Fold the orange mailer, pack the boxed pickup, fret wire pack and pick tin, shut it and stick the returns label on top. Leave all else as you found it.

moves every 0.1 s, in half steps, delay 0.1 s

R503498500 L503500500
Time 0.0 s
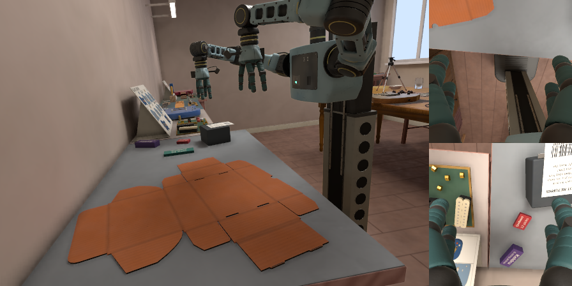C516 R482532564500600500521500402112t519434631i519566631m481566631r481434631e534488619 L529520469500600500478500598112t519566631i519434631m481434631r481566631e582478415

B501503500
B503510500
B505521500
B508531500
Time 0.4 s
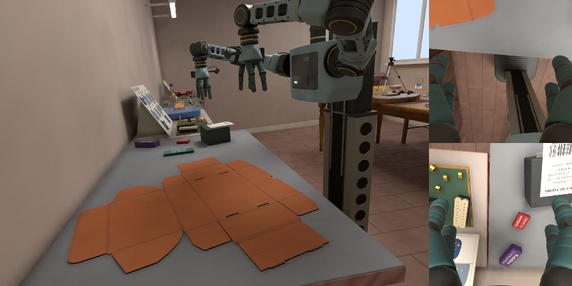C516 R481532562500600499521499402112t519434631i519566631m481566631r481434631e534488617 L529520467500600499479501598112t519566631i519434631m481434631r481566631e582478414

B510541500
B513550500
B514557500
B516562500
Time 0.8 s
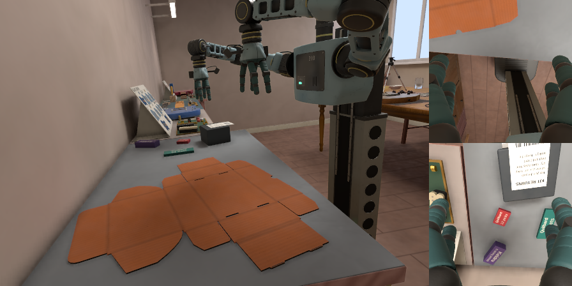C516 R481532539500600500521500402112t519434631i519566631m481566631r481434631e533488594 L528521445500600500478500598112t519566631i519434631m481434631r481566631e582478391

B517565501
B517567501
B517568500
L503498500 B517567500
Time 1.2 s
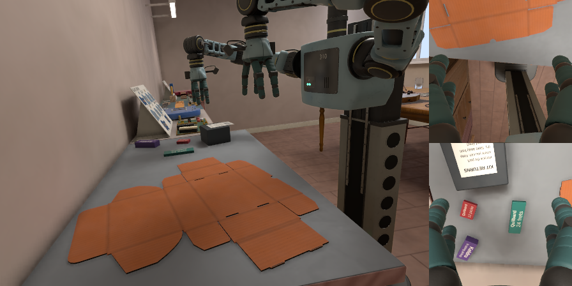C516 R480532514500600500522500402112t519434631i519566631m481566631r481434631e532488573 L527521419500600500478500598112t519566631i519434631m481434631r481566631e581478370

B517564500
B515559500
B513553500
B511545500
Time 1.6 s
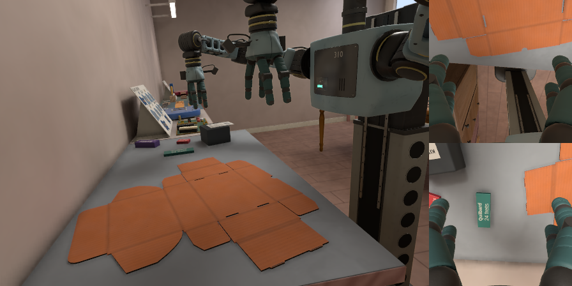C516 R479532484500600500521500402112t519434631i519566631m481566631r481434631e531488540 L526521389500600500478500598112t519566631i519434631m481434631r481566631e580478336

B509536500
B507526500
B504516500
hold
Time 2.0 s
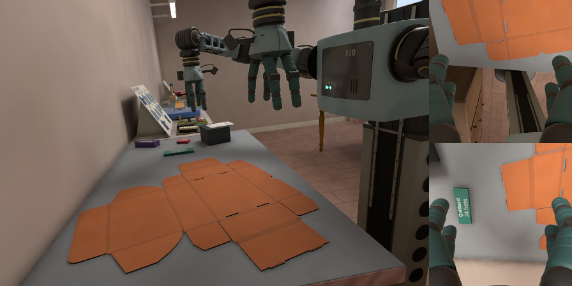C516 R479532472500600500522500402112t519434631i519566631m481566631r481434631e531488529 L526521377500600500478500598112t519566631i519434631m481434631r481566631e579478326

hold
hold
R501500501
hold
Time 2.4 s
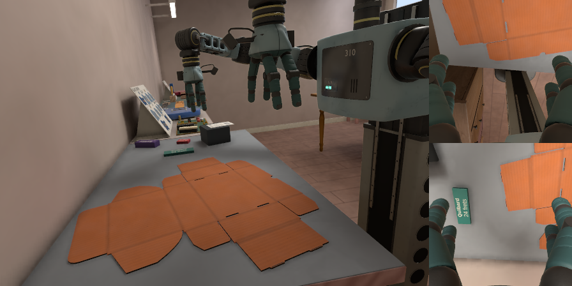C516 R479532473500600500521500402112t519434631i519566631m481566631r481434631e531488528 L526520378500600500478500598112t519566631i519434631m481434631r481566631e579478324

hold
hold
hold
hold
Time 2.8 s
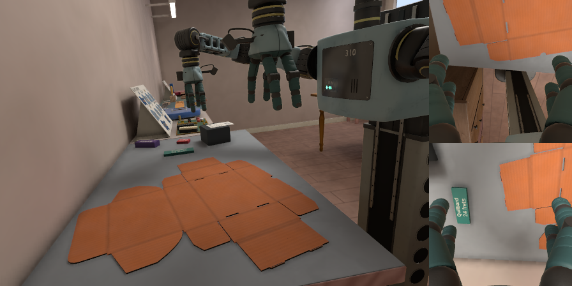C516 R479532472500600500522500402112t519434631i519566631m481566631r481434631e531488527 L526520377500600500478500598112t519566631i519434631m481434631r481566631e579478324

R503492500 L503494500
R503480500e497482497 L501480499e499482501
R501460499e499464496 L503462500e499464501
R503442500e499448496 L503442500e497448503
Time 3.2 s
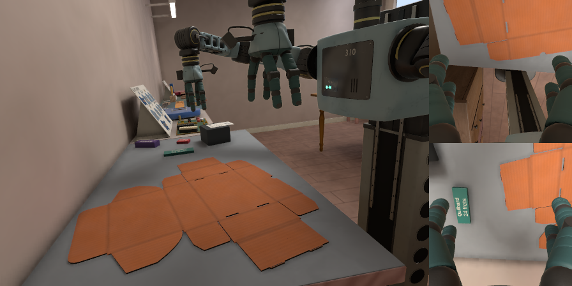C516 R479531472500600500521500402112t519434631i519566631m481566631r481434631e531487527 L526519377500600500478500598112t519566631i519434631m481434631r481566631e579477324

R503434500e499442496 L504434501e497442503
R503434500e499442496 L503434500e497442503
R503442500e497444497 L503442500e496444501
R501442501e497442497 L500442500e497442500
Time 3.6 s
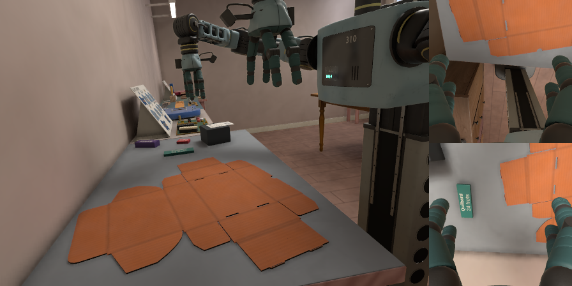C516 R479520472500600500522500402112t519434631i519566631m481566631r481434631e531477527 L526508377500600500478500598112t519566631i519434631m481434631r481566631e579467324

R501444501e499442499 L500444500e497442500
R503450500e499444499 L503450500e497444500
R503466500e499460499 L503468500e499460499
hold
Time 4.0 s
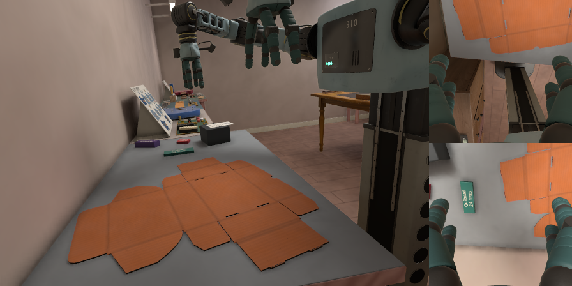C516 R479512472500600500521500402112t519434631i519566631m481566631r481434631e531468527 L526500378500600500478500598112t519566631i519434631m481434631r481566631e579458324

L503494500
hold
hold
R503498500
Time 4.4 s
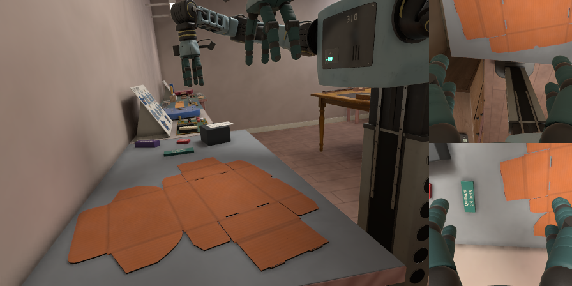C516 R478511472500600500521500402112t519434631i519566631m481566631r481434631e531467527 L526500377500600500478500598112t519566631i519434631m481434631r481566631e579457324

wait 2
L501500501
L497504506506494500500
L490510516513488498500
L482518527523480497500e483526497
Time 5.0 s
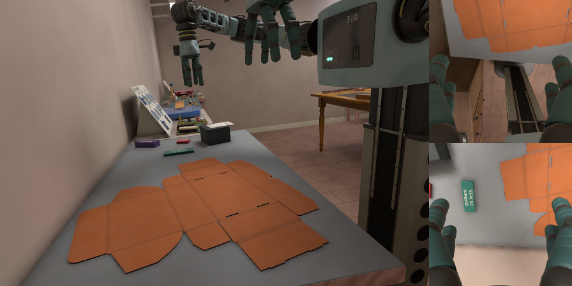C516 R478511472500600500521500402112t519434631i519566631m481566631r481434631e531467527 L525501378500600502476498597112t519566631i519434631m481434631r481566631e579458324

L474526538534470494500e477542495
L467534548542458491500e473554493
L455538557552446487500e473564493
L447542563561436481500e474574492
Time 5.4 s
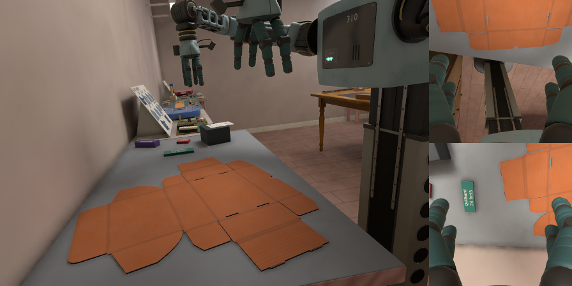C516 R478511472500600500521500402112t519434631i519566631m481566631r481434631e531467527 L520505386502598522458481589112t519566631i519434631m481434631r481566631e575464323

L436544563569424472500e473590493
L424548557576410462500e480600492
Re497502497 L411554548580398453500e487612493
L400562531586388441500e497622494
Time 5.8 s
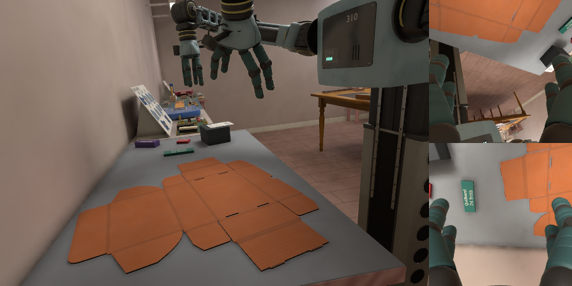C516 R478511472500600500521500402112t519434631i519566631m481566631r481434631e531467527 L511511395502585553426466558112t519566631i519434631m481434631r481566631e572474322

L388574505588378430500e506628497
L381590476593370420500e521634498
L372606445599360410500e534638502
L356610418615352405500e541638512
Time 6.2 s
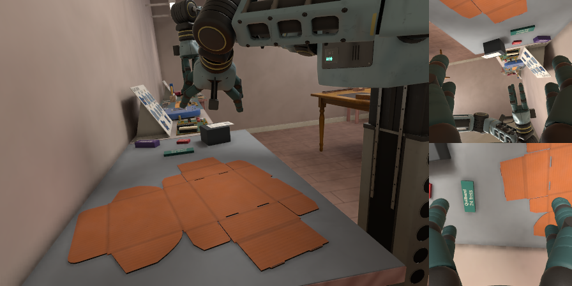C516 R478511472500600500521500402112t519434631i519566631m481566631r481434631e531468527 L490524396479550584402496478112t519566631i519434631m481434631r481566631e574498322

L341586400631346415500
L331548390636348432500
L336520384631352446500e506586542
L356518384618358451500
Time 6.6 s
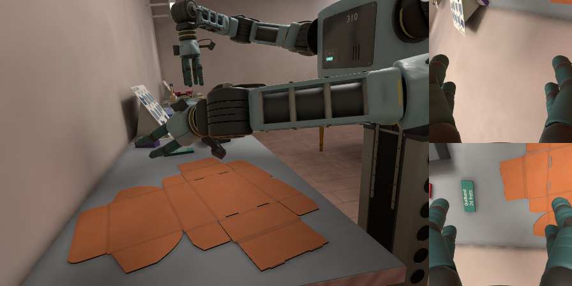C516 R478511472500600500521500402112t519434631i519566631m481566631r481434631e531467527 L467532383435517574444556438112t519566631i519434631m481434631r481566631e577512324

L387540389603366444500e479550550
L425574399590376434500e474540553
L467604414578390423500e472532548
L505620429567402417500
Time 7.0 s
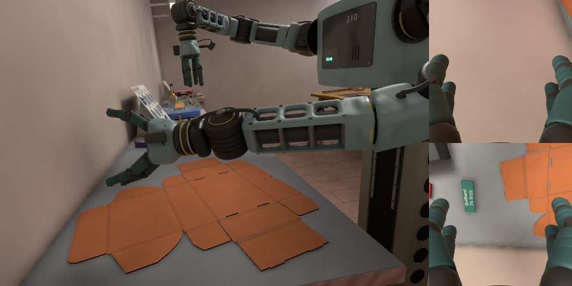C516 R478511472500600500522500402112t519434631i519566631m481566631r481434631e531467527 L447540363403518516512594469112t519566631i519434631m481434631r481566631e574522333

L533616440559410417500
L555598444550416423500
L569576444542420432500e475494520
L576552445533424440500e476486513
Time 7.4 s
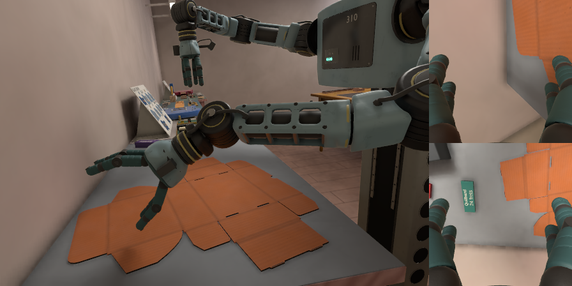C516 R478511472500600500521500402112t519434631i519566631m481566631r481434631e531468527 L453558353419556484555583512112t519566631i519434631m481434631r481566631e571524337

L576532445524430450500e477482509
L572516450518436459500e480482506
L565506457512444467500
L553498466508454474500
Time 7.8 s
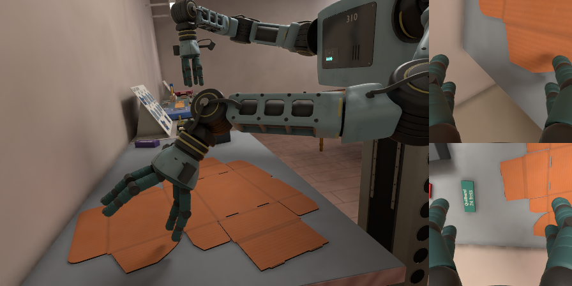C516 R478511472500600500521500402112t519434631i519566631m481566631r481434631e531467527 L464563345441574469563567539112t519566631i519434631m481434631r481566631e570522337

L542496474504464482500
L530494484501476487500
L517496491
hold
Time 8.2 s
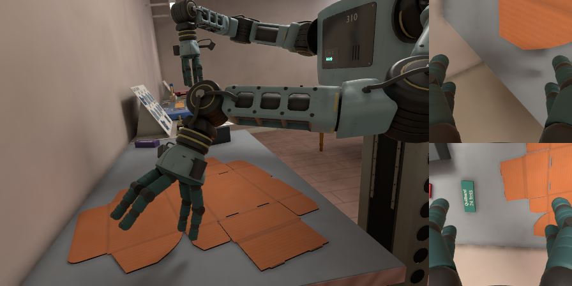C516 R478511472500600500521500402112t519434631i519566631m481566631r481434631e531467527 L470563341455581461561559553112t519566631i519434631m481434631r481566631e568521338

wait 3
L503498500
hold
L506496500
hold
hold
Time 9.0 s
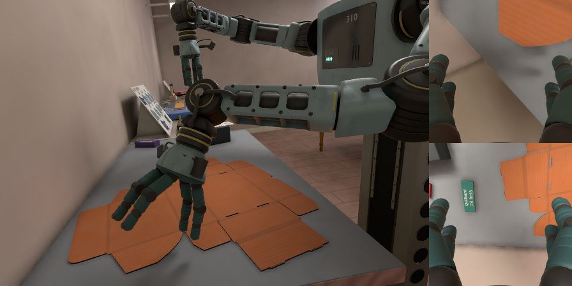C516 R478511472500600500521500402112t519434631i519566631m481566631r481434631e531467527 L471562341456581461561559554112t519566631i519434631m481434631r481566631e568521338

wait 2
R503500497
R500504486494494500500
R497512463484486502500
R491520432470476502500
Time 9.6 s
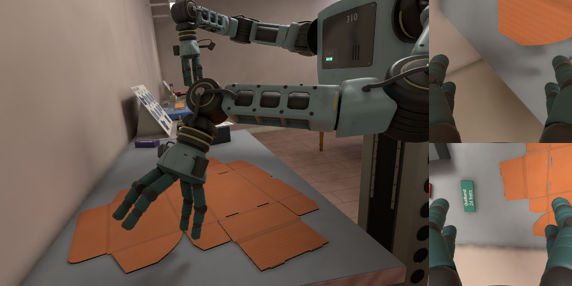C516 R478512471500600499523499403112t519434631i519566631m481566631r481434631e531468527 L471562341456581461561559554112t519566631i519434631m481434631r481566631e568521338

R485528398453466505500
R480530366438458509500
R477528338421452515500e471568472
R473518316405452522500e473588471
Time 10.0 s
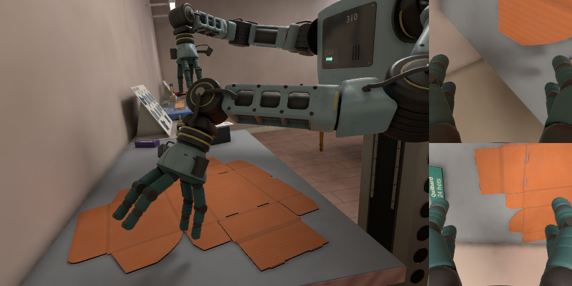C516 R476516455500597475540477411112t519434631i519566631m481566631r481434631e527474524 L471562341456581461561559554112t519566631i519434631m481434631r481566631e568521338

R463504309394460531500e476606468 Le497500503
R446488318383474539500
R422476345377494551500
R390474389378522556500
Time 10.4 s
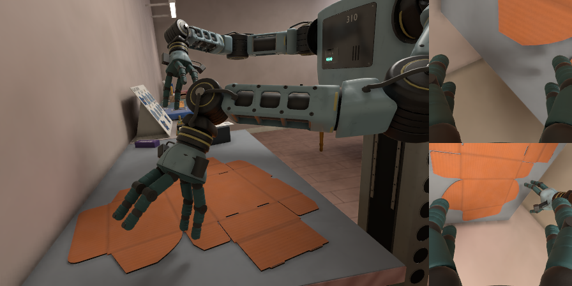C516 R471517428499575434561448440112t519434631i519566631m481566631r481434631e524485520 L471562341456581461561559554112t519566631i519434631m481434631r481566631e568521338

R354488455387554561500
R324526534406590556500
R307578614431620547500
R320606649458638537500
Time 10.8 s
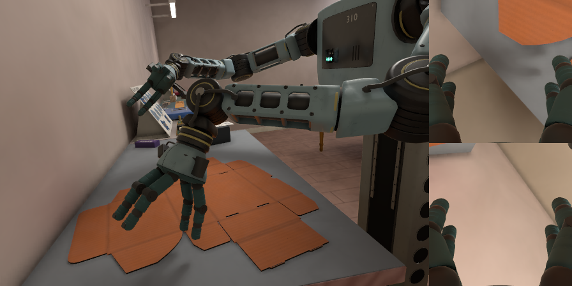C516 R447514416463514408570439463112t519434631i519566631m481566631r481434631e528513514 L471562340456581461561559554112t519566631i519434631m481434631r481566631e568521338

R361580610482636530500e550618420
R414520525502618521500e521574378
R456488451510598493500e500534346
R481518425497580446500
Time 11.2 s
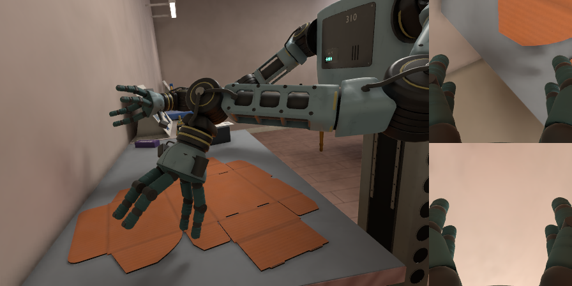C516 R425522431417493444549442435112t519434631i519566631m481566631r481434631e533526506 L471562341456581461561559553112t519566631i519434631m481434631r481566631e568521338

R494580446465570404500e480474363
R508640480437566379500e479460396
R526666508422570376500e481452425
R544660521424570386500e481454445
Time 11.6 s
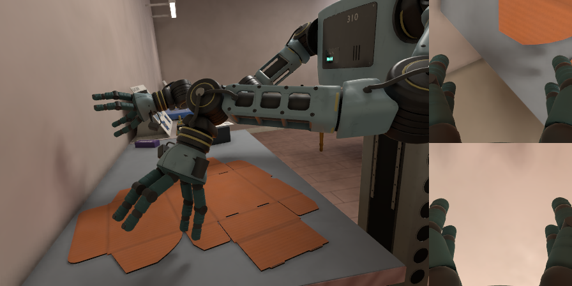C516 R421535424406531483487424437112t519434631i519566631m481566631r481434631e530523483 L471562340456581461561559554112t519566631i519434631m481434631r481566631e568521338

R557636522434568402500e484458456
R561606518448562418500e487464465
R557576514463550435500e488468472
R545550508475536454500e491476477
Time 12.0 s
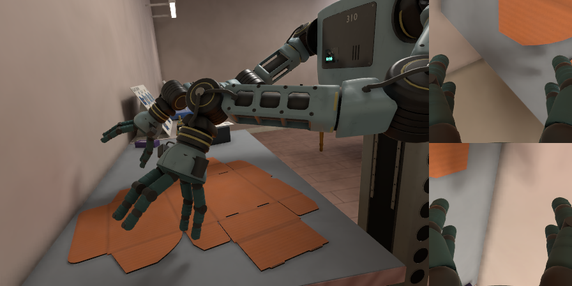C516 R428555427426567494436428475112t519434631i519566631m481566631r481434631e529519479 L471562341456581461561559554112t519566631i519434631m481434631r481566631e568521338

R530528507486522472500e494482486
hold
hold
R504500501499502499500
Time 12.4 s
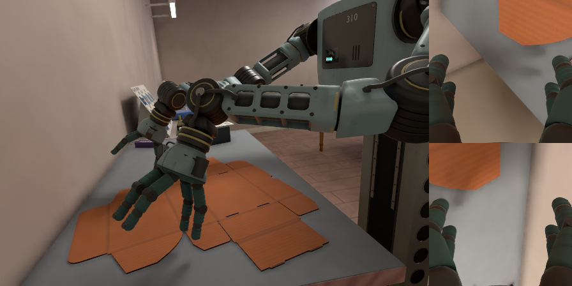C516 R434563428441581496420441494112t519434631i519566631m481566631r481434631e528517477 L471562340456581461561559554112t519566631i519434631m481434631r481566631e568521338

hold
hold
hold
R504516504t500503501i500496501m500496501r500504501 L501520501t500497501i500504501m500504501r500496501
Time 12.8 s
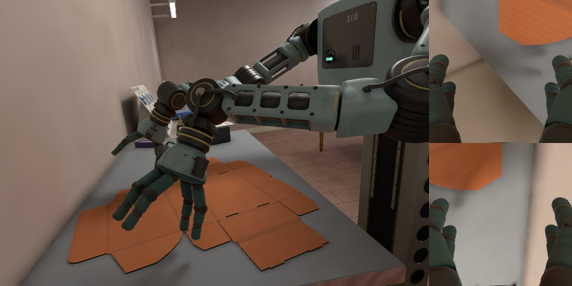C516 R434563428441581496419441495112t519434631i519566631m481566631r481434631e528517477 L471562340456581461561559554112t519566631i519434631m481434631r481566631e568521338

R506536506t500512504i500482505m500482505r500518505 L501540501t500488504i500519505m500519505r500481505
R506550506t500504501i500494502m500494502r500506502 L503554503t500496501i500507502m500507502r500493502
R506550503t500513503i500479504m500479504r500521504 L503552503t500487503i500521504m500521504r500479504
R506536503t500498499i500501499m500501499r500499499 L503536503t500502499i500498499m500498499r500502499
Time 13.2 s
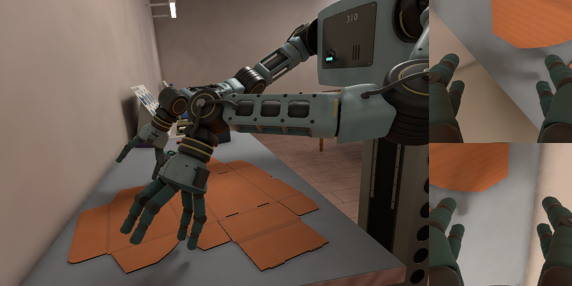C516 R434569428441581496419441495095t519443634i519554635m481554635r481446635e529518476 L471569341456581461561559554094t519557634i519447635m481447635r481553635e569523339

Rt500509501i500484501m500484501r500516501 Lt500491501i500515501m500515501r500484501
Rt500496498i500506498m500505498r500495498 Lt500504498i500494498m500494498r500506498
Rt500508500i500488500m500488500r500512500 Lt500493500i500511500m500511500r500489500
Rt500492497i500515496m500515496r500485496 Lt500509497i500485496m500485496r500515496
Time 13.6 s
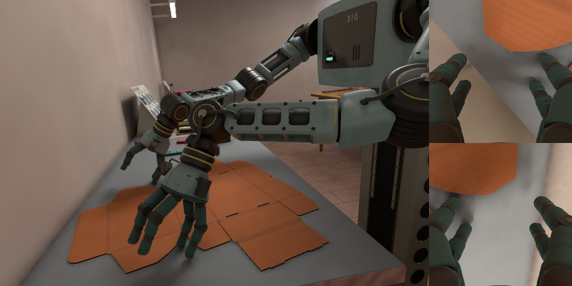C516 R435572428441581496419441495085t519447634i519548635m481547635r481453635e529518475 L471571341456581461561559554085t519553634i519452635m481452635r481548635e569523340

Rt500491497 Lt500511496
Rt500491497 L503500500
Rt500493498 L503502500500500500500t500510497
R510500507500502500500r500495498 L497502511500506500500t500508498r500506498
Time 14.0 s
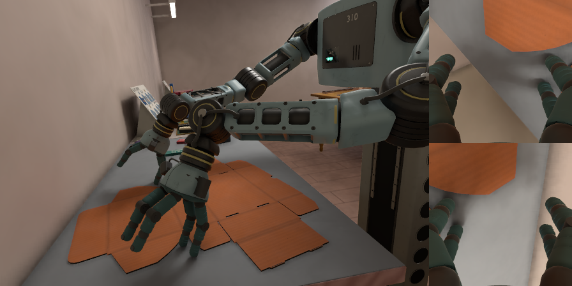C516 R435571428441581496419441495104t519440631i519560632m481560632r481442632e529518475 L471571341456581461560559554104t519559631i519439632m481439632r481558632e569523340

R526500517500508500500t500496499r500495498 L486500534500518500500t500508498r500506498e490494504
R540498531500514500500 L482500544500524500500r500506498
R550500543500518500500r500497499
R544500543500518500500 L492502523499512501500
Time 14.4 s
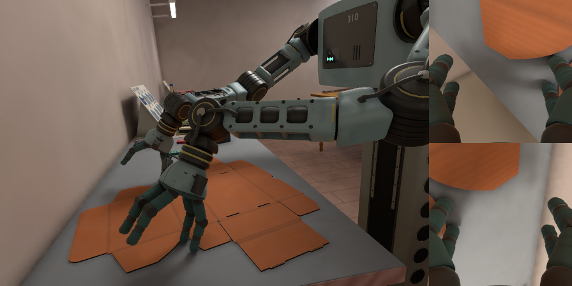C516 R438571430441581499419441498108t519437631i519561631m481561631r481438631e530521478 L469571344453581465565558549108t518563631i519439631m481439631r481562631e568523340

R530500532r500499500 Lr500501500
Lt501504499
Rt500500501r500500501 Lt501503499
Lr500499500
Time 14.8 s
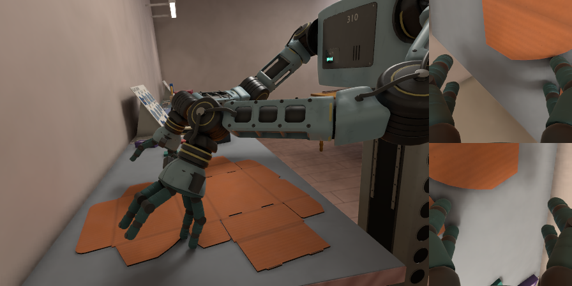C516 R443571435441581502419441504108t519437631i519561631m481561631r481438631e532527485 L468571346452581467566558546109t518564631i519439631m481439631r481563631e568522340

Lt501502499
Rt500501500
Rt500503501i500495501m500495501r500505501
Rt500508502i500488503m500488503r500512503 Lt501501500r500499501 B499500500
R501500501t500511502i500482503m500482503r500518503 B497500499
Rt500498499i500505499m500505499r500496499 Lt501500500r500499500 B495501498
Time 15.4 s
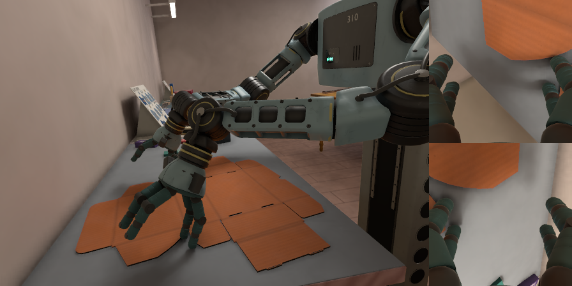C516 R443571435441581503419441504101t519440632i519557632m481557632r481442633e533527485 L468571346452581467567558546109t519563630i519439631m481439631r481562631e568522340

Rr500491497 B494501497
B493501497
Rt500497499i500505498 Lr500501500 B492501497
Rt500498499m500502499 Lt500503499 B491501496
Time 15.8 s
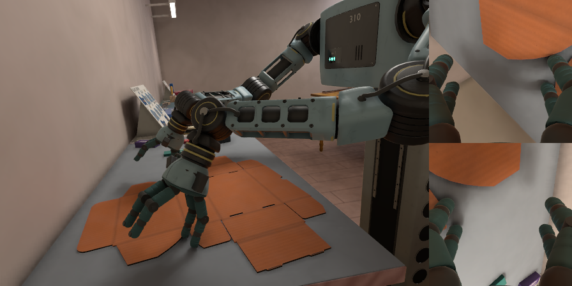C516 R446571437441581503419441505105t519440632i519560632m481560632r481440631e536527486 L470571348451581467567559546106t519560631i519439631m481439631r481560631e570523341

Lr500502500 B491501496
Lt499504499 B490502496
Lr500503499 B489502495
B489502495
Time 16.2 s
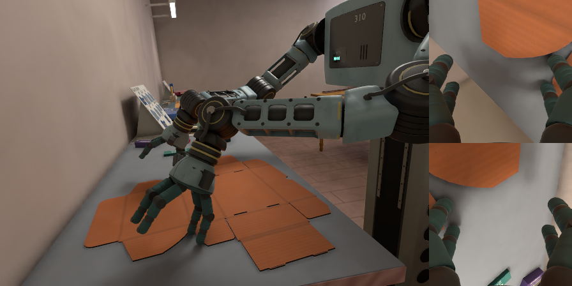C516 R450571439441581504419441506107t519439631i519561631m481561631r481439631e541527488 L473571350451581468567559545106t519561631i519439631m481439631r481560632e573522342

B490501495
Lr500503499 B490501496
B490501496
B490502496
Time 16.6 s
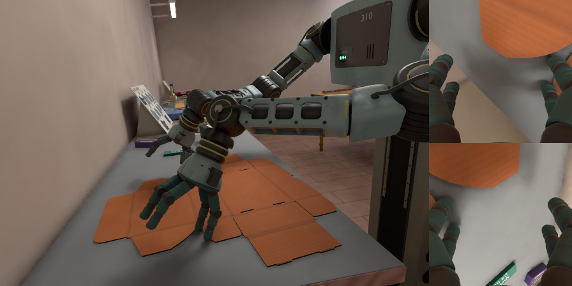C516 R454571442441581505419441507107t519438631i519561631m481561631r481439631e546527489 L476571352451581468568559544107t518561631i519439631m481439631r481561631e576522343

Rt500500501 Lr500503499 B491501496
L503502500 B493501497
B494501497
B495501498
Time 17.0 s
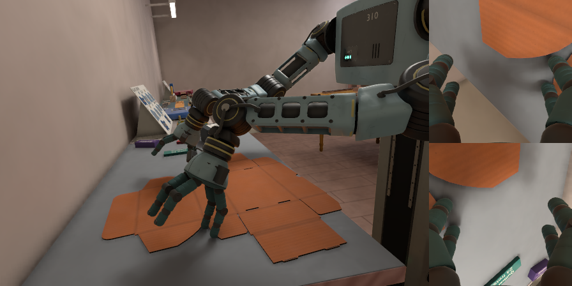C516 R458571444441581505420441508107t519439632i519561631m481561631r481439631e550527490 L479571354450581469568559544107t518562631i519439631m481439631r481562631e578522343

Rt500500499 B496500498
hold
Rt500499499 B497501498
B487502494
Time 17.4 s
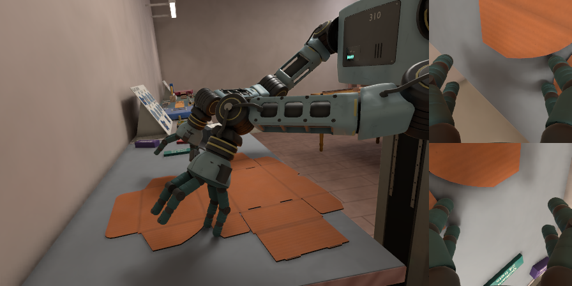C516 R459571445441581506420441508106t519439631i519561631m481561631r481439631e551527490 L480571355450581469568559543107t518562631i519439631m481439631r481562631e579522344

B472504488
Rr500498500 B457506481
Lt501506498r500506498 B448508477
Rt499497499r500496499 Lt501506498 B447509477
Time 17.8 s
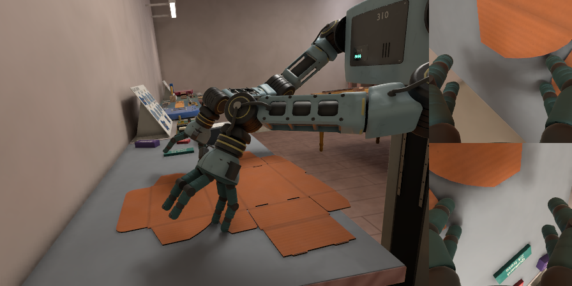C516 R472571452442581508420441511106t519440631i519561631m481561631r481440631e570527495 L489571361449581471570558541105t518560632i519439631m481439631r481560631e590523346

Rt500499500r500498500 Lr500504499 B454508480
Lt500500499r500499500 B467505486
Rr500501500 Lt499497501r500498501 B484502493
Rr500501500 Lr500497501
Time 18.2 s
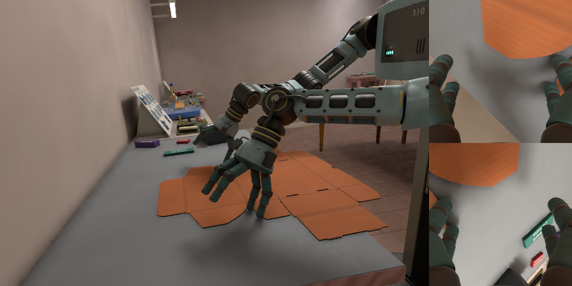C516 R492570460442581511421441515107t519438631i519561631m481561631r481437631e587527497 L504571368447581474572559537109t519564630i519439631m481439631r481563630e601523349

hold
hold
hold
Lt501499501
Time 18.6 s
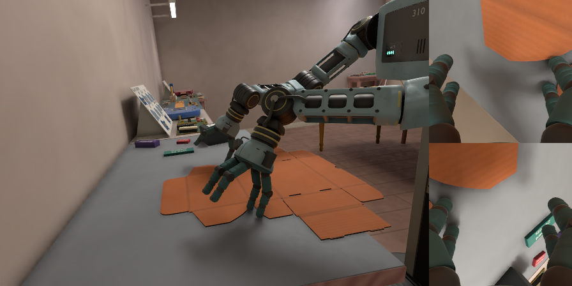C516 R490571460443581511420442515107t519438631i519561631m481561631r481438631e586526497 L503571369448581474573558537107t518562631i519439631m481439631r481562631e600522349

hold
hold
hold
R500476497496492501500t500502501i500496501m500497501r500503501 L516480496501492499500
R499458496490484504500t500508502i500488503m500488503r500512503 L531464497506484497500i500501500m500501500r500499500
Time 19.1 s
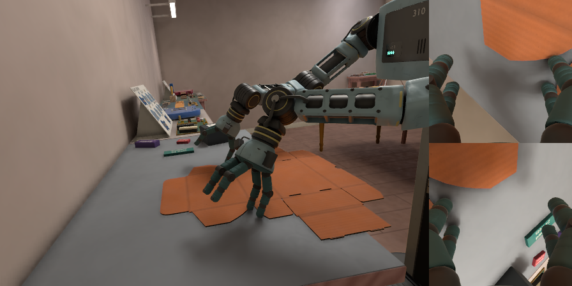C516 R491571460442581511421441515107t519438631i519561631m481561631r481439631e586527497 L503571369448581474572558537107t519561632i519439631m481439631r481561631e601522349

R503456503485472507500t500517503i500473503m500473503r500526503 L550464515511472491500t500497501i500506502m500506502r500493502
R511470511479464510500t500519502i500471502m500471502r500529502 L564480538517466489500t500493502i500512503m500512503r500487503
R516482518473460513500t500496498i500504498m500505498r500495498 L573496557520460486500t500499500i500502501m500502501r500498501
R517490522470458513500t500501498i500498498m500499498r500501498 L576506569522458486500t500498500i500505501m500505501r500495501
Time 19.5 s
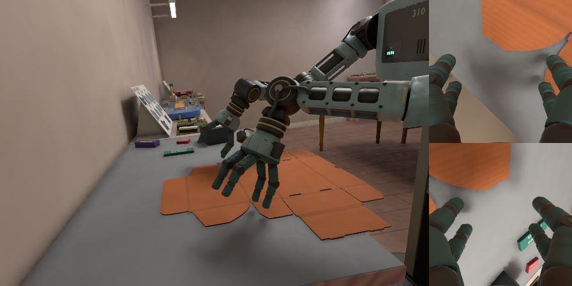C516 R491566460439580499421440510070t519454634i519540634m481540635r481459635e588528503 L509567370453584473570554547099t519558633i519443633m481443633r481556633e602523347

R519494524470456513500t500492498i500516497m500516497r500485497 L577510570524456484500t500504498i500494498m500494498r500507498
R519494524470456513500t500498499i500509498m500508498r500493498 L577512570525456483500i500494498m500494498
R519494524470456513500t500497499r500493498 L578512569524456481500
R517494522470456513500t500502499i500501499m500501499r500499499 L580512570524458481500t499500500i500498499m500498499r500501499e505524532
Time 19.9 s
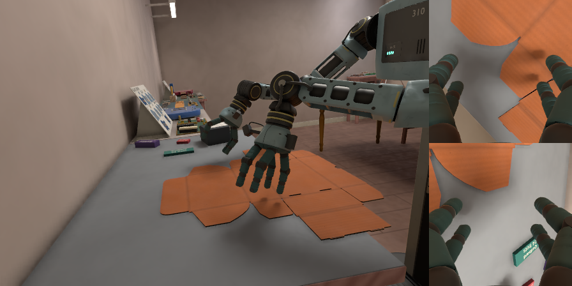C516 R493564463438572470424435500086t519448632i519550632m481550632r481450632e595532517 L522569382468591475559540570103t519560631i519441632m481441632r481558632e603528353

R516494524470458513500t500505500i500490500m500491500r500509500 L580512570524458481500t500499500i500499499m500499499r500501499e506524531
R516494524469458514500t500503500i500497500m500497500r500503500 L577510570524458484500
R516494524469458514500t500505500i500494500m500495500r500506500 L577512570525456483500r500501500
R516494524469458514500t500513500i500484500m500484500r500516500 L577512567524456484500
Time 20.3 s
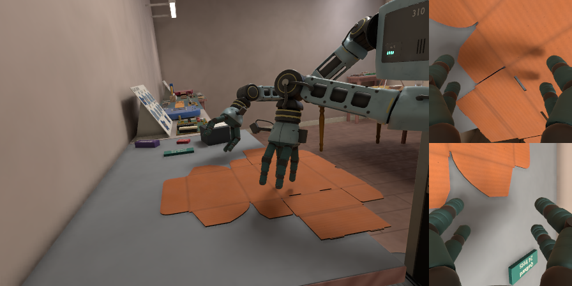C516 R496564465443563448428431494078t519452631i519546632m481547632r481454632e598532523 L533570391480596481546527585103t519560631i519440631m481440631r481559631e604531356

R514492522470458513500t500503500i500495500m500495500r500505500 L577512567525456483500
R514494520472458514500t500498499i500504499m500503499r500497499 L578512566524458481500t500499500i500502500m500502500r500498500
R510494513479468510500r500492499 L577512567524458481500i500501500m500501500r500499500
R509494506t500497500 L574516564522460483500
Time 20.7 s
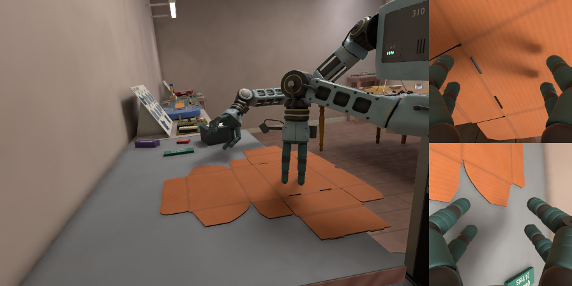C516 R498563469453550427435425490067t519457631i519540632m481540632r481460632e599533524 L545572402492599490527512596103t519559631i519440631m481440631r481560631e608537361

R506496500494492503500 L556536546517470489500t500501500
Ri500501500m500501500 L534554525510482496500t500501500
L517550508502492510500
R501498499 L509532503497498525500
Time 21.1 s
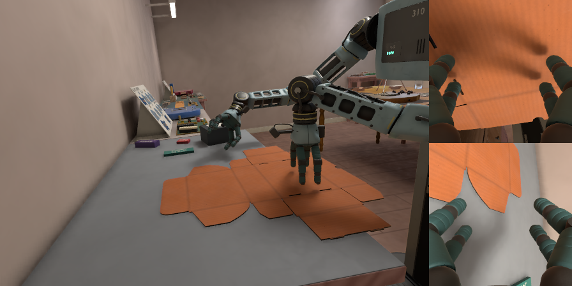C516 R499563469458544421438422490075t519454631i519545631m481545631r481455631e598532523 L554577411499600499510501600102t519559631i519441631m481441631r481559631e613542365

L508514500496500535500e536512469
L508514500493500541500e539512463
L507514499493500541500t500499500
L507514499492502543500
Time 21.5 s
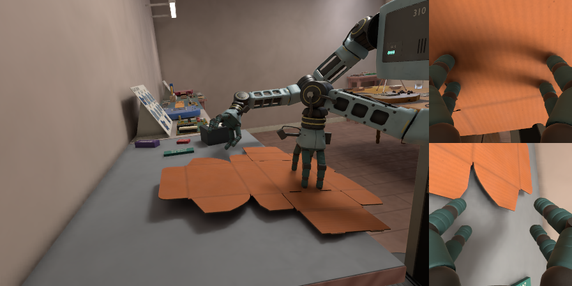C516 R499562469458544421438422490076t519454631i519545631m481546631r481455631e598532522 L555580411481598498508504600103t519560631i519440631m481440631r481559631e620544360

L506514497492502543500r500501500
L504514499493502541500
L501514499496500530500i500501501
L500512497m500501501
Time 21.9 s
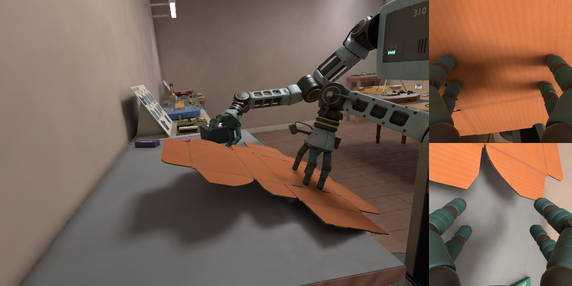C516 R499562469458544421438422490076t519454631i519545631m481546631r481455631e598532522 L556580411462592495507508599103t519560631i519440631m481440631r481559631e625546357

L497512497499500507500
hold
hold
hold
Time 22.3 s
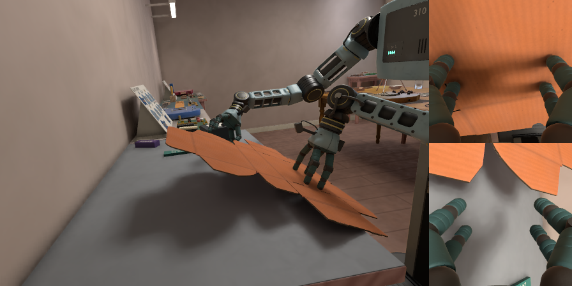C516 R499562469458544421438422490076t519454631i519545631m481546631r481455631e598532522 L556580411455589494506510599103t519559631i519440631m481440631r481559631e627546356

Li500502501m500502501
hold
Lt499499501
hold
Li500503501
Lr500502500
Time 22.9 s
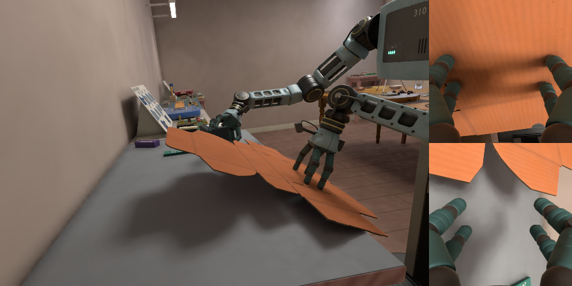C516 R499562469458544421438422490076t519454631i519545631m481546631r481455631e598532522 L556580411455589494506510599103t518559631i519440631m481440631r481559631e627546356

Lt500499500m500503501
Li500503500
Lr500502500
hold
R501498482
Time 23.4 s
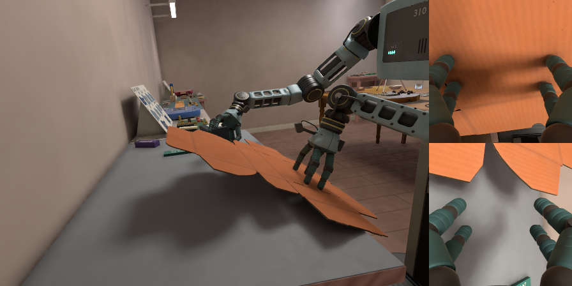C516 R499562469458544421438422490076t519454631i519545631m481546631r481455631e598532522 L556580411455589494506510599102t518559631i519441631m481440631r481559631e627546356

R507494456 Lt500499500
R516478443 Lm500503500
R528452452503504500500
R535432464508510500500
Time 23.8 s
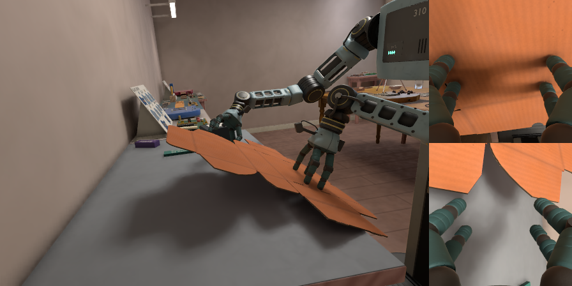C516 R500561465458545421438422490076t519454631i519545631m481546631r481455631e598533521 L556580411455589494506510599102t518559631i519441631m481440631r481559631e627546356

R544422467514516503500t500501500 Lm500503501
R545426454520522503500
R546436439521526504500
R532458433523528497500 L494510497499502493500i500503501
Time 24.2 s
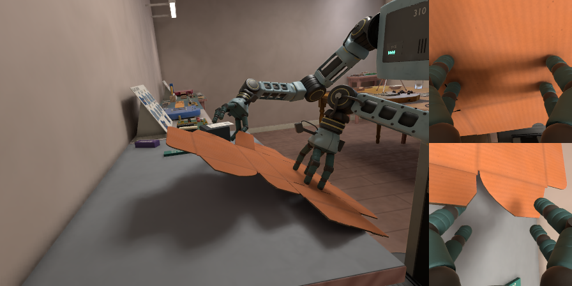C516 R506551460452550428438423488075t518455631i519545631m481546631r481455631e602532528 L556580411455589494506509599102t518559631i519440630m481440631r481559631e627546355

R506488433522526486500 L493510496501502482500i500503502m500504501
R482518438522524474500 L490508496503502469500
R467540440524520467500t500499500 L490508496505502460500i500504502
R463556441525518463500 L489508497505502458500m500503501
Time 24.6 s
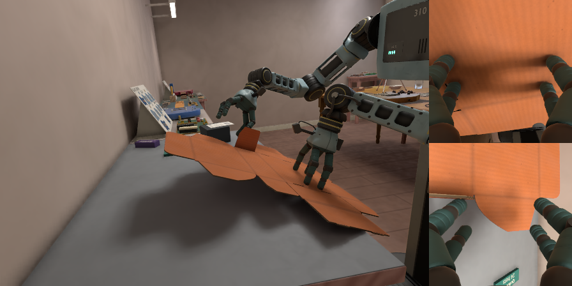C516 R508547451446561442432428488075t518455631i519545631m481546631r481455631e599531525 L556580411461592495506508599102t519559631i519441631m481441631r481560631e625546357

R464568440526516462500 L489510497507500456500
R467578442528516460500 L489510497505500458500i500503501
R473586445528514460500 L491512497505502458500
R481584451528514466500 L493512499505502463500t500499501
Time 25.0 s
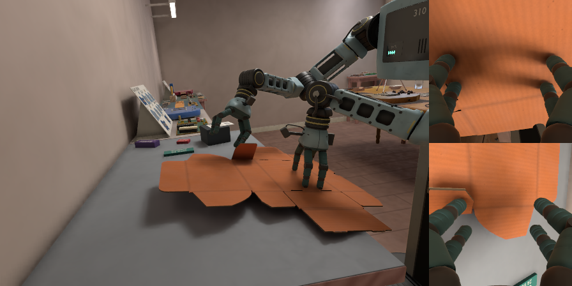C516 R502559441457579457416447486075t518454631i519545631m481546631r481455631e586526505 L555580411486599498508503600102t519559631i519441631m481442631r481560631e617544363

R492570456527512479500
R502558463523510491500 L499512499501502487500
R507550470520508500500t501500500 Lm500502502
R507540479516506501500 L501504499m500501501r500500499
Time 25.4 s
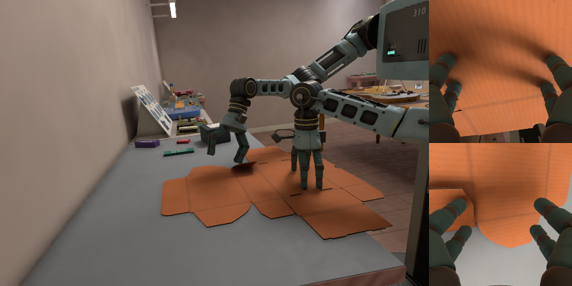C516 R500569435464588469410459485075t518454631i519545631m481546631r481455631e583522495 L555579411499600500508500600102t519560631i519441631m481442631r481560631e614543366

R504528487 L501490499m500501501e493494493
L483482497i500502500
L450480493r500499500
Rt499499500r500498501 L416482488i500499500m500499500
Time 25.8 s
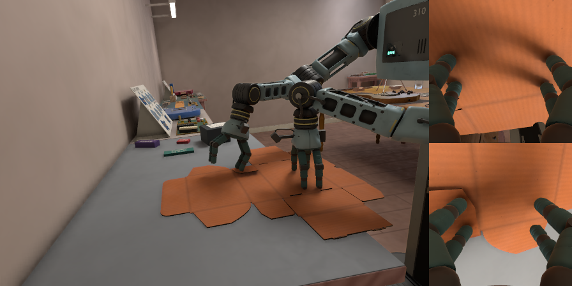C516 R501573432464590477410460485074t519456631i519545631m481546631r481457631e583521490 L554578411500600500509500600099t519559632i519443632m481442632r481560630e611541366

Rr500497501 L398488484t500500499i500498499m500499499
R500508500t499498500r500496501 L408492485t500501499m500499499
L439494491m500499499
Rt500498500r500495500 Li500499500
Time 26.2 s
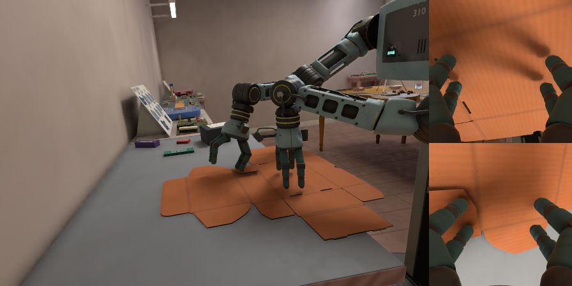C516 R501573432464591477410460485074t518455631i519545631m481546631r481457631e583521490 L540576409501600500509500600101t519559631i519442631m481442631r481559631e603535370

Rt500498500
Rr500494500 L497498497
Rt500497500
hold
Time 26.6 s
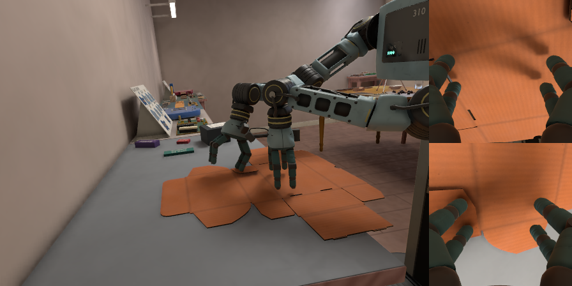C516 R501573432464590477410460484074t518455631i519545631m481546631r481456631e583521490 L537576408500600500509500600102t519559631i519441631m481441631r481559631e602534370

Rr500493500
L500500500
L497502500
Rr500493500
Rr500492500
hold
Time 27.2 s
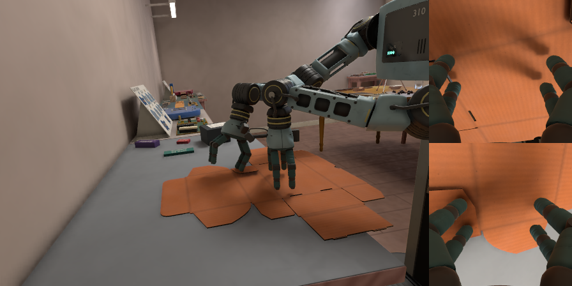C516 R501573432464590477410460484075t518455631i519545631m481546631r481456631e583521490 L537576408500600500509500600102t519559631i519441631m481441631r481559631e602534370

Rt501497500
Rr500491500
hold
L500502500
Rr500491500 L500520500
R501506501496500501500 L501536501
R500484508484496499500r500490500 L503534500
R502462518470490496500t500498500 L503522500
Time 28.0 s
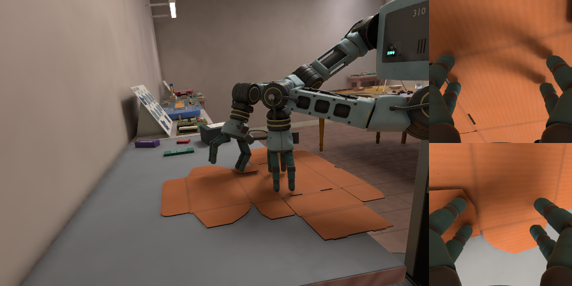C516 R501573432464590477410460484076t519453631i519545631m481546631r481455631e583521490 L537579408500600500509500600103t519559631i519441631m481441631r481559631e602534371

R522448529466486492500t499500500r500491499
R548450536467488488500t499501500i500498500m500498500r500498499 Lr500500501
R582464539474490480500t500507500i500490500m500489500r500512500e533538589
R609480540481492476500t500507500r500514501e545542591 Li500501500
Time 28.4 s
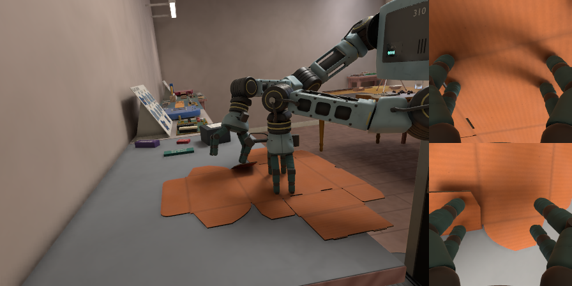C516 R505566436470587460409462486075t518453631i519545631m481545631r481447631e586526501 L537579408500600500509500600103t519559631i519440631m481440631r481559631e603534371

R628488541484492473500t500499500i500504500m500504500r500504500 Lt500500501
R636492544487494470500m500508500
R640496542487494470500
R642498541487494470500
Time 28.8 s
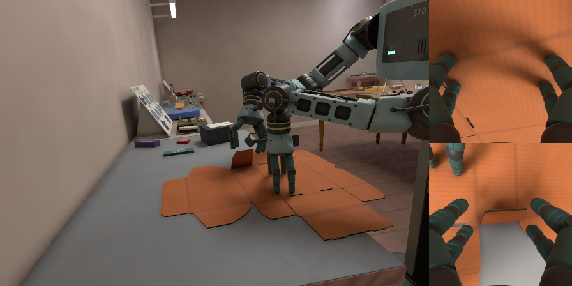C516 R524564442482586452405472486074t519454631i519544631m481544631r481455631e595532515 L537579408500600500509500600103t519559631i519440631m481441631r481559631e603534371

R642504535481494473500i500501500 Li500502501m500501501
R642508530477494475500
R645514524473494476500
R644516521471494478500
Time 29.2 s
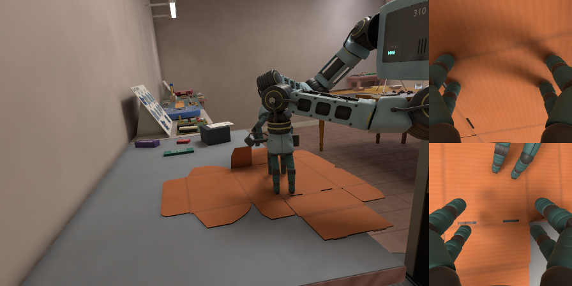C516 R546565447494582444402483486077t518454631i519546631m481546631r481454631e608538527 L537579408500600500509500600103t518559632i519440631m481440631r481559631e603534371

R646518520470494479500
R644518518470496479500 Lt500500499
R644518518470496479500
R643518517470496479500
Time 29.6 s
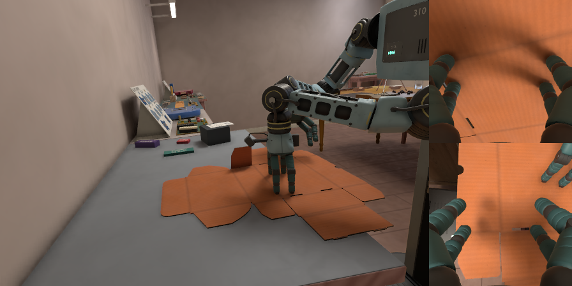C516 R568567450503573431401491486077t518454631i519546631m481546631r481454631e626539537 L537579408500600500509500600103t518559631i519440631m481440631r481559631e602534371

R642518513469496481500
R637522509466496483500
R624526499460496486500 Li500503501m500502501
R609530489457498489500
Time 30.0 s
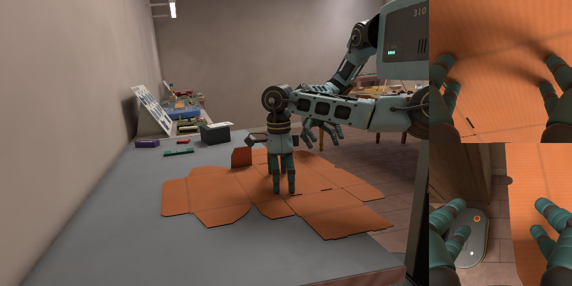C516 R590570452511559420401498485077t518454631i519546631m481546631r481454631e644534545 L537579408500600500509500600103t519559631i519440631m481440631r481559631e602534371

R573526488466500492500 Lr500501500
R541516490 Lt500500501
hold
hold
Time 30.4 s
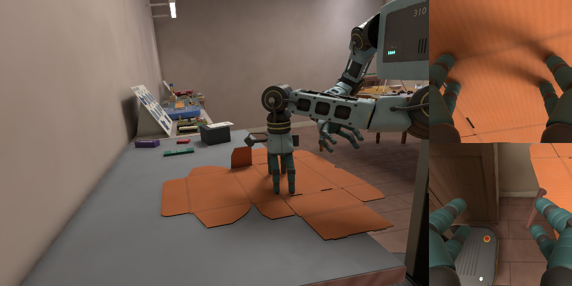C516 R601573450513545412401499485077t518454631i519546631m481546631r481454631e653533545 L537579408500600500509500600103t519559631i519440631m481440631r481559631e602534371

Lm500502500
hold
R500508497
R497544489493508499500 Lt500499500
R493588479484518499500
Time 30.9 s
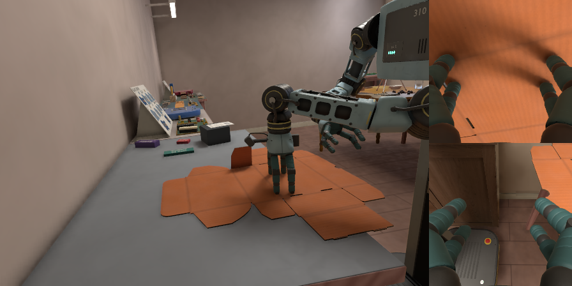C516 R602574450513544411401499485077t518454631i519546631m481546631r481454631e654534544 L537579408500600500509500600103t518560631i519441631m481441631r481559631e602534371

R491624472477528497500
R484634468477530497500
R457604469484524499500
R429558472494514500500
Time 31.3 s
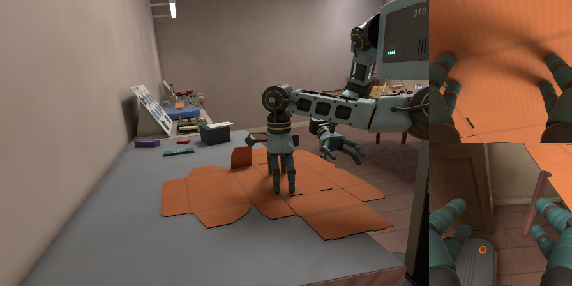C516 R600589446504534406400500496077t518454631i519546631m481546631r481454631e658540535 L537579408500600500509500600103t519559631i519441631m481441631r481559631e602534371

R435492481511506500500 Lm500502501
R459440491525502500500 Li500503500r500500499
R480410495535496501500
R484400496538490501500t500501500i500498500m500498500r500502500
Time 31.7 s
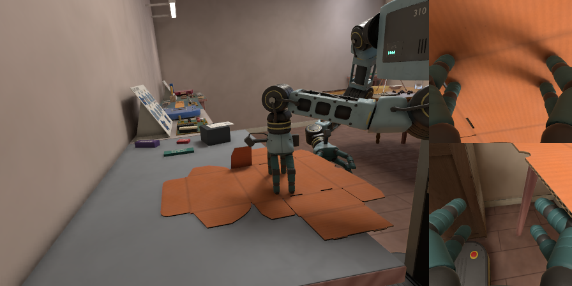C516 R591593443499535406400500501076t518454631i519546631m481546631r481454631e653545530 L537579408500600500509500600103t519559631i519441631m481441631r481559631e602534371

R477406492542482502500i500499500m500499500r500501500
R466414492544478504500 Li500501501m500503501r500500501
R452424489545476505500t500505500i500493500m500492500r500508500 Li500499500
R439428488547476507500t500511499i500484499m500483499r500517499
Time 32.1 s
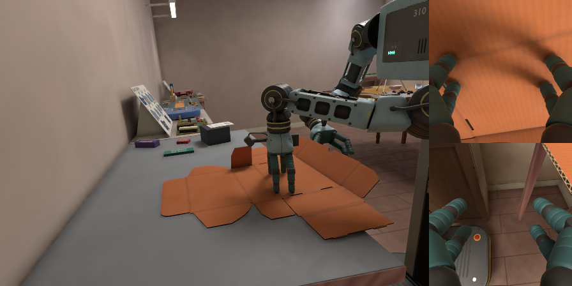C516 R588578442506556418400500493073t518455631i519544631m481545631r481455631e639541537 L537579408500600500509500600101t519559631i519442631m481440631r481559630e602534371

R426428481547480507500t500520498i500472496m500471496r500529496 Li500499500
R419428477547488507500t500522496i500473493m500470493r500530493 L503514497500500500500
R408444471545494508500t500495501i500511501m500512501r500491501 Lr500500501
R406464470544496509500t500492502i500515503m500521503r500485503 Lm500504501
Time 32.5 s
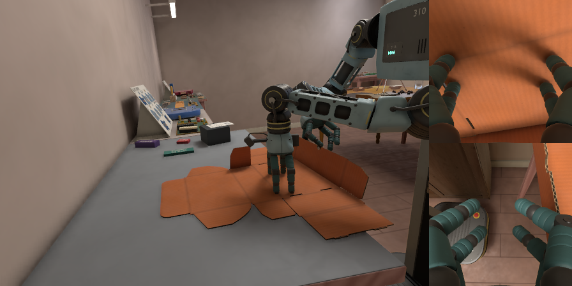C516 R577567440511574434401500484025t519476629i519517628m481515627r481483627e619541530 L536579409500600500508500600102t519559631i519441631m481440631r481559631e602534371

R421488475535498507500t500486502i500521503m500531503r500479503 Li500499500
R442504482527498504500t500498500i500507500m500520500r500493500
R459512488518500504500t500497500i500505500m500519499r500495500
R470518490514500503500
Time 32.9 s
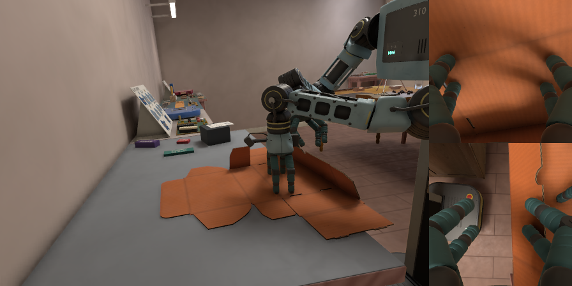C516 R566565437509585448402500483057t519463631i519536631m481536631r481464631e608540522 L536579408500600500508500600101t519559631i519441631m481441631r481560631e602534371

R480524495510500504500t500498500i500502500m500515498
R487528496
R494524497m500512499
R497520500m500512500 Li500498500m500503501r500499500
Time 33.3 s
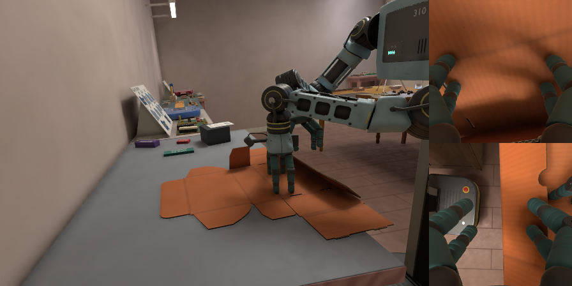C516 R562568436508588453402499483060t519462631i519538631m481540630r481462631e604539519 L536579408499600500508500600102t519559631i519441631m481441631r481560631e602534371

Rm500511500 Lt499500500
Rm500510500
Lr500498500
Rm500509501
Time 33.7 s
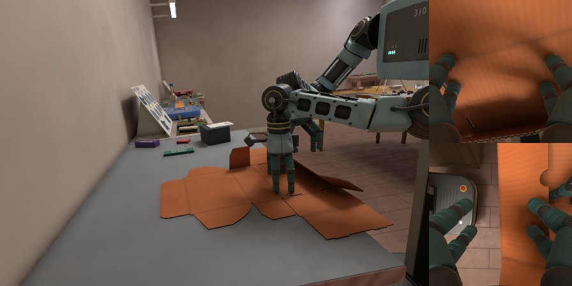C516 R562569436506588454402498483061t519461631i519538631m481542630r481462631e605539519 L536579408499600500508500600102t519559631i519441631m481441631r481560631e602534371

Rm500508501
Rm500507501
Rm500506501
hold
Rm500505501 Lr500498501
hold
R504506501t500499500i500501500m500505501r500499500
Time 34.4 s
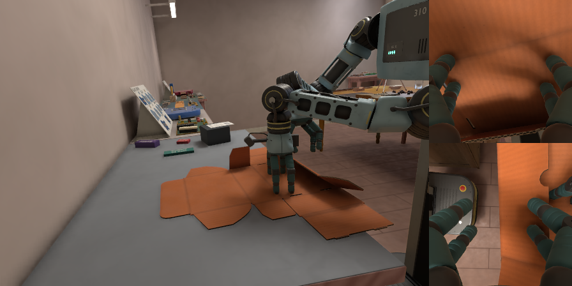C516 R562569436506588454402498483061t519461631i519538631m481541631r481462631e605539519 L536579408499600500508500600102t519559631i519441631m481441631r481559631e602534371

R521486510500496494500 Lt499501500
R541468521499494496500t500498500i500502500r500498500 Lr500498501
R568466533496494499500
R587478543494496500500i500502500r500498500
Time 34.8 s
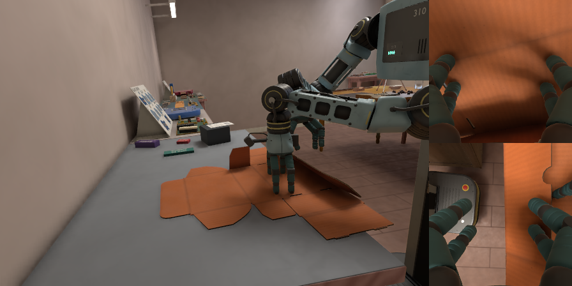C516 R566565438507588453402498481064t519460631i519540631m481544632r481460631e606539522 L536579408499600500508500600102t519559631i519441631m481441631r481560631e602534371

R594504553492498500500t500499500 Li500498499
R588526564489500500500t500499500
R560540584486504500500i500501500m500500499r500499500 Lm500504501
R527548604484508499500t500499500i500502500m500498499r500498500e603456601
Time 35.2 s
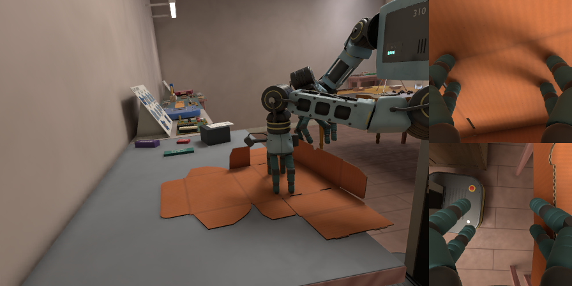C516 R579567448506586449402496481066t518459631i519541631m481546632r481459631e620538536 L536579408500600500508500600102t519559631i519441631m481441631r481560631e602534371

R498550622484512499500t500499500m500497499e594440595
R484550625483516500500t500498500i500502500m500498500r500498500e583434584 Lt499500500
R473542605484524504500
R461530580487530507500t500501500i500499500r500501500 Li500498500
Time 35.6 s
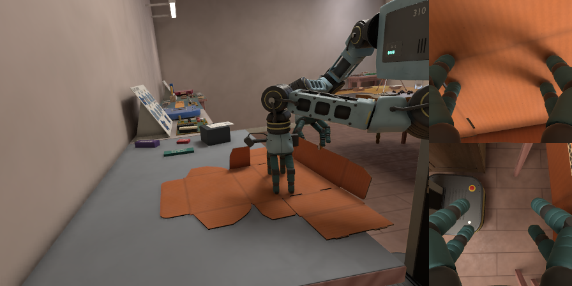C516 R579574464503581441401495488069t519458631i519542631m481543631r481458631e631531547 L536579408500600500508500600102t519559631i519441631m481441631r481560631e602534371

R440510542503526506500t500505500i500493500m500494500r500507500
R419492511518518501500t500504500i500496500m500496500r500504500 Lm500504502
R414480482532508495500t500502500m500498500
R419478465541500493500t500507499i500492499m500491499r500509499 Lr500498501
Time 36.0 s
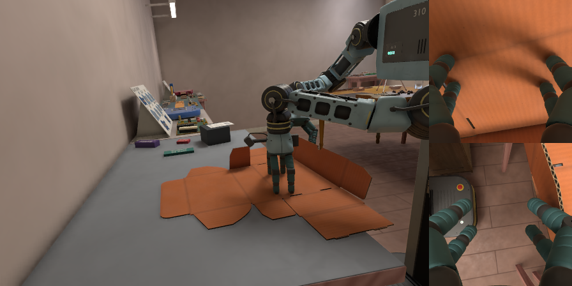C516 R568575471494583444400494500061t519461631i519538631m481540631r481462631e630529549 L536579409500600500508500600102t518559631i519440631m481440631r481559631e602534371

R437480455544494492500t500511499i500485498m500484498r500516498
R456484448541488493500t500511499i500485498m500484498r500516498
R473486442535484495500t500500501i500502501m500500501r500498501 Lm500505501
R484486439531482497500t500499501i500506502m500503501r500495501
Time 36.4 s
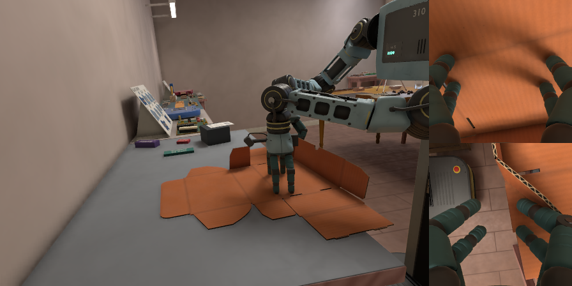C516 R560573465500592461400498496037t519472630i519525630m481526630r481475630e617533540 L536579409500600500508500600102t518559631i519441631m481440631r481559631e602534371

R494488435527482501500t500498501i500508502
R501492428521480501500t500501500i500501500m500499500r500501500
R506498414516482501500t500504499i500493499m500493499r500508499 Li500499500
R510504407510486501500t500509498i500486497m500486497r500514497
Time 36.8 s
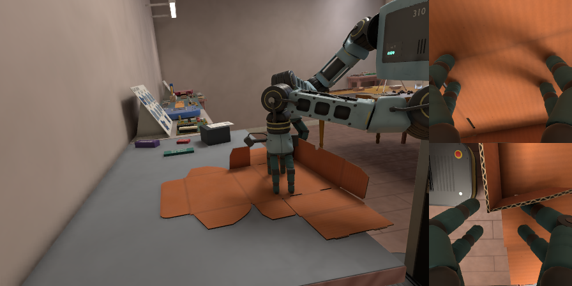C516 R558572456504597474401500486043t519470631i519529631m481529631r481471631e605535528 L536579408500600500508500600102t518559631i519441631m481441631r481559631e602534371

R516504421504496501500t500512497i500482495m500481495r500519495 Lr500497501
R521502445501506501500t500510497i500485495m500484495r500516495
R517500472501510501500t500497502i500509503m500508503r500492503
R511498486t500493503i500516504m500513504r500487504
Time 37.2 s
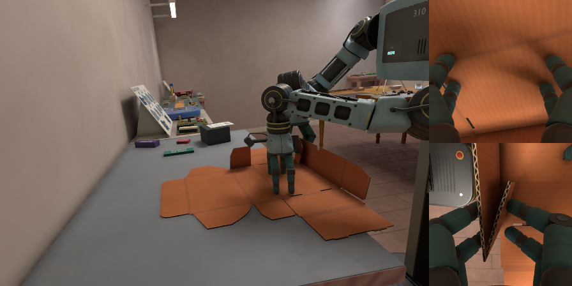C516 R561573445504597478401500484015t519482628i519513627m481512627r481486628e601537518 L536579408500600500509500600102t518559631i519440631m481440631r481559631e602534371

R506500494500504500500i500518505r500486504
Rt500504501i500505502m500497501r500502501 Lt500501499
Rt500505500i500501500m500496500r500505500
Rt500506500i500498499m500495500r500506499 Li500500499r500498500
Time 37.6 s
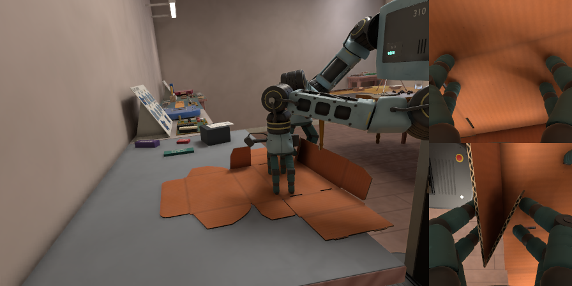C516 R562572444503597478401500487033t519479631i519528632m481520631r481477632e601537517 L536579408500600500509500600103t518559631i519440631m481440631r481559631e602534371

Rt500506500m500495500r500506500 Lt500501500
Rt500505500r500506500 Lm500506501
R500500500t500501500m500495500r500505500
Rm500495500r500506500
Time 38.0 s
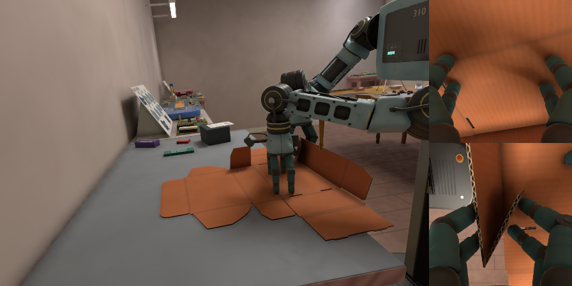C516 R562573444503597478401500487029t518483632i519527631m481516631r481483631e601537517 L536580408500600500509500600103t518560631i519441630m481440631r481559631e602534371

Rm500495500r500506500
Rm500495500r500506500 Lt500500501i500500501
Rt500504499i500496499m500497499r500504499
Rt500509497i500489497m500491496r500510495 Lm500506502r500497502
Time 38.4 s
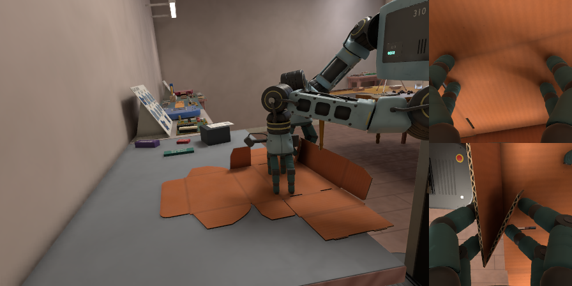C516 R562572444503597478401500487029t519482632i519527631m481512632r481487632e601537518 L536580408500600500509500600103t518560631i519441631m481441631r481559631e602534371

Rt500513495i500482495m500484492r500517491
Rt500512495i500482494m500481490r500518490 Lr500498501
Rt500509497i500487496m500480490r500516493
Ri500493498m500479490
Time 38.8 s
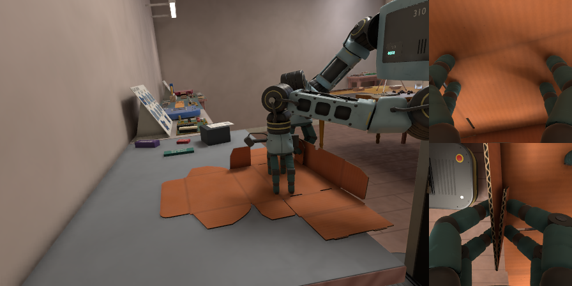C516 R562573444503597478401500486006t519490629i519513628m481510630r481493629e601537518 L536579408500600500508500600103t518560631i519441631m481441631r481559631e602534371

Li500499500
hold
Ri500493497m500480490
Lt500499499
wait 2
R501498501500498500500t500503499i500496499m500489496r500507497
R500498503500494500500t500501500i500501500m500501500r500501500
R500500503500492500500t500498500i500502500m500502500r500498500
R500494506501490501500t500499500i500500499m500500499r500500499 Lt501500501
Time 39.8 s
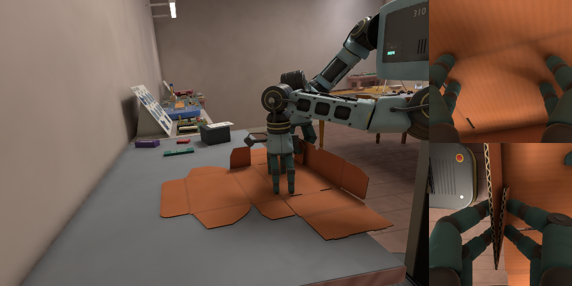C516 R562573444503597478401500485008t519490630i519514628m481511631r481492630e601537518 L536579408500600500508500600102t518559630i519441631m481441631r481559631e602534371

R499470521509482503500t500498500i500501500m500501500r500498500
R500440534518472504500t500500499i500499500m500500499r500501500e462460513
R500418534520462505500t500487501i500515502m500515500r500483500e444436515
R500414523520456505500t500492501i500512502m500509500r500487499e434422513 L504512499
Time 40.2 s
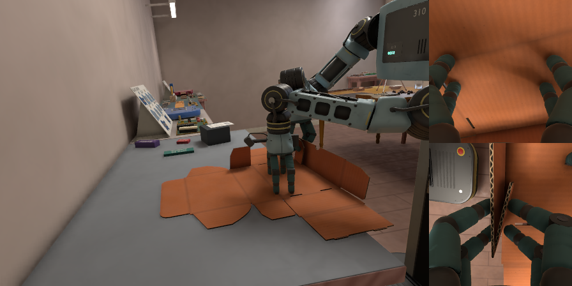C516 R562568447504598483403499475013t519488629i519516629m481512631r481488631e597533519 L536579408500600500508500600102t519559631i519441631m481441631r481559631e602534371

R496428501517452505500t500482501i500525501m500518500r500475498e432418504 L504496499
R490450485514450506500t500494500i500510500m500507500r500489499e435420489 L506472497500502500500t500496500i500503500m500506501r500496500
R483470469510448504500t500488500i500511500m500513500r500489500e446438472 L513438487500514503500t499489502i500517503m500518503r500483503
R478482459507448504500i500503500m500508500r500497501e457456458 L522406477503528508500t499478502i500535501m500534500r500465501
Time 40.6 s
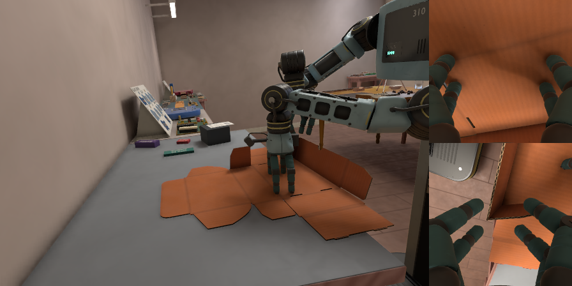C516 R560557448503600492413499451048t519472631i519536631m481528631r481467630e587521519 L536578408500600500509500600098t519557631i519442631m481445632r481557631e602534370

R478490454506448506500t500492500m500509500r500496501e466470449 L536402466507538513500t500469499i500548495m500546494r500453495e513494432
R477494449506448506500t500494500m500507500r500496500 L548416460513542515500t500504498i500492497m500490497r500509497e523490408
R474496449506448506500r500497500 L558438456520542514500t500515498i500477498r500524498e536486389
R474498449506448506500t500496500i500502500m500504500r500496500 L565456454524542512500t500497498i500493499m500492499r500508499e553488386
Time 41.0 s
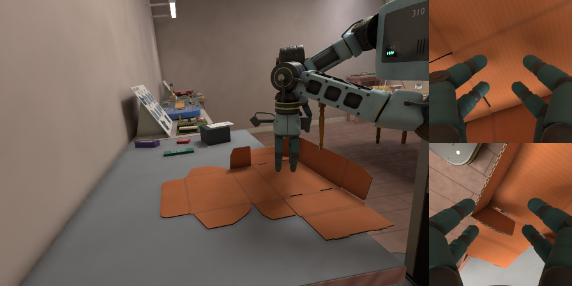C516 R557556442503600496427499431059t519464631i519538631m481536631r481464631e583517513 L540565404494600504525498597042t519534632i519476632m481477632r481524632e604534362

R475504451504448507500 L569468455528542511500t500498499i500496499m500495499r500504499
R480512452503448506500t500497500i500503500m500503500r500496500 L572472455530540512500t500504499i500494499m500494499r500506499
R483524455501448504500 L572474455530540512500t500510500
R488534458500448503500t500497500i500504500m500503500r500497500 L576476457530540512500t500504500i500495500m500495500r500505500
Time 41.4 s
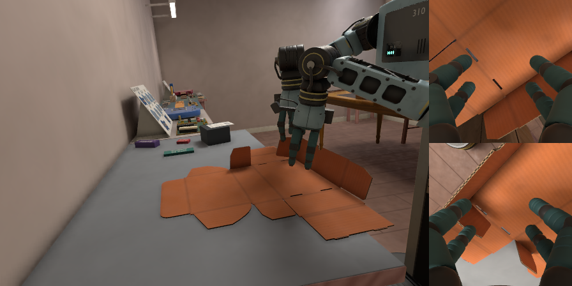C516 R553556434501600500449500414064t519460631i519540631m481540631r481460631e579514504 L550559398489598519546488588068t519543631i519458632m481458631r481542632e614533345

R488546461499450501500 L589484461530542512500r500501500
R491556463499454501500t500496500i500504500m500504500r500496500 L606494466528542514500t500499500m500501500
R494580475499466501500 L620502472528542514500t500494500i500509500m500510500r500491500
R498602484499478501500 L630506476528542514500t500496500i500504500m500504500r500496500
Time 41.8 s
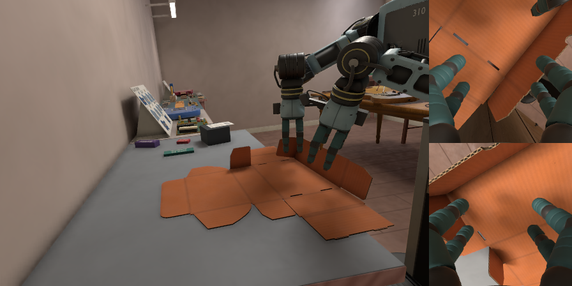C516 R550564426500600500477500403072t519456631i519544631m481544631r481456631e579515497 L564556391488591539566478571078t519547631i519453631m481453631r481547631e635532330

R500602494 L634508477528542514500t500496500i500504500m500505500r500496500
R501586501 L634510480527542515500t500489500i500515499m500516499r500485499e657452463
R503554503 L631512480526542517500t500497500i500505500m500505500r500495500e655462490
L621518482523540517500t500501500i500498500m500497500r500501500
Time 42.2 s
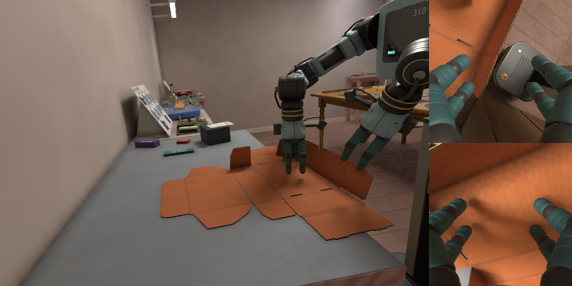C516 R550577425501600500484500401075t518454631i519545631m481545631r481455631e581519495 L582558388490584553580475554063t519540631i519461631m481461631r481540631e653526323

L589542484514536522500r500506500
L549570490505532530500m500495500
Rt500500501 L513594493495526537500
Ri500501501r500500501 L493602496488522538500
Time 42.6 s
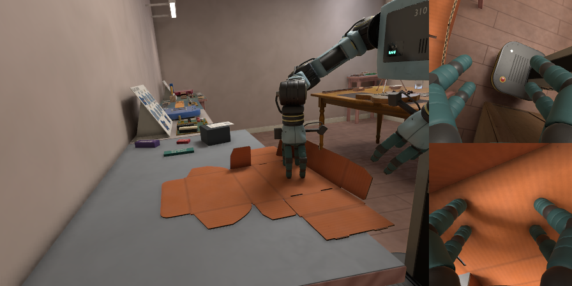C516 R550579425500600500484500401075t518454631i519545631m481545631r481454631e582519494 L597564385491578563593484533065t519541631i519459632m481459631r481540631e675524327

L490580499489516528500
Rm500501501
L497518500496504507500
R501514504m500501500
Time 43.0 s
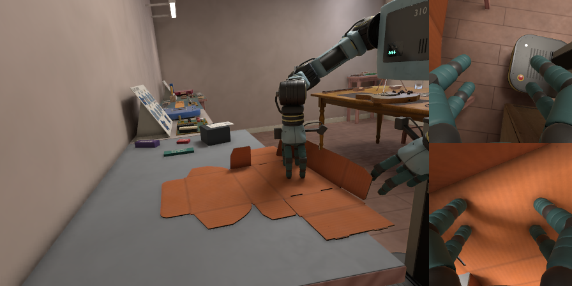C516 R550579425500600500484500401075t518454631i519545631m481545631r481454631e582519494 L596576385485579560597499526066t519541631i519459632m481459631r481541631e677526329

L499502501
hold
Rm500502500
Ri500502500m500501500 L499500501500498503500t500502500i500498500m500498500r500502500
L493500496497488509500
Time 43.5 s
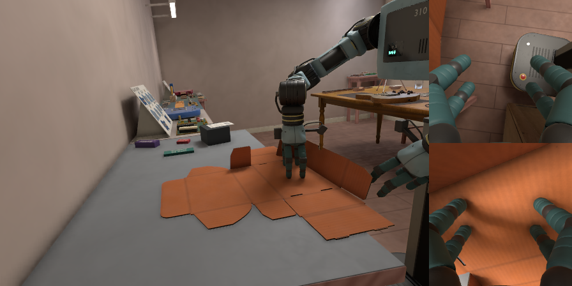C516 R550579425500600500484500401075t518454631i519545631m481546631r481454631e582519494 L596577385485579559597500525066t519541631i519459632m481459631r481541631e677526329

Rr500501500 L482502490494476514500t500500499i500500499m500499500r500501500
Rm500499500 L456496479490472510500t500499500
L430486474483474503500t500497500i500503500m500503500r500497500
Ri500502500m500499500 L416480482476486490500t500496500i500506500m500507500r500494500
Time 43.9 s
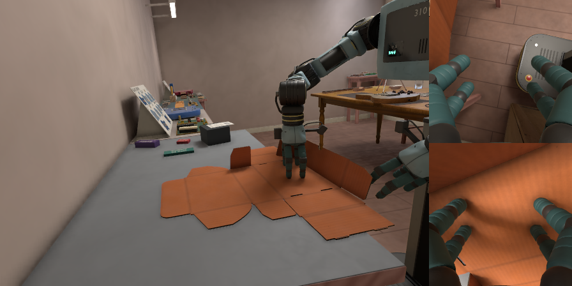C516 R550579425500600500484500401075t518455631i519545631m481546631r481454631e582519494 L592577382474580555593506535066t519542631i519459631m481458631r481542631e678527331

L414478497467496482500t500491500i500512500m500513499r500487499
L424480512463504478500t500487498i500518497m500519497r500480497
L432484523463510478500t500488498i500516497m500516497
Rm500499500 L445486533466514481500t500501501i500496501m500496501r500504501
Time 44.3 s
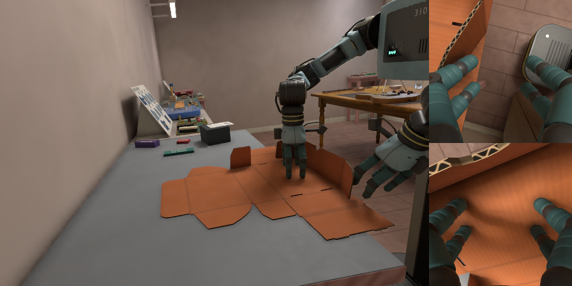C516 R550579425500600500484500401075t518454631i519545631m481546631r481454631e582519494 L581574381479588543593504538046t519533631i519470631m481470630r481530630e662530328

Ri500503500 L455486543472516483500t500503502i500492502m500493502r500507502
L464486554476518488500i500490502
L470488565479520493500t500499500i500498501m500501500r500499500
Rt501500500 L470494582484520496500t500495499i500507499m500508499r500492499
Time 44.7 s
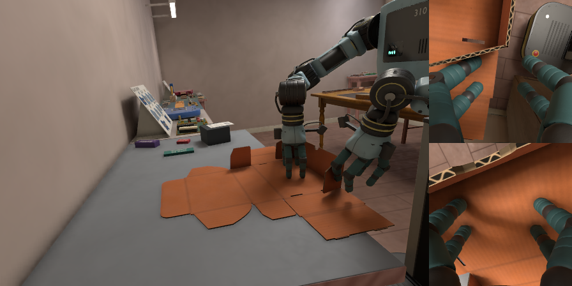C516 R550579425500600500484500401075t518454631i519545631m481546631r481454631e582519494 L573573388492596528596500529045t519531631i519470631m481469631r481530631e639536333

L470502594489516497500t500491498i500514497m500514497r500486497
Rm500498500 L481502585494504500500t500488497i500518495m500519495r500481495
L496502564497494500500t500490497i500515495m500516495r500484495
L506500537500490500500t500503502i500491503m500493502r500508502
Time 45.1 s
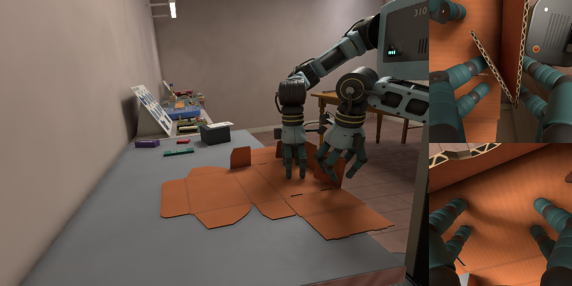C516 R550579425500600500485500401075t519454631i519545631m481546631r481454631e582519494 L569573400495598522597500522019t519521629i519485628m481485628r481516628e628540342

Ri500504500 Li500484505m500487504r500513504
Rt500501500 Li500482505r500514504
Rm500499501r500502501 Lt500496501i500494502m500502502r500498502
L501500501t500495500i500501500m500504501r500495500
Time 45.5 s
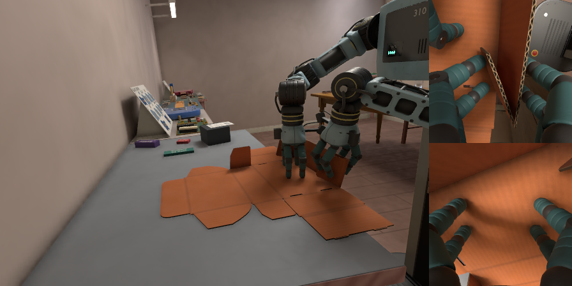C516 R550579425500600500485500401075t519454631i519545631m481546631r481454631e582519494 L570573403494597522597500526037t519525631i519472632m481476631r481526631e628541344

Lt500494499i500502499m500505500r500494499
Lt500494500m500506500r500493499
Lt500495500m500506500
Ri500501501 Lt500501500m500505500r500495500
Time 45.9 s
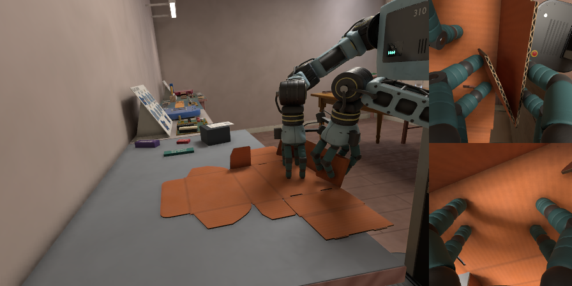C516 R550579425499600500485500401077t519454631i519548631m481546631r481454631e582519494 L570573403494597522597500526028t519518631i519473631m481483631r481518631e629541344

Lt500501500m500506500r500496501
Ri500500501 Lm500501500r500496501
Rt499500501i500499500 Lr500495500
Lr500494499
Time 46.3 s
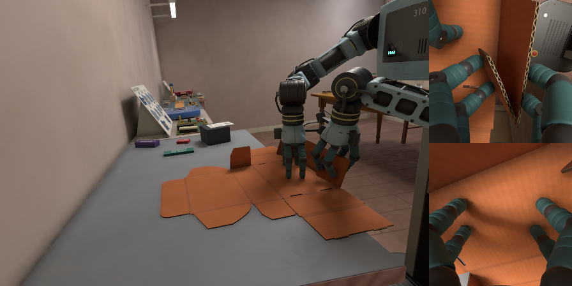C516 R550579425499600500485500401077t519454631i519548632m481546631r481454631e582519495 L570573403494597522597500526029t519519632i519473631m481486632r481514632e629541344

Lt500496499i500504499m500506498r500495498
Ri500499500m500499500 Lt500492497i500512497m500514495r500488495
Rt500503500i500497500m500496500r500505500 Lt500488495i500519494m500520491r500482491
Rt500507500i500491500m500491500r500510500 Lt500488495i500517494m500521490r500481490
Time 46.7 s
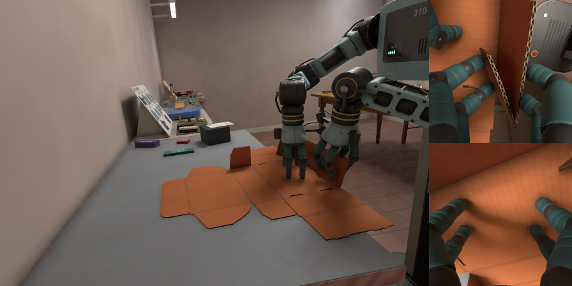C516 R550579425500600500484500401077t518454631i519547631m481545631r481454631e582519494 L570573404495597522597500526018t519514630i519480630m481488631r481509630e629541344

Rt500510500i500485500m500485500r500516500 Lt500493497i500511496r500485492
Rt500509500i500487500m500486500r500514500 Li500505499m500519490
Rt500505500i500492500m500493500r500508500
Rt500501500i500498500m500499500r500503500 Lt500495498i500505498
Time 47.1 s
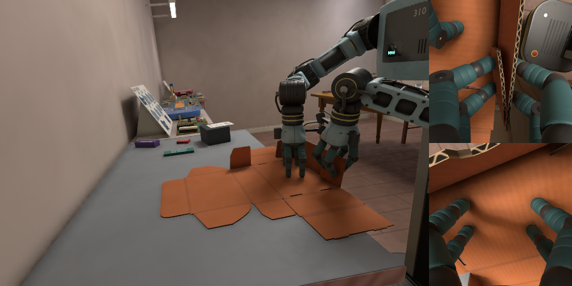C516 R550579425500600500484500401064t519459631i519539631m481538631r481459631e582519494 L570573404494597522597500526007t519511629i519488627m481489631r481506629e629541344

Rt500499500i500501500m500501500r500501500
Rt500498500i500502500m500503500r500500501
Ri500503500m500504500r500499500 Lr500486493
Rt500497500i500504500m500505500r500498500 L500498500500500500500t500496499i500504499m500515493r500490495
L500498497500504500500t500499500i500501500m500505498r500496499
Rr500497500 L497498494500508500500t500501500i500499500m500499500r500501500
L496500493500510500500t500503500i500497500m500497500r500503500
Rt500497500i500505500m500504500 L496500484500512500500t500500499i500500499m500500499r500499500
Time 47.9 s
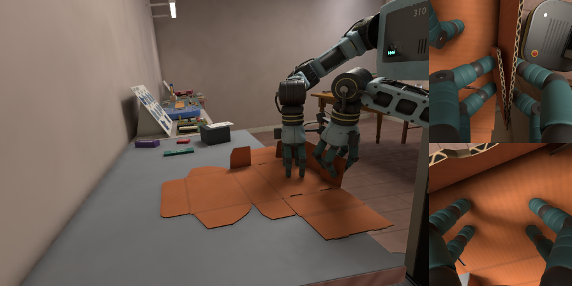C516 R550579425500600500484500401065t519459631i519539631m481540631r481459631e582519494 L570573403495597522597500524009t519512629i519487628m481488631r481508630e629541343

L505498449504508501500t500501500i500499500m500498500r500500499
L516496412511506503500t500506500i500494501m500492500r500507499
Rt500496501 L521490387518502501500t500516501i500483502m500485500r500519499
L517484382524500498500t500515502i500479503r500520500
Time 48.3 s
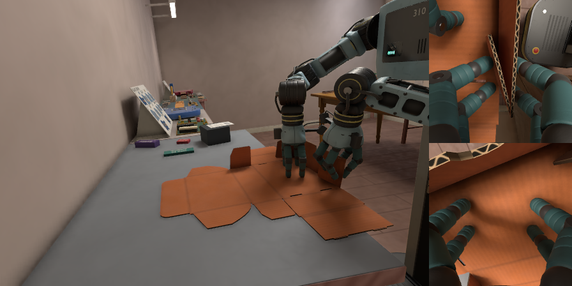C516 R550579425500600500484500401066t519459631i519541631m481541631r481459631e582519494 L571573395495596526598500520019t519517629i519482628m481483631r481514630e635537335

L500470400531498491500t500508501i500488502m500491500r500512501
L484458417537496485500t500502501i500499501r500504501
Rt500497500 L471448432541496481500i500504500
L465446441542494480500t500501500i500503500m500498500
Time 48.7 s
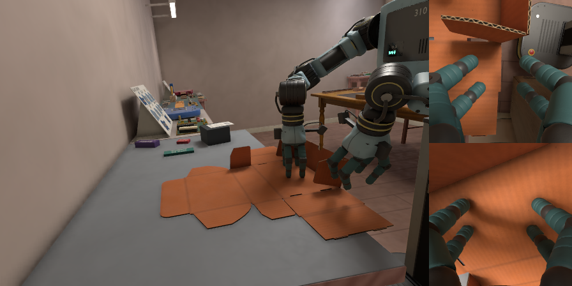C516 R550579425500600500484500401069t518458631i519543631m481541631r481457631e582519494 L571568380499591542598492520044t519529631i519469631m481473631r481529631e641531328

L461452454539486480500
L460462466534478480500t500502500i500499500m500497500r500502500
L459472479528468480500
L459480488524464481500t500502500i500498500m500497500r500503500
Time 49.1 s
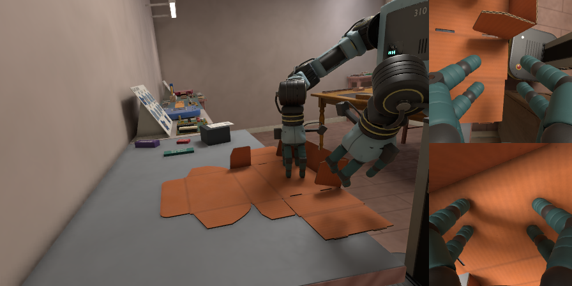C516 R550579425500600500484500401069t518458631i519543631m481541631r481457631e582519494 L565561373505580560594477524044t519530631i519470631m481470631r481529631e636531329

L460484492522460480500
L459484493521458481500t500503500i500497500m500497500r500503500
L459484493521458481500t500502500
R503514506499500501500 L458484495521456481500t500502500i500497500m500497500r500503500
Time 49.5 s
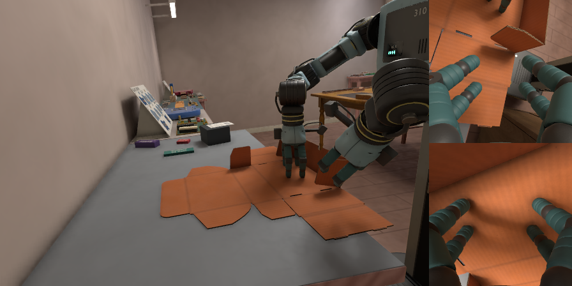C516 R550579425500600500484500401069t518458631i519543631m481541631r481457631e582519494 L560558371500573569586465537047t519532631i519469631m481468631r481532631e635532330

R504512504497500514500 L458486495521458481500
R506512506495500528500 L458486495521458481500t500503500i500497500m500497500r500503500
R509512506493500541500 L459484496521458481500t500502500r500502500
R510512507492500545500 L459484496520458480500t500503500i500497500m500498500r500503500
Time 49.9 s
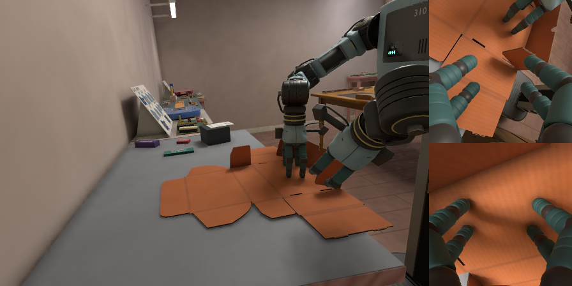C516 R550579425492600499484498401069t519458631i519543631m481542631r481457631e582520497 L552555370489564576569450552053t519535631i519465631m481465631r481535631e633533332

R510512507492500548500 L458484495520456480500r500502500
R509512506492500548500e507510532 L458486495520456480500t500502500i500497500m500498500r500502500
R509514506492500548500e509510528 L458486495521456481500r500502500
R507514504492500545500 L458490495522460483500t500502500m500497500r500502500
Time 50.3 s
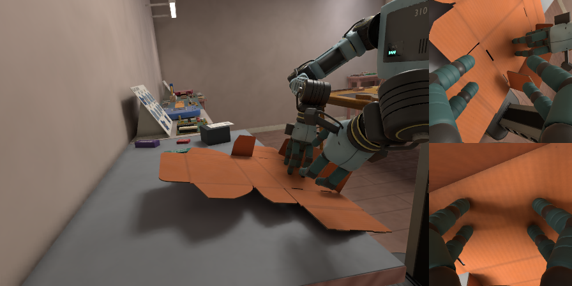C516 R551579425467594496486491401069t518458631i519543631m481542631r481456631e583521503 L545553369478557579550437559058t519537631i519463631m481463631r481537631e632535334

R504514504495500534500 L457502492525468486500
L456520488528480488500
L453548482534496494500
L452564481535508501500
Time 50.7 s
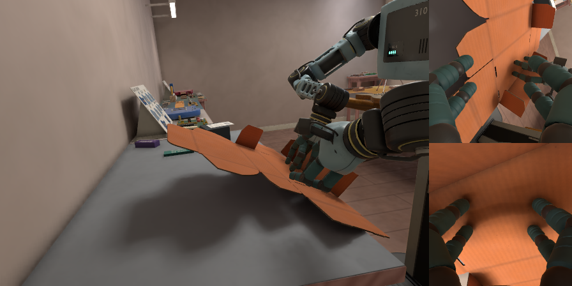C516 R552579425451587494488486402070t518458631i519543631m481542631r481456631e584522504 L539553368470548582535425556061t519539631i519462631m481461631r481538631e628536337

L465556488527512504500
L480534497516508504500
L493514501
L499504501
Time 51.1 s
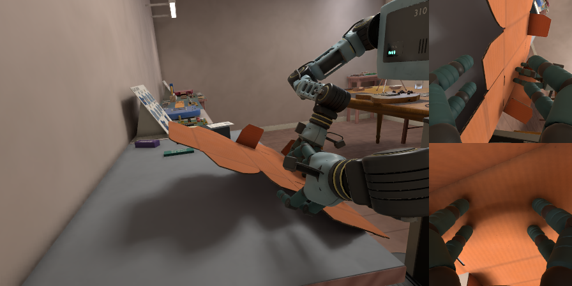C516 R552579425451587494488486402070t518457631i519543631m481542631r481456631e584522504 L534560366473535590539419544061t519539631i519462631m481461631r481538631e620535341

hold
hold
L492500537501500496500
L489494568503500491500
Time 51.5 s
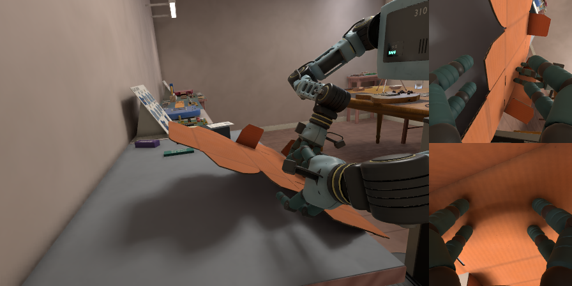C516 R552579425450587494488486402070t518457631i519543631m481542631r481456631e584523504 L533561366473535590539419543061t519539631i519462631m481461631r481538631e620535341

L504464576506502491500
L522432566507504496500
L530414569
L526420587
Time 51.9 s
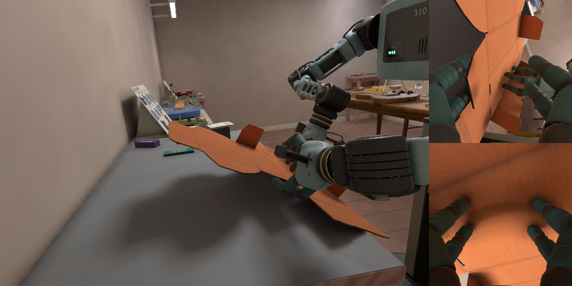C516 R552579425450587494488486402070t518457631i519543631m481542631r481456631e584523504 L534555376475534591536416541062t519539631i519461631m481460630r481538631e621537343

L507448610m500501501
L488478612i500501501
L492494551
L504500473i500502501
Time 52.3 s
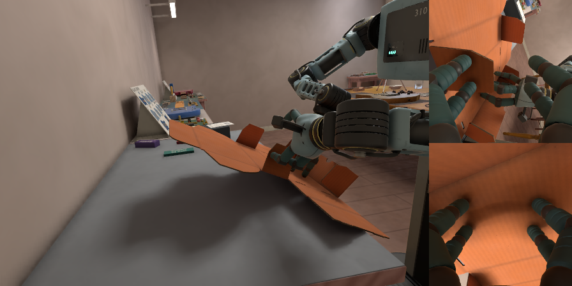C516 R553579425450587493488486402070t518457631i519543631m481542631r481456631e584523504 L536547391476533591537416540063t519539631i519460631m481461631r481538631e624540346

L512514411i500502500
L507532384
L496554381
L482574393
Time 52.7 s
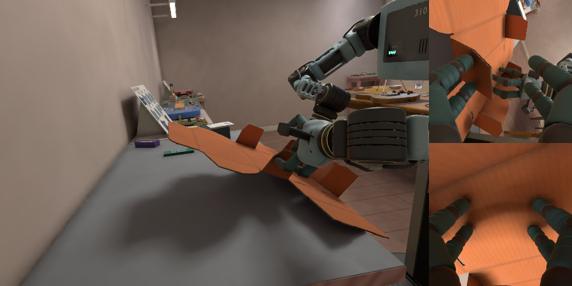C516 R553579425450587494488486402070t518457631i519543631m481542631r481456631e584523504 L537551377476532592537416539061t519539631i519462631m481461631r481538631e624538343

L467590423i500499500
L456596459
L461570515
L471536561
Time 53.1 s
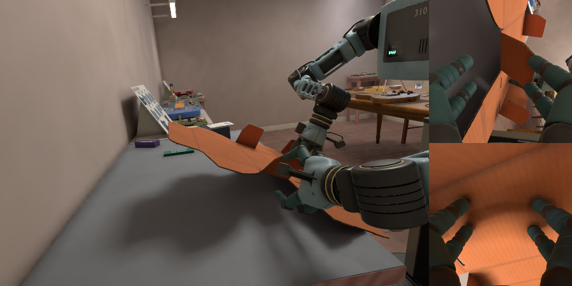C516 R553579425451587494488486402070t518457631i519543631m481542631r481456631e584523504 L531564368476531592537415538061t519539631i519461631m481461631r481538631e614533344

L480506592
L484492605t500499500i500501500r500499500
L484488605t500495499i500508499m500508499r500492499
L485490598t500489499i500517498m500517498r500483498
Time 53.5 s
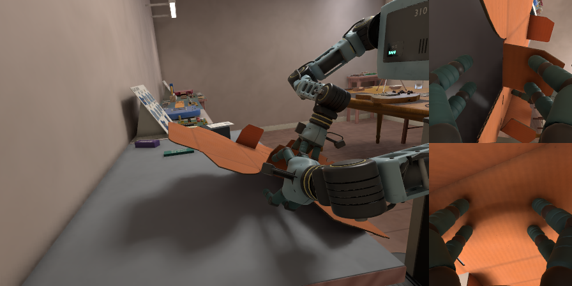C516 R553579425451587494488486402070t518457631i519543631m481542631r481456631e584523504 L528564383476532592537416539057t519537631i519463631m481463631r481537631e615537349

L489486579t500480497i500530493m500530493r500470493
R493512504499500499500 L496486555500500503500t500478495i500531490m500531490r500469490
R493512504500500492500 L503488534496502516500t500505502i500492502m500492502r500508502
R492512503501500482500 L509492520493504530500t500510503m500487504r500516505
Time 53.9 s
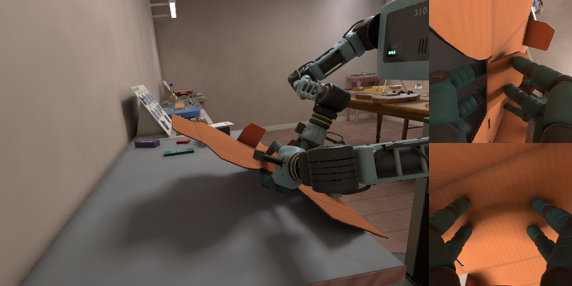C516 R552579425451587493488485402072t518455631i519543631m481540630r481454630e584523505 L527562392476533591538417540016t519519628i519487626m481482628r481511626e616539353

R490512502504500473500 L510502513488504541500t500513503i500479505m500485504
R489512500504500467500 L509512506486506548500t500504502i500490503m500494502r500505502
R489512500504500467500 L509518503485506550500t500496499i500507499m500506499r500494499
R489512500505500466500 L507520501484506551500t500487497i500524495m500520495r500483496
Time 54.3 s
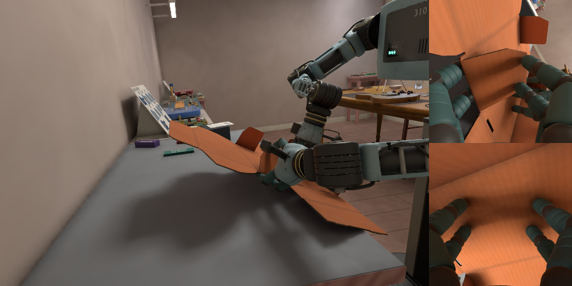C516 R552579425464593495486489402073t518455631i519544631m481540630r481454630e583521503 L529563394471532590557431544049t519529632i519464632m481470632r481525631e620542353

R490512502505500466500 L510522501484506551500t500480493i500537488m500531489r500472489
R490514502505500466500r500502501 L511522503482506553500t500482494i500537487m500531488r500473488
R489514503507500465500i500502500m500507502r500502501 L513524504482506553500t500486494i500533485m500529486r500477487
R487516504507502465500m500509502 L514526506481506551500t500497499i500517493m500518492r500490495
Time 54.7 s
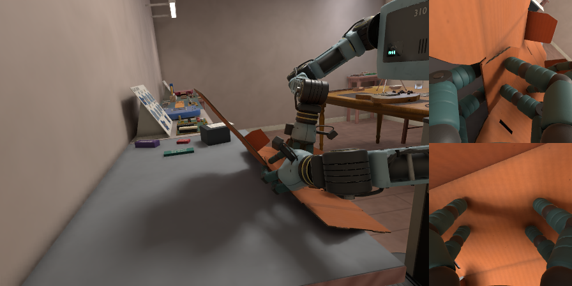C516 R552579425478597496486492401073t518455631i519544631m481539629r481453630e583521501 L529566393465531588573450547004t519510625i519490626m481487628r481505624e624544354

R487516504507502465500i500501500m500510502 L514528506481506551500t500499500i500510496m500514493r500493497
R489516503505502466500m500511502r500503501 L514526506481506548500t500496499i500514494m500518491r500489495
R492516503505502474500m500513502 L504520504t500493497i500518490m500522487r500485491
Rm500513501r500503501 L494512503t500492497i500519490m500523487r500483490
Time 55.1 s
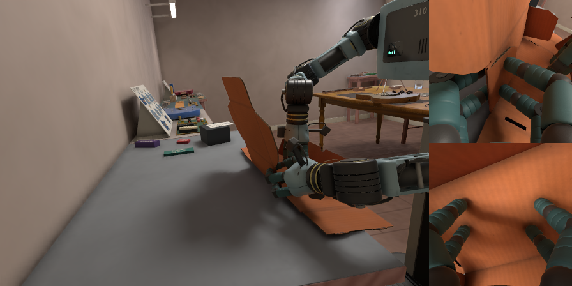C516 R551579425496600499485498401074t518455631i519545631m481540631r481453631e582519496 L531571394459529586585477548003t519510625i519491626m481488628r481505625e629547356

Rm500514501 Lt500493497i500519489m500523486r500483489
Rm500515500r500503501
Rm500515500 L497498503497500500500i500520489m500522487
R504514501501500496500m500515499
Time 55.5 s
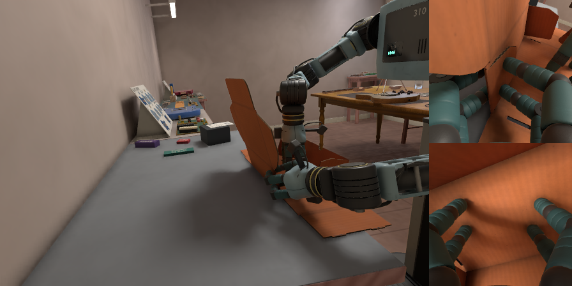C516 R550579425498600499484499401074t518455631i519545631m481543632r481455631e581519495 L530572394458529586585480548003t519509625i519490626m481489628r481505625e628547356

Rm500515499
hold
Rm500509499 Lr500482488
Rm500507499
Rm500506499r500501501
Rm500505499
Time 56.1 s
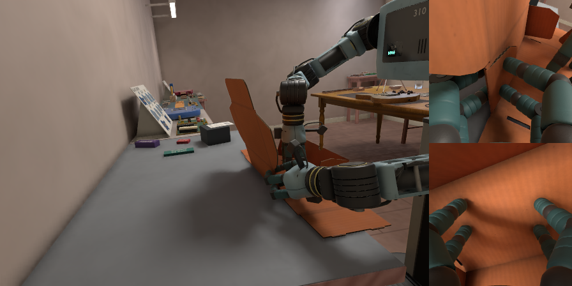C516 R550579425498600500484500401074t518455631i519545631m481551631r481455631e581519495 L530572394458529586585479548003t519509625i519491626m481489628r481505625e628547356

Rm500504499
Rm500503499
R504510501m500502499 L500498503499500499500
R503494503m500501500 L496498501500500492500
R503474503t500503500i500497500m500497500r500504500 L493500501501500484500
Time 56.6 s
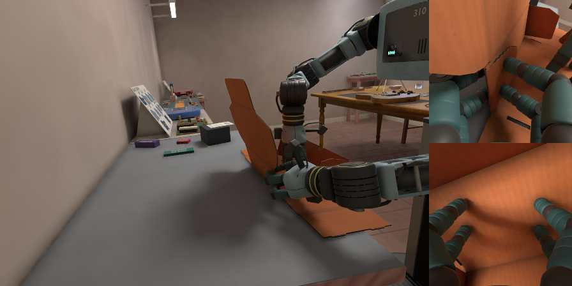C516 R550579425499600500484500401074t518455631i519545631m481550631r481454631e581519495 L530572394458529586585479548003t519509625i519491626m481489628r481505625e628547356

R499452507m500494500 L494502500501500484500
R494432509499502499500t500505500i500494500m500489500 L497506500
R492424511t500505500m500494500r500504499 Lr500481487
R489424514500500500500t500505500i500494500m500494500r500505500
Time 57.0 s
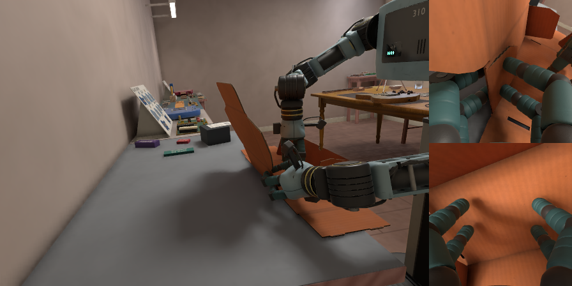C516 R549572426500600500484500401066t518459631i519541631m481543631r481458631e580516496 L529572394461531587583472548003t519509625i519491626m481489627r481506625e626546356

R486426526500490500500t500505500i500495500m500494500r500505500e483462520 L501502501497500500500
R482430541500480500500t500505500i500495500r500505500 L501500501
R478440562500468500500t500505500i500495500m500495500r500505500
R474452581501460499500t500505500i500495500m500495500r500505500 Lm500520487r500480487
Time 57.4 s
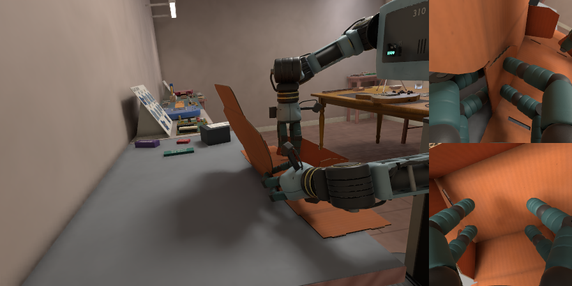C516 R547562428499600500488500401056t518464631i519536631m481538631r481463631e578512499 L529573394461531587583471548003t519509625i519491626m481490627r481506625e626546356

R470470599501456499500t500504500i500495500m500495500r500505500 Lm500520488
R469486609501456499500m500495500r500505500
R477496587500468500500i500499500m500498500r500502500
Rt500506499i500492499m500492499r500508499
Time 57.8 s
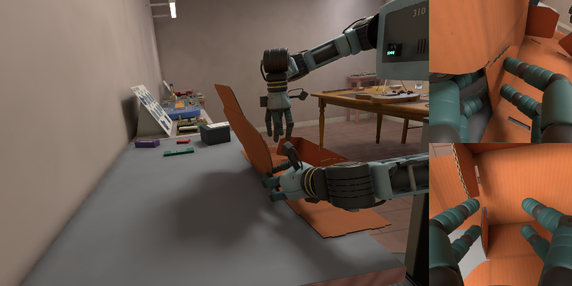C516 R542556444500600500512500401045t518470631i519531631m481532631r481469631e579508513 L529573394461531587583471548003t519509625i519491626m481490627r481506625e626546356

R497500523t500501500i500499500m500498500r500501500
hold
hold
hold
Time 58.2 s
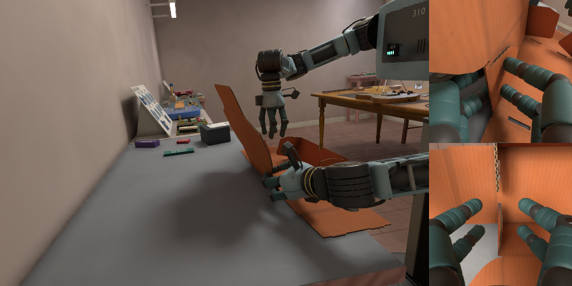C516 R541556448500600499518500402041t518472631i519528631m481529631r481471631e579508515 L529573394461532587583471548003t519509625i519491626m481490627r481506625e626546356

Rt500499500
hold
R503498503 Lt500494498
L503498503
hold
Lt500494497
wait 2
R503512503 L504500501497500506500t500497499i500515493m500515491r500484491
R503528506r500501500 L504500501496500507500t500499500i500511495m500512493r500487493
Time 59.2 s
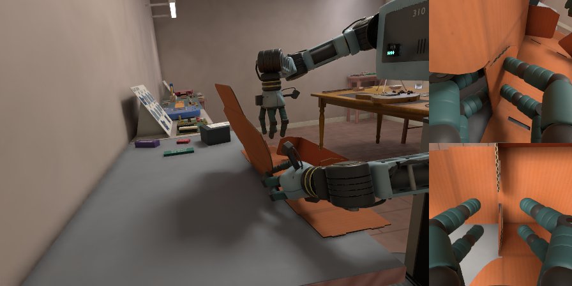C516 R541556449500600500517500402043t518470631i519529631m481530631r481470631e579508515 L529572394461532587583471548003t519510625i519491626m481490627r481506625e626546356

R503564506t500504499i500494499m500494499r500507499 Lt500501501i500509496m500509495r500490494
R503590503t500505500i500496500m500496500r500505500 Lt500502501i500508497m500507496r500491495
R503590500i500496500m500496500r500505500 Lt500502501i500507497m500506497
R503570497t500504501i500496501m500497501r500504501 Lt500502501i500506498m500505498
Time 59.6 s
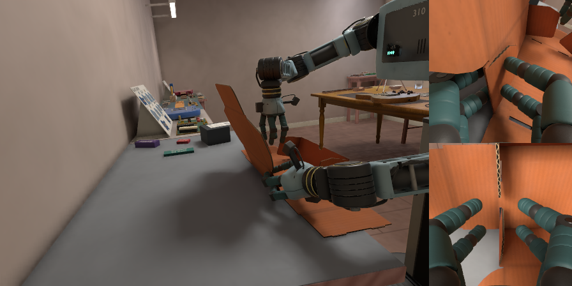C516 R541564449500600500517500402037t518473630i519526630m481526630r481474631e580511515 L529573394460531586584474548005t519511626i519490627m481490627r481507625e627546356

R503540497t500504500m500496500r500503500 Li500505498m500504498r500491496
Rt500502500i500497500m500497500r500503500 Lt500502501m500503498r500492496
Rt500507498i500489497m500489497r500511497 Lm500506496r500496499
Rt500502499i500497499m500498499r500503499
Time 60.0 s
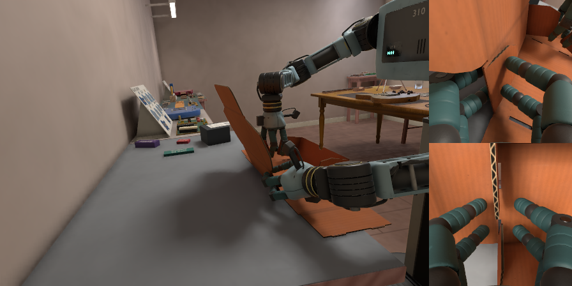C516 R541573449500600500517500402028t518478631i519522631m481522631r481479631e582515514 L529573394460532586584474548008t519513627i519489627m481489628r481508625e627546356

Rt500506499i500492498m500493498r500508498 Lm500505497r500496499
Rt500502501i500498501m500499501r500502501
Rt500502501
Rt500503501i500499502m500499502r500501502 Lr500496499
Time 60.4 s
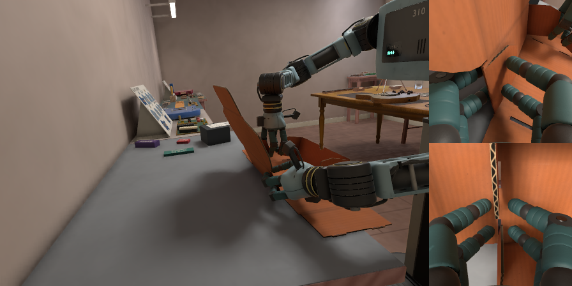C516 R541573449500600500517500402016t518483630i519515630m481517629r481486630e582515514 L529573394460532586584474548008t519513627i519489627m481490627r481508626e627546356

Rt500504500i500497501m500498501r500503501
Rt500504500i500496500m500497500r500504500
Rt500505500i500495500m500496500r500505500
Rt500504500i500495500m500496500r500505500
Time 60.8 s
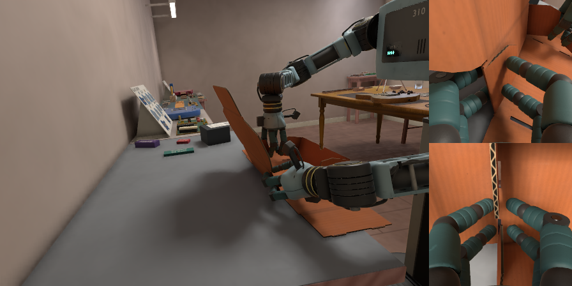C516 R541573449500600500517500402010t518487631i519513631m481515631r481488631e582515514 L529573394460532586584474548008t519513627i519489627m481490627r481509626e627546356

Rt500504500i500495500m500496500r500505500
Rt500505500i500495500m500496500r500505500
Ri500495500m500496500r500504500
Rt500499500i500500499m500496500r500501500
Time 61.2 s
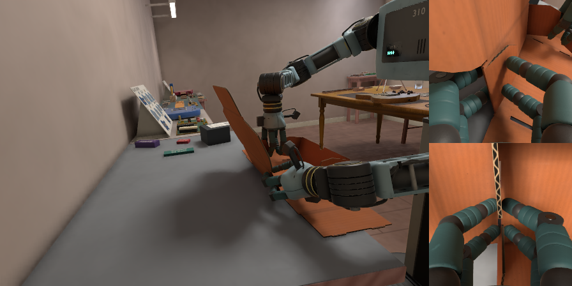C516 R541573449500600500517500402000t518492631i519508632m481511631r481493631e582515514 L529573394460532586584474548008t519513627i519489627m481490627r481509626e627546356

Rt500505497i500492496m500493497r500508496
Rt500510495i500484492m500486493r500515492
Rt500514493i500479489m500481490r500521488
R503500500m500482490 L503498503499500504500t500503501i500502499m500501499r500499500
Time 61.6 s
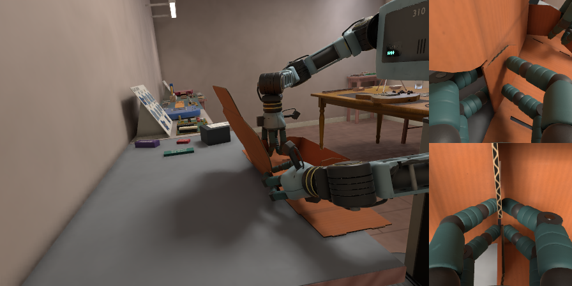C516 R541573449500600500517500402000t518493630i519507631m481509630r481495631e582515514 L529573394460532586584474548008t519513627i519489627m481490627r481509626e627546356

R504502493 L509496508497502517500t500502501i500504499m500502499r500498500
R504506484 L516496513495502531500t500501500i500505498m500504498r500497499
R505512480 L520494517493502541500t500501501i500502500m500501500r500500501
R505516477 L521494518492504545500t500507502i500493502m500492502r500510503
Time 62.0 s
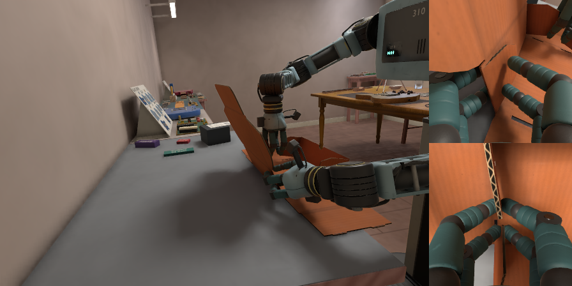C516 R542574447500600500517500402000t518493630i519506631m481509630r481495631e582515513 L531572395457529586586485548012t519515628i519487628m481489627r481509626e630548357

R507520479 L520496511490514535500t500510503i500488503m500486504r500516505
R505522480 L518496501490524521500i500489502m500486503r500517504
R504526487 L513498496492522509500i500493502m500491502r500514503
R503530491 Li500496501r500510502
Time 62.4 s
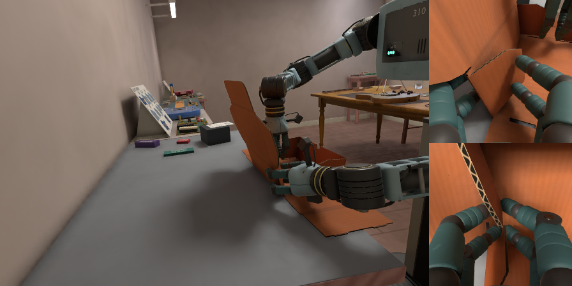C516 R542576444500600500517500402000t518493630i519507631m481509631r481495630e581516510 L533572396460526588591500542033t519524631i519475631m481477631r481523630e632548357

R503526497 Li500499500r500505501
L503498500499502501500i500501500r500499500
L501498501r500497500
Rm500480489r500518490
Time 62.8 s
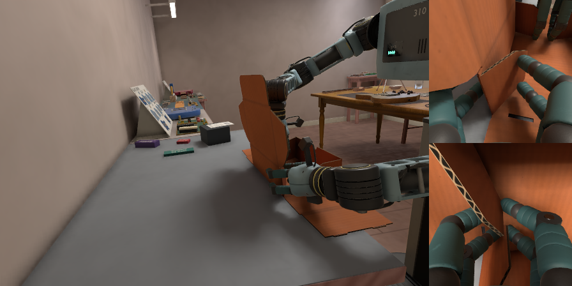C516 R542578443499600500517500401000t517493630i519507631m481510631r481496630e582517509 L534572396463527589592502538036t519526631i519474631m481475631r481528632e630547356

Lr500498500
hold
Li500501500m500501500r500498500
L497498503501496496500t500494499i500510498m500509498r500490498
L496498504504492493500
L494500506506490491500t500493499i500509498m500509498r500491498
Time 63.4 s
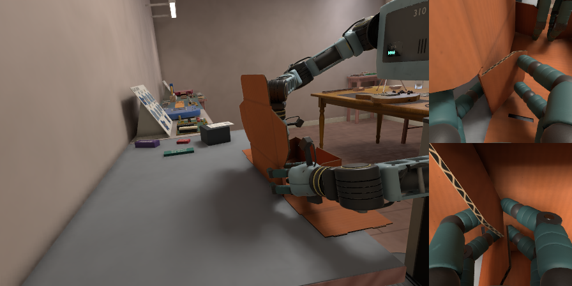C516 R542578443499600500517500401000t517493630i519507631m481510630r481496630e582517509 L534572396463527589592501538033t519525631i519476631m481476631r481524631e630547356

L494500506506488489500t500494499i500506499m500506499r500494499
Rr499517491 L493500504506488489500t500494499i500505499m500505499r500495499
L493498504506488489500t500495499i500504499m500504499r500495499
L494498503504490493500t500495499i500504499m500504499r500496499
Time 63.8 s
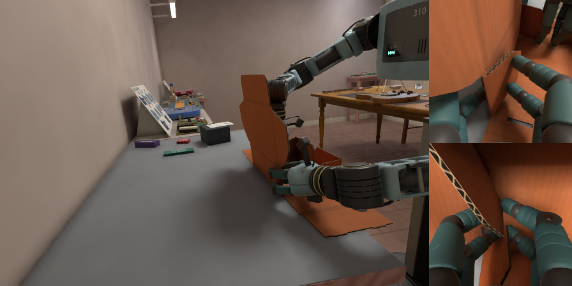C516 R542578443499600500517500401000t517493630i519507631m481510630r481496630e582517509 L533572396459527587590494544016t519518630i519486629m481486629r481514629e631548357

Lt500495499m500504499r500496499
Lt500495499i500504499m500505499r500495499
Rt502512494i499479488m499479489r499517491 Lt500495499i500505499m500506499r500494499
Lt500494498i500506498m500507498r500494498
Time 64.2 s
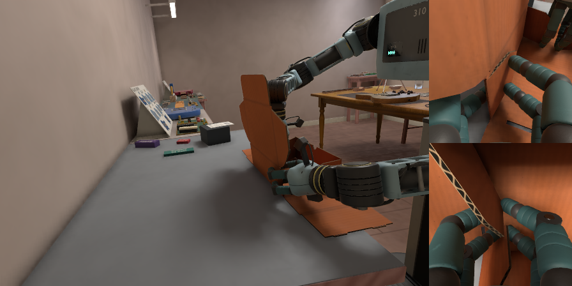C516 R542578443499600500517500401000t517493630i519507631m481510630r481496630e582517509 L532572397457527586588492547009t519515630i519490628m481488629r481511629e632548357

Lt500492498i500507498m500509497r500492497
Lt500491497i500507497m500511496r500491496
Li500508497m500512496r500490496
Lt500491496i500510496m500513494r500489495
Lt500490496i500511495m500514493r500488494
Ri499479488m499479489r499516491 Lt500489496i500512495m500515493r500487494
Lt500488495i500513493m500516492r500486493
Rt501511496i499481490m499481491r499514493 Li500514493m500517491r500485492
R501508504t501508496i499484491m499484492r499511495 Lt500487495i500515492m500518491r500484492
Rt501507497i499486493m499486494r499509496 Lt500486494i500516491m500520490r500483491
Rt501506498i499487494m499488495r499508498 Li500517491m500521489r500482491
Ri499488494m499489495r499507498 Lt500485493i500518490m500522488r500481490
Rt501505498i499489495m499490496r499506498 Lt500484493i500519489m500523487r500480489
R501508504i499490495m499490496r499506498 Lt500484492i500520488m500524486r500479488
Ri499490495m499490496r499505498 Lt500483492i500521487m500525485r500478487
Rt501504499i499490496m499491497r499504499 Lt500482491i500522486m500526484r500477486
Ri499490496m499491497r499504499 Li500523485m500527483r500476486
Ri499491496m499491497r499504499 L501500501499498507500t500481491i500524485m500528482r500476485
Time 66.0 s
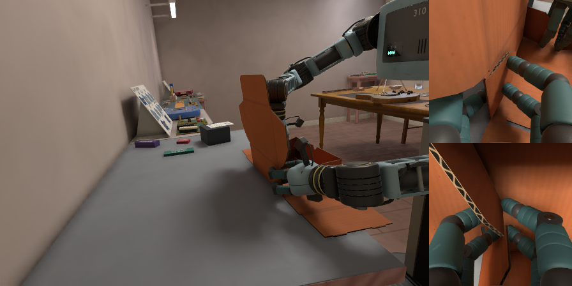C516 R542578443499600500517500402000t518492631i519508631m481511631r481495630e582517509 L532572397457527586588492547004t519513629i519492628m481490629r481508628e632548357

Ri498491496m498491497r499504499 L504502501497498517500t500481490i500525483m500529481r500475484
Ri498491496m498491497r499504499 L507502501495498526500t500480490i500526482m500530480r500474483
Ri498491495m498491496r499504498 L509504503495500528500i500527481m500530479r500473482
Ri498491496m498491496r499505498 L506504503496500521500t500479489i500528480m500531478r500471481
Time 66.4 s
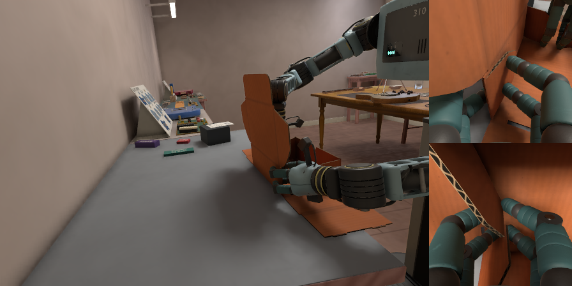C516 R542579443500600500517500402000t518493631i519508631m481511631r481494631e582517509 L533572397454524585588502547004t519512629i519492628m481491629r481509628e634549358

Ri498491496m498491496r499505498
Ri498490496m498491496r499505498 Lt500481490i500530479m500530479
Ri498490496m498491496r499505498
Ri498490496m498491496r499505498
Ri498490496m498491496r499505498
Ri498490496m498491496r499505498 L501502501500498503500
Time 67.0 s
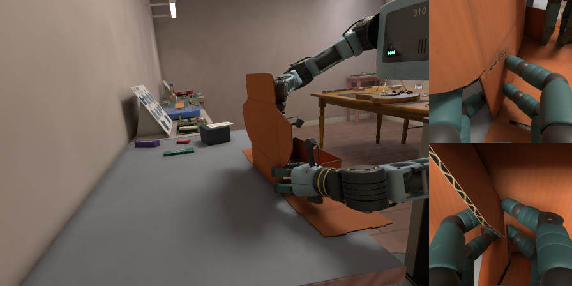C516 R542579443500600500517500402000t518493631i519508631m481511631r481494631e582517509 L533572397453523585588506547004t519511629i519491629m481491629r481509628e634550359

Ri498490496m498491496r499505498 L503504500500498508500
Ri498490496m498491496r499505498 L504504501499498513500
Ri498490496m498491496r499505498 L504504501499500513500i500531478
Ri498490496m499491496r499505498 L501504501499500510500
Ri498491496m499491496r499505498 L501502501t499483491i500532477
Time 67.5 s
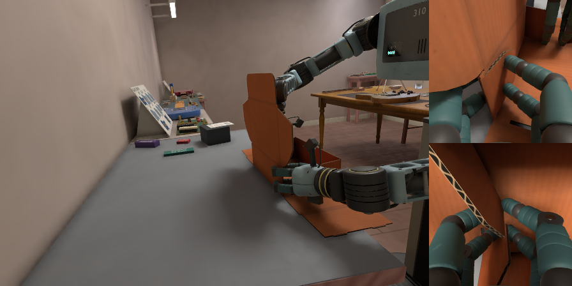C516 R542579443500600500517500402000t518493631i519508631m481511631r481494631e582517509 L533572397452521585588510547004t519510629i519490629m481491629r481509628e635550360

Ri498491496m499491496r499505498
Ri498491496m499491496r499505498
Ri498490496m499491496r499505498
Rt501504498i498488495m499488495r498507497 Lt500485492i500529480m500527481r500473483
Rt501509496i498482491m499482491r498513494 Lt500488494i500526483m500524484r500476487
R501506504t502512495i498477488m499478488r498518491 Lt500491496i500519489m500518490r500483492
Rt502512495i498477488m499478488r498518491 L503502503501500496500t500497499i500507497m500506497r500494498
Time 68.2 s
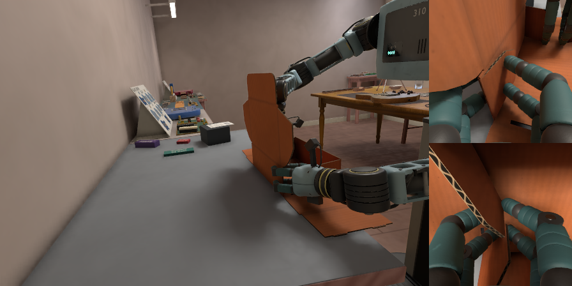C516 R542579443500600500517500402000t518493630i519508631m481511631r481494631e582517509 L533572397452521585588511547004t519510629i519490629m481492628r481510628e635550360

Ri498478488m499478488r498518491 L504500504503500489500t500501500i500499500m500499500r500501500
Ri498478488m499478488r498517491 L506500506504500482500t500503500i500497500m500497500r500503500
Ri498478488m499478488r498517491 L506498506503500480500t500500499i500501500m500501500r500501500
Ri498478488m499479488r498517491 L507498504501506484500t500502500i500499500m500499500r500502501
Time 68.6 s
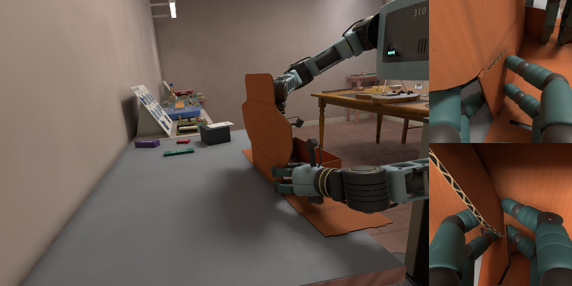C516 R542579443500600500517500402000t518493630i519508631m481510631r481495631e582517509 L533572397453523585588505547010t519513629i519487630m481488629r481512628e635550359

Rt501512494i498478488m498479488r498517491 L508498500497512492500t500506500i500494500m500494500r500506501
Ri498478488m498479488r498517491 L508498497496516496500t499513502i500487501m500488501r500510502
Ri498478488m498479488r498517491 L510498487493516499500t499512502i500491501m500489501
Ri498478488m498479488r498517491 L512498453489510497500t499513502i500492501m500490501r500509502
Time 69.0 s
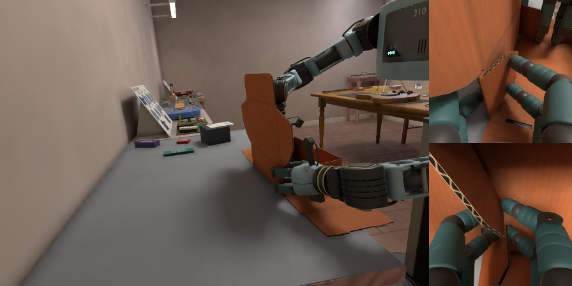C516 R542579443500600500517500402000t518493630i519508631m481510630r481495631e582517509 L535572397458526587590501543021t519519629i519482630m481482630r481517629e633549357

Ri498478488m498479488r498517491 L519496418482504493500t500511501i500495501r500507501
Ri498478488m498479488r498517491 L529496391477500492500t500505500r500506500
Ri498478488m498479488r498517491 L537496382474502492500t500499500i500496500m500498500r500504500
Ri498478488m498479488r498517491 L553498392470510493500t500496500r500503500
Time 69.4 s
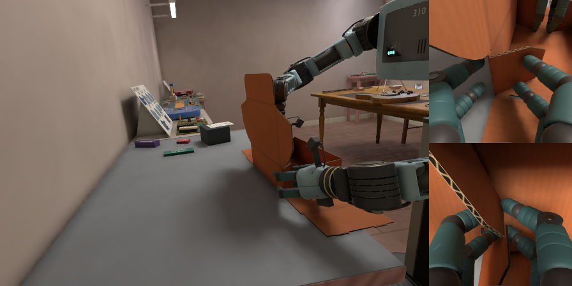C516 R542579443500600500517500402000t518493630i519508631m481510630r481495631e582517509 L538571385462535586592502539042t518532631i519474631m481473631r481526631e634545349

Ri498478488m498479488r498517491 L566496407469520495500t500498500i500497500m500498500r500503500
Ri498478488m498479488r498517491 L578498420467528496500r500502500
Ri498478488m498479488r498517491 L588498427467532496500t500499500i500499500r500501500e535462436
Ri498478488m498479488r498517491 L597500433469528497500
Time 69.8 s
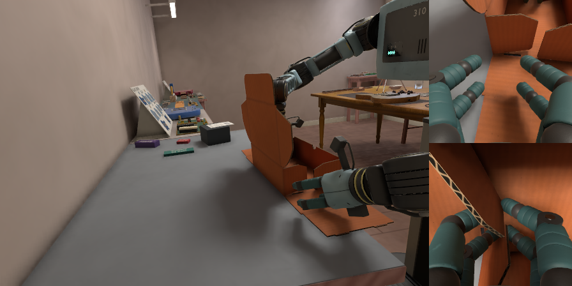C516 R542579443500600500517500402000t518493630i519508631m481510630r481495631e582517509 L548572370471550582595505530043t518530631i519471631m481471631r481529631e639541339

Ri498478488m498479488r498517491 L608502438470520499500i500502500m500501500r500499500
Ri498478488m498479488r498517491 L617506444472512503500i500501500
Ri498478488m498479488r498517491 L623508449473506505500t500499500
Ri498478488m498479488r498517491 L627508453473502505500t500495499i500506499m500506499r500494499
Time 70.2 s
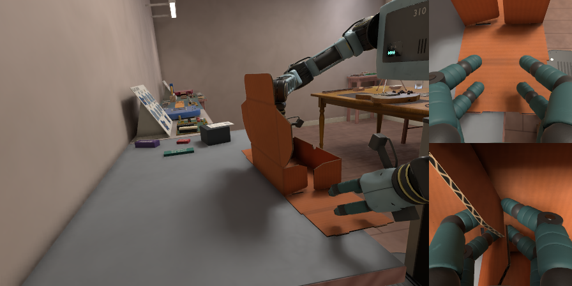C516 R542579443500600500517500402000t518493630i519507631m481510630r481495631e582517509 L562572360479561576598509520041t518529631i519472631m481471631r481529631e649537333

Ri498478488m498479488r498517491 L621508456475500503500t500499500i500501500m500500501r500499500
Ri498478488m498479488r498517491 L592504469m500500501
Ri498478488m498479488r498517491 L554502482
Ri498478488m498479488r498517491
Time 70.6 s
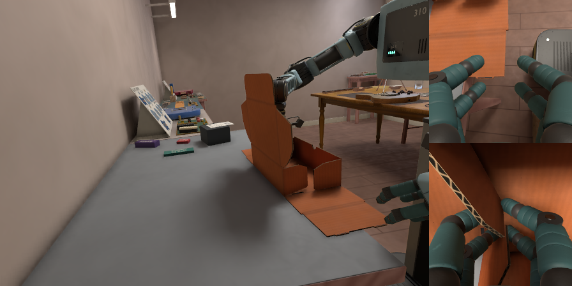C516 R542579443500600500517500402000t518493630i519508631m481510630r481495631e582517509 L581574353477571567597514518037t518527631i519473631m481473631r481527631e669532331

Ri498478488m498479488r498517491
Ri498478488m498479488r498517491
Ri497478488m498479488r498517491
Ri497478488m498479488r498517491 L503506500
Rt502511495i497478488m498479488r498517491 L510534484506500508500
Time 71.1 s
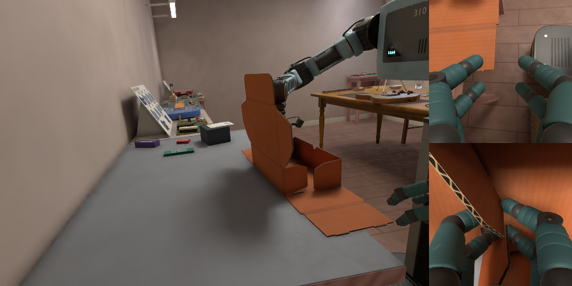C516 R542579443500600500517500402000t518493630i519507631m481510630r481495631e582517509 L583574352478571567597514518038t518527631i519473631m481473632r481527631e670531331

Ri497478488m498479488r498517491 L515568470511500514500
Ri497478488m498478488r498517491 L514604474510500518500
Ri497478488m498478488r498517491 L507622496504500518500
Ri497478488m498479488r498517491 L497592531499500516500
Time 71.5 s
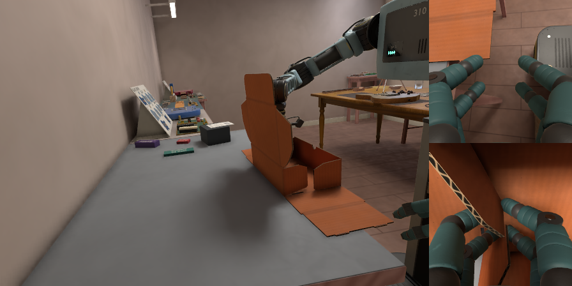C516 R542579443500600500517500402000t518493630i519507631m481510630r481495631e582517509 L584584348473566570596519519038t518527631i519473631m481473632r481527631e670535335

Ri497478488m498479488r498517491 L489538560496500513500
Ri497478488m498478488r498517491 L488466561494500509500
Ri497478488m498478488r498517491 L491410550494498506500t500498500i500502500m500503499r500499500
Ri497478488m498478488r498517491 L488378547496494501500t500499500i500501500m500501499
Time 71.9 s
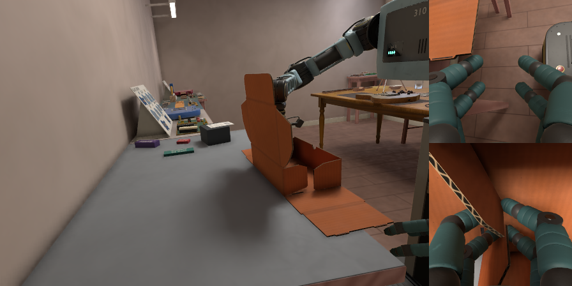C516 R542579443500600500517500402000t518493630i519507631m481510630r481495631e582517509 L583590355469565569595526518038t518527631i519473631m481473632r481527631e672537338

Ri497479488m498479488r498518491 L485370558497490497500m500502500r500500501
Ri497479488m498479488r498518491 L480372575499486496500t500496499i500505499m500506499r500494499
Ri497479488m498479488r498518490 L477378587500482492500t500492498i500510498m500512498r500489498
Ri497479488m498479488r498518490 L476394602501480490500t500488497i500517495m500517495r500483495
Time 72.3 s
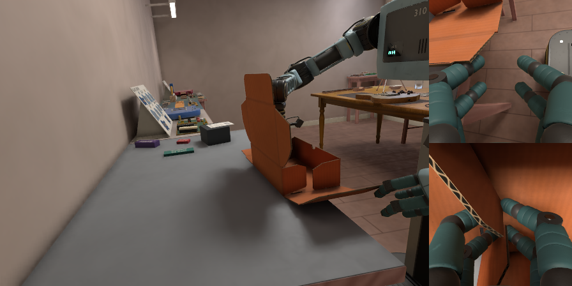C516 R542579444500600500517500402000t518493631i519507631m481509630r481494631e582517509 L581573362466566567594526522034t518525631i519475631m481476631r481526631e675535337

Ri497479488m498479488r498518491 L474410618501480487500t500492498i500512497m500512497r500488497
Ri497479488m498479488r498518491 L474426629503480486500t500504502i500493503m500493502r500506502
Ri497479488m498479488r498517491 L476436622503480486500i500486504
Ri497479488m498479488r498518491 L491464558506480489500i500484505
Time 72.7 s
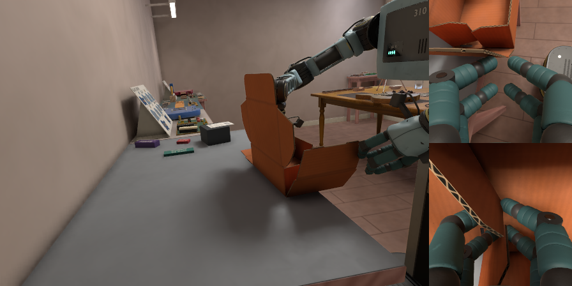C516 R542579443500600500517500402000t518493631i519507631m481509630r481495630e582517509 L576557381464569562592519533018t518519630i519485629m481485629r481516629e668536335

Ri497479488m498479488r498518491 L510494484510482490500i500489502
Ri497479488m498479488r498517491 L528518423511482491500t500501500i500493501
Ri497479488m498479488r498517491 L533534395513484490500
Ri497479488m498479488r498518491 L527550389511484491500i500499500
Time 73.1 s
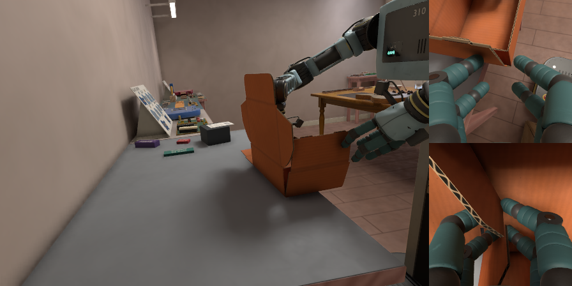C516 R542579443500600500517500402000t518493631i519507631m481509630r481495630e582517509 L577555380461569561589512543035t518523631i519472632m481478631r481523631e673535336

Ri497479488m498479488r498518491 L514564391511484491500i500501500
Ri497479488m498479488r498518491 L506576394511484491500i500504500
Ri497479488m498479488r498517491 L496576401513482490500i500505499m500499500
Ri497479488m498479488r498517491 L461560423513480487500
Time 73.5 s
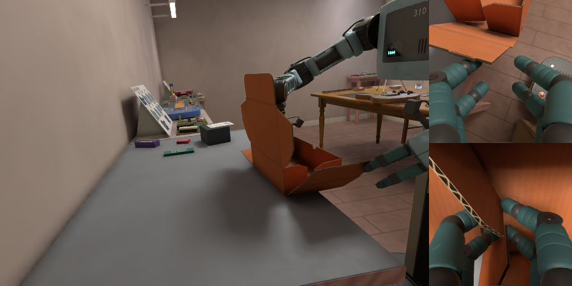C516 R542579443500600500517500402000t518493631i519507631m481509630r481495630e582517509 L579565363459566563586504551033t518523631i519473632m481478631r481523631e677535338

Ri497479488m498479488r498517491 L420538447511476486500
Ri497479488m498479488r498517491 L387520467513474484500e394522480
Ri497479488m498479488r498517491 L370512479513472484500t500501500m500499500r500501500
Ri497479488m498479488r498517491 L363508483513472484500
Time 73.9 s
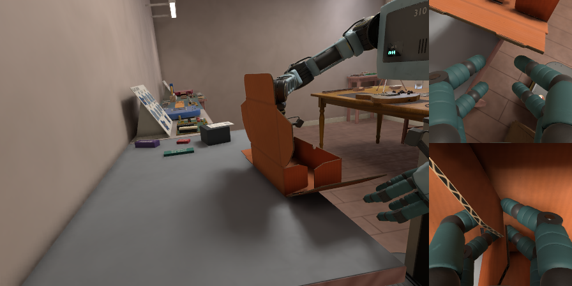C516 R542579443500600500517500402000t518493631i519507631m481509630r481495630e582517509 L570571355457565563580495559031t518523631i519476631m481477631r481523631e668537336

Ri497479488m498479488r498517491 L367502487511472483500t500503500i500498500m500497500r500503500
Ri497479488m498479488r498517491 L395480507513468481500m500498500
Ri497479488m498479488r498517491 L431452533514466480500t500504500i500496500m500496500r500504500
Ri497479488m498479488r498517491 L467428560515462481500
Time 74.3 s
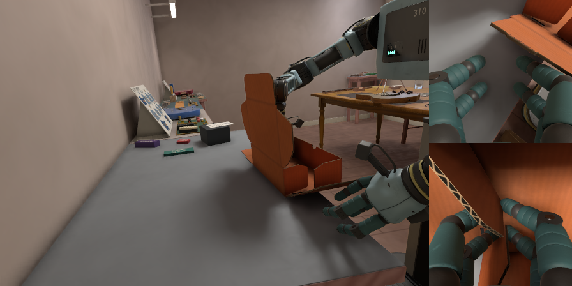C516 R542579443500600500517500402000t518493631i519507631m481509630r481495630e582517509 L548571353454565561568481571035t518526631i519475631m481475631r481525631e648539335

Ri497479488m498479488r498517491 L489416579515460481500t500504500i500495500m500495500r500505500
Ri497479488m498479488r498517491 L498424593514456483500
Ri497479488m498479488r498517491 L500440600511454483500t500505500i500496500m500495500r500505500
Ri497479488m498479488r498517491 L497452603510454484500t500505500i500497500m500497500
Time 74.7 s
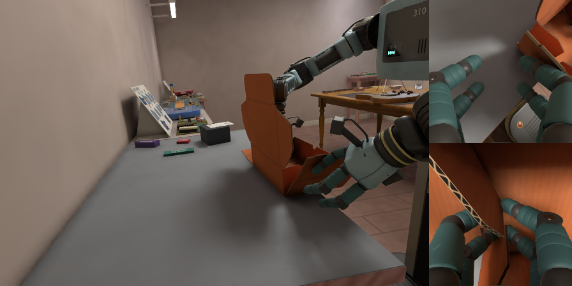C516 R542579443500600500517500402000t518493630i519507631m481509630r481495630e582517509 L545561363449565556552471581043t518529631i519470631m481471631r481529631e648539336

Ri497479488m498479488r498517491 L497458598508452486500t500506500i500496500m500496500r500504500
Ri497479488m498479488r498517491 L499466583506452489500
Ri497479488m498479488r498517491 L504474568501452490500t500505499i500497500
Ri497479488m498479488r498517491 L502480561491456492500
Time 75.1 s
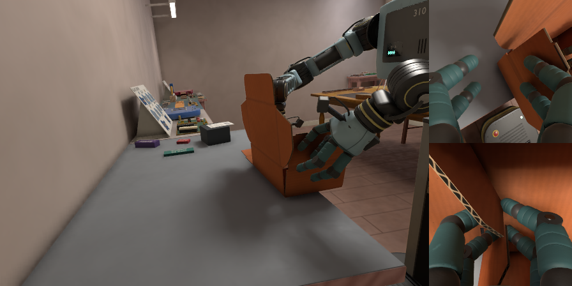C516 R542579443500600500517500402000t518493630i519507631m481509630r481495630e582517509 L545554379441568543524464590052t518535631i519466631m481466631r481534631e647544342

Ri497479488m498479488r498517491 L499488564479462493500t501503500m500499500r500501500
Ri497479488m498479488r498517491 L494506572470464493500t501500500
Ri497479488m498479488r498518491 L492526579467468493500t500498501r500506501
Ri497479488m498479488r498518491 L494528564474478495500r500510501
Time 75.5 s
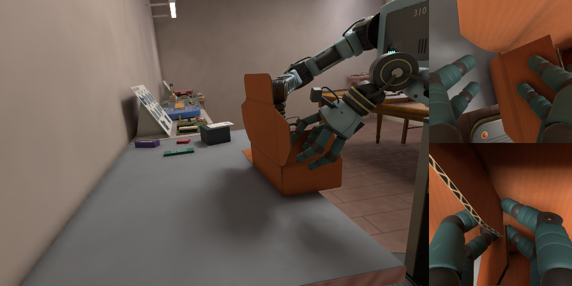C516 R542579443500600500517500401000t518493631i519507631m481509630r481494631e582517509 L544553386437574526505471596056t519538631i519465631m481466631r481527630e643546347

Rt501512494i497479488m498479488r498518491 L496520541483488497500r500512501
Ri497479488m498479488r498518491 Lt500499500r500511501
Ri497479488m498479488r498518491 L501504504497498500500r500509501
Ri497479488m498479488r498518491 L501502501
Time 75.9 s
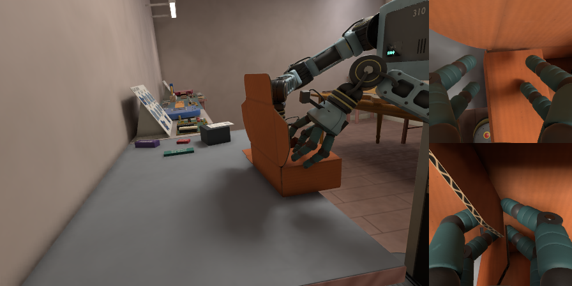C516 R542579444500600500517500401000t518493630i519507631m481509630r481494631e582517509 L543556394437577511495482598054t519536631i519465631m481466631r481534631e637548353

Ri497479488m498479488r498518491
Ri497479488m498479488r498518491 L500506503
Ri497479488m498479488r498518491 L494528511493498499500r500502500
Ri497479488m498479488r498518491 L490552518486494497500t500498500i500502500m500501500r500498500
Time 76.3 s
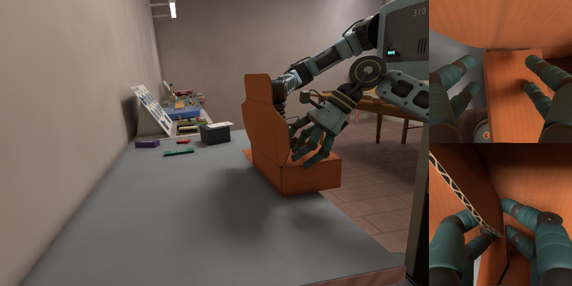C516 R542579444500600500517500401000t518493630i519507631m481509630r481494631e582517509 L543557394437577511495482598054t519535631i519465631m481466631r481539631e637548354

Ri497479488m498479488r498518491 L493566516479488496500r500496500
Ri497479488m498479488r498518491 L497566506476484496500t500496500i500504500m500503500
Ri497479488m498479488r498518491 L503556497476484496500i500503500m500503500r500495500
Ri497479488m498479488r498518491 L504548493480486497500t500498500i500501500m500502500r500499500
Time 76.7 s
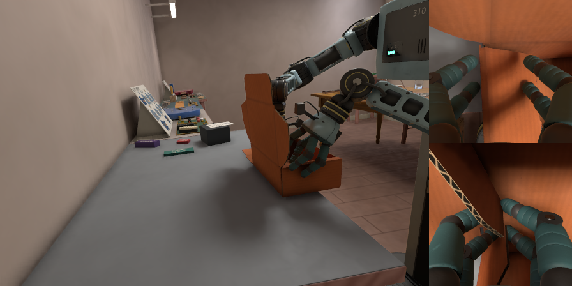C516 R542579444500600500517500401000t518493630i519507631m481509630r481494631e582517509 L542566396438579499489492599049t519532631i519468631m481467631r481534631e637550358

Ri497479488m498479488r497518491 L503538491484488499500t500495499i500508499m500509499r500493499
Ri497479488m498479488r497518491 L504530490489490497500
Ri497479488m498479488r497518491 L504526490t500494499i500510498m500509498r500492499e500500497
Ri497479488m498479488r497518491 L504522490493496499500t500494499i500508498m500507498r500494499
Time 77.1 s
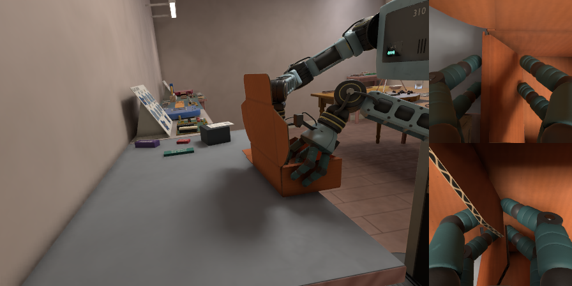C516 R542579444500600500517500401000t518493630i519507631m481509630r481494631e582517509 L543571394439579489483500598037t519527630i519474631m481474630r481527630e637550359

Ri497479488m498479488r497518491 L503518491t500494499i500507499m500507499r500494500
Ri497479488m498479488r497518491 L501512490497498500500t500494499i500507499m500507499r500493499
Ri497479488m498479488r497518491 Lt500494499i500508499m500508499r500493499
Ri497479488m498479488r497518491 L501504493t500494499i500509498m500508498r500492498
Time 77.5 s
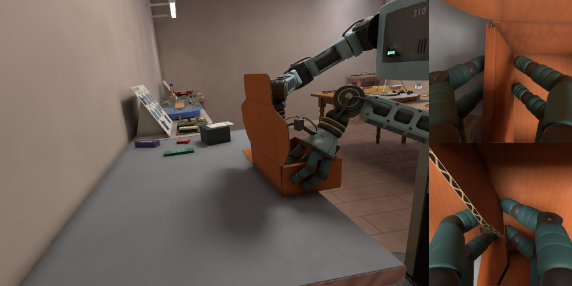C516 R542579444500600500517500401000t518493630i519507631m481509630r481494631e582517509 L543574393440579487481502598024t519521629i519481629m481481629r481520629e637550358

Ri497479488m498479488r497518491 Lt500494499i500509498m500509498r500491498
Ri497479488m498479488r497518491 L501502496t500494499i500510497m500510497r500490498
Ri497479488m498479488r497518491 Lt500494499i500511497m500510497r500489498
Rt502512495i497479488m498479488r497518491 Lt500494499i500511496m500510497r500490497
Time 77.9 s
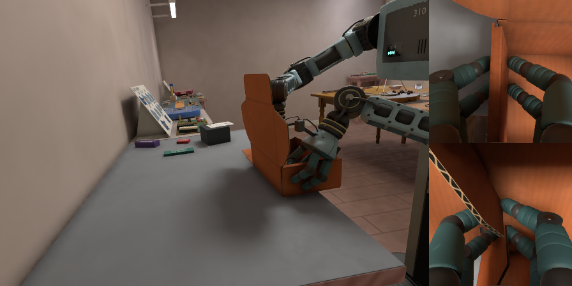C516 R542579444500600500517500401000t518493630i519507630m481509630r481494631e582517509 L543574392440579486481503598009t519513628i519488628m481488628r481514628e637550358

Ri497479488m498479488r497518491 L501498501503502500500t500495498i500511496m500511496r500490496
Ri497479488m498479488r497518491 L501498501504504501500t500496498i500511495m500511495r500492496
Ri497479488m498479488r497518491 L501498501513510501500t500495498i500512495m500512495r500491496
Ri497479488m498479488r497518491 L501498499523518503500t500494498i500513494m500513494r500490495
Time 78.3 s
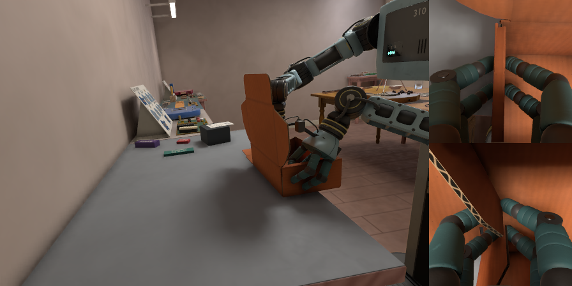C516 R542579444500600500517500401000t519493630i519507630m481509630r481494631e582517509 L543574392440579487481502598005t519511628i519489628m481489628r481511628e638550357

Ri497479488m498479488r497518491 L501498499531524505500t500493497i500514493r500488494
Ri497479488m498479488r497518491 L501496496533526507500i500515493m500514493r500487494
Ri497479488m498479488r497518491 L501496499528522505500t500492496i500515493m500515493r500486493
Ri497479488m498479488r497518491 L501496499518516504500t500491496i500516492m500516492r500484492
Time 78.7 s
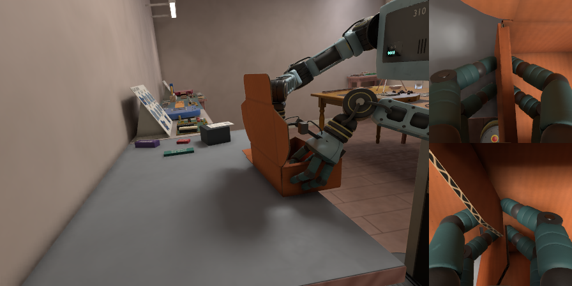C516 R542579444500600500517500401000t519493630i519507630m481509630r481494631e582517509 L543574392438578504492489599004t519511628i519490627m481490627r481511628e642549352

Ri497479488m498479488r497518491 L500494500514510503500t500490495i500517492m500516492r500483491
Ri497479488m498479488r497518491 L501496501509508503500t500489494i500517491m500517491r500481489
Ri497479488m498479488r497518491 Lt500488494i500518491m500518491r500480489
Ri497479488m498479488r497518491 L501496501t500487494i500519490m500519490r500479488
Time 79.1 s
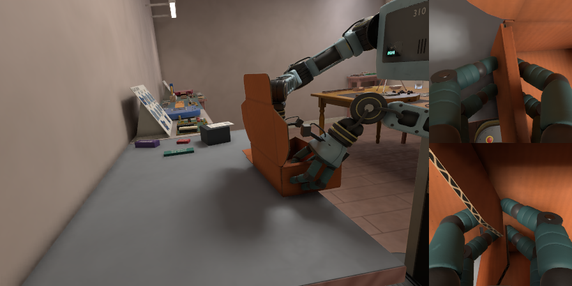C516 R542579444500600500517500401000t519493630i519507630m481509630r481494631e582517509 L543574391437577515498480598004t519511628i519491627m481491627r481511628e644548349

Ri497479488m498479488r497518491 L501494501504504501500t500487493i500520489m500520489r500479487
Ri497479488m498479488r497518491 Lt500486493i500521488m500521488r500478487
Ri497479488m498479488r497518491 Lt500485492i500522487m500522487r500477485
Ri497479488m498479488r497518491 Li500523487m500523487r500476485
Ri497479488m498479488r497518491 L503498503501502501500i500522488m500522488r500477486
Ri497479488m498479488r498518491 L501506504492494500500t500489494i500517491m500517491r500482489
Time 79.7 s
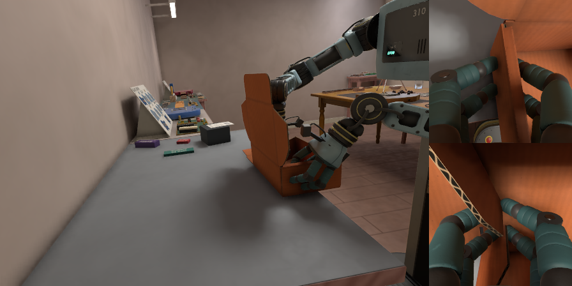C516 R542579443500600500517500401000t519493630i519507630m481509630r481494631e582517509 L543574391437576515499480598003t519511628i519491627m481491627r481510628e644548349

Ri497479488m498479488r498518491 L503516506480486497500t500491496i500513494m500514494r500485492
Ri497479488m498479488r498518491 L503524508469478495500t500493497i500511496m500511496r500488494e474514541
Ri497479488m498479488r498518491 L502530510465474493500t500495498i500507497m500508497r500491496e468514547
Ri497479488m498479488r498518491 L500530508473480493500t500498499i500503499m500503499r500497499
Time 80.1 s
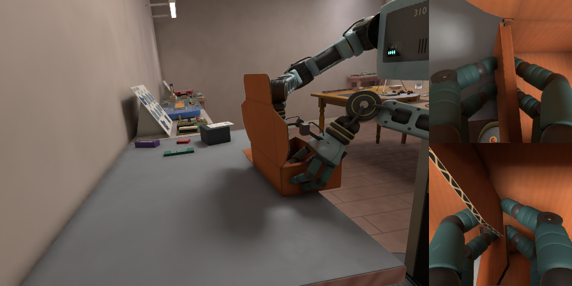C516 R542579444500600500517500401000t519493630i519507630m481509630r481494631e582517509 L543574391437578502491490599004t519511628i519491627m481491627r481511628e643549352

Ri497479488m498479488r498518491 Lt500501500i500499500m500499500r500501500
Ri497479488m498479488r498518491 L500528503493494496500t500504501i500498500m500498500r500504501
Ri497479488m498479488r498518491 Li500498500m500498500
Ri497479488m498479488r498518491
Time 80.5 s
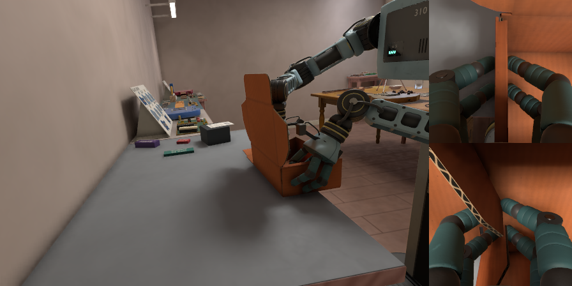C516 R543579444500600500517500401000t519493630i519507630m481509630r481494631e582517509 L544576392440579491484499599009t519513628i519488628m481488628r481513628e639550357

Ri497479488m498479488r498518491
Ri497479488m498479488r498518491 Lr500501500
Ri497479488m498479488r498518491 L497516500
Ri497479488m498479488r498518491
Ri497479488m498479488r498518491 L497508500
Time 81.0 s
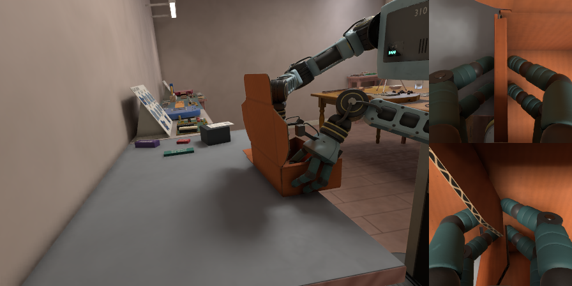C516 R543579444500600500517500401000t519493630i519507630m481509630r481494631e582517509 L544576392442581492485499599011t519514629i519487628m481487628r481515628e638550357

Ri497479488m498479488r498518491 L496470499
Ri497479488m498479488r498518491 L497426497
Ri497479488m498479488r498518491 L497382497e463492503
Ri497479489m498479488r498518491 L504364493
Ri497479489m498479488r498518491 L513394481499498501500r500497499
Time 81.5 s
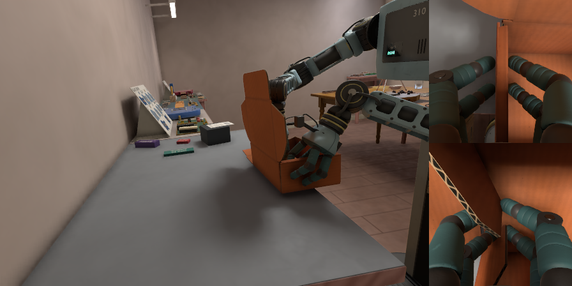C516 R542579443500600500517500402000t519493630i519507630m481509630r481494631e582517509 L543566392440579491484499599012t519515629i519487628m481486628r481518629e634549357

Ri497479489m498479488r498518491 L518436467499500499500
Ri497479488m498479488r498518491 L517480469r500494498
Ri497479488m498479488r498518491 L511508480t500502500i500497501m500498501r500501500
Ri497479488m498479488r498518491 L506526491r500503501
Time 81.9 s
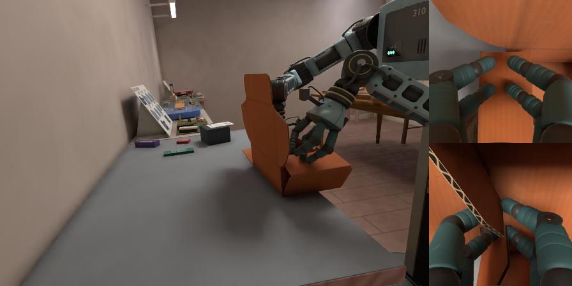C516 R542579443500600500517500402000t519493630i519507631m481509630r481494631e582517509 L545555388440579490484500599012t519515629i519487628m481486628r481515628e633548356

Ri497479488m498479488r498518491 L501534499
Ri497479488m498479488r498518491 L501540501t500501501r500503502
Ri497479488m498479488r498518491 L501544501
Ri497479488m498479488r498518491 L501544499r500505503
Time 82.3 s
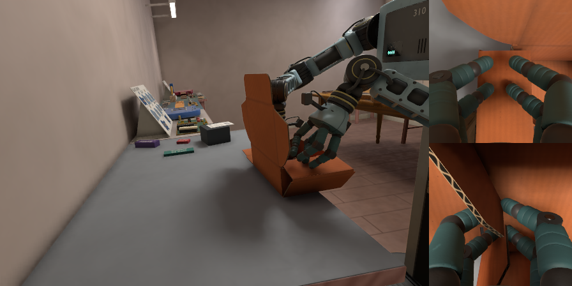C516 R542579443500600500517500402000t519493630i519507631m481509630r481494631e582517509 L545558387439579490484499599016t519517629i519484629m481484629r481514627e636549355

Ri497479488m498479488r498518491 L501542496499500496500r500508505
Ri497479488m498479488r498518491 Lr500510507
Ri497479488m498478488r498518491 Lr500512508
Ri497479488m498478488r498518491 Lr500513509
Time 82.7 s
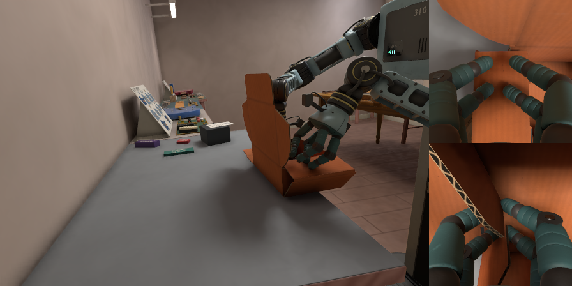C516 R543579444500600499517500402000t519493630i519507631m481509630r481495630e582517508 L545558388439579492483497599017t519517630i519484629m481484629r481511624e636549356

Ri497479488m498478488r498518491 Lr500515509
Ri497479488m498478488r498518491 L501536493t500504500i500496501m500496501r500520510
Ri497479488m498478488r498517491 L501522493496502499500t500505501i500494502m500494502r500524510
Ri497479488m498478488r498518491 L503508491497502500500t500508501i500491502m500491502r500530510e506496486
Ri497479488m498478488r498518491 L501506490501506501500m500492501r500532508
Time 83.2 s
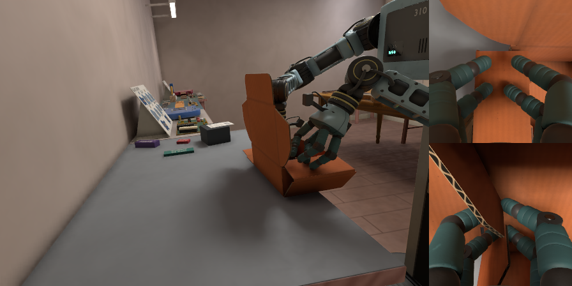C516 R543579444500600500517500402000t519493630i519507631m481509630r481494630e582517508 L546558388439579492483497599023t519520630i519481629m481481630r481513626e636549355

Ri497479488m498478488r498518491 L498510490504508501500t500506501i500493501m500493501r500534506
Rt501512494i497479488m498479488r498518491 L497514492507510501500t500505500i500494500m500494500r500534502
Ri497479488m498479488r498518491 L496514493509510503500t500505500i500494500m500495500r500534500
Ri497479488m498479488r498518491 L496516496509510503500t500504500i500495500m500495500r500536499
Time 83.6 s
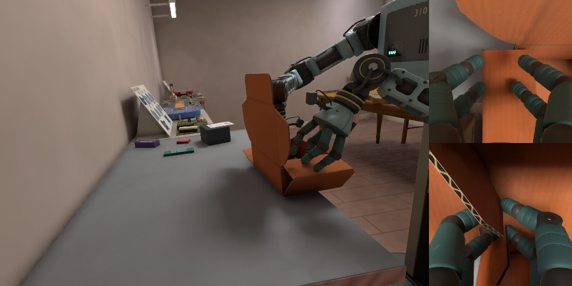C516 R543579444500600500517500402000t519493631i519507631m481509630r481494631e582517509 L546557386439579496487494599038t519528631i519473631m481473631r481523632e638548352

Ri497479488m498479488r498518491 L497516494510510501500t500504500i500495500m500495500r500533497
Ri498479488m498479488r498518490 L499518493513512501500t500504500i500495500m500495500r500530496
Ri498479489m498479489r498518491 L497518494514514503500t500506500i500494500m500494500r500527495
Ri498479489m498479489r498518491 L496518493518516504500r500520496
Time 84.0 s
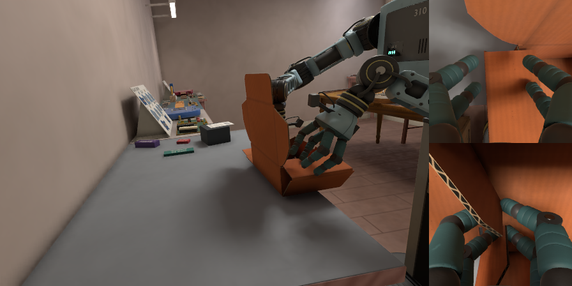C516 R542579444500600500517500401000t519492630i519507630m481509630r481494631e582517509 L546558384438578505492487599049t519533631i519467631m481467631r481544632e641547350

Ri498480489m498479489r498518491 L494516492521520504500t500505500i500495500m500495500r500510498
Ri498479488m498479488r498518491 L494512492526522505500r500491502
Ri498479488m498479488r498518491 L494510492531526505500i500497500m500497500r500481503
Ri498479488m498479488r498518491 L491512494535528507500r500479502
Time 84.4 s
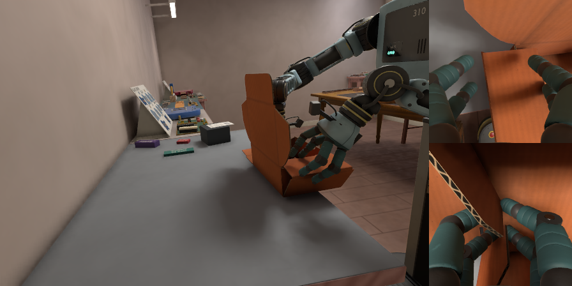C516 R542579444500600500517500402000t518493630i519507631m481509630r481494631e582517509 L545561384438576520502477597061t519539631i519462631m481462631r481560629e646546347

Ri498479488m498479488r498518491 L490510499535528507500t500499500i500500501m500500501r500490501
Ri498479488m498479488r498518491 L492502511526520505500i500501500m500501500r500493501
Ri498479488m498479488r498518491 L497492528513510504500t500495500i500509500m500509500r500492502
Ri498479488m498479488r498518491 L500484545499498501500t500486498i500522496m500523496r500479500
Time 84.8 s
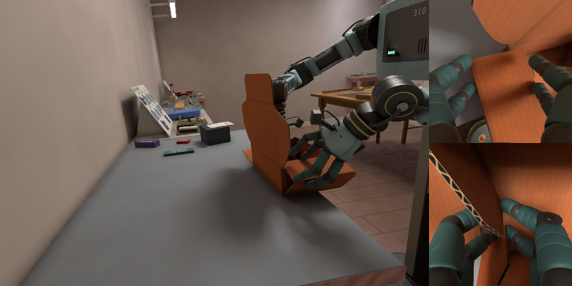C516 R542579443500600500517500402000t518493630i519507631m481509630r481494631e582517509 L543562384440568543517459590061t519538631i519461631m481461631r481547631e648545344

Ri498479488m498479488r498518491 L502480552487490499500t500484497i500525495m500526495r500476498
Ri498479488m498479488r498518491 L501482557482486496500t500484497i500525493m500527493r500473496
Ri498479488m498479488r498518491 L498486554480484497500t500508502i500487503m500488502r500502500
Ri498479488m498479488r498518491 L498490542484486499500i500480504m500480503r500510501
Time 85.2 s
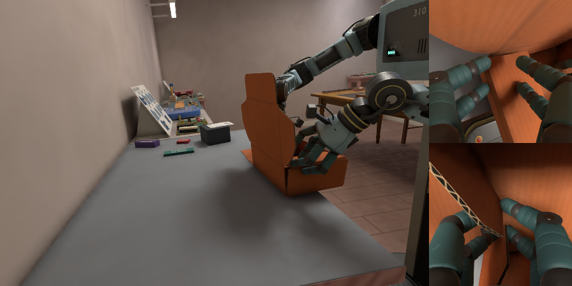C516 R542579443500600500518500402000t518492630i519507631m481509630r481494630e582517509 L543559392439570536513464592018t519521628i519487626m481481628r481524630e644547349

Ri497479488m498479488r498518491 Lm500478502
Ri497479488m498479488r498518491 Lm500486500r500506500
Ri497479488m498479488r498518491 Lr500502500
Ri497479488m498479488r498518491
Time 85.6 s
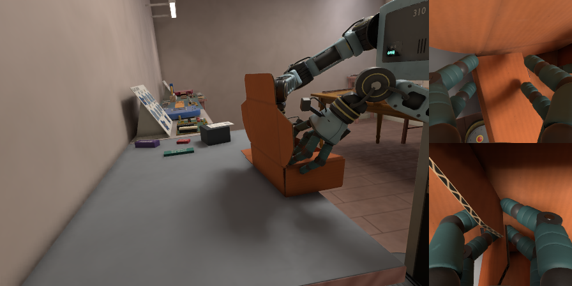C516 R542579443500600500517500402000t518492630i519507631m481509630r481494630e582517509 L543558396438572529508469595052t519534632i519466631m481458631r481535631e642548351

Ri497479488m498479488r498518491 Lm500501500
Ri497479488m498479488r498518491 Lm500503500
Ri497479488m498479488r498518491 Lm500505501
Ri497479488m498479488r498518491 L500504503494496497500m500506501
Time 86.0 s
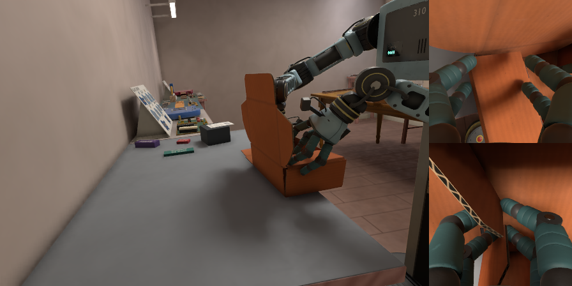C516 R542579443500600500517500402000t518492630i519507631m481509630r481494630e582517509 L543558396438573529508469595053t519535632i519465631m481456631r481535631e642548351

Ri497479488m498479488r498518491 L503512506484486496500m500507500
Ri497479488m498479488r498518491 L503520508474476495500m500507500e479508524
Ri497479488m498479488r498518491 L504524510469470495500m500507500
Ri497479488m498479488r498518491 L504532507466468495500t499497500i500504500m500503500r500496500
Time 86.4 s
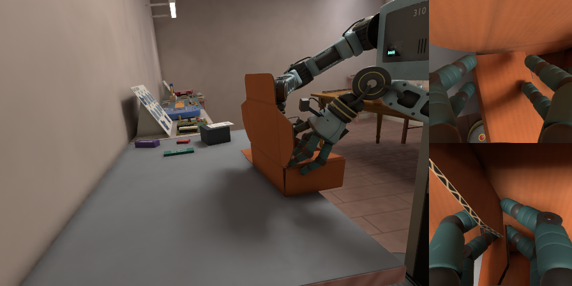C516 R542579443500600500517500402000t518492630i519507631m481509630r481494630e582517509 L543561396437576518501477597053t519535632i519465631m481462631r481535631e640549354

Ri497479488m498479488r498518491 L504544501467470496500t500492499i500511499m500509499r500489499
Ri497479488m498479488r498518491 L504550496472476495500t500486497i500521496m500519497r500479496
Ri497479488m498479488r498518491 L506550494477482495500t500494498i500512498m500509499r500488498
Ri497479488m498479488r498518491 L507544493483486495500t500502500i500499501m500501500r500501500
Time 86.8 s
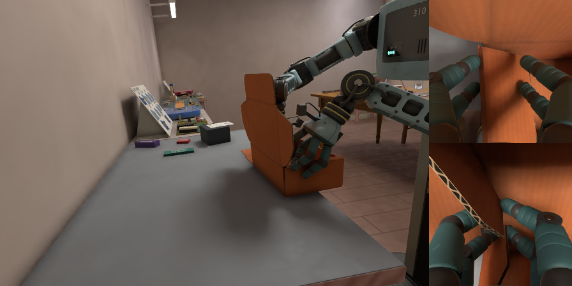C516 R542579443500600500517500402000t518492630i519507631m481509630r481494630e582517509 L543565395438578498487492599038t519527630i519472630m481471631r481528631e638550358

Ri497479488m498479488r498518491 L506538494487490496500t500505502i500495502m500496501r500506501
Ri497479488m498479488r498518491 L506532491491492497500t500499501i500501501m500502501r500499501
Ri497479488m498479488r498518491 L504526490493494499500t500493499i500509498m500510498r500490498
Ri497479488m498479488r498518491 L504520490t500486497i500520495m500520495r500480495
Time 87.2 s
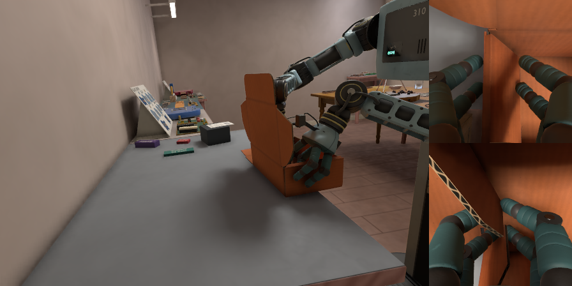C516 R542579444500600500517500402000t518492630i519507631m481509630r481494630e582517509 L544572394440579487480501598036t519526631i519474631m481474631r481525630e638551360

Ri497479488m498479488r498518491 Lt500481493i500528488m500528488r500471488
Ri497479488m498479488r498518491 L503506494t500489496i500518493m500517493r500482493
Ri497479488m498479488r498518491 L501502499t500508503i500491504m500491504r500511504
Ri497480488m498479488r498518491 L501500499t500510505i500490505m500490505r500512505
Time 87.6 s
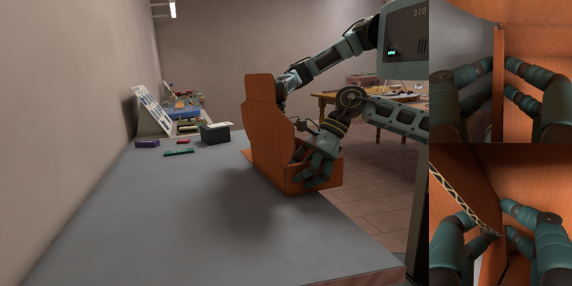C516 R542579444500600500517500402000t518492630i519507630m481509630r481494631e582517509 L545574392440579485478502598006t519511626i519489627m481489627r481510627e639551360

Ri497480488m498479488r498518491 Lt500509505i500490505m500490505r500512505
Ri497479489m498479488r498518491 Lt500501501i500501501m500501501r500499501
Ri497480489m498479488r498518491 Lt500491497i500515495m500515495r500484495
Ri497480489m498479488r498518491 L501500499500502500500t500484493i500526488m500525488r500473488
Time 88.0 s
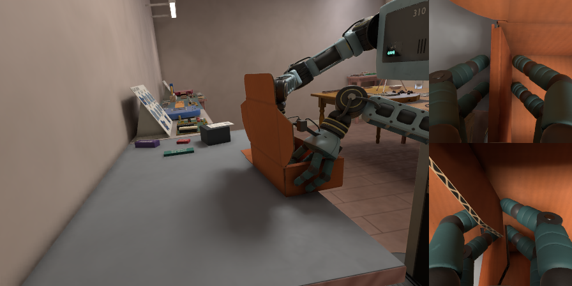C516 R542579444500600500517500402000t518492630i519507630m481509630r481494631e582517509 L545574392440579485478502598022t519520631i519481631m481481631r481520631e639551360

Ri497479489m498479488r498518491 L501498499501502501500t500479489i500532481m500532481r500466480
Ri497479489m498479488r498518491 L501498501507506501500t500489495i500521488m500521489r500478488e505496483
Ri497479489m498479488r498518491 L503498500517514503500t500486493i500526483m500526484r500472482
Ri497480489m498479488r498518491 L503496497526522505500
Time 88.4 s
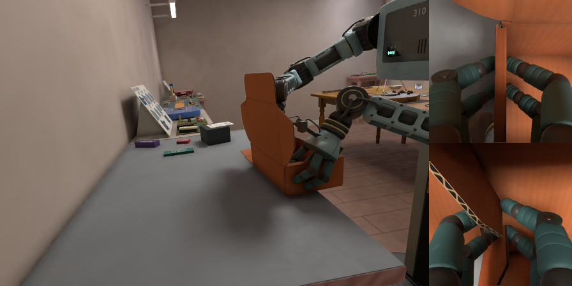C516 R542579444500600500517500402000t518492630i519507631m481509630r481494631e582517509 L545574392440579487480501598003t519510627i519491628m481491628r481510628e640550358

Ri497480488m498479488r498518491 L503496497533526507500
Ri497480489m498479488r498518491 L503494497530524507500
Ri497480489m498479488r498518491 L501494499523518505500i500525484
Ri497480489m498479488r498518491 L501496499516512504500i500524485m500524485r500471481
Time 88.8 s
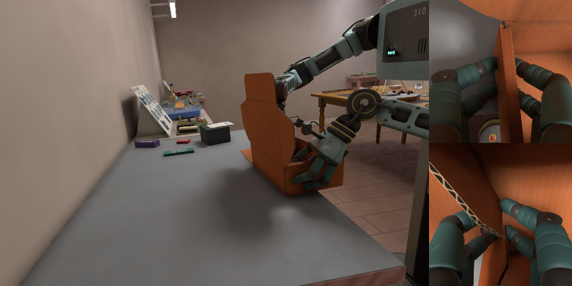C516 R542579443500600500517500402000t518492630i519507630m481509630r481494631e582517509 L545574391437578507492485599003t519511628i519492627m481492627r481511629e645549351

Ri497480489m498479488r498518491 L501494501513510504500
Ri497480489m498479488r498518491
Ri497480489m498479488r498518491 L504494501509508503500
Ri497480489m498479488r498518491
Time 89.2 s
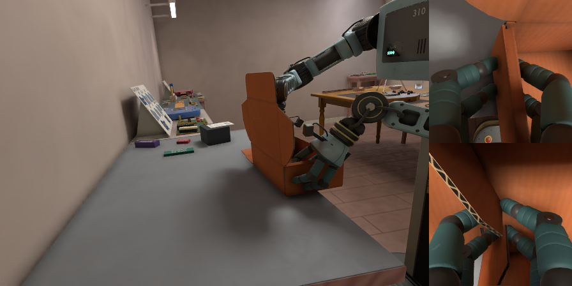C516 R542579443500600500518500402000t518492630i519507630m481509630r481494630e582517509 L544574391437576511494481598003t519511628i519491627m481491627r481510629e646548350

Ri497480489m498479488r498518491
Ri497480489m498479488r498518491
Ri497480489m498479488r498517491
Ri497480489m498479488r498517491
Ri497480489m498479488r498517492 L501498504500506500500
R500508503500504500500i497480489m498478488r498517492 L497498506491500497500
R500508503500506500500i497480489m498478488r498517492 L492498506482496496500
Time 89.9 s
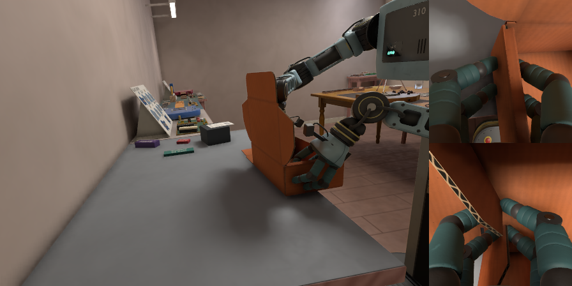C516 R543579443500600500517500402000t518492630i519507630m481509630r481495630e582517509 L544574391436577510494482598003t519511628i519491627m481491627r481510629e645548351

R500508503500508500500i497480489m498479488r498518491 L487500507476492496500
R500508503500508500500i497480489m498479488r498518491 L487504507473488496500
Ri497480489m498479488r498518491 L492512506476486496500
Ri497480489m498479488r498518491 L497520506477486497500e473506527
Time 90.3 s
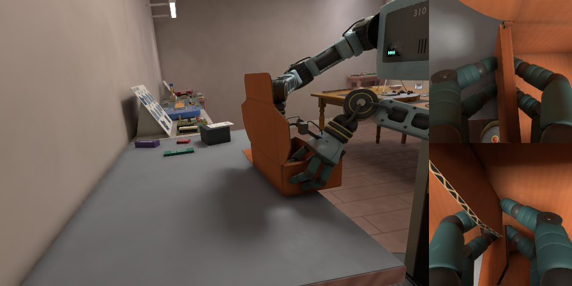C516 R542579443500600500514500401000t518492630i519507630m481509630r481494631e582517509 L543574391438579500490492599003t519510627i519491627m481491627r481510629e641549354

Ri497480489m498479488r498518491 L500524506477486497500e478504526
Ri497480489m498479488r498518491 L500528506482488496500
Ri497480489m498479488r498518491 Li500526484m500526484r500473482
Ri497480489m498479488r498518491 L500528503491494497500
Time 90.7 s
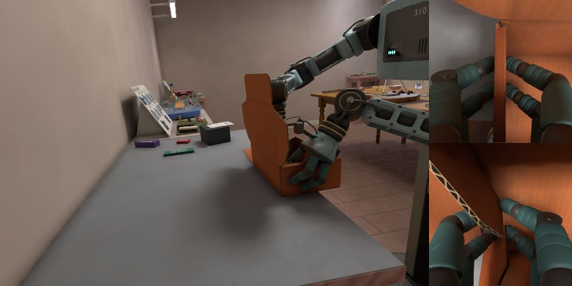C516 R542579444499600500513500401000t518492630i519507630m481509630r481494631e582517509 L542575392439578486482504598003t519510627i519491628m481491627r481510628e637550358

Ri497480489m498479488r497518491
Ri497480489m498479488r497518491
Ri497480489m498479488r497518491
Ri497480489m498479488r497518491
Ri497480489m498479488r497518491 L500528503t500491496i500520489m500519489r500479488
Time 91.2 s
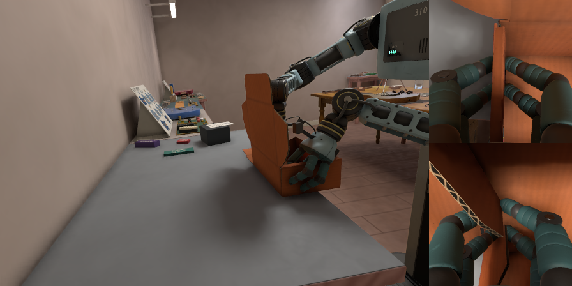C516 R542579444499600500513500401000t518492630i519507630m481509630r481494631e582517509 L542575392440578485482505598003t519510627i519491628m481491627r481510628e637550359

Ri497480489m498479488r497518491 L500530503493494499500t500495498i500514493m500514493r500485492
Ri497480489m498479488r497518491 L500532503490492499500t500498500i500511496m500510496r500488495
Ri497480489m498479488r497518491 L500534503489490497500t499499501i500508497m500507498r500491497
Ri497480489m498479488r497518491 L500534503489492497500t499500501i500506498m500505499r500493498
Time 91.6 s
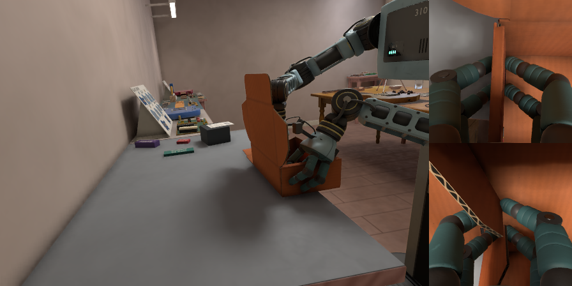C516 R542579444499600500513500401000t518492630i519507630m481509630r481494631e582517509 L542575392440578483481506598004t519510627i519490628m481490627r481510628e636550359

Ri497480489m498479488r497518491 L500534503t499501501i500505499m500504499r500495499
Ri497480489m498479488r497518491 Lt500502501i500504499m500504499r500496499
Ri497480489m498479488r497518491 Lt500502501i500504499m500503499r500498500
Ri497480489m498479488r497518491 L500526500i500503499
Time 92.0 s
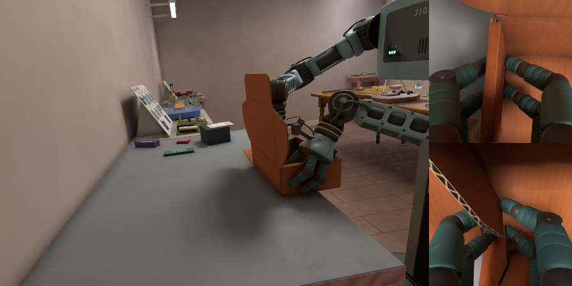C516 R543579444499600500513500401000t518492630i519507631m481509630r481494631e582517509 L542576392441578479478510597007t518512628i519488628m481488628r481509627e635550361

Ri497480489m498479488r497518491 Lt500502500m500503499r500499500
Ri497480489m498479488r497518491
Rt502512495i497480489m498479488r497518491 Lt500501500i500503499m500503500r500500501
Ri497480489m498479488r497518491
Ri497480489m498479488r497518491 Lm500503500
Ri497480489m498479489r497518491
Ri497480489m498479489r497518491
Ri497480489m498479489r497518491
Ri497480489m498479488r497518491
Ri497480489m498479488r497518491
Ri497480489m498479488r497518491
Ri497480489m498479488r497518491
Ri497480489m498479488r497518491
Ri497480489m498479488r497518491
Ri497480489m498479488r497518491
Ri497480489m498479488r497518491
Ri497480489m498479488r497518491
Ri497480489m498479488r497518491
Ri497480489m498479488r497518491
Ri497480489m498479488r497518491
Ri497480489m498479488r497518491
Ri497480489m498479488r497518491
Ri497480489m498479488r497518491
Ri497480489m498479488r497518491
Ri497480489m498479488r497518491
Ri497480489m498479488r497518491
Ri497480489m498479488r497518491
Ri497480489m498479488r497518491
Ri497480489m498479488r497518490
Ri497480489m498479488r497518490
Ri497480489m498479488r497518491
Ri497480489m498479488r497518491
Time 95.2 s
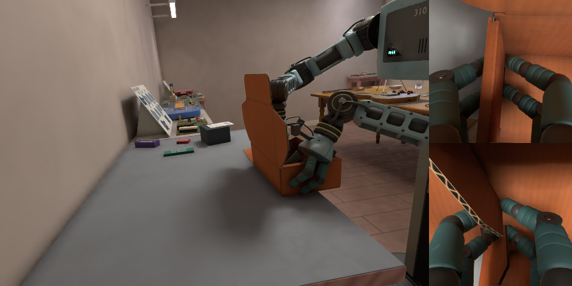C516 R543579444499600500513500401000t519492630i519507631m481509630r481494630e582517509 L542577392441578478478510597011t519514629i519487628m481487629r481508627e635551362

Ri497480489m498479488r497518491
Ri497480489m498479488r497518491
Ri497480489m498479488r497518491
Ri497480489m498479488r497518491
Ri497480489m498479488r497518491
Ri497480489m498479488r497518491
Ri497480489m498479488r497518491
Ri497480489m498479488r497518491
Ri497480489m498479488r497518491
Ri497480489m498479488r497518491
Ri497480489m498479488r497518491
Ri497480489m498479488r497518491
Ri497480489m498479488r497518491
Ri497480489m498479488r497518491
Ri497480489m498479488r497518491
Ri497480489m498479488r497518491
Ri497480489m498479488r497518491
Ri497480489m498479488r497518491
Ri497480489m498479488r497518491
Ri497480489m498479488r497518491
Ri497480489m498479488r497518491
Ri497480489m498479488r497518491
Rt501513494i497480489m498479488r498518491
Ri497480489m498479488r498518491
Ri497480489m498479488r498518491
Ri497480489m498479488r498518491
Ri497480489m498479488r498518491
Ri497480489m498479488r497518491
Ri497480489m498479488r497518491
Ri497480489m498479488r497518491
Ri497480489m498479488r497518491
Ri497480489m498479488r497518491
Ri497480489m498479488r497518491
Ri497480489m498479488r497518491
Ri497480489m498479488r497518491
Ri497480489m498479488r497518491
Ri497480489m498479488r497518491
Ri497480489m498479488r497518491
Ri497480489m498479488r497518491
Ri497480489m498479488r497518491
Ri497480489m498479488r497518491
Ri497480489m498479488r497518491
Ri497480489m498479488r497518491
Ri497480489m498479488r497518491
Ri497480489m498479488r497518491
Ri497480489m498479488r497518491
Ri497480489m498479488r497518491
Ri497480489m498479488r497518491
Ri497480489m498479488r497518491
Ri497480489m498479488r497518491
Ri497480489m498479488r497518491
Ri497480489m498479488r497518491
Ri497480489m498479488r497518491
Ri497480489m497479488r497518491
Ri497480489m497479488r497518491
Ri497480489m497479488r497518491
Ri497480489m497479488r497518491
Ri497480489m497479488r497518491
Ri497480489m497479488r497518491
Ri497480489m497479488r497518491
Ri497480489m497479488r497518491
Ri497480489m497479488r497518491
Ri497480489m497479488r497518491
Ri497480489m497479488r497518491
Ri497480489m497479488r497518491
Ri497480489m497479488r497518491
Ri497480489m497479488r497518491
Ri497480489m497479488r497518491
Ri497480489m497479488r497518491
Ri497480489m497479488r497518491
Ri497480489m497479488r497518491
Ri497480489m497479488r497518491
Ri497480489m497479488r497518491
Rt502513494i497480489m497479488r497518491
Ri497480489m497479488r497518491
Ri497480489m497479488r497518491
Ri497480489m497479488r497518491
Ri497480489m497479488r497518491
Ri497480489m497479488r497518491
Ri497480489m497479488r497518491
Ri497480489m497479488r497518491
Ri497480489m497479488r497518491
Ri497480489m497479488r497518491
Ri497480489m497479488r497518491
Ri497480489m497479488r497518491
Ri497480489m497479488r497518491
Ri497480489m497479488r497518491
Ri497480489m497479488r497518491
Ri497480489m497479488r497518491
Ri497480489m497479488r497518491
Ri497480489m497479488r497518491
Ri497480489m497479488r497518491
Ri497480489m497479488r497518491
Ri497480489m497479488r497518491
Ri497480489m497479488r497518491
Ri497480489m497479488r497518491
Ri497480489m497479488r497518491
Ri497480489m497479488r497518491
Ri497480489m497479488r497518491
Ri497480489m497479488r497518491
Ri497480489m497479488r497518491
Ri497480489m497479488r497518491 L500524497500500500500t500499500i500506499m500506498r500498501
Ri497480489m497479488r497518491 L501522496506504500500t500496499i500509497m500509497r500495499
Ri497480489m497479488r497518491 L501522496510508501500i500510497
Ri497480489m497479488r497518491 L500520494513512501500m500509497
Ri497480489m497479488r497518491 L500520494514514503500
Ri497480489m497479488r497518491
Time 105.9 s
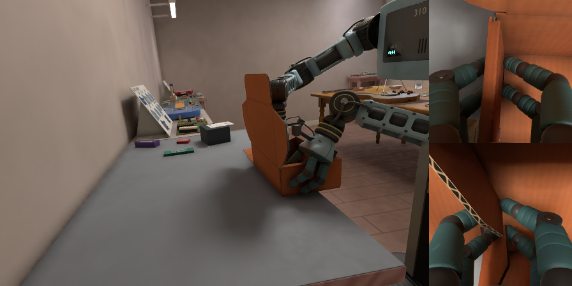C516 R543579444500600500513500401000t519492630i519507631m481509630r481494630e582517509 L542577392441579482479507598007t519510628i519487628m481487629r481508627e636550360

Ri497480489m497478488r497517491 Lt500501500i500509497r500497499
Ri497480489m498478487r497517491 L501520493t500506501i500502499m500503499r500504501
Ri497480489m498478487r497517491 Lt500514503i500492502m500492501r500515504
Ri497480489m498478487r497517491 L501520493507510501500t500516503i500486502m500487502r500521504
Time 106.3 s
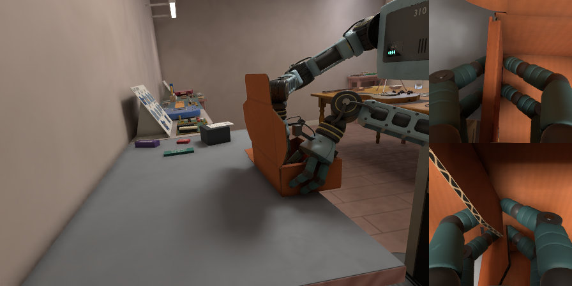C516 R543579444500600500513500401000t519492630i519507631m481510630r481495630e582517509 L542577393440579484480505598010t519512628i519486629m481485629r481508627e637550360

Ri497480489m498478487r497517491 Lt500512502i500486502m500487502r500522504
Ri497480489m498478488r497516492 Lr500525505
Ri497480489m498478488r497516492 Li500496500m500496500r500526505
Ri497480489m498478488r497516492 Lr500526505
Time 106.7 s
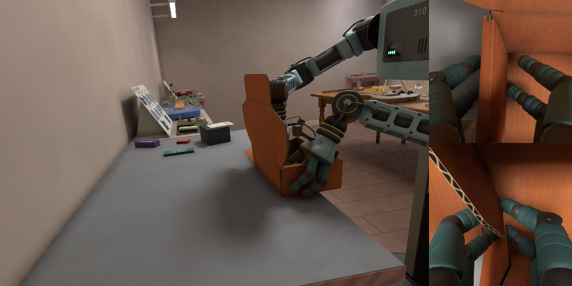C516 R543579443499600499513499401000t519493630i519507631m481510630r481495630e582517509 L542577392440579488483502598040t519528631i519471631m481472631r481517627e637550359

Ri497479489m498478488r497516492 L500520494r500526505
Ri497479489m498478488r497516492 Lr500525504
Ri497479489m498478488r497516492 Lr500525504
Ri497479489m498478488r497516492 Lr500523503
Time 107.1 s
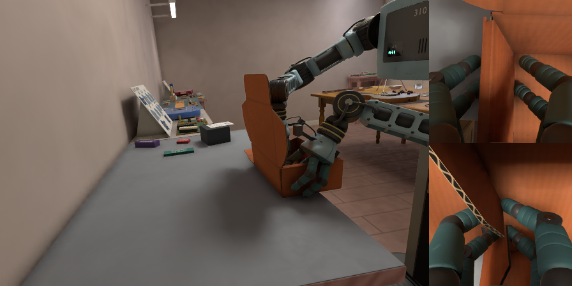C516 R543579443499600499513499401000t519493630i519507631m481510630r481495630e582517509 L542576392440579489483501599041t519528631i519471631m481471631r481527629e638550358

Ri497479488m498478487r497516492 L500518494497502500500r500521503
Ri497479488m498478487r497516492 L500506494494500500500
Ri497479488m498478487r497516492 L499492496489496500500
Ri497479488m498478488r497516492 L499478499486494500500r500512502
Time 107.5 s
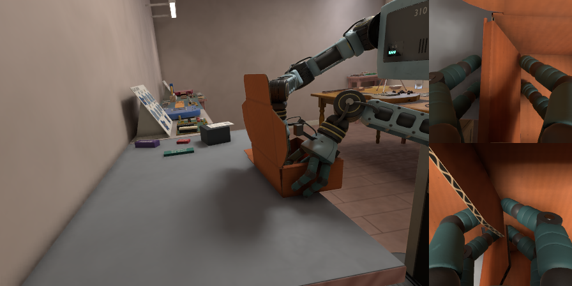C516 R543579443499600499513500401000t519493630i519507631m481510630r481495630e582517509 L542576392440579489483501598041t519528631i519471631m481471631r481536631e638550358

Ri497479488m498478488r497516492 L499468499486494500500t500498500i500503500m500503500r500504500e477498509
Ri497479488m498478488r497516492 L500470500t500493498i500509498m500510498r500486498e480496503
Ri497479488m498478488r497516492 Lt500491498i500511498m500512498r500480497
Ri497479488m498478488r497516492 L503492500497498500500t500495499i500506499m500506499r500486498
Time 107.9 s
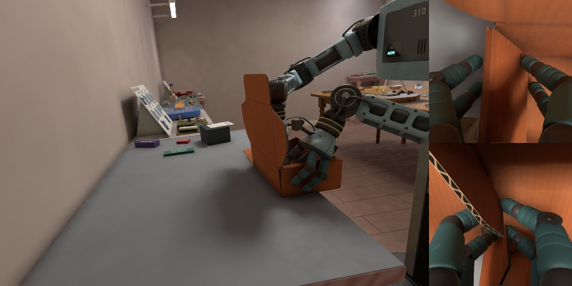C516 R542579443500600500513500401000t519493630i519507631m481510630r481495630e582517509 L542572392441578482480507598033t519525630i519476630m481476630r481539632e635550360

Ri497479488m498478488r498516492 Lt500496500i500505499m500504499r500489498
Ri497479488m498478488r498516492 Lt500507502i500492502m500491502r500495500
Ri497479488m498478488r498516492 Li500491502r500494500
Ri497479488m498478488r498516492
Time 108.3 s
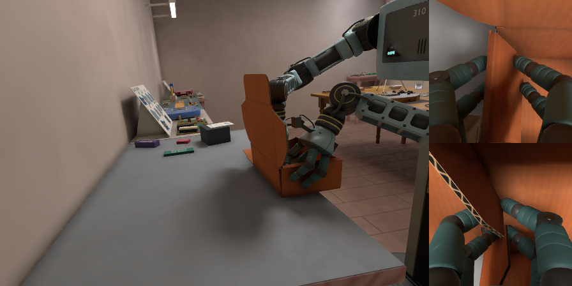C516 R542579443500600500513500401000t519493630i519507631m481510630r481495630e582517509 L542572392441578481479508597026t519522630i519480630m481480630r481532631e635550360

Ri497479488m498478488r498516492 Lt500498500i500502500m500502500r500497500
Ri497479488m498478488r498516492 L501504499503502500500t500491498i500511498m500511498r500491498
Ri497479488m498478488r498516492 L503508497506504500500t500486496i500520494m500521494r500481495
Ri497479488m498478488r498516492 L504512496507506501500t500481493i500529488m500529488r500469490
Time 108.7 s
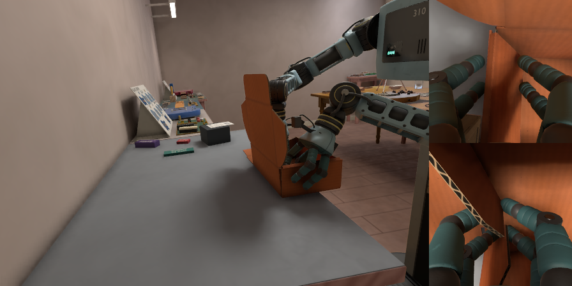C516 R542579443500600500513500401000t519493630i519507631m481510630r481495630e582517509 L542572392441578481479507598027t519522630i519479630m481480630r481530631e635550359

Ri497479488m498478488r498516492 L504510496507506501500t500485494m500523489r500472490
Ri497479488m498478488r498516492 L504508499507506501500t500488495i500519490m500519490r500480491
Ri497479488m498478488r498517492 L501506501507504501500t500488494i500518489m500518489r500484492
Ri497479488m498479488r498517492 L501506501t500487494i500519489m500519489r500483492
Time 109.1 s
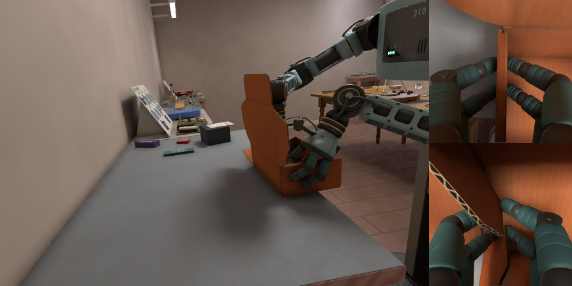C516 R542579444500600500513500401000t519492630i519507631m481509630r481495630e582517509 L542573391440579486482504598004t518512627i519493626m481493626r481513627e637550357

Ri497479488m498479488r498517492 L501506501507506501500
Ri497479488m498479488r498517491 L503506500516512501500
Ri497479488m498479488r498517491 L503506497525520503500i500518490
Ri497479488m498479488r498517491 L503504497531524503500
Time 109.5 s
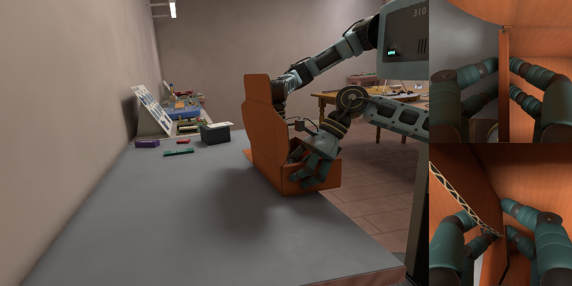C516 R542579444500600500513500401000t519492630i519507631m481509630r481494630e582517509 L542573391439579491485500599003t518512627i519493625m481493626r481513627e638550356

Ri497479488m498479488r498517492 L503504497531526505500m500518490
Rt501513494i497479488m498479488r498517492 L501502499524520504500
Ri497479488m498479488r498517492 L503502500518514504500t500486493i500516491m500516491r500481490
Ri497479488m498479488r498517491 L501500501513508501500
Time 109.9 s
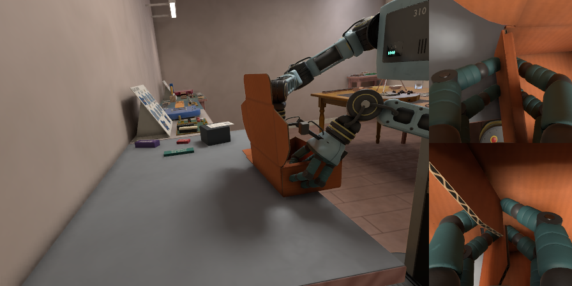C516 R542579444500600500513500401000t519492630i519507631m481509630r481495630e582517509 L543573391437577510497485599003t518513628i519494625m481495625r481514628e643548350

Ri497479488m498479488r498517491 L501500501510506501500
Ri497479488m498479488r498517491 L501500501507506501500
Ri497479488m498479488r498517492
Ri497479488m498479488r498516492
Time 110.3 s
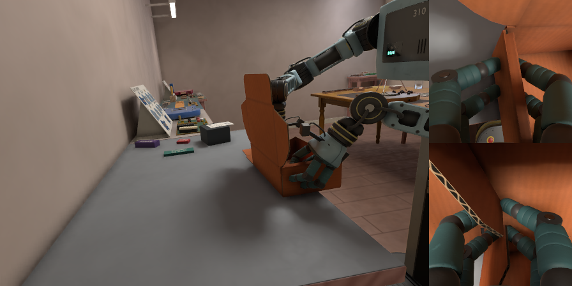C516 R542579444500600500513500401000t518492630i519507631m481509630r481495630e582517509 L542573390437576515500480598003t518513628i519494625m481494625r481514628e644548349

Ri497479488m498479488r498516492 Lt500485492i500515492
Ri497479488m498479488r498517492
Ri497479488m498479488r498517492
Rt501512495i497480489m498480489r498515493 L503502503501502501500t500488494i500511495m500512494r500485492
Rt501511495i497481490m498481490r498514493 L504506504493496499500t500492496i500506498m500507497r500490495
R500506503t501507497i498487494m499487494r498510496 L503510506482488496500t500494497i500503500m500503499r500494497
R500500506500498500500t500502499i500497499m500497499r500502499 L501516507473480496500t500496498i500500501m500501501r500497498
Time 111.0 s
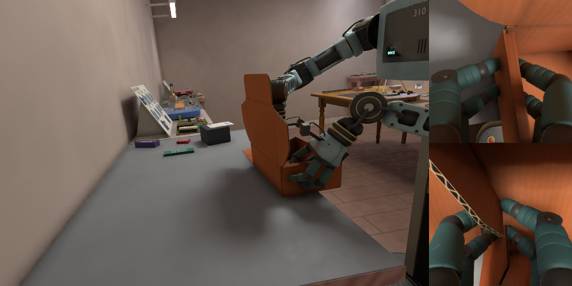C516 R542579444500600500513500401000t518492630i519507631m481510630r481494630e582517509 L543573390437577511497484599004t518514628i519494625m481494625r481514628e643548350

R500494511t500499500i500502500m500502500r500499500 L500518508470478496500i500498502m500499502r500498499e475512537
R499488516499496499500t500497500i500504500m500503500r500497500 Lt500496498i500497502m500498502r500499499
R497484517500496500500t501493500i500507500m500506500r500491500 L501518504487490496500t500499500i500501500m500501500r500498499
Rt501482500i500518499m500517500r500479500 L501518501494494497500t500498501i500505499m500505499r500495499
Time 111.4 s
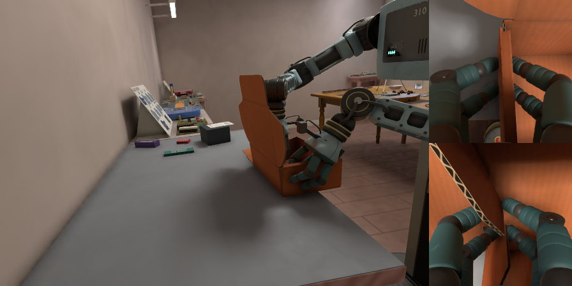C516 R542577445500600500515500401007t518488631i519511631m481513630r481491631e582517511 L543574391438578495488496599005t519513627i519491626m481492626r481514627e640549355

R500494506500498500500t500486500i500515500m500514500r500483500 L501520501496496499500t500496501i500508498m500508498r500494499
R501504504i500509500m500507500r500490500 L501522501t500495500i500507499m500507499r500495500
R500512506t500498500i500503500 L501526501497498497500i500506499m500506499r500495499
R499518507 L500530503496498496500
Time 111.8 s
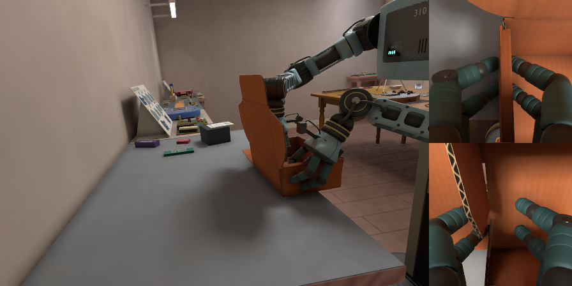C516 R543577446500600500515500401034t518475631i519525631m481525630r481475631e582517511 L543574391438578493486498599004t519513629i519492627m481493627r481514628e640550356

R497520506 L500534503m500505498
hold
L499532501499498496500
hold
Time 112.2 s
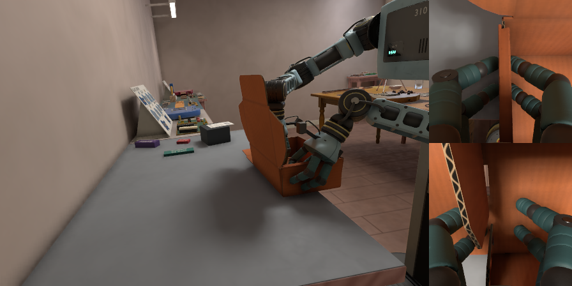C516 R543579447500600500515500401034t519475631i519525631m481525630r481475631e582517512 L543575391438578491485499599004t519513629i519492627m481493626r481513628e640550356

R497506500
Rt500500501m500500501
hold
Rr500499501 L500532500
L499534501
L499538501
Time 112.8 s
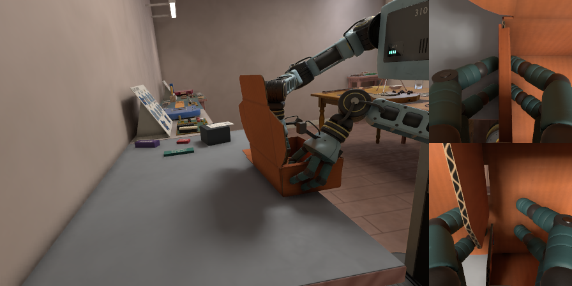C516 R543579447500600500516500401034t519475631i519525631m481525631r481475631e582517511 L543575391437577491485499599004t519513628i519492627m481492626r481513627e640550357

L499540501
L500542503
L500546503
R496504499r500500499 L496504499500500500500
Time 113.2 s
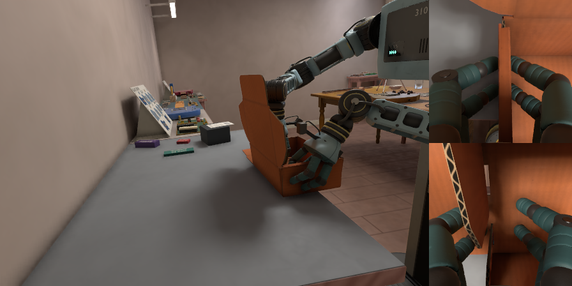C516 R543579447499600500516500401034t519475631i519525631m481525631r481475631e582517511 L543575391437577491484499599004t519513628i519492627m481492626r481513627e640550357

hold
hold
R497504500500500500500
Rm500501500
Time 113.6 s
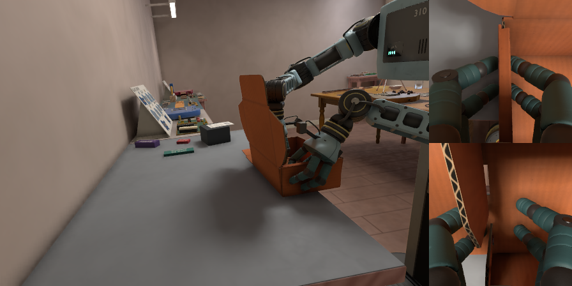C516 R542579447500600500515500401034t519475631i519525631m481525631r481475631e582517511 L542575391437577491485499599005t519513629i519492627m481492627r481513628e640550357

R501502501t500504500i500497500m500496500r500502501 Li500506498
R501490507501498493500t500505500i500495500m500495500r500504501 L499510501499498499500
R503476517501496484500t500506500m500494500 L500514503497496497500
R503474517501496484500t500506500i500496500m500494500r500505500 L503518503496496496500
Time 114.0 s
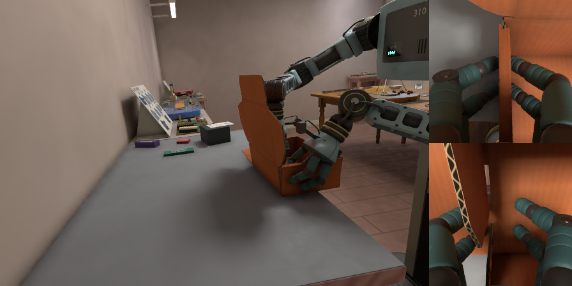C516 R542579447500600500516500401030t519477631i519523631m481522631r481477631e582517511 L542574391437577491485499599005t519513629i519492628m481492627r481513628e640550357

R502480513t500506500i500496500m500494500r500506500 L503522503494494494500
Rt500506500i500496500m500494500r500506500 L504526504494494494500
Rt500506500i500496501m500494500r500505500 L504530504494494494500
R500500500t500506500i500496501m500494500r500506500 L504534504493494493500
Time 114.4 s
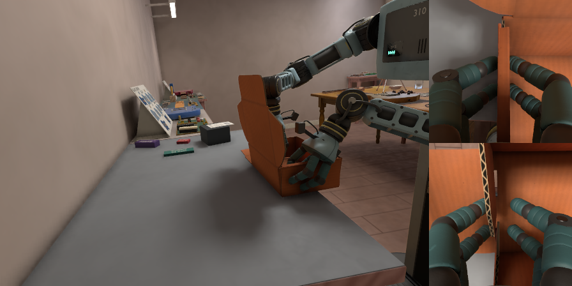C516 R542575450507600501517500402018t519485631i519518631m481516631r481483631e582516512 L542575391438577487482502598005t519513629i519492628m481492627r481513628e639550358

Rt500506500i500495500m500494500r500506500 L504536504494494492500
Rt500506500i500494500m500494500r500506500 L506536503
Rt500506500i500494500m500494500r500506500 L504536501497496494500
Ri500494500r500506500
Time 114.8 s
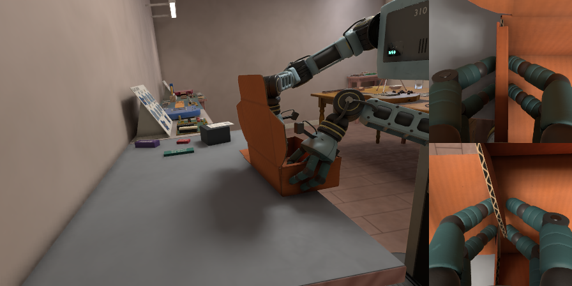C516 R543575450507600501517500402003t519493632i519512631m481508631r481490631e582516512 L543575392439578484479504598004t519512628i519492627m481492627r481513628e638551360

Rt500502499i500498499m500498499r500502499 Lt499497499i500505498m500505499r500497499
Rt500505497i500493496m500493496r500507496 Lt500499500i500502500m500502500r500499500
Rt500509495i500487493m500486493r500513493 Lt500501500i500499500m500499500r500501500
Rt500512494i500483492m500483491r500517491 Lt500503500i500497500m500497500r500503500
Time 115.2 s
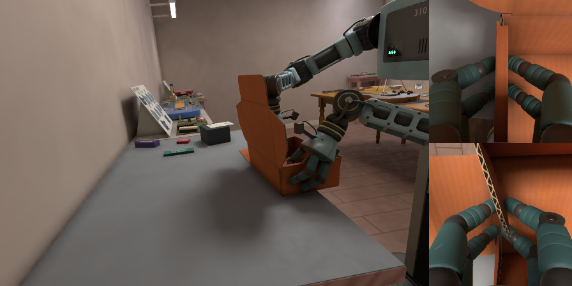C516 R543575450507600501517500402000t519494632i519511631m481507631r481491632e582516512 L543576392440578484479504598005t519513628i519491627m481492627r481514628e638551360

Lt500505500i500496500m500496500r500505500
Rr500516492 Lt500512501i500485502m500485502r500513502
Lt499511502i500484503m500485503r500517503
Lt499509502m500487503r500521504
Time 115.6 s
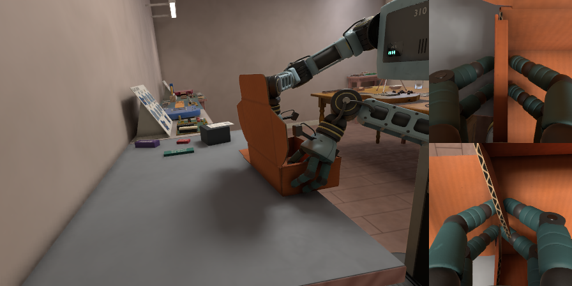C516 R543575450507600501518500402000t518495631i519510631m481506631r481492631e582516512 L543577392443581484479504598023t519522629i519482629m481483628r481517627e637551361

Lm500492502r500523504
L497524500i500496501r500524504
Lr500526505
Lr500526504
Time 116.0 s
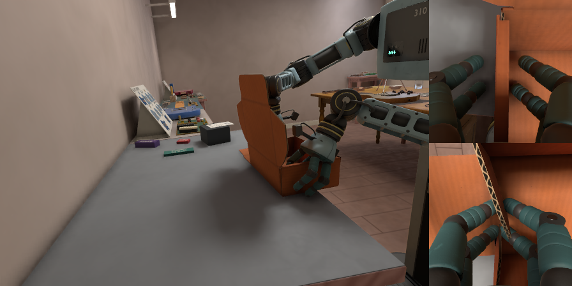C516 R543575450507600501518500402000t518495631i519510631m481506631r481492631e582516512 L543577392443581484479504598038t519528631i519473631m481473631r481522628e637551361

Lt500501500r500525503
Lm500499500r500524503
Lr500523503
R499502496 Lr500522503
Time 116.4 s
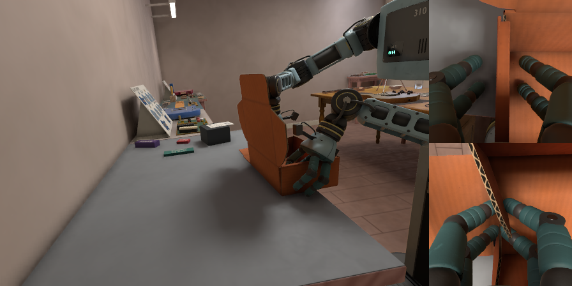C516 R543575450507600501518500402000t518495631i519510631m481506631r481492631e582516512 L543576393442580485479503598040t519528631i519472631m481472631r481531630e637551361

R499504496499500504500
R500506494499502507500 L500516497492498500500r500517502
R500506494499502510500 L500500497489498500500r500514502
R500508494499500510500 L500484497r500511501e486498503
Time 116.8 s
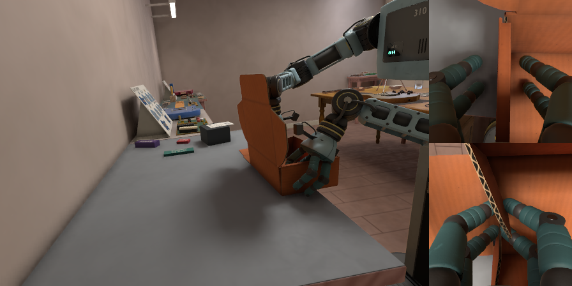C516 R543576450505600501517500402000t518495631i519510631m481506631r481492631e582516513 L543576392442580485478503598040t519529631i519472631m481472631r481538632e637551361

R500508494499500510500 L499470499489498500500r500509501e480496503
R503508497 L500468500r500504500
L503474500493498501500r500487499
L503486500r500483498
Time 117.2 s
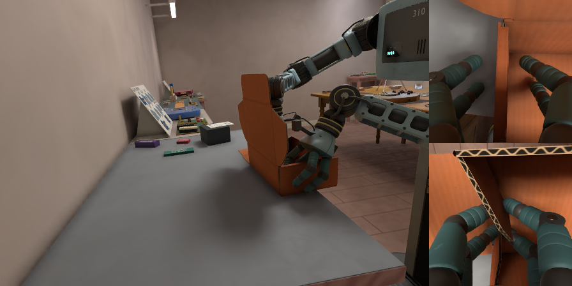C516 R542576449501600500517500402000t518495631i519510631m481506631r481492631e582517514 L543572392442579480477507597041t519529631i519472631m481472631r481546633e635551362

Lr500485498
hold
hold
L500480500503502500500t500498500i500501500m500502500r500497500
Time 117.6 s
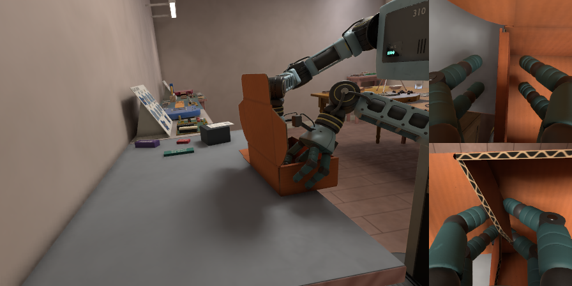C516 R543577449500600500517500401000t518495631i519510631m481506631r481492631e583517514 L543571392442579479477509597041t519529631i519472631m481472631r481530631e635551362

L500460500507502501500i500505499m500504499r500496499
L499442501510504501500t500496500i500504500m500503500r500496500
L497436500510506501500i500505499m500504499r500495499
L497434500510506501500t500497500i500502500m500503500r500497500e479492496
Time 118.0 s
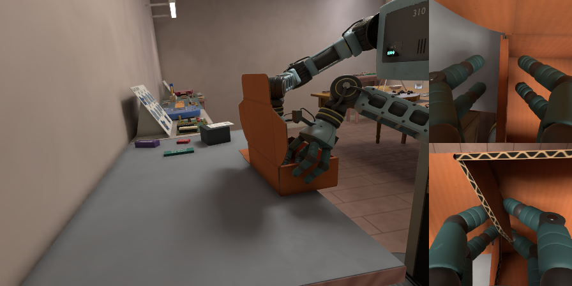C516 R543577449500600500517500401000t518495631i519510631m481506631r481492631e583517514 L543567392441579482478506597035t519526631i519475631m481474630r481527631e634550362

L499436499509506503500i500504500m500503500r500497500e479492493
L507452484507504501500t500495498i500509498m500508498r500492498
L515472473504502499500t500499500i500501500m500501500r500499500
L515496473t500495499i500506499m500506499r500494499
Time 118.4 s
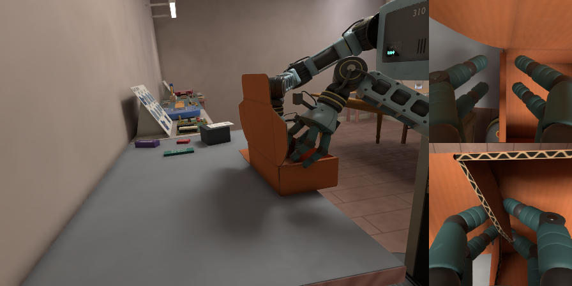C516 R543577449500600500517500401000t518495631i519510631m481506631r481492631e583517514 L543556391440579488481501598024t519522630i519481630m481480630r481520630e632549360

Rt501510495i499484492r499516492 L513514481t500501501i500500501m500499501r500500501
L506526491t500496500i500507499m500506499r500493499
L503534497t500501501i500496501m500497501r500503501
L501544499t500501501
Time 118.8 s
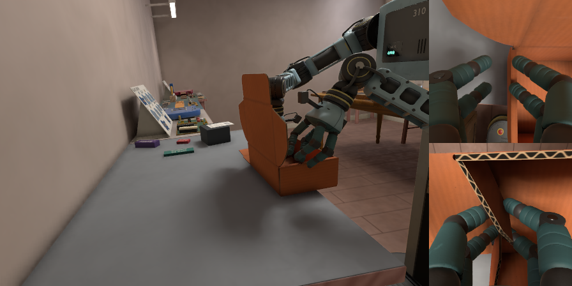C516 R543577449500600500517500401000t518496631i519510631m481506631r481492631e583516514 L544557389440580489481500598019t519519630i519484630m481483630r481518629e634549359

L503554497r500506503
L501554496m500498501r500507504
Lr500508506
R497502497 L496502496500500500500r500511508
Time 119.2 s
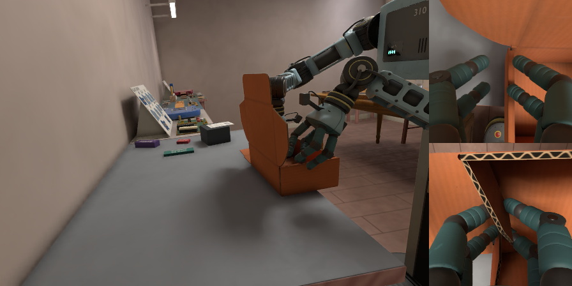C516 R543577449500600500517500401000t518496630i519510631m481506631r481492631e583517513 L544558389439579490481497598025t519521631i519479631m481479631r481515626e636550359

Lr500513508
Rt501509496i499483492m499484491r499516492 Lr500514508
Lr500515507
Lr500514505
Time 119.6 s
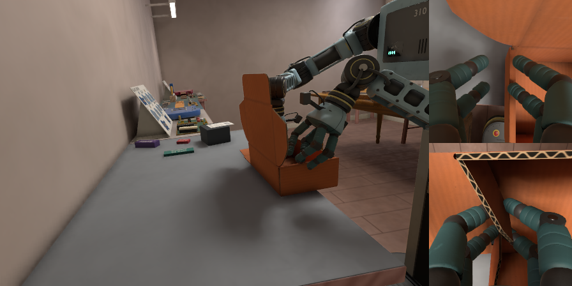C516 R543577449500600500517500402000t518495631i519510631m481506631r481492631e582517513 L544557389439579491481496598026t519521631i519479631m481479631r481518630e635550359

hold
R500500500t500505498i500491496m500492496r500508496 Lr500514503
R499496501t500501500i500501500m500499500r500501500 L500514503r500514503
R497492503500498500500t500498500i500502500m500502500r500498500
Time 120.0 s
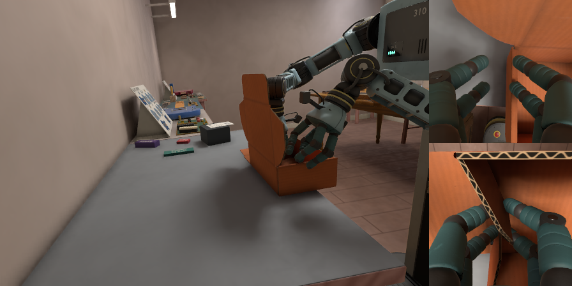C516 R543576449500600500517500401000t518495631i519510631m481506631r481491631e582517513 L544557388439579491481497598026t519521631i519479631m481479631r481519632e635550359

R497490503t500496500i500504500m500504500r500496500 Lr500515502
R497488503t500499499i500500499m500501499r500499499
R497488503500498500500t500498500i500502500m500502500r500498500
R494470506500504500500t500487500i500511500m500511500r500490500 L500514500
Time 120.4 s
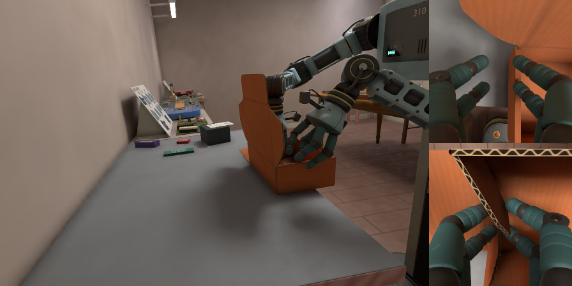C516 R542575449500600500518500402005t518492631i519513631m481509631r481488631e582516514 L544557389439578491481496598026t519521631i519479631m481479631r481525632e635550359

R489436509500518500500t500481500i500516500m500518500r500483500 Lr500509501
R487412510500532500500i500512500r500487500 L500510503494500497500r500508501
R490404510500542500500i500506500m500510500 L501502504491500494500r500507501
R497418514497548500500 L499500516489502494500r500506501
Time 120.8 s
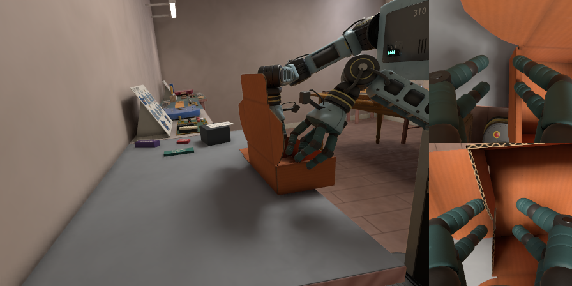C516 R541564450500600500505500400037t518474631i519527631m481525631r481474631e581512515 L544557389439579490481497598026t519521631i519479631m481479631r481526632e635550360

R506440525491548497500 L489502531490502499500r500504501
R513462538487548496500 L486520534r500502501
R517480548482546493500 L489548526r500501501e504500507
R519492555479546493500 L496586513t500498500i500502500m500503500r500495500e525504497
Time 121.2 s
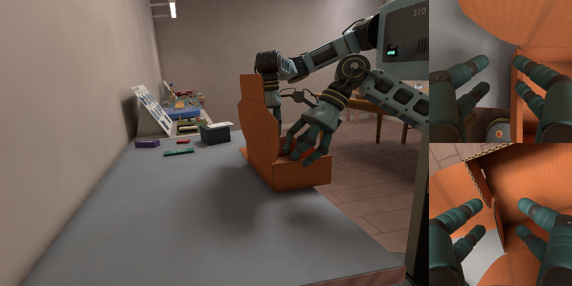C516 R542556455501600494480494402038t518473631i519527631m481527631r481473631e583512521 L542557393439578488482500598026t519521631i519479631m481479631r481522631e632550362

R518498556476546493500 L497624503i500501500m500502500r500500501e541506490
R516502555476546493500 L501642496t500495498i500507498m500507498r500498501e542508491
R488502480507488501500 L487504496500500503500
R484502462 Lt500499499i500502499m500502499r500509506
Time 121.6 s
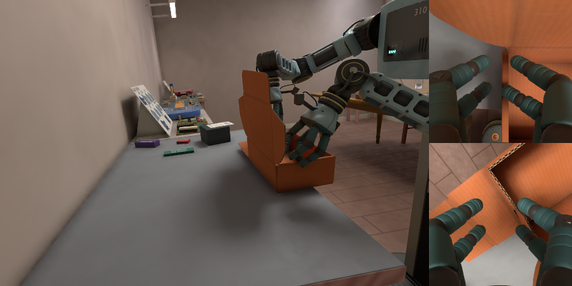C516 R545555463500598482459484410038t518473631i519527631m481527631r481473631e589513531 L542559394438578490482498598019t519517630i519483630m481483630r481506622e633550362

Lt500503501i500496501m500496501r500516509
Lt500505502i500494502m500494502r500514508
Lr500513506
Lr500514507
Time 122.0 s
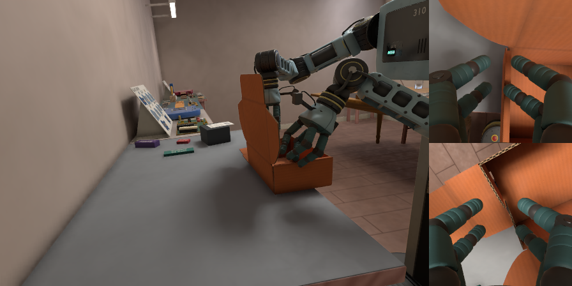C516 R543556457501600490473491404038t518473631i519527631m481527631r481473631e585512525 L541558393437577490481497598024t519521631i519480631m481480631r481513627e633550362

Lm500499500r500515506
Lr500515505
Lr500515505
R501500501499502499500 L500508500t500503500i500497500m500497500r500518504
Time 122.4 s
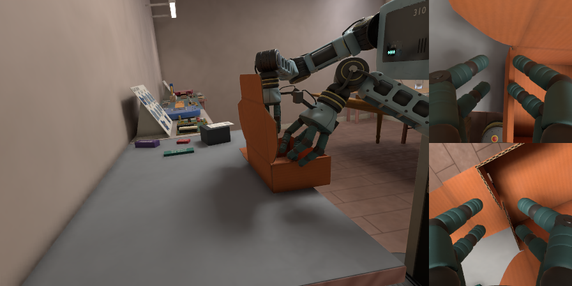C516 R543556457501600490473491404038t518473631i519527631m481527631r481473631e585512525 L541557394437577490481497598026t519521631i519479631m481479631r481517630e633550362

R506500523493514499500 L501494499497504494500r500518504
R510502547486526497500 L500478500494508492500r500517502
R515504568480538495500 L494476514493508493500r500513501
R521504579477544495500 L488484530494506497500r500501500
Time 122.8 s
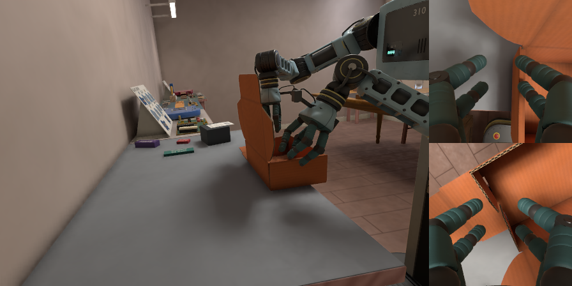C516 R543556462501599485463486408038t518473631i519527631m481527631r481473631e589513531 L541555394439579491484500599031t519524632i519476631m481476631r481534633e630549363

R522506583474546492500 L489508531r500492499
R523512582474544489500 L493532521t500498500i500502500m500502500r500494498e503500503
R522522580474542486500 L499560507r500490498
R523530579473540482500 L501584499t500496499i500504499m500504499r500493498
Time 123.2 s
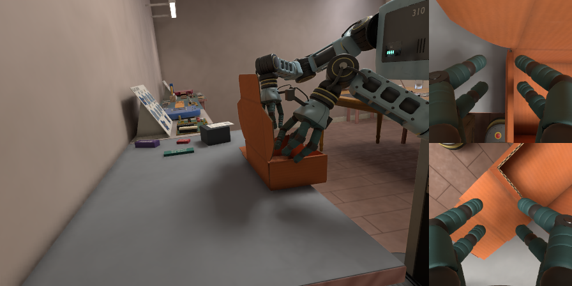C516 R547558475500596471441476423038t518473631i519527631m481527631r481473631e601513544 L539558398439579490485501599029t519523632i519477631m481477631r481528632e629549364

R525538578472538480500 L503594497t500493498i500509497m500510497r500489497
R526540576470538479500 L503594497t500494500i500505500m500505500r500499500
R525542578469538481500 L503574500t500501501i500503501m500503501
R525542578469538481500 L503546500i500502501m500502501r500504501
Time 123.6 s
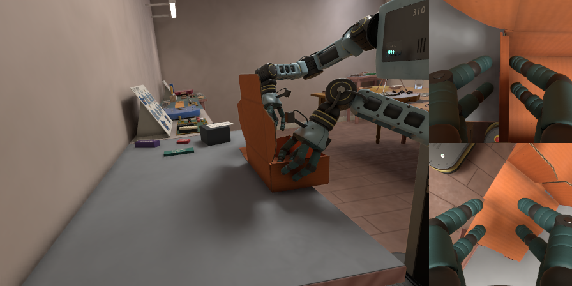C516 R550563485503591458426473438038t518473631i519527631m481527631r481473631e610511552 L539571398439579490485501599017t519517631i519483630m481484630r481521630e634550364

R525542578469538481500 L503524500i500504500m500504500
R526542576469538478500 Li500504500m500505500
R526542576469538478500 Li500504500m500504500
R525542575470536479500 L503502497i500504500m500504500
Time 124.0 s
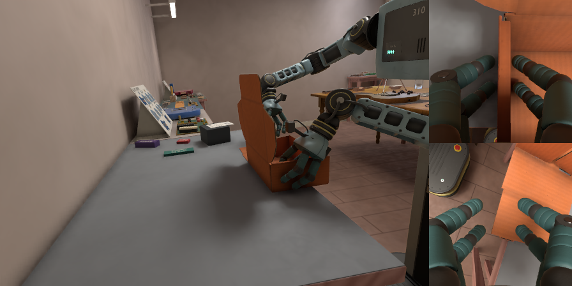C516 R554570498502580440411474462038t518473631i519527631m481527631r481473631e622505559 L539575398439579490486501599017t519520631i519487631m481488631r481524631e636551364

R519530558479528485500 L503502497i500504500m500504500
R512518534 Li500504500m500504500
L504502499i500504500m500504500
L507502499501502501500i500504500m500504500e503498489
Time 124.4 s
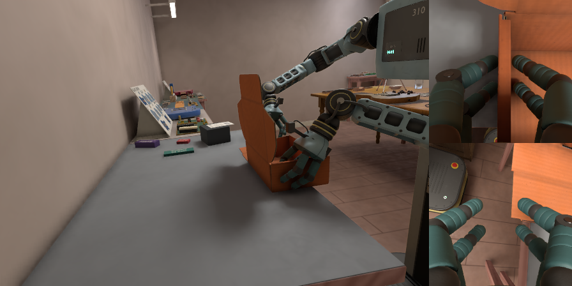C516 R556574505500574433406477475038t518473631i519527631m481527631r481473631e625504560 L539576398439579490486501599013t519520631i519491631m481491631r481524631e636551364

L508502500i500504500m500504500
Lt500495499i500504498m500504498r500494499
L504500499499502501500t500491497i500509495m500509495r500488497
Lt500488496i500513493m500514492r500483495
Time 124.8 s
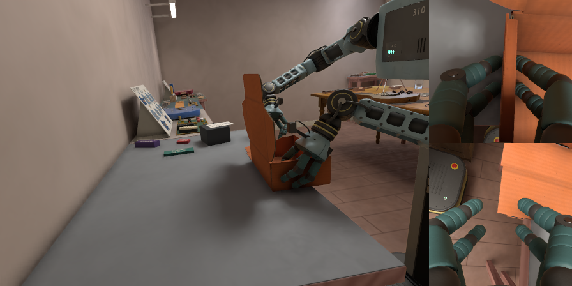C516 R556574505499574433406477476038t518473631i519527631m481527631r481473631e625503561 L540576398439579491486501599006t519518631i519496630m481495630r481520630e636550362

L501500499
Li500511494r500491497
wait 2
R503498497
R504498496
hold
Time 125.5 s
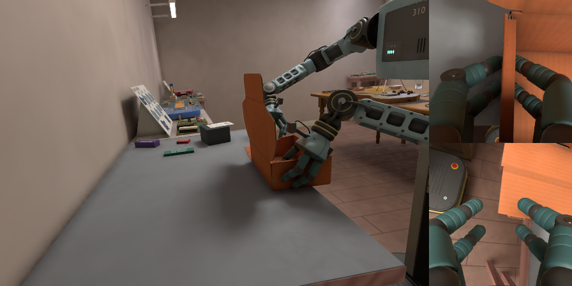C516 R556574505499574433406477475038t518473631i519527631m481527631r481473631e625503561 L540576398439579491487501599005t519517631i519496629m481496630r481517630e636550362

hold
hold
R511498500497508494500
R521498501494516489500
R526504505493522485500
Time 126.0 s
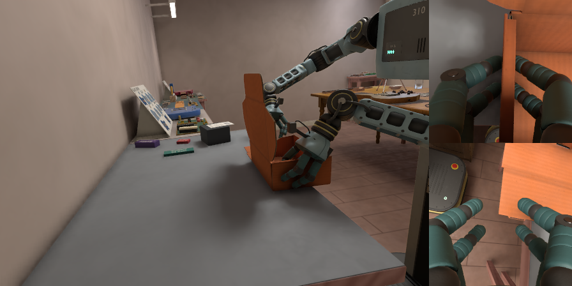C516 R557574505499574432405478477038t518473631i519527631m481527631r481473631e626502561 L540576398439579491487501599005t519517631i519496629m481496630r481517630e636550362

R526514511489522486500
R517538525486514494500
R507564535483506503500
R502596527487502510500e490564479
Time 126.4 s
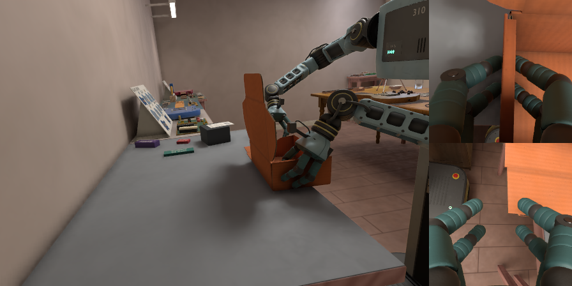C516 R560576507497570429402483488038t518473631i519527631m481527631r481473631e627501562 L540576398439579491487501599005t519517631i519496629m481496630r481517630e636550362

R501614504492500514500e488576472
R504586467497500514500
R508536441500500511500
R506464439503500508500
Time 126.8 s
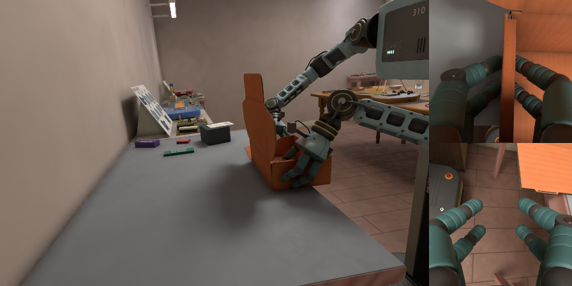C516 R560592507492565424403476489038t518473631i519527631m481527631r481473631e626512558 L540576398439579491487501599005t519517631i519496629m481496630r481517630e636551362

R505410449504502507500i500499500m500499500r500502500
R502378449504506504500t500504500i500494499m500494499r500507499
R504368436503512500500t500507499i500489498m500489498r500512497
R503370422503514494500t500511497i500485496m500484495r500516495
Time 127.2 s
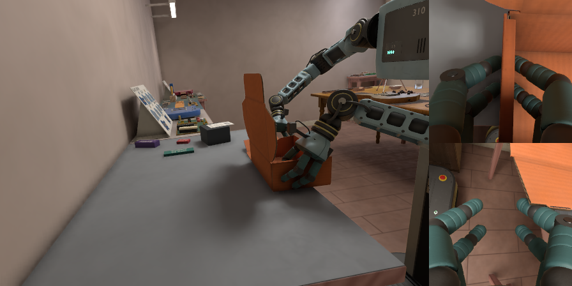C516 R560580500488566426404473491032t518475631i519523630m481524631r481476631e628501562 L540576397439579491487502599004t519516630i519496630m481495630r481516629e636551362

R505378412503516491500t500500501i500503502m500502501r500497501
R506394397501518490500t500496501i500508503
R510412381501520487500t500496502i500511504m500507503r500492503
R511426368501520487500i500508502m500503501r500497501
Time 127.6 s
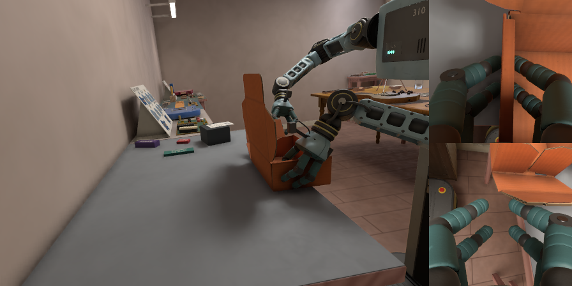C516 R561562486484568429403477499027t518477631i519520631m481522631r481478631e628495563 L540576398439579491487501599004t519516630i519496630m481495630r481516630e636551362

R510436375501520484500i500506501 Lt500492497r500491496
R508464441498520487500
R504494516496520487500
R504518579493520487500i500501500
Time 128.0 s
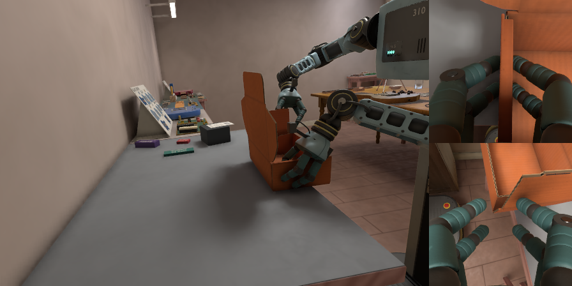C516 R562553471482570431402484510033t518477631i519526632m481523631r481477631e625499562 L540576398439579491487501599004t519516630i519496630m481496630r481517629e636551362

R501532610490518487500i500499500 Lm500511494r500490496
R491548615491518489500
R483562609491516489500i500497500
R476574602491516489500i500497499
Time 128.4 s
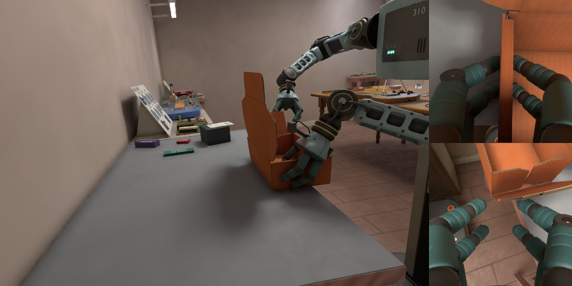C516 R562558484480568429402491518034t518477631i519526632m481523631r481477631e630490564 L540576398439579491487501599005t519516630i519496629m481496630r481517629e636551362

R467574594491518489500
R440558561491520486500
R408538525493524485500
R383520494493526482500e443600464
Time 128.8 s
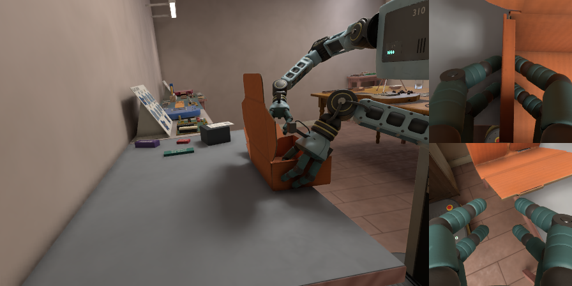C516 R555569499478565427404500529030t518477631i519523631m481523631r481477631e628498563 L540576398439579491487502599005t519517630i519496629m481496630r481517629e636551362

R370510479494526480500t500499500m500501500r500499500e427594451
R365506474493526479500i500501500e415582441
R370500470493528479500t500497500i500502500m500503500r500497500
R402478457493532479500
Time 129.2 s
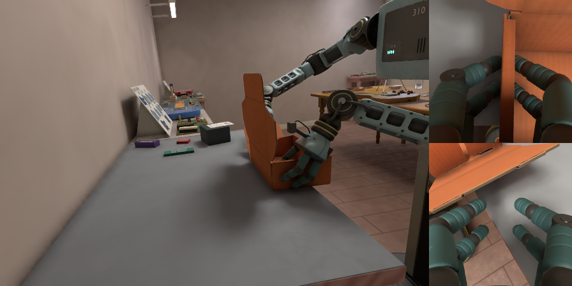C516 R535572498476564427410512541032t518476631i519524631m481524631r481477631e616511555 L540576398439579491487502599005t519517630i519496629m481496630r481517629e636550362

R443452444493534476500t500496500i500504500m500504500r500496500
R484428431493538476500
R512416422493540476500t500496500i500505500m500505500r500495500
R525424412493544479500
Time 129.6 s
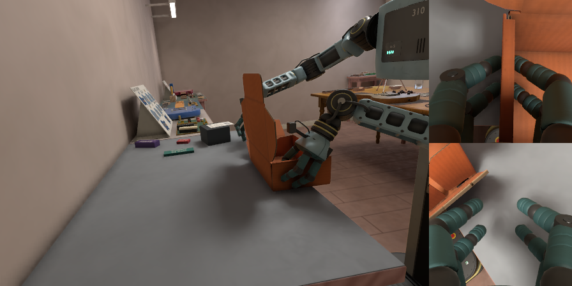C516 R525565490471565430421525556039t518472632i519527631m481528631r481473631e612511553 L540576398439579491487501599004t519517630i519496629m481496630r481517629e636551362

R527438404494546480500t500495500i500505500m500505500r500495500
R529450399494546483500t500496499m500503500
R526458402496546484500t500494499i500504500m500504500r500496500
R526466416498546487500
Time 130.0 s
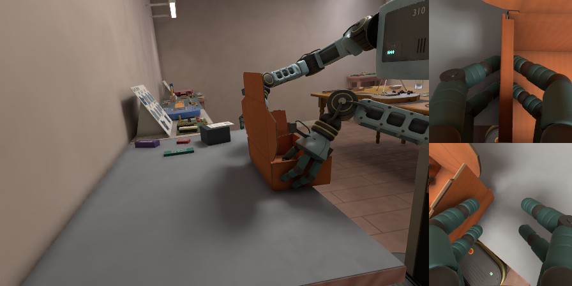C516 R528557478463567435437533570047t518468631i519532631m481532631r481468631e612507554 L540576398439579491487501599004t519516630i519496629m481496630r481517629e636551362

R523474433503548489500t500495500i500502500
R521480442511544494500
R518486439521540498500i500501500r500499500
R515506428531536503500t500500501
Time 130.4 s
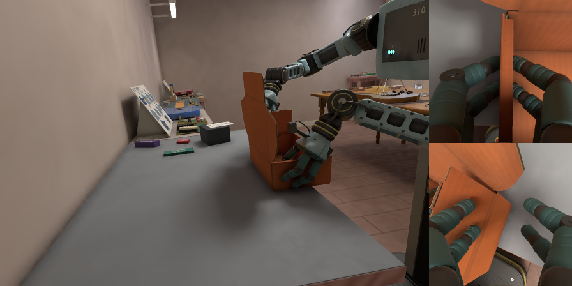C516 R532553465452571449460534585055t518463631i519534631m481534631r481469631e607510551 L540576398439579491487501599005t519516630i519495629m481496630r481517629e636551362

R512524422534534505500t500502501r500493501e431556413
R509528436526524505500t500502500r500487501
R507518462516516504500t500502500r500485502
Rr500487501
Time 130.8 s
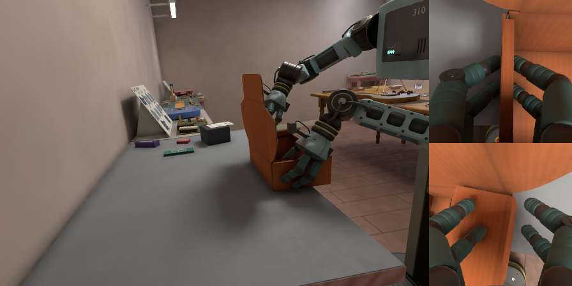C516 R533555456445576467473521594054t518464631i519534631m481534631r481471630e600516542 L540576398439579491487501599005t519516630i519495630m481495630r481516629e636550362

hold
Rr500494500
Rr500497500
R500506497
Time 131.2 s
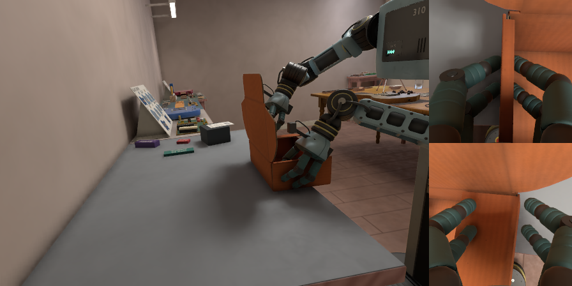C516 R534556454443577471476518595053t518465631i519534631m481534631r481461631e598517539 L540576398439579491487501599004t519516630i519495629m481495630r481516629e636550362

R498528490507504501500r500499500
R498552484516508501500t500501500i500499500m500499500r500503500
R500566486523514503500r500504500
R501566496525518503500t500504500i500497500m500497500r500505500
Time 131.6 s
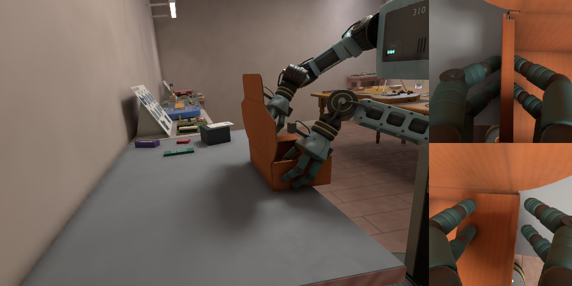C516 R533560453442578476478514597053t518466631i519534631m481534631r481461631e597520535 L540576398439579491487501599005t519516630i519495629m481495630r481516629e636550362

R503556503523516503500t500503500i500497500r500505500
R503544508518514504500t500505500i500495500m500495500r500505500
R503536511514510503500t500505499i500491499m500491499r500508500e504524479
R502530510511508503500r500505500e508524483
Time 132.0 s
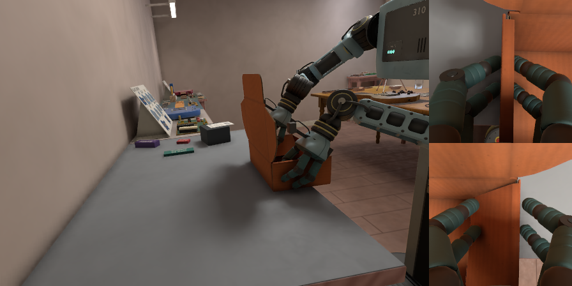C516 R533568454440579488485503599046t518469631i519531631m481531631r481468631e596524531 L540576398439579491487501599005t519516630i519495629m481495630r481516629e636550362

R502526510508506500500t500507498i500491498m500490498r500507499e513526484
R502522510507506501500t500506499i500493498m500492498r500506499e513522487
Rt500506500i500494499m500494499r500505500e510516493
R501510507t500505500i500493499m500493499r500506500
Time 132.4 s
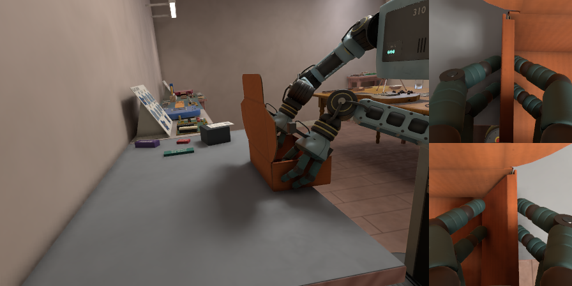C516 R533572455439579495489498599028t518477630i519521629m481521629r481477629e598528528 L540576398439579491487501599005t519516630i519495629m481495630r481516629e636550362

R500506506t500506499i500492499m500493499r500507499
R500504506t500506499i500492499m500492498r500508499
R499504507t500505499i500491498m500491498r500510498
Ri500491497m500491497r500511497
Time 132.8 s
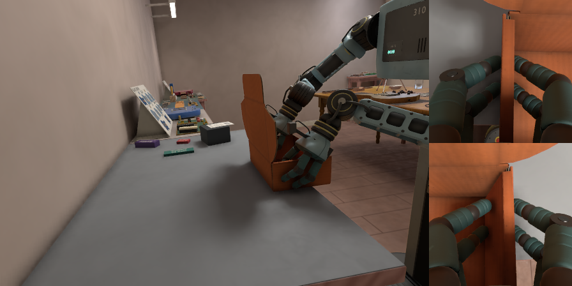C516 R533573456439579496490498599018t518483629i519517629m481517629r481478630e598528528 L540576398439579491487501599005t519516630i519495629m481495630r481516629e636550362

R500504506500498500500t500504498i500490496m500490496r500513496
Ri500490496m500490496r500514496
Rt500505498i500489496m500489496r500515496
R501504504497496500500i500487495m500488495r500517495
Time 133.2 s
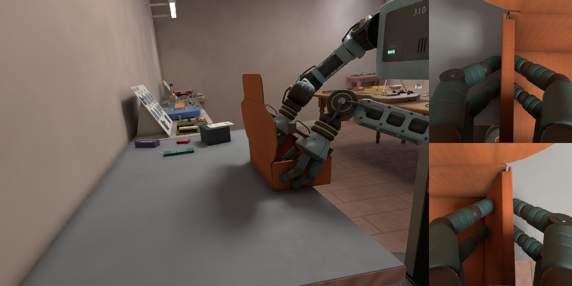C516 R533573457439579495490498599015t518485629i519516629m481515629r481478629e599528529 L540576398439579491487501599005t519516630i519495629m481495630r481516629e636550362

R500504506489490497500t500506498i500486495m500487495
R501502507480482497500t500507498i500485494m500486494r500519494
R500502508472476497500t500507497i500485493m500485494r500520493
R501500507469474497500t500508497i500484493m500485493r500521492
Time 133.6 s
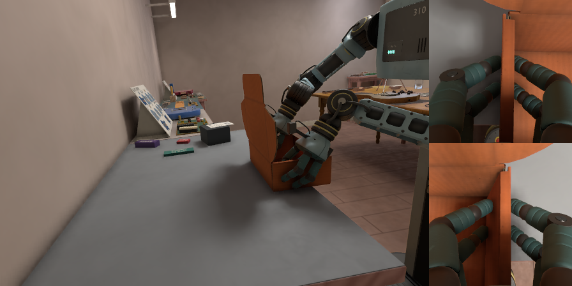C516 R533573457440579489486503599013t518485629i519515629m481514629r481479629e600527531 L540576398439579491487501599005t519516630i519495629m481495630r481516629e636550362

R501500504472478497500t500509496m500485493r500520492
R501498501480484497500i500486494
R501496499487488499500t500508496i500486494m500487494
R501496499490492499500t500508497i500486494m500487494
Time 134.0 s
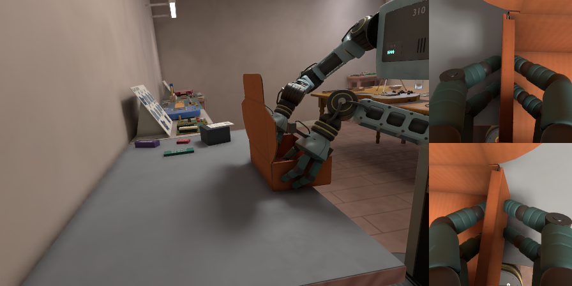C516 R533573458443577470475518595005t519489627i519509627m481509626r481488627e604524539 L540576398439579491487502599004t519516630i519495629m481495630r481516629e636550362

Rt500509496i500485493m500486493r500514493
R501496499494496500500t500510496m500485493r500515493
Rt500511495i500484492m500484492r500516492
R503496497t500511494i500483491m500483491r500517490
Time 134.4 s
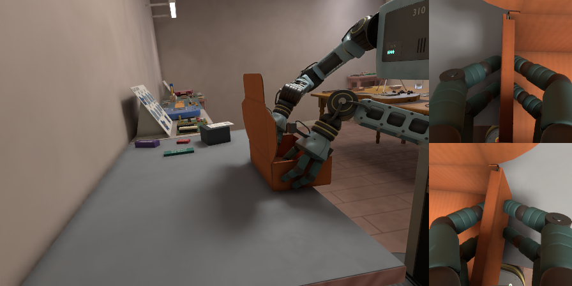C516 R533573458444576467473521594005t519489627i519509626m481509626r481488628e605524540 L540576397439579491487501599004t519516630i519495629m481495630r481516629e636550362

Rt500512494i500482491m500482491r500518490
Ri500481490m500481490r500519489
R503496497500500500500m500482491r500518490
R503494494510508501500t500508496i500486494m500487494r500513493 L499498504501502501500
R503492491523516503500t500506497i500490496m500491496r500510495 L497496506
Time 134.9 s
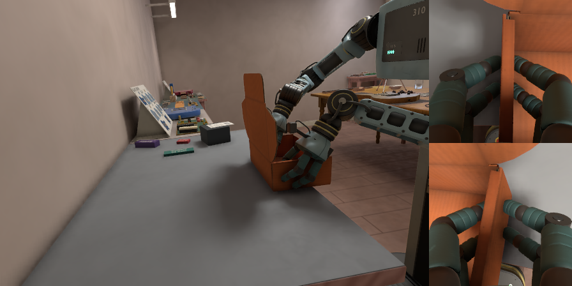C516 R533573458444576468474520594004t519489627i519509626m481509626r481489628e605524540 L540576398439579491487501599004t519516630i519495629m481495630r481516629e636550362

R503488489533524504500t500504499i500493498m500493498r500507497 L497494509501504501500
R504486487535526504500i500494498m500495498r500505497e461518440 L497492509501504501500
R504488490527522504500t500502499i500495498m500495498r500503498 L499492510501504501500
R503490491t500501499r500502499
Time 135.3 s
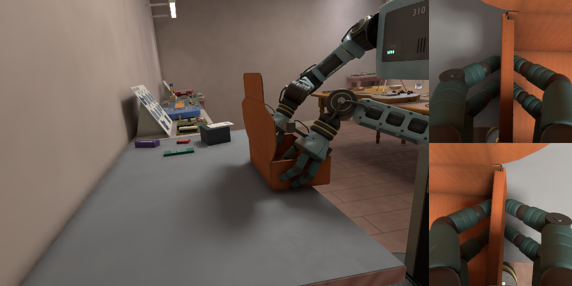C516 R533572457440579489486503599006t519490627i519512628m481511628r481489627e600527532 L539575398439579492488501599005t519516630i519495630m481495630r481516629e636550362

Rm500494498r500501500
Rt500499500i500494498m500494498r500499500
Rm500494498
hold
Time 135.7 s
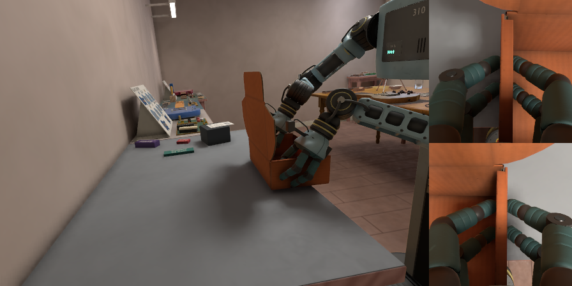C516 R533572458439579493489499599008t519489627i519513628m481512628r481488627e599527530 L539575398439578492489501599005t519515630i519495630m481494630r481515629e636550362

Rr500503499
Rm500494497
Rt500499501i500494498r500502500
B504497502
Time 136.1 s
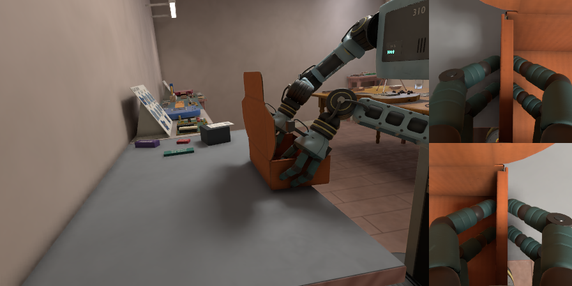C516 R533572458439579493489499599008t519488627i519513628m481513628r481489627e599527530 L539575398439578492489501599005t519515630i519495630m481494630r481515629e636550362

B511491506
Rr500501499 B520483511
R496500499499498499500 B528477516
Lt500494498i500514493m500513494r500491496 B536471521
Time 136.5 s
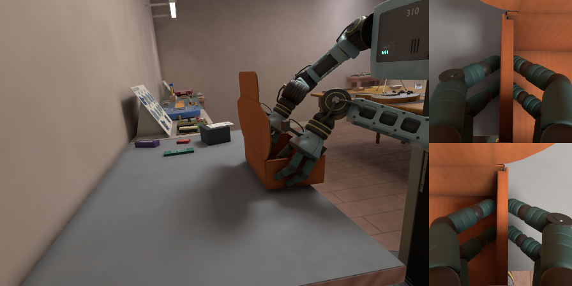C516 R525572459439579492486499599009t519488628i519513629m481513628r481489627e589527534 L533575400439578490486501599005t519515630i519495630m481494630r481515629e630550367

B542467524
B547463527
Rr500501500 B551460529
B554457531
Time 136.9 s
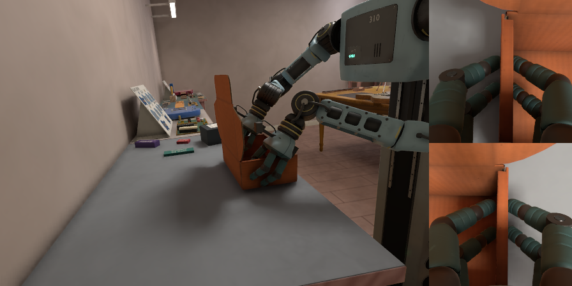C516 R507572461440579488479499598009t519488628i519513629m481513628r481489627e569527539 L518575403440578486480501598005t519515630i519495630m481494630r481515629e619550375

B555456531
B555456531
B554458531
B551460530
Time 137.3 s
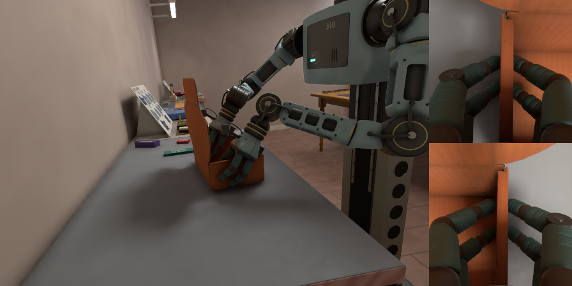C516 R477572463442579482469500595009t519488628i519513629m481513628r481489627e528527547 L495575407441579480470501595005t519515630i519495630m481494630r481515629e596550390

B547463527
B542466524
B536471520
B528477516
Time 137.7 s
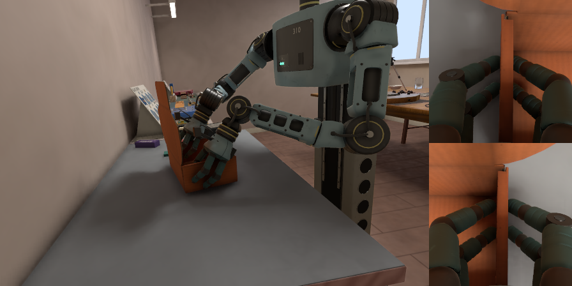C516 R457572463443579477462500593009t519488628i519513629m481513628r481489627e501527550 L478575407443579476463502593005t519515630i519495630m481494630r481515629e581550398

B520483512
L506498503501502501500 B512490508
hold
hold
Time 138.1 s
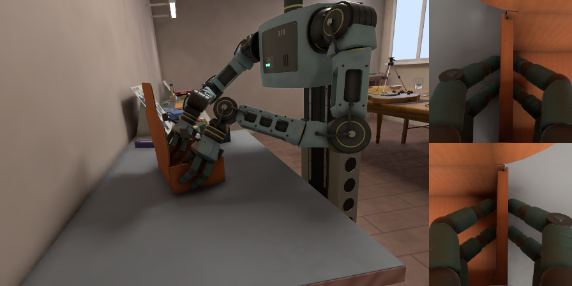C516 R450572462444579476460500592009t519488628i519513629m481513628r481489627e493527551 L473575407444579475461502592005t519515630i519495630m481494630r481515629e576550400

hold
hold
L496498507
hold
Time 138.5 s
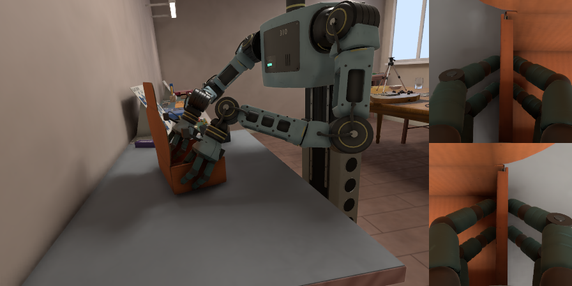C516 R451572462444579476460499592009t519488628i519513629m481513628r481489627e493527551 L474575407443579475461501592005t519515630i519495630m481495630r481515629e576550400

hold
hold
hold
hold
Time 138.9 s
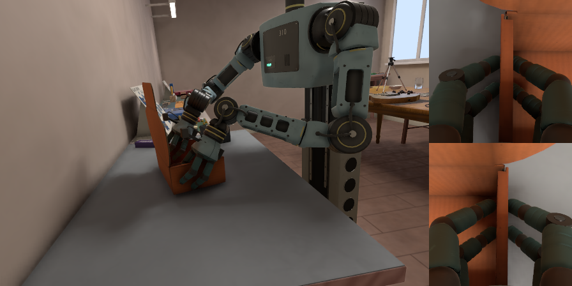C516 R451572462444579476460499592009t519488628i519513629m481513628r481489627e493527551 L473575407443579475461501592005t519515630i519495630m481494630r481515629e576550400

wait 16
Lm500514493
hold
hold
hold
hold
hold
hold
hold
hold
hold
hold
hold
hold
R493496473500496500500 L494496486501498501500
R481494451500494500500 L488496466501496501500
R470494431499490499500 L481494448501492501500
R467494425499490499500 L480496444501492501500t500495498i500515492r500492497
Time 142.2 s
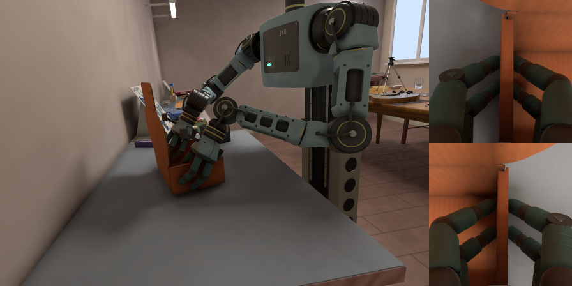C516 R449572458444579476459499591009t519488628i519513629m481513628r481489627e491528546 L472575404444579474459501591005t519515630i519495630m481494630r481515629e575550399

R475500442499494501500 L483496461500494500500
R487506465500498503500 L487500482500496500500
R496512482503502503500 L493502499
R501514490504504504500 L494502509500498500500
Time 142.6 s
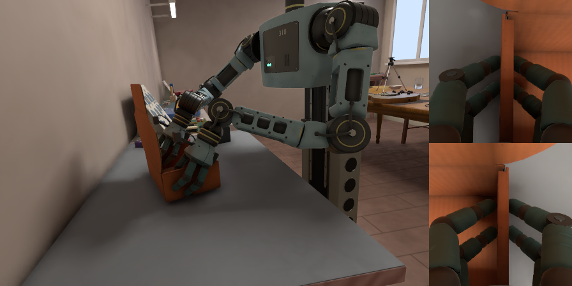C516 R444573450444579475457498590010t519488628i519514629m481513628r481489627e490528539 L470575397445579472456502590005t519516630i519495630m481494630r481515629e573549398

R503516491504506504500i500493497
R504518493504506504500t500497501i500497499m500497499r500497501 Lm500513493
R504520493501504501500t500499500i500494498m500495498r500499500 Lm500513494
R503520494m500494498 Lm500514493
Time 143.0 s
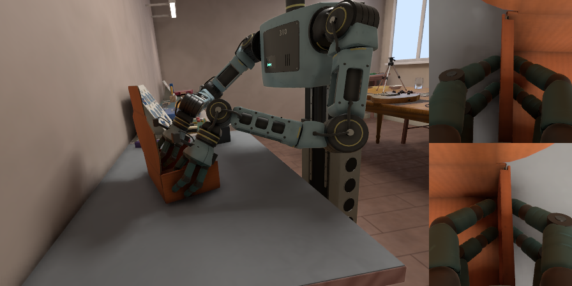C516 R444574450441578479460495592012t519486628i519514629m481514628r481489627e491529536 L470575397446579471455502589005t519516630i519495630m481494630r481515629e572549399

R504522496497498497500t500499500i500496499m500497499r500498500 L496500507
R504522496496496496500t500492502i500506502m500506502r500491503
R504520496496496496500t500486503i500513503m500513504r500485504e499498504 Li500514492
R503514497i500513502m500513503r500486503 Li500515491m500515492
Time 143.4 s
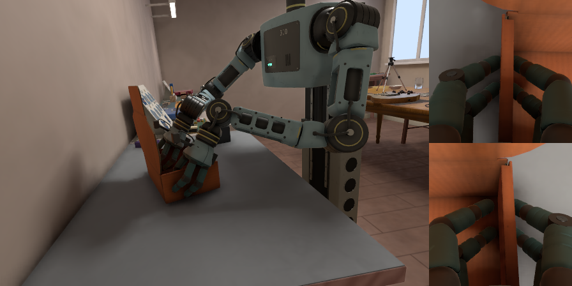C516 R444576450441578479460495592016t519484629i519516629m481516628r481486628e491530537 L470575397446579471455502589005t519516630i519495630m481494630r481515629e572549399

R501510501497498497500i500510501m500510502r500488502 Li500515492m500514493
R501502501499498499500i500504500m500504500r500484503 Lt500494498
R501472501500500500500m500501500r500482504
R501444499501502501500i500499500r500481504 L499498504
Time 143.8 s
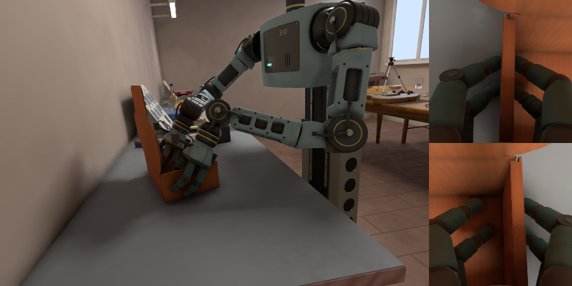C516 R444576450443579476459497591040t519473631i519529631m481529631r481481628e491529537 L469575397446579471455502589005t519516630i519496629m481495630r481516629e572549399

R499440499r500484503
R503456500r500496501 L501498501499500501500t500493498i500513493m500511494r500489496
Rr500505499
Rr500507499
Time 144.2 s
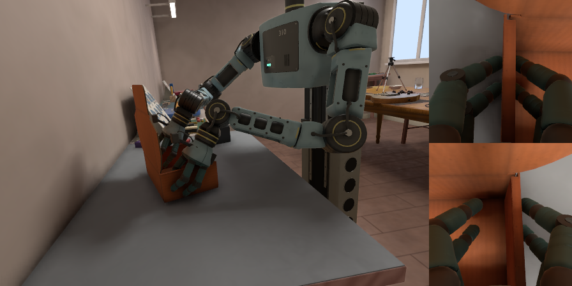C516 R444570449442579477459497591039t519473631i519528631m481528631r481464632e490528537 L469575398446579471455502589004t519517630i519496629m481496630r481517629e572549399

Rr500506499 L501498501
R500498500
hold
hold
R501498501 L503498500
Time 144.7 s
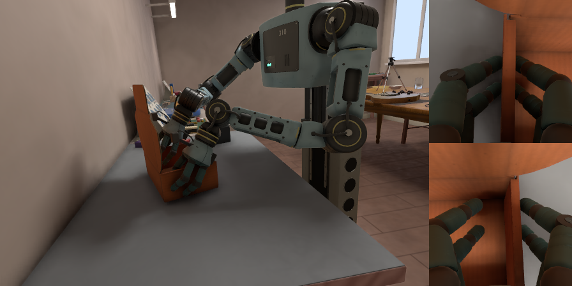C516 R444569449442579478460496591039t519473631i519528631m481528631r481472631e489527537 L469575398446579471455502589005t519517630i519496629m481496630r481517629e572549399

R500498503
L503498500
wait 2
R499470504499498499500
R496442510497496497500t500504499i500495499m500494499r500506499e485478513
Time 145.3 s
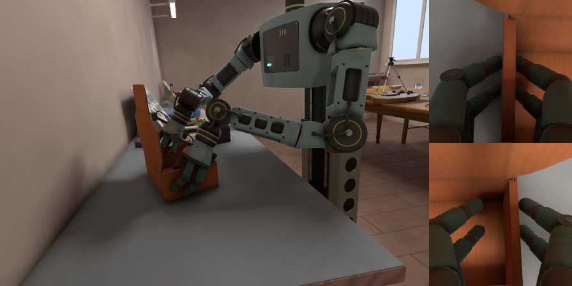C516 R444569450442579478460497591039t519473631i519528631m481528631r481472631e489527537 L469575398446579471455502589005t519517630i519496629m481496630r481517629e572549399

R493416513494496497500t500504500i500496500m500495500r500504500e480470520
R493414518494494497500t500503499i500495499m500495499r500505499e480468523 Lt500493498i500510495m500509496r500490496
R492432528496496496500t500503500i500497500m500496500r500503500e488474530 L500496503501502501500t500495499i500508496m500507497r500492497
R495462540i500497500m500496500r500504500e496480535 L499496504t500496499i500506497m500505498r500495498
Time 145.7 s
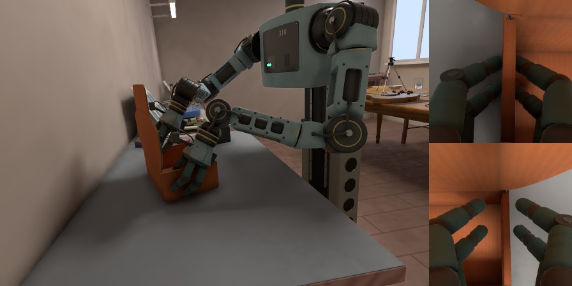C516 R443559451444579475458499591032t519476631i519524630m481524631r481476631e487524540 L469575398446579471455502589005t519517630i519496629m481496630r481517629e572549399

R496490535500500497500t500506499i500491498m500491498r500509498 L499494504503502503500t500499500i500502499m500502499r500498500
R499512524t500501500i500498500m500498500r500502500 L497494506503502503500t500501500i500499500m500500499r500501500
R499524510501500499500t500505499i500493498m500493498r500507498 L497494506503504503500t500503500i500497500m500498500r500503500
R500532503t500498501i500503501m500504501r500497501 L497490506t500500499i500500499m500501500r500500499
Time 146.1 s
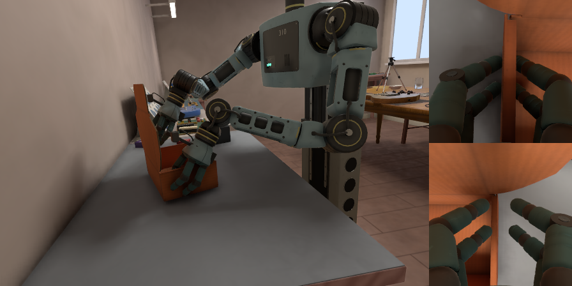C516 R442555456446580473457501590022t519480630i519518630m481518630r481482630e487522545 L468575399445579473456500590008t519519631i519495630m481494630r481518630e572549399

R501536501 L499460504t500501500i500499500m500499500r500502500
R503534500 L500430503501502499500t500505500i500492500m500492499r500506500e474492489
R503524503r500497501 L504418501504504490500t500519500i500475501m500470499r500518501e457486486
Ri500501501 L509426503507506479500t500507500i500486501m500483500r500506501
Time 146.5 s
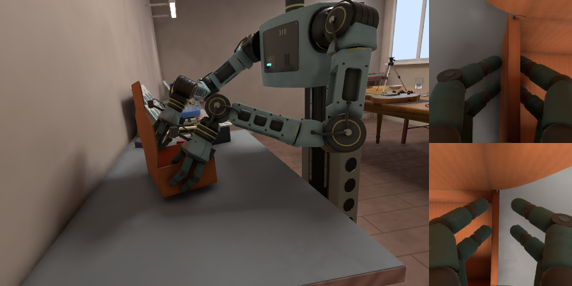C516 R442561456446580474457500590026t519479631i519520630m481521631r481480630e488524545 L468568399444579474458499591017t519523631i519490629m481489630r481522629e569548398

R503506500 L511442503510508470500t500513500i500480501m500480500r500514501
L514450506511510463500t500504500m500491500r500507501
L516456507512512462500t500505500i500487500m500490500r500507500
L516458507511512463500i500492500r500503500
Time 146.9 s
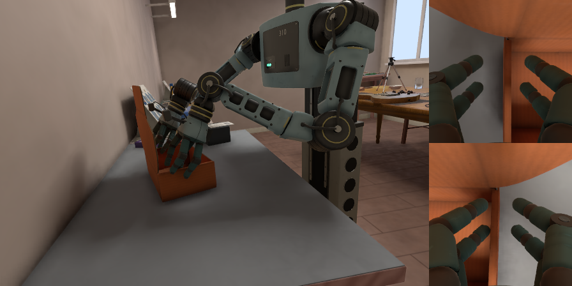C516 R442562456446580474457500590027t519479631i519521631m481521631r481479631e488524545 L469560399454586479461501592049t519536631i519470631m481468631r481535631e563546397

L513470504508510472500
hold
L504492501
hold
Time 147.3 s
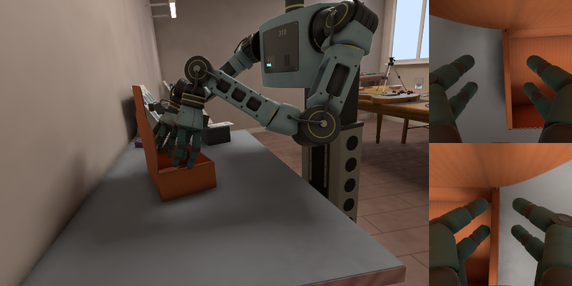C516 R442562456446580474457500590027t519479631i519521631m481521631r481479631e488524545 L471555400467594486466503594058t519537631i519463631m481463631r481537631e555542397

hold
R501498501
R501492501
R501466499
R503440500
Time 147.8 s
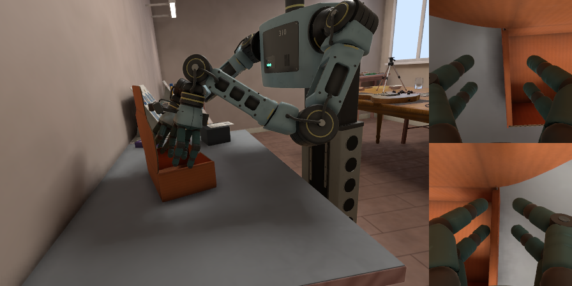C516 R442562456446580474457500590027t519479631i519521631m481521631r481479631e488524545 L471555401469594486467503594058t519537631i519463631m481463631r481537631e554542397

R502444510500504500500
R499464521500508500500e493484513
R499490521
R499506516
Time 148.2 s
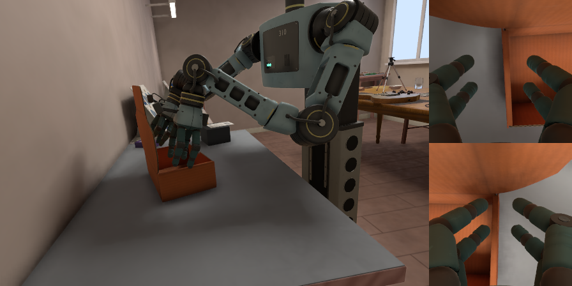C516 R442554458445580475459500591027t519479631i519521631m481521631r481479631e487521546 L472555401469594486467503594058t519537631i519463631m481463631r481537631e554542397

hold
R503506503
hold
hold
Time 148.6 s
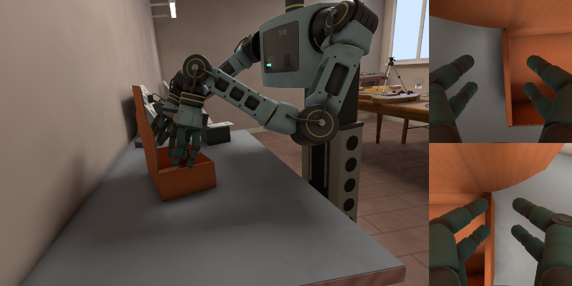C516 R441555459445580476460500592027t519479631i519521631m481521631r481479631e487521547 L471555401469594486467503594058t519537631i519463631m481463631r481537631e554542397

hold
R501506501
R500514503
R500522503
R501528501
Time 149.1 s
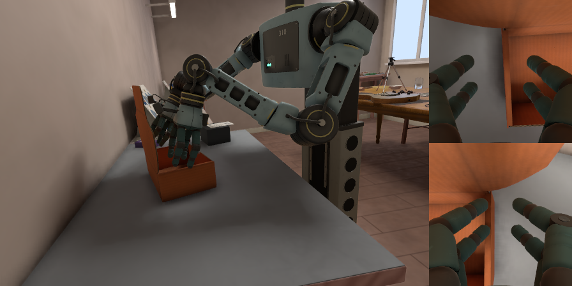C516 R441557460445580476460500592027t519479631i519521631m481521631r481479631e488522547 L471555401469594486467503594058t519537631i519463631m481463631r481537631e554542397

R501532501
R501540501
R500538503
R500536506
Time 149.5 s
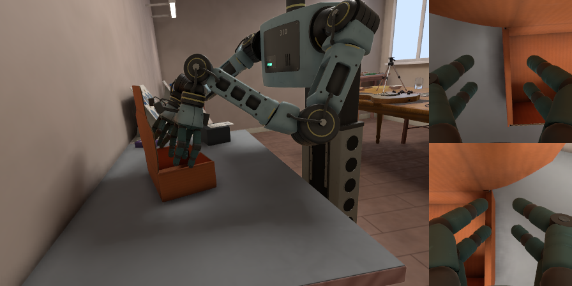C516 R442558459445579474460502592027t519479631i519521631m481521631r481481629e489523547 L472555400468594486467503594058t519537631i519463631m481463631r481537631e554542397

Rr500496504
Rr500494505
Rr500492506
Rr500490506
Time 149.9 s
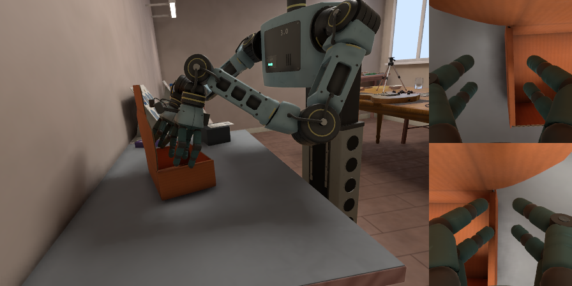C516 R442559459445580474460503592027t519479631i519521631m481521631r481484627e489523547 L472555400468594486467503594058t519537631i519463631m481463631r481537631e554542397

Rr500488507
Rr500486507
Rr500485507
Rr500484507
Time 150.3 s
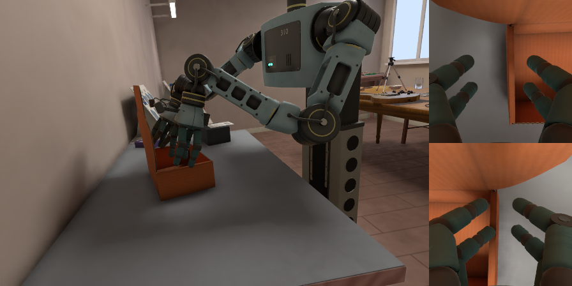C516 R442559459445580474460502592027t519479631i519521631m481521631r481485628e489523548 L472555401468594486467503594058t519537631i519463631m481463631r481537631e554542397

Rr500483507
R496534501r500481507
R496540501r500480507
R496544501r500479506
Rr500478506
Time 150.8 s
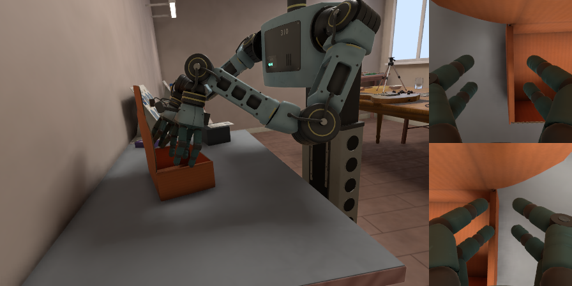C516 R442559459445580474460503592027t519479631i519521631m481521631r481484630e489523548 L472555401468594486467503594058t519537631i519463631m481463631r481537631e554542397

Rr500478506
Rr500500499
Rr500511497
Rr500513496
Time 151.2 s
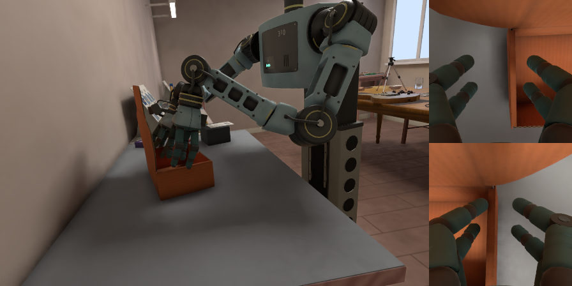C516 R441565459446580476460501592027t519479631i519521631m481521631r481467635e489525547 L471555400469594486467503594058t519537631i519463631m481463631r481537631e554542397

Rr500509497
hold
hold
R500502500
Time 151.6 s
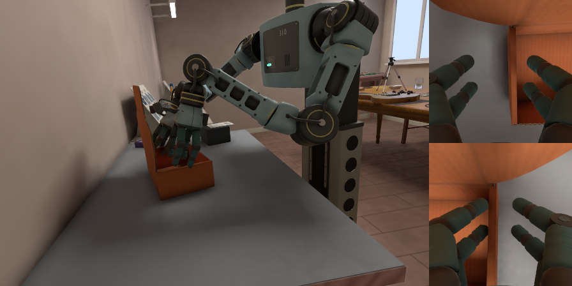C516 R441564460445580476460500592027t519479631i519521631m481521631r481478631e489524547 L471555401469594486467503594058t519537631i519463631m481463631r481537631e554542397

hold
hold
hold
R501504499t500501500i500498500r500501500
R501524490500502503500t500505500i500495500m500496500r500505500
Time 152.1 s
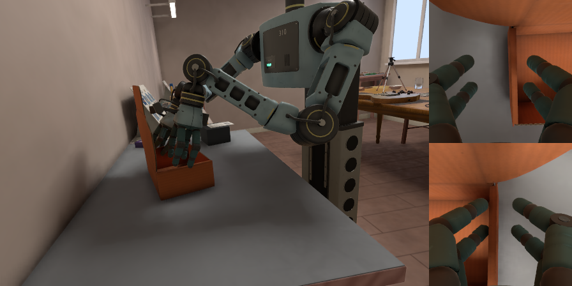C516 R441564460445580476460500592027t519479631i519521631m481521631r481478631e490525547 L471555401469594486467503594058t519537631i519463631m481463631r481537631e554542397

R503544483499502504500i500495500r500505500
R504544482t500505500i500495500m500496500r500505500
Rt500505500i500495500m500496500r500505500
Rt500505500i500495500m500496500r500505500
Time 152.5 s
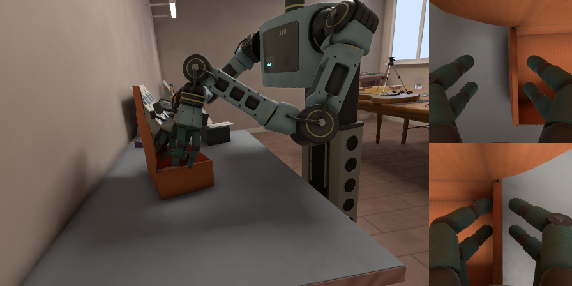C516 R441570457444579476461500592016t519484631i519516631m481517631r481483631e491527545 L471555401469594486467503594058t519537631i519463631m481463631r481537631e554542397

Rt500505500i500495500m500496500r500505500
Rt500505500i500495500m500496500r500505500
R503500500t500501500i500499500m500496501r500505500
R507500487500498500500t500499500m500496501r500501500
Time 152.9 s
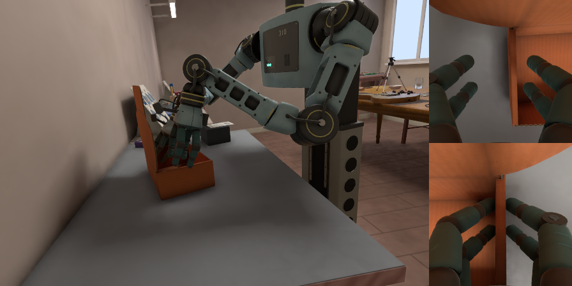C516 R441571457443579476461500592007t519489632i519512632m481513631r481488631e491527545 L472555401469594486467503594058t519537631i519463631m481463631r481537631e554542397

R512498476500494500500t500504499i500494498m500497499r500504498e493498482
R517498463500492500500t500510496i500485494m500489495r500512494e493498473
R519498460500490500500t500515493i500478489m500482490r500521489
R515498467t500515492i500476487m500480488r500522488
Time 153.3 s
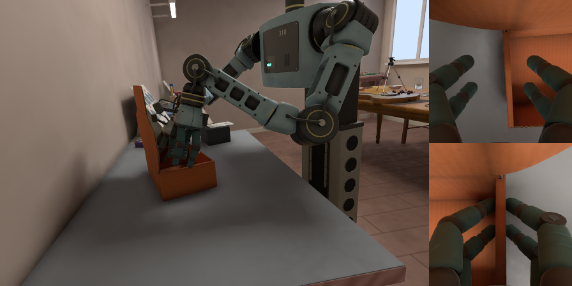C516 R443571454444579475459500591005t519490631i519511632m481511631r481489631e490527543 L471555401469594486467503594058t519537631i519463631m481463631r481537631e554542397

Rm500480490r500521489
Rt500514493i500477488
Rm500481490
hold
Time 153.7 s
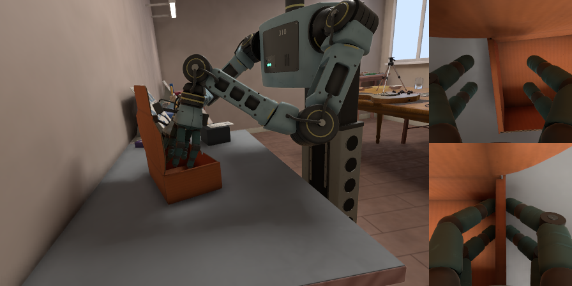C516 R444571450445579473456500590004t518491630i519510631m481511630r481491630e490528540 L471555400469594486467503594058t519537631i519463631m481463631r481537631e554542397

hold
hold
hold
R504496501
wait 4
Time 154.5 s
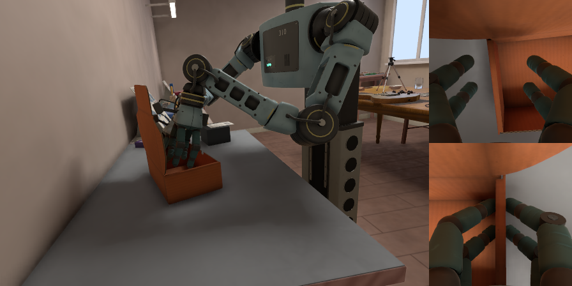C516 R445570450445579473456500590004t518491630i519510631m481511630r481491630e490528540 L471555401469594486467503594058t519537631i519463631m481463631r481537631e554542397

Rt500507497i500488495m500490495r500511495
Rt500499500i500499500m500501500r500501500
Rt500498500i500502500m500502500r500498500
Rt500496500i500504500m500504500r500496500
Rt500490500i500511499m500510500r500489500
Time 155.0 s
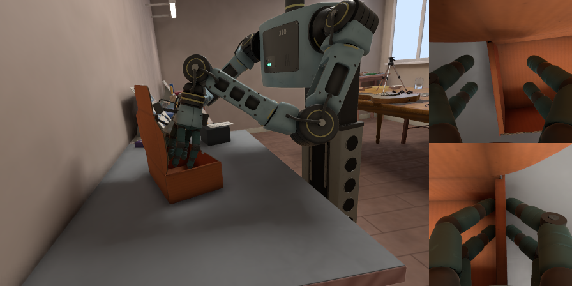C516 R445570450445579473456500590009t518488631i519513632m481514631r481488631e490528540 L471555401469594486467503594058t519537631i519463631m481463631r481537631e554542397

Rt500481500i500519499m500518500r500481500
Rt500485500i500515499m500514500r500484500
Rt500492500i500508500m500508500r500491500
hold
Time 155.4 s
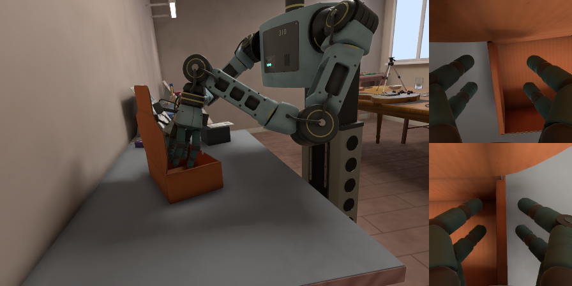C516 R445570450445579473456500590041t518471631i519529631m481528631r481472631e490528540 L471555401469594486467503594058t519537631i519463631m481463631r481537631e554542397

Rr500499500
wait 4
R503482500t500498500i500502500m500502500r500498500 L517494489500508500500i500501500m500501500r500499500
R504452499 L542484466501524501500
R506422497t500497500i500503500m500504500r500497500 L566474441503538500500t500497500i500504500m500504500r500496500
R507406496r500497500e477472492 L581470428503548500500t500493499i500510499m500510499r500490499e573496429
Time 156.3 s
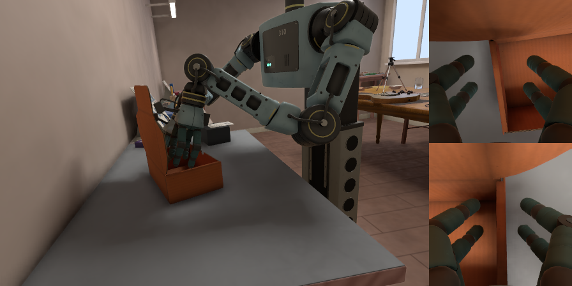C516 R445568450445579473456500590045t518469631i519530631m481530631r481470631e490527540 L473554399468594488470502595058t519537631i519463631m481463631r481537631e556542395

R506410500503498497500t500496500i500504500m500504500r500496500 L586468424503552500500t500498500i500503500m500503500r500497500e581482411
R506434514508496491500m500503500 L586468424504554501500i500499500m500499500r500501500e589464397
R505456527514492486500t500495500i500505500m500505500r500495500 L576468431506554503500m500497501e591450396
R505470535517490483500t500497500 L563468441506554506500e585444407
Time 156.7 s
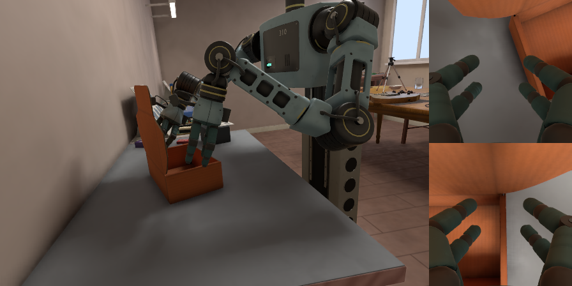C516 R445555450446580473455500589052t518466631i519534631m481534631r481466631e487523540 L485550388465594498496501600050t519534631i519468631m481468630r481532631e568540383

R503484537517486483500 L545470457509552511500e569454433
R499502538514478486500 L527472470510550515500
R493514538514470489500t500499500i500502500r500499500 L511476480513550518500
R491512541513462490500i500501500r500499500 L501476487513548521500
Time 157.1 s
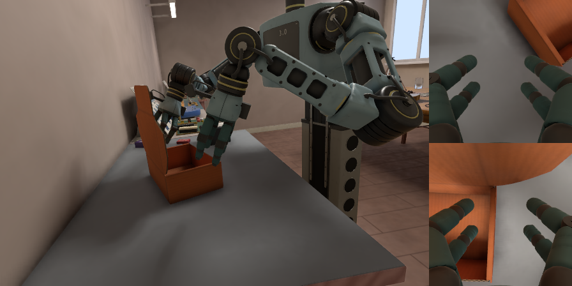C516 R446553456456587477447496585058t518463631i519537631m481537631r481463631e485519543 L494545380462591514527497596052t519534631i519466631m481466631r481534631e581533371

R486504545514456491500t500499500i500501500m500501500 L496478490514548522500
R486498548514452491500t500499500i500501500r500499500 L493480493514546522500
R486494548515450490500t500499500m500502500r500499500 L493480493516546524500
R488494547515450490500i500501500 L493480493514546525500
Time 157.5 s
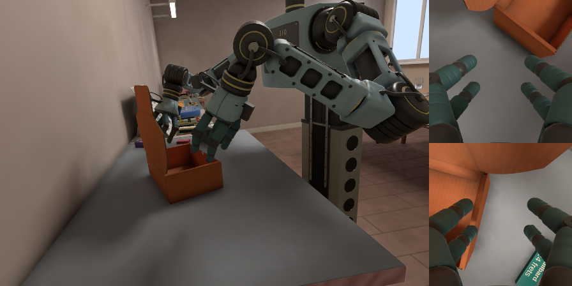C516 R444554462465590475431493572060t518462631i519538631m481538631r481462631e485517548 L493542379458586529549495587052t519534631i519466631m481466631r481534631e583532370

R486492545514450489500t500499500i500501500r500498500 L491478492514546525500
R488494547514452489500 L490478493514546525500
R488492547514450489500t500499500i500502500m500501500 L486476494517544525500t500499500i500501500r500499500
R488494547515450490500t500499500 L480472497520538525500
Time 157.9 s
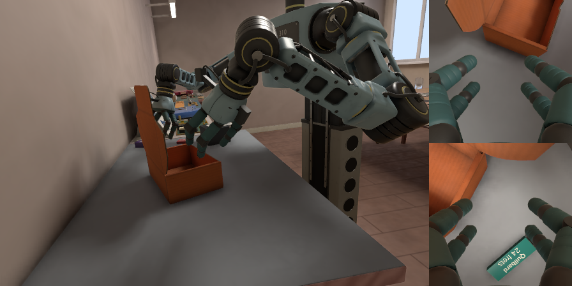C516 R442553470479594475413493548062t518461631i519539631m481539631r481461631e484513553 L491538377457576549572496570052t519534631i519466631m481466631r481534631e580532370

R486494545515450490500t500499500m500501500r500499500 L472468500527530527500t500498500i500504500m500504500r500496500
R486494545515450490500t500499500 L462462505533524527500t500494499i500509499m500510498r500491499
R486494545514452491500t500499500i500501500m500501500r500499500 L455458509540518528500t500498500i500502500m500503500r500498500
R488494547515450490500r500499500 L451454510543514528500t500494499i500508499m500508499r500492499
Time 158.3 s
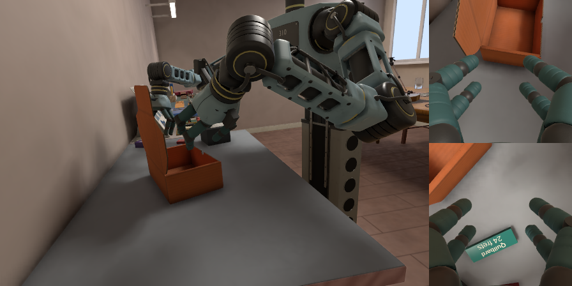C516 R440552477490597478403495523064t518460631i519540631m481540631r481460631e484510554 L486533378457561566583498556043t519531631i519471630m481471630r481529630e572532371

R485496550514450491500e491478497 L446454512546512528500t500500501i500499501m500498501r500501501
R482498553514450494500e492476500 L446452512546510528500
R475504560511450497500 L445452513546510528500t500500501i500498501m500498501r500502501
R468508567508450500500 L445452513546510528500t500499500
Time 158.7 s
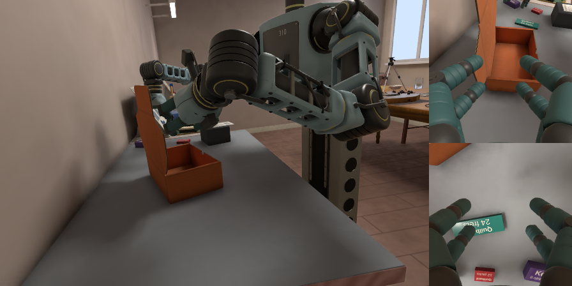C516 R438552484500599484400499496065t518459631i519541631m481540631r481459631e483507555 L478526380455537581587497549042t519530631i519472631m481471631r481529631e563531374

R463514575507448501500 L445452513546510528500t500497499i500504499m500504499r500496499
R458516580506448503500 L445452513546510528500t500494499i500510498m500510498r500490498
R457518581507448504500 L453460513538508524500t500499500i500501500m500501500r500499500
R457518581506448506500
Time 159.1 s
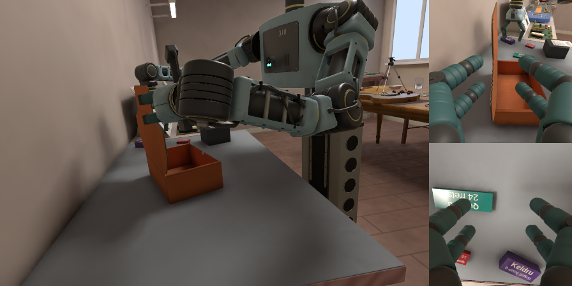C516 R433554494503599488404499472065t518459631i519541631m481540631r481459631e483505557 L470519381456513589590498544035t519526631i519475630m481475631r481525630e555529377

R458518580506448506500 L487486507
R458518580506448506500
R458518580506448506500
R458518580506448506500
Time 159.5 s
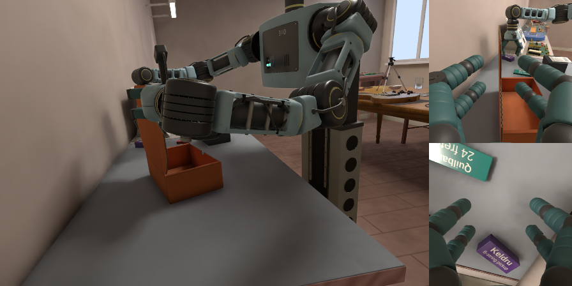C516 R425557508503600492417498444065t518459631i519541631m481540631r481459631e484504560 L466515382458500591591500542037t519527631i519473631m481473631r481527631e550527379

R458520580506446506500
R458520580506446506500
R458518580506446506500
R458518580506448506500
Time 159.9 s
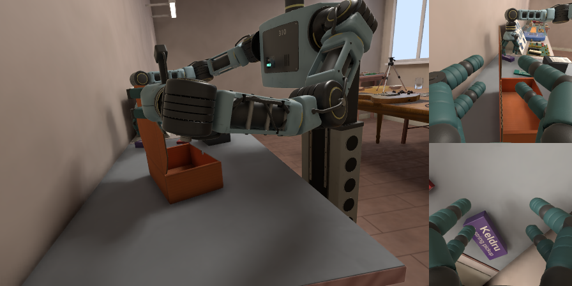C516 R419560519503600495434498425065t518459631i519541631m481540631r481459631e484504560 L466515382457500591591500543038t519527631i519473631m481473631r481527631e550527379

R457518581506448506500
R458518580507448504500
R465514567507456504500
R479508544
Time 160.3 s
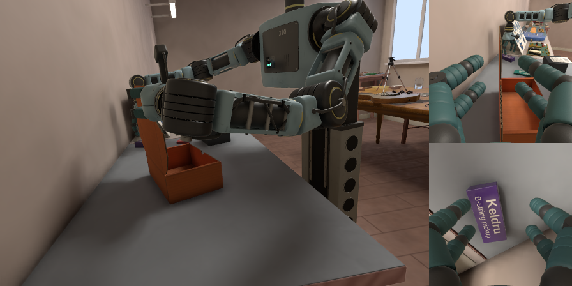C516 R411564533502600499461499408065t518459631i519541631m481540631r481459631e483503558 L466515383457500590590500543038t519527631i519473631m481473631r481527631e550527379

R490502521503486503500
hold
R501498501
hold
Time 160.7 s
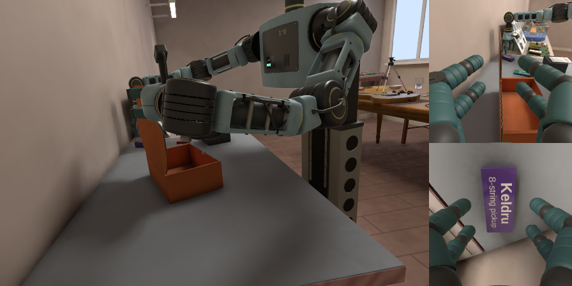C516 R409564537501600500469501405065t518459631i519541631m481540631r481459631e483503557 L466515382457500590590500543038t519527631i519473631m481473631r481527631e550527379

hold
R504530501t500497500i500502500m500503500r500497500
R506560503t500505500i500495500m500495500r500505500
R506578503t500505500
R506576503t500505500
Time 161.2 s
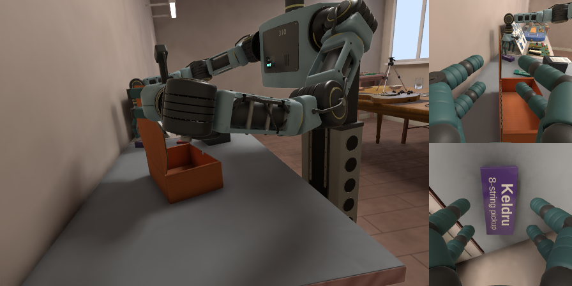C516 R409570537501600500469501405062t518461631i519539631m481539631r481460631e483505556 L466515383457500590590500543038t519527631i519473631m481473631r481527631e550527379

R504554501t500505500i500495500m500495500r500505500
Rt500505500i500495500m500495500r500505500
Rt500505500i500495500m500495500r500505500
Rt500505500i500495500m500495500r500505500
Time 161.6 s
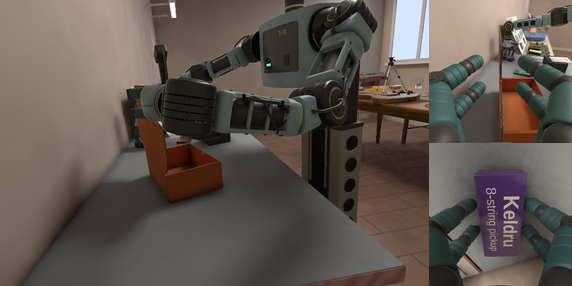C516 R409578537501600500469501405052t518466631i519534631m481534631r481466631e483507554 L466515382457500590590500543038t519527631i519473631m481473631r481527631e550527379

Rt500505500i500495500m500495500r500505500
Rt500501500i500495500m500499500r500505500
Rt500502500m500497500r500503500
Rt500506499i500490498m500490498r500509498
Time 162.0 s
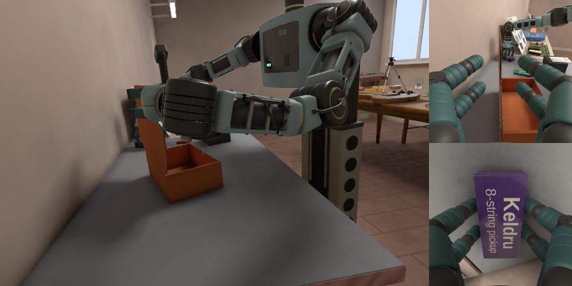C516 R409578537501600500469501405045t518470631i519531631m481531631r481470631e483508554 L466515382457500590590500543038t519527631i519473631m481473631r481527631e550527379

Rt500511497i500484496m500483496r500516496
Rt500512497i500483496m500483496r500517496
R504492499i500483496
R506458494500502500500t500510498e499480513
R511422486500504500500
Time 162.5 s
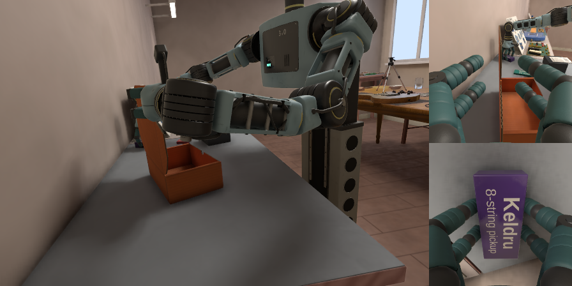C516 R409578537501600500469501405042t518471631i519530631m481530631r481471631e483508554 L466515383457500591591500543038t519527631i519473631m481473631r481527631e550527379

R524408462499510499500
R540418433497516494500
R556436406496520493500
R564450389494524492500
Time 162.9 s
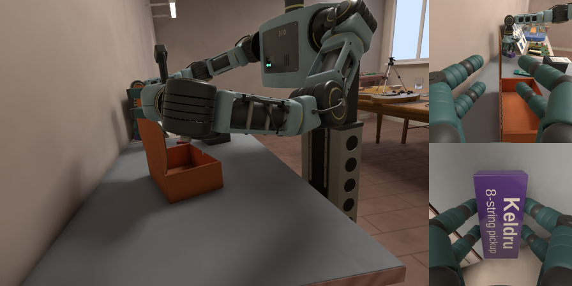C516 R412567533501600500465500406042t519471631i519530631m481530631r481471631e483504559 L466515383458500591591500542038t519527631i519473631m481473631r481527631e550527379

R568458379494526492500
R571460376494528492500
R572462375496528490500e488500472
R572462375494528489500
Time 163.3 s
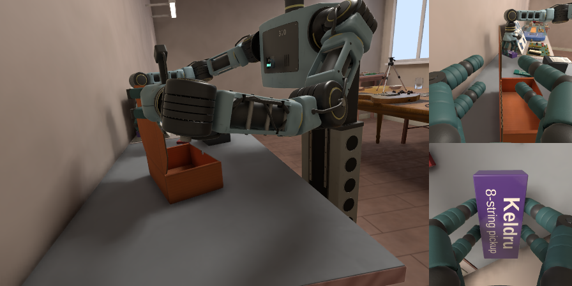C516 R421560515504600497453500412042t519471631i519530631m481530631r481471631e483504559 L466515382458500591591500542038t519527631i519473631m481473631r481527631e550527379

R571462373494528489500
R571464373493528490500
R572468372494528492500
R571476373496528493500
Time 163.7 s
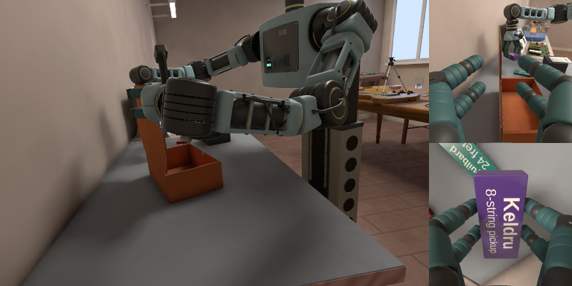C516 R433554493509599493439500421042t518471631i519530631m481529631r481471631e481505551 L466515382457500591591500543038t519527631i519473631m481473631r481527631e550527379

R569484372496526496500
R569492372496526496500
R569498369494526497500
R569500369494526497500e494512421
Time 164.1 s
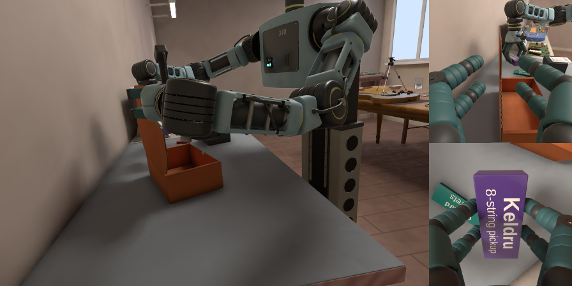C516 R442552476510599490430501429042t518471631i519530631m481530631r481471631e479506544 L466515382457500591591500543038t519527631i519473631m481473631r481527631e550527379

R568500371496528499500
R569500372497528497500
R569500372497528497500
R569502372496526499500
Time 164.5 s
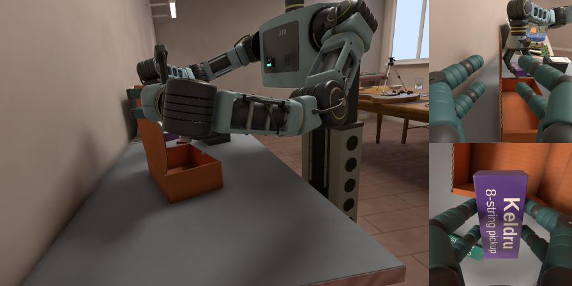C516 R452552455510599487420500440042t518471631i519530631m481529631r481471631e479508531 L466515382457500590590500543038t519527631i519473631m481473631r481527631e550527379

R569502372496526499500
R564502378496526499500
R549500410
R531498449
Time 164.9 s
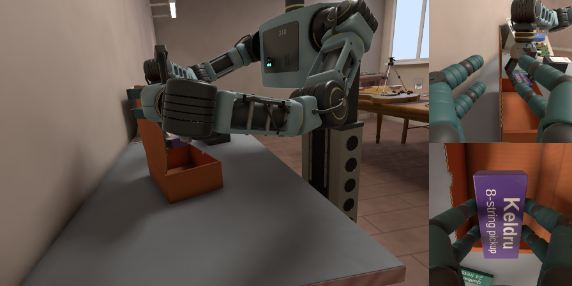C516 R462553435509598485412501452042t518471631i519530631m481530631r481471631e481509516 L466515382457500590590500543038t519527631i519473631m481473631r481527631e550527379

R513498481497504500500
hold
hold
hold
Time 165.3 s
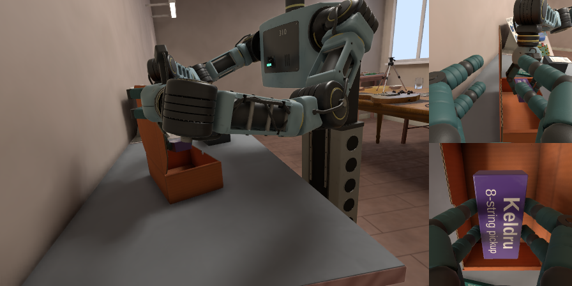C516 R466553428509598483410501456042t518471631i519530631m481529631r481471631e482510510 L466515382457500590590500543038t519527631i519473631m481473631r481527631e550527379

hold
hold
hold
R501498504
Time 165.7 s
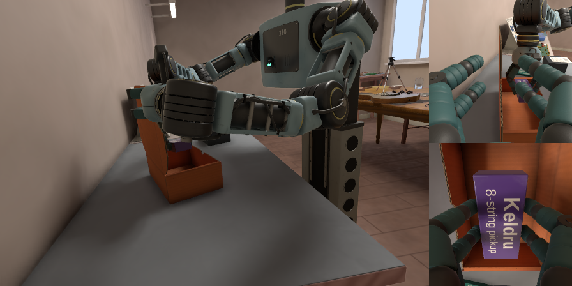C516 R466553428509598483410501456042t518471631i519530631m481529631r481471631e482510511 L466515382457500590590500543038t519527631i519473631m481473631r481527631e550527379

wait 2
R503536503509500506500
R504576504517500508500
R506608503524498512500e522516460
R504616504526498514500e525516452
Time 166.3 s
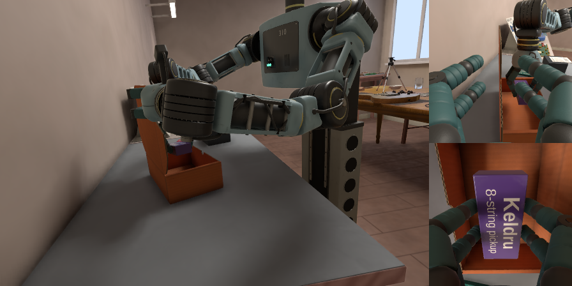C516 R466560428507599488410501456042t518471631i519530631m481530631r481471631e484511508 L466515382457500590590500543038t519527631i519473631m481473631r481527631e550527379

R503602503521498513500
R504582504514500508500t500507498i500487497m500487497r500512497
R501552504t500503499i500496499m500496499r500504499
R501526504503500503500t500499500i500501500m500501500r500499500
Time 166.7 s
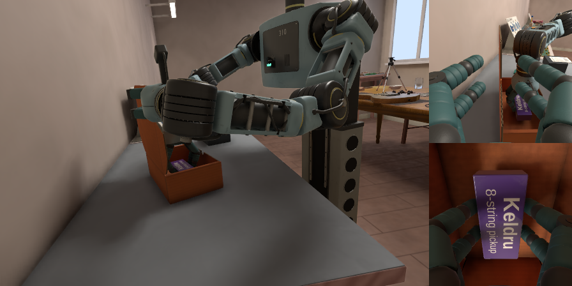C516 R466574428502600499410501456042t518471631i519530631m481530631r481471631e487513503 L466515382457500590590500543038t519527631i519473631m481473631r481527631e550527379

Rt500497500i500503500m500503500r500497500
Rt500495500i500505500m500505500r500495500
Rt500490500i500510500m500510500r500489500
Ri500508500m500508500r500491500
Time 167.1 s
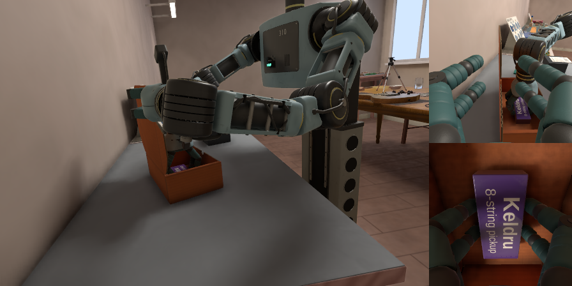C516 R466578429500600500410500456049t518468630i519533631m481533631r481468631e488514502 L466515382457500590590500543038t519527631i519473631m481473631r481527631e550527379

Rt500495500i500505500m500505500r500495500
hold
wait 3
R501454504490500496500
R501410504483500492500
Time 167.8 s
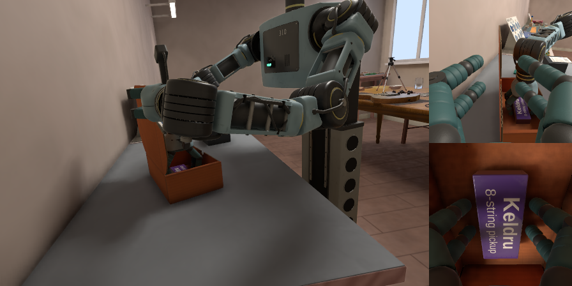C516 R466578429500600500410500456064t518460631i519540631m481540631r481460631e488514502 L466515382457500591591500543038t519527631i519473631m481473631r481527631e550527379

R500370506476500488500
R497362514474498486500 L501498504
R488394550480488489500
R475434591489476494500r500499500e470486594
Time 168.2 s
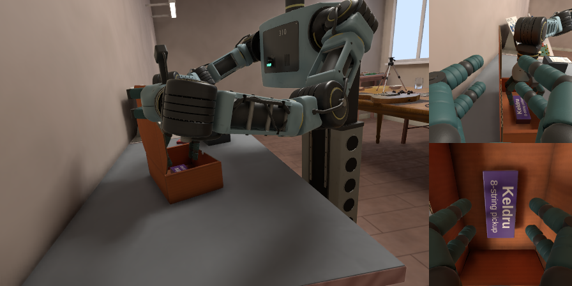C516 R466562429505599490410500456064t518460631i519540631m481540631r481460631e484512509 L466515382457500591591500543038t519527631i519473631m481473631r481527631e550527379

R466468623497464497500
R460482640500460500500
R460488646503458500500
R462492647503456500500t500499500i500501500m500501500
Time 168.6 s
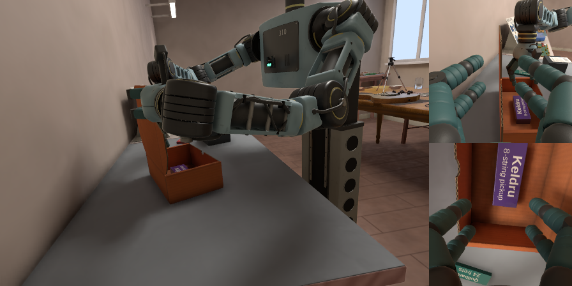C516 R462554444509599486418499443064t518460631i519540631m481540631r481460631e479510524 L466515382457500591591500543038t519527631i519473631m481473631r481527631e550527379

R462492647503456500500
R462494647504456501500r500499500
R460492649504456501500i500501500m500501500
R462494645504456501500
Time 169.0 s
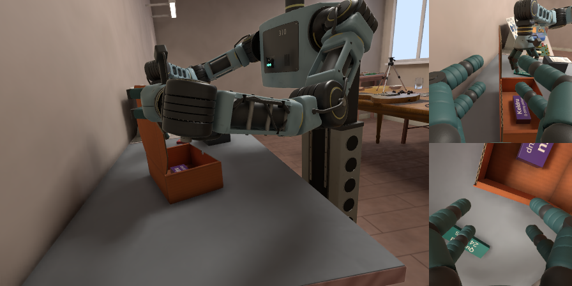C516 R456553466511599489433499426065t518459631i519541631m481540631r481459631e480509542 L466515382457500591591500543038t519527631i519473631m481473631r481527631e550527379

R469500629503456503500
R478510608504454504500
R492524576504452507500
R503534551503450508500e513494532
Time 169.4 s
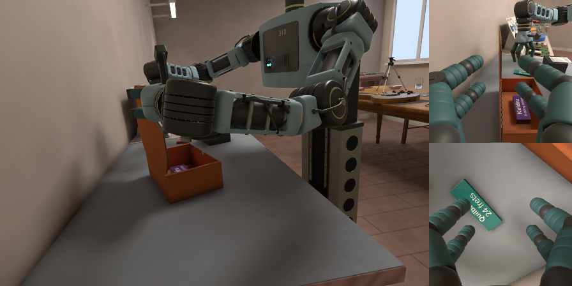C516 R450553488511599493455499411066t518459631i519541631m481541631r481459631e484506558 L466515382457500591591500543038t519527631i519473631m481473631r481527631e550527379

R510542532504448510500
R513544524503448511500
R514546522503448511500
R516546521503450511500
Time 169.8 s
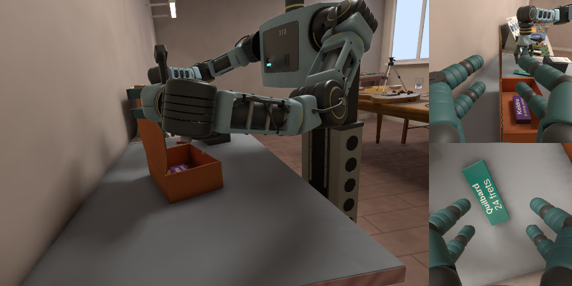C516 R451558493508600498478499402066t518459631i519541631m481541631r481459631e485506561 L466515382457500591591500543038t519527631i519473631m481473631r481527631e550527379

R516546521502448513500
R514544520500452511500
R511532514500464508500
hold
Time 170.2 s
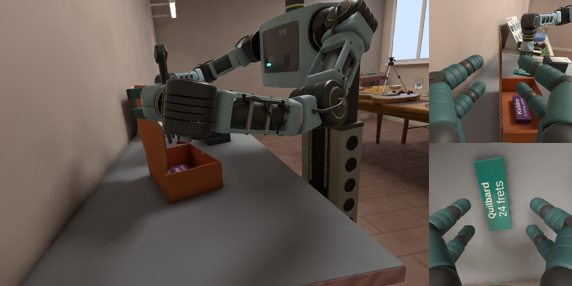C516 R452566496502600500506500400066t518459631i519541631m481541631r481459631e488507564 L466515382457500591591500543038t519527631i519473631m481473631r481527631e550527379

R504508504
hold
hold
hold
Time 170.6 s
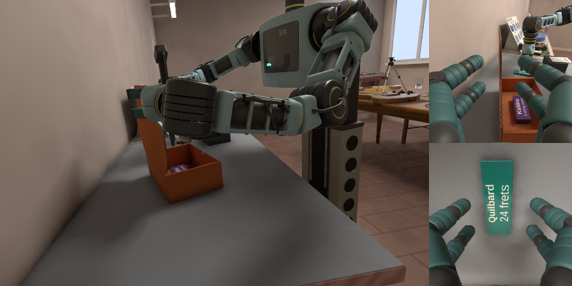C516 R453568497500600500515500401066t518459631i519541631m481541631r481459631e488507565 L466515382457500591590500543038t519527631i519473631m481473631r481527631e550527379

R501528504
R501556507t500506500i500495500m500495500r500505500
R501570507500498500500
R503560506t500505500i500495500m500495500r500505500
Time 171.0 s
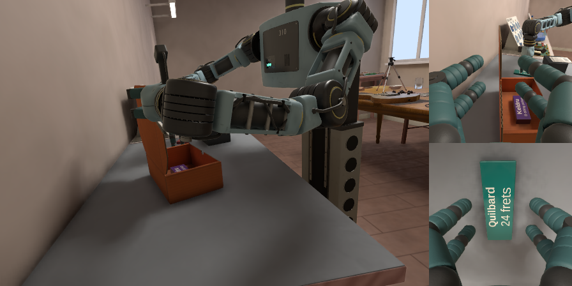C516 R453573498500600500515500401061t518462631i519539631m481539631r481461631e489508565 L466515382457500590590500543038t519527631i519473631m481473631r481527631e550527379

R503538503t500505500i500495500m500495500r500505500
Rt500505500i500495500m500495500r500505500
Rt500505500i500495500m500495500r500505500
Rt500505500i500495500m500495500r500505500
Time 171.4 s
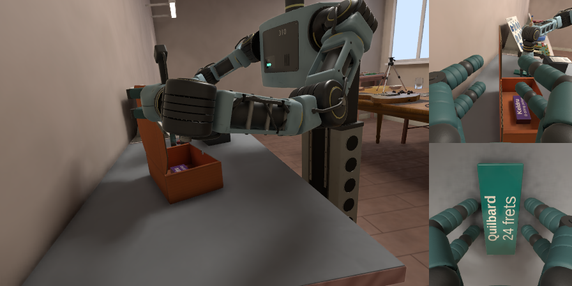C516 R453579498500600500515500401048t518469631i519533631m481533631r481467631e490511565 L466515382457500590590500543038t519527631i519473631m481473631r481527631e550527379

Rt500504500i500495500m500495500r500505500
Rt500504500i500495500m500495500r500505500
Rt500499500i500495500m500495500r500505500
Ri500500499m500501500r500501500
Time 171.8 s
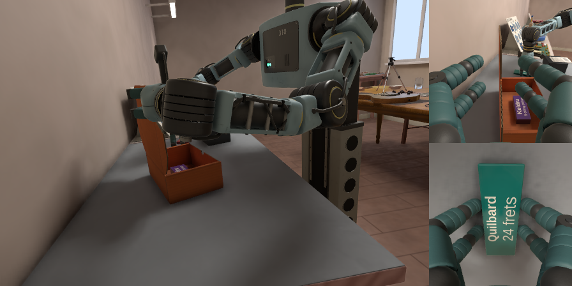C516 R453579498500600500515500401041t519472631i519529631m481529631r481471631e490511565 L466515382457500590590500543038t519527631i519473631m481473631r481527631e550527379

Rt500504500i500494499m500494499r500506499
R501500501t500509498i500487497m500488497r500513497
R501494501t500512497i500482495m500482495r500518495
R501460501500502500500
R501422499500504500500
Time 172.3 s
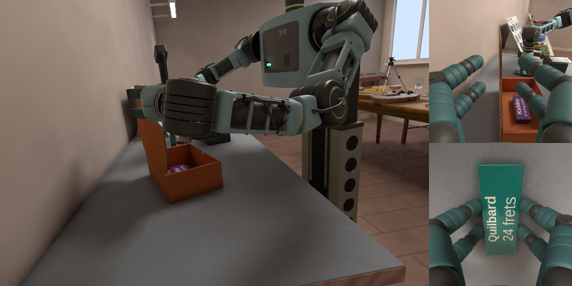C516 R453579498500600500515500401038t519474630i519527631m481527631r481473631e490511565 L466515382457500591590500543038t519527631i519473631m481473631r481527631e550527379

R499406496500512497500
R497412492500522494500m500484496
R493430485500532492500
R491444480498542490500
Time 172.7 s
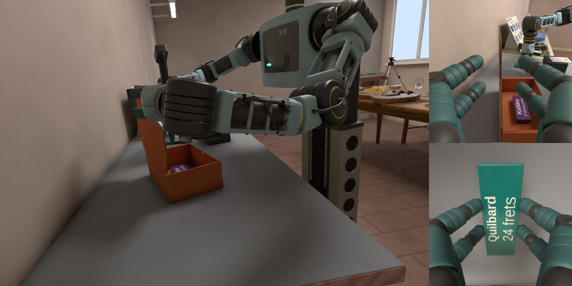C516 R453565497502600500506500400038t519474630i519527631m481527631r481473631e488507565 L466515382457500591591500543038t519527631i519473631m481473631r481527631e550527379

R490452479498546490500e481490476
R488456480498548490500e483488478
R488458480498550490500
R490458479497550489500
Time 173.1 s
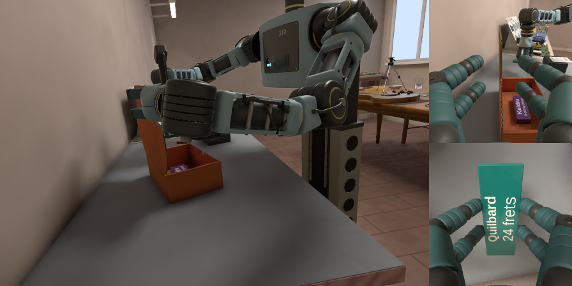C516 R451558494507600498481499402038t519474630i519527631m481527631r481473631e485506561 L466515382457500590590500543038t519527631i519473631m481473631r481527631e550527379

R493460473497548489500
R497464466498548490500
R506474442499546493500
R519484418497544494500
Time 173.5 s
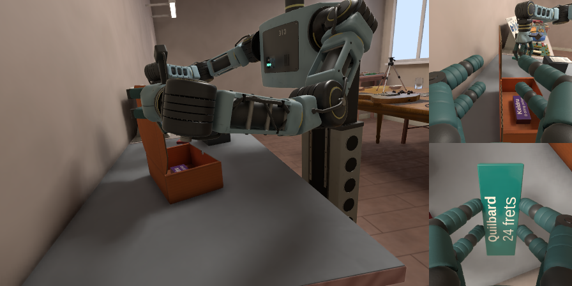C516 R450553489512599494456500410038t519474630i519527631m481527631r481473631e483505557 L466515382457500590590500543038t519527631i519473631m481473631r481527631e550527379

R529494394499540496500
R536498381497538497500
R538500372497538497500
R541500369496538499500
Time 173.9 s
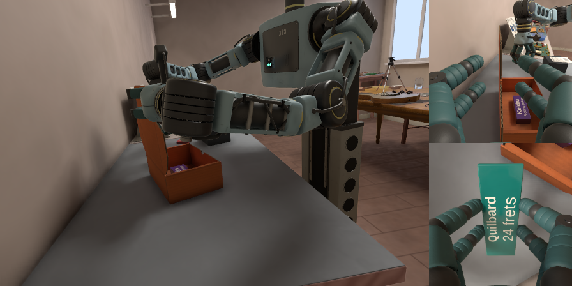C516 R454552471513599491438501422038t519474630i519527631m481527631r481473631e480508545 L466515382457500590590500543038t519527631i519473631m481473631r481527631e550527379

R541500369496540499500
R541500372496540499500e495506400
R540502371496540499500e499502398
R540502371496538499500
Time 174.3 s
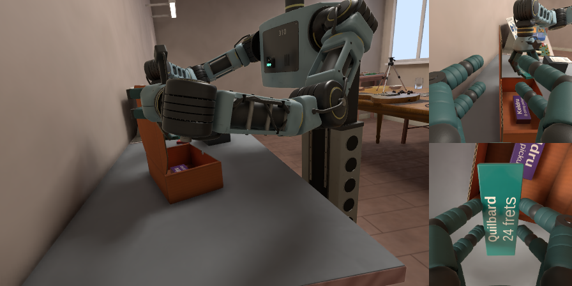C516 R460552451511598487422501437038t519474630i519527631m481527631r481473631e479509530 L466515382457500590590500543038t519527631i519473631m481473631r481527631e550527379

R540502371496538499500
R538500378496536499500
R529500411497528500500
R519500449
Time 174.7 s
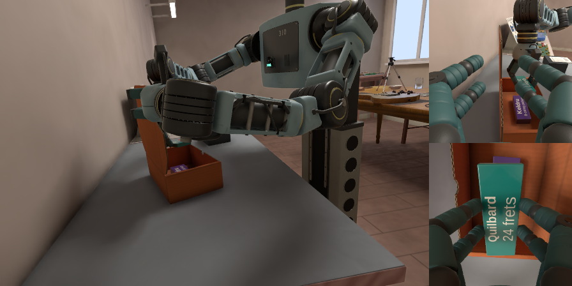C516 R465553433510598484413501451038t519474630i519527631m481527631r481473631e480509517 L466515382457500590590500543038t519527631i519473631m481473631r481527631e550527379

hold
hold
hold
hold
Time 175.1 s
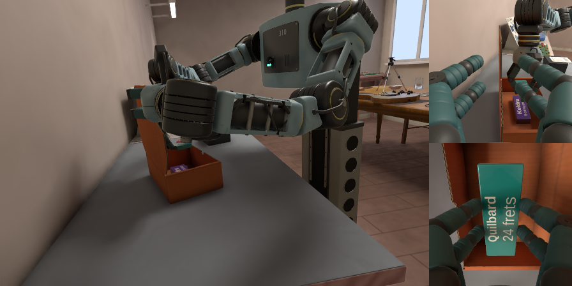C516 R466553429509598483410501456038t519474630i519527631m481527631r481473631e482509512 L466515382457500590590500543038t519527631i519473631m481473631r481527631e550527379

R501528501509500506500
R503560500518500510500
R503586500527500512500
R504592499528498514500
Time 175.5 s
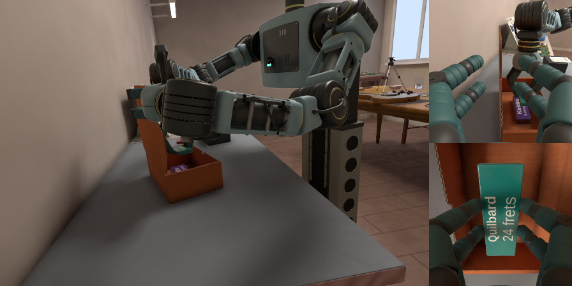C516 R466558429506599488410501456038t519474630i519527631m481527631r481473631e482510510 L466515382457500590590500543038t519527631i519473631m481473631r481527631e550527379

R504578501521498513500
R503560503t500507499i500487497m500488497r500512497
R501534504t500502499i500496499m500496499r500504499
R501516504501500501500t500499500i500501500m500501500r500499500
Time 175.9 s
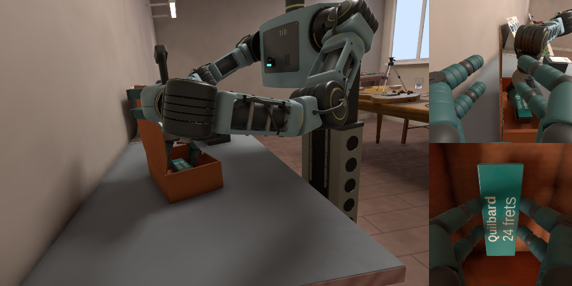C516 R466571429501600500411500455039t518473630i519528631m481527631r481473631e486512503 L466515382457500590590500543038t519527631i519473631m481473631r481527631e550527379

Rt500497500i500503500m500503500r500497500
Rt500495500i500505500m500505500r500495500
Rt500490500i500510500m500510500r500489500
Ri500508500m500508500r500491500
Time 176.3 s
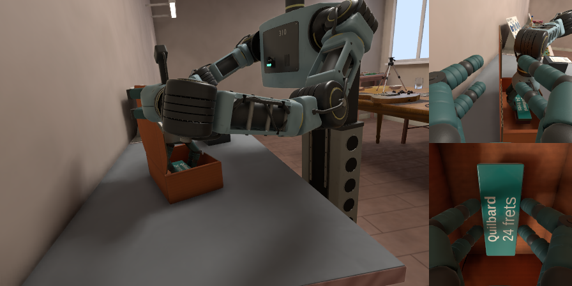C516 R466572429500600500411501455047t518469630i519531631m481531631r481469631e486513503 L466515382457500591591500543038t519527631i519473631m481473631r481527631e550527379

Rr500495500
hold
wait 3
R500466503490500496500
R501432504483500492500e479484533
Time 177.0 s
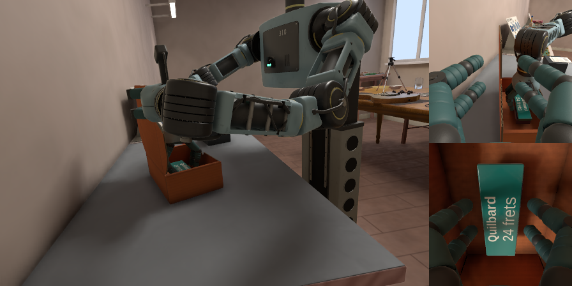C516 R466572429501600500411501455060t518462630i519538631m481538631r481462631e486513503 L466515382457500591591500543038t519527631i519473631m481473631r481527631e550527379

R500402506476500488500e472478546
R497396514474498486500r500499500e472478551
R486420548480490489500e474488570
R475450588490482493500e477496592
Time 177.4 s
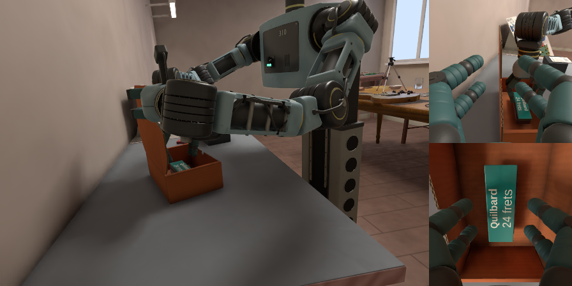C516 R466560429505599490411500455060t518462630i519538631m481538631r481462631e483510509 L466515382457500591591500543038t519527631i519473631m481473631r481527631e550527379

R467474622497476497500e480500609
R463486638500472500500i500501500m500501500r500499500
R460492643501470501500
R462494645503468500500
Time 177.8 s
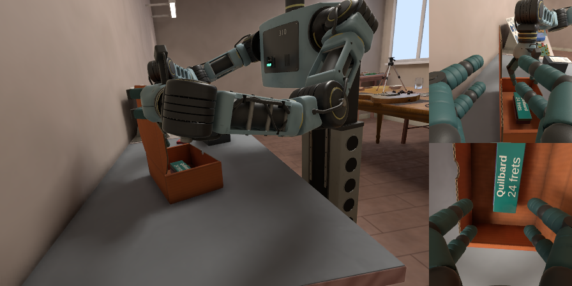C516 R462554444509599486416500446061t518462630i519538631m481538631r481462631e479510524 L466515382457500591591500543038t519527631i519473631m481473631r481527631e550527379

R460494646504468501500
R460494646504468501500t500498500i500501500m500501500r500499500
R460494646504468501500
R462494645503468500500
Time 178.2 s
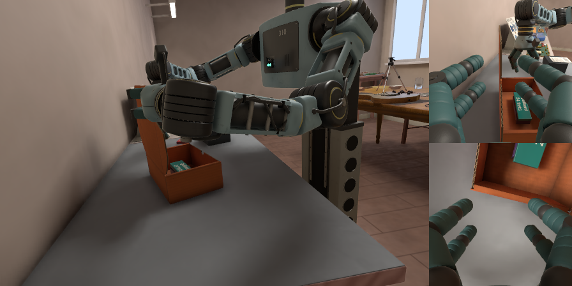C516 R456553465510599488426499433062t518461630i519539631m481539631r481461631e480509542 L466515382457500591591500543038t519527631i519473631m481473631r481527631e550527379

R468500645504466501500
R475508643504466504500e531476592
R489522643506464506500e541476596
R500532643506464508500e548476594
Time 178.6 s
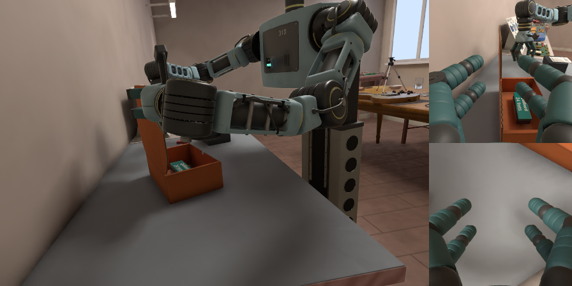C516 R450552488511599491439499421063t518460630i519539631m481539631r481461631e484506558 L466515382457500591591500543038t519527631i519473631m481473631r481527631e550527379

R507540641506462508500e556474594
R511544640507462510500
R514546640506460511500
R514546640506460511500
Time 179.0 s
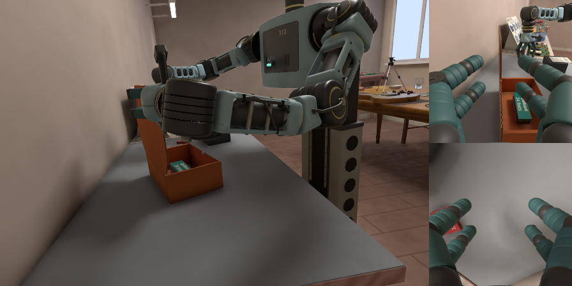C516 R450559512507600496458499409063t518460630i519539631m481539631r481461631e495501577 L466515382458500591591500542038t519527631i519473631m481473631r481527631e550527379

R514546640506460511500
R513542633506464508500
R511530597504472507500
hold
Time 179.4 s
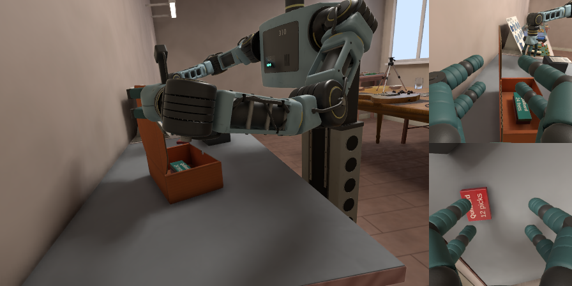C516 R452566533502600499478500402063t518460630i519539631m481539631r481461631e506494587 L466515383458500591591500542038t519527631i519473631m481473631r481527631e550527379

hold
R503500506
hold
hold
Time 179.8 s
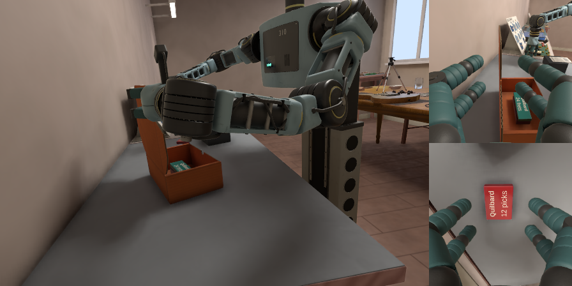C516 R452568538500600500483500401063t518460630i519539631m481539631r481461631e507493588 L466515382457500590590500543038t519527631i519473631m481473631r481527631e550527379

hold
hold
hold
R503498497
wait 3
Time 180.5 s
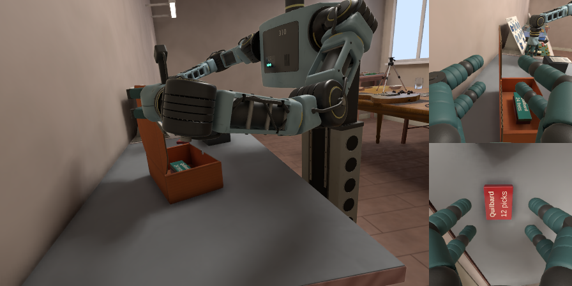C516 R453568538500600500483500401063t518460630i519539631m481539631r481461631e507493588 L466515382457500590590500543038t519527631i519473631m481473631r481527631e550527379

hold
R506530503i500501500m500502500r500499500
R507558504t500506500i500495500m500495500r500505500
R507572504
R506564503t500506500i500495500r500505500
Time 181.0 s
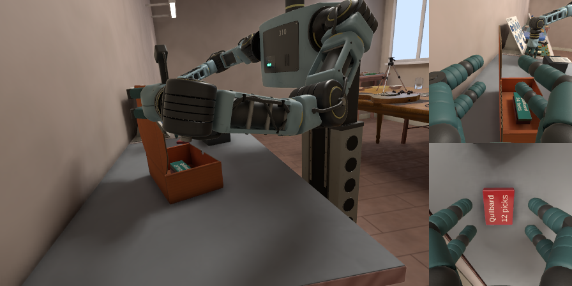C516 R453574538501600500483500401056t518464630i519536631m481537631r481463631e506495587 L466515382457500590590500543038t519527631i519473631m481473631r481527631e550527379

R504542501t500505500i500495500m500495500r500505500
Rt500505500i500495500m500495500r500505500
Rt500504500i500495500m500495500r500505500
Rt500504500i500495500m500495500r500505500
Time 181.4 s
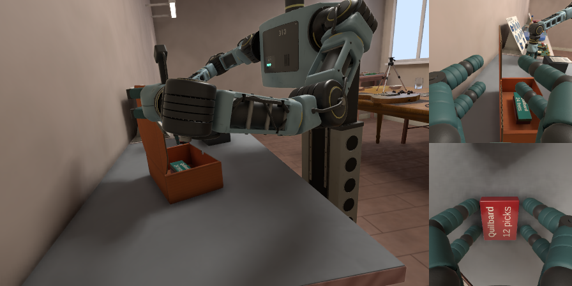C516 R453579538500600500483500401045t518470631i519531631m481531631r481469631e506497587 L466515382457500590590500543038t519527631i519473631m481473631r481527631e550527379

Rt500504500i500495500m500495500r500505500
Rt500504500i500495500m500495500r500505500
Rt500500501i500499500m500499500r500501500
Rt500504500i500493499m500493499r500507499
Rt500508498i500486497m500487497r500514497
Rt500511497i500482495m500483495r500518495
R503492500r500517495
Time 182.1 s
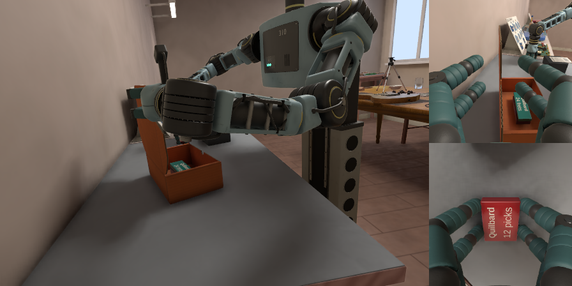C516 R453579538500600500483500401039t518473631i519528631m481527631r481473631e506497587 L466515382457500590590500543038t519527631i519473631m481473631r481527631e550527379

R501460499
R501422493500502500500m500484496
R498406470499508499500
R497410441499516496500
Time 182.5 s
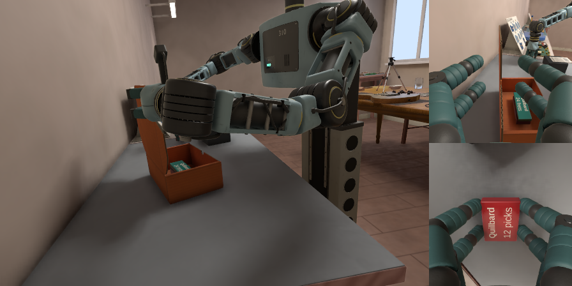C516 R453571537500600500482500402038t518473631i519528631m481527631r481473631e507494588 L466515383457500591591500543038t519527631i519473631m481473631r481527631e550527379

R493430410499524493500
R492444388497530492500
R489454377496534490500e431538433
R490458373496536490500e430538423
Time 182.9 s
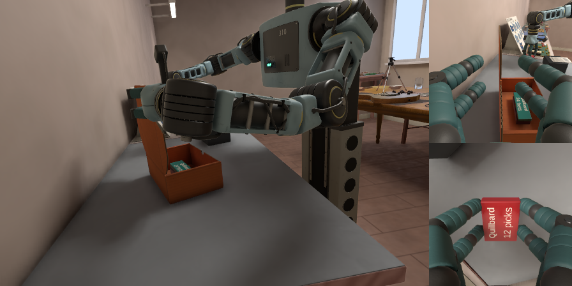C516 R452561522504600498468500405038t518473631i519528631m481527631r481473631e499499581 L466515382457500590590500543038t519527631i519473631m481473631r481527631e550527379

R490458370496536490500e431532416
R492458369496536490500
R492458369496536490500
R496462370494536492500
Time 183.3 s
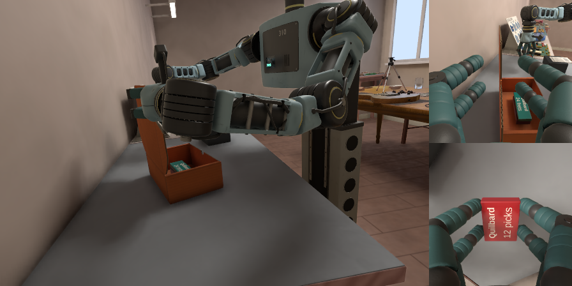C516 R450556504509600495452500412038t518473631i519528631m481527631r481473631e491503571 L466515382457500590590500543038t519527631i519473631m481473631r481527631e550527379

R507472370496534493500
R518482370496532496500
R530492370497530497500
R535498370496530499500
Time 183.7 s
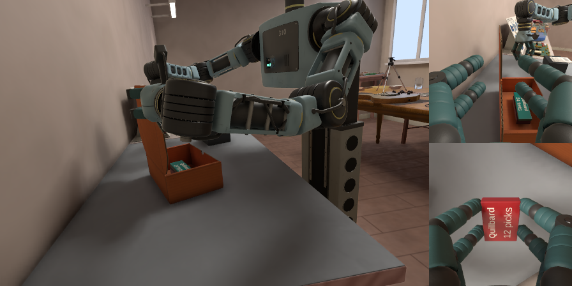C516 R451552484512599492437501422038t518473631i519528631m481527631r481473631e483506556 L466515382457500590590500543038t519527631i519473631m481473631r481527631e550527379

R541500369496530499500
R541502369496530499500
R543502371496528499500e489508400
R541502369496528499500
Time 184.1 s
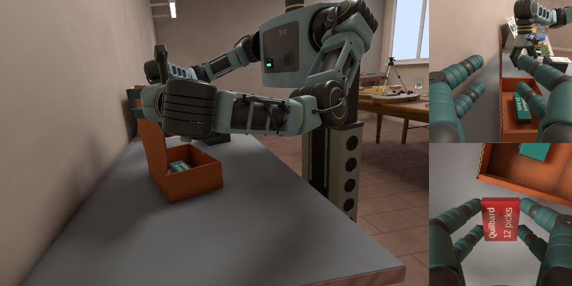C516 R457552461511599488424501435038t518473631i519528631m481527631r481473631e479509538 L466515382457500590590500543038t519527631i519473631m481473631r481527631e550527379

R541502369496528499500
R541502369496530499500
R540502371496530499500
R538500378496528499500
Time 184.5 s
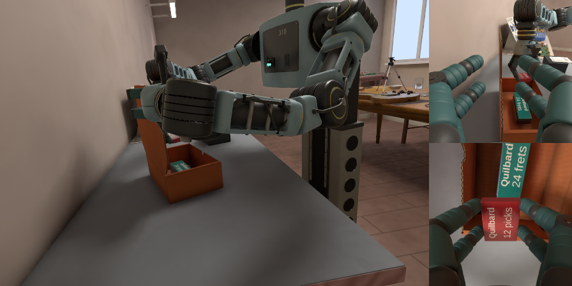C516 R463553440511598485415501448038t518473631i519528631m481527631r481473631e480510521 L466515382457500590590500543038t519527631i519473631m481473631r481527631e550527379

R529500411497520500500
hold
hold
hold
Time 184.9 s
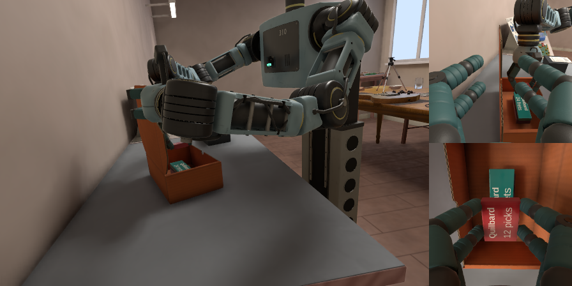C516 R466553429509598484411501455038t518473631i519528631m481527631r481473631e482509511 L466515382457500590590500543038t519527631i519473631m481473631r481527631e550527379

hold
hold
R501498501499500501500
hold
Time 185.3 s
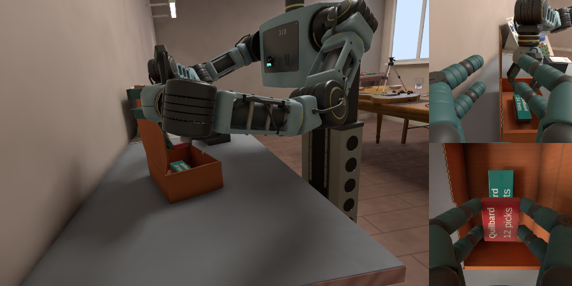C516 R466553429509598483411501455038t518473631i519528631m481527631r481473631e482509511 L466515382457500591591500543038t519527631i519473631m481473631r481527631e550527379

R501512501504500504500
R501538501514500508500
R503560500523500511500
R504574499528500514500
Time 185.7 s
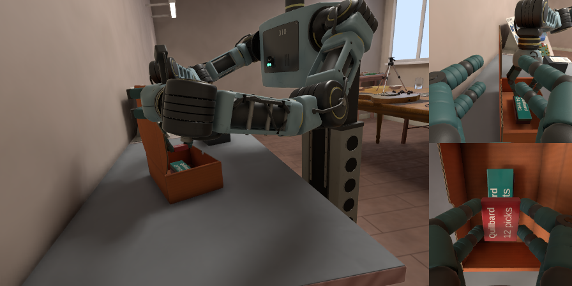C516 R466557429506599489410500455038t518473631i519528631m481527631r481473631e483510509 L466515382457500590590500543038t519527631i519473631m481473631r481527631e550527379

R504570499524500512500
R503558500516500510500
R503540503509500506500t500505499i500492498m500492498r500508498
Rt500501500i500501500m500501500r500501500
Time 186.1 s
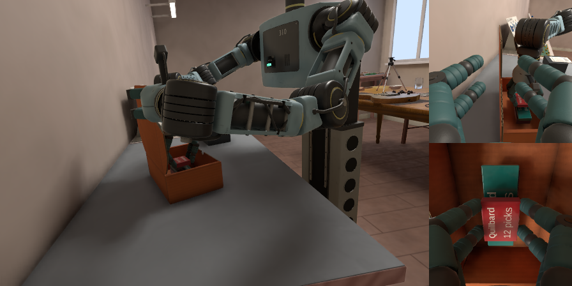C516 R466567428501600499410501456038t518473631i519528631m481527631r481473631e485511503 L466515382457500590590500543038t519527631i519473631m481473631r481527631e550527379

Rt500498500i500502500m500502500r500498500
Rt500496500i500504500m500504500r500496500
Rt500490500i500508500m500509500r500490500
Rt500491500i500508500
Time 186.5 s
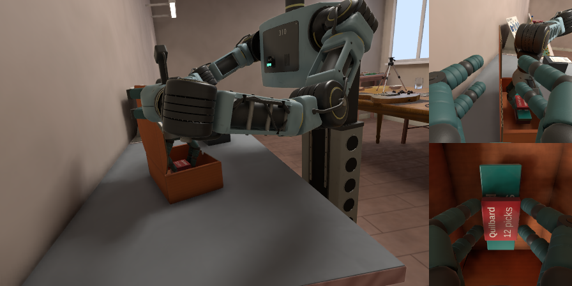C516 R467569428500600500410501455045t518470631i519531631m481531631r481470631e486512503 L466515382457500591591500543038t519527631i519473631m481473631r481527631e550527379

Rt500494500i500505500m500505500
Rm500502500
Rr500499500
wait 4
R500498506
hold
hold
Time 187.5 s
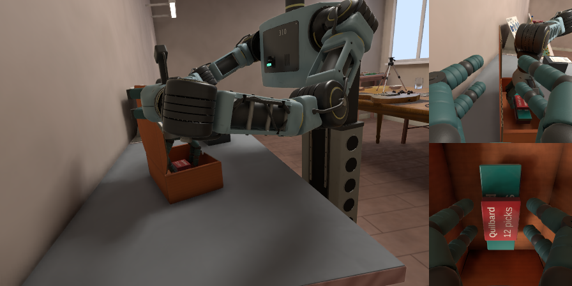C516 R466569429500600500410500455059t518462631i519537631m481537631r481462631e486512503 L466515382457500591591500543038t519527631i519473631m481473631r481527631e550527379

hold
hold
R500472503490500496500e487490516 L499498518500498500500
R500444506482500490500 L493498533t500499500i500501500m500501500r500499500
R500420506476500488500 L485498550501498499500t500495499i500507498m500507498r500493498
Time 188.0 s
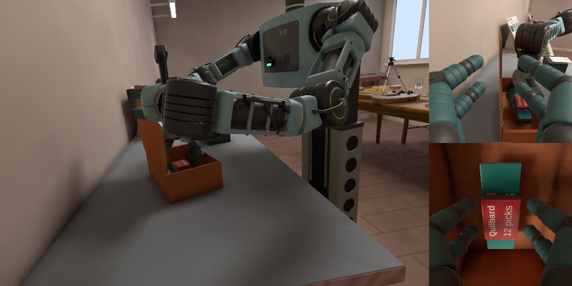C516 R466568429501600500410500456059t518462631i519537631m481537631r481462631e486511503 L466515382457500590590500543038t519527631i519473631m481473631r481527631e550527379

R497414514472500486500t500501500i500498500m500498500r500502500 L479498558t500496500i500504500m500504500r500496500
R481426545472502486500t500505500i500493500m500493500r500507500 L475498560t500493498i500511497m500512497r500489497
R461442582470504485500t500503500i500498500m500498500r500502500 L475498560t500497501i500502501m500502501r500498501
R447456614470506485500t500506500i500492499m500491499r500508499 L474498561t500494499i500509498m500509498r500491498
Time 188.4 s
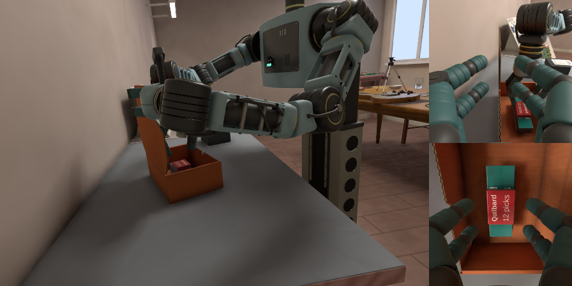C516 R466556430507599486410500456055t518464631i519535631m481535631r481464631e482510512 L463515390457500590590499543027t519522630i519479630m481479630r481521630e550530383

R440462629470508485500t500501500i500499500m500499500r500501500 L475498560t500501501i500498501m500498501r500502501
R439466636470508488500i500501500m500501500e504508641 L482498544t500501500
R439466636470508488500t500501500i500501500m500501500r500499500e511500634 Lt500502501
R438466635472508486500t500501500 Li500498501r500502501
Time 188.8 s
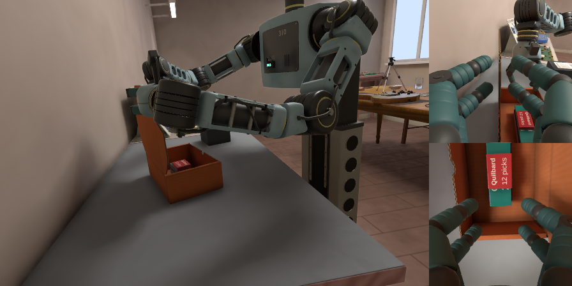C516 R456549450514593467409500459049t518467631i519532631m481532631r481468631e481512539 L459515399457500590590499543023t519520631i519481630m481481630r481519630e548532387

R440468626473508488500
R459476594482506490500
R477486555489504494500 L501498501
hold
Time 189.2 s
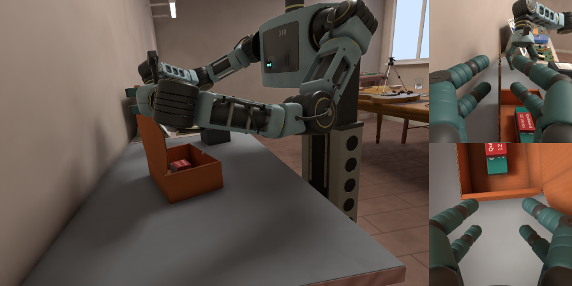C516 R448544468518587454407500463048t518468631i519532631m481532631r481468631e484512553 L458515400457500590590499543025t519521631i519480631m481480631r481521631e548532387

Lt500495500i500505500m500504500r500495500
hold
Lt500494500i500505500m500504500r500495500
Lt500494500i500505500m500504500r500495500
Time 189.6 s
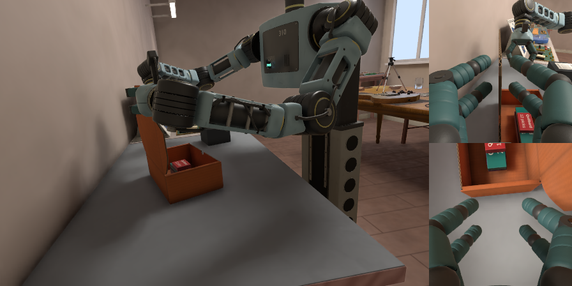C516 R447544469519586453407500464048t518468631i519532631m481532631r481468631e484512553 L458515400457500590590499543018t519517631i519483631m481483631r481517631e548532387

Lt500494500i500505500m500504500r500495500
Lt500494500i500505500m500504500r500495500
Lt500494500i500505500m500504500r500495500
Lt500494500i500505500m500504500r500495500
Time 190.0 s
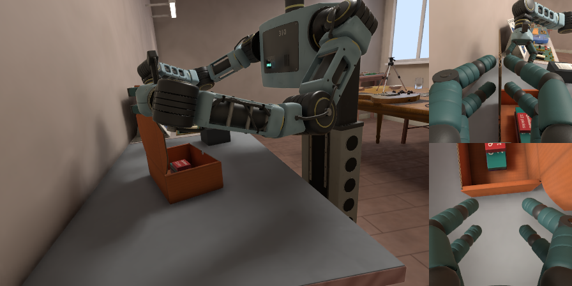C516 R447544469519587453407501464048t518468631i519532631m481532631r481468631e484512553 L458515400457500590590499543004t519509631i519489631m481487631r481511631e548532387

Li500505500m500504500r500495500
Lt500500499i500500499m500504500r500495500
Lt500494497i500507497m500505498r500494498
Lt500484492i500522488m500519490r500481489
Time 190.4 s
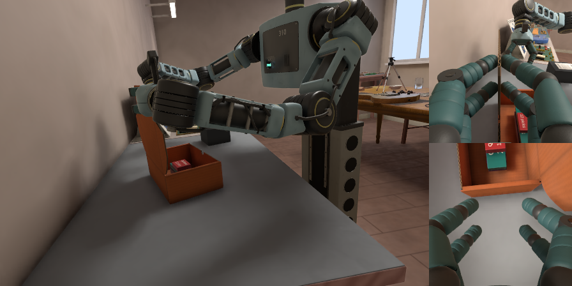C516 R447544469519587453407501464048t518468631i519532631m481532631r481468631e484512553 L458515400457500590590499543000t519507631i519490631m481490631r481507631e548532387

Lt500476486i500533478m500531479r500470478
Lt500475483i500536473m500534475r500467474
Lt500476484r500468476
Li500536474m500533476
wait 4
R503500500
hold
R504500499
hold
hold
hold
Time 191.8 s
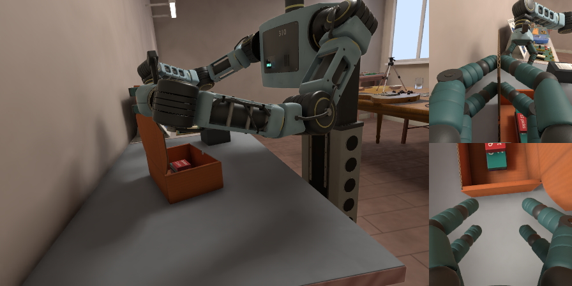C516 R447544469519587453407501464048t518468631i519532631m481532631r481468631e484512553 L458515400456500590590499544000t519504630i519492631m481492630r481505630e548532387

L510502504492500514500
L516506507486500528500
L520506508481500540500
L521508510479500544500
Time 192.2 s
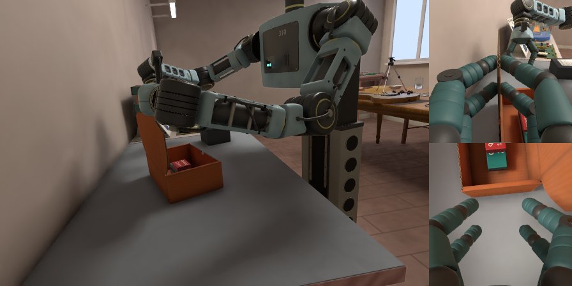C516 R447544469519587453407501464048t518468631i519532631m481532631r481468631e484512553 L459515400456500590590508544000t519504630i519492631m481492630r481505630e549533387

L520508508476500547500
L520510508476500547500
L520512508476500547500
L520512508476500547500t500477486r500468475
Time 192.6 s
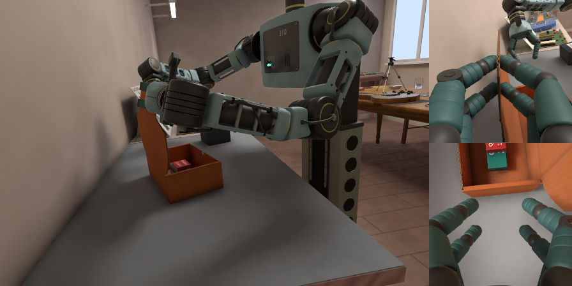C516 R447544469519587453407500464048t518468631i519532631m481532631r481468631e484512553 L462516402456500590584534541000t519504630i519491631m481493630r481505630e551535388

L518514507475500548500
L517514508474500547500
R500498500 L517514508475500548500
L517512508475500548500
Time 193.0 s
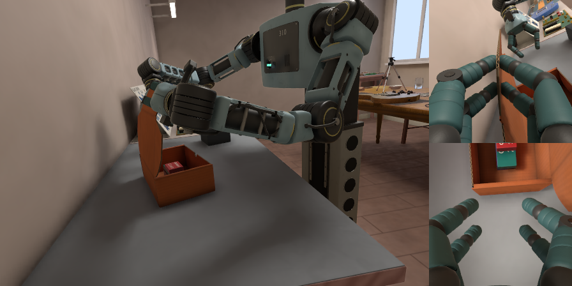C516 R447544469519587454407501464048t518468631i519532631m481532631r481468631e484512553 L465518403456500590571561535000t519504630i519491631m481493630r481506630e554538390

L517512508475500548500
L517512508475500548500
L517512508475500548500
L516514507475500548500
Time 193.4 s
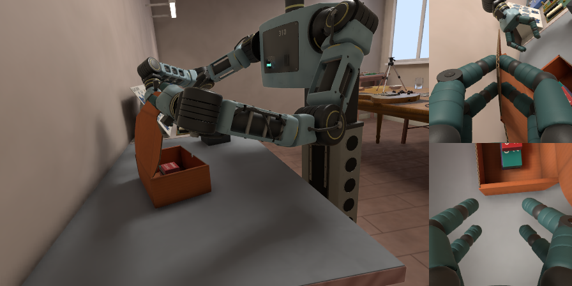C516 R447544469519587453407501464048t518468631i519532631m481532631r481468631e484512553 L467521404456500590553580526000t519504630i519491631m481493630r481506630e556540392

L514514506475500548500
L511514506476500547500
L511516506476500547500
L511516506476500547500
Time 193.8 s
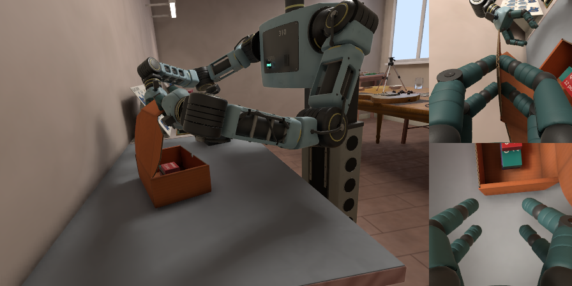C516 R447544469519587453407501464048t518468631i519532631m481532631r481468631e484512553 L469523405456500590534592517000t519504630i519491631m481493630r481506630e557542393

L510516504475500548500
L510516504475500548500
L507516504475500548500
L506516503475500546500
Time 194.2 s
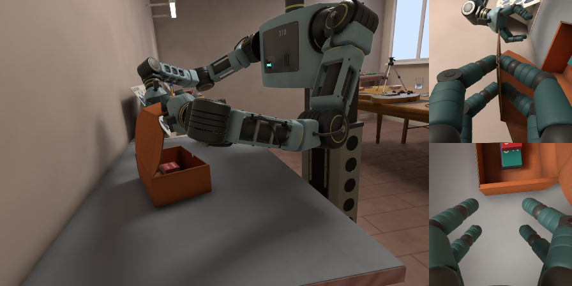C516 R447544469519587453407501464048t518468631i519532631m481532631r481468631e484512553 L470526406456500590507600503000t519504630i519491631m481493630r481506630e559543394

L504518501476500547500
L504516501478500543500t500483490i500529481m500525484r500473482
L503506500489500520500t500494497i500511495m500509495r500490495
L501492501503500491500t500501500i500499500m500499500r500501500
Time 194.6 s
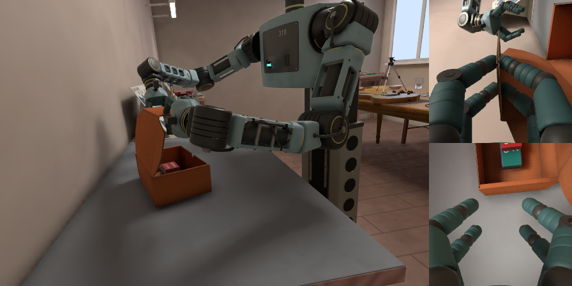C516 R447544469519587453407501464048t518468631i519532631m481532631r481468631e484512553 L471528406456501590486599492000t519504630i519491631m481493630r481507630e559544395

L500482500514500469500t500503500i500497500m500497500r500503500
L500478500519500460500t500505500i500496500m500495500r500504500
L500482500517500469500t500511501i500494499m500490501r500508500
Li500495499m500493501r500509500
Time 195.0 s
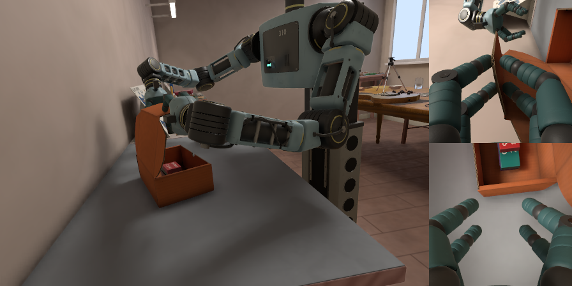C516 R447544469519587453407501464048t518468631i519532631m481532631r481468631e484512553 L470526406456501590503600500011t519510631i519483632m481488630r481512631e559543394

Li500496498r500505500
Lt500503500
Li500501499
Li500503499
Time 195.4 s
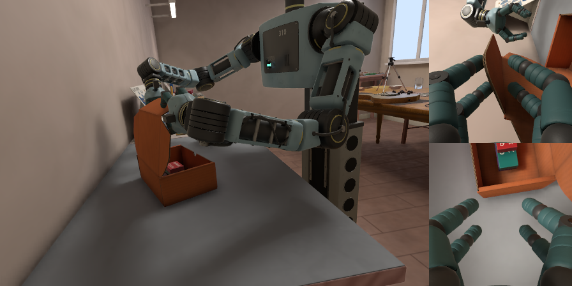C516 R447544469519587453407501464048t518468631i519532631m481532631r481468631e484512553 L470525406456501590506600502023t519516631i519477631m481484631r481517631e559543394

L503498500500500497500t500503500i500502499m500497500r500502500
L501494499507500484500
L497488497514500472500t500504500i500500499m500496500r500504500
L496484496519500460500m500497500
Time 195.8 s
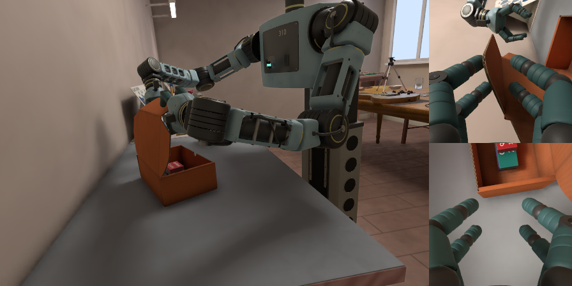C516 R447544469519587453407501464048t518468631i519532631m481532631r481468631e484512553 L470524405456501590512599505027t519520631i519476630m481481631r481519631e558543394

L493482496522500455500t500503500i500499500m500496500r500504500
L493480493524500453500
L494480492524500453500
L497480483524498453500
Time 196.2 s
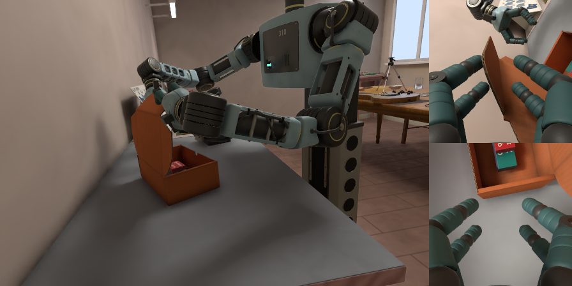C516 R447544469519587453407501464048t518468631i519532631m481532631r481468631e484512553 L469522405456501590533593515031t519522631i519475630m481478631r481523631e557541393

L501482473524498453500
L514482449524498456500
L526484425522500457500i500500501
L533488415515496459500i500502501
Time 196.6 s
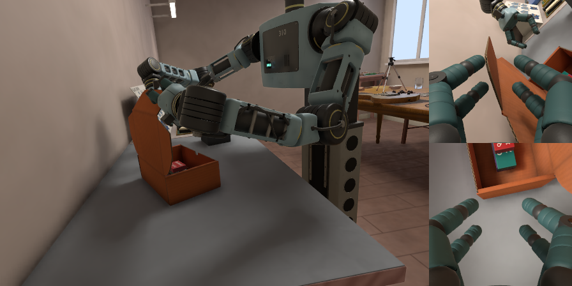C516 R447544469519587453407501464048t518468631i519532631m481532631r481468631e484512553 L469519398456501590557578527031t519522631i519475631m481477631r481523631e556539388

R501496499499502501500 L532490419505494460500
R496478493499514507500t500506499i500491499m500491499r500509499 L523492439493490459500i500502500
R487456487499526516500t500505500i500495500m500496500r500505500 L512494462484486459500
R480438483497538523500t500505499i500492499m500492499r500508499 L505496477477484458500
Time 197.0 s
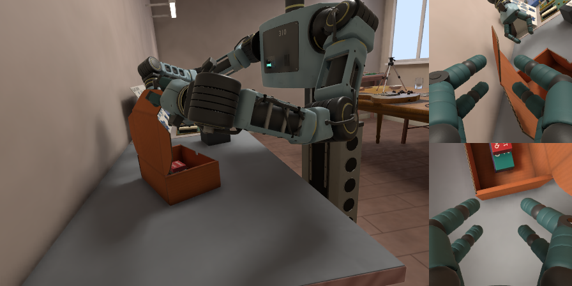C516 R446542468514587452405498469039t519472630i519527631m481527630r481473631e484511554 L473518387453511588571563530029t519522631i519477631m481477631r481523631e559535381

R477430480496544524500t500513497i500481495m500481495r500519495 L503496486476482456500
R476428479495546526500t500503500i500496500m500496500r500504500 L501496487473482456500
R476428476496546524500t500509499i500487497m500487497r500513497 L498498487473480456500
R477434478497538523500t500497502i500507503m500506503r500494503 L498498487473482456500
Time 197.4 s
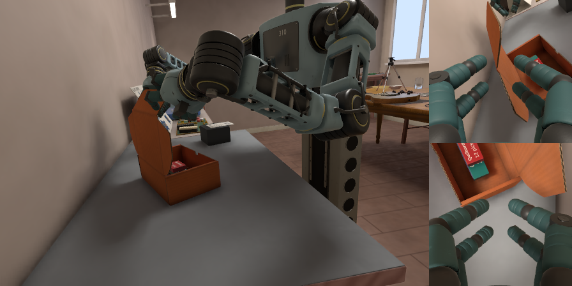C516 R441531465491586451402485492021t519480630i519517629m481517629r481483629e483508555 L473519385451534580582549529029t519522631i519477631m481477631r481523631e560532376

R476442479497528517500m500506502r500494502 L498496487474482458500
R476464482500506508500i500508502 L498498487474482458500
R474482486503484497500 L498496490473482456500
R476498488506466489500 L498496490473482456500
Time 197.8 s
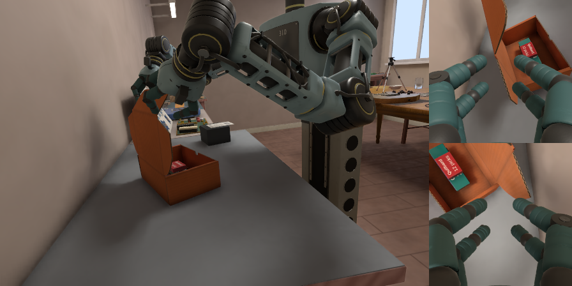C516 R437524462481586452402479500029t518477631i519522631m481522631r481478631e481506551 L472519382454556569589534532029t519522631i519477631m481477631r481523631e559526372

R476504490504456484500 L497496489473482456500e481444470
R477508489504452482500 L497498489474482458500e480438469
R477508489504452482500 L497498489473482456500e480430469
R477508489507452482500 L498498490474482458500e477426472
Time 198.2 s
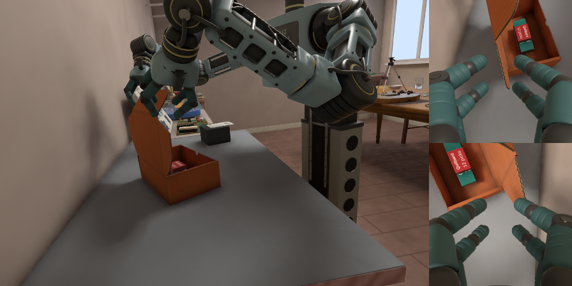C516 R433525460502588452404488476030t518477631i519523631m481522631r481477631e478503542 L472519380464575556592517536029t519522631i519477631m481477631r481523631e556517367

R479508487505454483500 L497502492473482459500e480424475
R486506492504466487500 L492526503478484468500e483448486
L487550516484488476500e484476499
R500502500501492499500 L490548518491494486500
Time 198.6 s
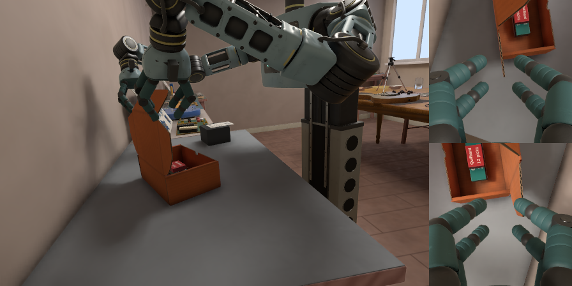C516 R431527458518588456410497456030t518477631i519523631m481522631r481477631e476499532 L470523380475587543590504543029t519522631i519477631m481477631r481523631e553508364

L493530516
hold
R503498503
hold
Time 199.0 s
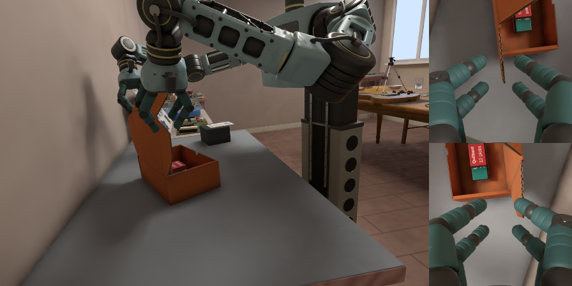C516 R431527458519588457411497455030t518477631i519523631m481522631r481477631e476499531 L469527381477588541590502544029t519522631i519477631m481477631r481523631e552508365

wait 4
R503498503
hold
hold
R477500480499490501500 L507514504499486501500t500498499i500503499m500502499r500497499
R456504459499482501500 L511526508499474501500t500494498i500509498m500508498r500491498
R461514454499482501500t500503499i500495499m500495499r500505499 L511526508499472501500t500498500i500503500m500502500r500497500
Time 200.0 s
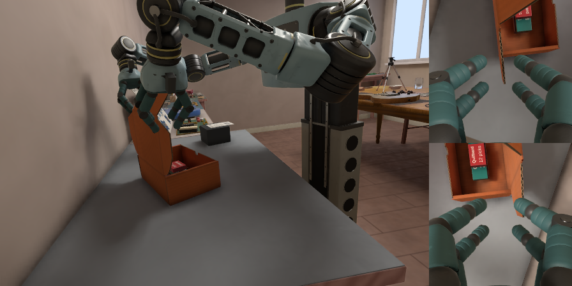C516 R429527457519588457411497454030t518477631i519523631m481522631r481477631e476496526 L469527382476588540588503546027t519521631i519478631m481478630r481522631e554510364

R484528459t500504500i500496500m500496500r500504500 L507520507t500496499i500507498m500507498r500493498
R505546469t500504500i500496500r500504500 L497528511t500498501i500503501m500502501r500497501
R514554474t500504501i500496501m500497501r500504501 L490538521t500497501
R511544483t500504500i500496500m500496500r500504500 L489536523t500497501i500502501m500501501r500498501
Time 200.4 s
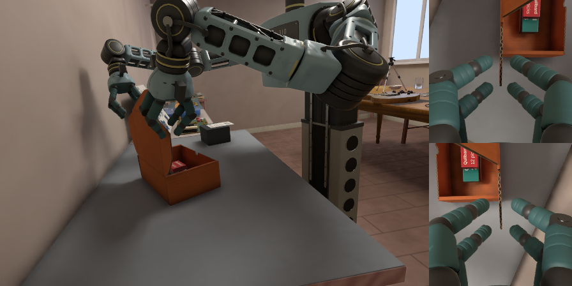C516 R426530451522588458415497448023t518481631i519519631m481519631r481481631e476494518 L470531382471588537583503555017t519517630i519484630m481484629r481516630e557512364

Rt500505500i500496500m500496500r500505500 Lt500496501i500504501m500503501r500497501
Rt500505500i500495500m500495500r500505500 Lt500495500i500505500r500496500
Rt500505500i500495500m500496500r500505500 Lt500494500i500505500m500504500r500496500
Rt500505500i500495500m500496500r500505500 L503500503t500494500i500505500m500505500r500495500
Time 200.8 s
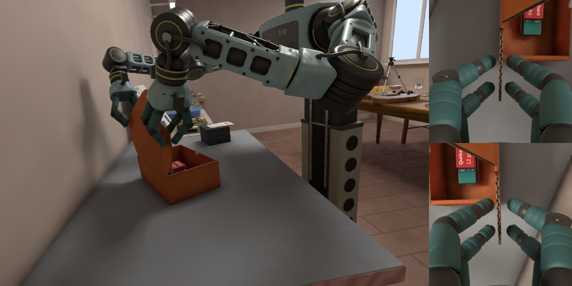C516 R426536448522588458415496448013t518486631i519515631m481515631r481486631e477496516 L468536384472588537583503555009t519513631i519488631m481485631r481513631e556514365

R504498504500502500500t500505500i500495500m500496500r500505500 L503500503501498499500t500495500i500505500m500505500r500495500
R510500507503514494500t500505500i500495500m500496500r500505500 L507500507506486497500t500495500i500505500m500504500r500495500
R517500508504530487500t500501500i500495500m500496500r500505500 L511500511510470493500t500499499i500500499m500505500r500495500
R521500510505542483500t500499500i500498500m500501500r500504500 L516500515513458490500t500497498i500504498m500502499r500498499
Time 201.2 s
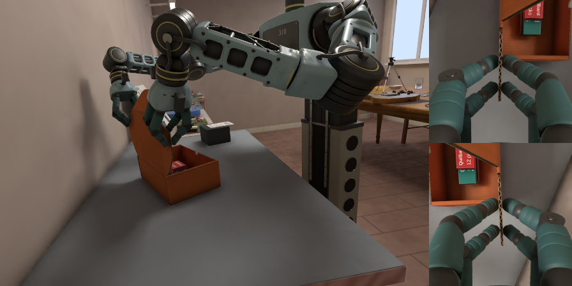C516 R427536449521588458413497451001t518492631i519509631m481510631r481492631e477498518 L469536385471588538581502558000t519507632i519491632m481490631r481507631e557515365

R526500511504548482500t500505498i500495498m500494498r500505498 L519500518515452487500t500493496i500511495m500508496r500493496
R526502508503550480500t500510496i500490495m500488495r500509495e500526545 L519500521517450489500t500489495i500516493m500514493r500488493
R528502505501550479500t500513494i500486492m500482491r500513492 L516500524518450490500t500488495i500517492m500517492r500487493
R530502504498550479500r500511493 L514500525520448491500i500516492r500488494
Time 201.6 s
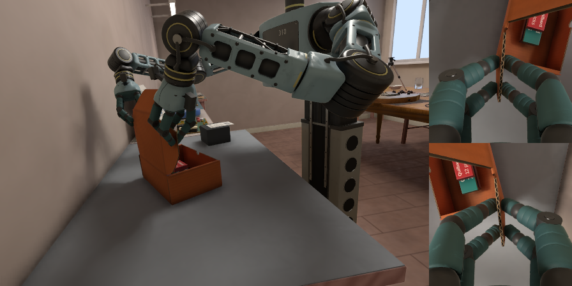C516 R430536450519587455405506471000t518492631i519507631m481511631r481495630e477501524 L471536387468587537567493574000t519507631i519493631m481490631r481505630e560516364

R531502503497550477500t500511495i500486493r500511494 L512502525521448493500
R531502500494550477500m500485493 L510502527521448496500
R531502497491550477500 L507502530523450500500
R531502494490550479500 L506504531523450500500
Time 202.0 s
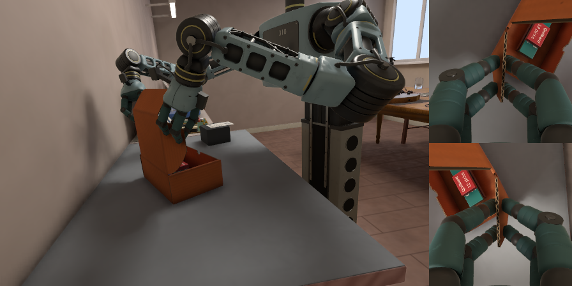C516 R433536450515585450401516497000t518493631i519507630m481509630r481495630e478506531 L473536390461585536544483588000t519507631i519493631m481491630r481505630e565519364

R531504491490548479500 L506504531524450501500
R531504488486548480500 L503504531524450504500e531520503
R531504486483548480500 L502504533524450507500
R531504486481548482500r500514493 L499504533523452508500m500513493r500485492
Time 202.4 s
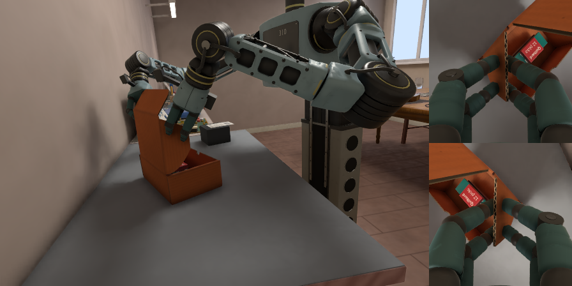C516 R437536450510581443406527523000t518494631i519508631m481508630r481494630e480511538 L474536394452581533518472594000t519507631i519493631m481492630r481507631e570522364

R530504484481548482500 L498504534523452511500
R530504481480546483500 L495504534521452513500
R529504478477546486500e523528534 L493504535521452515500
R528506477476546488500t500509495i500484493m500488495 L492504537521454515500
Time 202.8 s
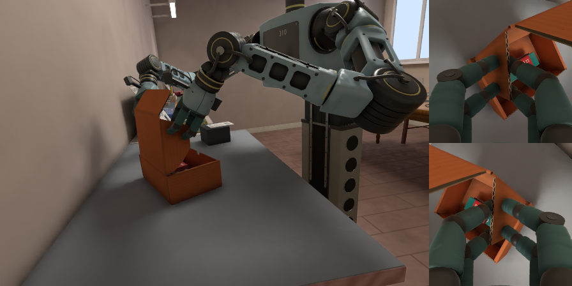C516 R441537448498574433420539546000t518494631i519509630m481508630r481493631e484517546 L473537398438574526491460591000t519506631i519492631m481493629r481508631e576527366

R531508477476542490500 L495506537519456518500m500512495
R538518490473530502500 L507516538510470524500
R545528502475514514500 L522528541497484531500
R551538511473502524500t500510495m500486494r500517491 L532538539488496535500m500514494
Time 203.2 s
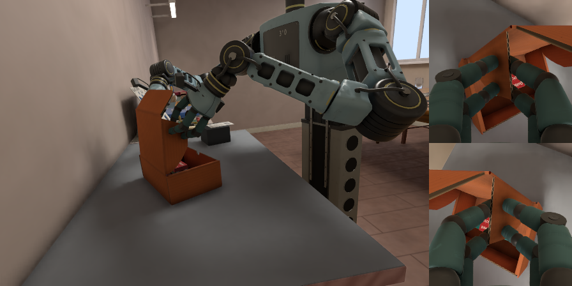C516 R444538446483566427433547558000t518493631i519509630m481508630r481492631e489521553 L473538402426566515475453584000t519507631i519491630m481492630r481508631e582532370

R550544512475496531500 L534544539482504536500
R547550512475494531500 L531548536481506534500
R543554511475494531500 L529552534481508534500
R540558508476494530500 L524556532481508534500
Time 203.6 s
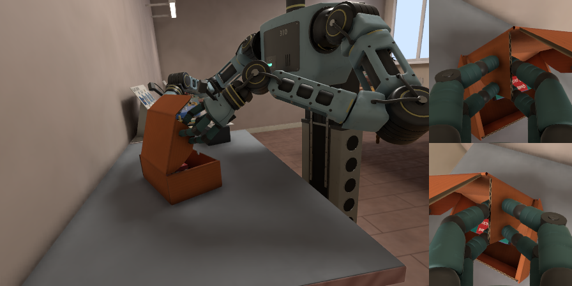C516 R450542450470551420426541554000t519493631i519509629m481509630r481492631e499526564 L479543406414551506481458589000t519507631i519491630m481491630r481508631e596536375

R537558505479492530500 L523558531482508530500
R528548500486492520500 L514548525487508521500
hold
hold
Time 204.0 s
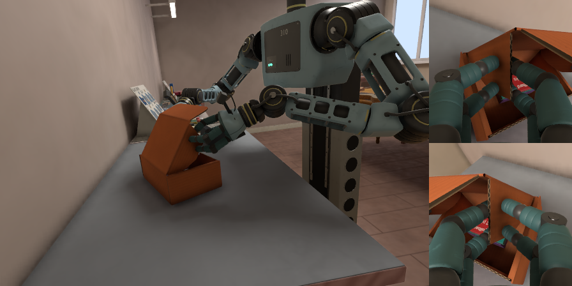C516 R454548452463537415420534549000t519493631i519508629m481509630r481492631e506530568 L483548408407536501488465593000t519507631i519491629m481491630r481507631e605540383

hold
R507514487
R507514487
Rt500508497i500488496m500489495r500512494 L493512510503508491500t500490495i500516494m500514494r500486492
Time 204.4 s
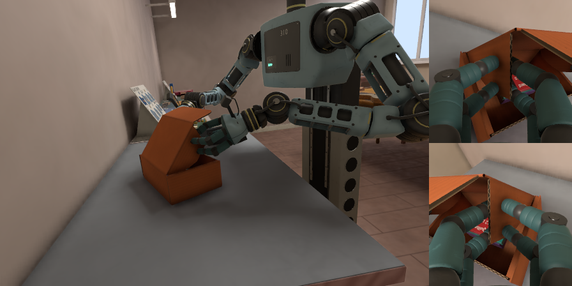C516 R455549452462534414419533549000t519493631i519508629m481509630r481492632e508530568 L483549408406533500489467594000t519507631i519491629m481491630r481507632e607541385

R504512493511494494500t500503499i500496499m500496499r500504498 L497508506498504484500t500492496i500514496m500512495r500488494e478486471
R501510499520494494500t500499500i500501500m500501500r500499500 L501506501491502477500t500493497i500512497m500510496r500490495
R499506504527494495500t500497500i500503501m500503500r500497500 L506502497486498472500t500494498i500510498m500508497r500492496
R497504509528494497500t500495500i500505501m500505500r500496499 L507500496484498470500i500509499m500507498
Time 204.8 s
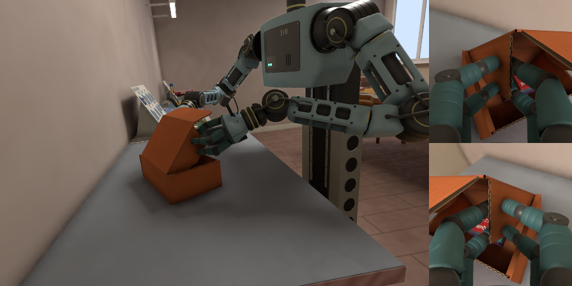C516 R455549453463537415419531549001t519492631i519509628m481511631r481490632e508530568 L484549408407537498486470594000t519507631i519492629m481491630r481507632e606540384

R497504509523494494500t500484500i500519503m500515500r500484498 L504500496487498476500t500494498i500507499r500493496
R499504507517492491500t500486500i500522502m500511500 Lt500494498m500507498r500494497
R501502507511492489500i500522502m500508500r500490499 Li500504499m500507497r500496497
R507502510510490487500t500497500i500505501m500504500r500497500 L503504500m500506497
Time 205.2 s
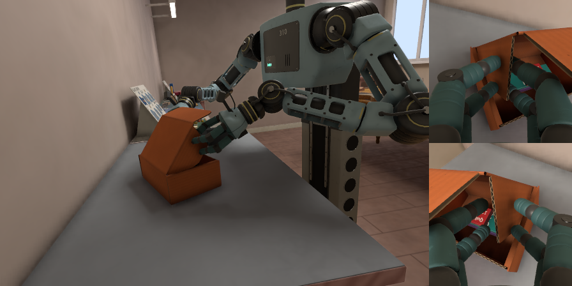C516 R454550454467549419418529550036t519477631i519529630m481523631r481476631e503526568 L484549407412546494482478596000t519508632i519493630m481490631r481508631e602539381

R527502521508490477500i500495500m500502500 L503504500t500494497
R546504536511488466500i500492500 Lr500495498
R540500553512484459500 Lm500505498
R518496568512478456500 Lt500494498
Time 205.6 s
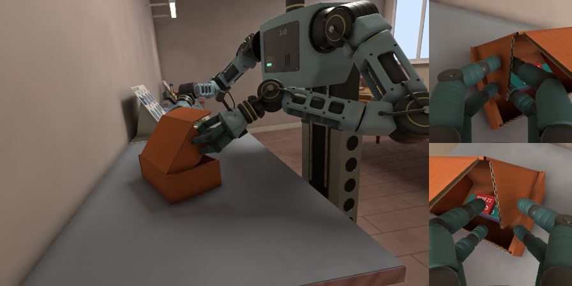C516 R460551458480557420421538547033t519476631i519525631m481524631r481476631e502521572 L484549407412547494482479596000t519508632i519493630m481491631r481508631e601539381

R485490575509472459500 Lr500496498
R465480575507468465500
R464460551503466486500
R472442523502466510500
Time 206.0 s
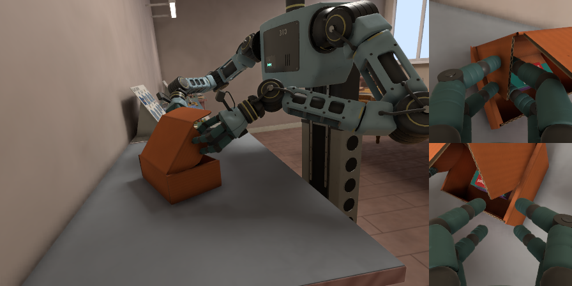C516 R457549469503563422423551538032t519476631i519524631m481524631r481476631e500515574 L484549407412547494482479596000t519508632i519493630m481491631r481508632e601539380

R482430499502468530500
R484424487502468538500e470480482
R486424483503468542500
R486424483502468544500
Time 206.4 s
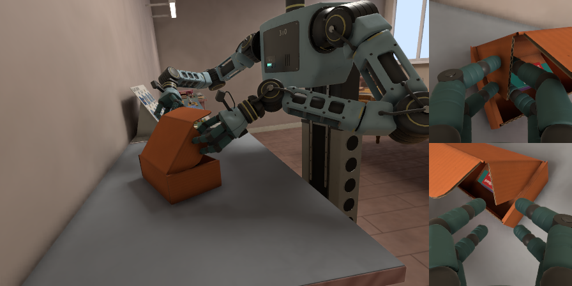C516 R454540469506564423411539525032t519476631i519524631m481524631r481476631e497514572 L484549407412547494482479596000t519508632i519493630m481491631r481508632e601539380

R487424482502470544500
R487424482502470544500
R489424483502470544500
R493428476500470542500
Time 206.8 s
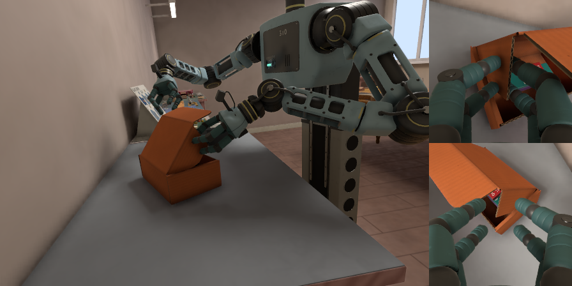C516 R452528466504566425402517510032t519476631i519524631m481524631r481476631e493511569 L484549407412547494482479596000t519508632i519493630m481491631r481508632e601539380

R516446449497468531500
R543468416496468518500
R567488389493468507500 L501504499
R577498382493468501500
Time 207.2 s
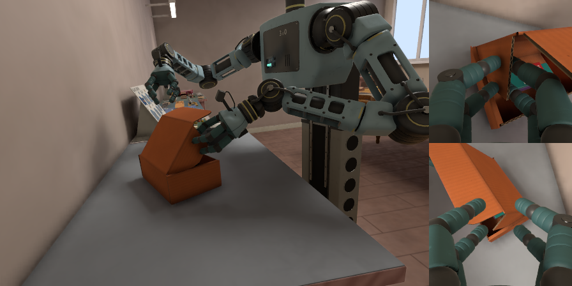C516 R456520456507566425400500491032t519476631i519524631m481524631r481476631e487511559 L484549407412547494482479596000t519508632i519493630m481491631r481508632e601539380

R567516406487468499500
R550530437483470497500
R531532469484478496500
hold
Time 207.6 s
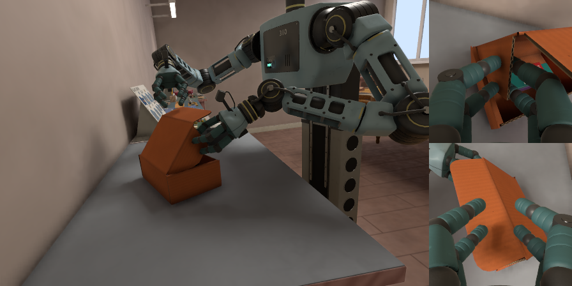C516 R464523444519561423403500476032t519476631i519524631m481524631r481476631e485515551 L484549407412547494482479596000t519509632i519494630m481491631r481508632e601539380

hold
R504502499497498500500
hold
hold
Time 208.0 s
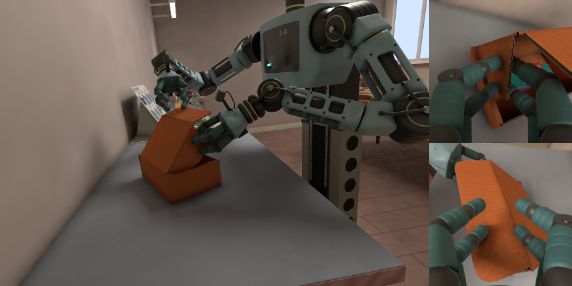C516 R466524443522558422404500473032t519476631i519524631m481524631r481476631e486517550 L484549407412547494482479596000t519509632i519493630m481491631r481508632e601539380

L500504500503504497500t500495498i500503500m500503499r500497499
L499506501507506499500t500498500i500501500m500501500r500499500
L499506501508508500500t500501500i500499500m500499500r500501500
L499506501510508498500t500503500i500497500m500497500r500503500
L500506503510510496500t500505499i500494500m500495499r500505499
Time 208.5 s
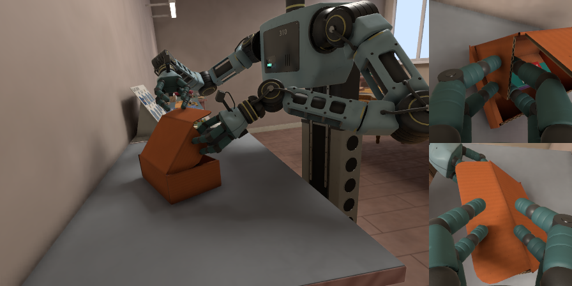C516 R466524443522558422404500473032t519476631i519524631m481524631r481476631e486517550 L484549408412547498485475596001t519510632i519493630m481490631r481509632e602538379

L503504503510510493500t500516499i500481501m500485500r500515499
L506502503510510493500t500513499i500480501m500488500
L510502504510508490500i500489500
L530502518518508484500t500502500i500497500r500504500e504470470
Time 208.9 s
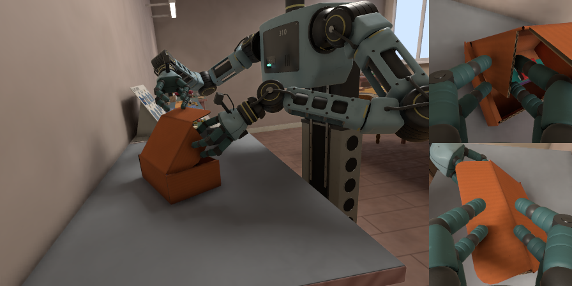C516 R465524443522558422404500473032t519476631i519524631m481524631r481476631e486517550 L485550408413550505489471595031t519524631i519476631m481478631r481522631e602535375

L550502526525510477500
L565500516532516473500
L569498492535522473500t500499500
L565494463534526474500
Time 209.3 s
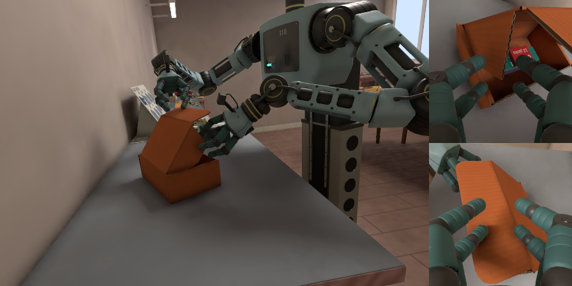C516 R465524443522558422404500473032t519476631i519524631m481524631r481476631e486517550 L492551411420558517490460591033t519525631i519476631m481476631r481524631e606525368

R501500501 L557488441532528478500e519288409
L523488436518528490500
L488494441503528500500
L457502444487528510500i500501500m500501500r500499500
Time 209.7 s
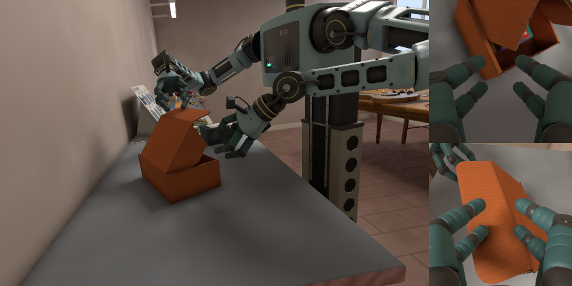C516 R466524443522558422404500473032t519476631i519524631m481524631r481476631e486517550 L500550403431562537499447585032t519524631i519476631m481476631r481524631e607500356

L440510444476530516500
L430516446470532519500
L424518446468534522500
Rr500499500 L422520446468534522500t500499500i500501500m500501500r500499500
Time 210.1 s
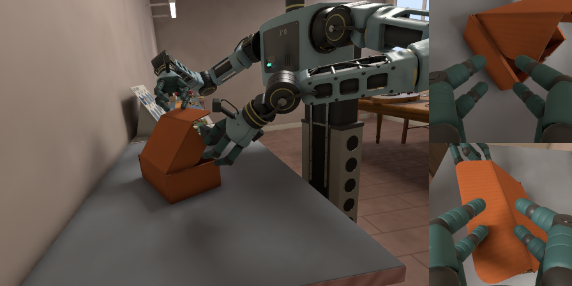C516 R465524443522558422404500473032t519476631i519524631m481524631r481476631e486517550 L490552394432561541516458589031t519524631i519477631m481477631r481523631e602512359

L422520446468536522500
L422520446466534520500
L422520446465534522500
L423520444465534522500t500499500i500501500m500501500r500499500
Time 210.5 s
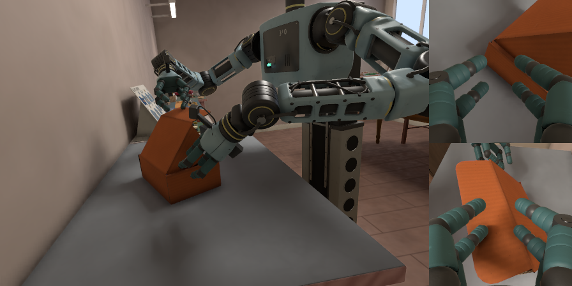C516 R465524443522559422404500473032t519476631i519524631m481524631r481476631e486517550 L478555385433561544537476590029t519523631i519477631m481477631r481523631e590522362

L423522444465534522500
R501500501499498499500t500498500i500502500m500501500r500497500 L423522444466534523500
R499502501494492497500 L422522448466534523500
R497506500490486496500t500497500i500503500m500503500r500494500 L418526467469532523500
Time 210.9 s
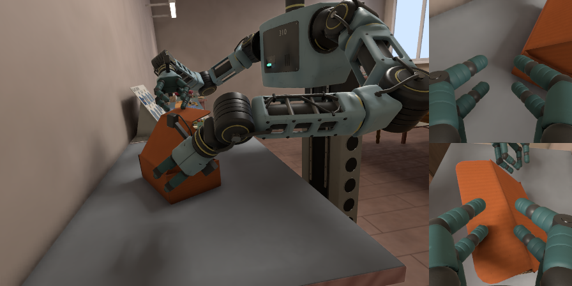C516 R465524443523558422404500472034t519475631i519525631m481525631r481476631e486517550 L465559376435560545555497583028t519522631i519478631m481478631r481522631e575526366

R496508501489484494500 L412536507473532521500
R496508501487482493500t500497500i500503500m500504500r500493500 L407546546479532521500
R496508501486482494500i500503500 L405554575483532520500
R496508501486482494500t500497500i500504500m500504500r500493500 L408552591486528520500t500499500
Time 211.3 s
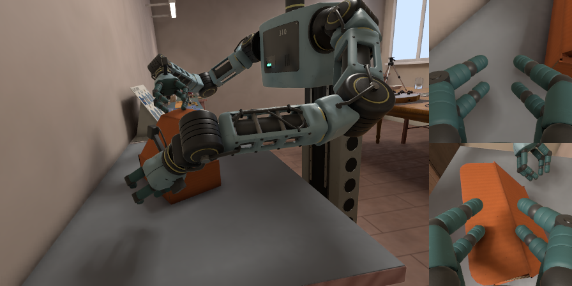C516 R465525442530554421406501465039t519472631i519527631m481527631r481471631e486519549 L453563376436559549567513573028t519522631i519478631m481478631r481522631e563527371

R496508501486482494500 L415542604487524519500
R496508499486482494500t500496500i500504500m500504500r500493500 L425530617489518514500t500498499i500502500m500502499r500497499
R496508499486480494500r500495501 L431520625490516513500t500499500i500501501m500501500r500499500
R496508499486480494500t500496500i500504500m500504500r500494501 L438512629492512511500
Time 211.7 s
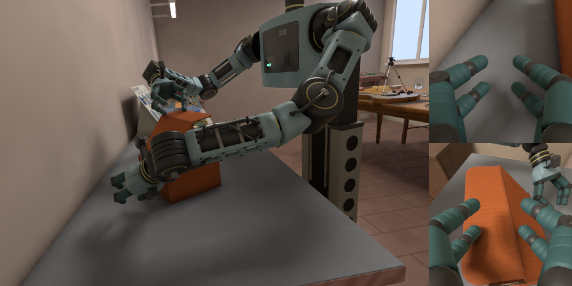C516 R464527442541546421411501455047t519468631i519531631m481532631r481465631e487521544 L438571393438556555576525560025t519521631i519479631m481479631r481521631e544527384

R496508499486482494500 L442508634494512509500
R497506500489484494500r500497500 L452502621497508506500
R500504500491490497500r500499500 L468500584
Rr500501500 L486498545
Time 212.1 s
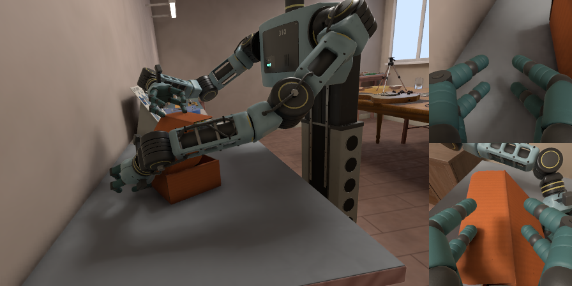C516 R463528442549539422415501447053t519466631i519534631m481534631r481461631e486522541 L430572411439555557578530555025t519520631i519479632m481479631r481521631e537526393

Rr500502500
Rr500503500
Rr500504499
hold
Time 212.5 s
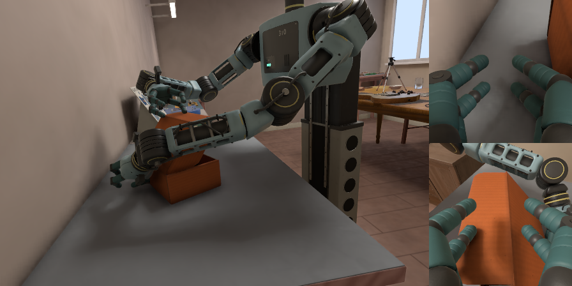C516 R463528442551537422416500445053t519465631i519534631m481535631r481461631e486523540 L427572416439555557578530555025t519520631i519479632m481479631r481521631e536525396

R499506499r500504499
R493520499499498501500r500504500
R490536496497498506500r500504500
R490548496490498516500r500505500
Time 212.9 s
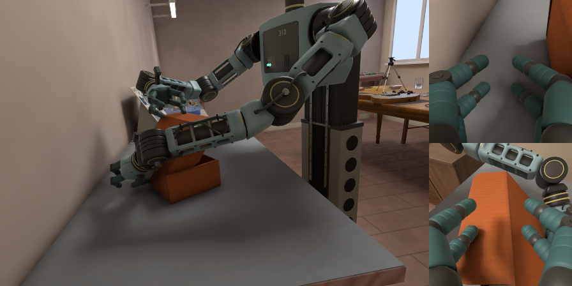C516 R463529442551537423417500445053t519465631i519534631m481535631r481463631e487523539 L427572416439555557578530555025t519520631i519479632m481479631r481521631e535525396

R493556496486500523500e511516500
R493558496486500523500r500506500e513518501
R494554497487500519500r500507500e511516500 Lt500501500
R497538497
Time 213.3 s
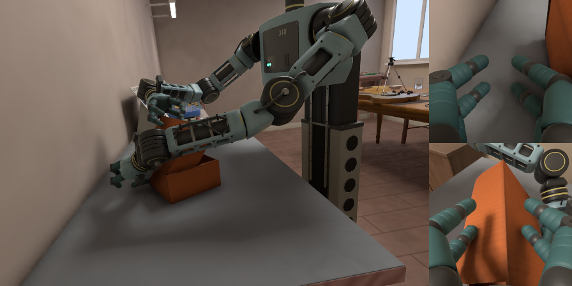C516 R461536441549537421417490444053t519465631i519534631m481535631r481462631e488525539 L427572416439555557578530555024t519520631i519479632m481479631r481521631e535525396

Rr500508500 Lt499502500
hold
hold
Lt500502500
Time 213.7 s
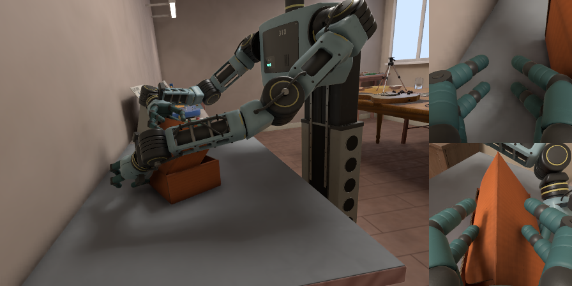C516 R461541441547536420418485445053t519465631i519534631m481535631r481465631e489526539 L427572416439555557578530554025t518520631i519479632m481479631r481521631e535525396

hold
hold
R507514504493500513500 Lt501502500
R513528510486500523500
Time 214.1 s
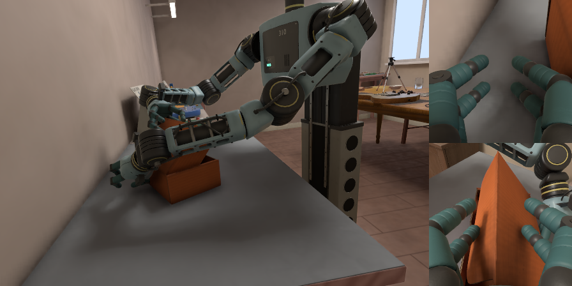C516 R461541441547536420418485445053t519465631i519534631m481535631r481466631e489527539 L427572416439555557578530555025t518520631i519479632m481479631r481521631e535525396

R520540514481498531500
R524544518479498533500 Lt500502500
R527546518478500534500
R527546518478500531500
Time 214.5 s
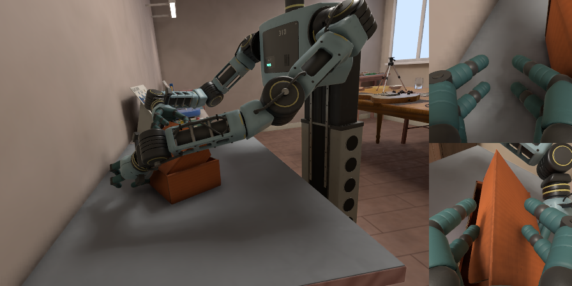C516 R463546442543536417421470446053t519465631i519534631m481535631r481466631e493530543 L427572416439555557578530554025t519520631i519479632m481479631r481521631e535525396

R521534513483500523500r500504499 Lt500502500
hold
R506508503496500507500
Rr500502500
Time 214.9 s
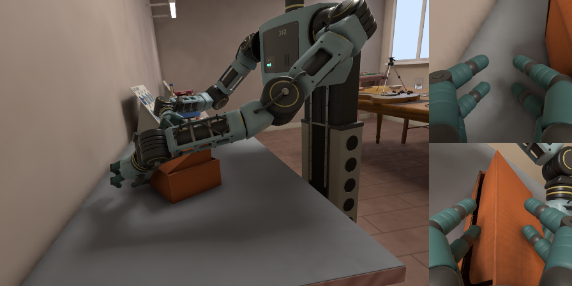C516 R466552445539533414426455450053t519465631i519534631m481536631r481467631e498534547 L427572416439555557578530554026t519521631i519479632m481479631r481521631e535525396

Rm500499500
Rr500501500
R503500500500500500500t500497500i500503500m500501500r500499500
R506498503507500496500r500498500 Lt500501500
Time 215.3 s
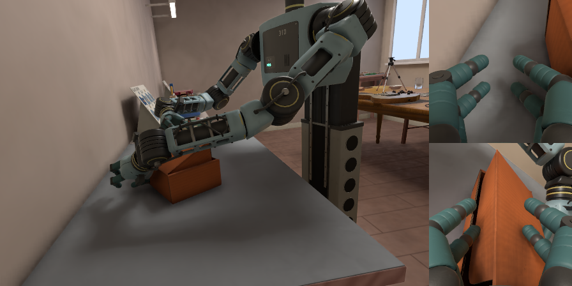C516 R466552445538533414427454450053t519465631i519534631m481536631r481466631e498534548 L427572416439555557578530554026t519521631i519479632m481479631r481521631e535525396

R509498506511500491500t500496500i500505500m500504500r500496500 L506492497
R511498506517500489500t500497500r500496500 L511468477501498493500
R513498507520502486500t500495500i500505500m500505500r500494500 L521440456501494484500t499500501e515484450
R513500507521502487500m500504500r500495500 L533420440501492479500t500499500
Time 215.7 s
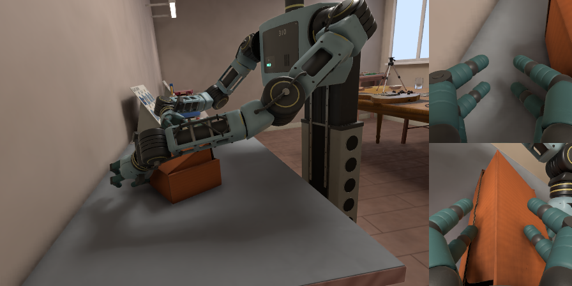C516 R467552446540537416425460447062t519461631i519539631m481540631r481462631e497533548 L428570415440555557579529555027t519522631i519479632m481479631r481521631e537525393

R516504507523502488500t500495500i500505500m500505500r500495500 L549414436501492476500
R518516507523504497500t500497500 L567420440500496475500
R520528508524506504500m500501501 L581426445498498476500m500499500r500501500
R518542507524508510500 L591432450496500476500
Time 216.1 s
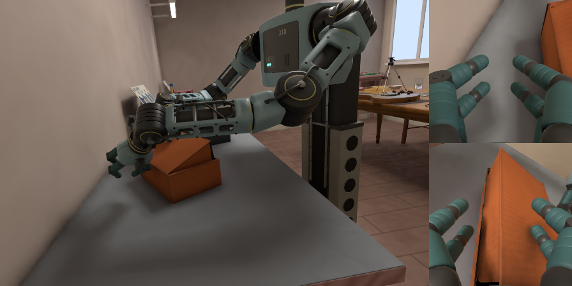C516 R469553447540544420422470445072t519456631i519544631m481547630r481457631e496531550 L435558405445563555579519558026t519521631i519479632m481479631r481521631e543522381

R516550504524508512500m500497501 L596434451496502476500
R511540500m500496501 L600436452494502475500
R506520503m500495500 L596440454496502476500
R494478511m500494500 L572456467496502482500
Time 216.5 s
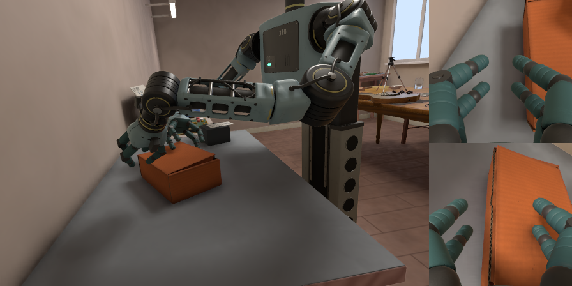C516 R471560447535555424422472445072t519456631i519544631m481548631r481456631e497531552 L448549398452570553581511558026t519521631i519479632m481478631r481522631e550521373

R483438523503500500500
R472406531 L518488493
R469396531m500499500
R478422526m500501500
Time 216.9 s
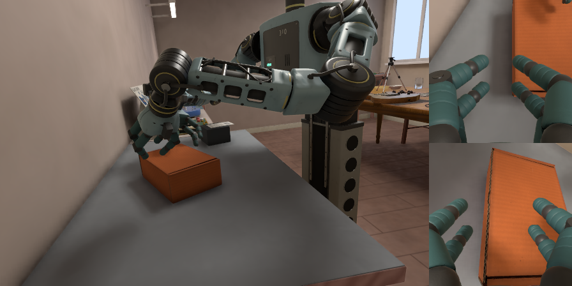C516 R468552450534556425421473444072t519456631i519544631m481543631r481456631e494527554 L457544394458574552582506557026t519521631i519479632m481478631r481522631e555518368

R489452514
hold
hold
hold
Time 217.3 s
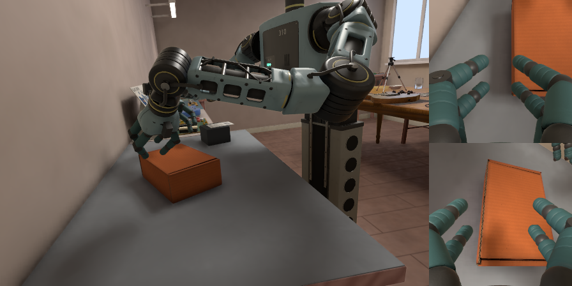C516 R466544453534557425422473444073t519456631i519544631m481544631r481456631e493525555 L457544394458574552582506557026t519521631i519479632m481478631r481522631e555518368

hold
B499500499
B495500493
B488500480
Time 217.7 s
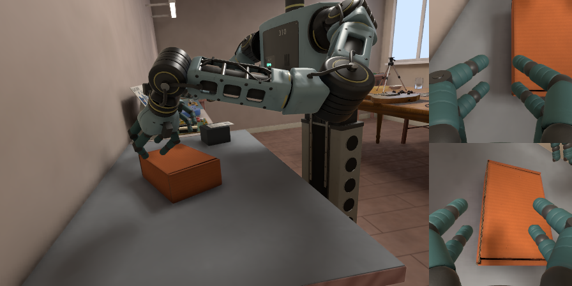C516 R466544453534556425421473445073t519456631i519544631m481544631r481456631e494525555 L456544395459574553582506556026t519521631i519479632m481478631r481522631e555518369

B479500465
B470501451
B463502440
B458502432
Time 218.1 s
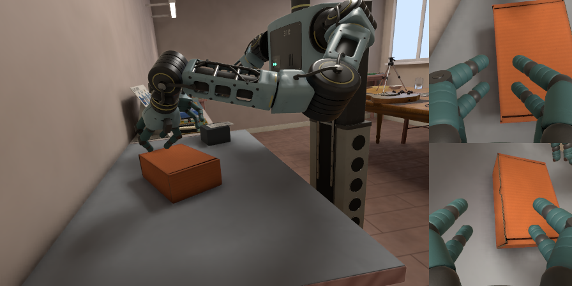C516 R472544469525556421416473453073t519456631i519544631m481544631r481456631e507525565 L457544412465574557588506547026t519521631i519479632m481478631r481522631e553518373

B454502426
B453503424
B453503424
B456502428
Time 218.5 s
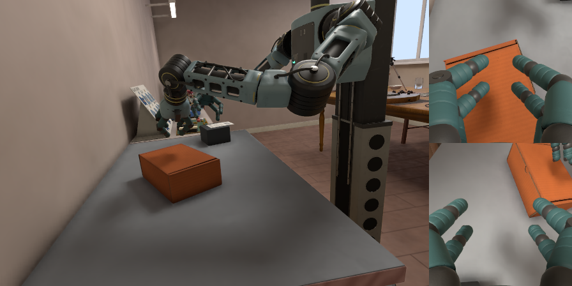C516 R491544498508556418408473472073t519456631i519544631m481544631r481456631e544525583 L463544445477574563596506528026t519521631i519479632m481478631r481522631e549518387

B460502435
B466502444
B473501456
B482500470
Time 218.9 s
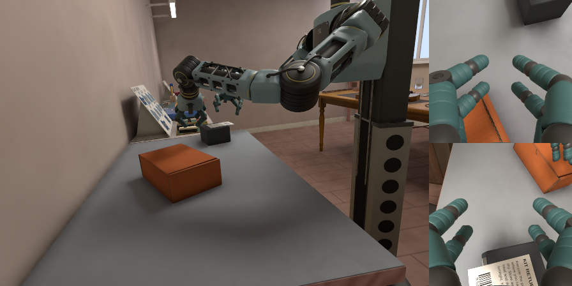C516 R512544519492556418404473491073t519456631i519544631m481544631r481456631e586525594 L475544473490574566599506508026t519521631i519479632m481478631r481522631e547518402

B491500485
hold
hold
hold
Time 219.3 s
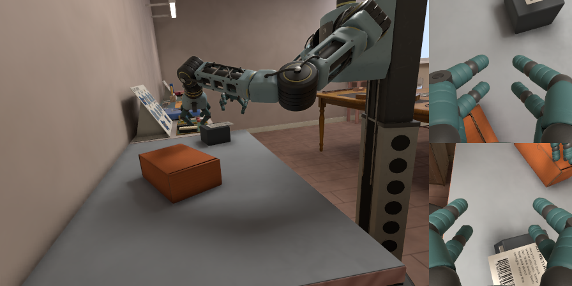C516 R515544522490556418404473493073t519456631i519544631m481544631r481456631e591525595 L476544477492574566600506506026t519521631i519479632m481478631r481522631e547518404

hold
hold
hold
hold
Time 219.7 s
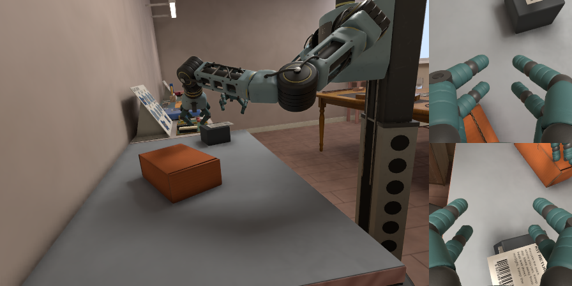C516 R515544522490556418404473493073t519456631i519544631m481544631r481456631e591525595 L477544477492574566600506506026t519521631i519479632m481478631r481522631e547518403

hold
hold
hold
R510502510507502513500t500502500i500498500m500498500r500502500
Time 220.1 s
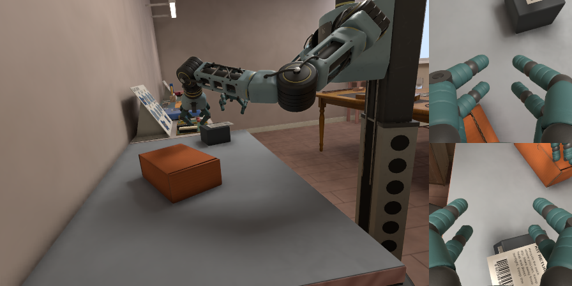C516 R515544522490556418404473493073t519456631i519544631m481544631r481456631e591525595 L477544477492574566600506506026t519521631i519479632m481478631r481522631e547518403

R516508521513506524500t500504500i500494500m500495500r500505500
R520512531520508534500t500505500i500495500m500496500r500504500
R523512534522510538500i500495500m500495500r500505500
R524512535523510539500t500504500i500496500m500496500r500504500
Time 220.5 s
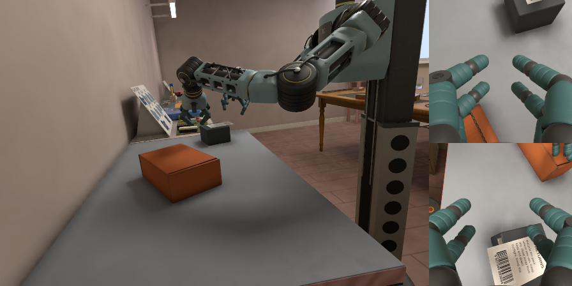C516 R517545525480560423408462494064t519460631i519540631m481540631r481460631e596524598 L477544477492574567600506506026t519521631i519479632m481478631r481522631e547518403

R524512535522508538500i500495500m500495500r500505500
R524512535523508539500t500505500m500496500r500504500
R524514532523508539500i500495500m500495500r500505500
R526514534523510539500t500504500m500496500r500504500
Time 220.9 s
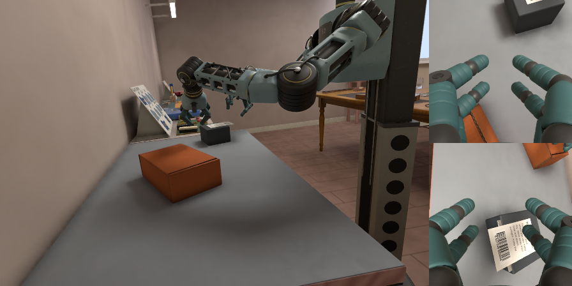C516 R520548532462563433419442492054t519465631i519535631m481535631r481465631e608520605 L477544477492574566600506506026t519521631i519479632m481478631r481522631e547518403

R524514532523510539500i500496500m500495500r500504500
R524514535522508538500t500504499i500494499m500494499r500506499
R523514534523508539500t500505500i500495500m500495500r500505500
R523514534523508539500t500505500i500495500m500496500r500505500
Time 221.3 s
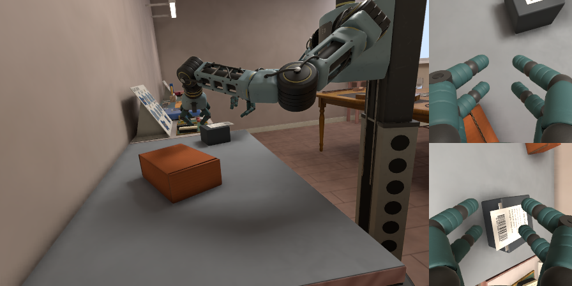C516 R523550537445561443432428488044t519470630i519529630m481529631r481471631e618515610 L477544477492574566600506506026t519521631i519479632m481478631r481522631e547518403

R524514532522510541500t500504500i500496500m500496500r500504500
R524514529520510539500t500504500i500496500m500496500r500504500
R521516527519510538500t500502500i500497500m500496500r500504500
R510524518516514535500t500503500i500495499m500495499r500505499
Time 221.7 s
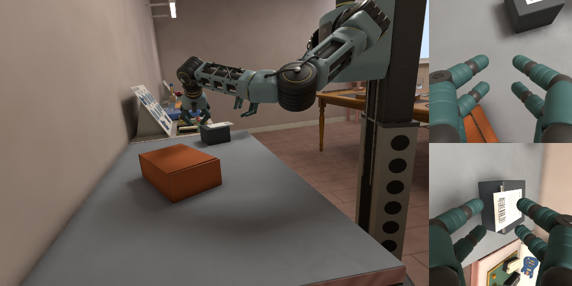C516 R526552543430554453448417482034t519474631i519525631m481525631r481475631e626510612 L477544477492574566600506506026t519521631i519479632m481478631r481522631e547518403

R496534510512520534500t500504500i500496500m500496500r500504500
R479544499505528532500
R467552493499534530500t500501500i500499500
R473542493497528520500t500502499i500496499m500495499r500505499
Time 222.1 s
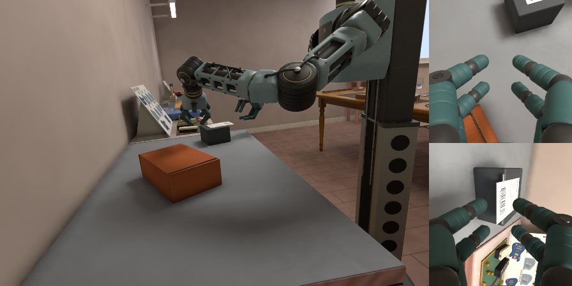C516 R523558544417542464461409484027t519478631i519521630m481521631r481479631e634525602 L477544477492574566600506506026t519521631i519479632m481478631r481522631e547518403

R483528495t500501500i500499500m500498500r500501500
R494512497t500502500i500496500m500496499r500504499
R499504499500504503500t500501501i500501501m500502501r500498501
Rt500502500i500497500m500497500r500503500
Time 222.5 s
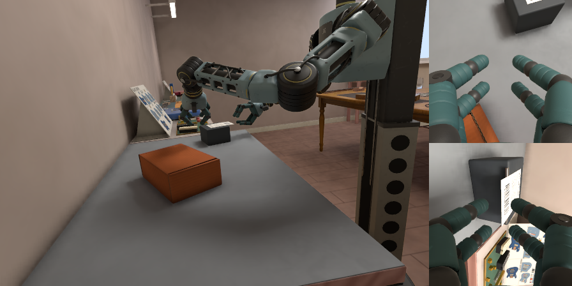C516 R521561543412538470464407488023t519479630i519519630m481518630r481482630e637533594 L477544476492574566600506506026t519521631i519479632m481478631r481522631e547518403

Rt500500501i500502501m500503501r500498501
hold
R499500499t500499500
R484510496m500501500
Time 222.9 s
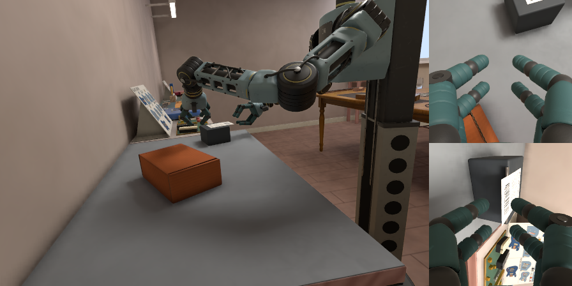C516 R521561543412537471465407488024t519480631i519520631m481520631r481480631e637534593 L477544477492574566600506506026t519521631i519479632m481478631r481522631e547518403

R469518492500498500500t500502500i500498500m500498500r500502500
R453518485t500505499i500493498m500493498r500507498
R446512484t500501500i500499500m500499500r500501500
R459504485
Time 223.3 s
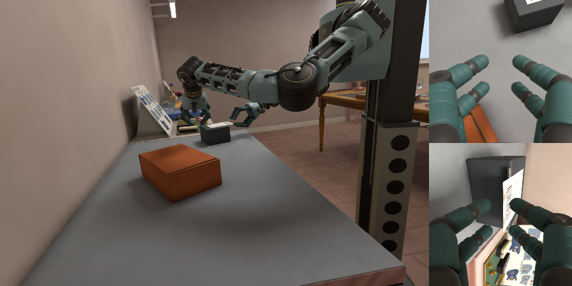C516 R514564541412537470465407488018t519483631i519517630m481517630r481484630e631537592 L477544477492574566600506506026t519521631i519479632m481478631r481522631e547518403

hold
R493498496
Rt500505500i500495500m500495500r500505500
Rm500495500r500505500
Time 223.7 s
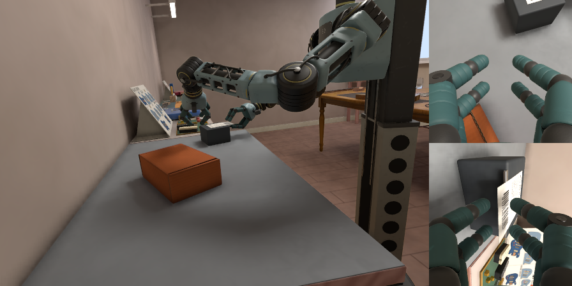C516 R511564540412537470465407488021t519481631i519518631m481519631r481482631e628538591 L477544477492574566600506506026t519521631i519479632m481478631r481522631e547518403

Rt500505500i500495500m500495500r500505500
Rt500505500i500495500m500495500r500505500
Rt500505500i500495500m500495500r500505500
Rt500505500i500495500m500495500r500505500
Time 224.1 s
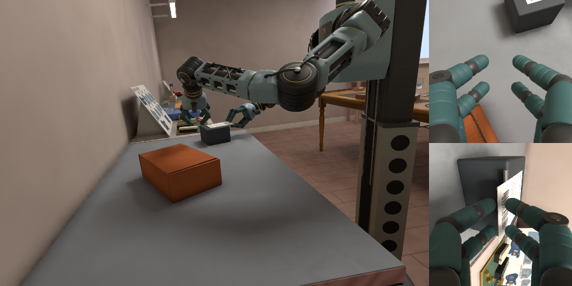C516 R511564540412537470465407488006t519489631i519511631m481512631r481489631e628538591 L477544477492574566600506506026t519521631i519479632m481478631r481522631e547518403

Rt500505500i500495500m500495500r500505500
Rt500505500i500495500m500495500r500505500
Rt500501500i500499500m500499500r500501500
Rt500509495i500485492m500485492r500514492
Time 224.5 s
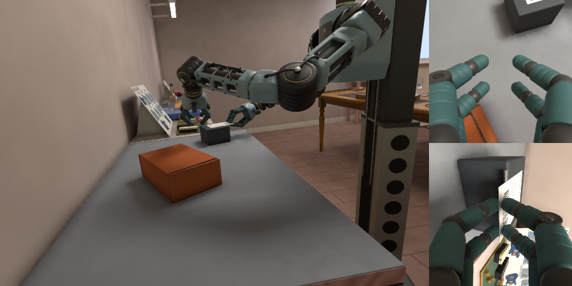C516 R511564541412537470465407488000t519493632i519508632m481508632r481493631e628538591 L477544477492574566600506506026t519521631i519479632m481478631r481522631e547518403

Rt500518489i500472482m500472482r500527482
Rt500523484i500465473m500465473r500534473
Rt500522485i500466474m500466474r500533475
Rt500521486m500467475r500532476
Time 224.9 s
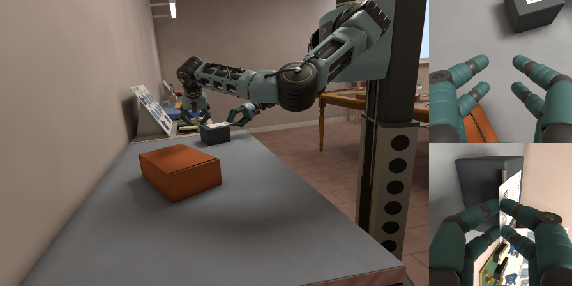C516 R511564540412537470465407488000t519495629i519506630m481506630r481495630e628538591 L477544476492574566600506506026t519521631i519479632m481478631r481522631e547518403

Rt500521487i500467476m500468476
R506500500
R507486501503500494500
R510468501504500490500
R516446504505498483500
R523428508507496479500
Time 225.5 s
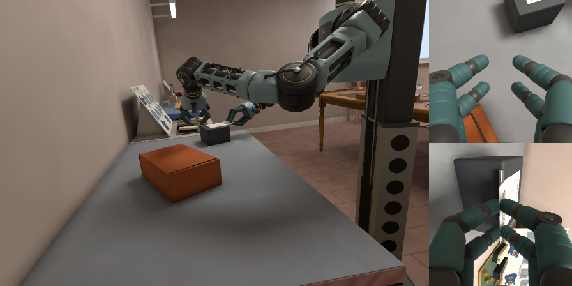C516 R511562540413540470463408487000t519496629i519506630m481506630r481496629e627536593 L476544476492574567600506506026t519521631i519479632m481478631r481522631e547518403

R527420510508484480500
R524424510510474482500
R521432510508462483500
R520436511510456484500
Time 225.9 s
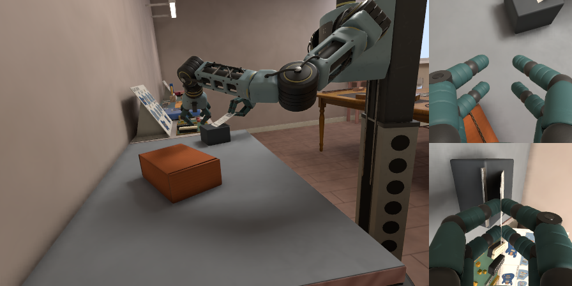C516 R514552542419548467455413481000t519496629i519506630m481506630r481496629e623528601 L477544477492574566600506506026t519521631i519479632m481478631r481522631e547518403

R520434514508454486500
R520436514507454487500
R516450510504466490500
hold
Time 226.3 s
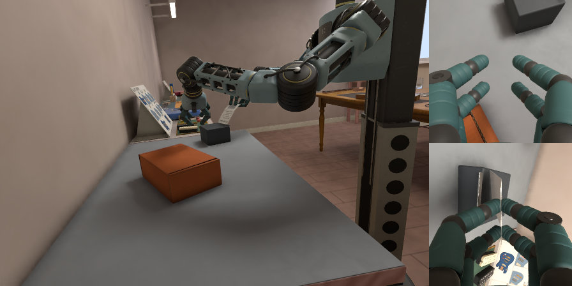C516 R518542543433557453454418466000t519496629i519506630m481506630r481496629e619511611 L477544477492574566600506506026t519521631i519479632m481478631r481522631e547518403

hold
R503494500500496500500
hold
hold
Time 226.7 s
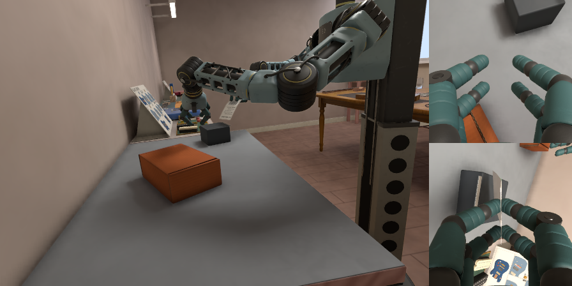C516 R519539543439559447455419462000t519496629i519506630m481506630r481496629e618507613 L477544477492574566600506506026t519521631i519479632m481478631r481522631e547518403

hold
B501500501
Rt500519488i500467475m500467475r500531477 B506502508
B515504520
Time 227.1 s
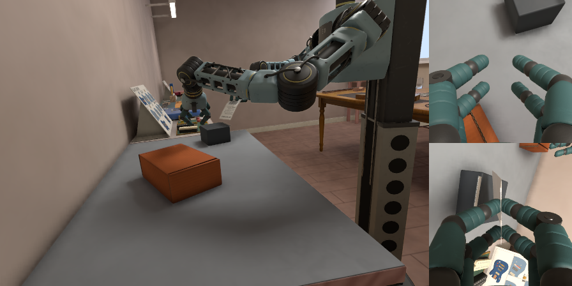C516 R518539543439559447456419461000t519496629i519506630m481506630r481496629e618507613 L477544476491574566600506506026t519521631i519479632m481478631r481522631e547518403

B526508535
B536511548
B544515559
B550517566
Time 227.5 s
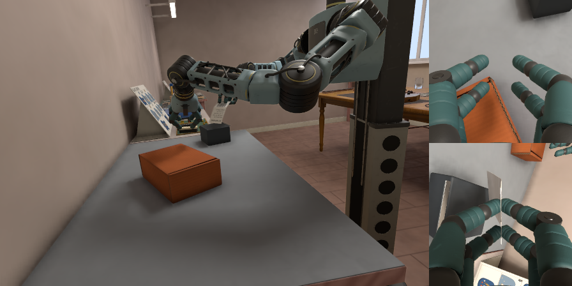C516 R497539526447559439461419456000t519496629i519506630m481506630r481496629e586507608 L465544454483574565598506519026t519521631i519479632m481478631r481522631e544518391

B552518570
B552517570
B549516567
B544515560
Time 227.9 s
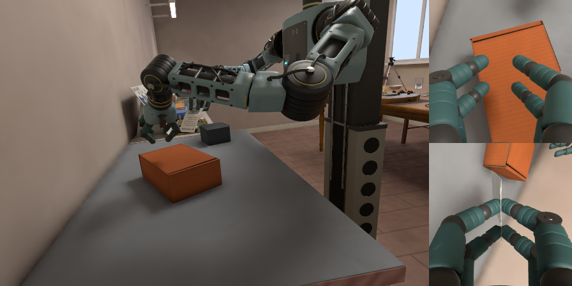C516 R472539499458559431469419450000t519496629i519506630m481506630r481496629e551507597 L453544422472574561593506536026t519521631i519479632m481478631r481522631e543518376

R504498501 B536513550
B527509537
B517505523
hold
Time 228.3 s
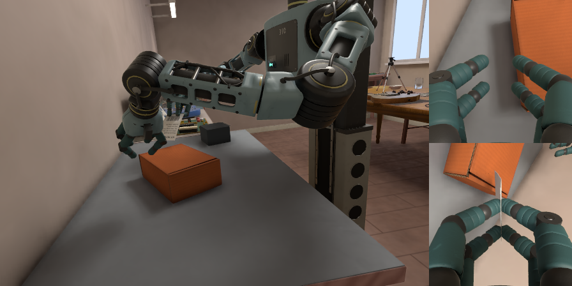C516 R457539474468559426477419446000t519496629i519506630m481506630r481496629e516507580 L448544395464574556587506549026t519521631i519479632m481478631r481522631e545518361

hold
hold
hold
hold
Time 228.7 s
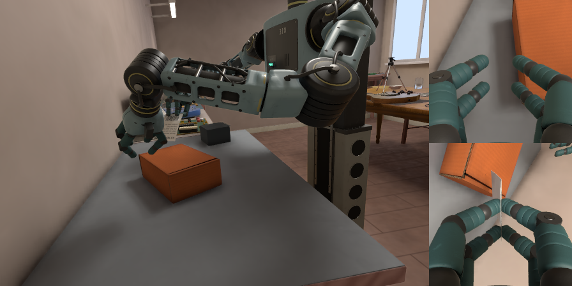C516 R457538475468559426477419446000t519496629i519506630m481506630r481496629e516507580 L449544396463574556587506549026t519521631i519479632m481478631r481522631e544518361

hold
hold
hold
R505498477503484500500 L530498515494498494500t500501500i500499500
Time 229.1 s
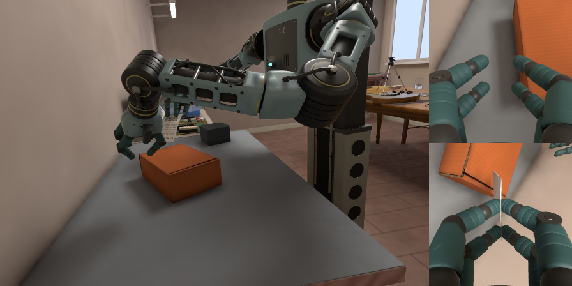C516 R457539474468559426477419446000t519496629i519506630m481506630r481496629e516507580 L449544396463574556587506549026t519521631i519479632m481478631r481522631e544518361

R507498453504468501500 L555500529489494489500
R506496431507454501500 L578502540483492483500
R509496422507450501500 L587502546481492482500
R511494421509448503500 L591502547480492480500
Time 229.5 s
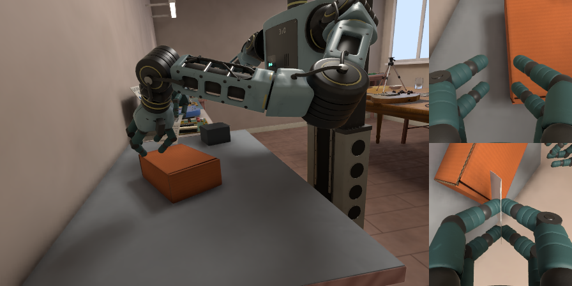C516 R457539468480561423486421441000t519496629i519506630m481506630r481496629e511512575 L456544400466579550586504551027t519522631i519478632m481478631r481522631e548519359

R512496419509446503500 L592502549480492480500
R512494419509446503500 L592502549480492480500
R510494418508446500500 L588502547480492480500
R510494418508446500500 L565502533
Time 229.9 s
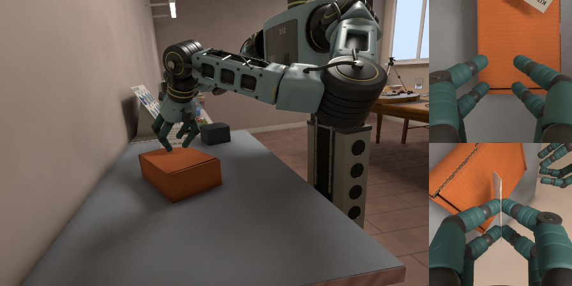C516 R459538454504564424507424436000t519496629i519506630m481506630r481496629e499520557 L472545408473588538583501555027t519522631i519478632m481478631r481522631e553518355

R510496418510446501500t500518489i500466474
R512496419509448503500
R512496419509448503500
R511496421509448503500 L504498501
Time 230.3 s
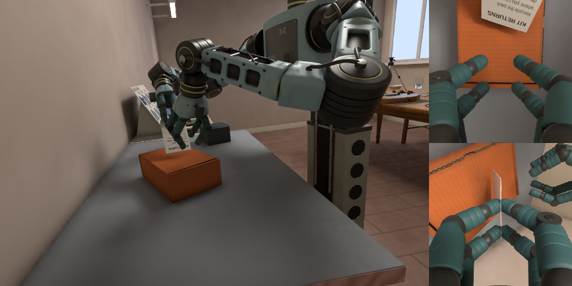C516 R461538442523568430523426436000t519496629i519506630m481506630r481496629e492520544 L476545410476590535583500556027t519522631i519478632m481478631r481522631e554518355

R511496424509450503500
R508494443506464503500
R507496467
R504496487501492501500
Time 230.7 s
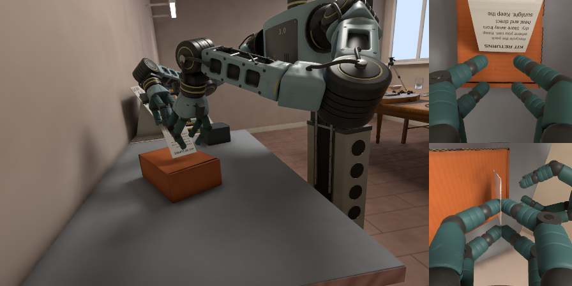C516 R462538431539571441539429441000t519496629i519506630m481506630r481496629e486515524 L476545410476590535583500556027t519522631i519478632m481478631r481522631e554518355

R503498500
hold
hold
R501500501
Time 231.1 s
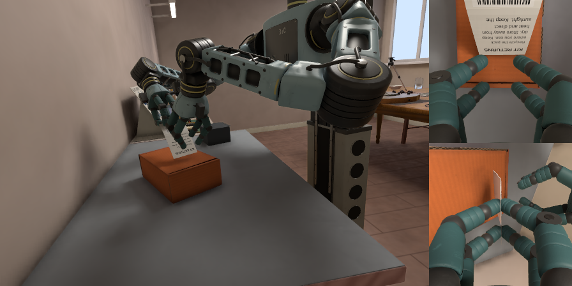C516 R462538431540571442540429442000t519496629i519506630m481506630r481496629e485514523 L477545410476590535583500556027t519522631i519478632m481478631r481522631e554518355

hold
R503506500 L492504517497500497500
R504520499 L474514544491500494500
R500534506 L465518556490500493500
R492546517 L472514546
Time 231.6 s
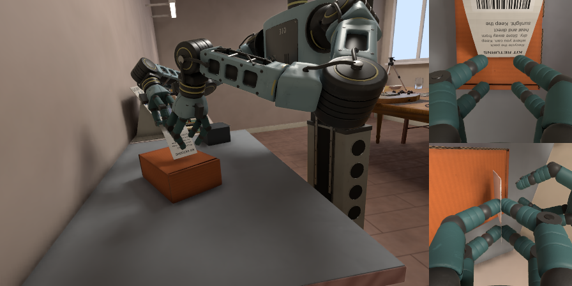C516 R462539430540571442540429442000t519496629i519506630m481506630r481496629e486515523 L475546412477591534583500556027t519522631i519478632m481478631r481522631e551518356

R483552528
R481554534
R482556533 L496506510499500501500
R483558531 L486522523497500500500
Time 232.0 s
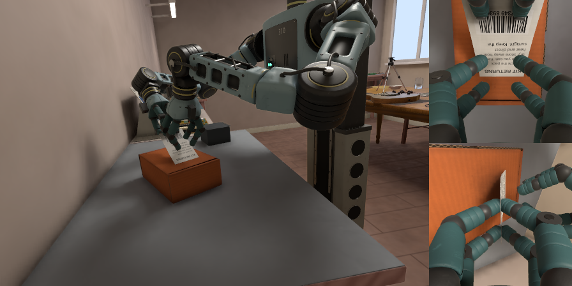C516 R460546433540571441540429442000t519496629i519506630m481506630r481496629e487517524 L472548417479593531583500556027t519522631i519478632m481478631r481522631e545519361

R485550527 L476536538496500499500
R490534518 L469544546494500497500
L475548543
L485552527
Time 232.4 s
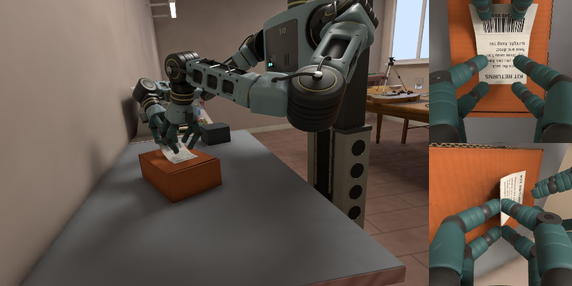C516 R458555438540571441540429442000t519496629i519506630m481506630r481496629e488520526 L468553422480594529583500556027t519522631i519478632m481478631r481522631e540521366

Rt500509495i500481489m500481489r500517490 L494546514499500499500
Rt500499500i500499500m500501500r500501500 L500530506
Rt500498500i500503500m500502500r500498500
Rt500497500i500505500m500504500r500496500
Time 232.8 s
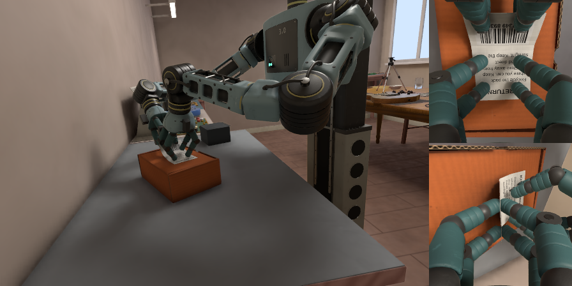C516 R458555438539571441540429442000t519494629i519506630m481507630r481495629e488520526 L466558425480594528583501556027t519522631i519478632m481479630r481522631e540523368

Rt500489501i500512500m500510500r500488501
Rt500473501i500523501m500523501r500472501 L503514500m500498502
Rt500470501i500522501m500522501r500468500
Rt500474498r500471497
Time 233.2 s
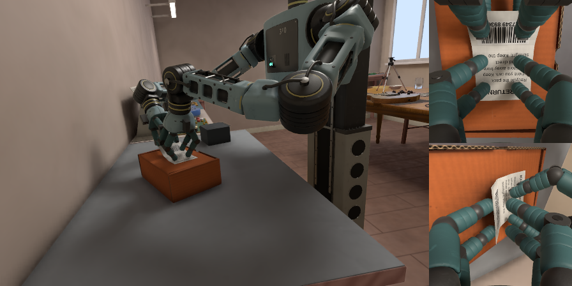C516 R458555438540571441540429442030t518476631i519522631m481522631r481478631e488520526 L466559425481594527583501556027t519522631i519478632m481479630r481522631e539523368

Rt500482498r500480497 Lm500497503
Rr500485498
Rt500494500i500497499m500498499r500493500 Lm500496503
Rt500508501i500488498m500488498r500510501 Lm500495503
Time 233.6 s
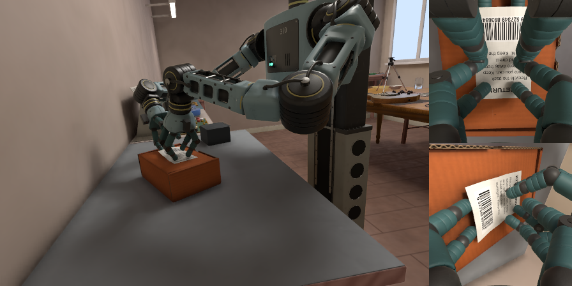C516 R458554437540570441540429442055t518461629i519532631m481532631r481462629e488520525 L466558425480594528583501556027t519522631i519478632m481480630r481522631e539523368

Rt500517499i500478494m500478494r500525497
Rt500525496i500470489m500470489r500535491 Lm500494503
Rt500498502i500511502m500511502r500496502 Lm500493503
Rt500490503
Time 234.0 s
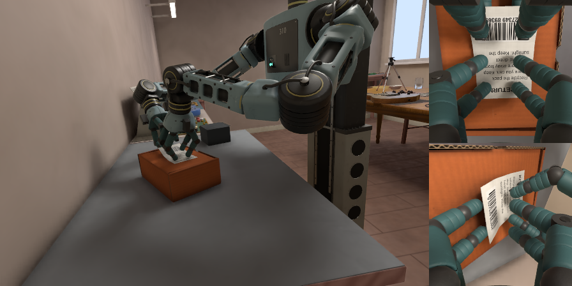C516 R458555438540571441540429442012t518480628i519509625m481509625r481487626e488520526 L466558425480594527583501556027t519522631i519478632m481481630r481522631e539523368

Lm500492503
Rr500491501
Lm500491503
R497500497
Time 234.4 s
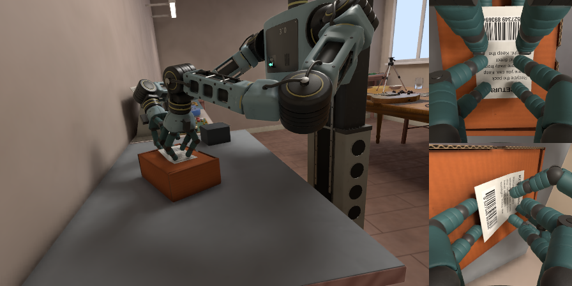C516 R458555438540571442540429442048t518468631i519532631m481532631r481468631e488520526 L466558425480594527583501556027t519522631i519478632m481480630r481522631e539523368

Lm500490503
hold
hold
R500500497 Lm500489504r500500501
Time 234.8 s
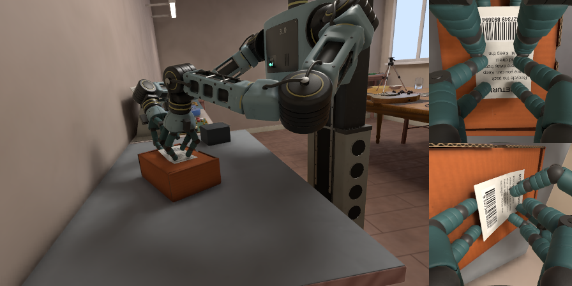C516 R457555438540571442540429442049t518467631i519532631m481533631r481467631e488520525 L466558425480594527583501556027t519522631i519478632m481480630r481522631e539523368

hold
Lm500488504
R497500503 Lr500501500
R486496520
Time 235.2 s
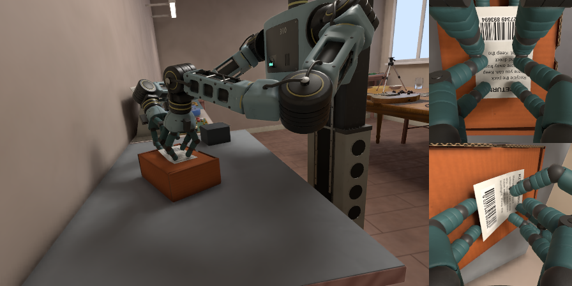C516 R457555438540571442540429442049t518467631i519532631m481533631r481467631e488520525 L467558425480594527583501556027t519522631i519478632m481480631r481521632e539523368

R469490543t500501500i500499500m500499500r500501500 Lm500487503
R454482567e490478530
R441476585
R432470598 Lm500487503
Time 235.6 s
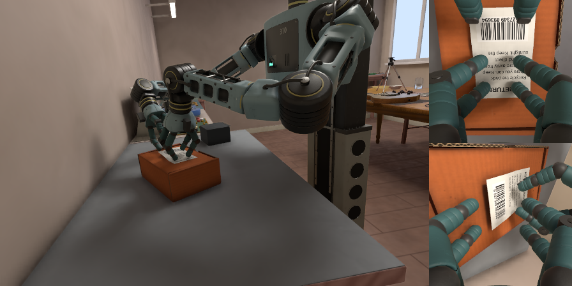C516 R452553446539571441540429442048t518468631i519532631m481532631r481468631e487517529 L467558425480594527583501556027t519522631i519478632m481479631r481522631e539523368

R425466608 Lm500487503
R421462615 Lm500486503
R425462611
R444472583
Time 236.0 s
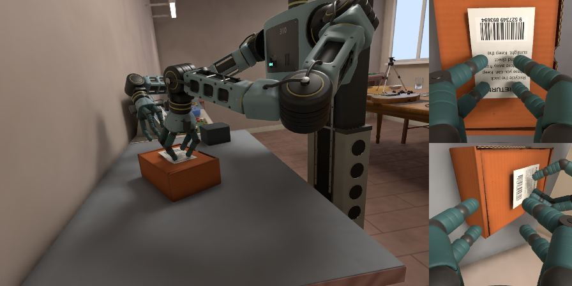C516 R441548461540571441540429442048t518468631i519532631m481532631r481468631e485513532 L467558425480594527583502556027t519522631i519478632m481479631r481522631e539523368

hold
hold
R496498504
Lm500486503
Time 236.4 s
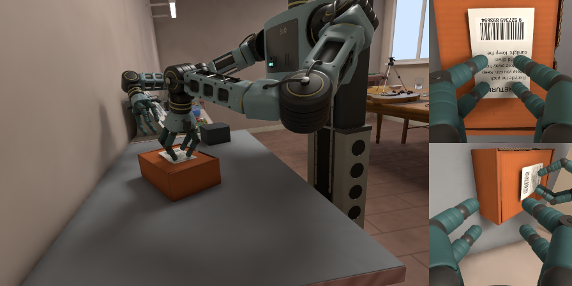C516 R436545470540571441540429442048t518468631i519532631m481532631r481468631e484509533 L467558425480594527583502556027t519522631i519478632m481479631r481522631e539523368

hold
L500512497
L499494501497498494500
L493476507489498489500
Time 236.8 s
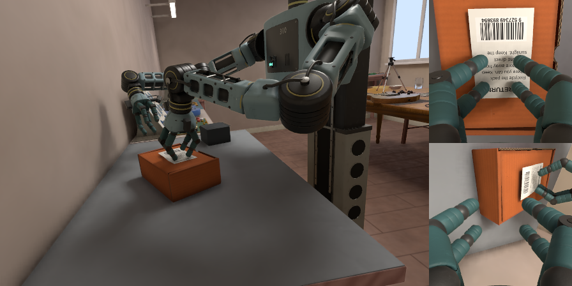C516 R436545470540571441540429442048t518468631i519532631m481532631r481468631e484509533 L467558425480594526583501556027t519522631i519478632m481477632r481522631e539523368

L483474523479498482500
L474478541470498476500m500497500
L468490555463500472500m500508498
L465498558462500474500m500511497
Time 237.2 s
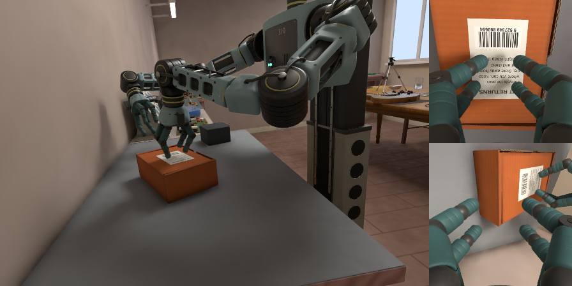C516 R435545469540571442540429442048t518468631i519532631m481532631r481468631e484509533 L463556429492599513582499557027t519522631i519478632m481468633r481522631e528518378

L475508543469500481500m500510498
L488518524
L497528509
L503530500
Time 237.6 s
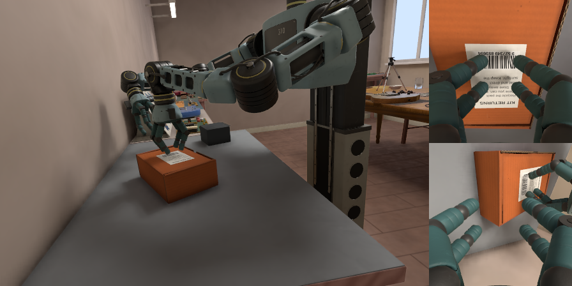C516 R435545470540571442540429442048t518468631i519532631m481532631r481468631e484509533 L460558435500600500582500557027t519522631i519478632m481478631r481522631e521514389

R506498497 L504524499
hold
hold
L501504499
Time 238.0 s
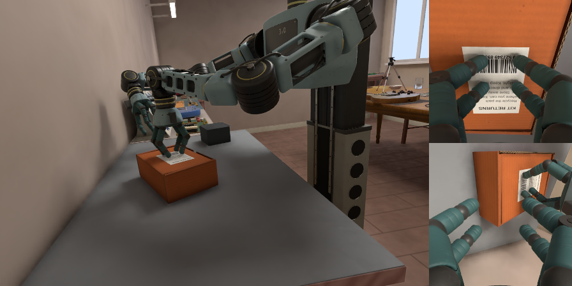C516 R436545470540571442540429442048t518468631i519532631m481532631r481468631e484509533 L460560435499600499582501557027t519522631i519478631m481478631r481522631e521515389

L503484497503500500500e497490492
L504462496504500501500
L504458496
hold
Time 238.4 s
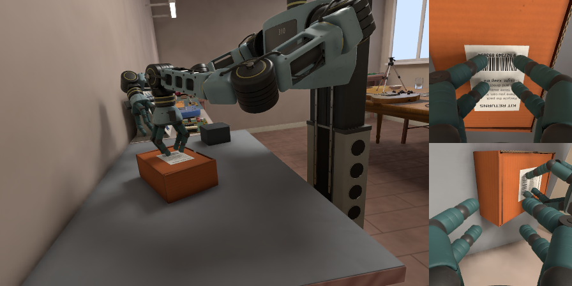C516 R435545469540571442540429442048t518468631i519532631m481532631r481468631e484509533 L460556434499600501582500557028t519522631i519478631m481478631r481522631e521513388

L506484497
L504494499
hold
hold
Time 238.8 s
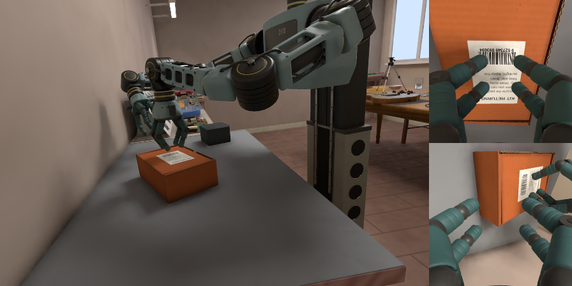C516 R435545470540571442540429442048t518468631i519532631m481532631r481468631e484509533 L460555434499600501582500557028t519522631i519478631m481478631r481522631e521513387

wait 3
L503500497
hold
hold
L527486464509500506500
L550472432516500510500
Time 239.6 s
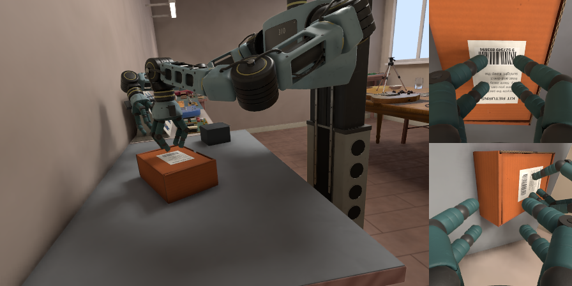C516 R435545470540571442540429442048t518468631i519532631m481532631r481468631e484509533 L460555434499600501582500557028t519522631i519478631m481478631r481522631e521513387

L571460402521500515500
L579456387523500517500
L584454383524500518500
L584454386526500517500
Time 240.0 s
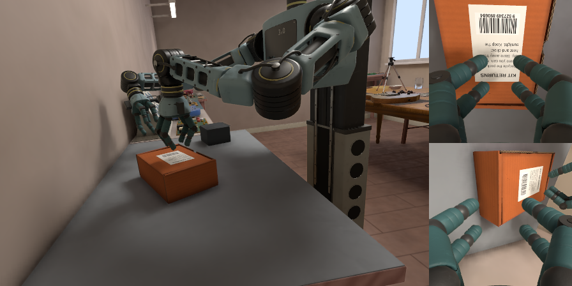C516 R435545469540571442540429442048t518468631i519532631m481532631r481468631e484509533 L468550422492599511582500557028t519522631i519478631m481478631r481522631e531516372

L584454386524500515500e636484393
L580456393523500514500
L559468420517500511500
L536480454
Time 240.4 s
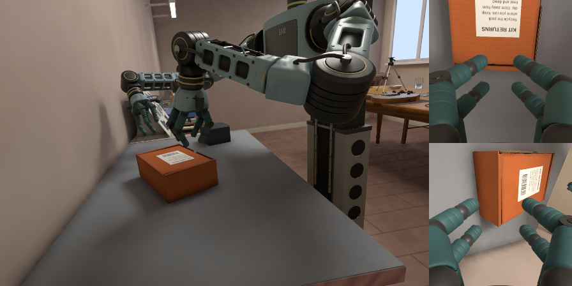C516 R435545469540571442540429442048t518468631i519532631m481532631r481468631e484509533 L481542403482595525582500558028t519522631i519478632m481478631r481522631e556514352

hold
hold
hold
hold
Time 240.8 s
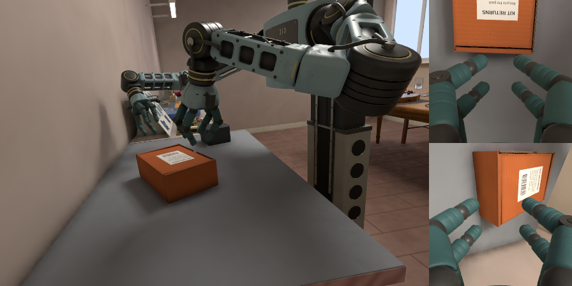C516 R435545469540571442540429442048t518468631i519532631m481532631r481468631e484509533 L484541400480594528582500557028t519522631i519478632m481478631r481522631e560513350

hold
hold
hold
hold
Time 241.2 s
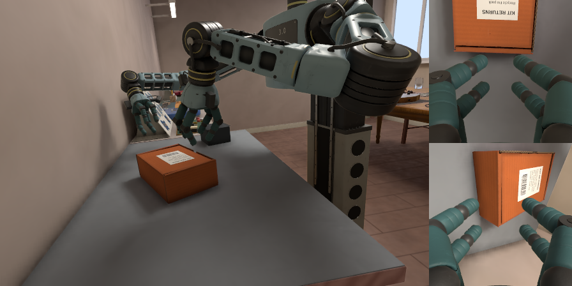C516 R436545469540571442540429442048t518468631i519532631m481532631r481468631e484509533 L484541399480594528582500557028t519522631i519478632m481478631r481522631e560513350

hold
hold
hold
hold
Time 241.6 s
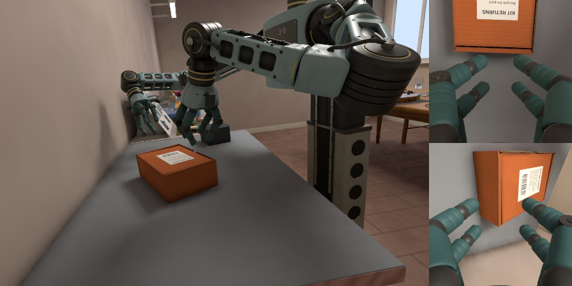C516 R435545469540571442540429442048t518468631i519532631m481532631r481468631e484509533 L484541399480594528582500557028t519522631i519478632m481478631r481522631e559513350

done
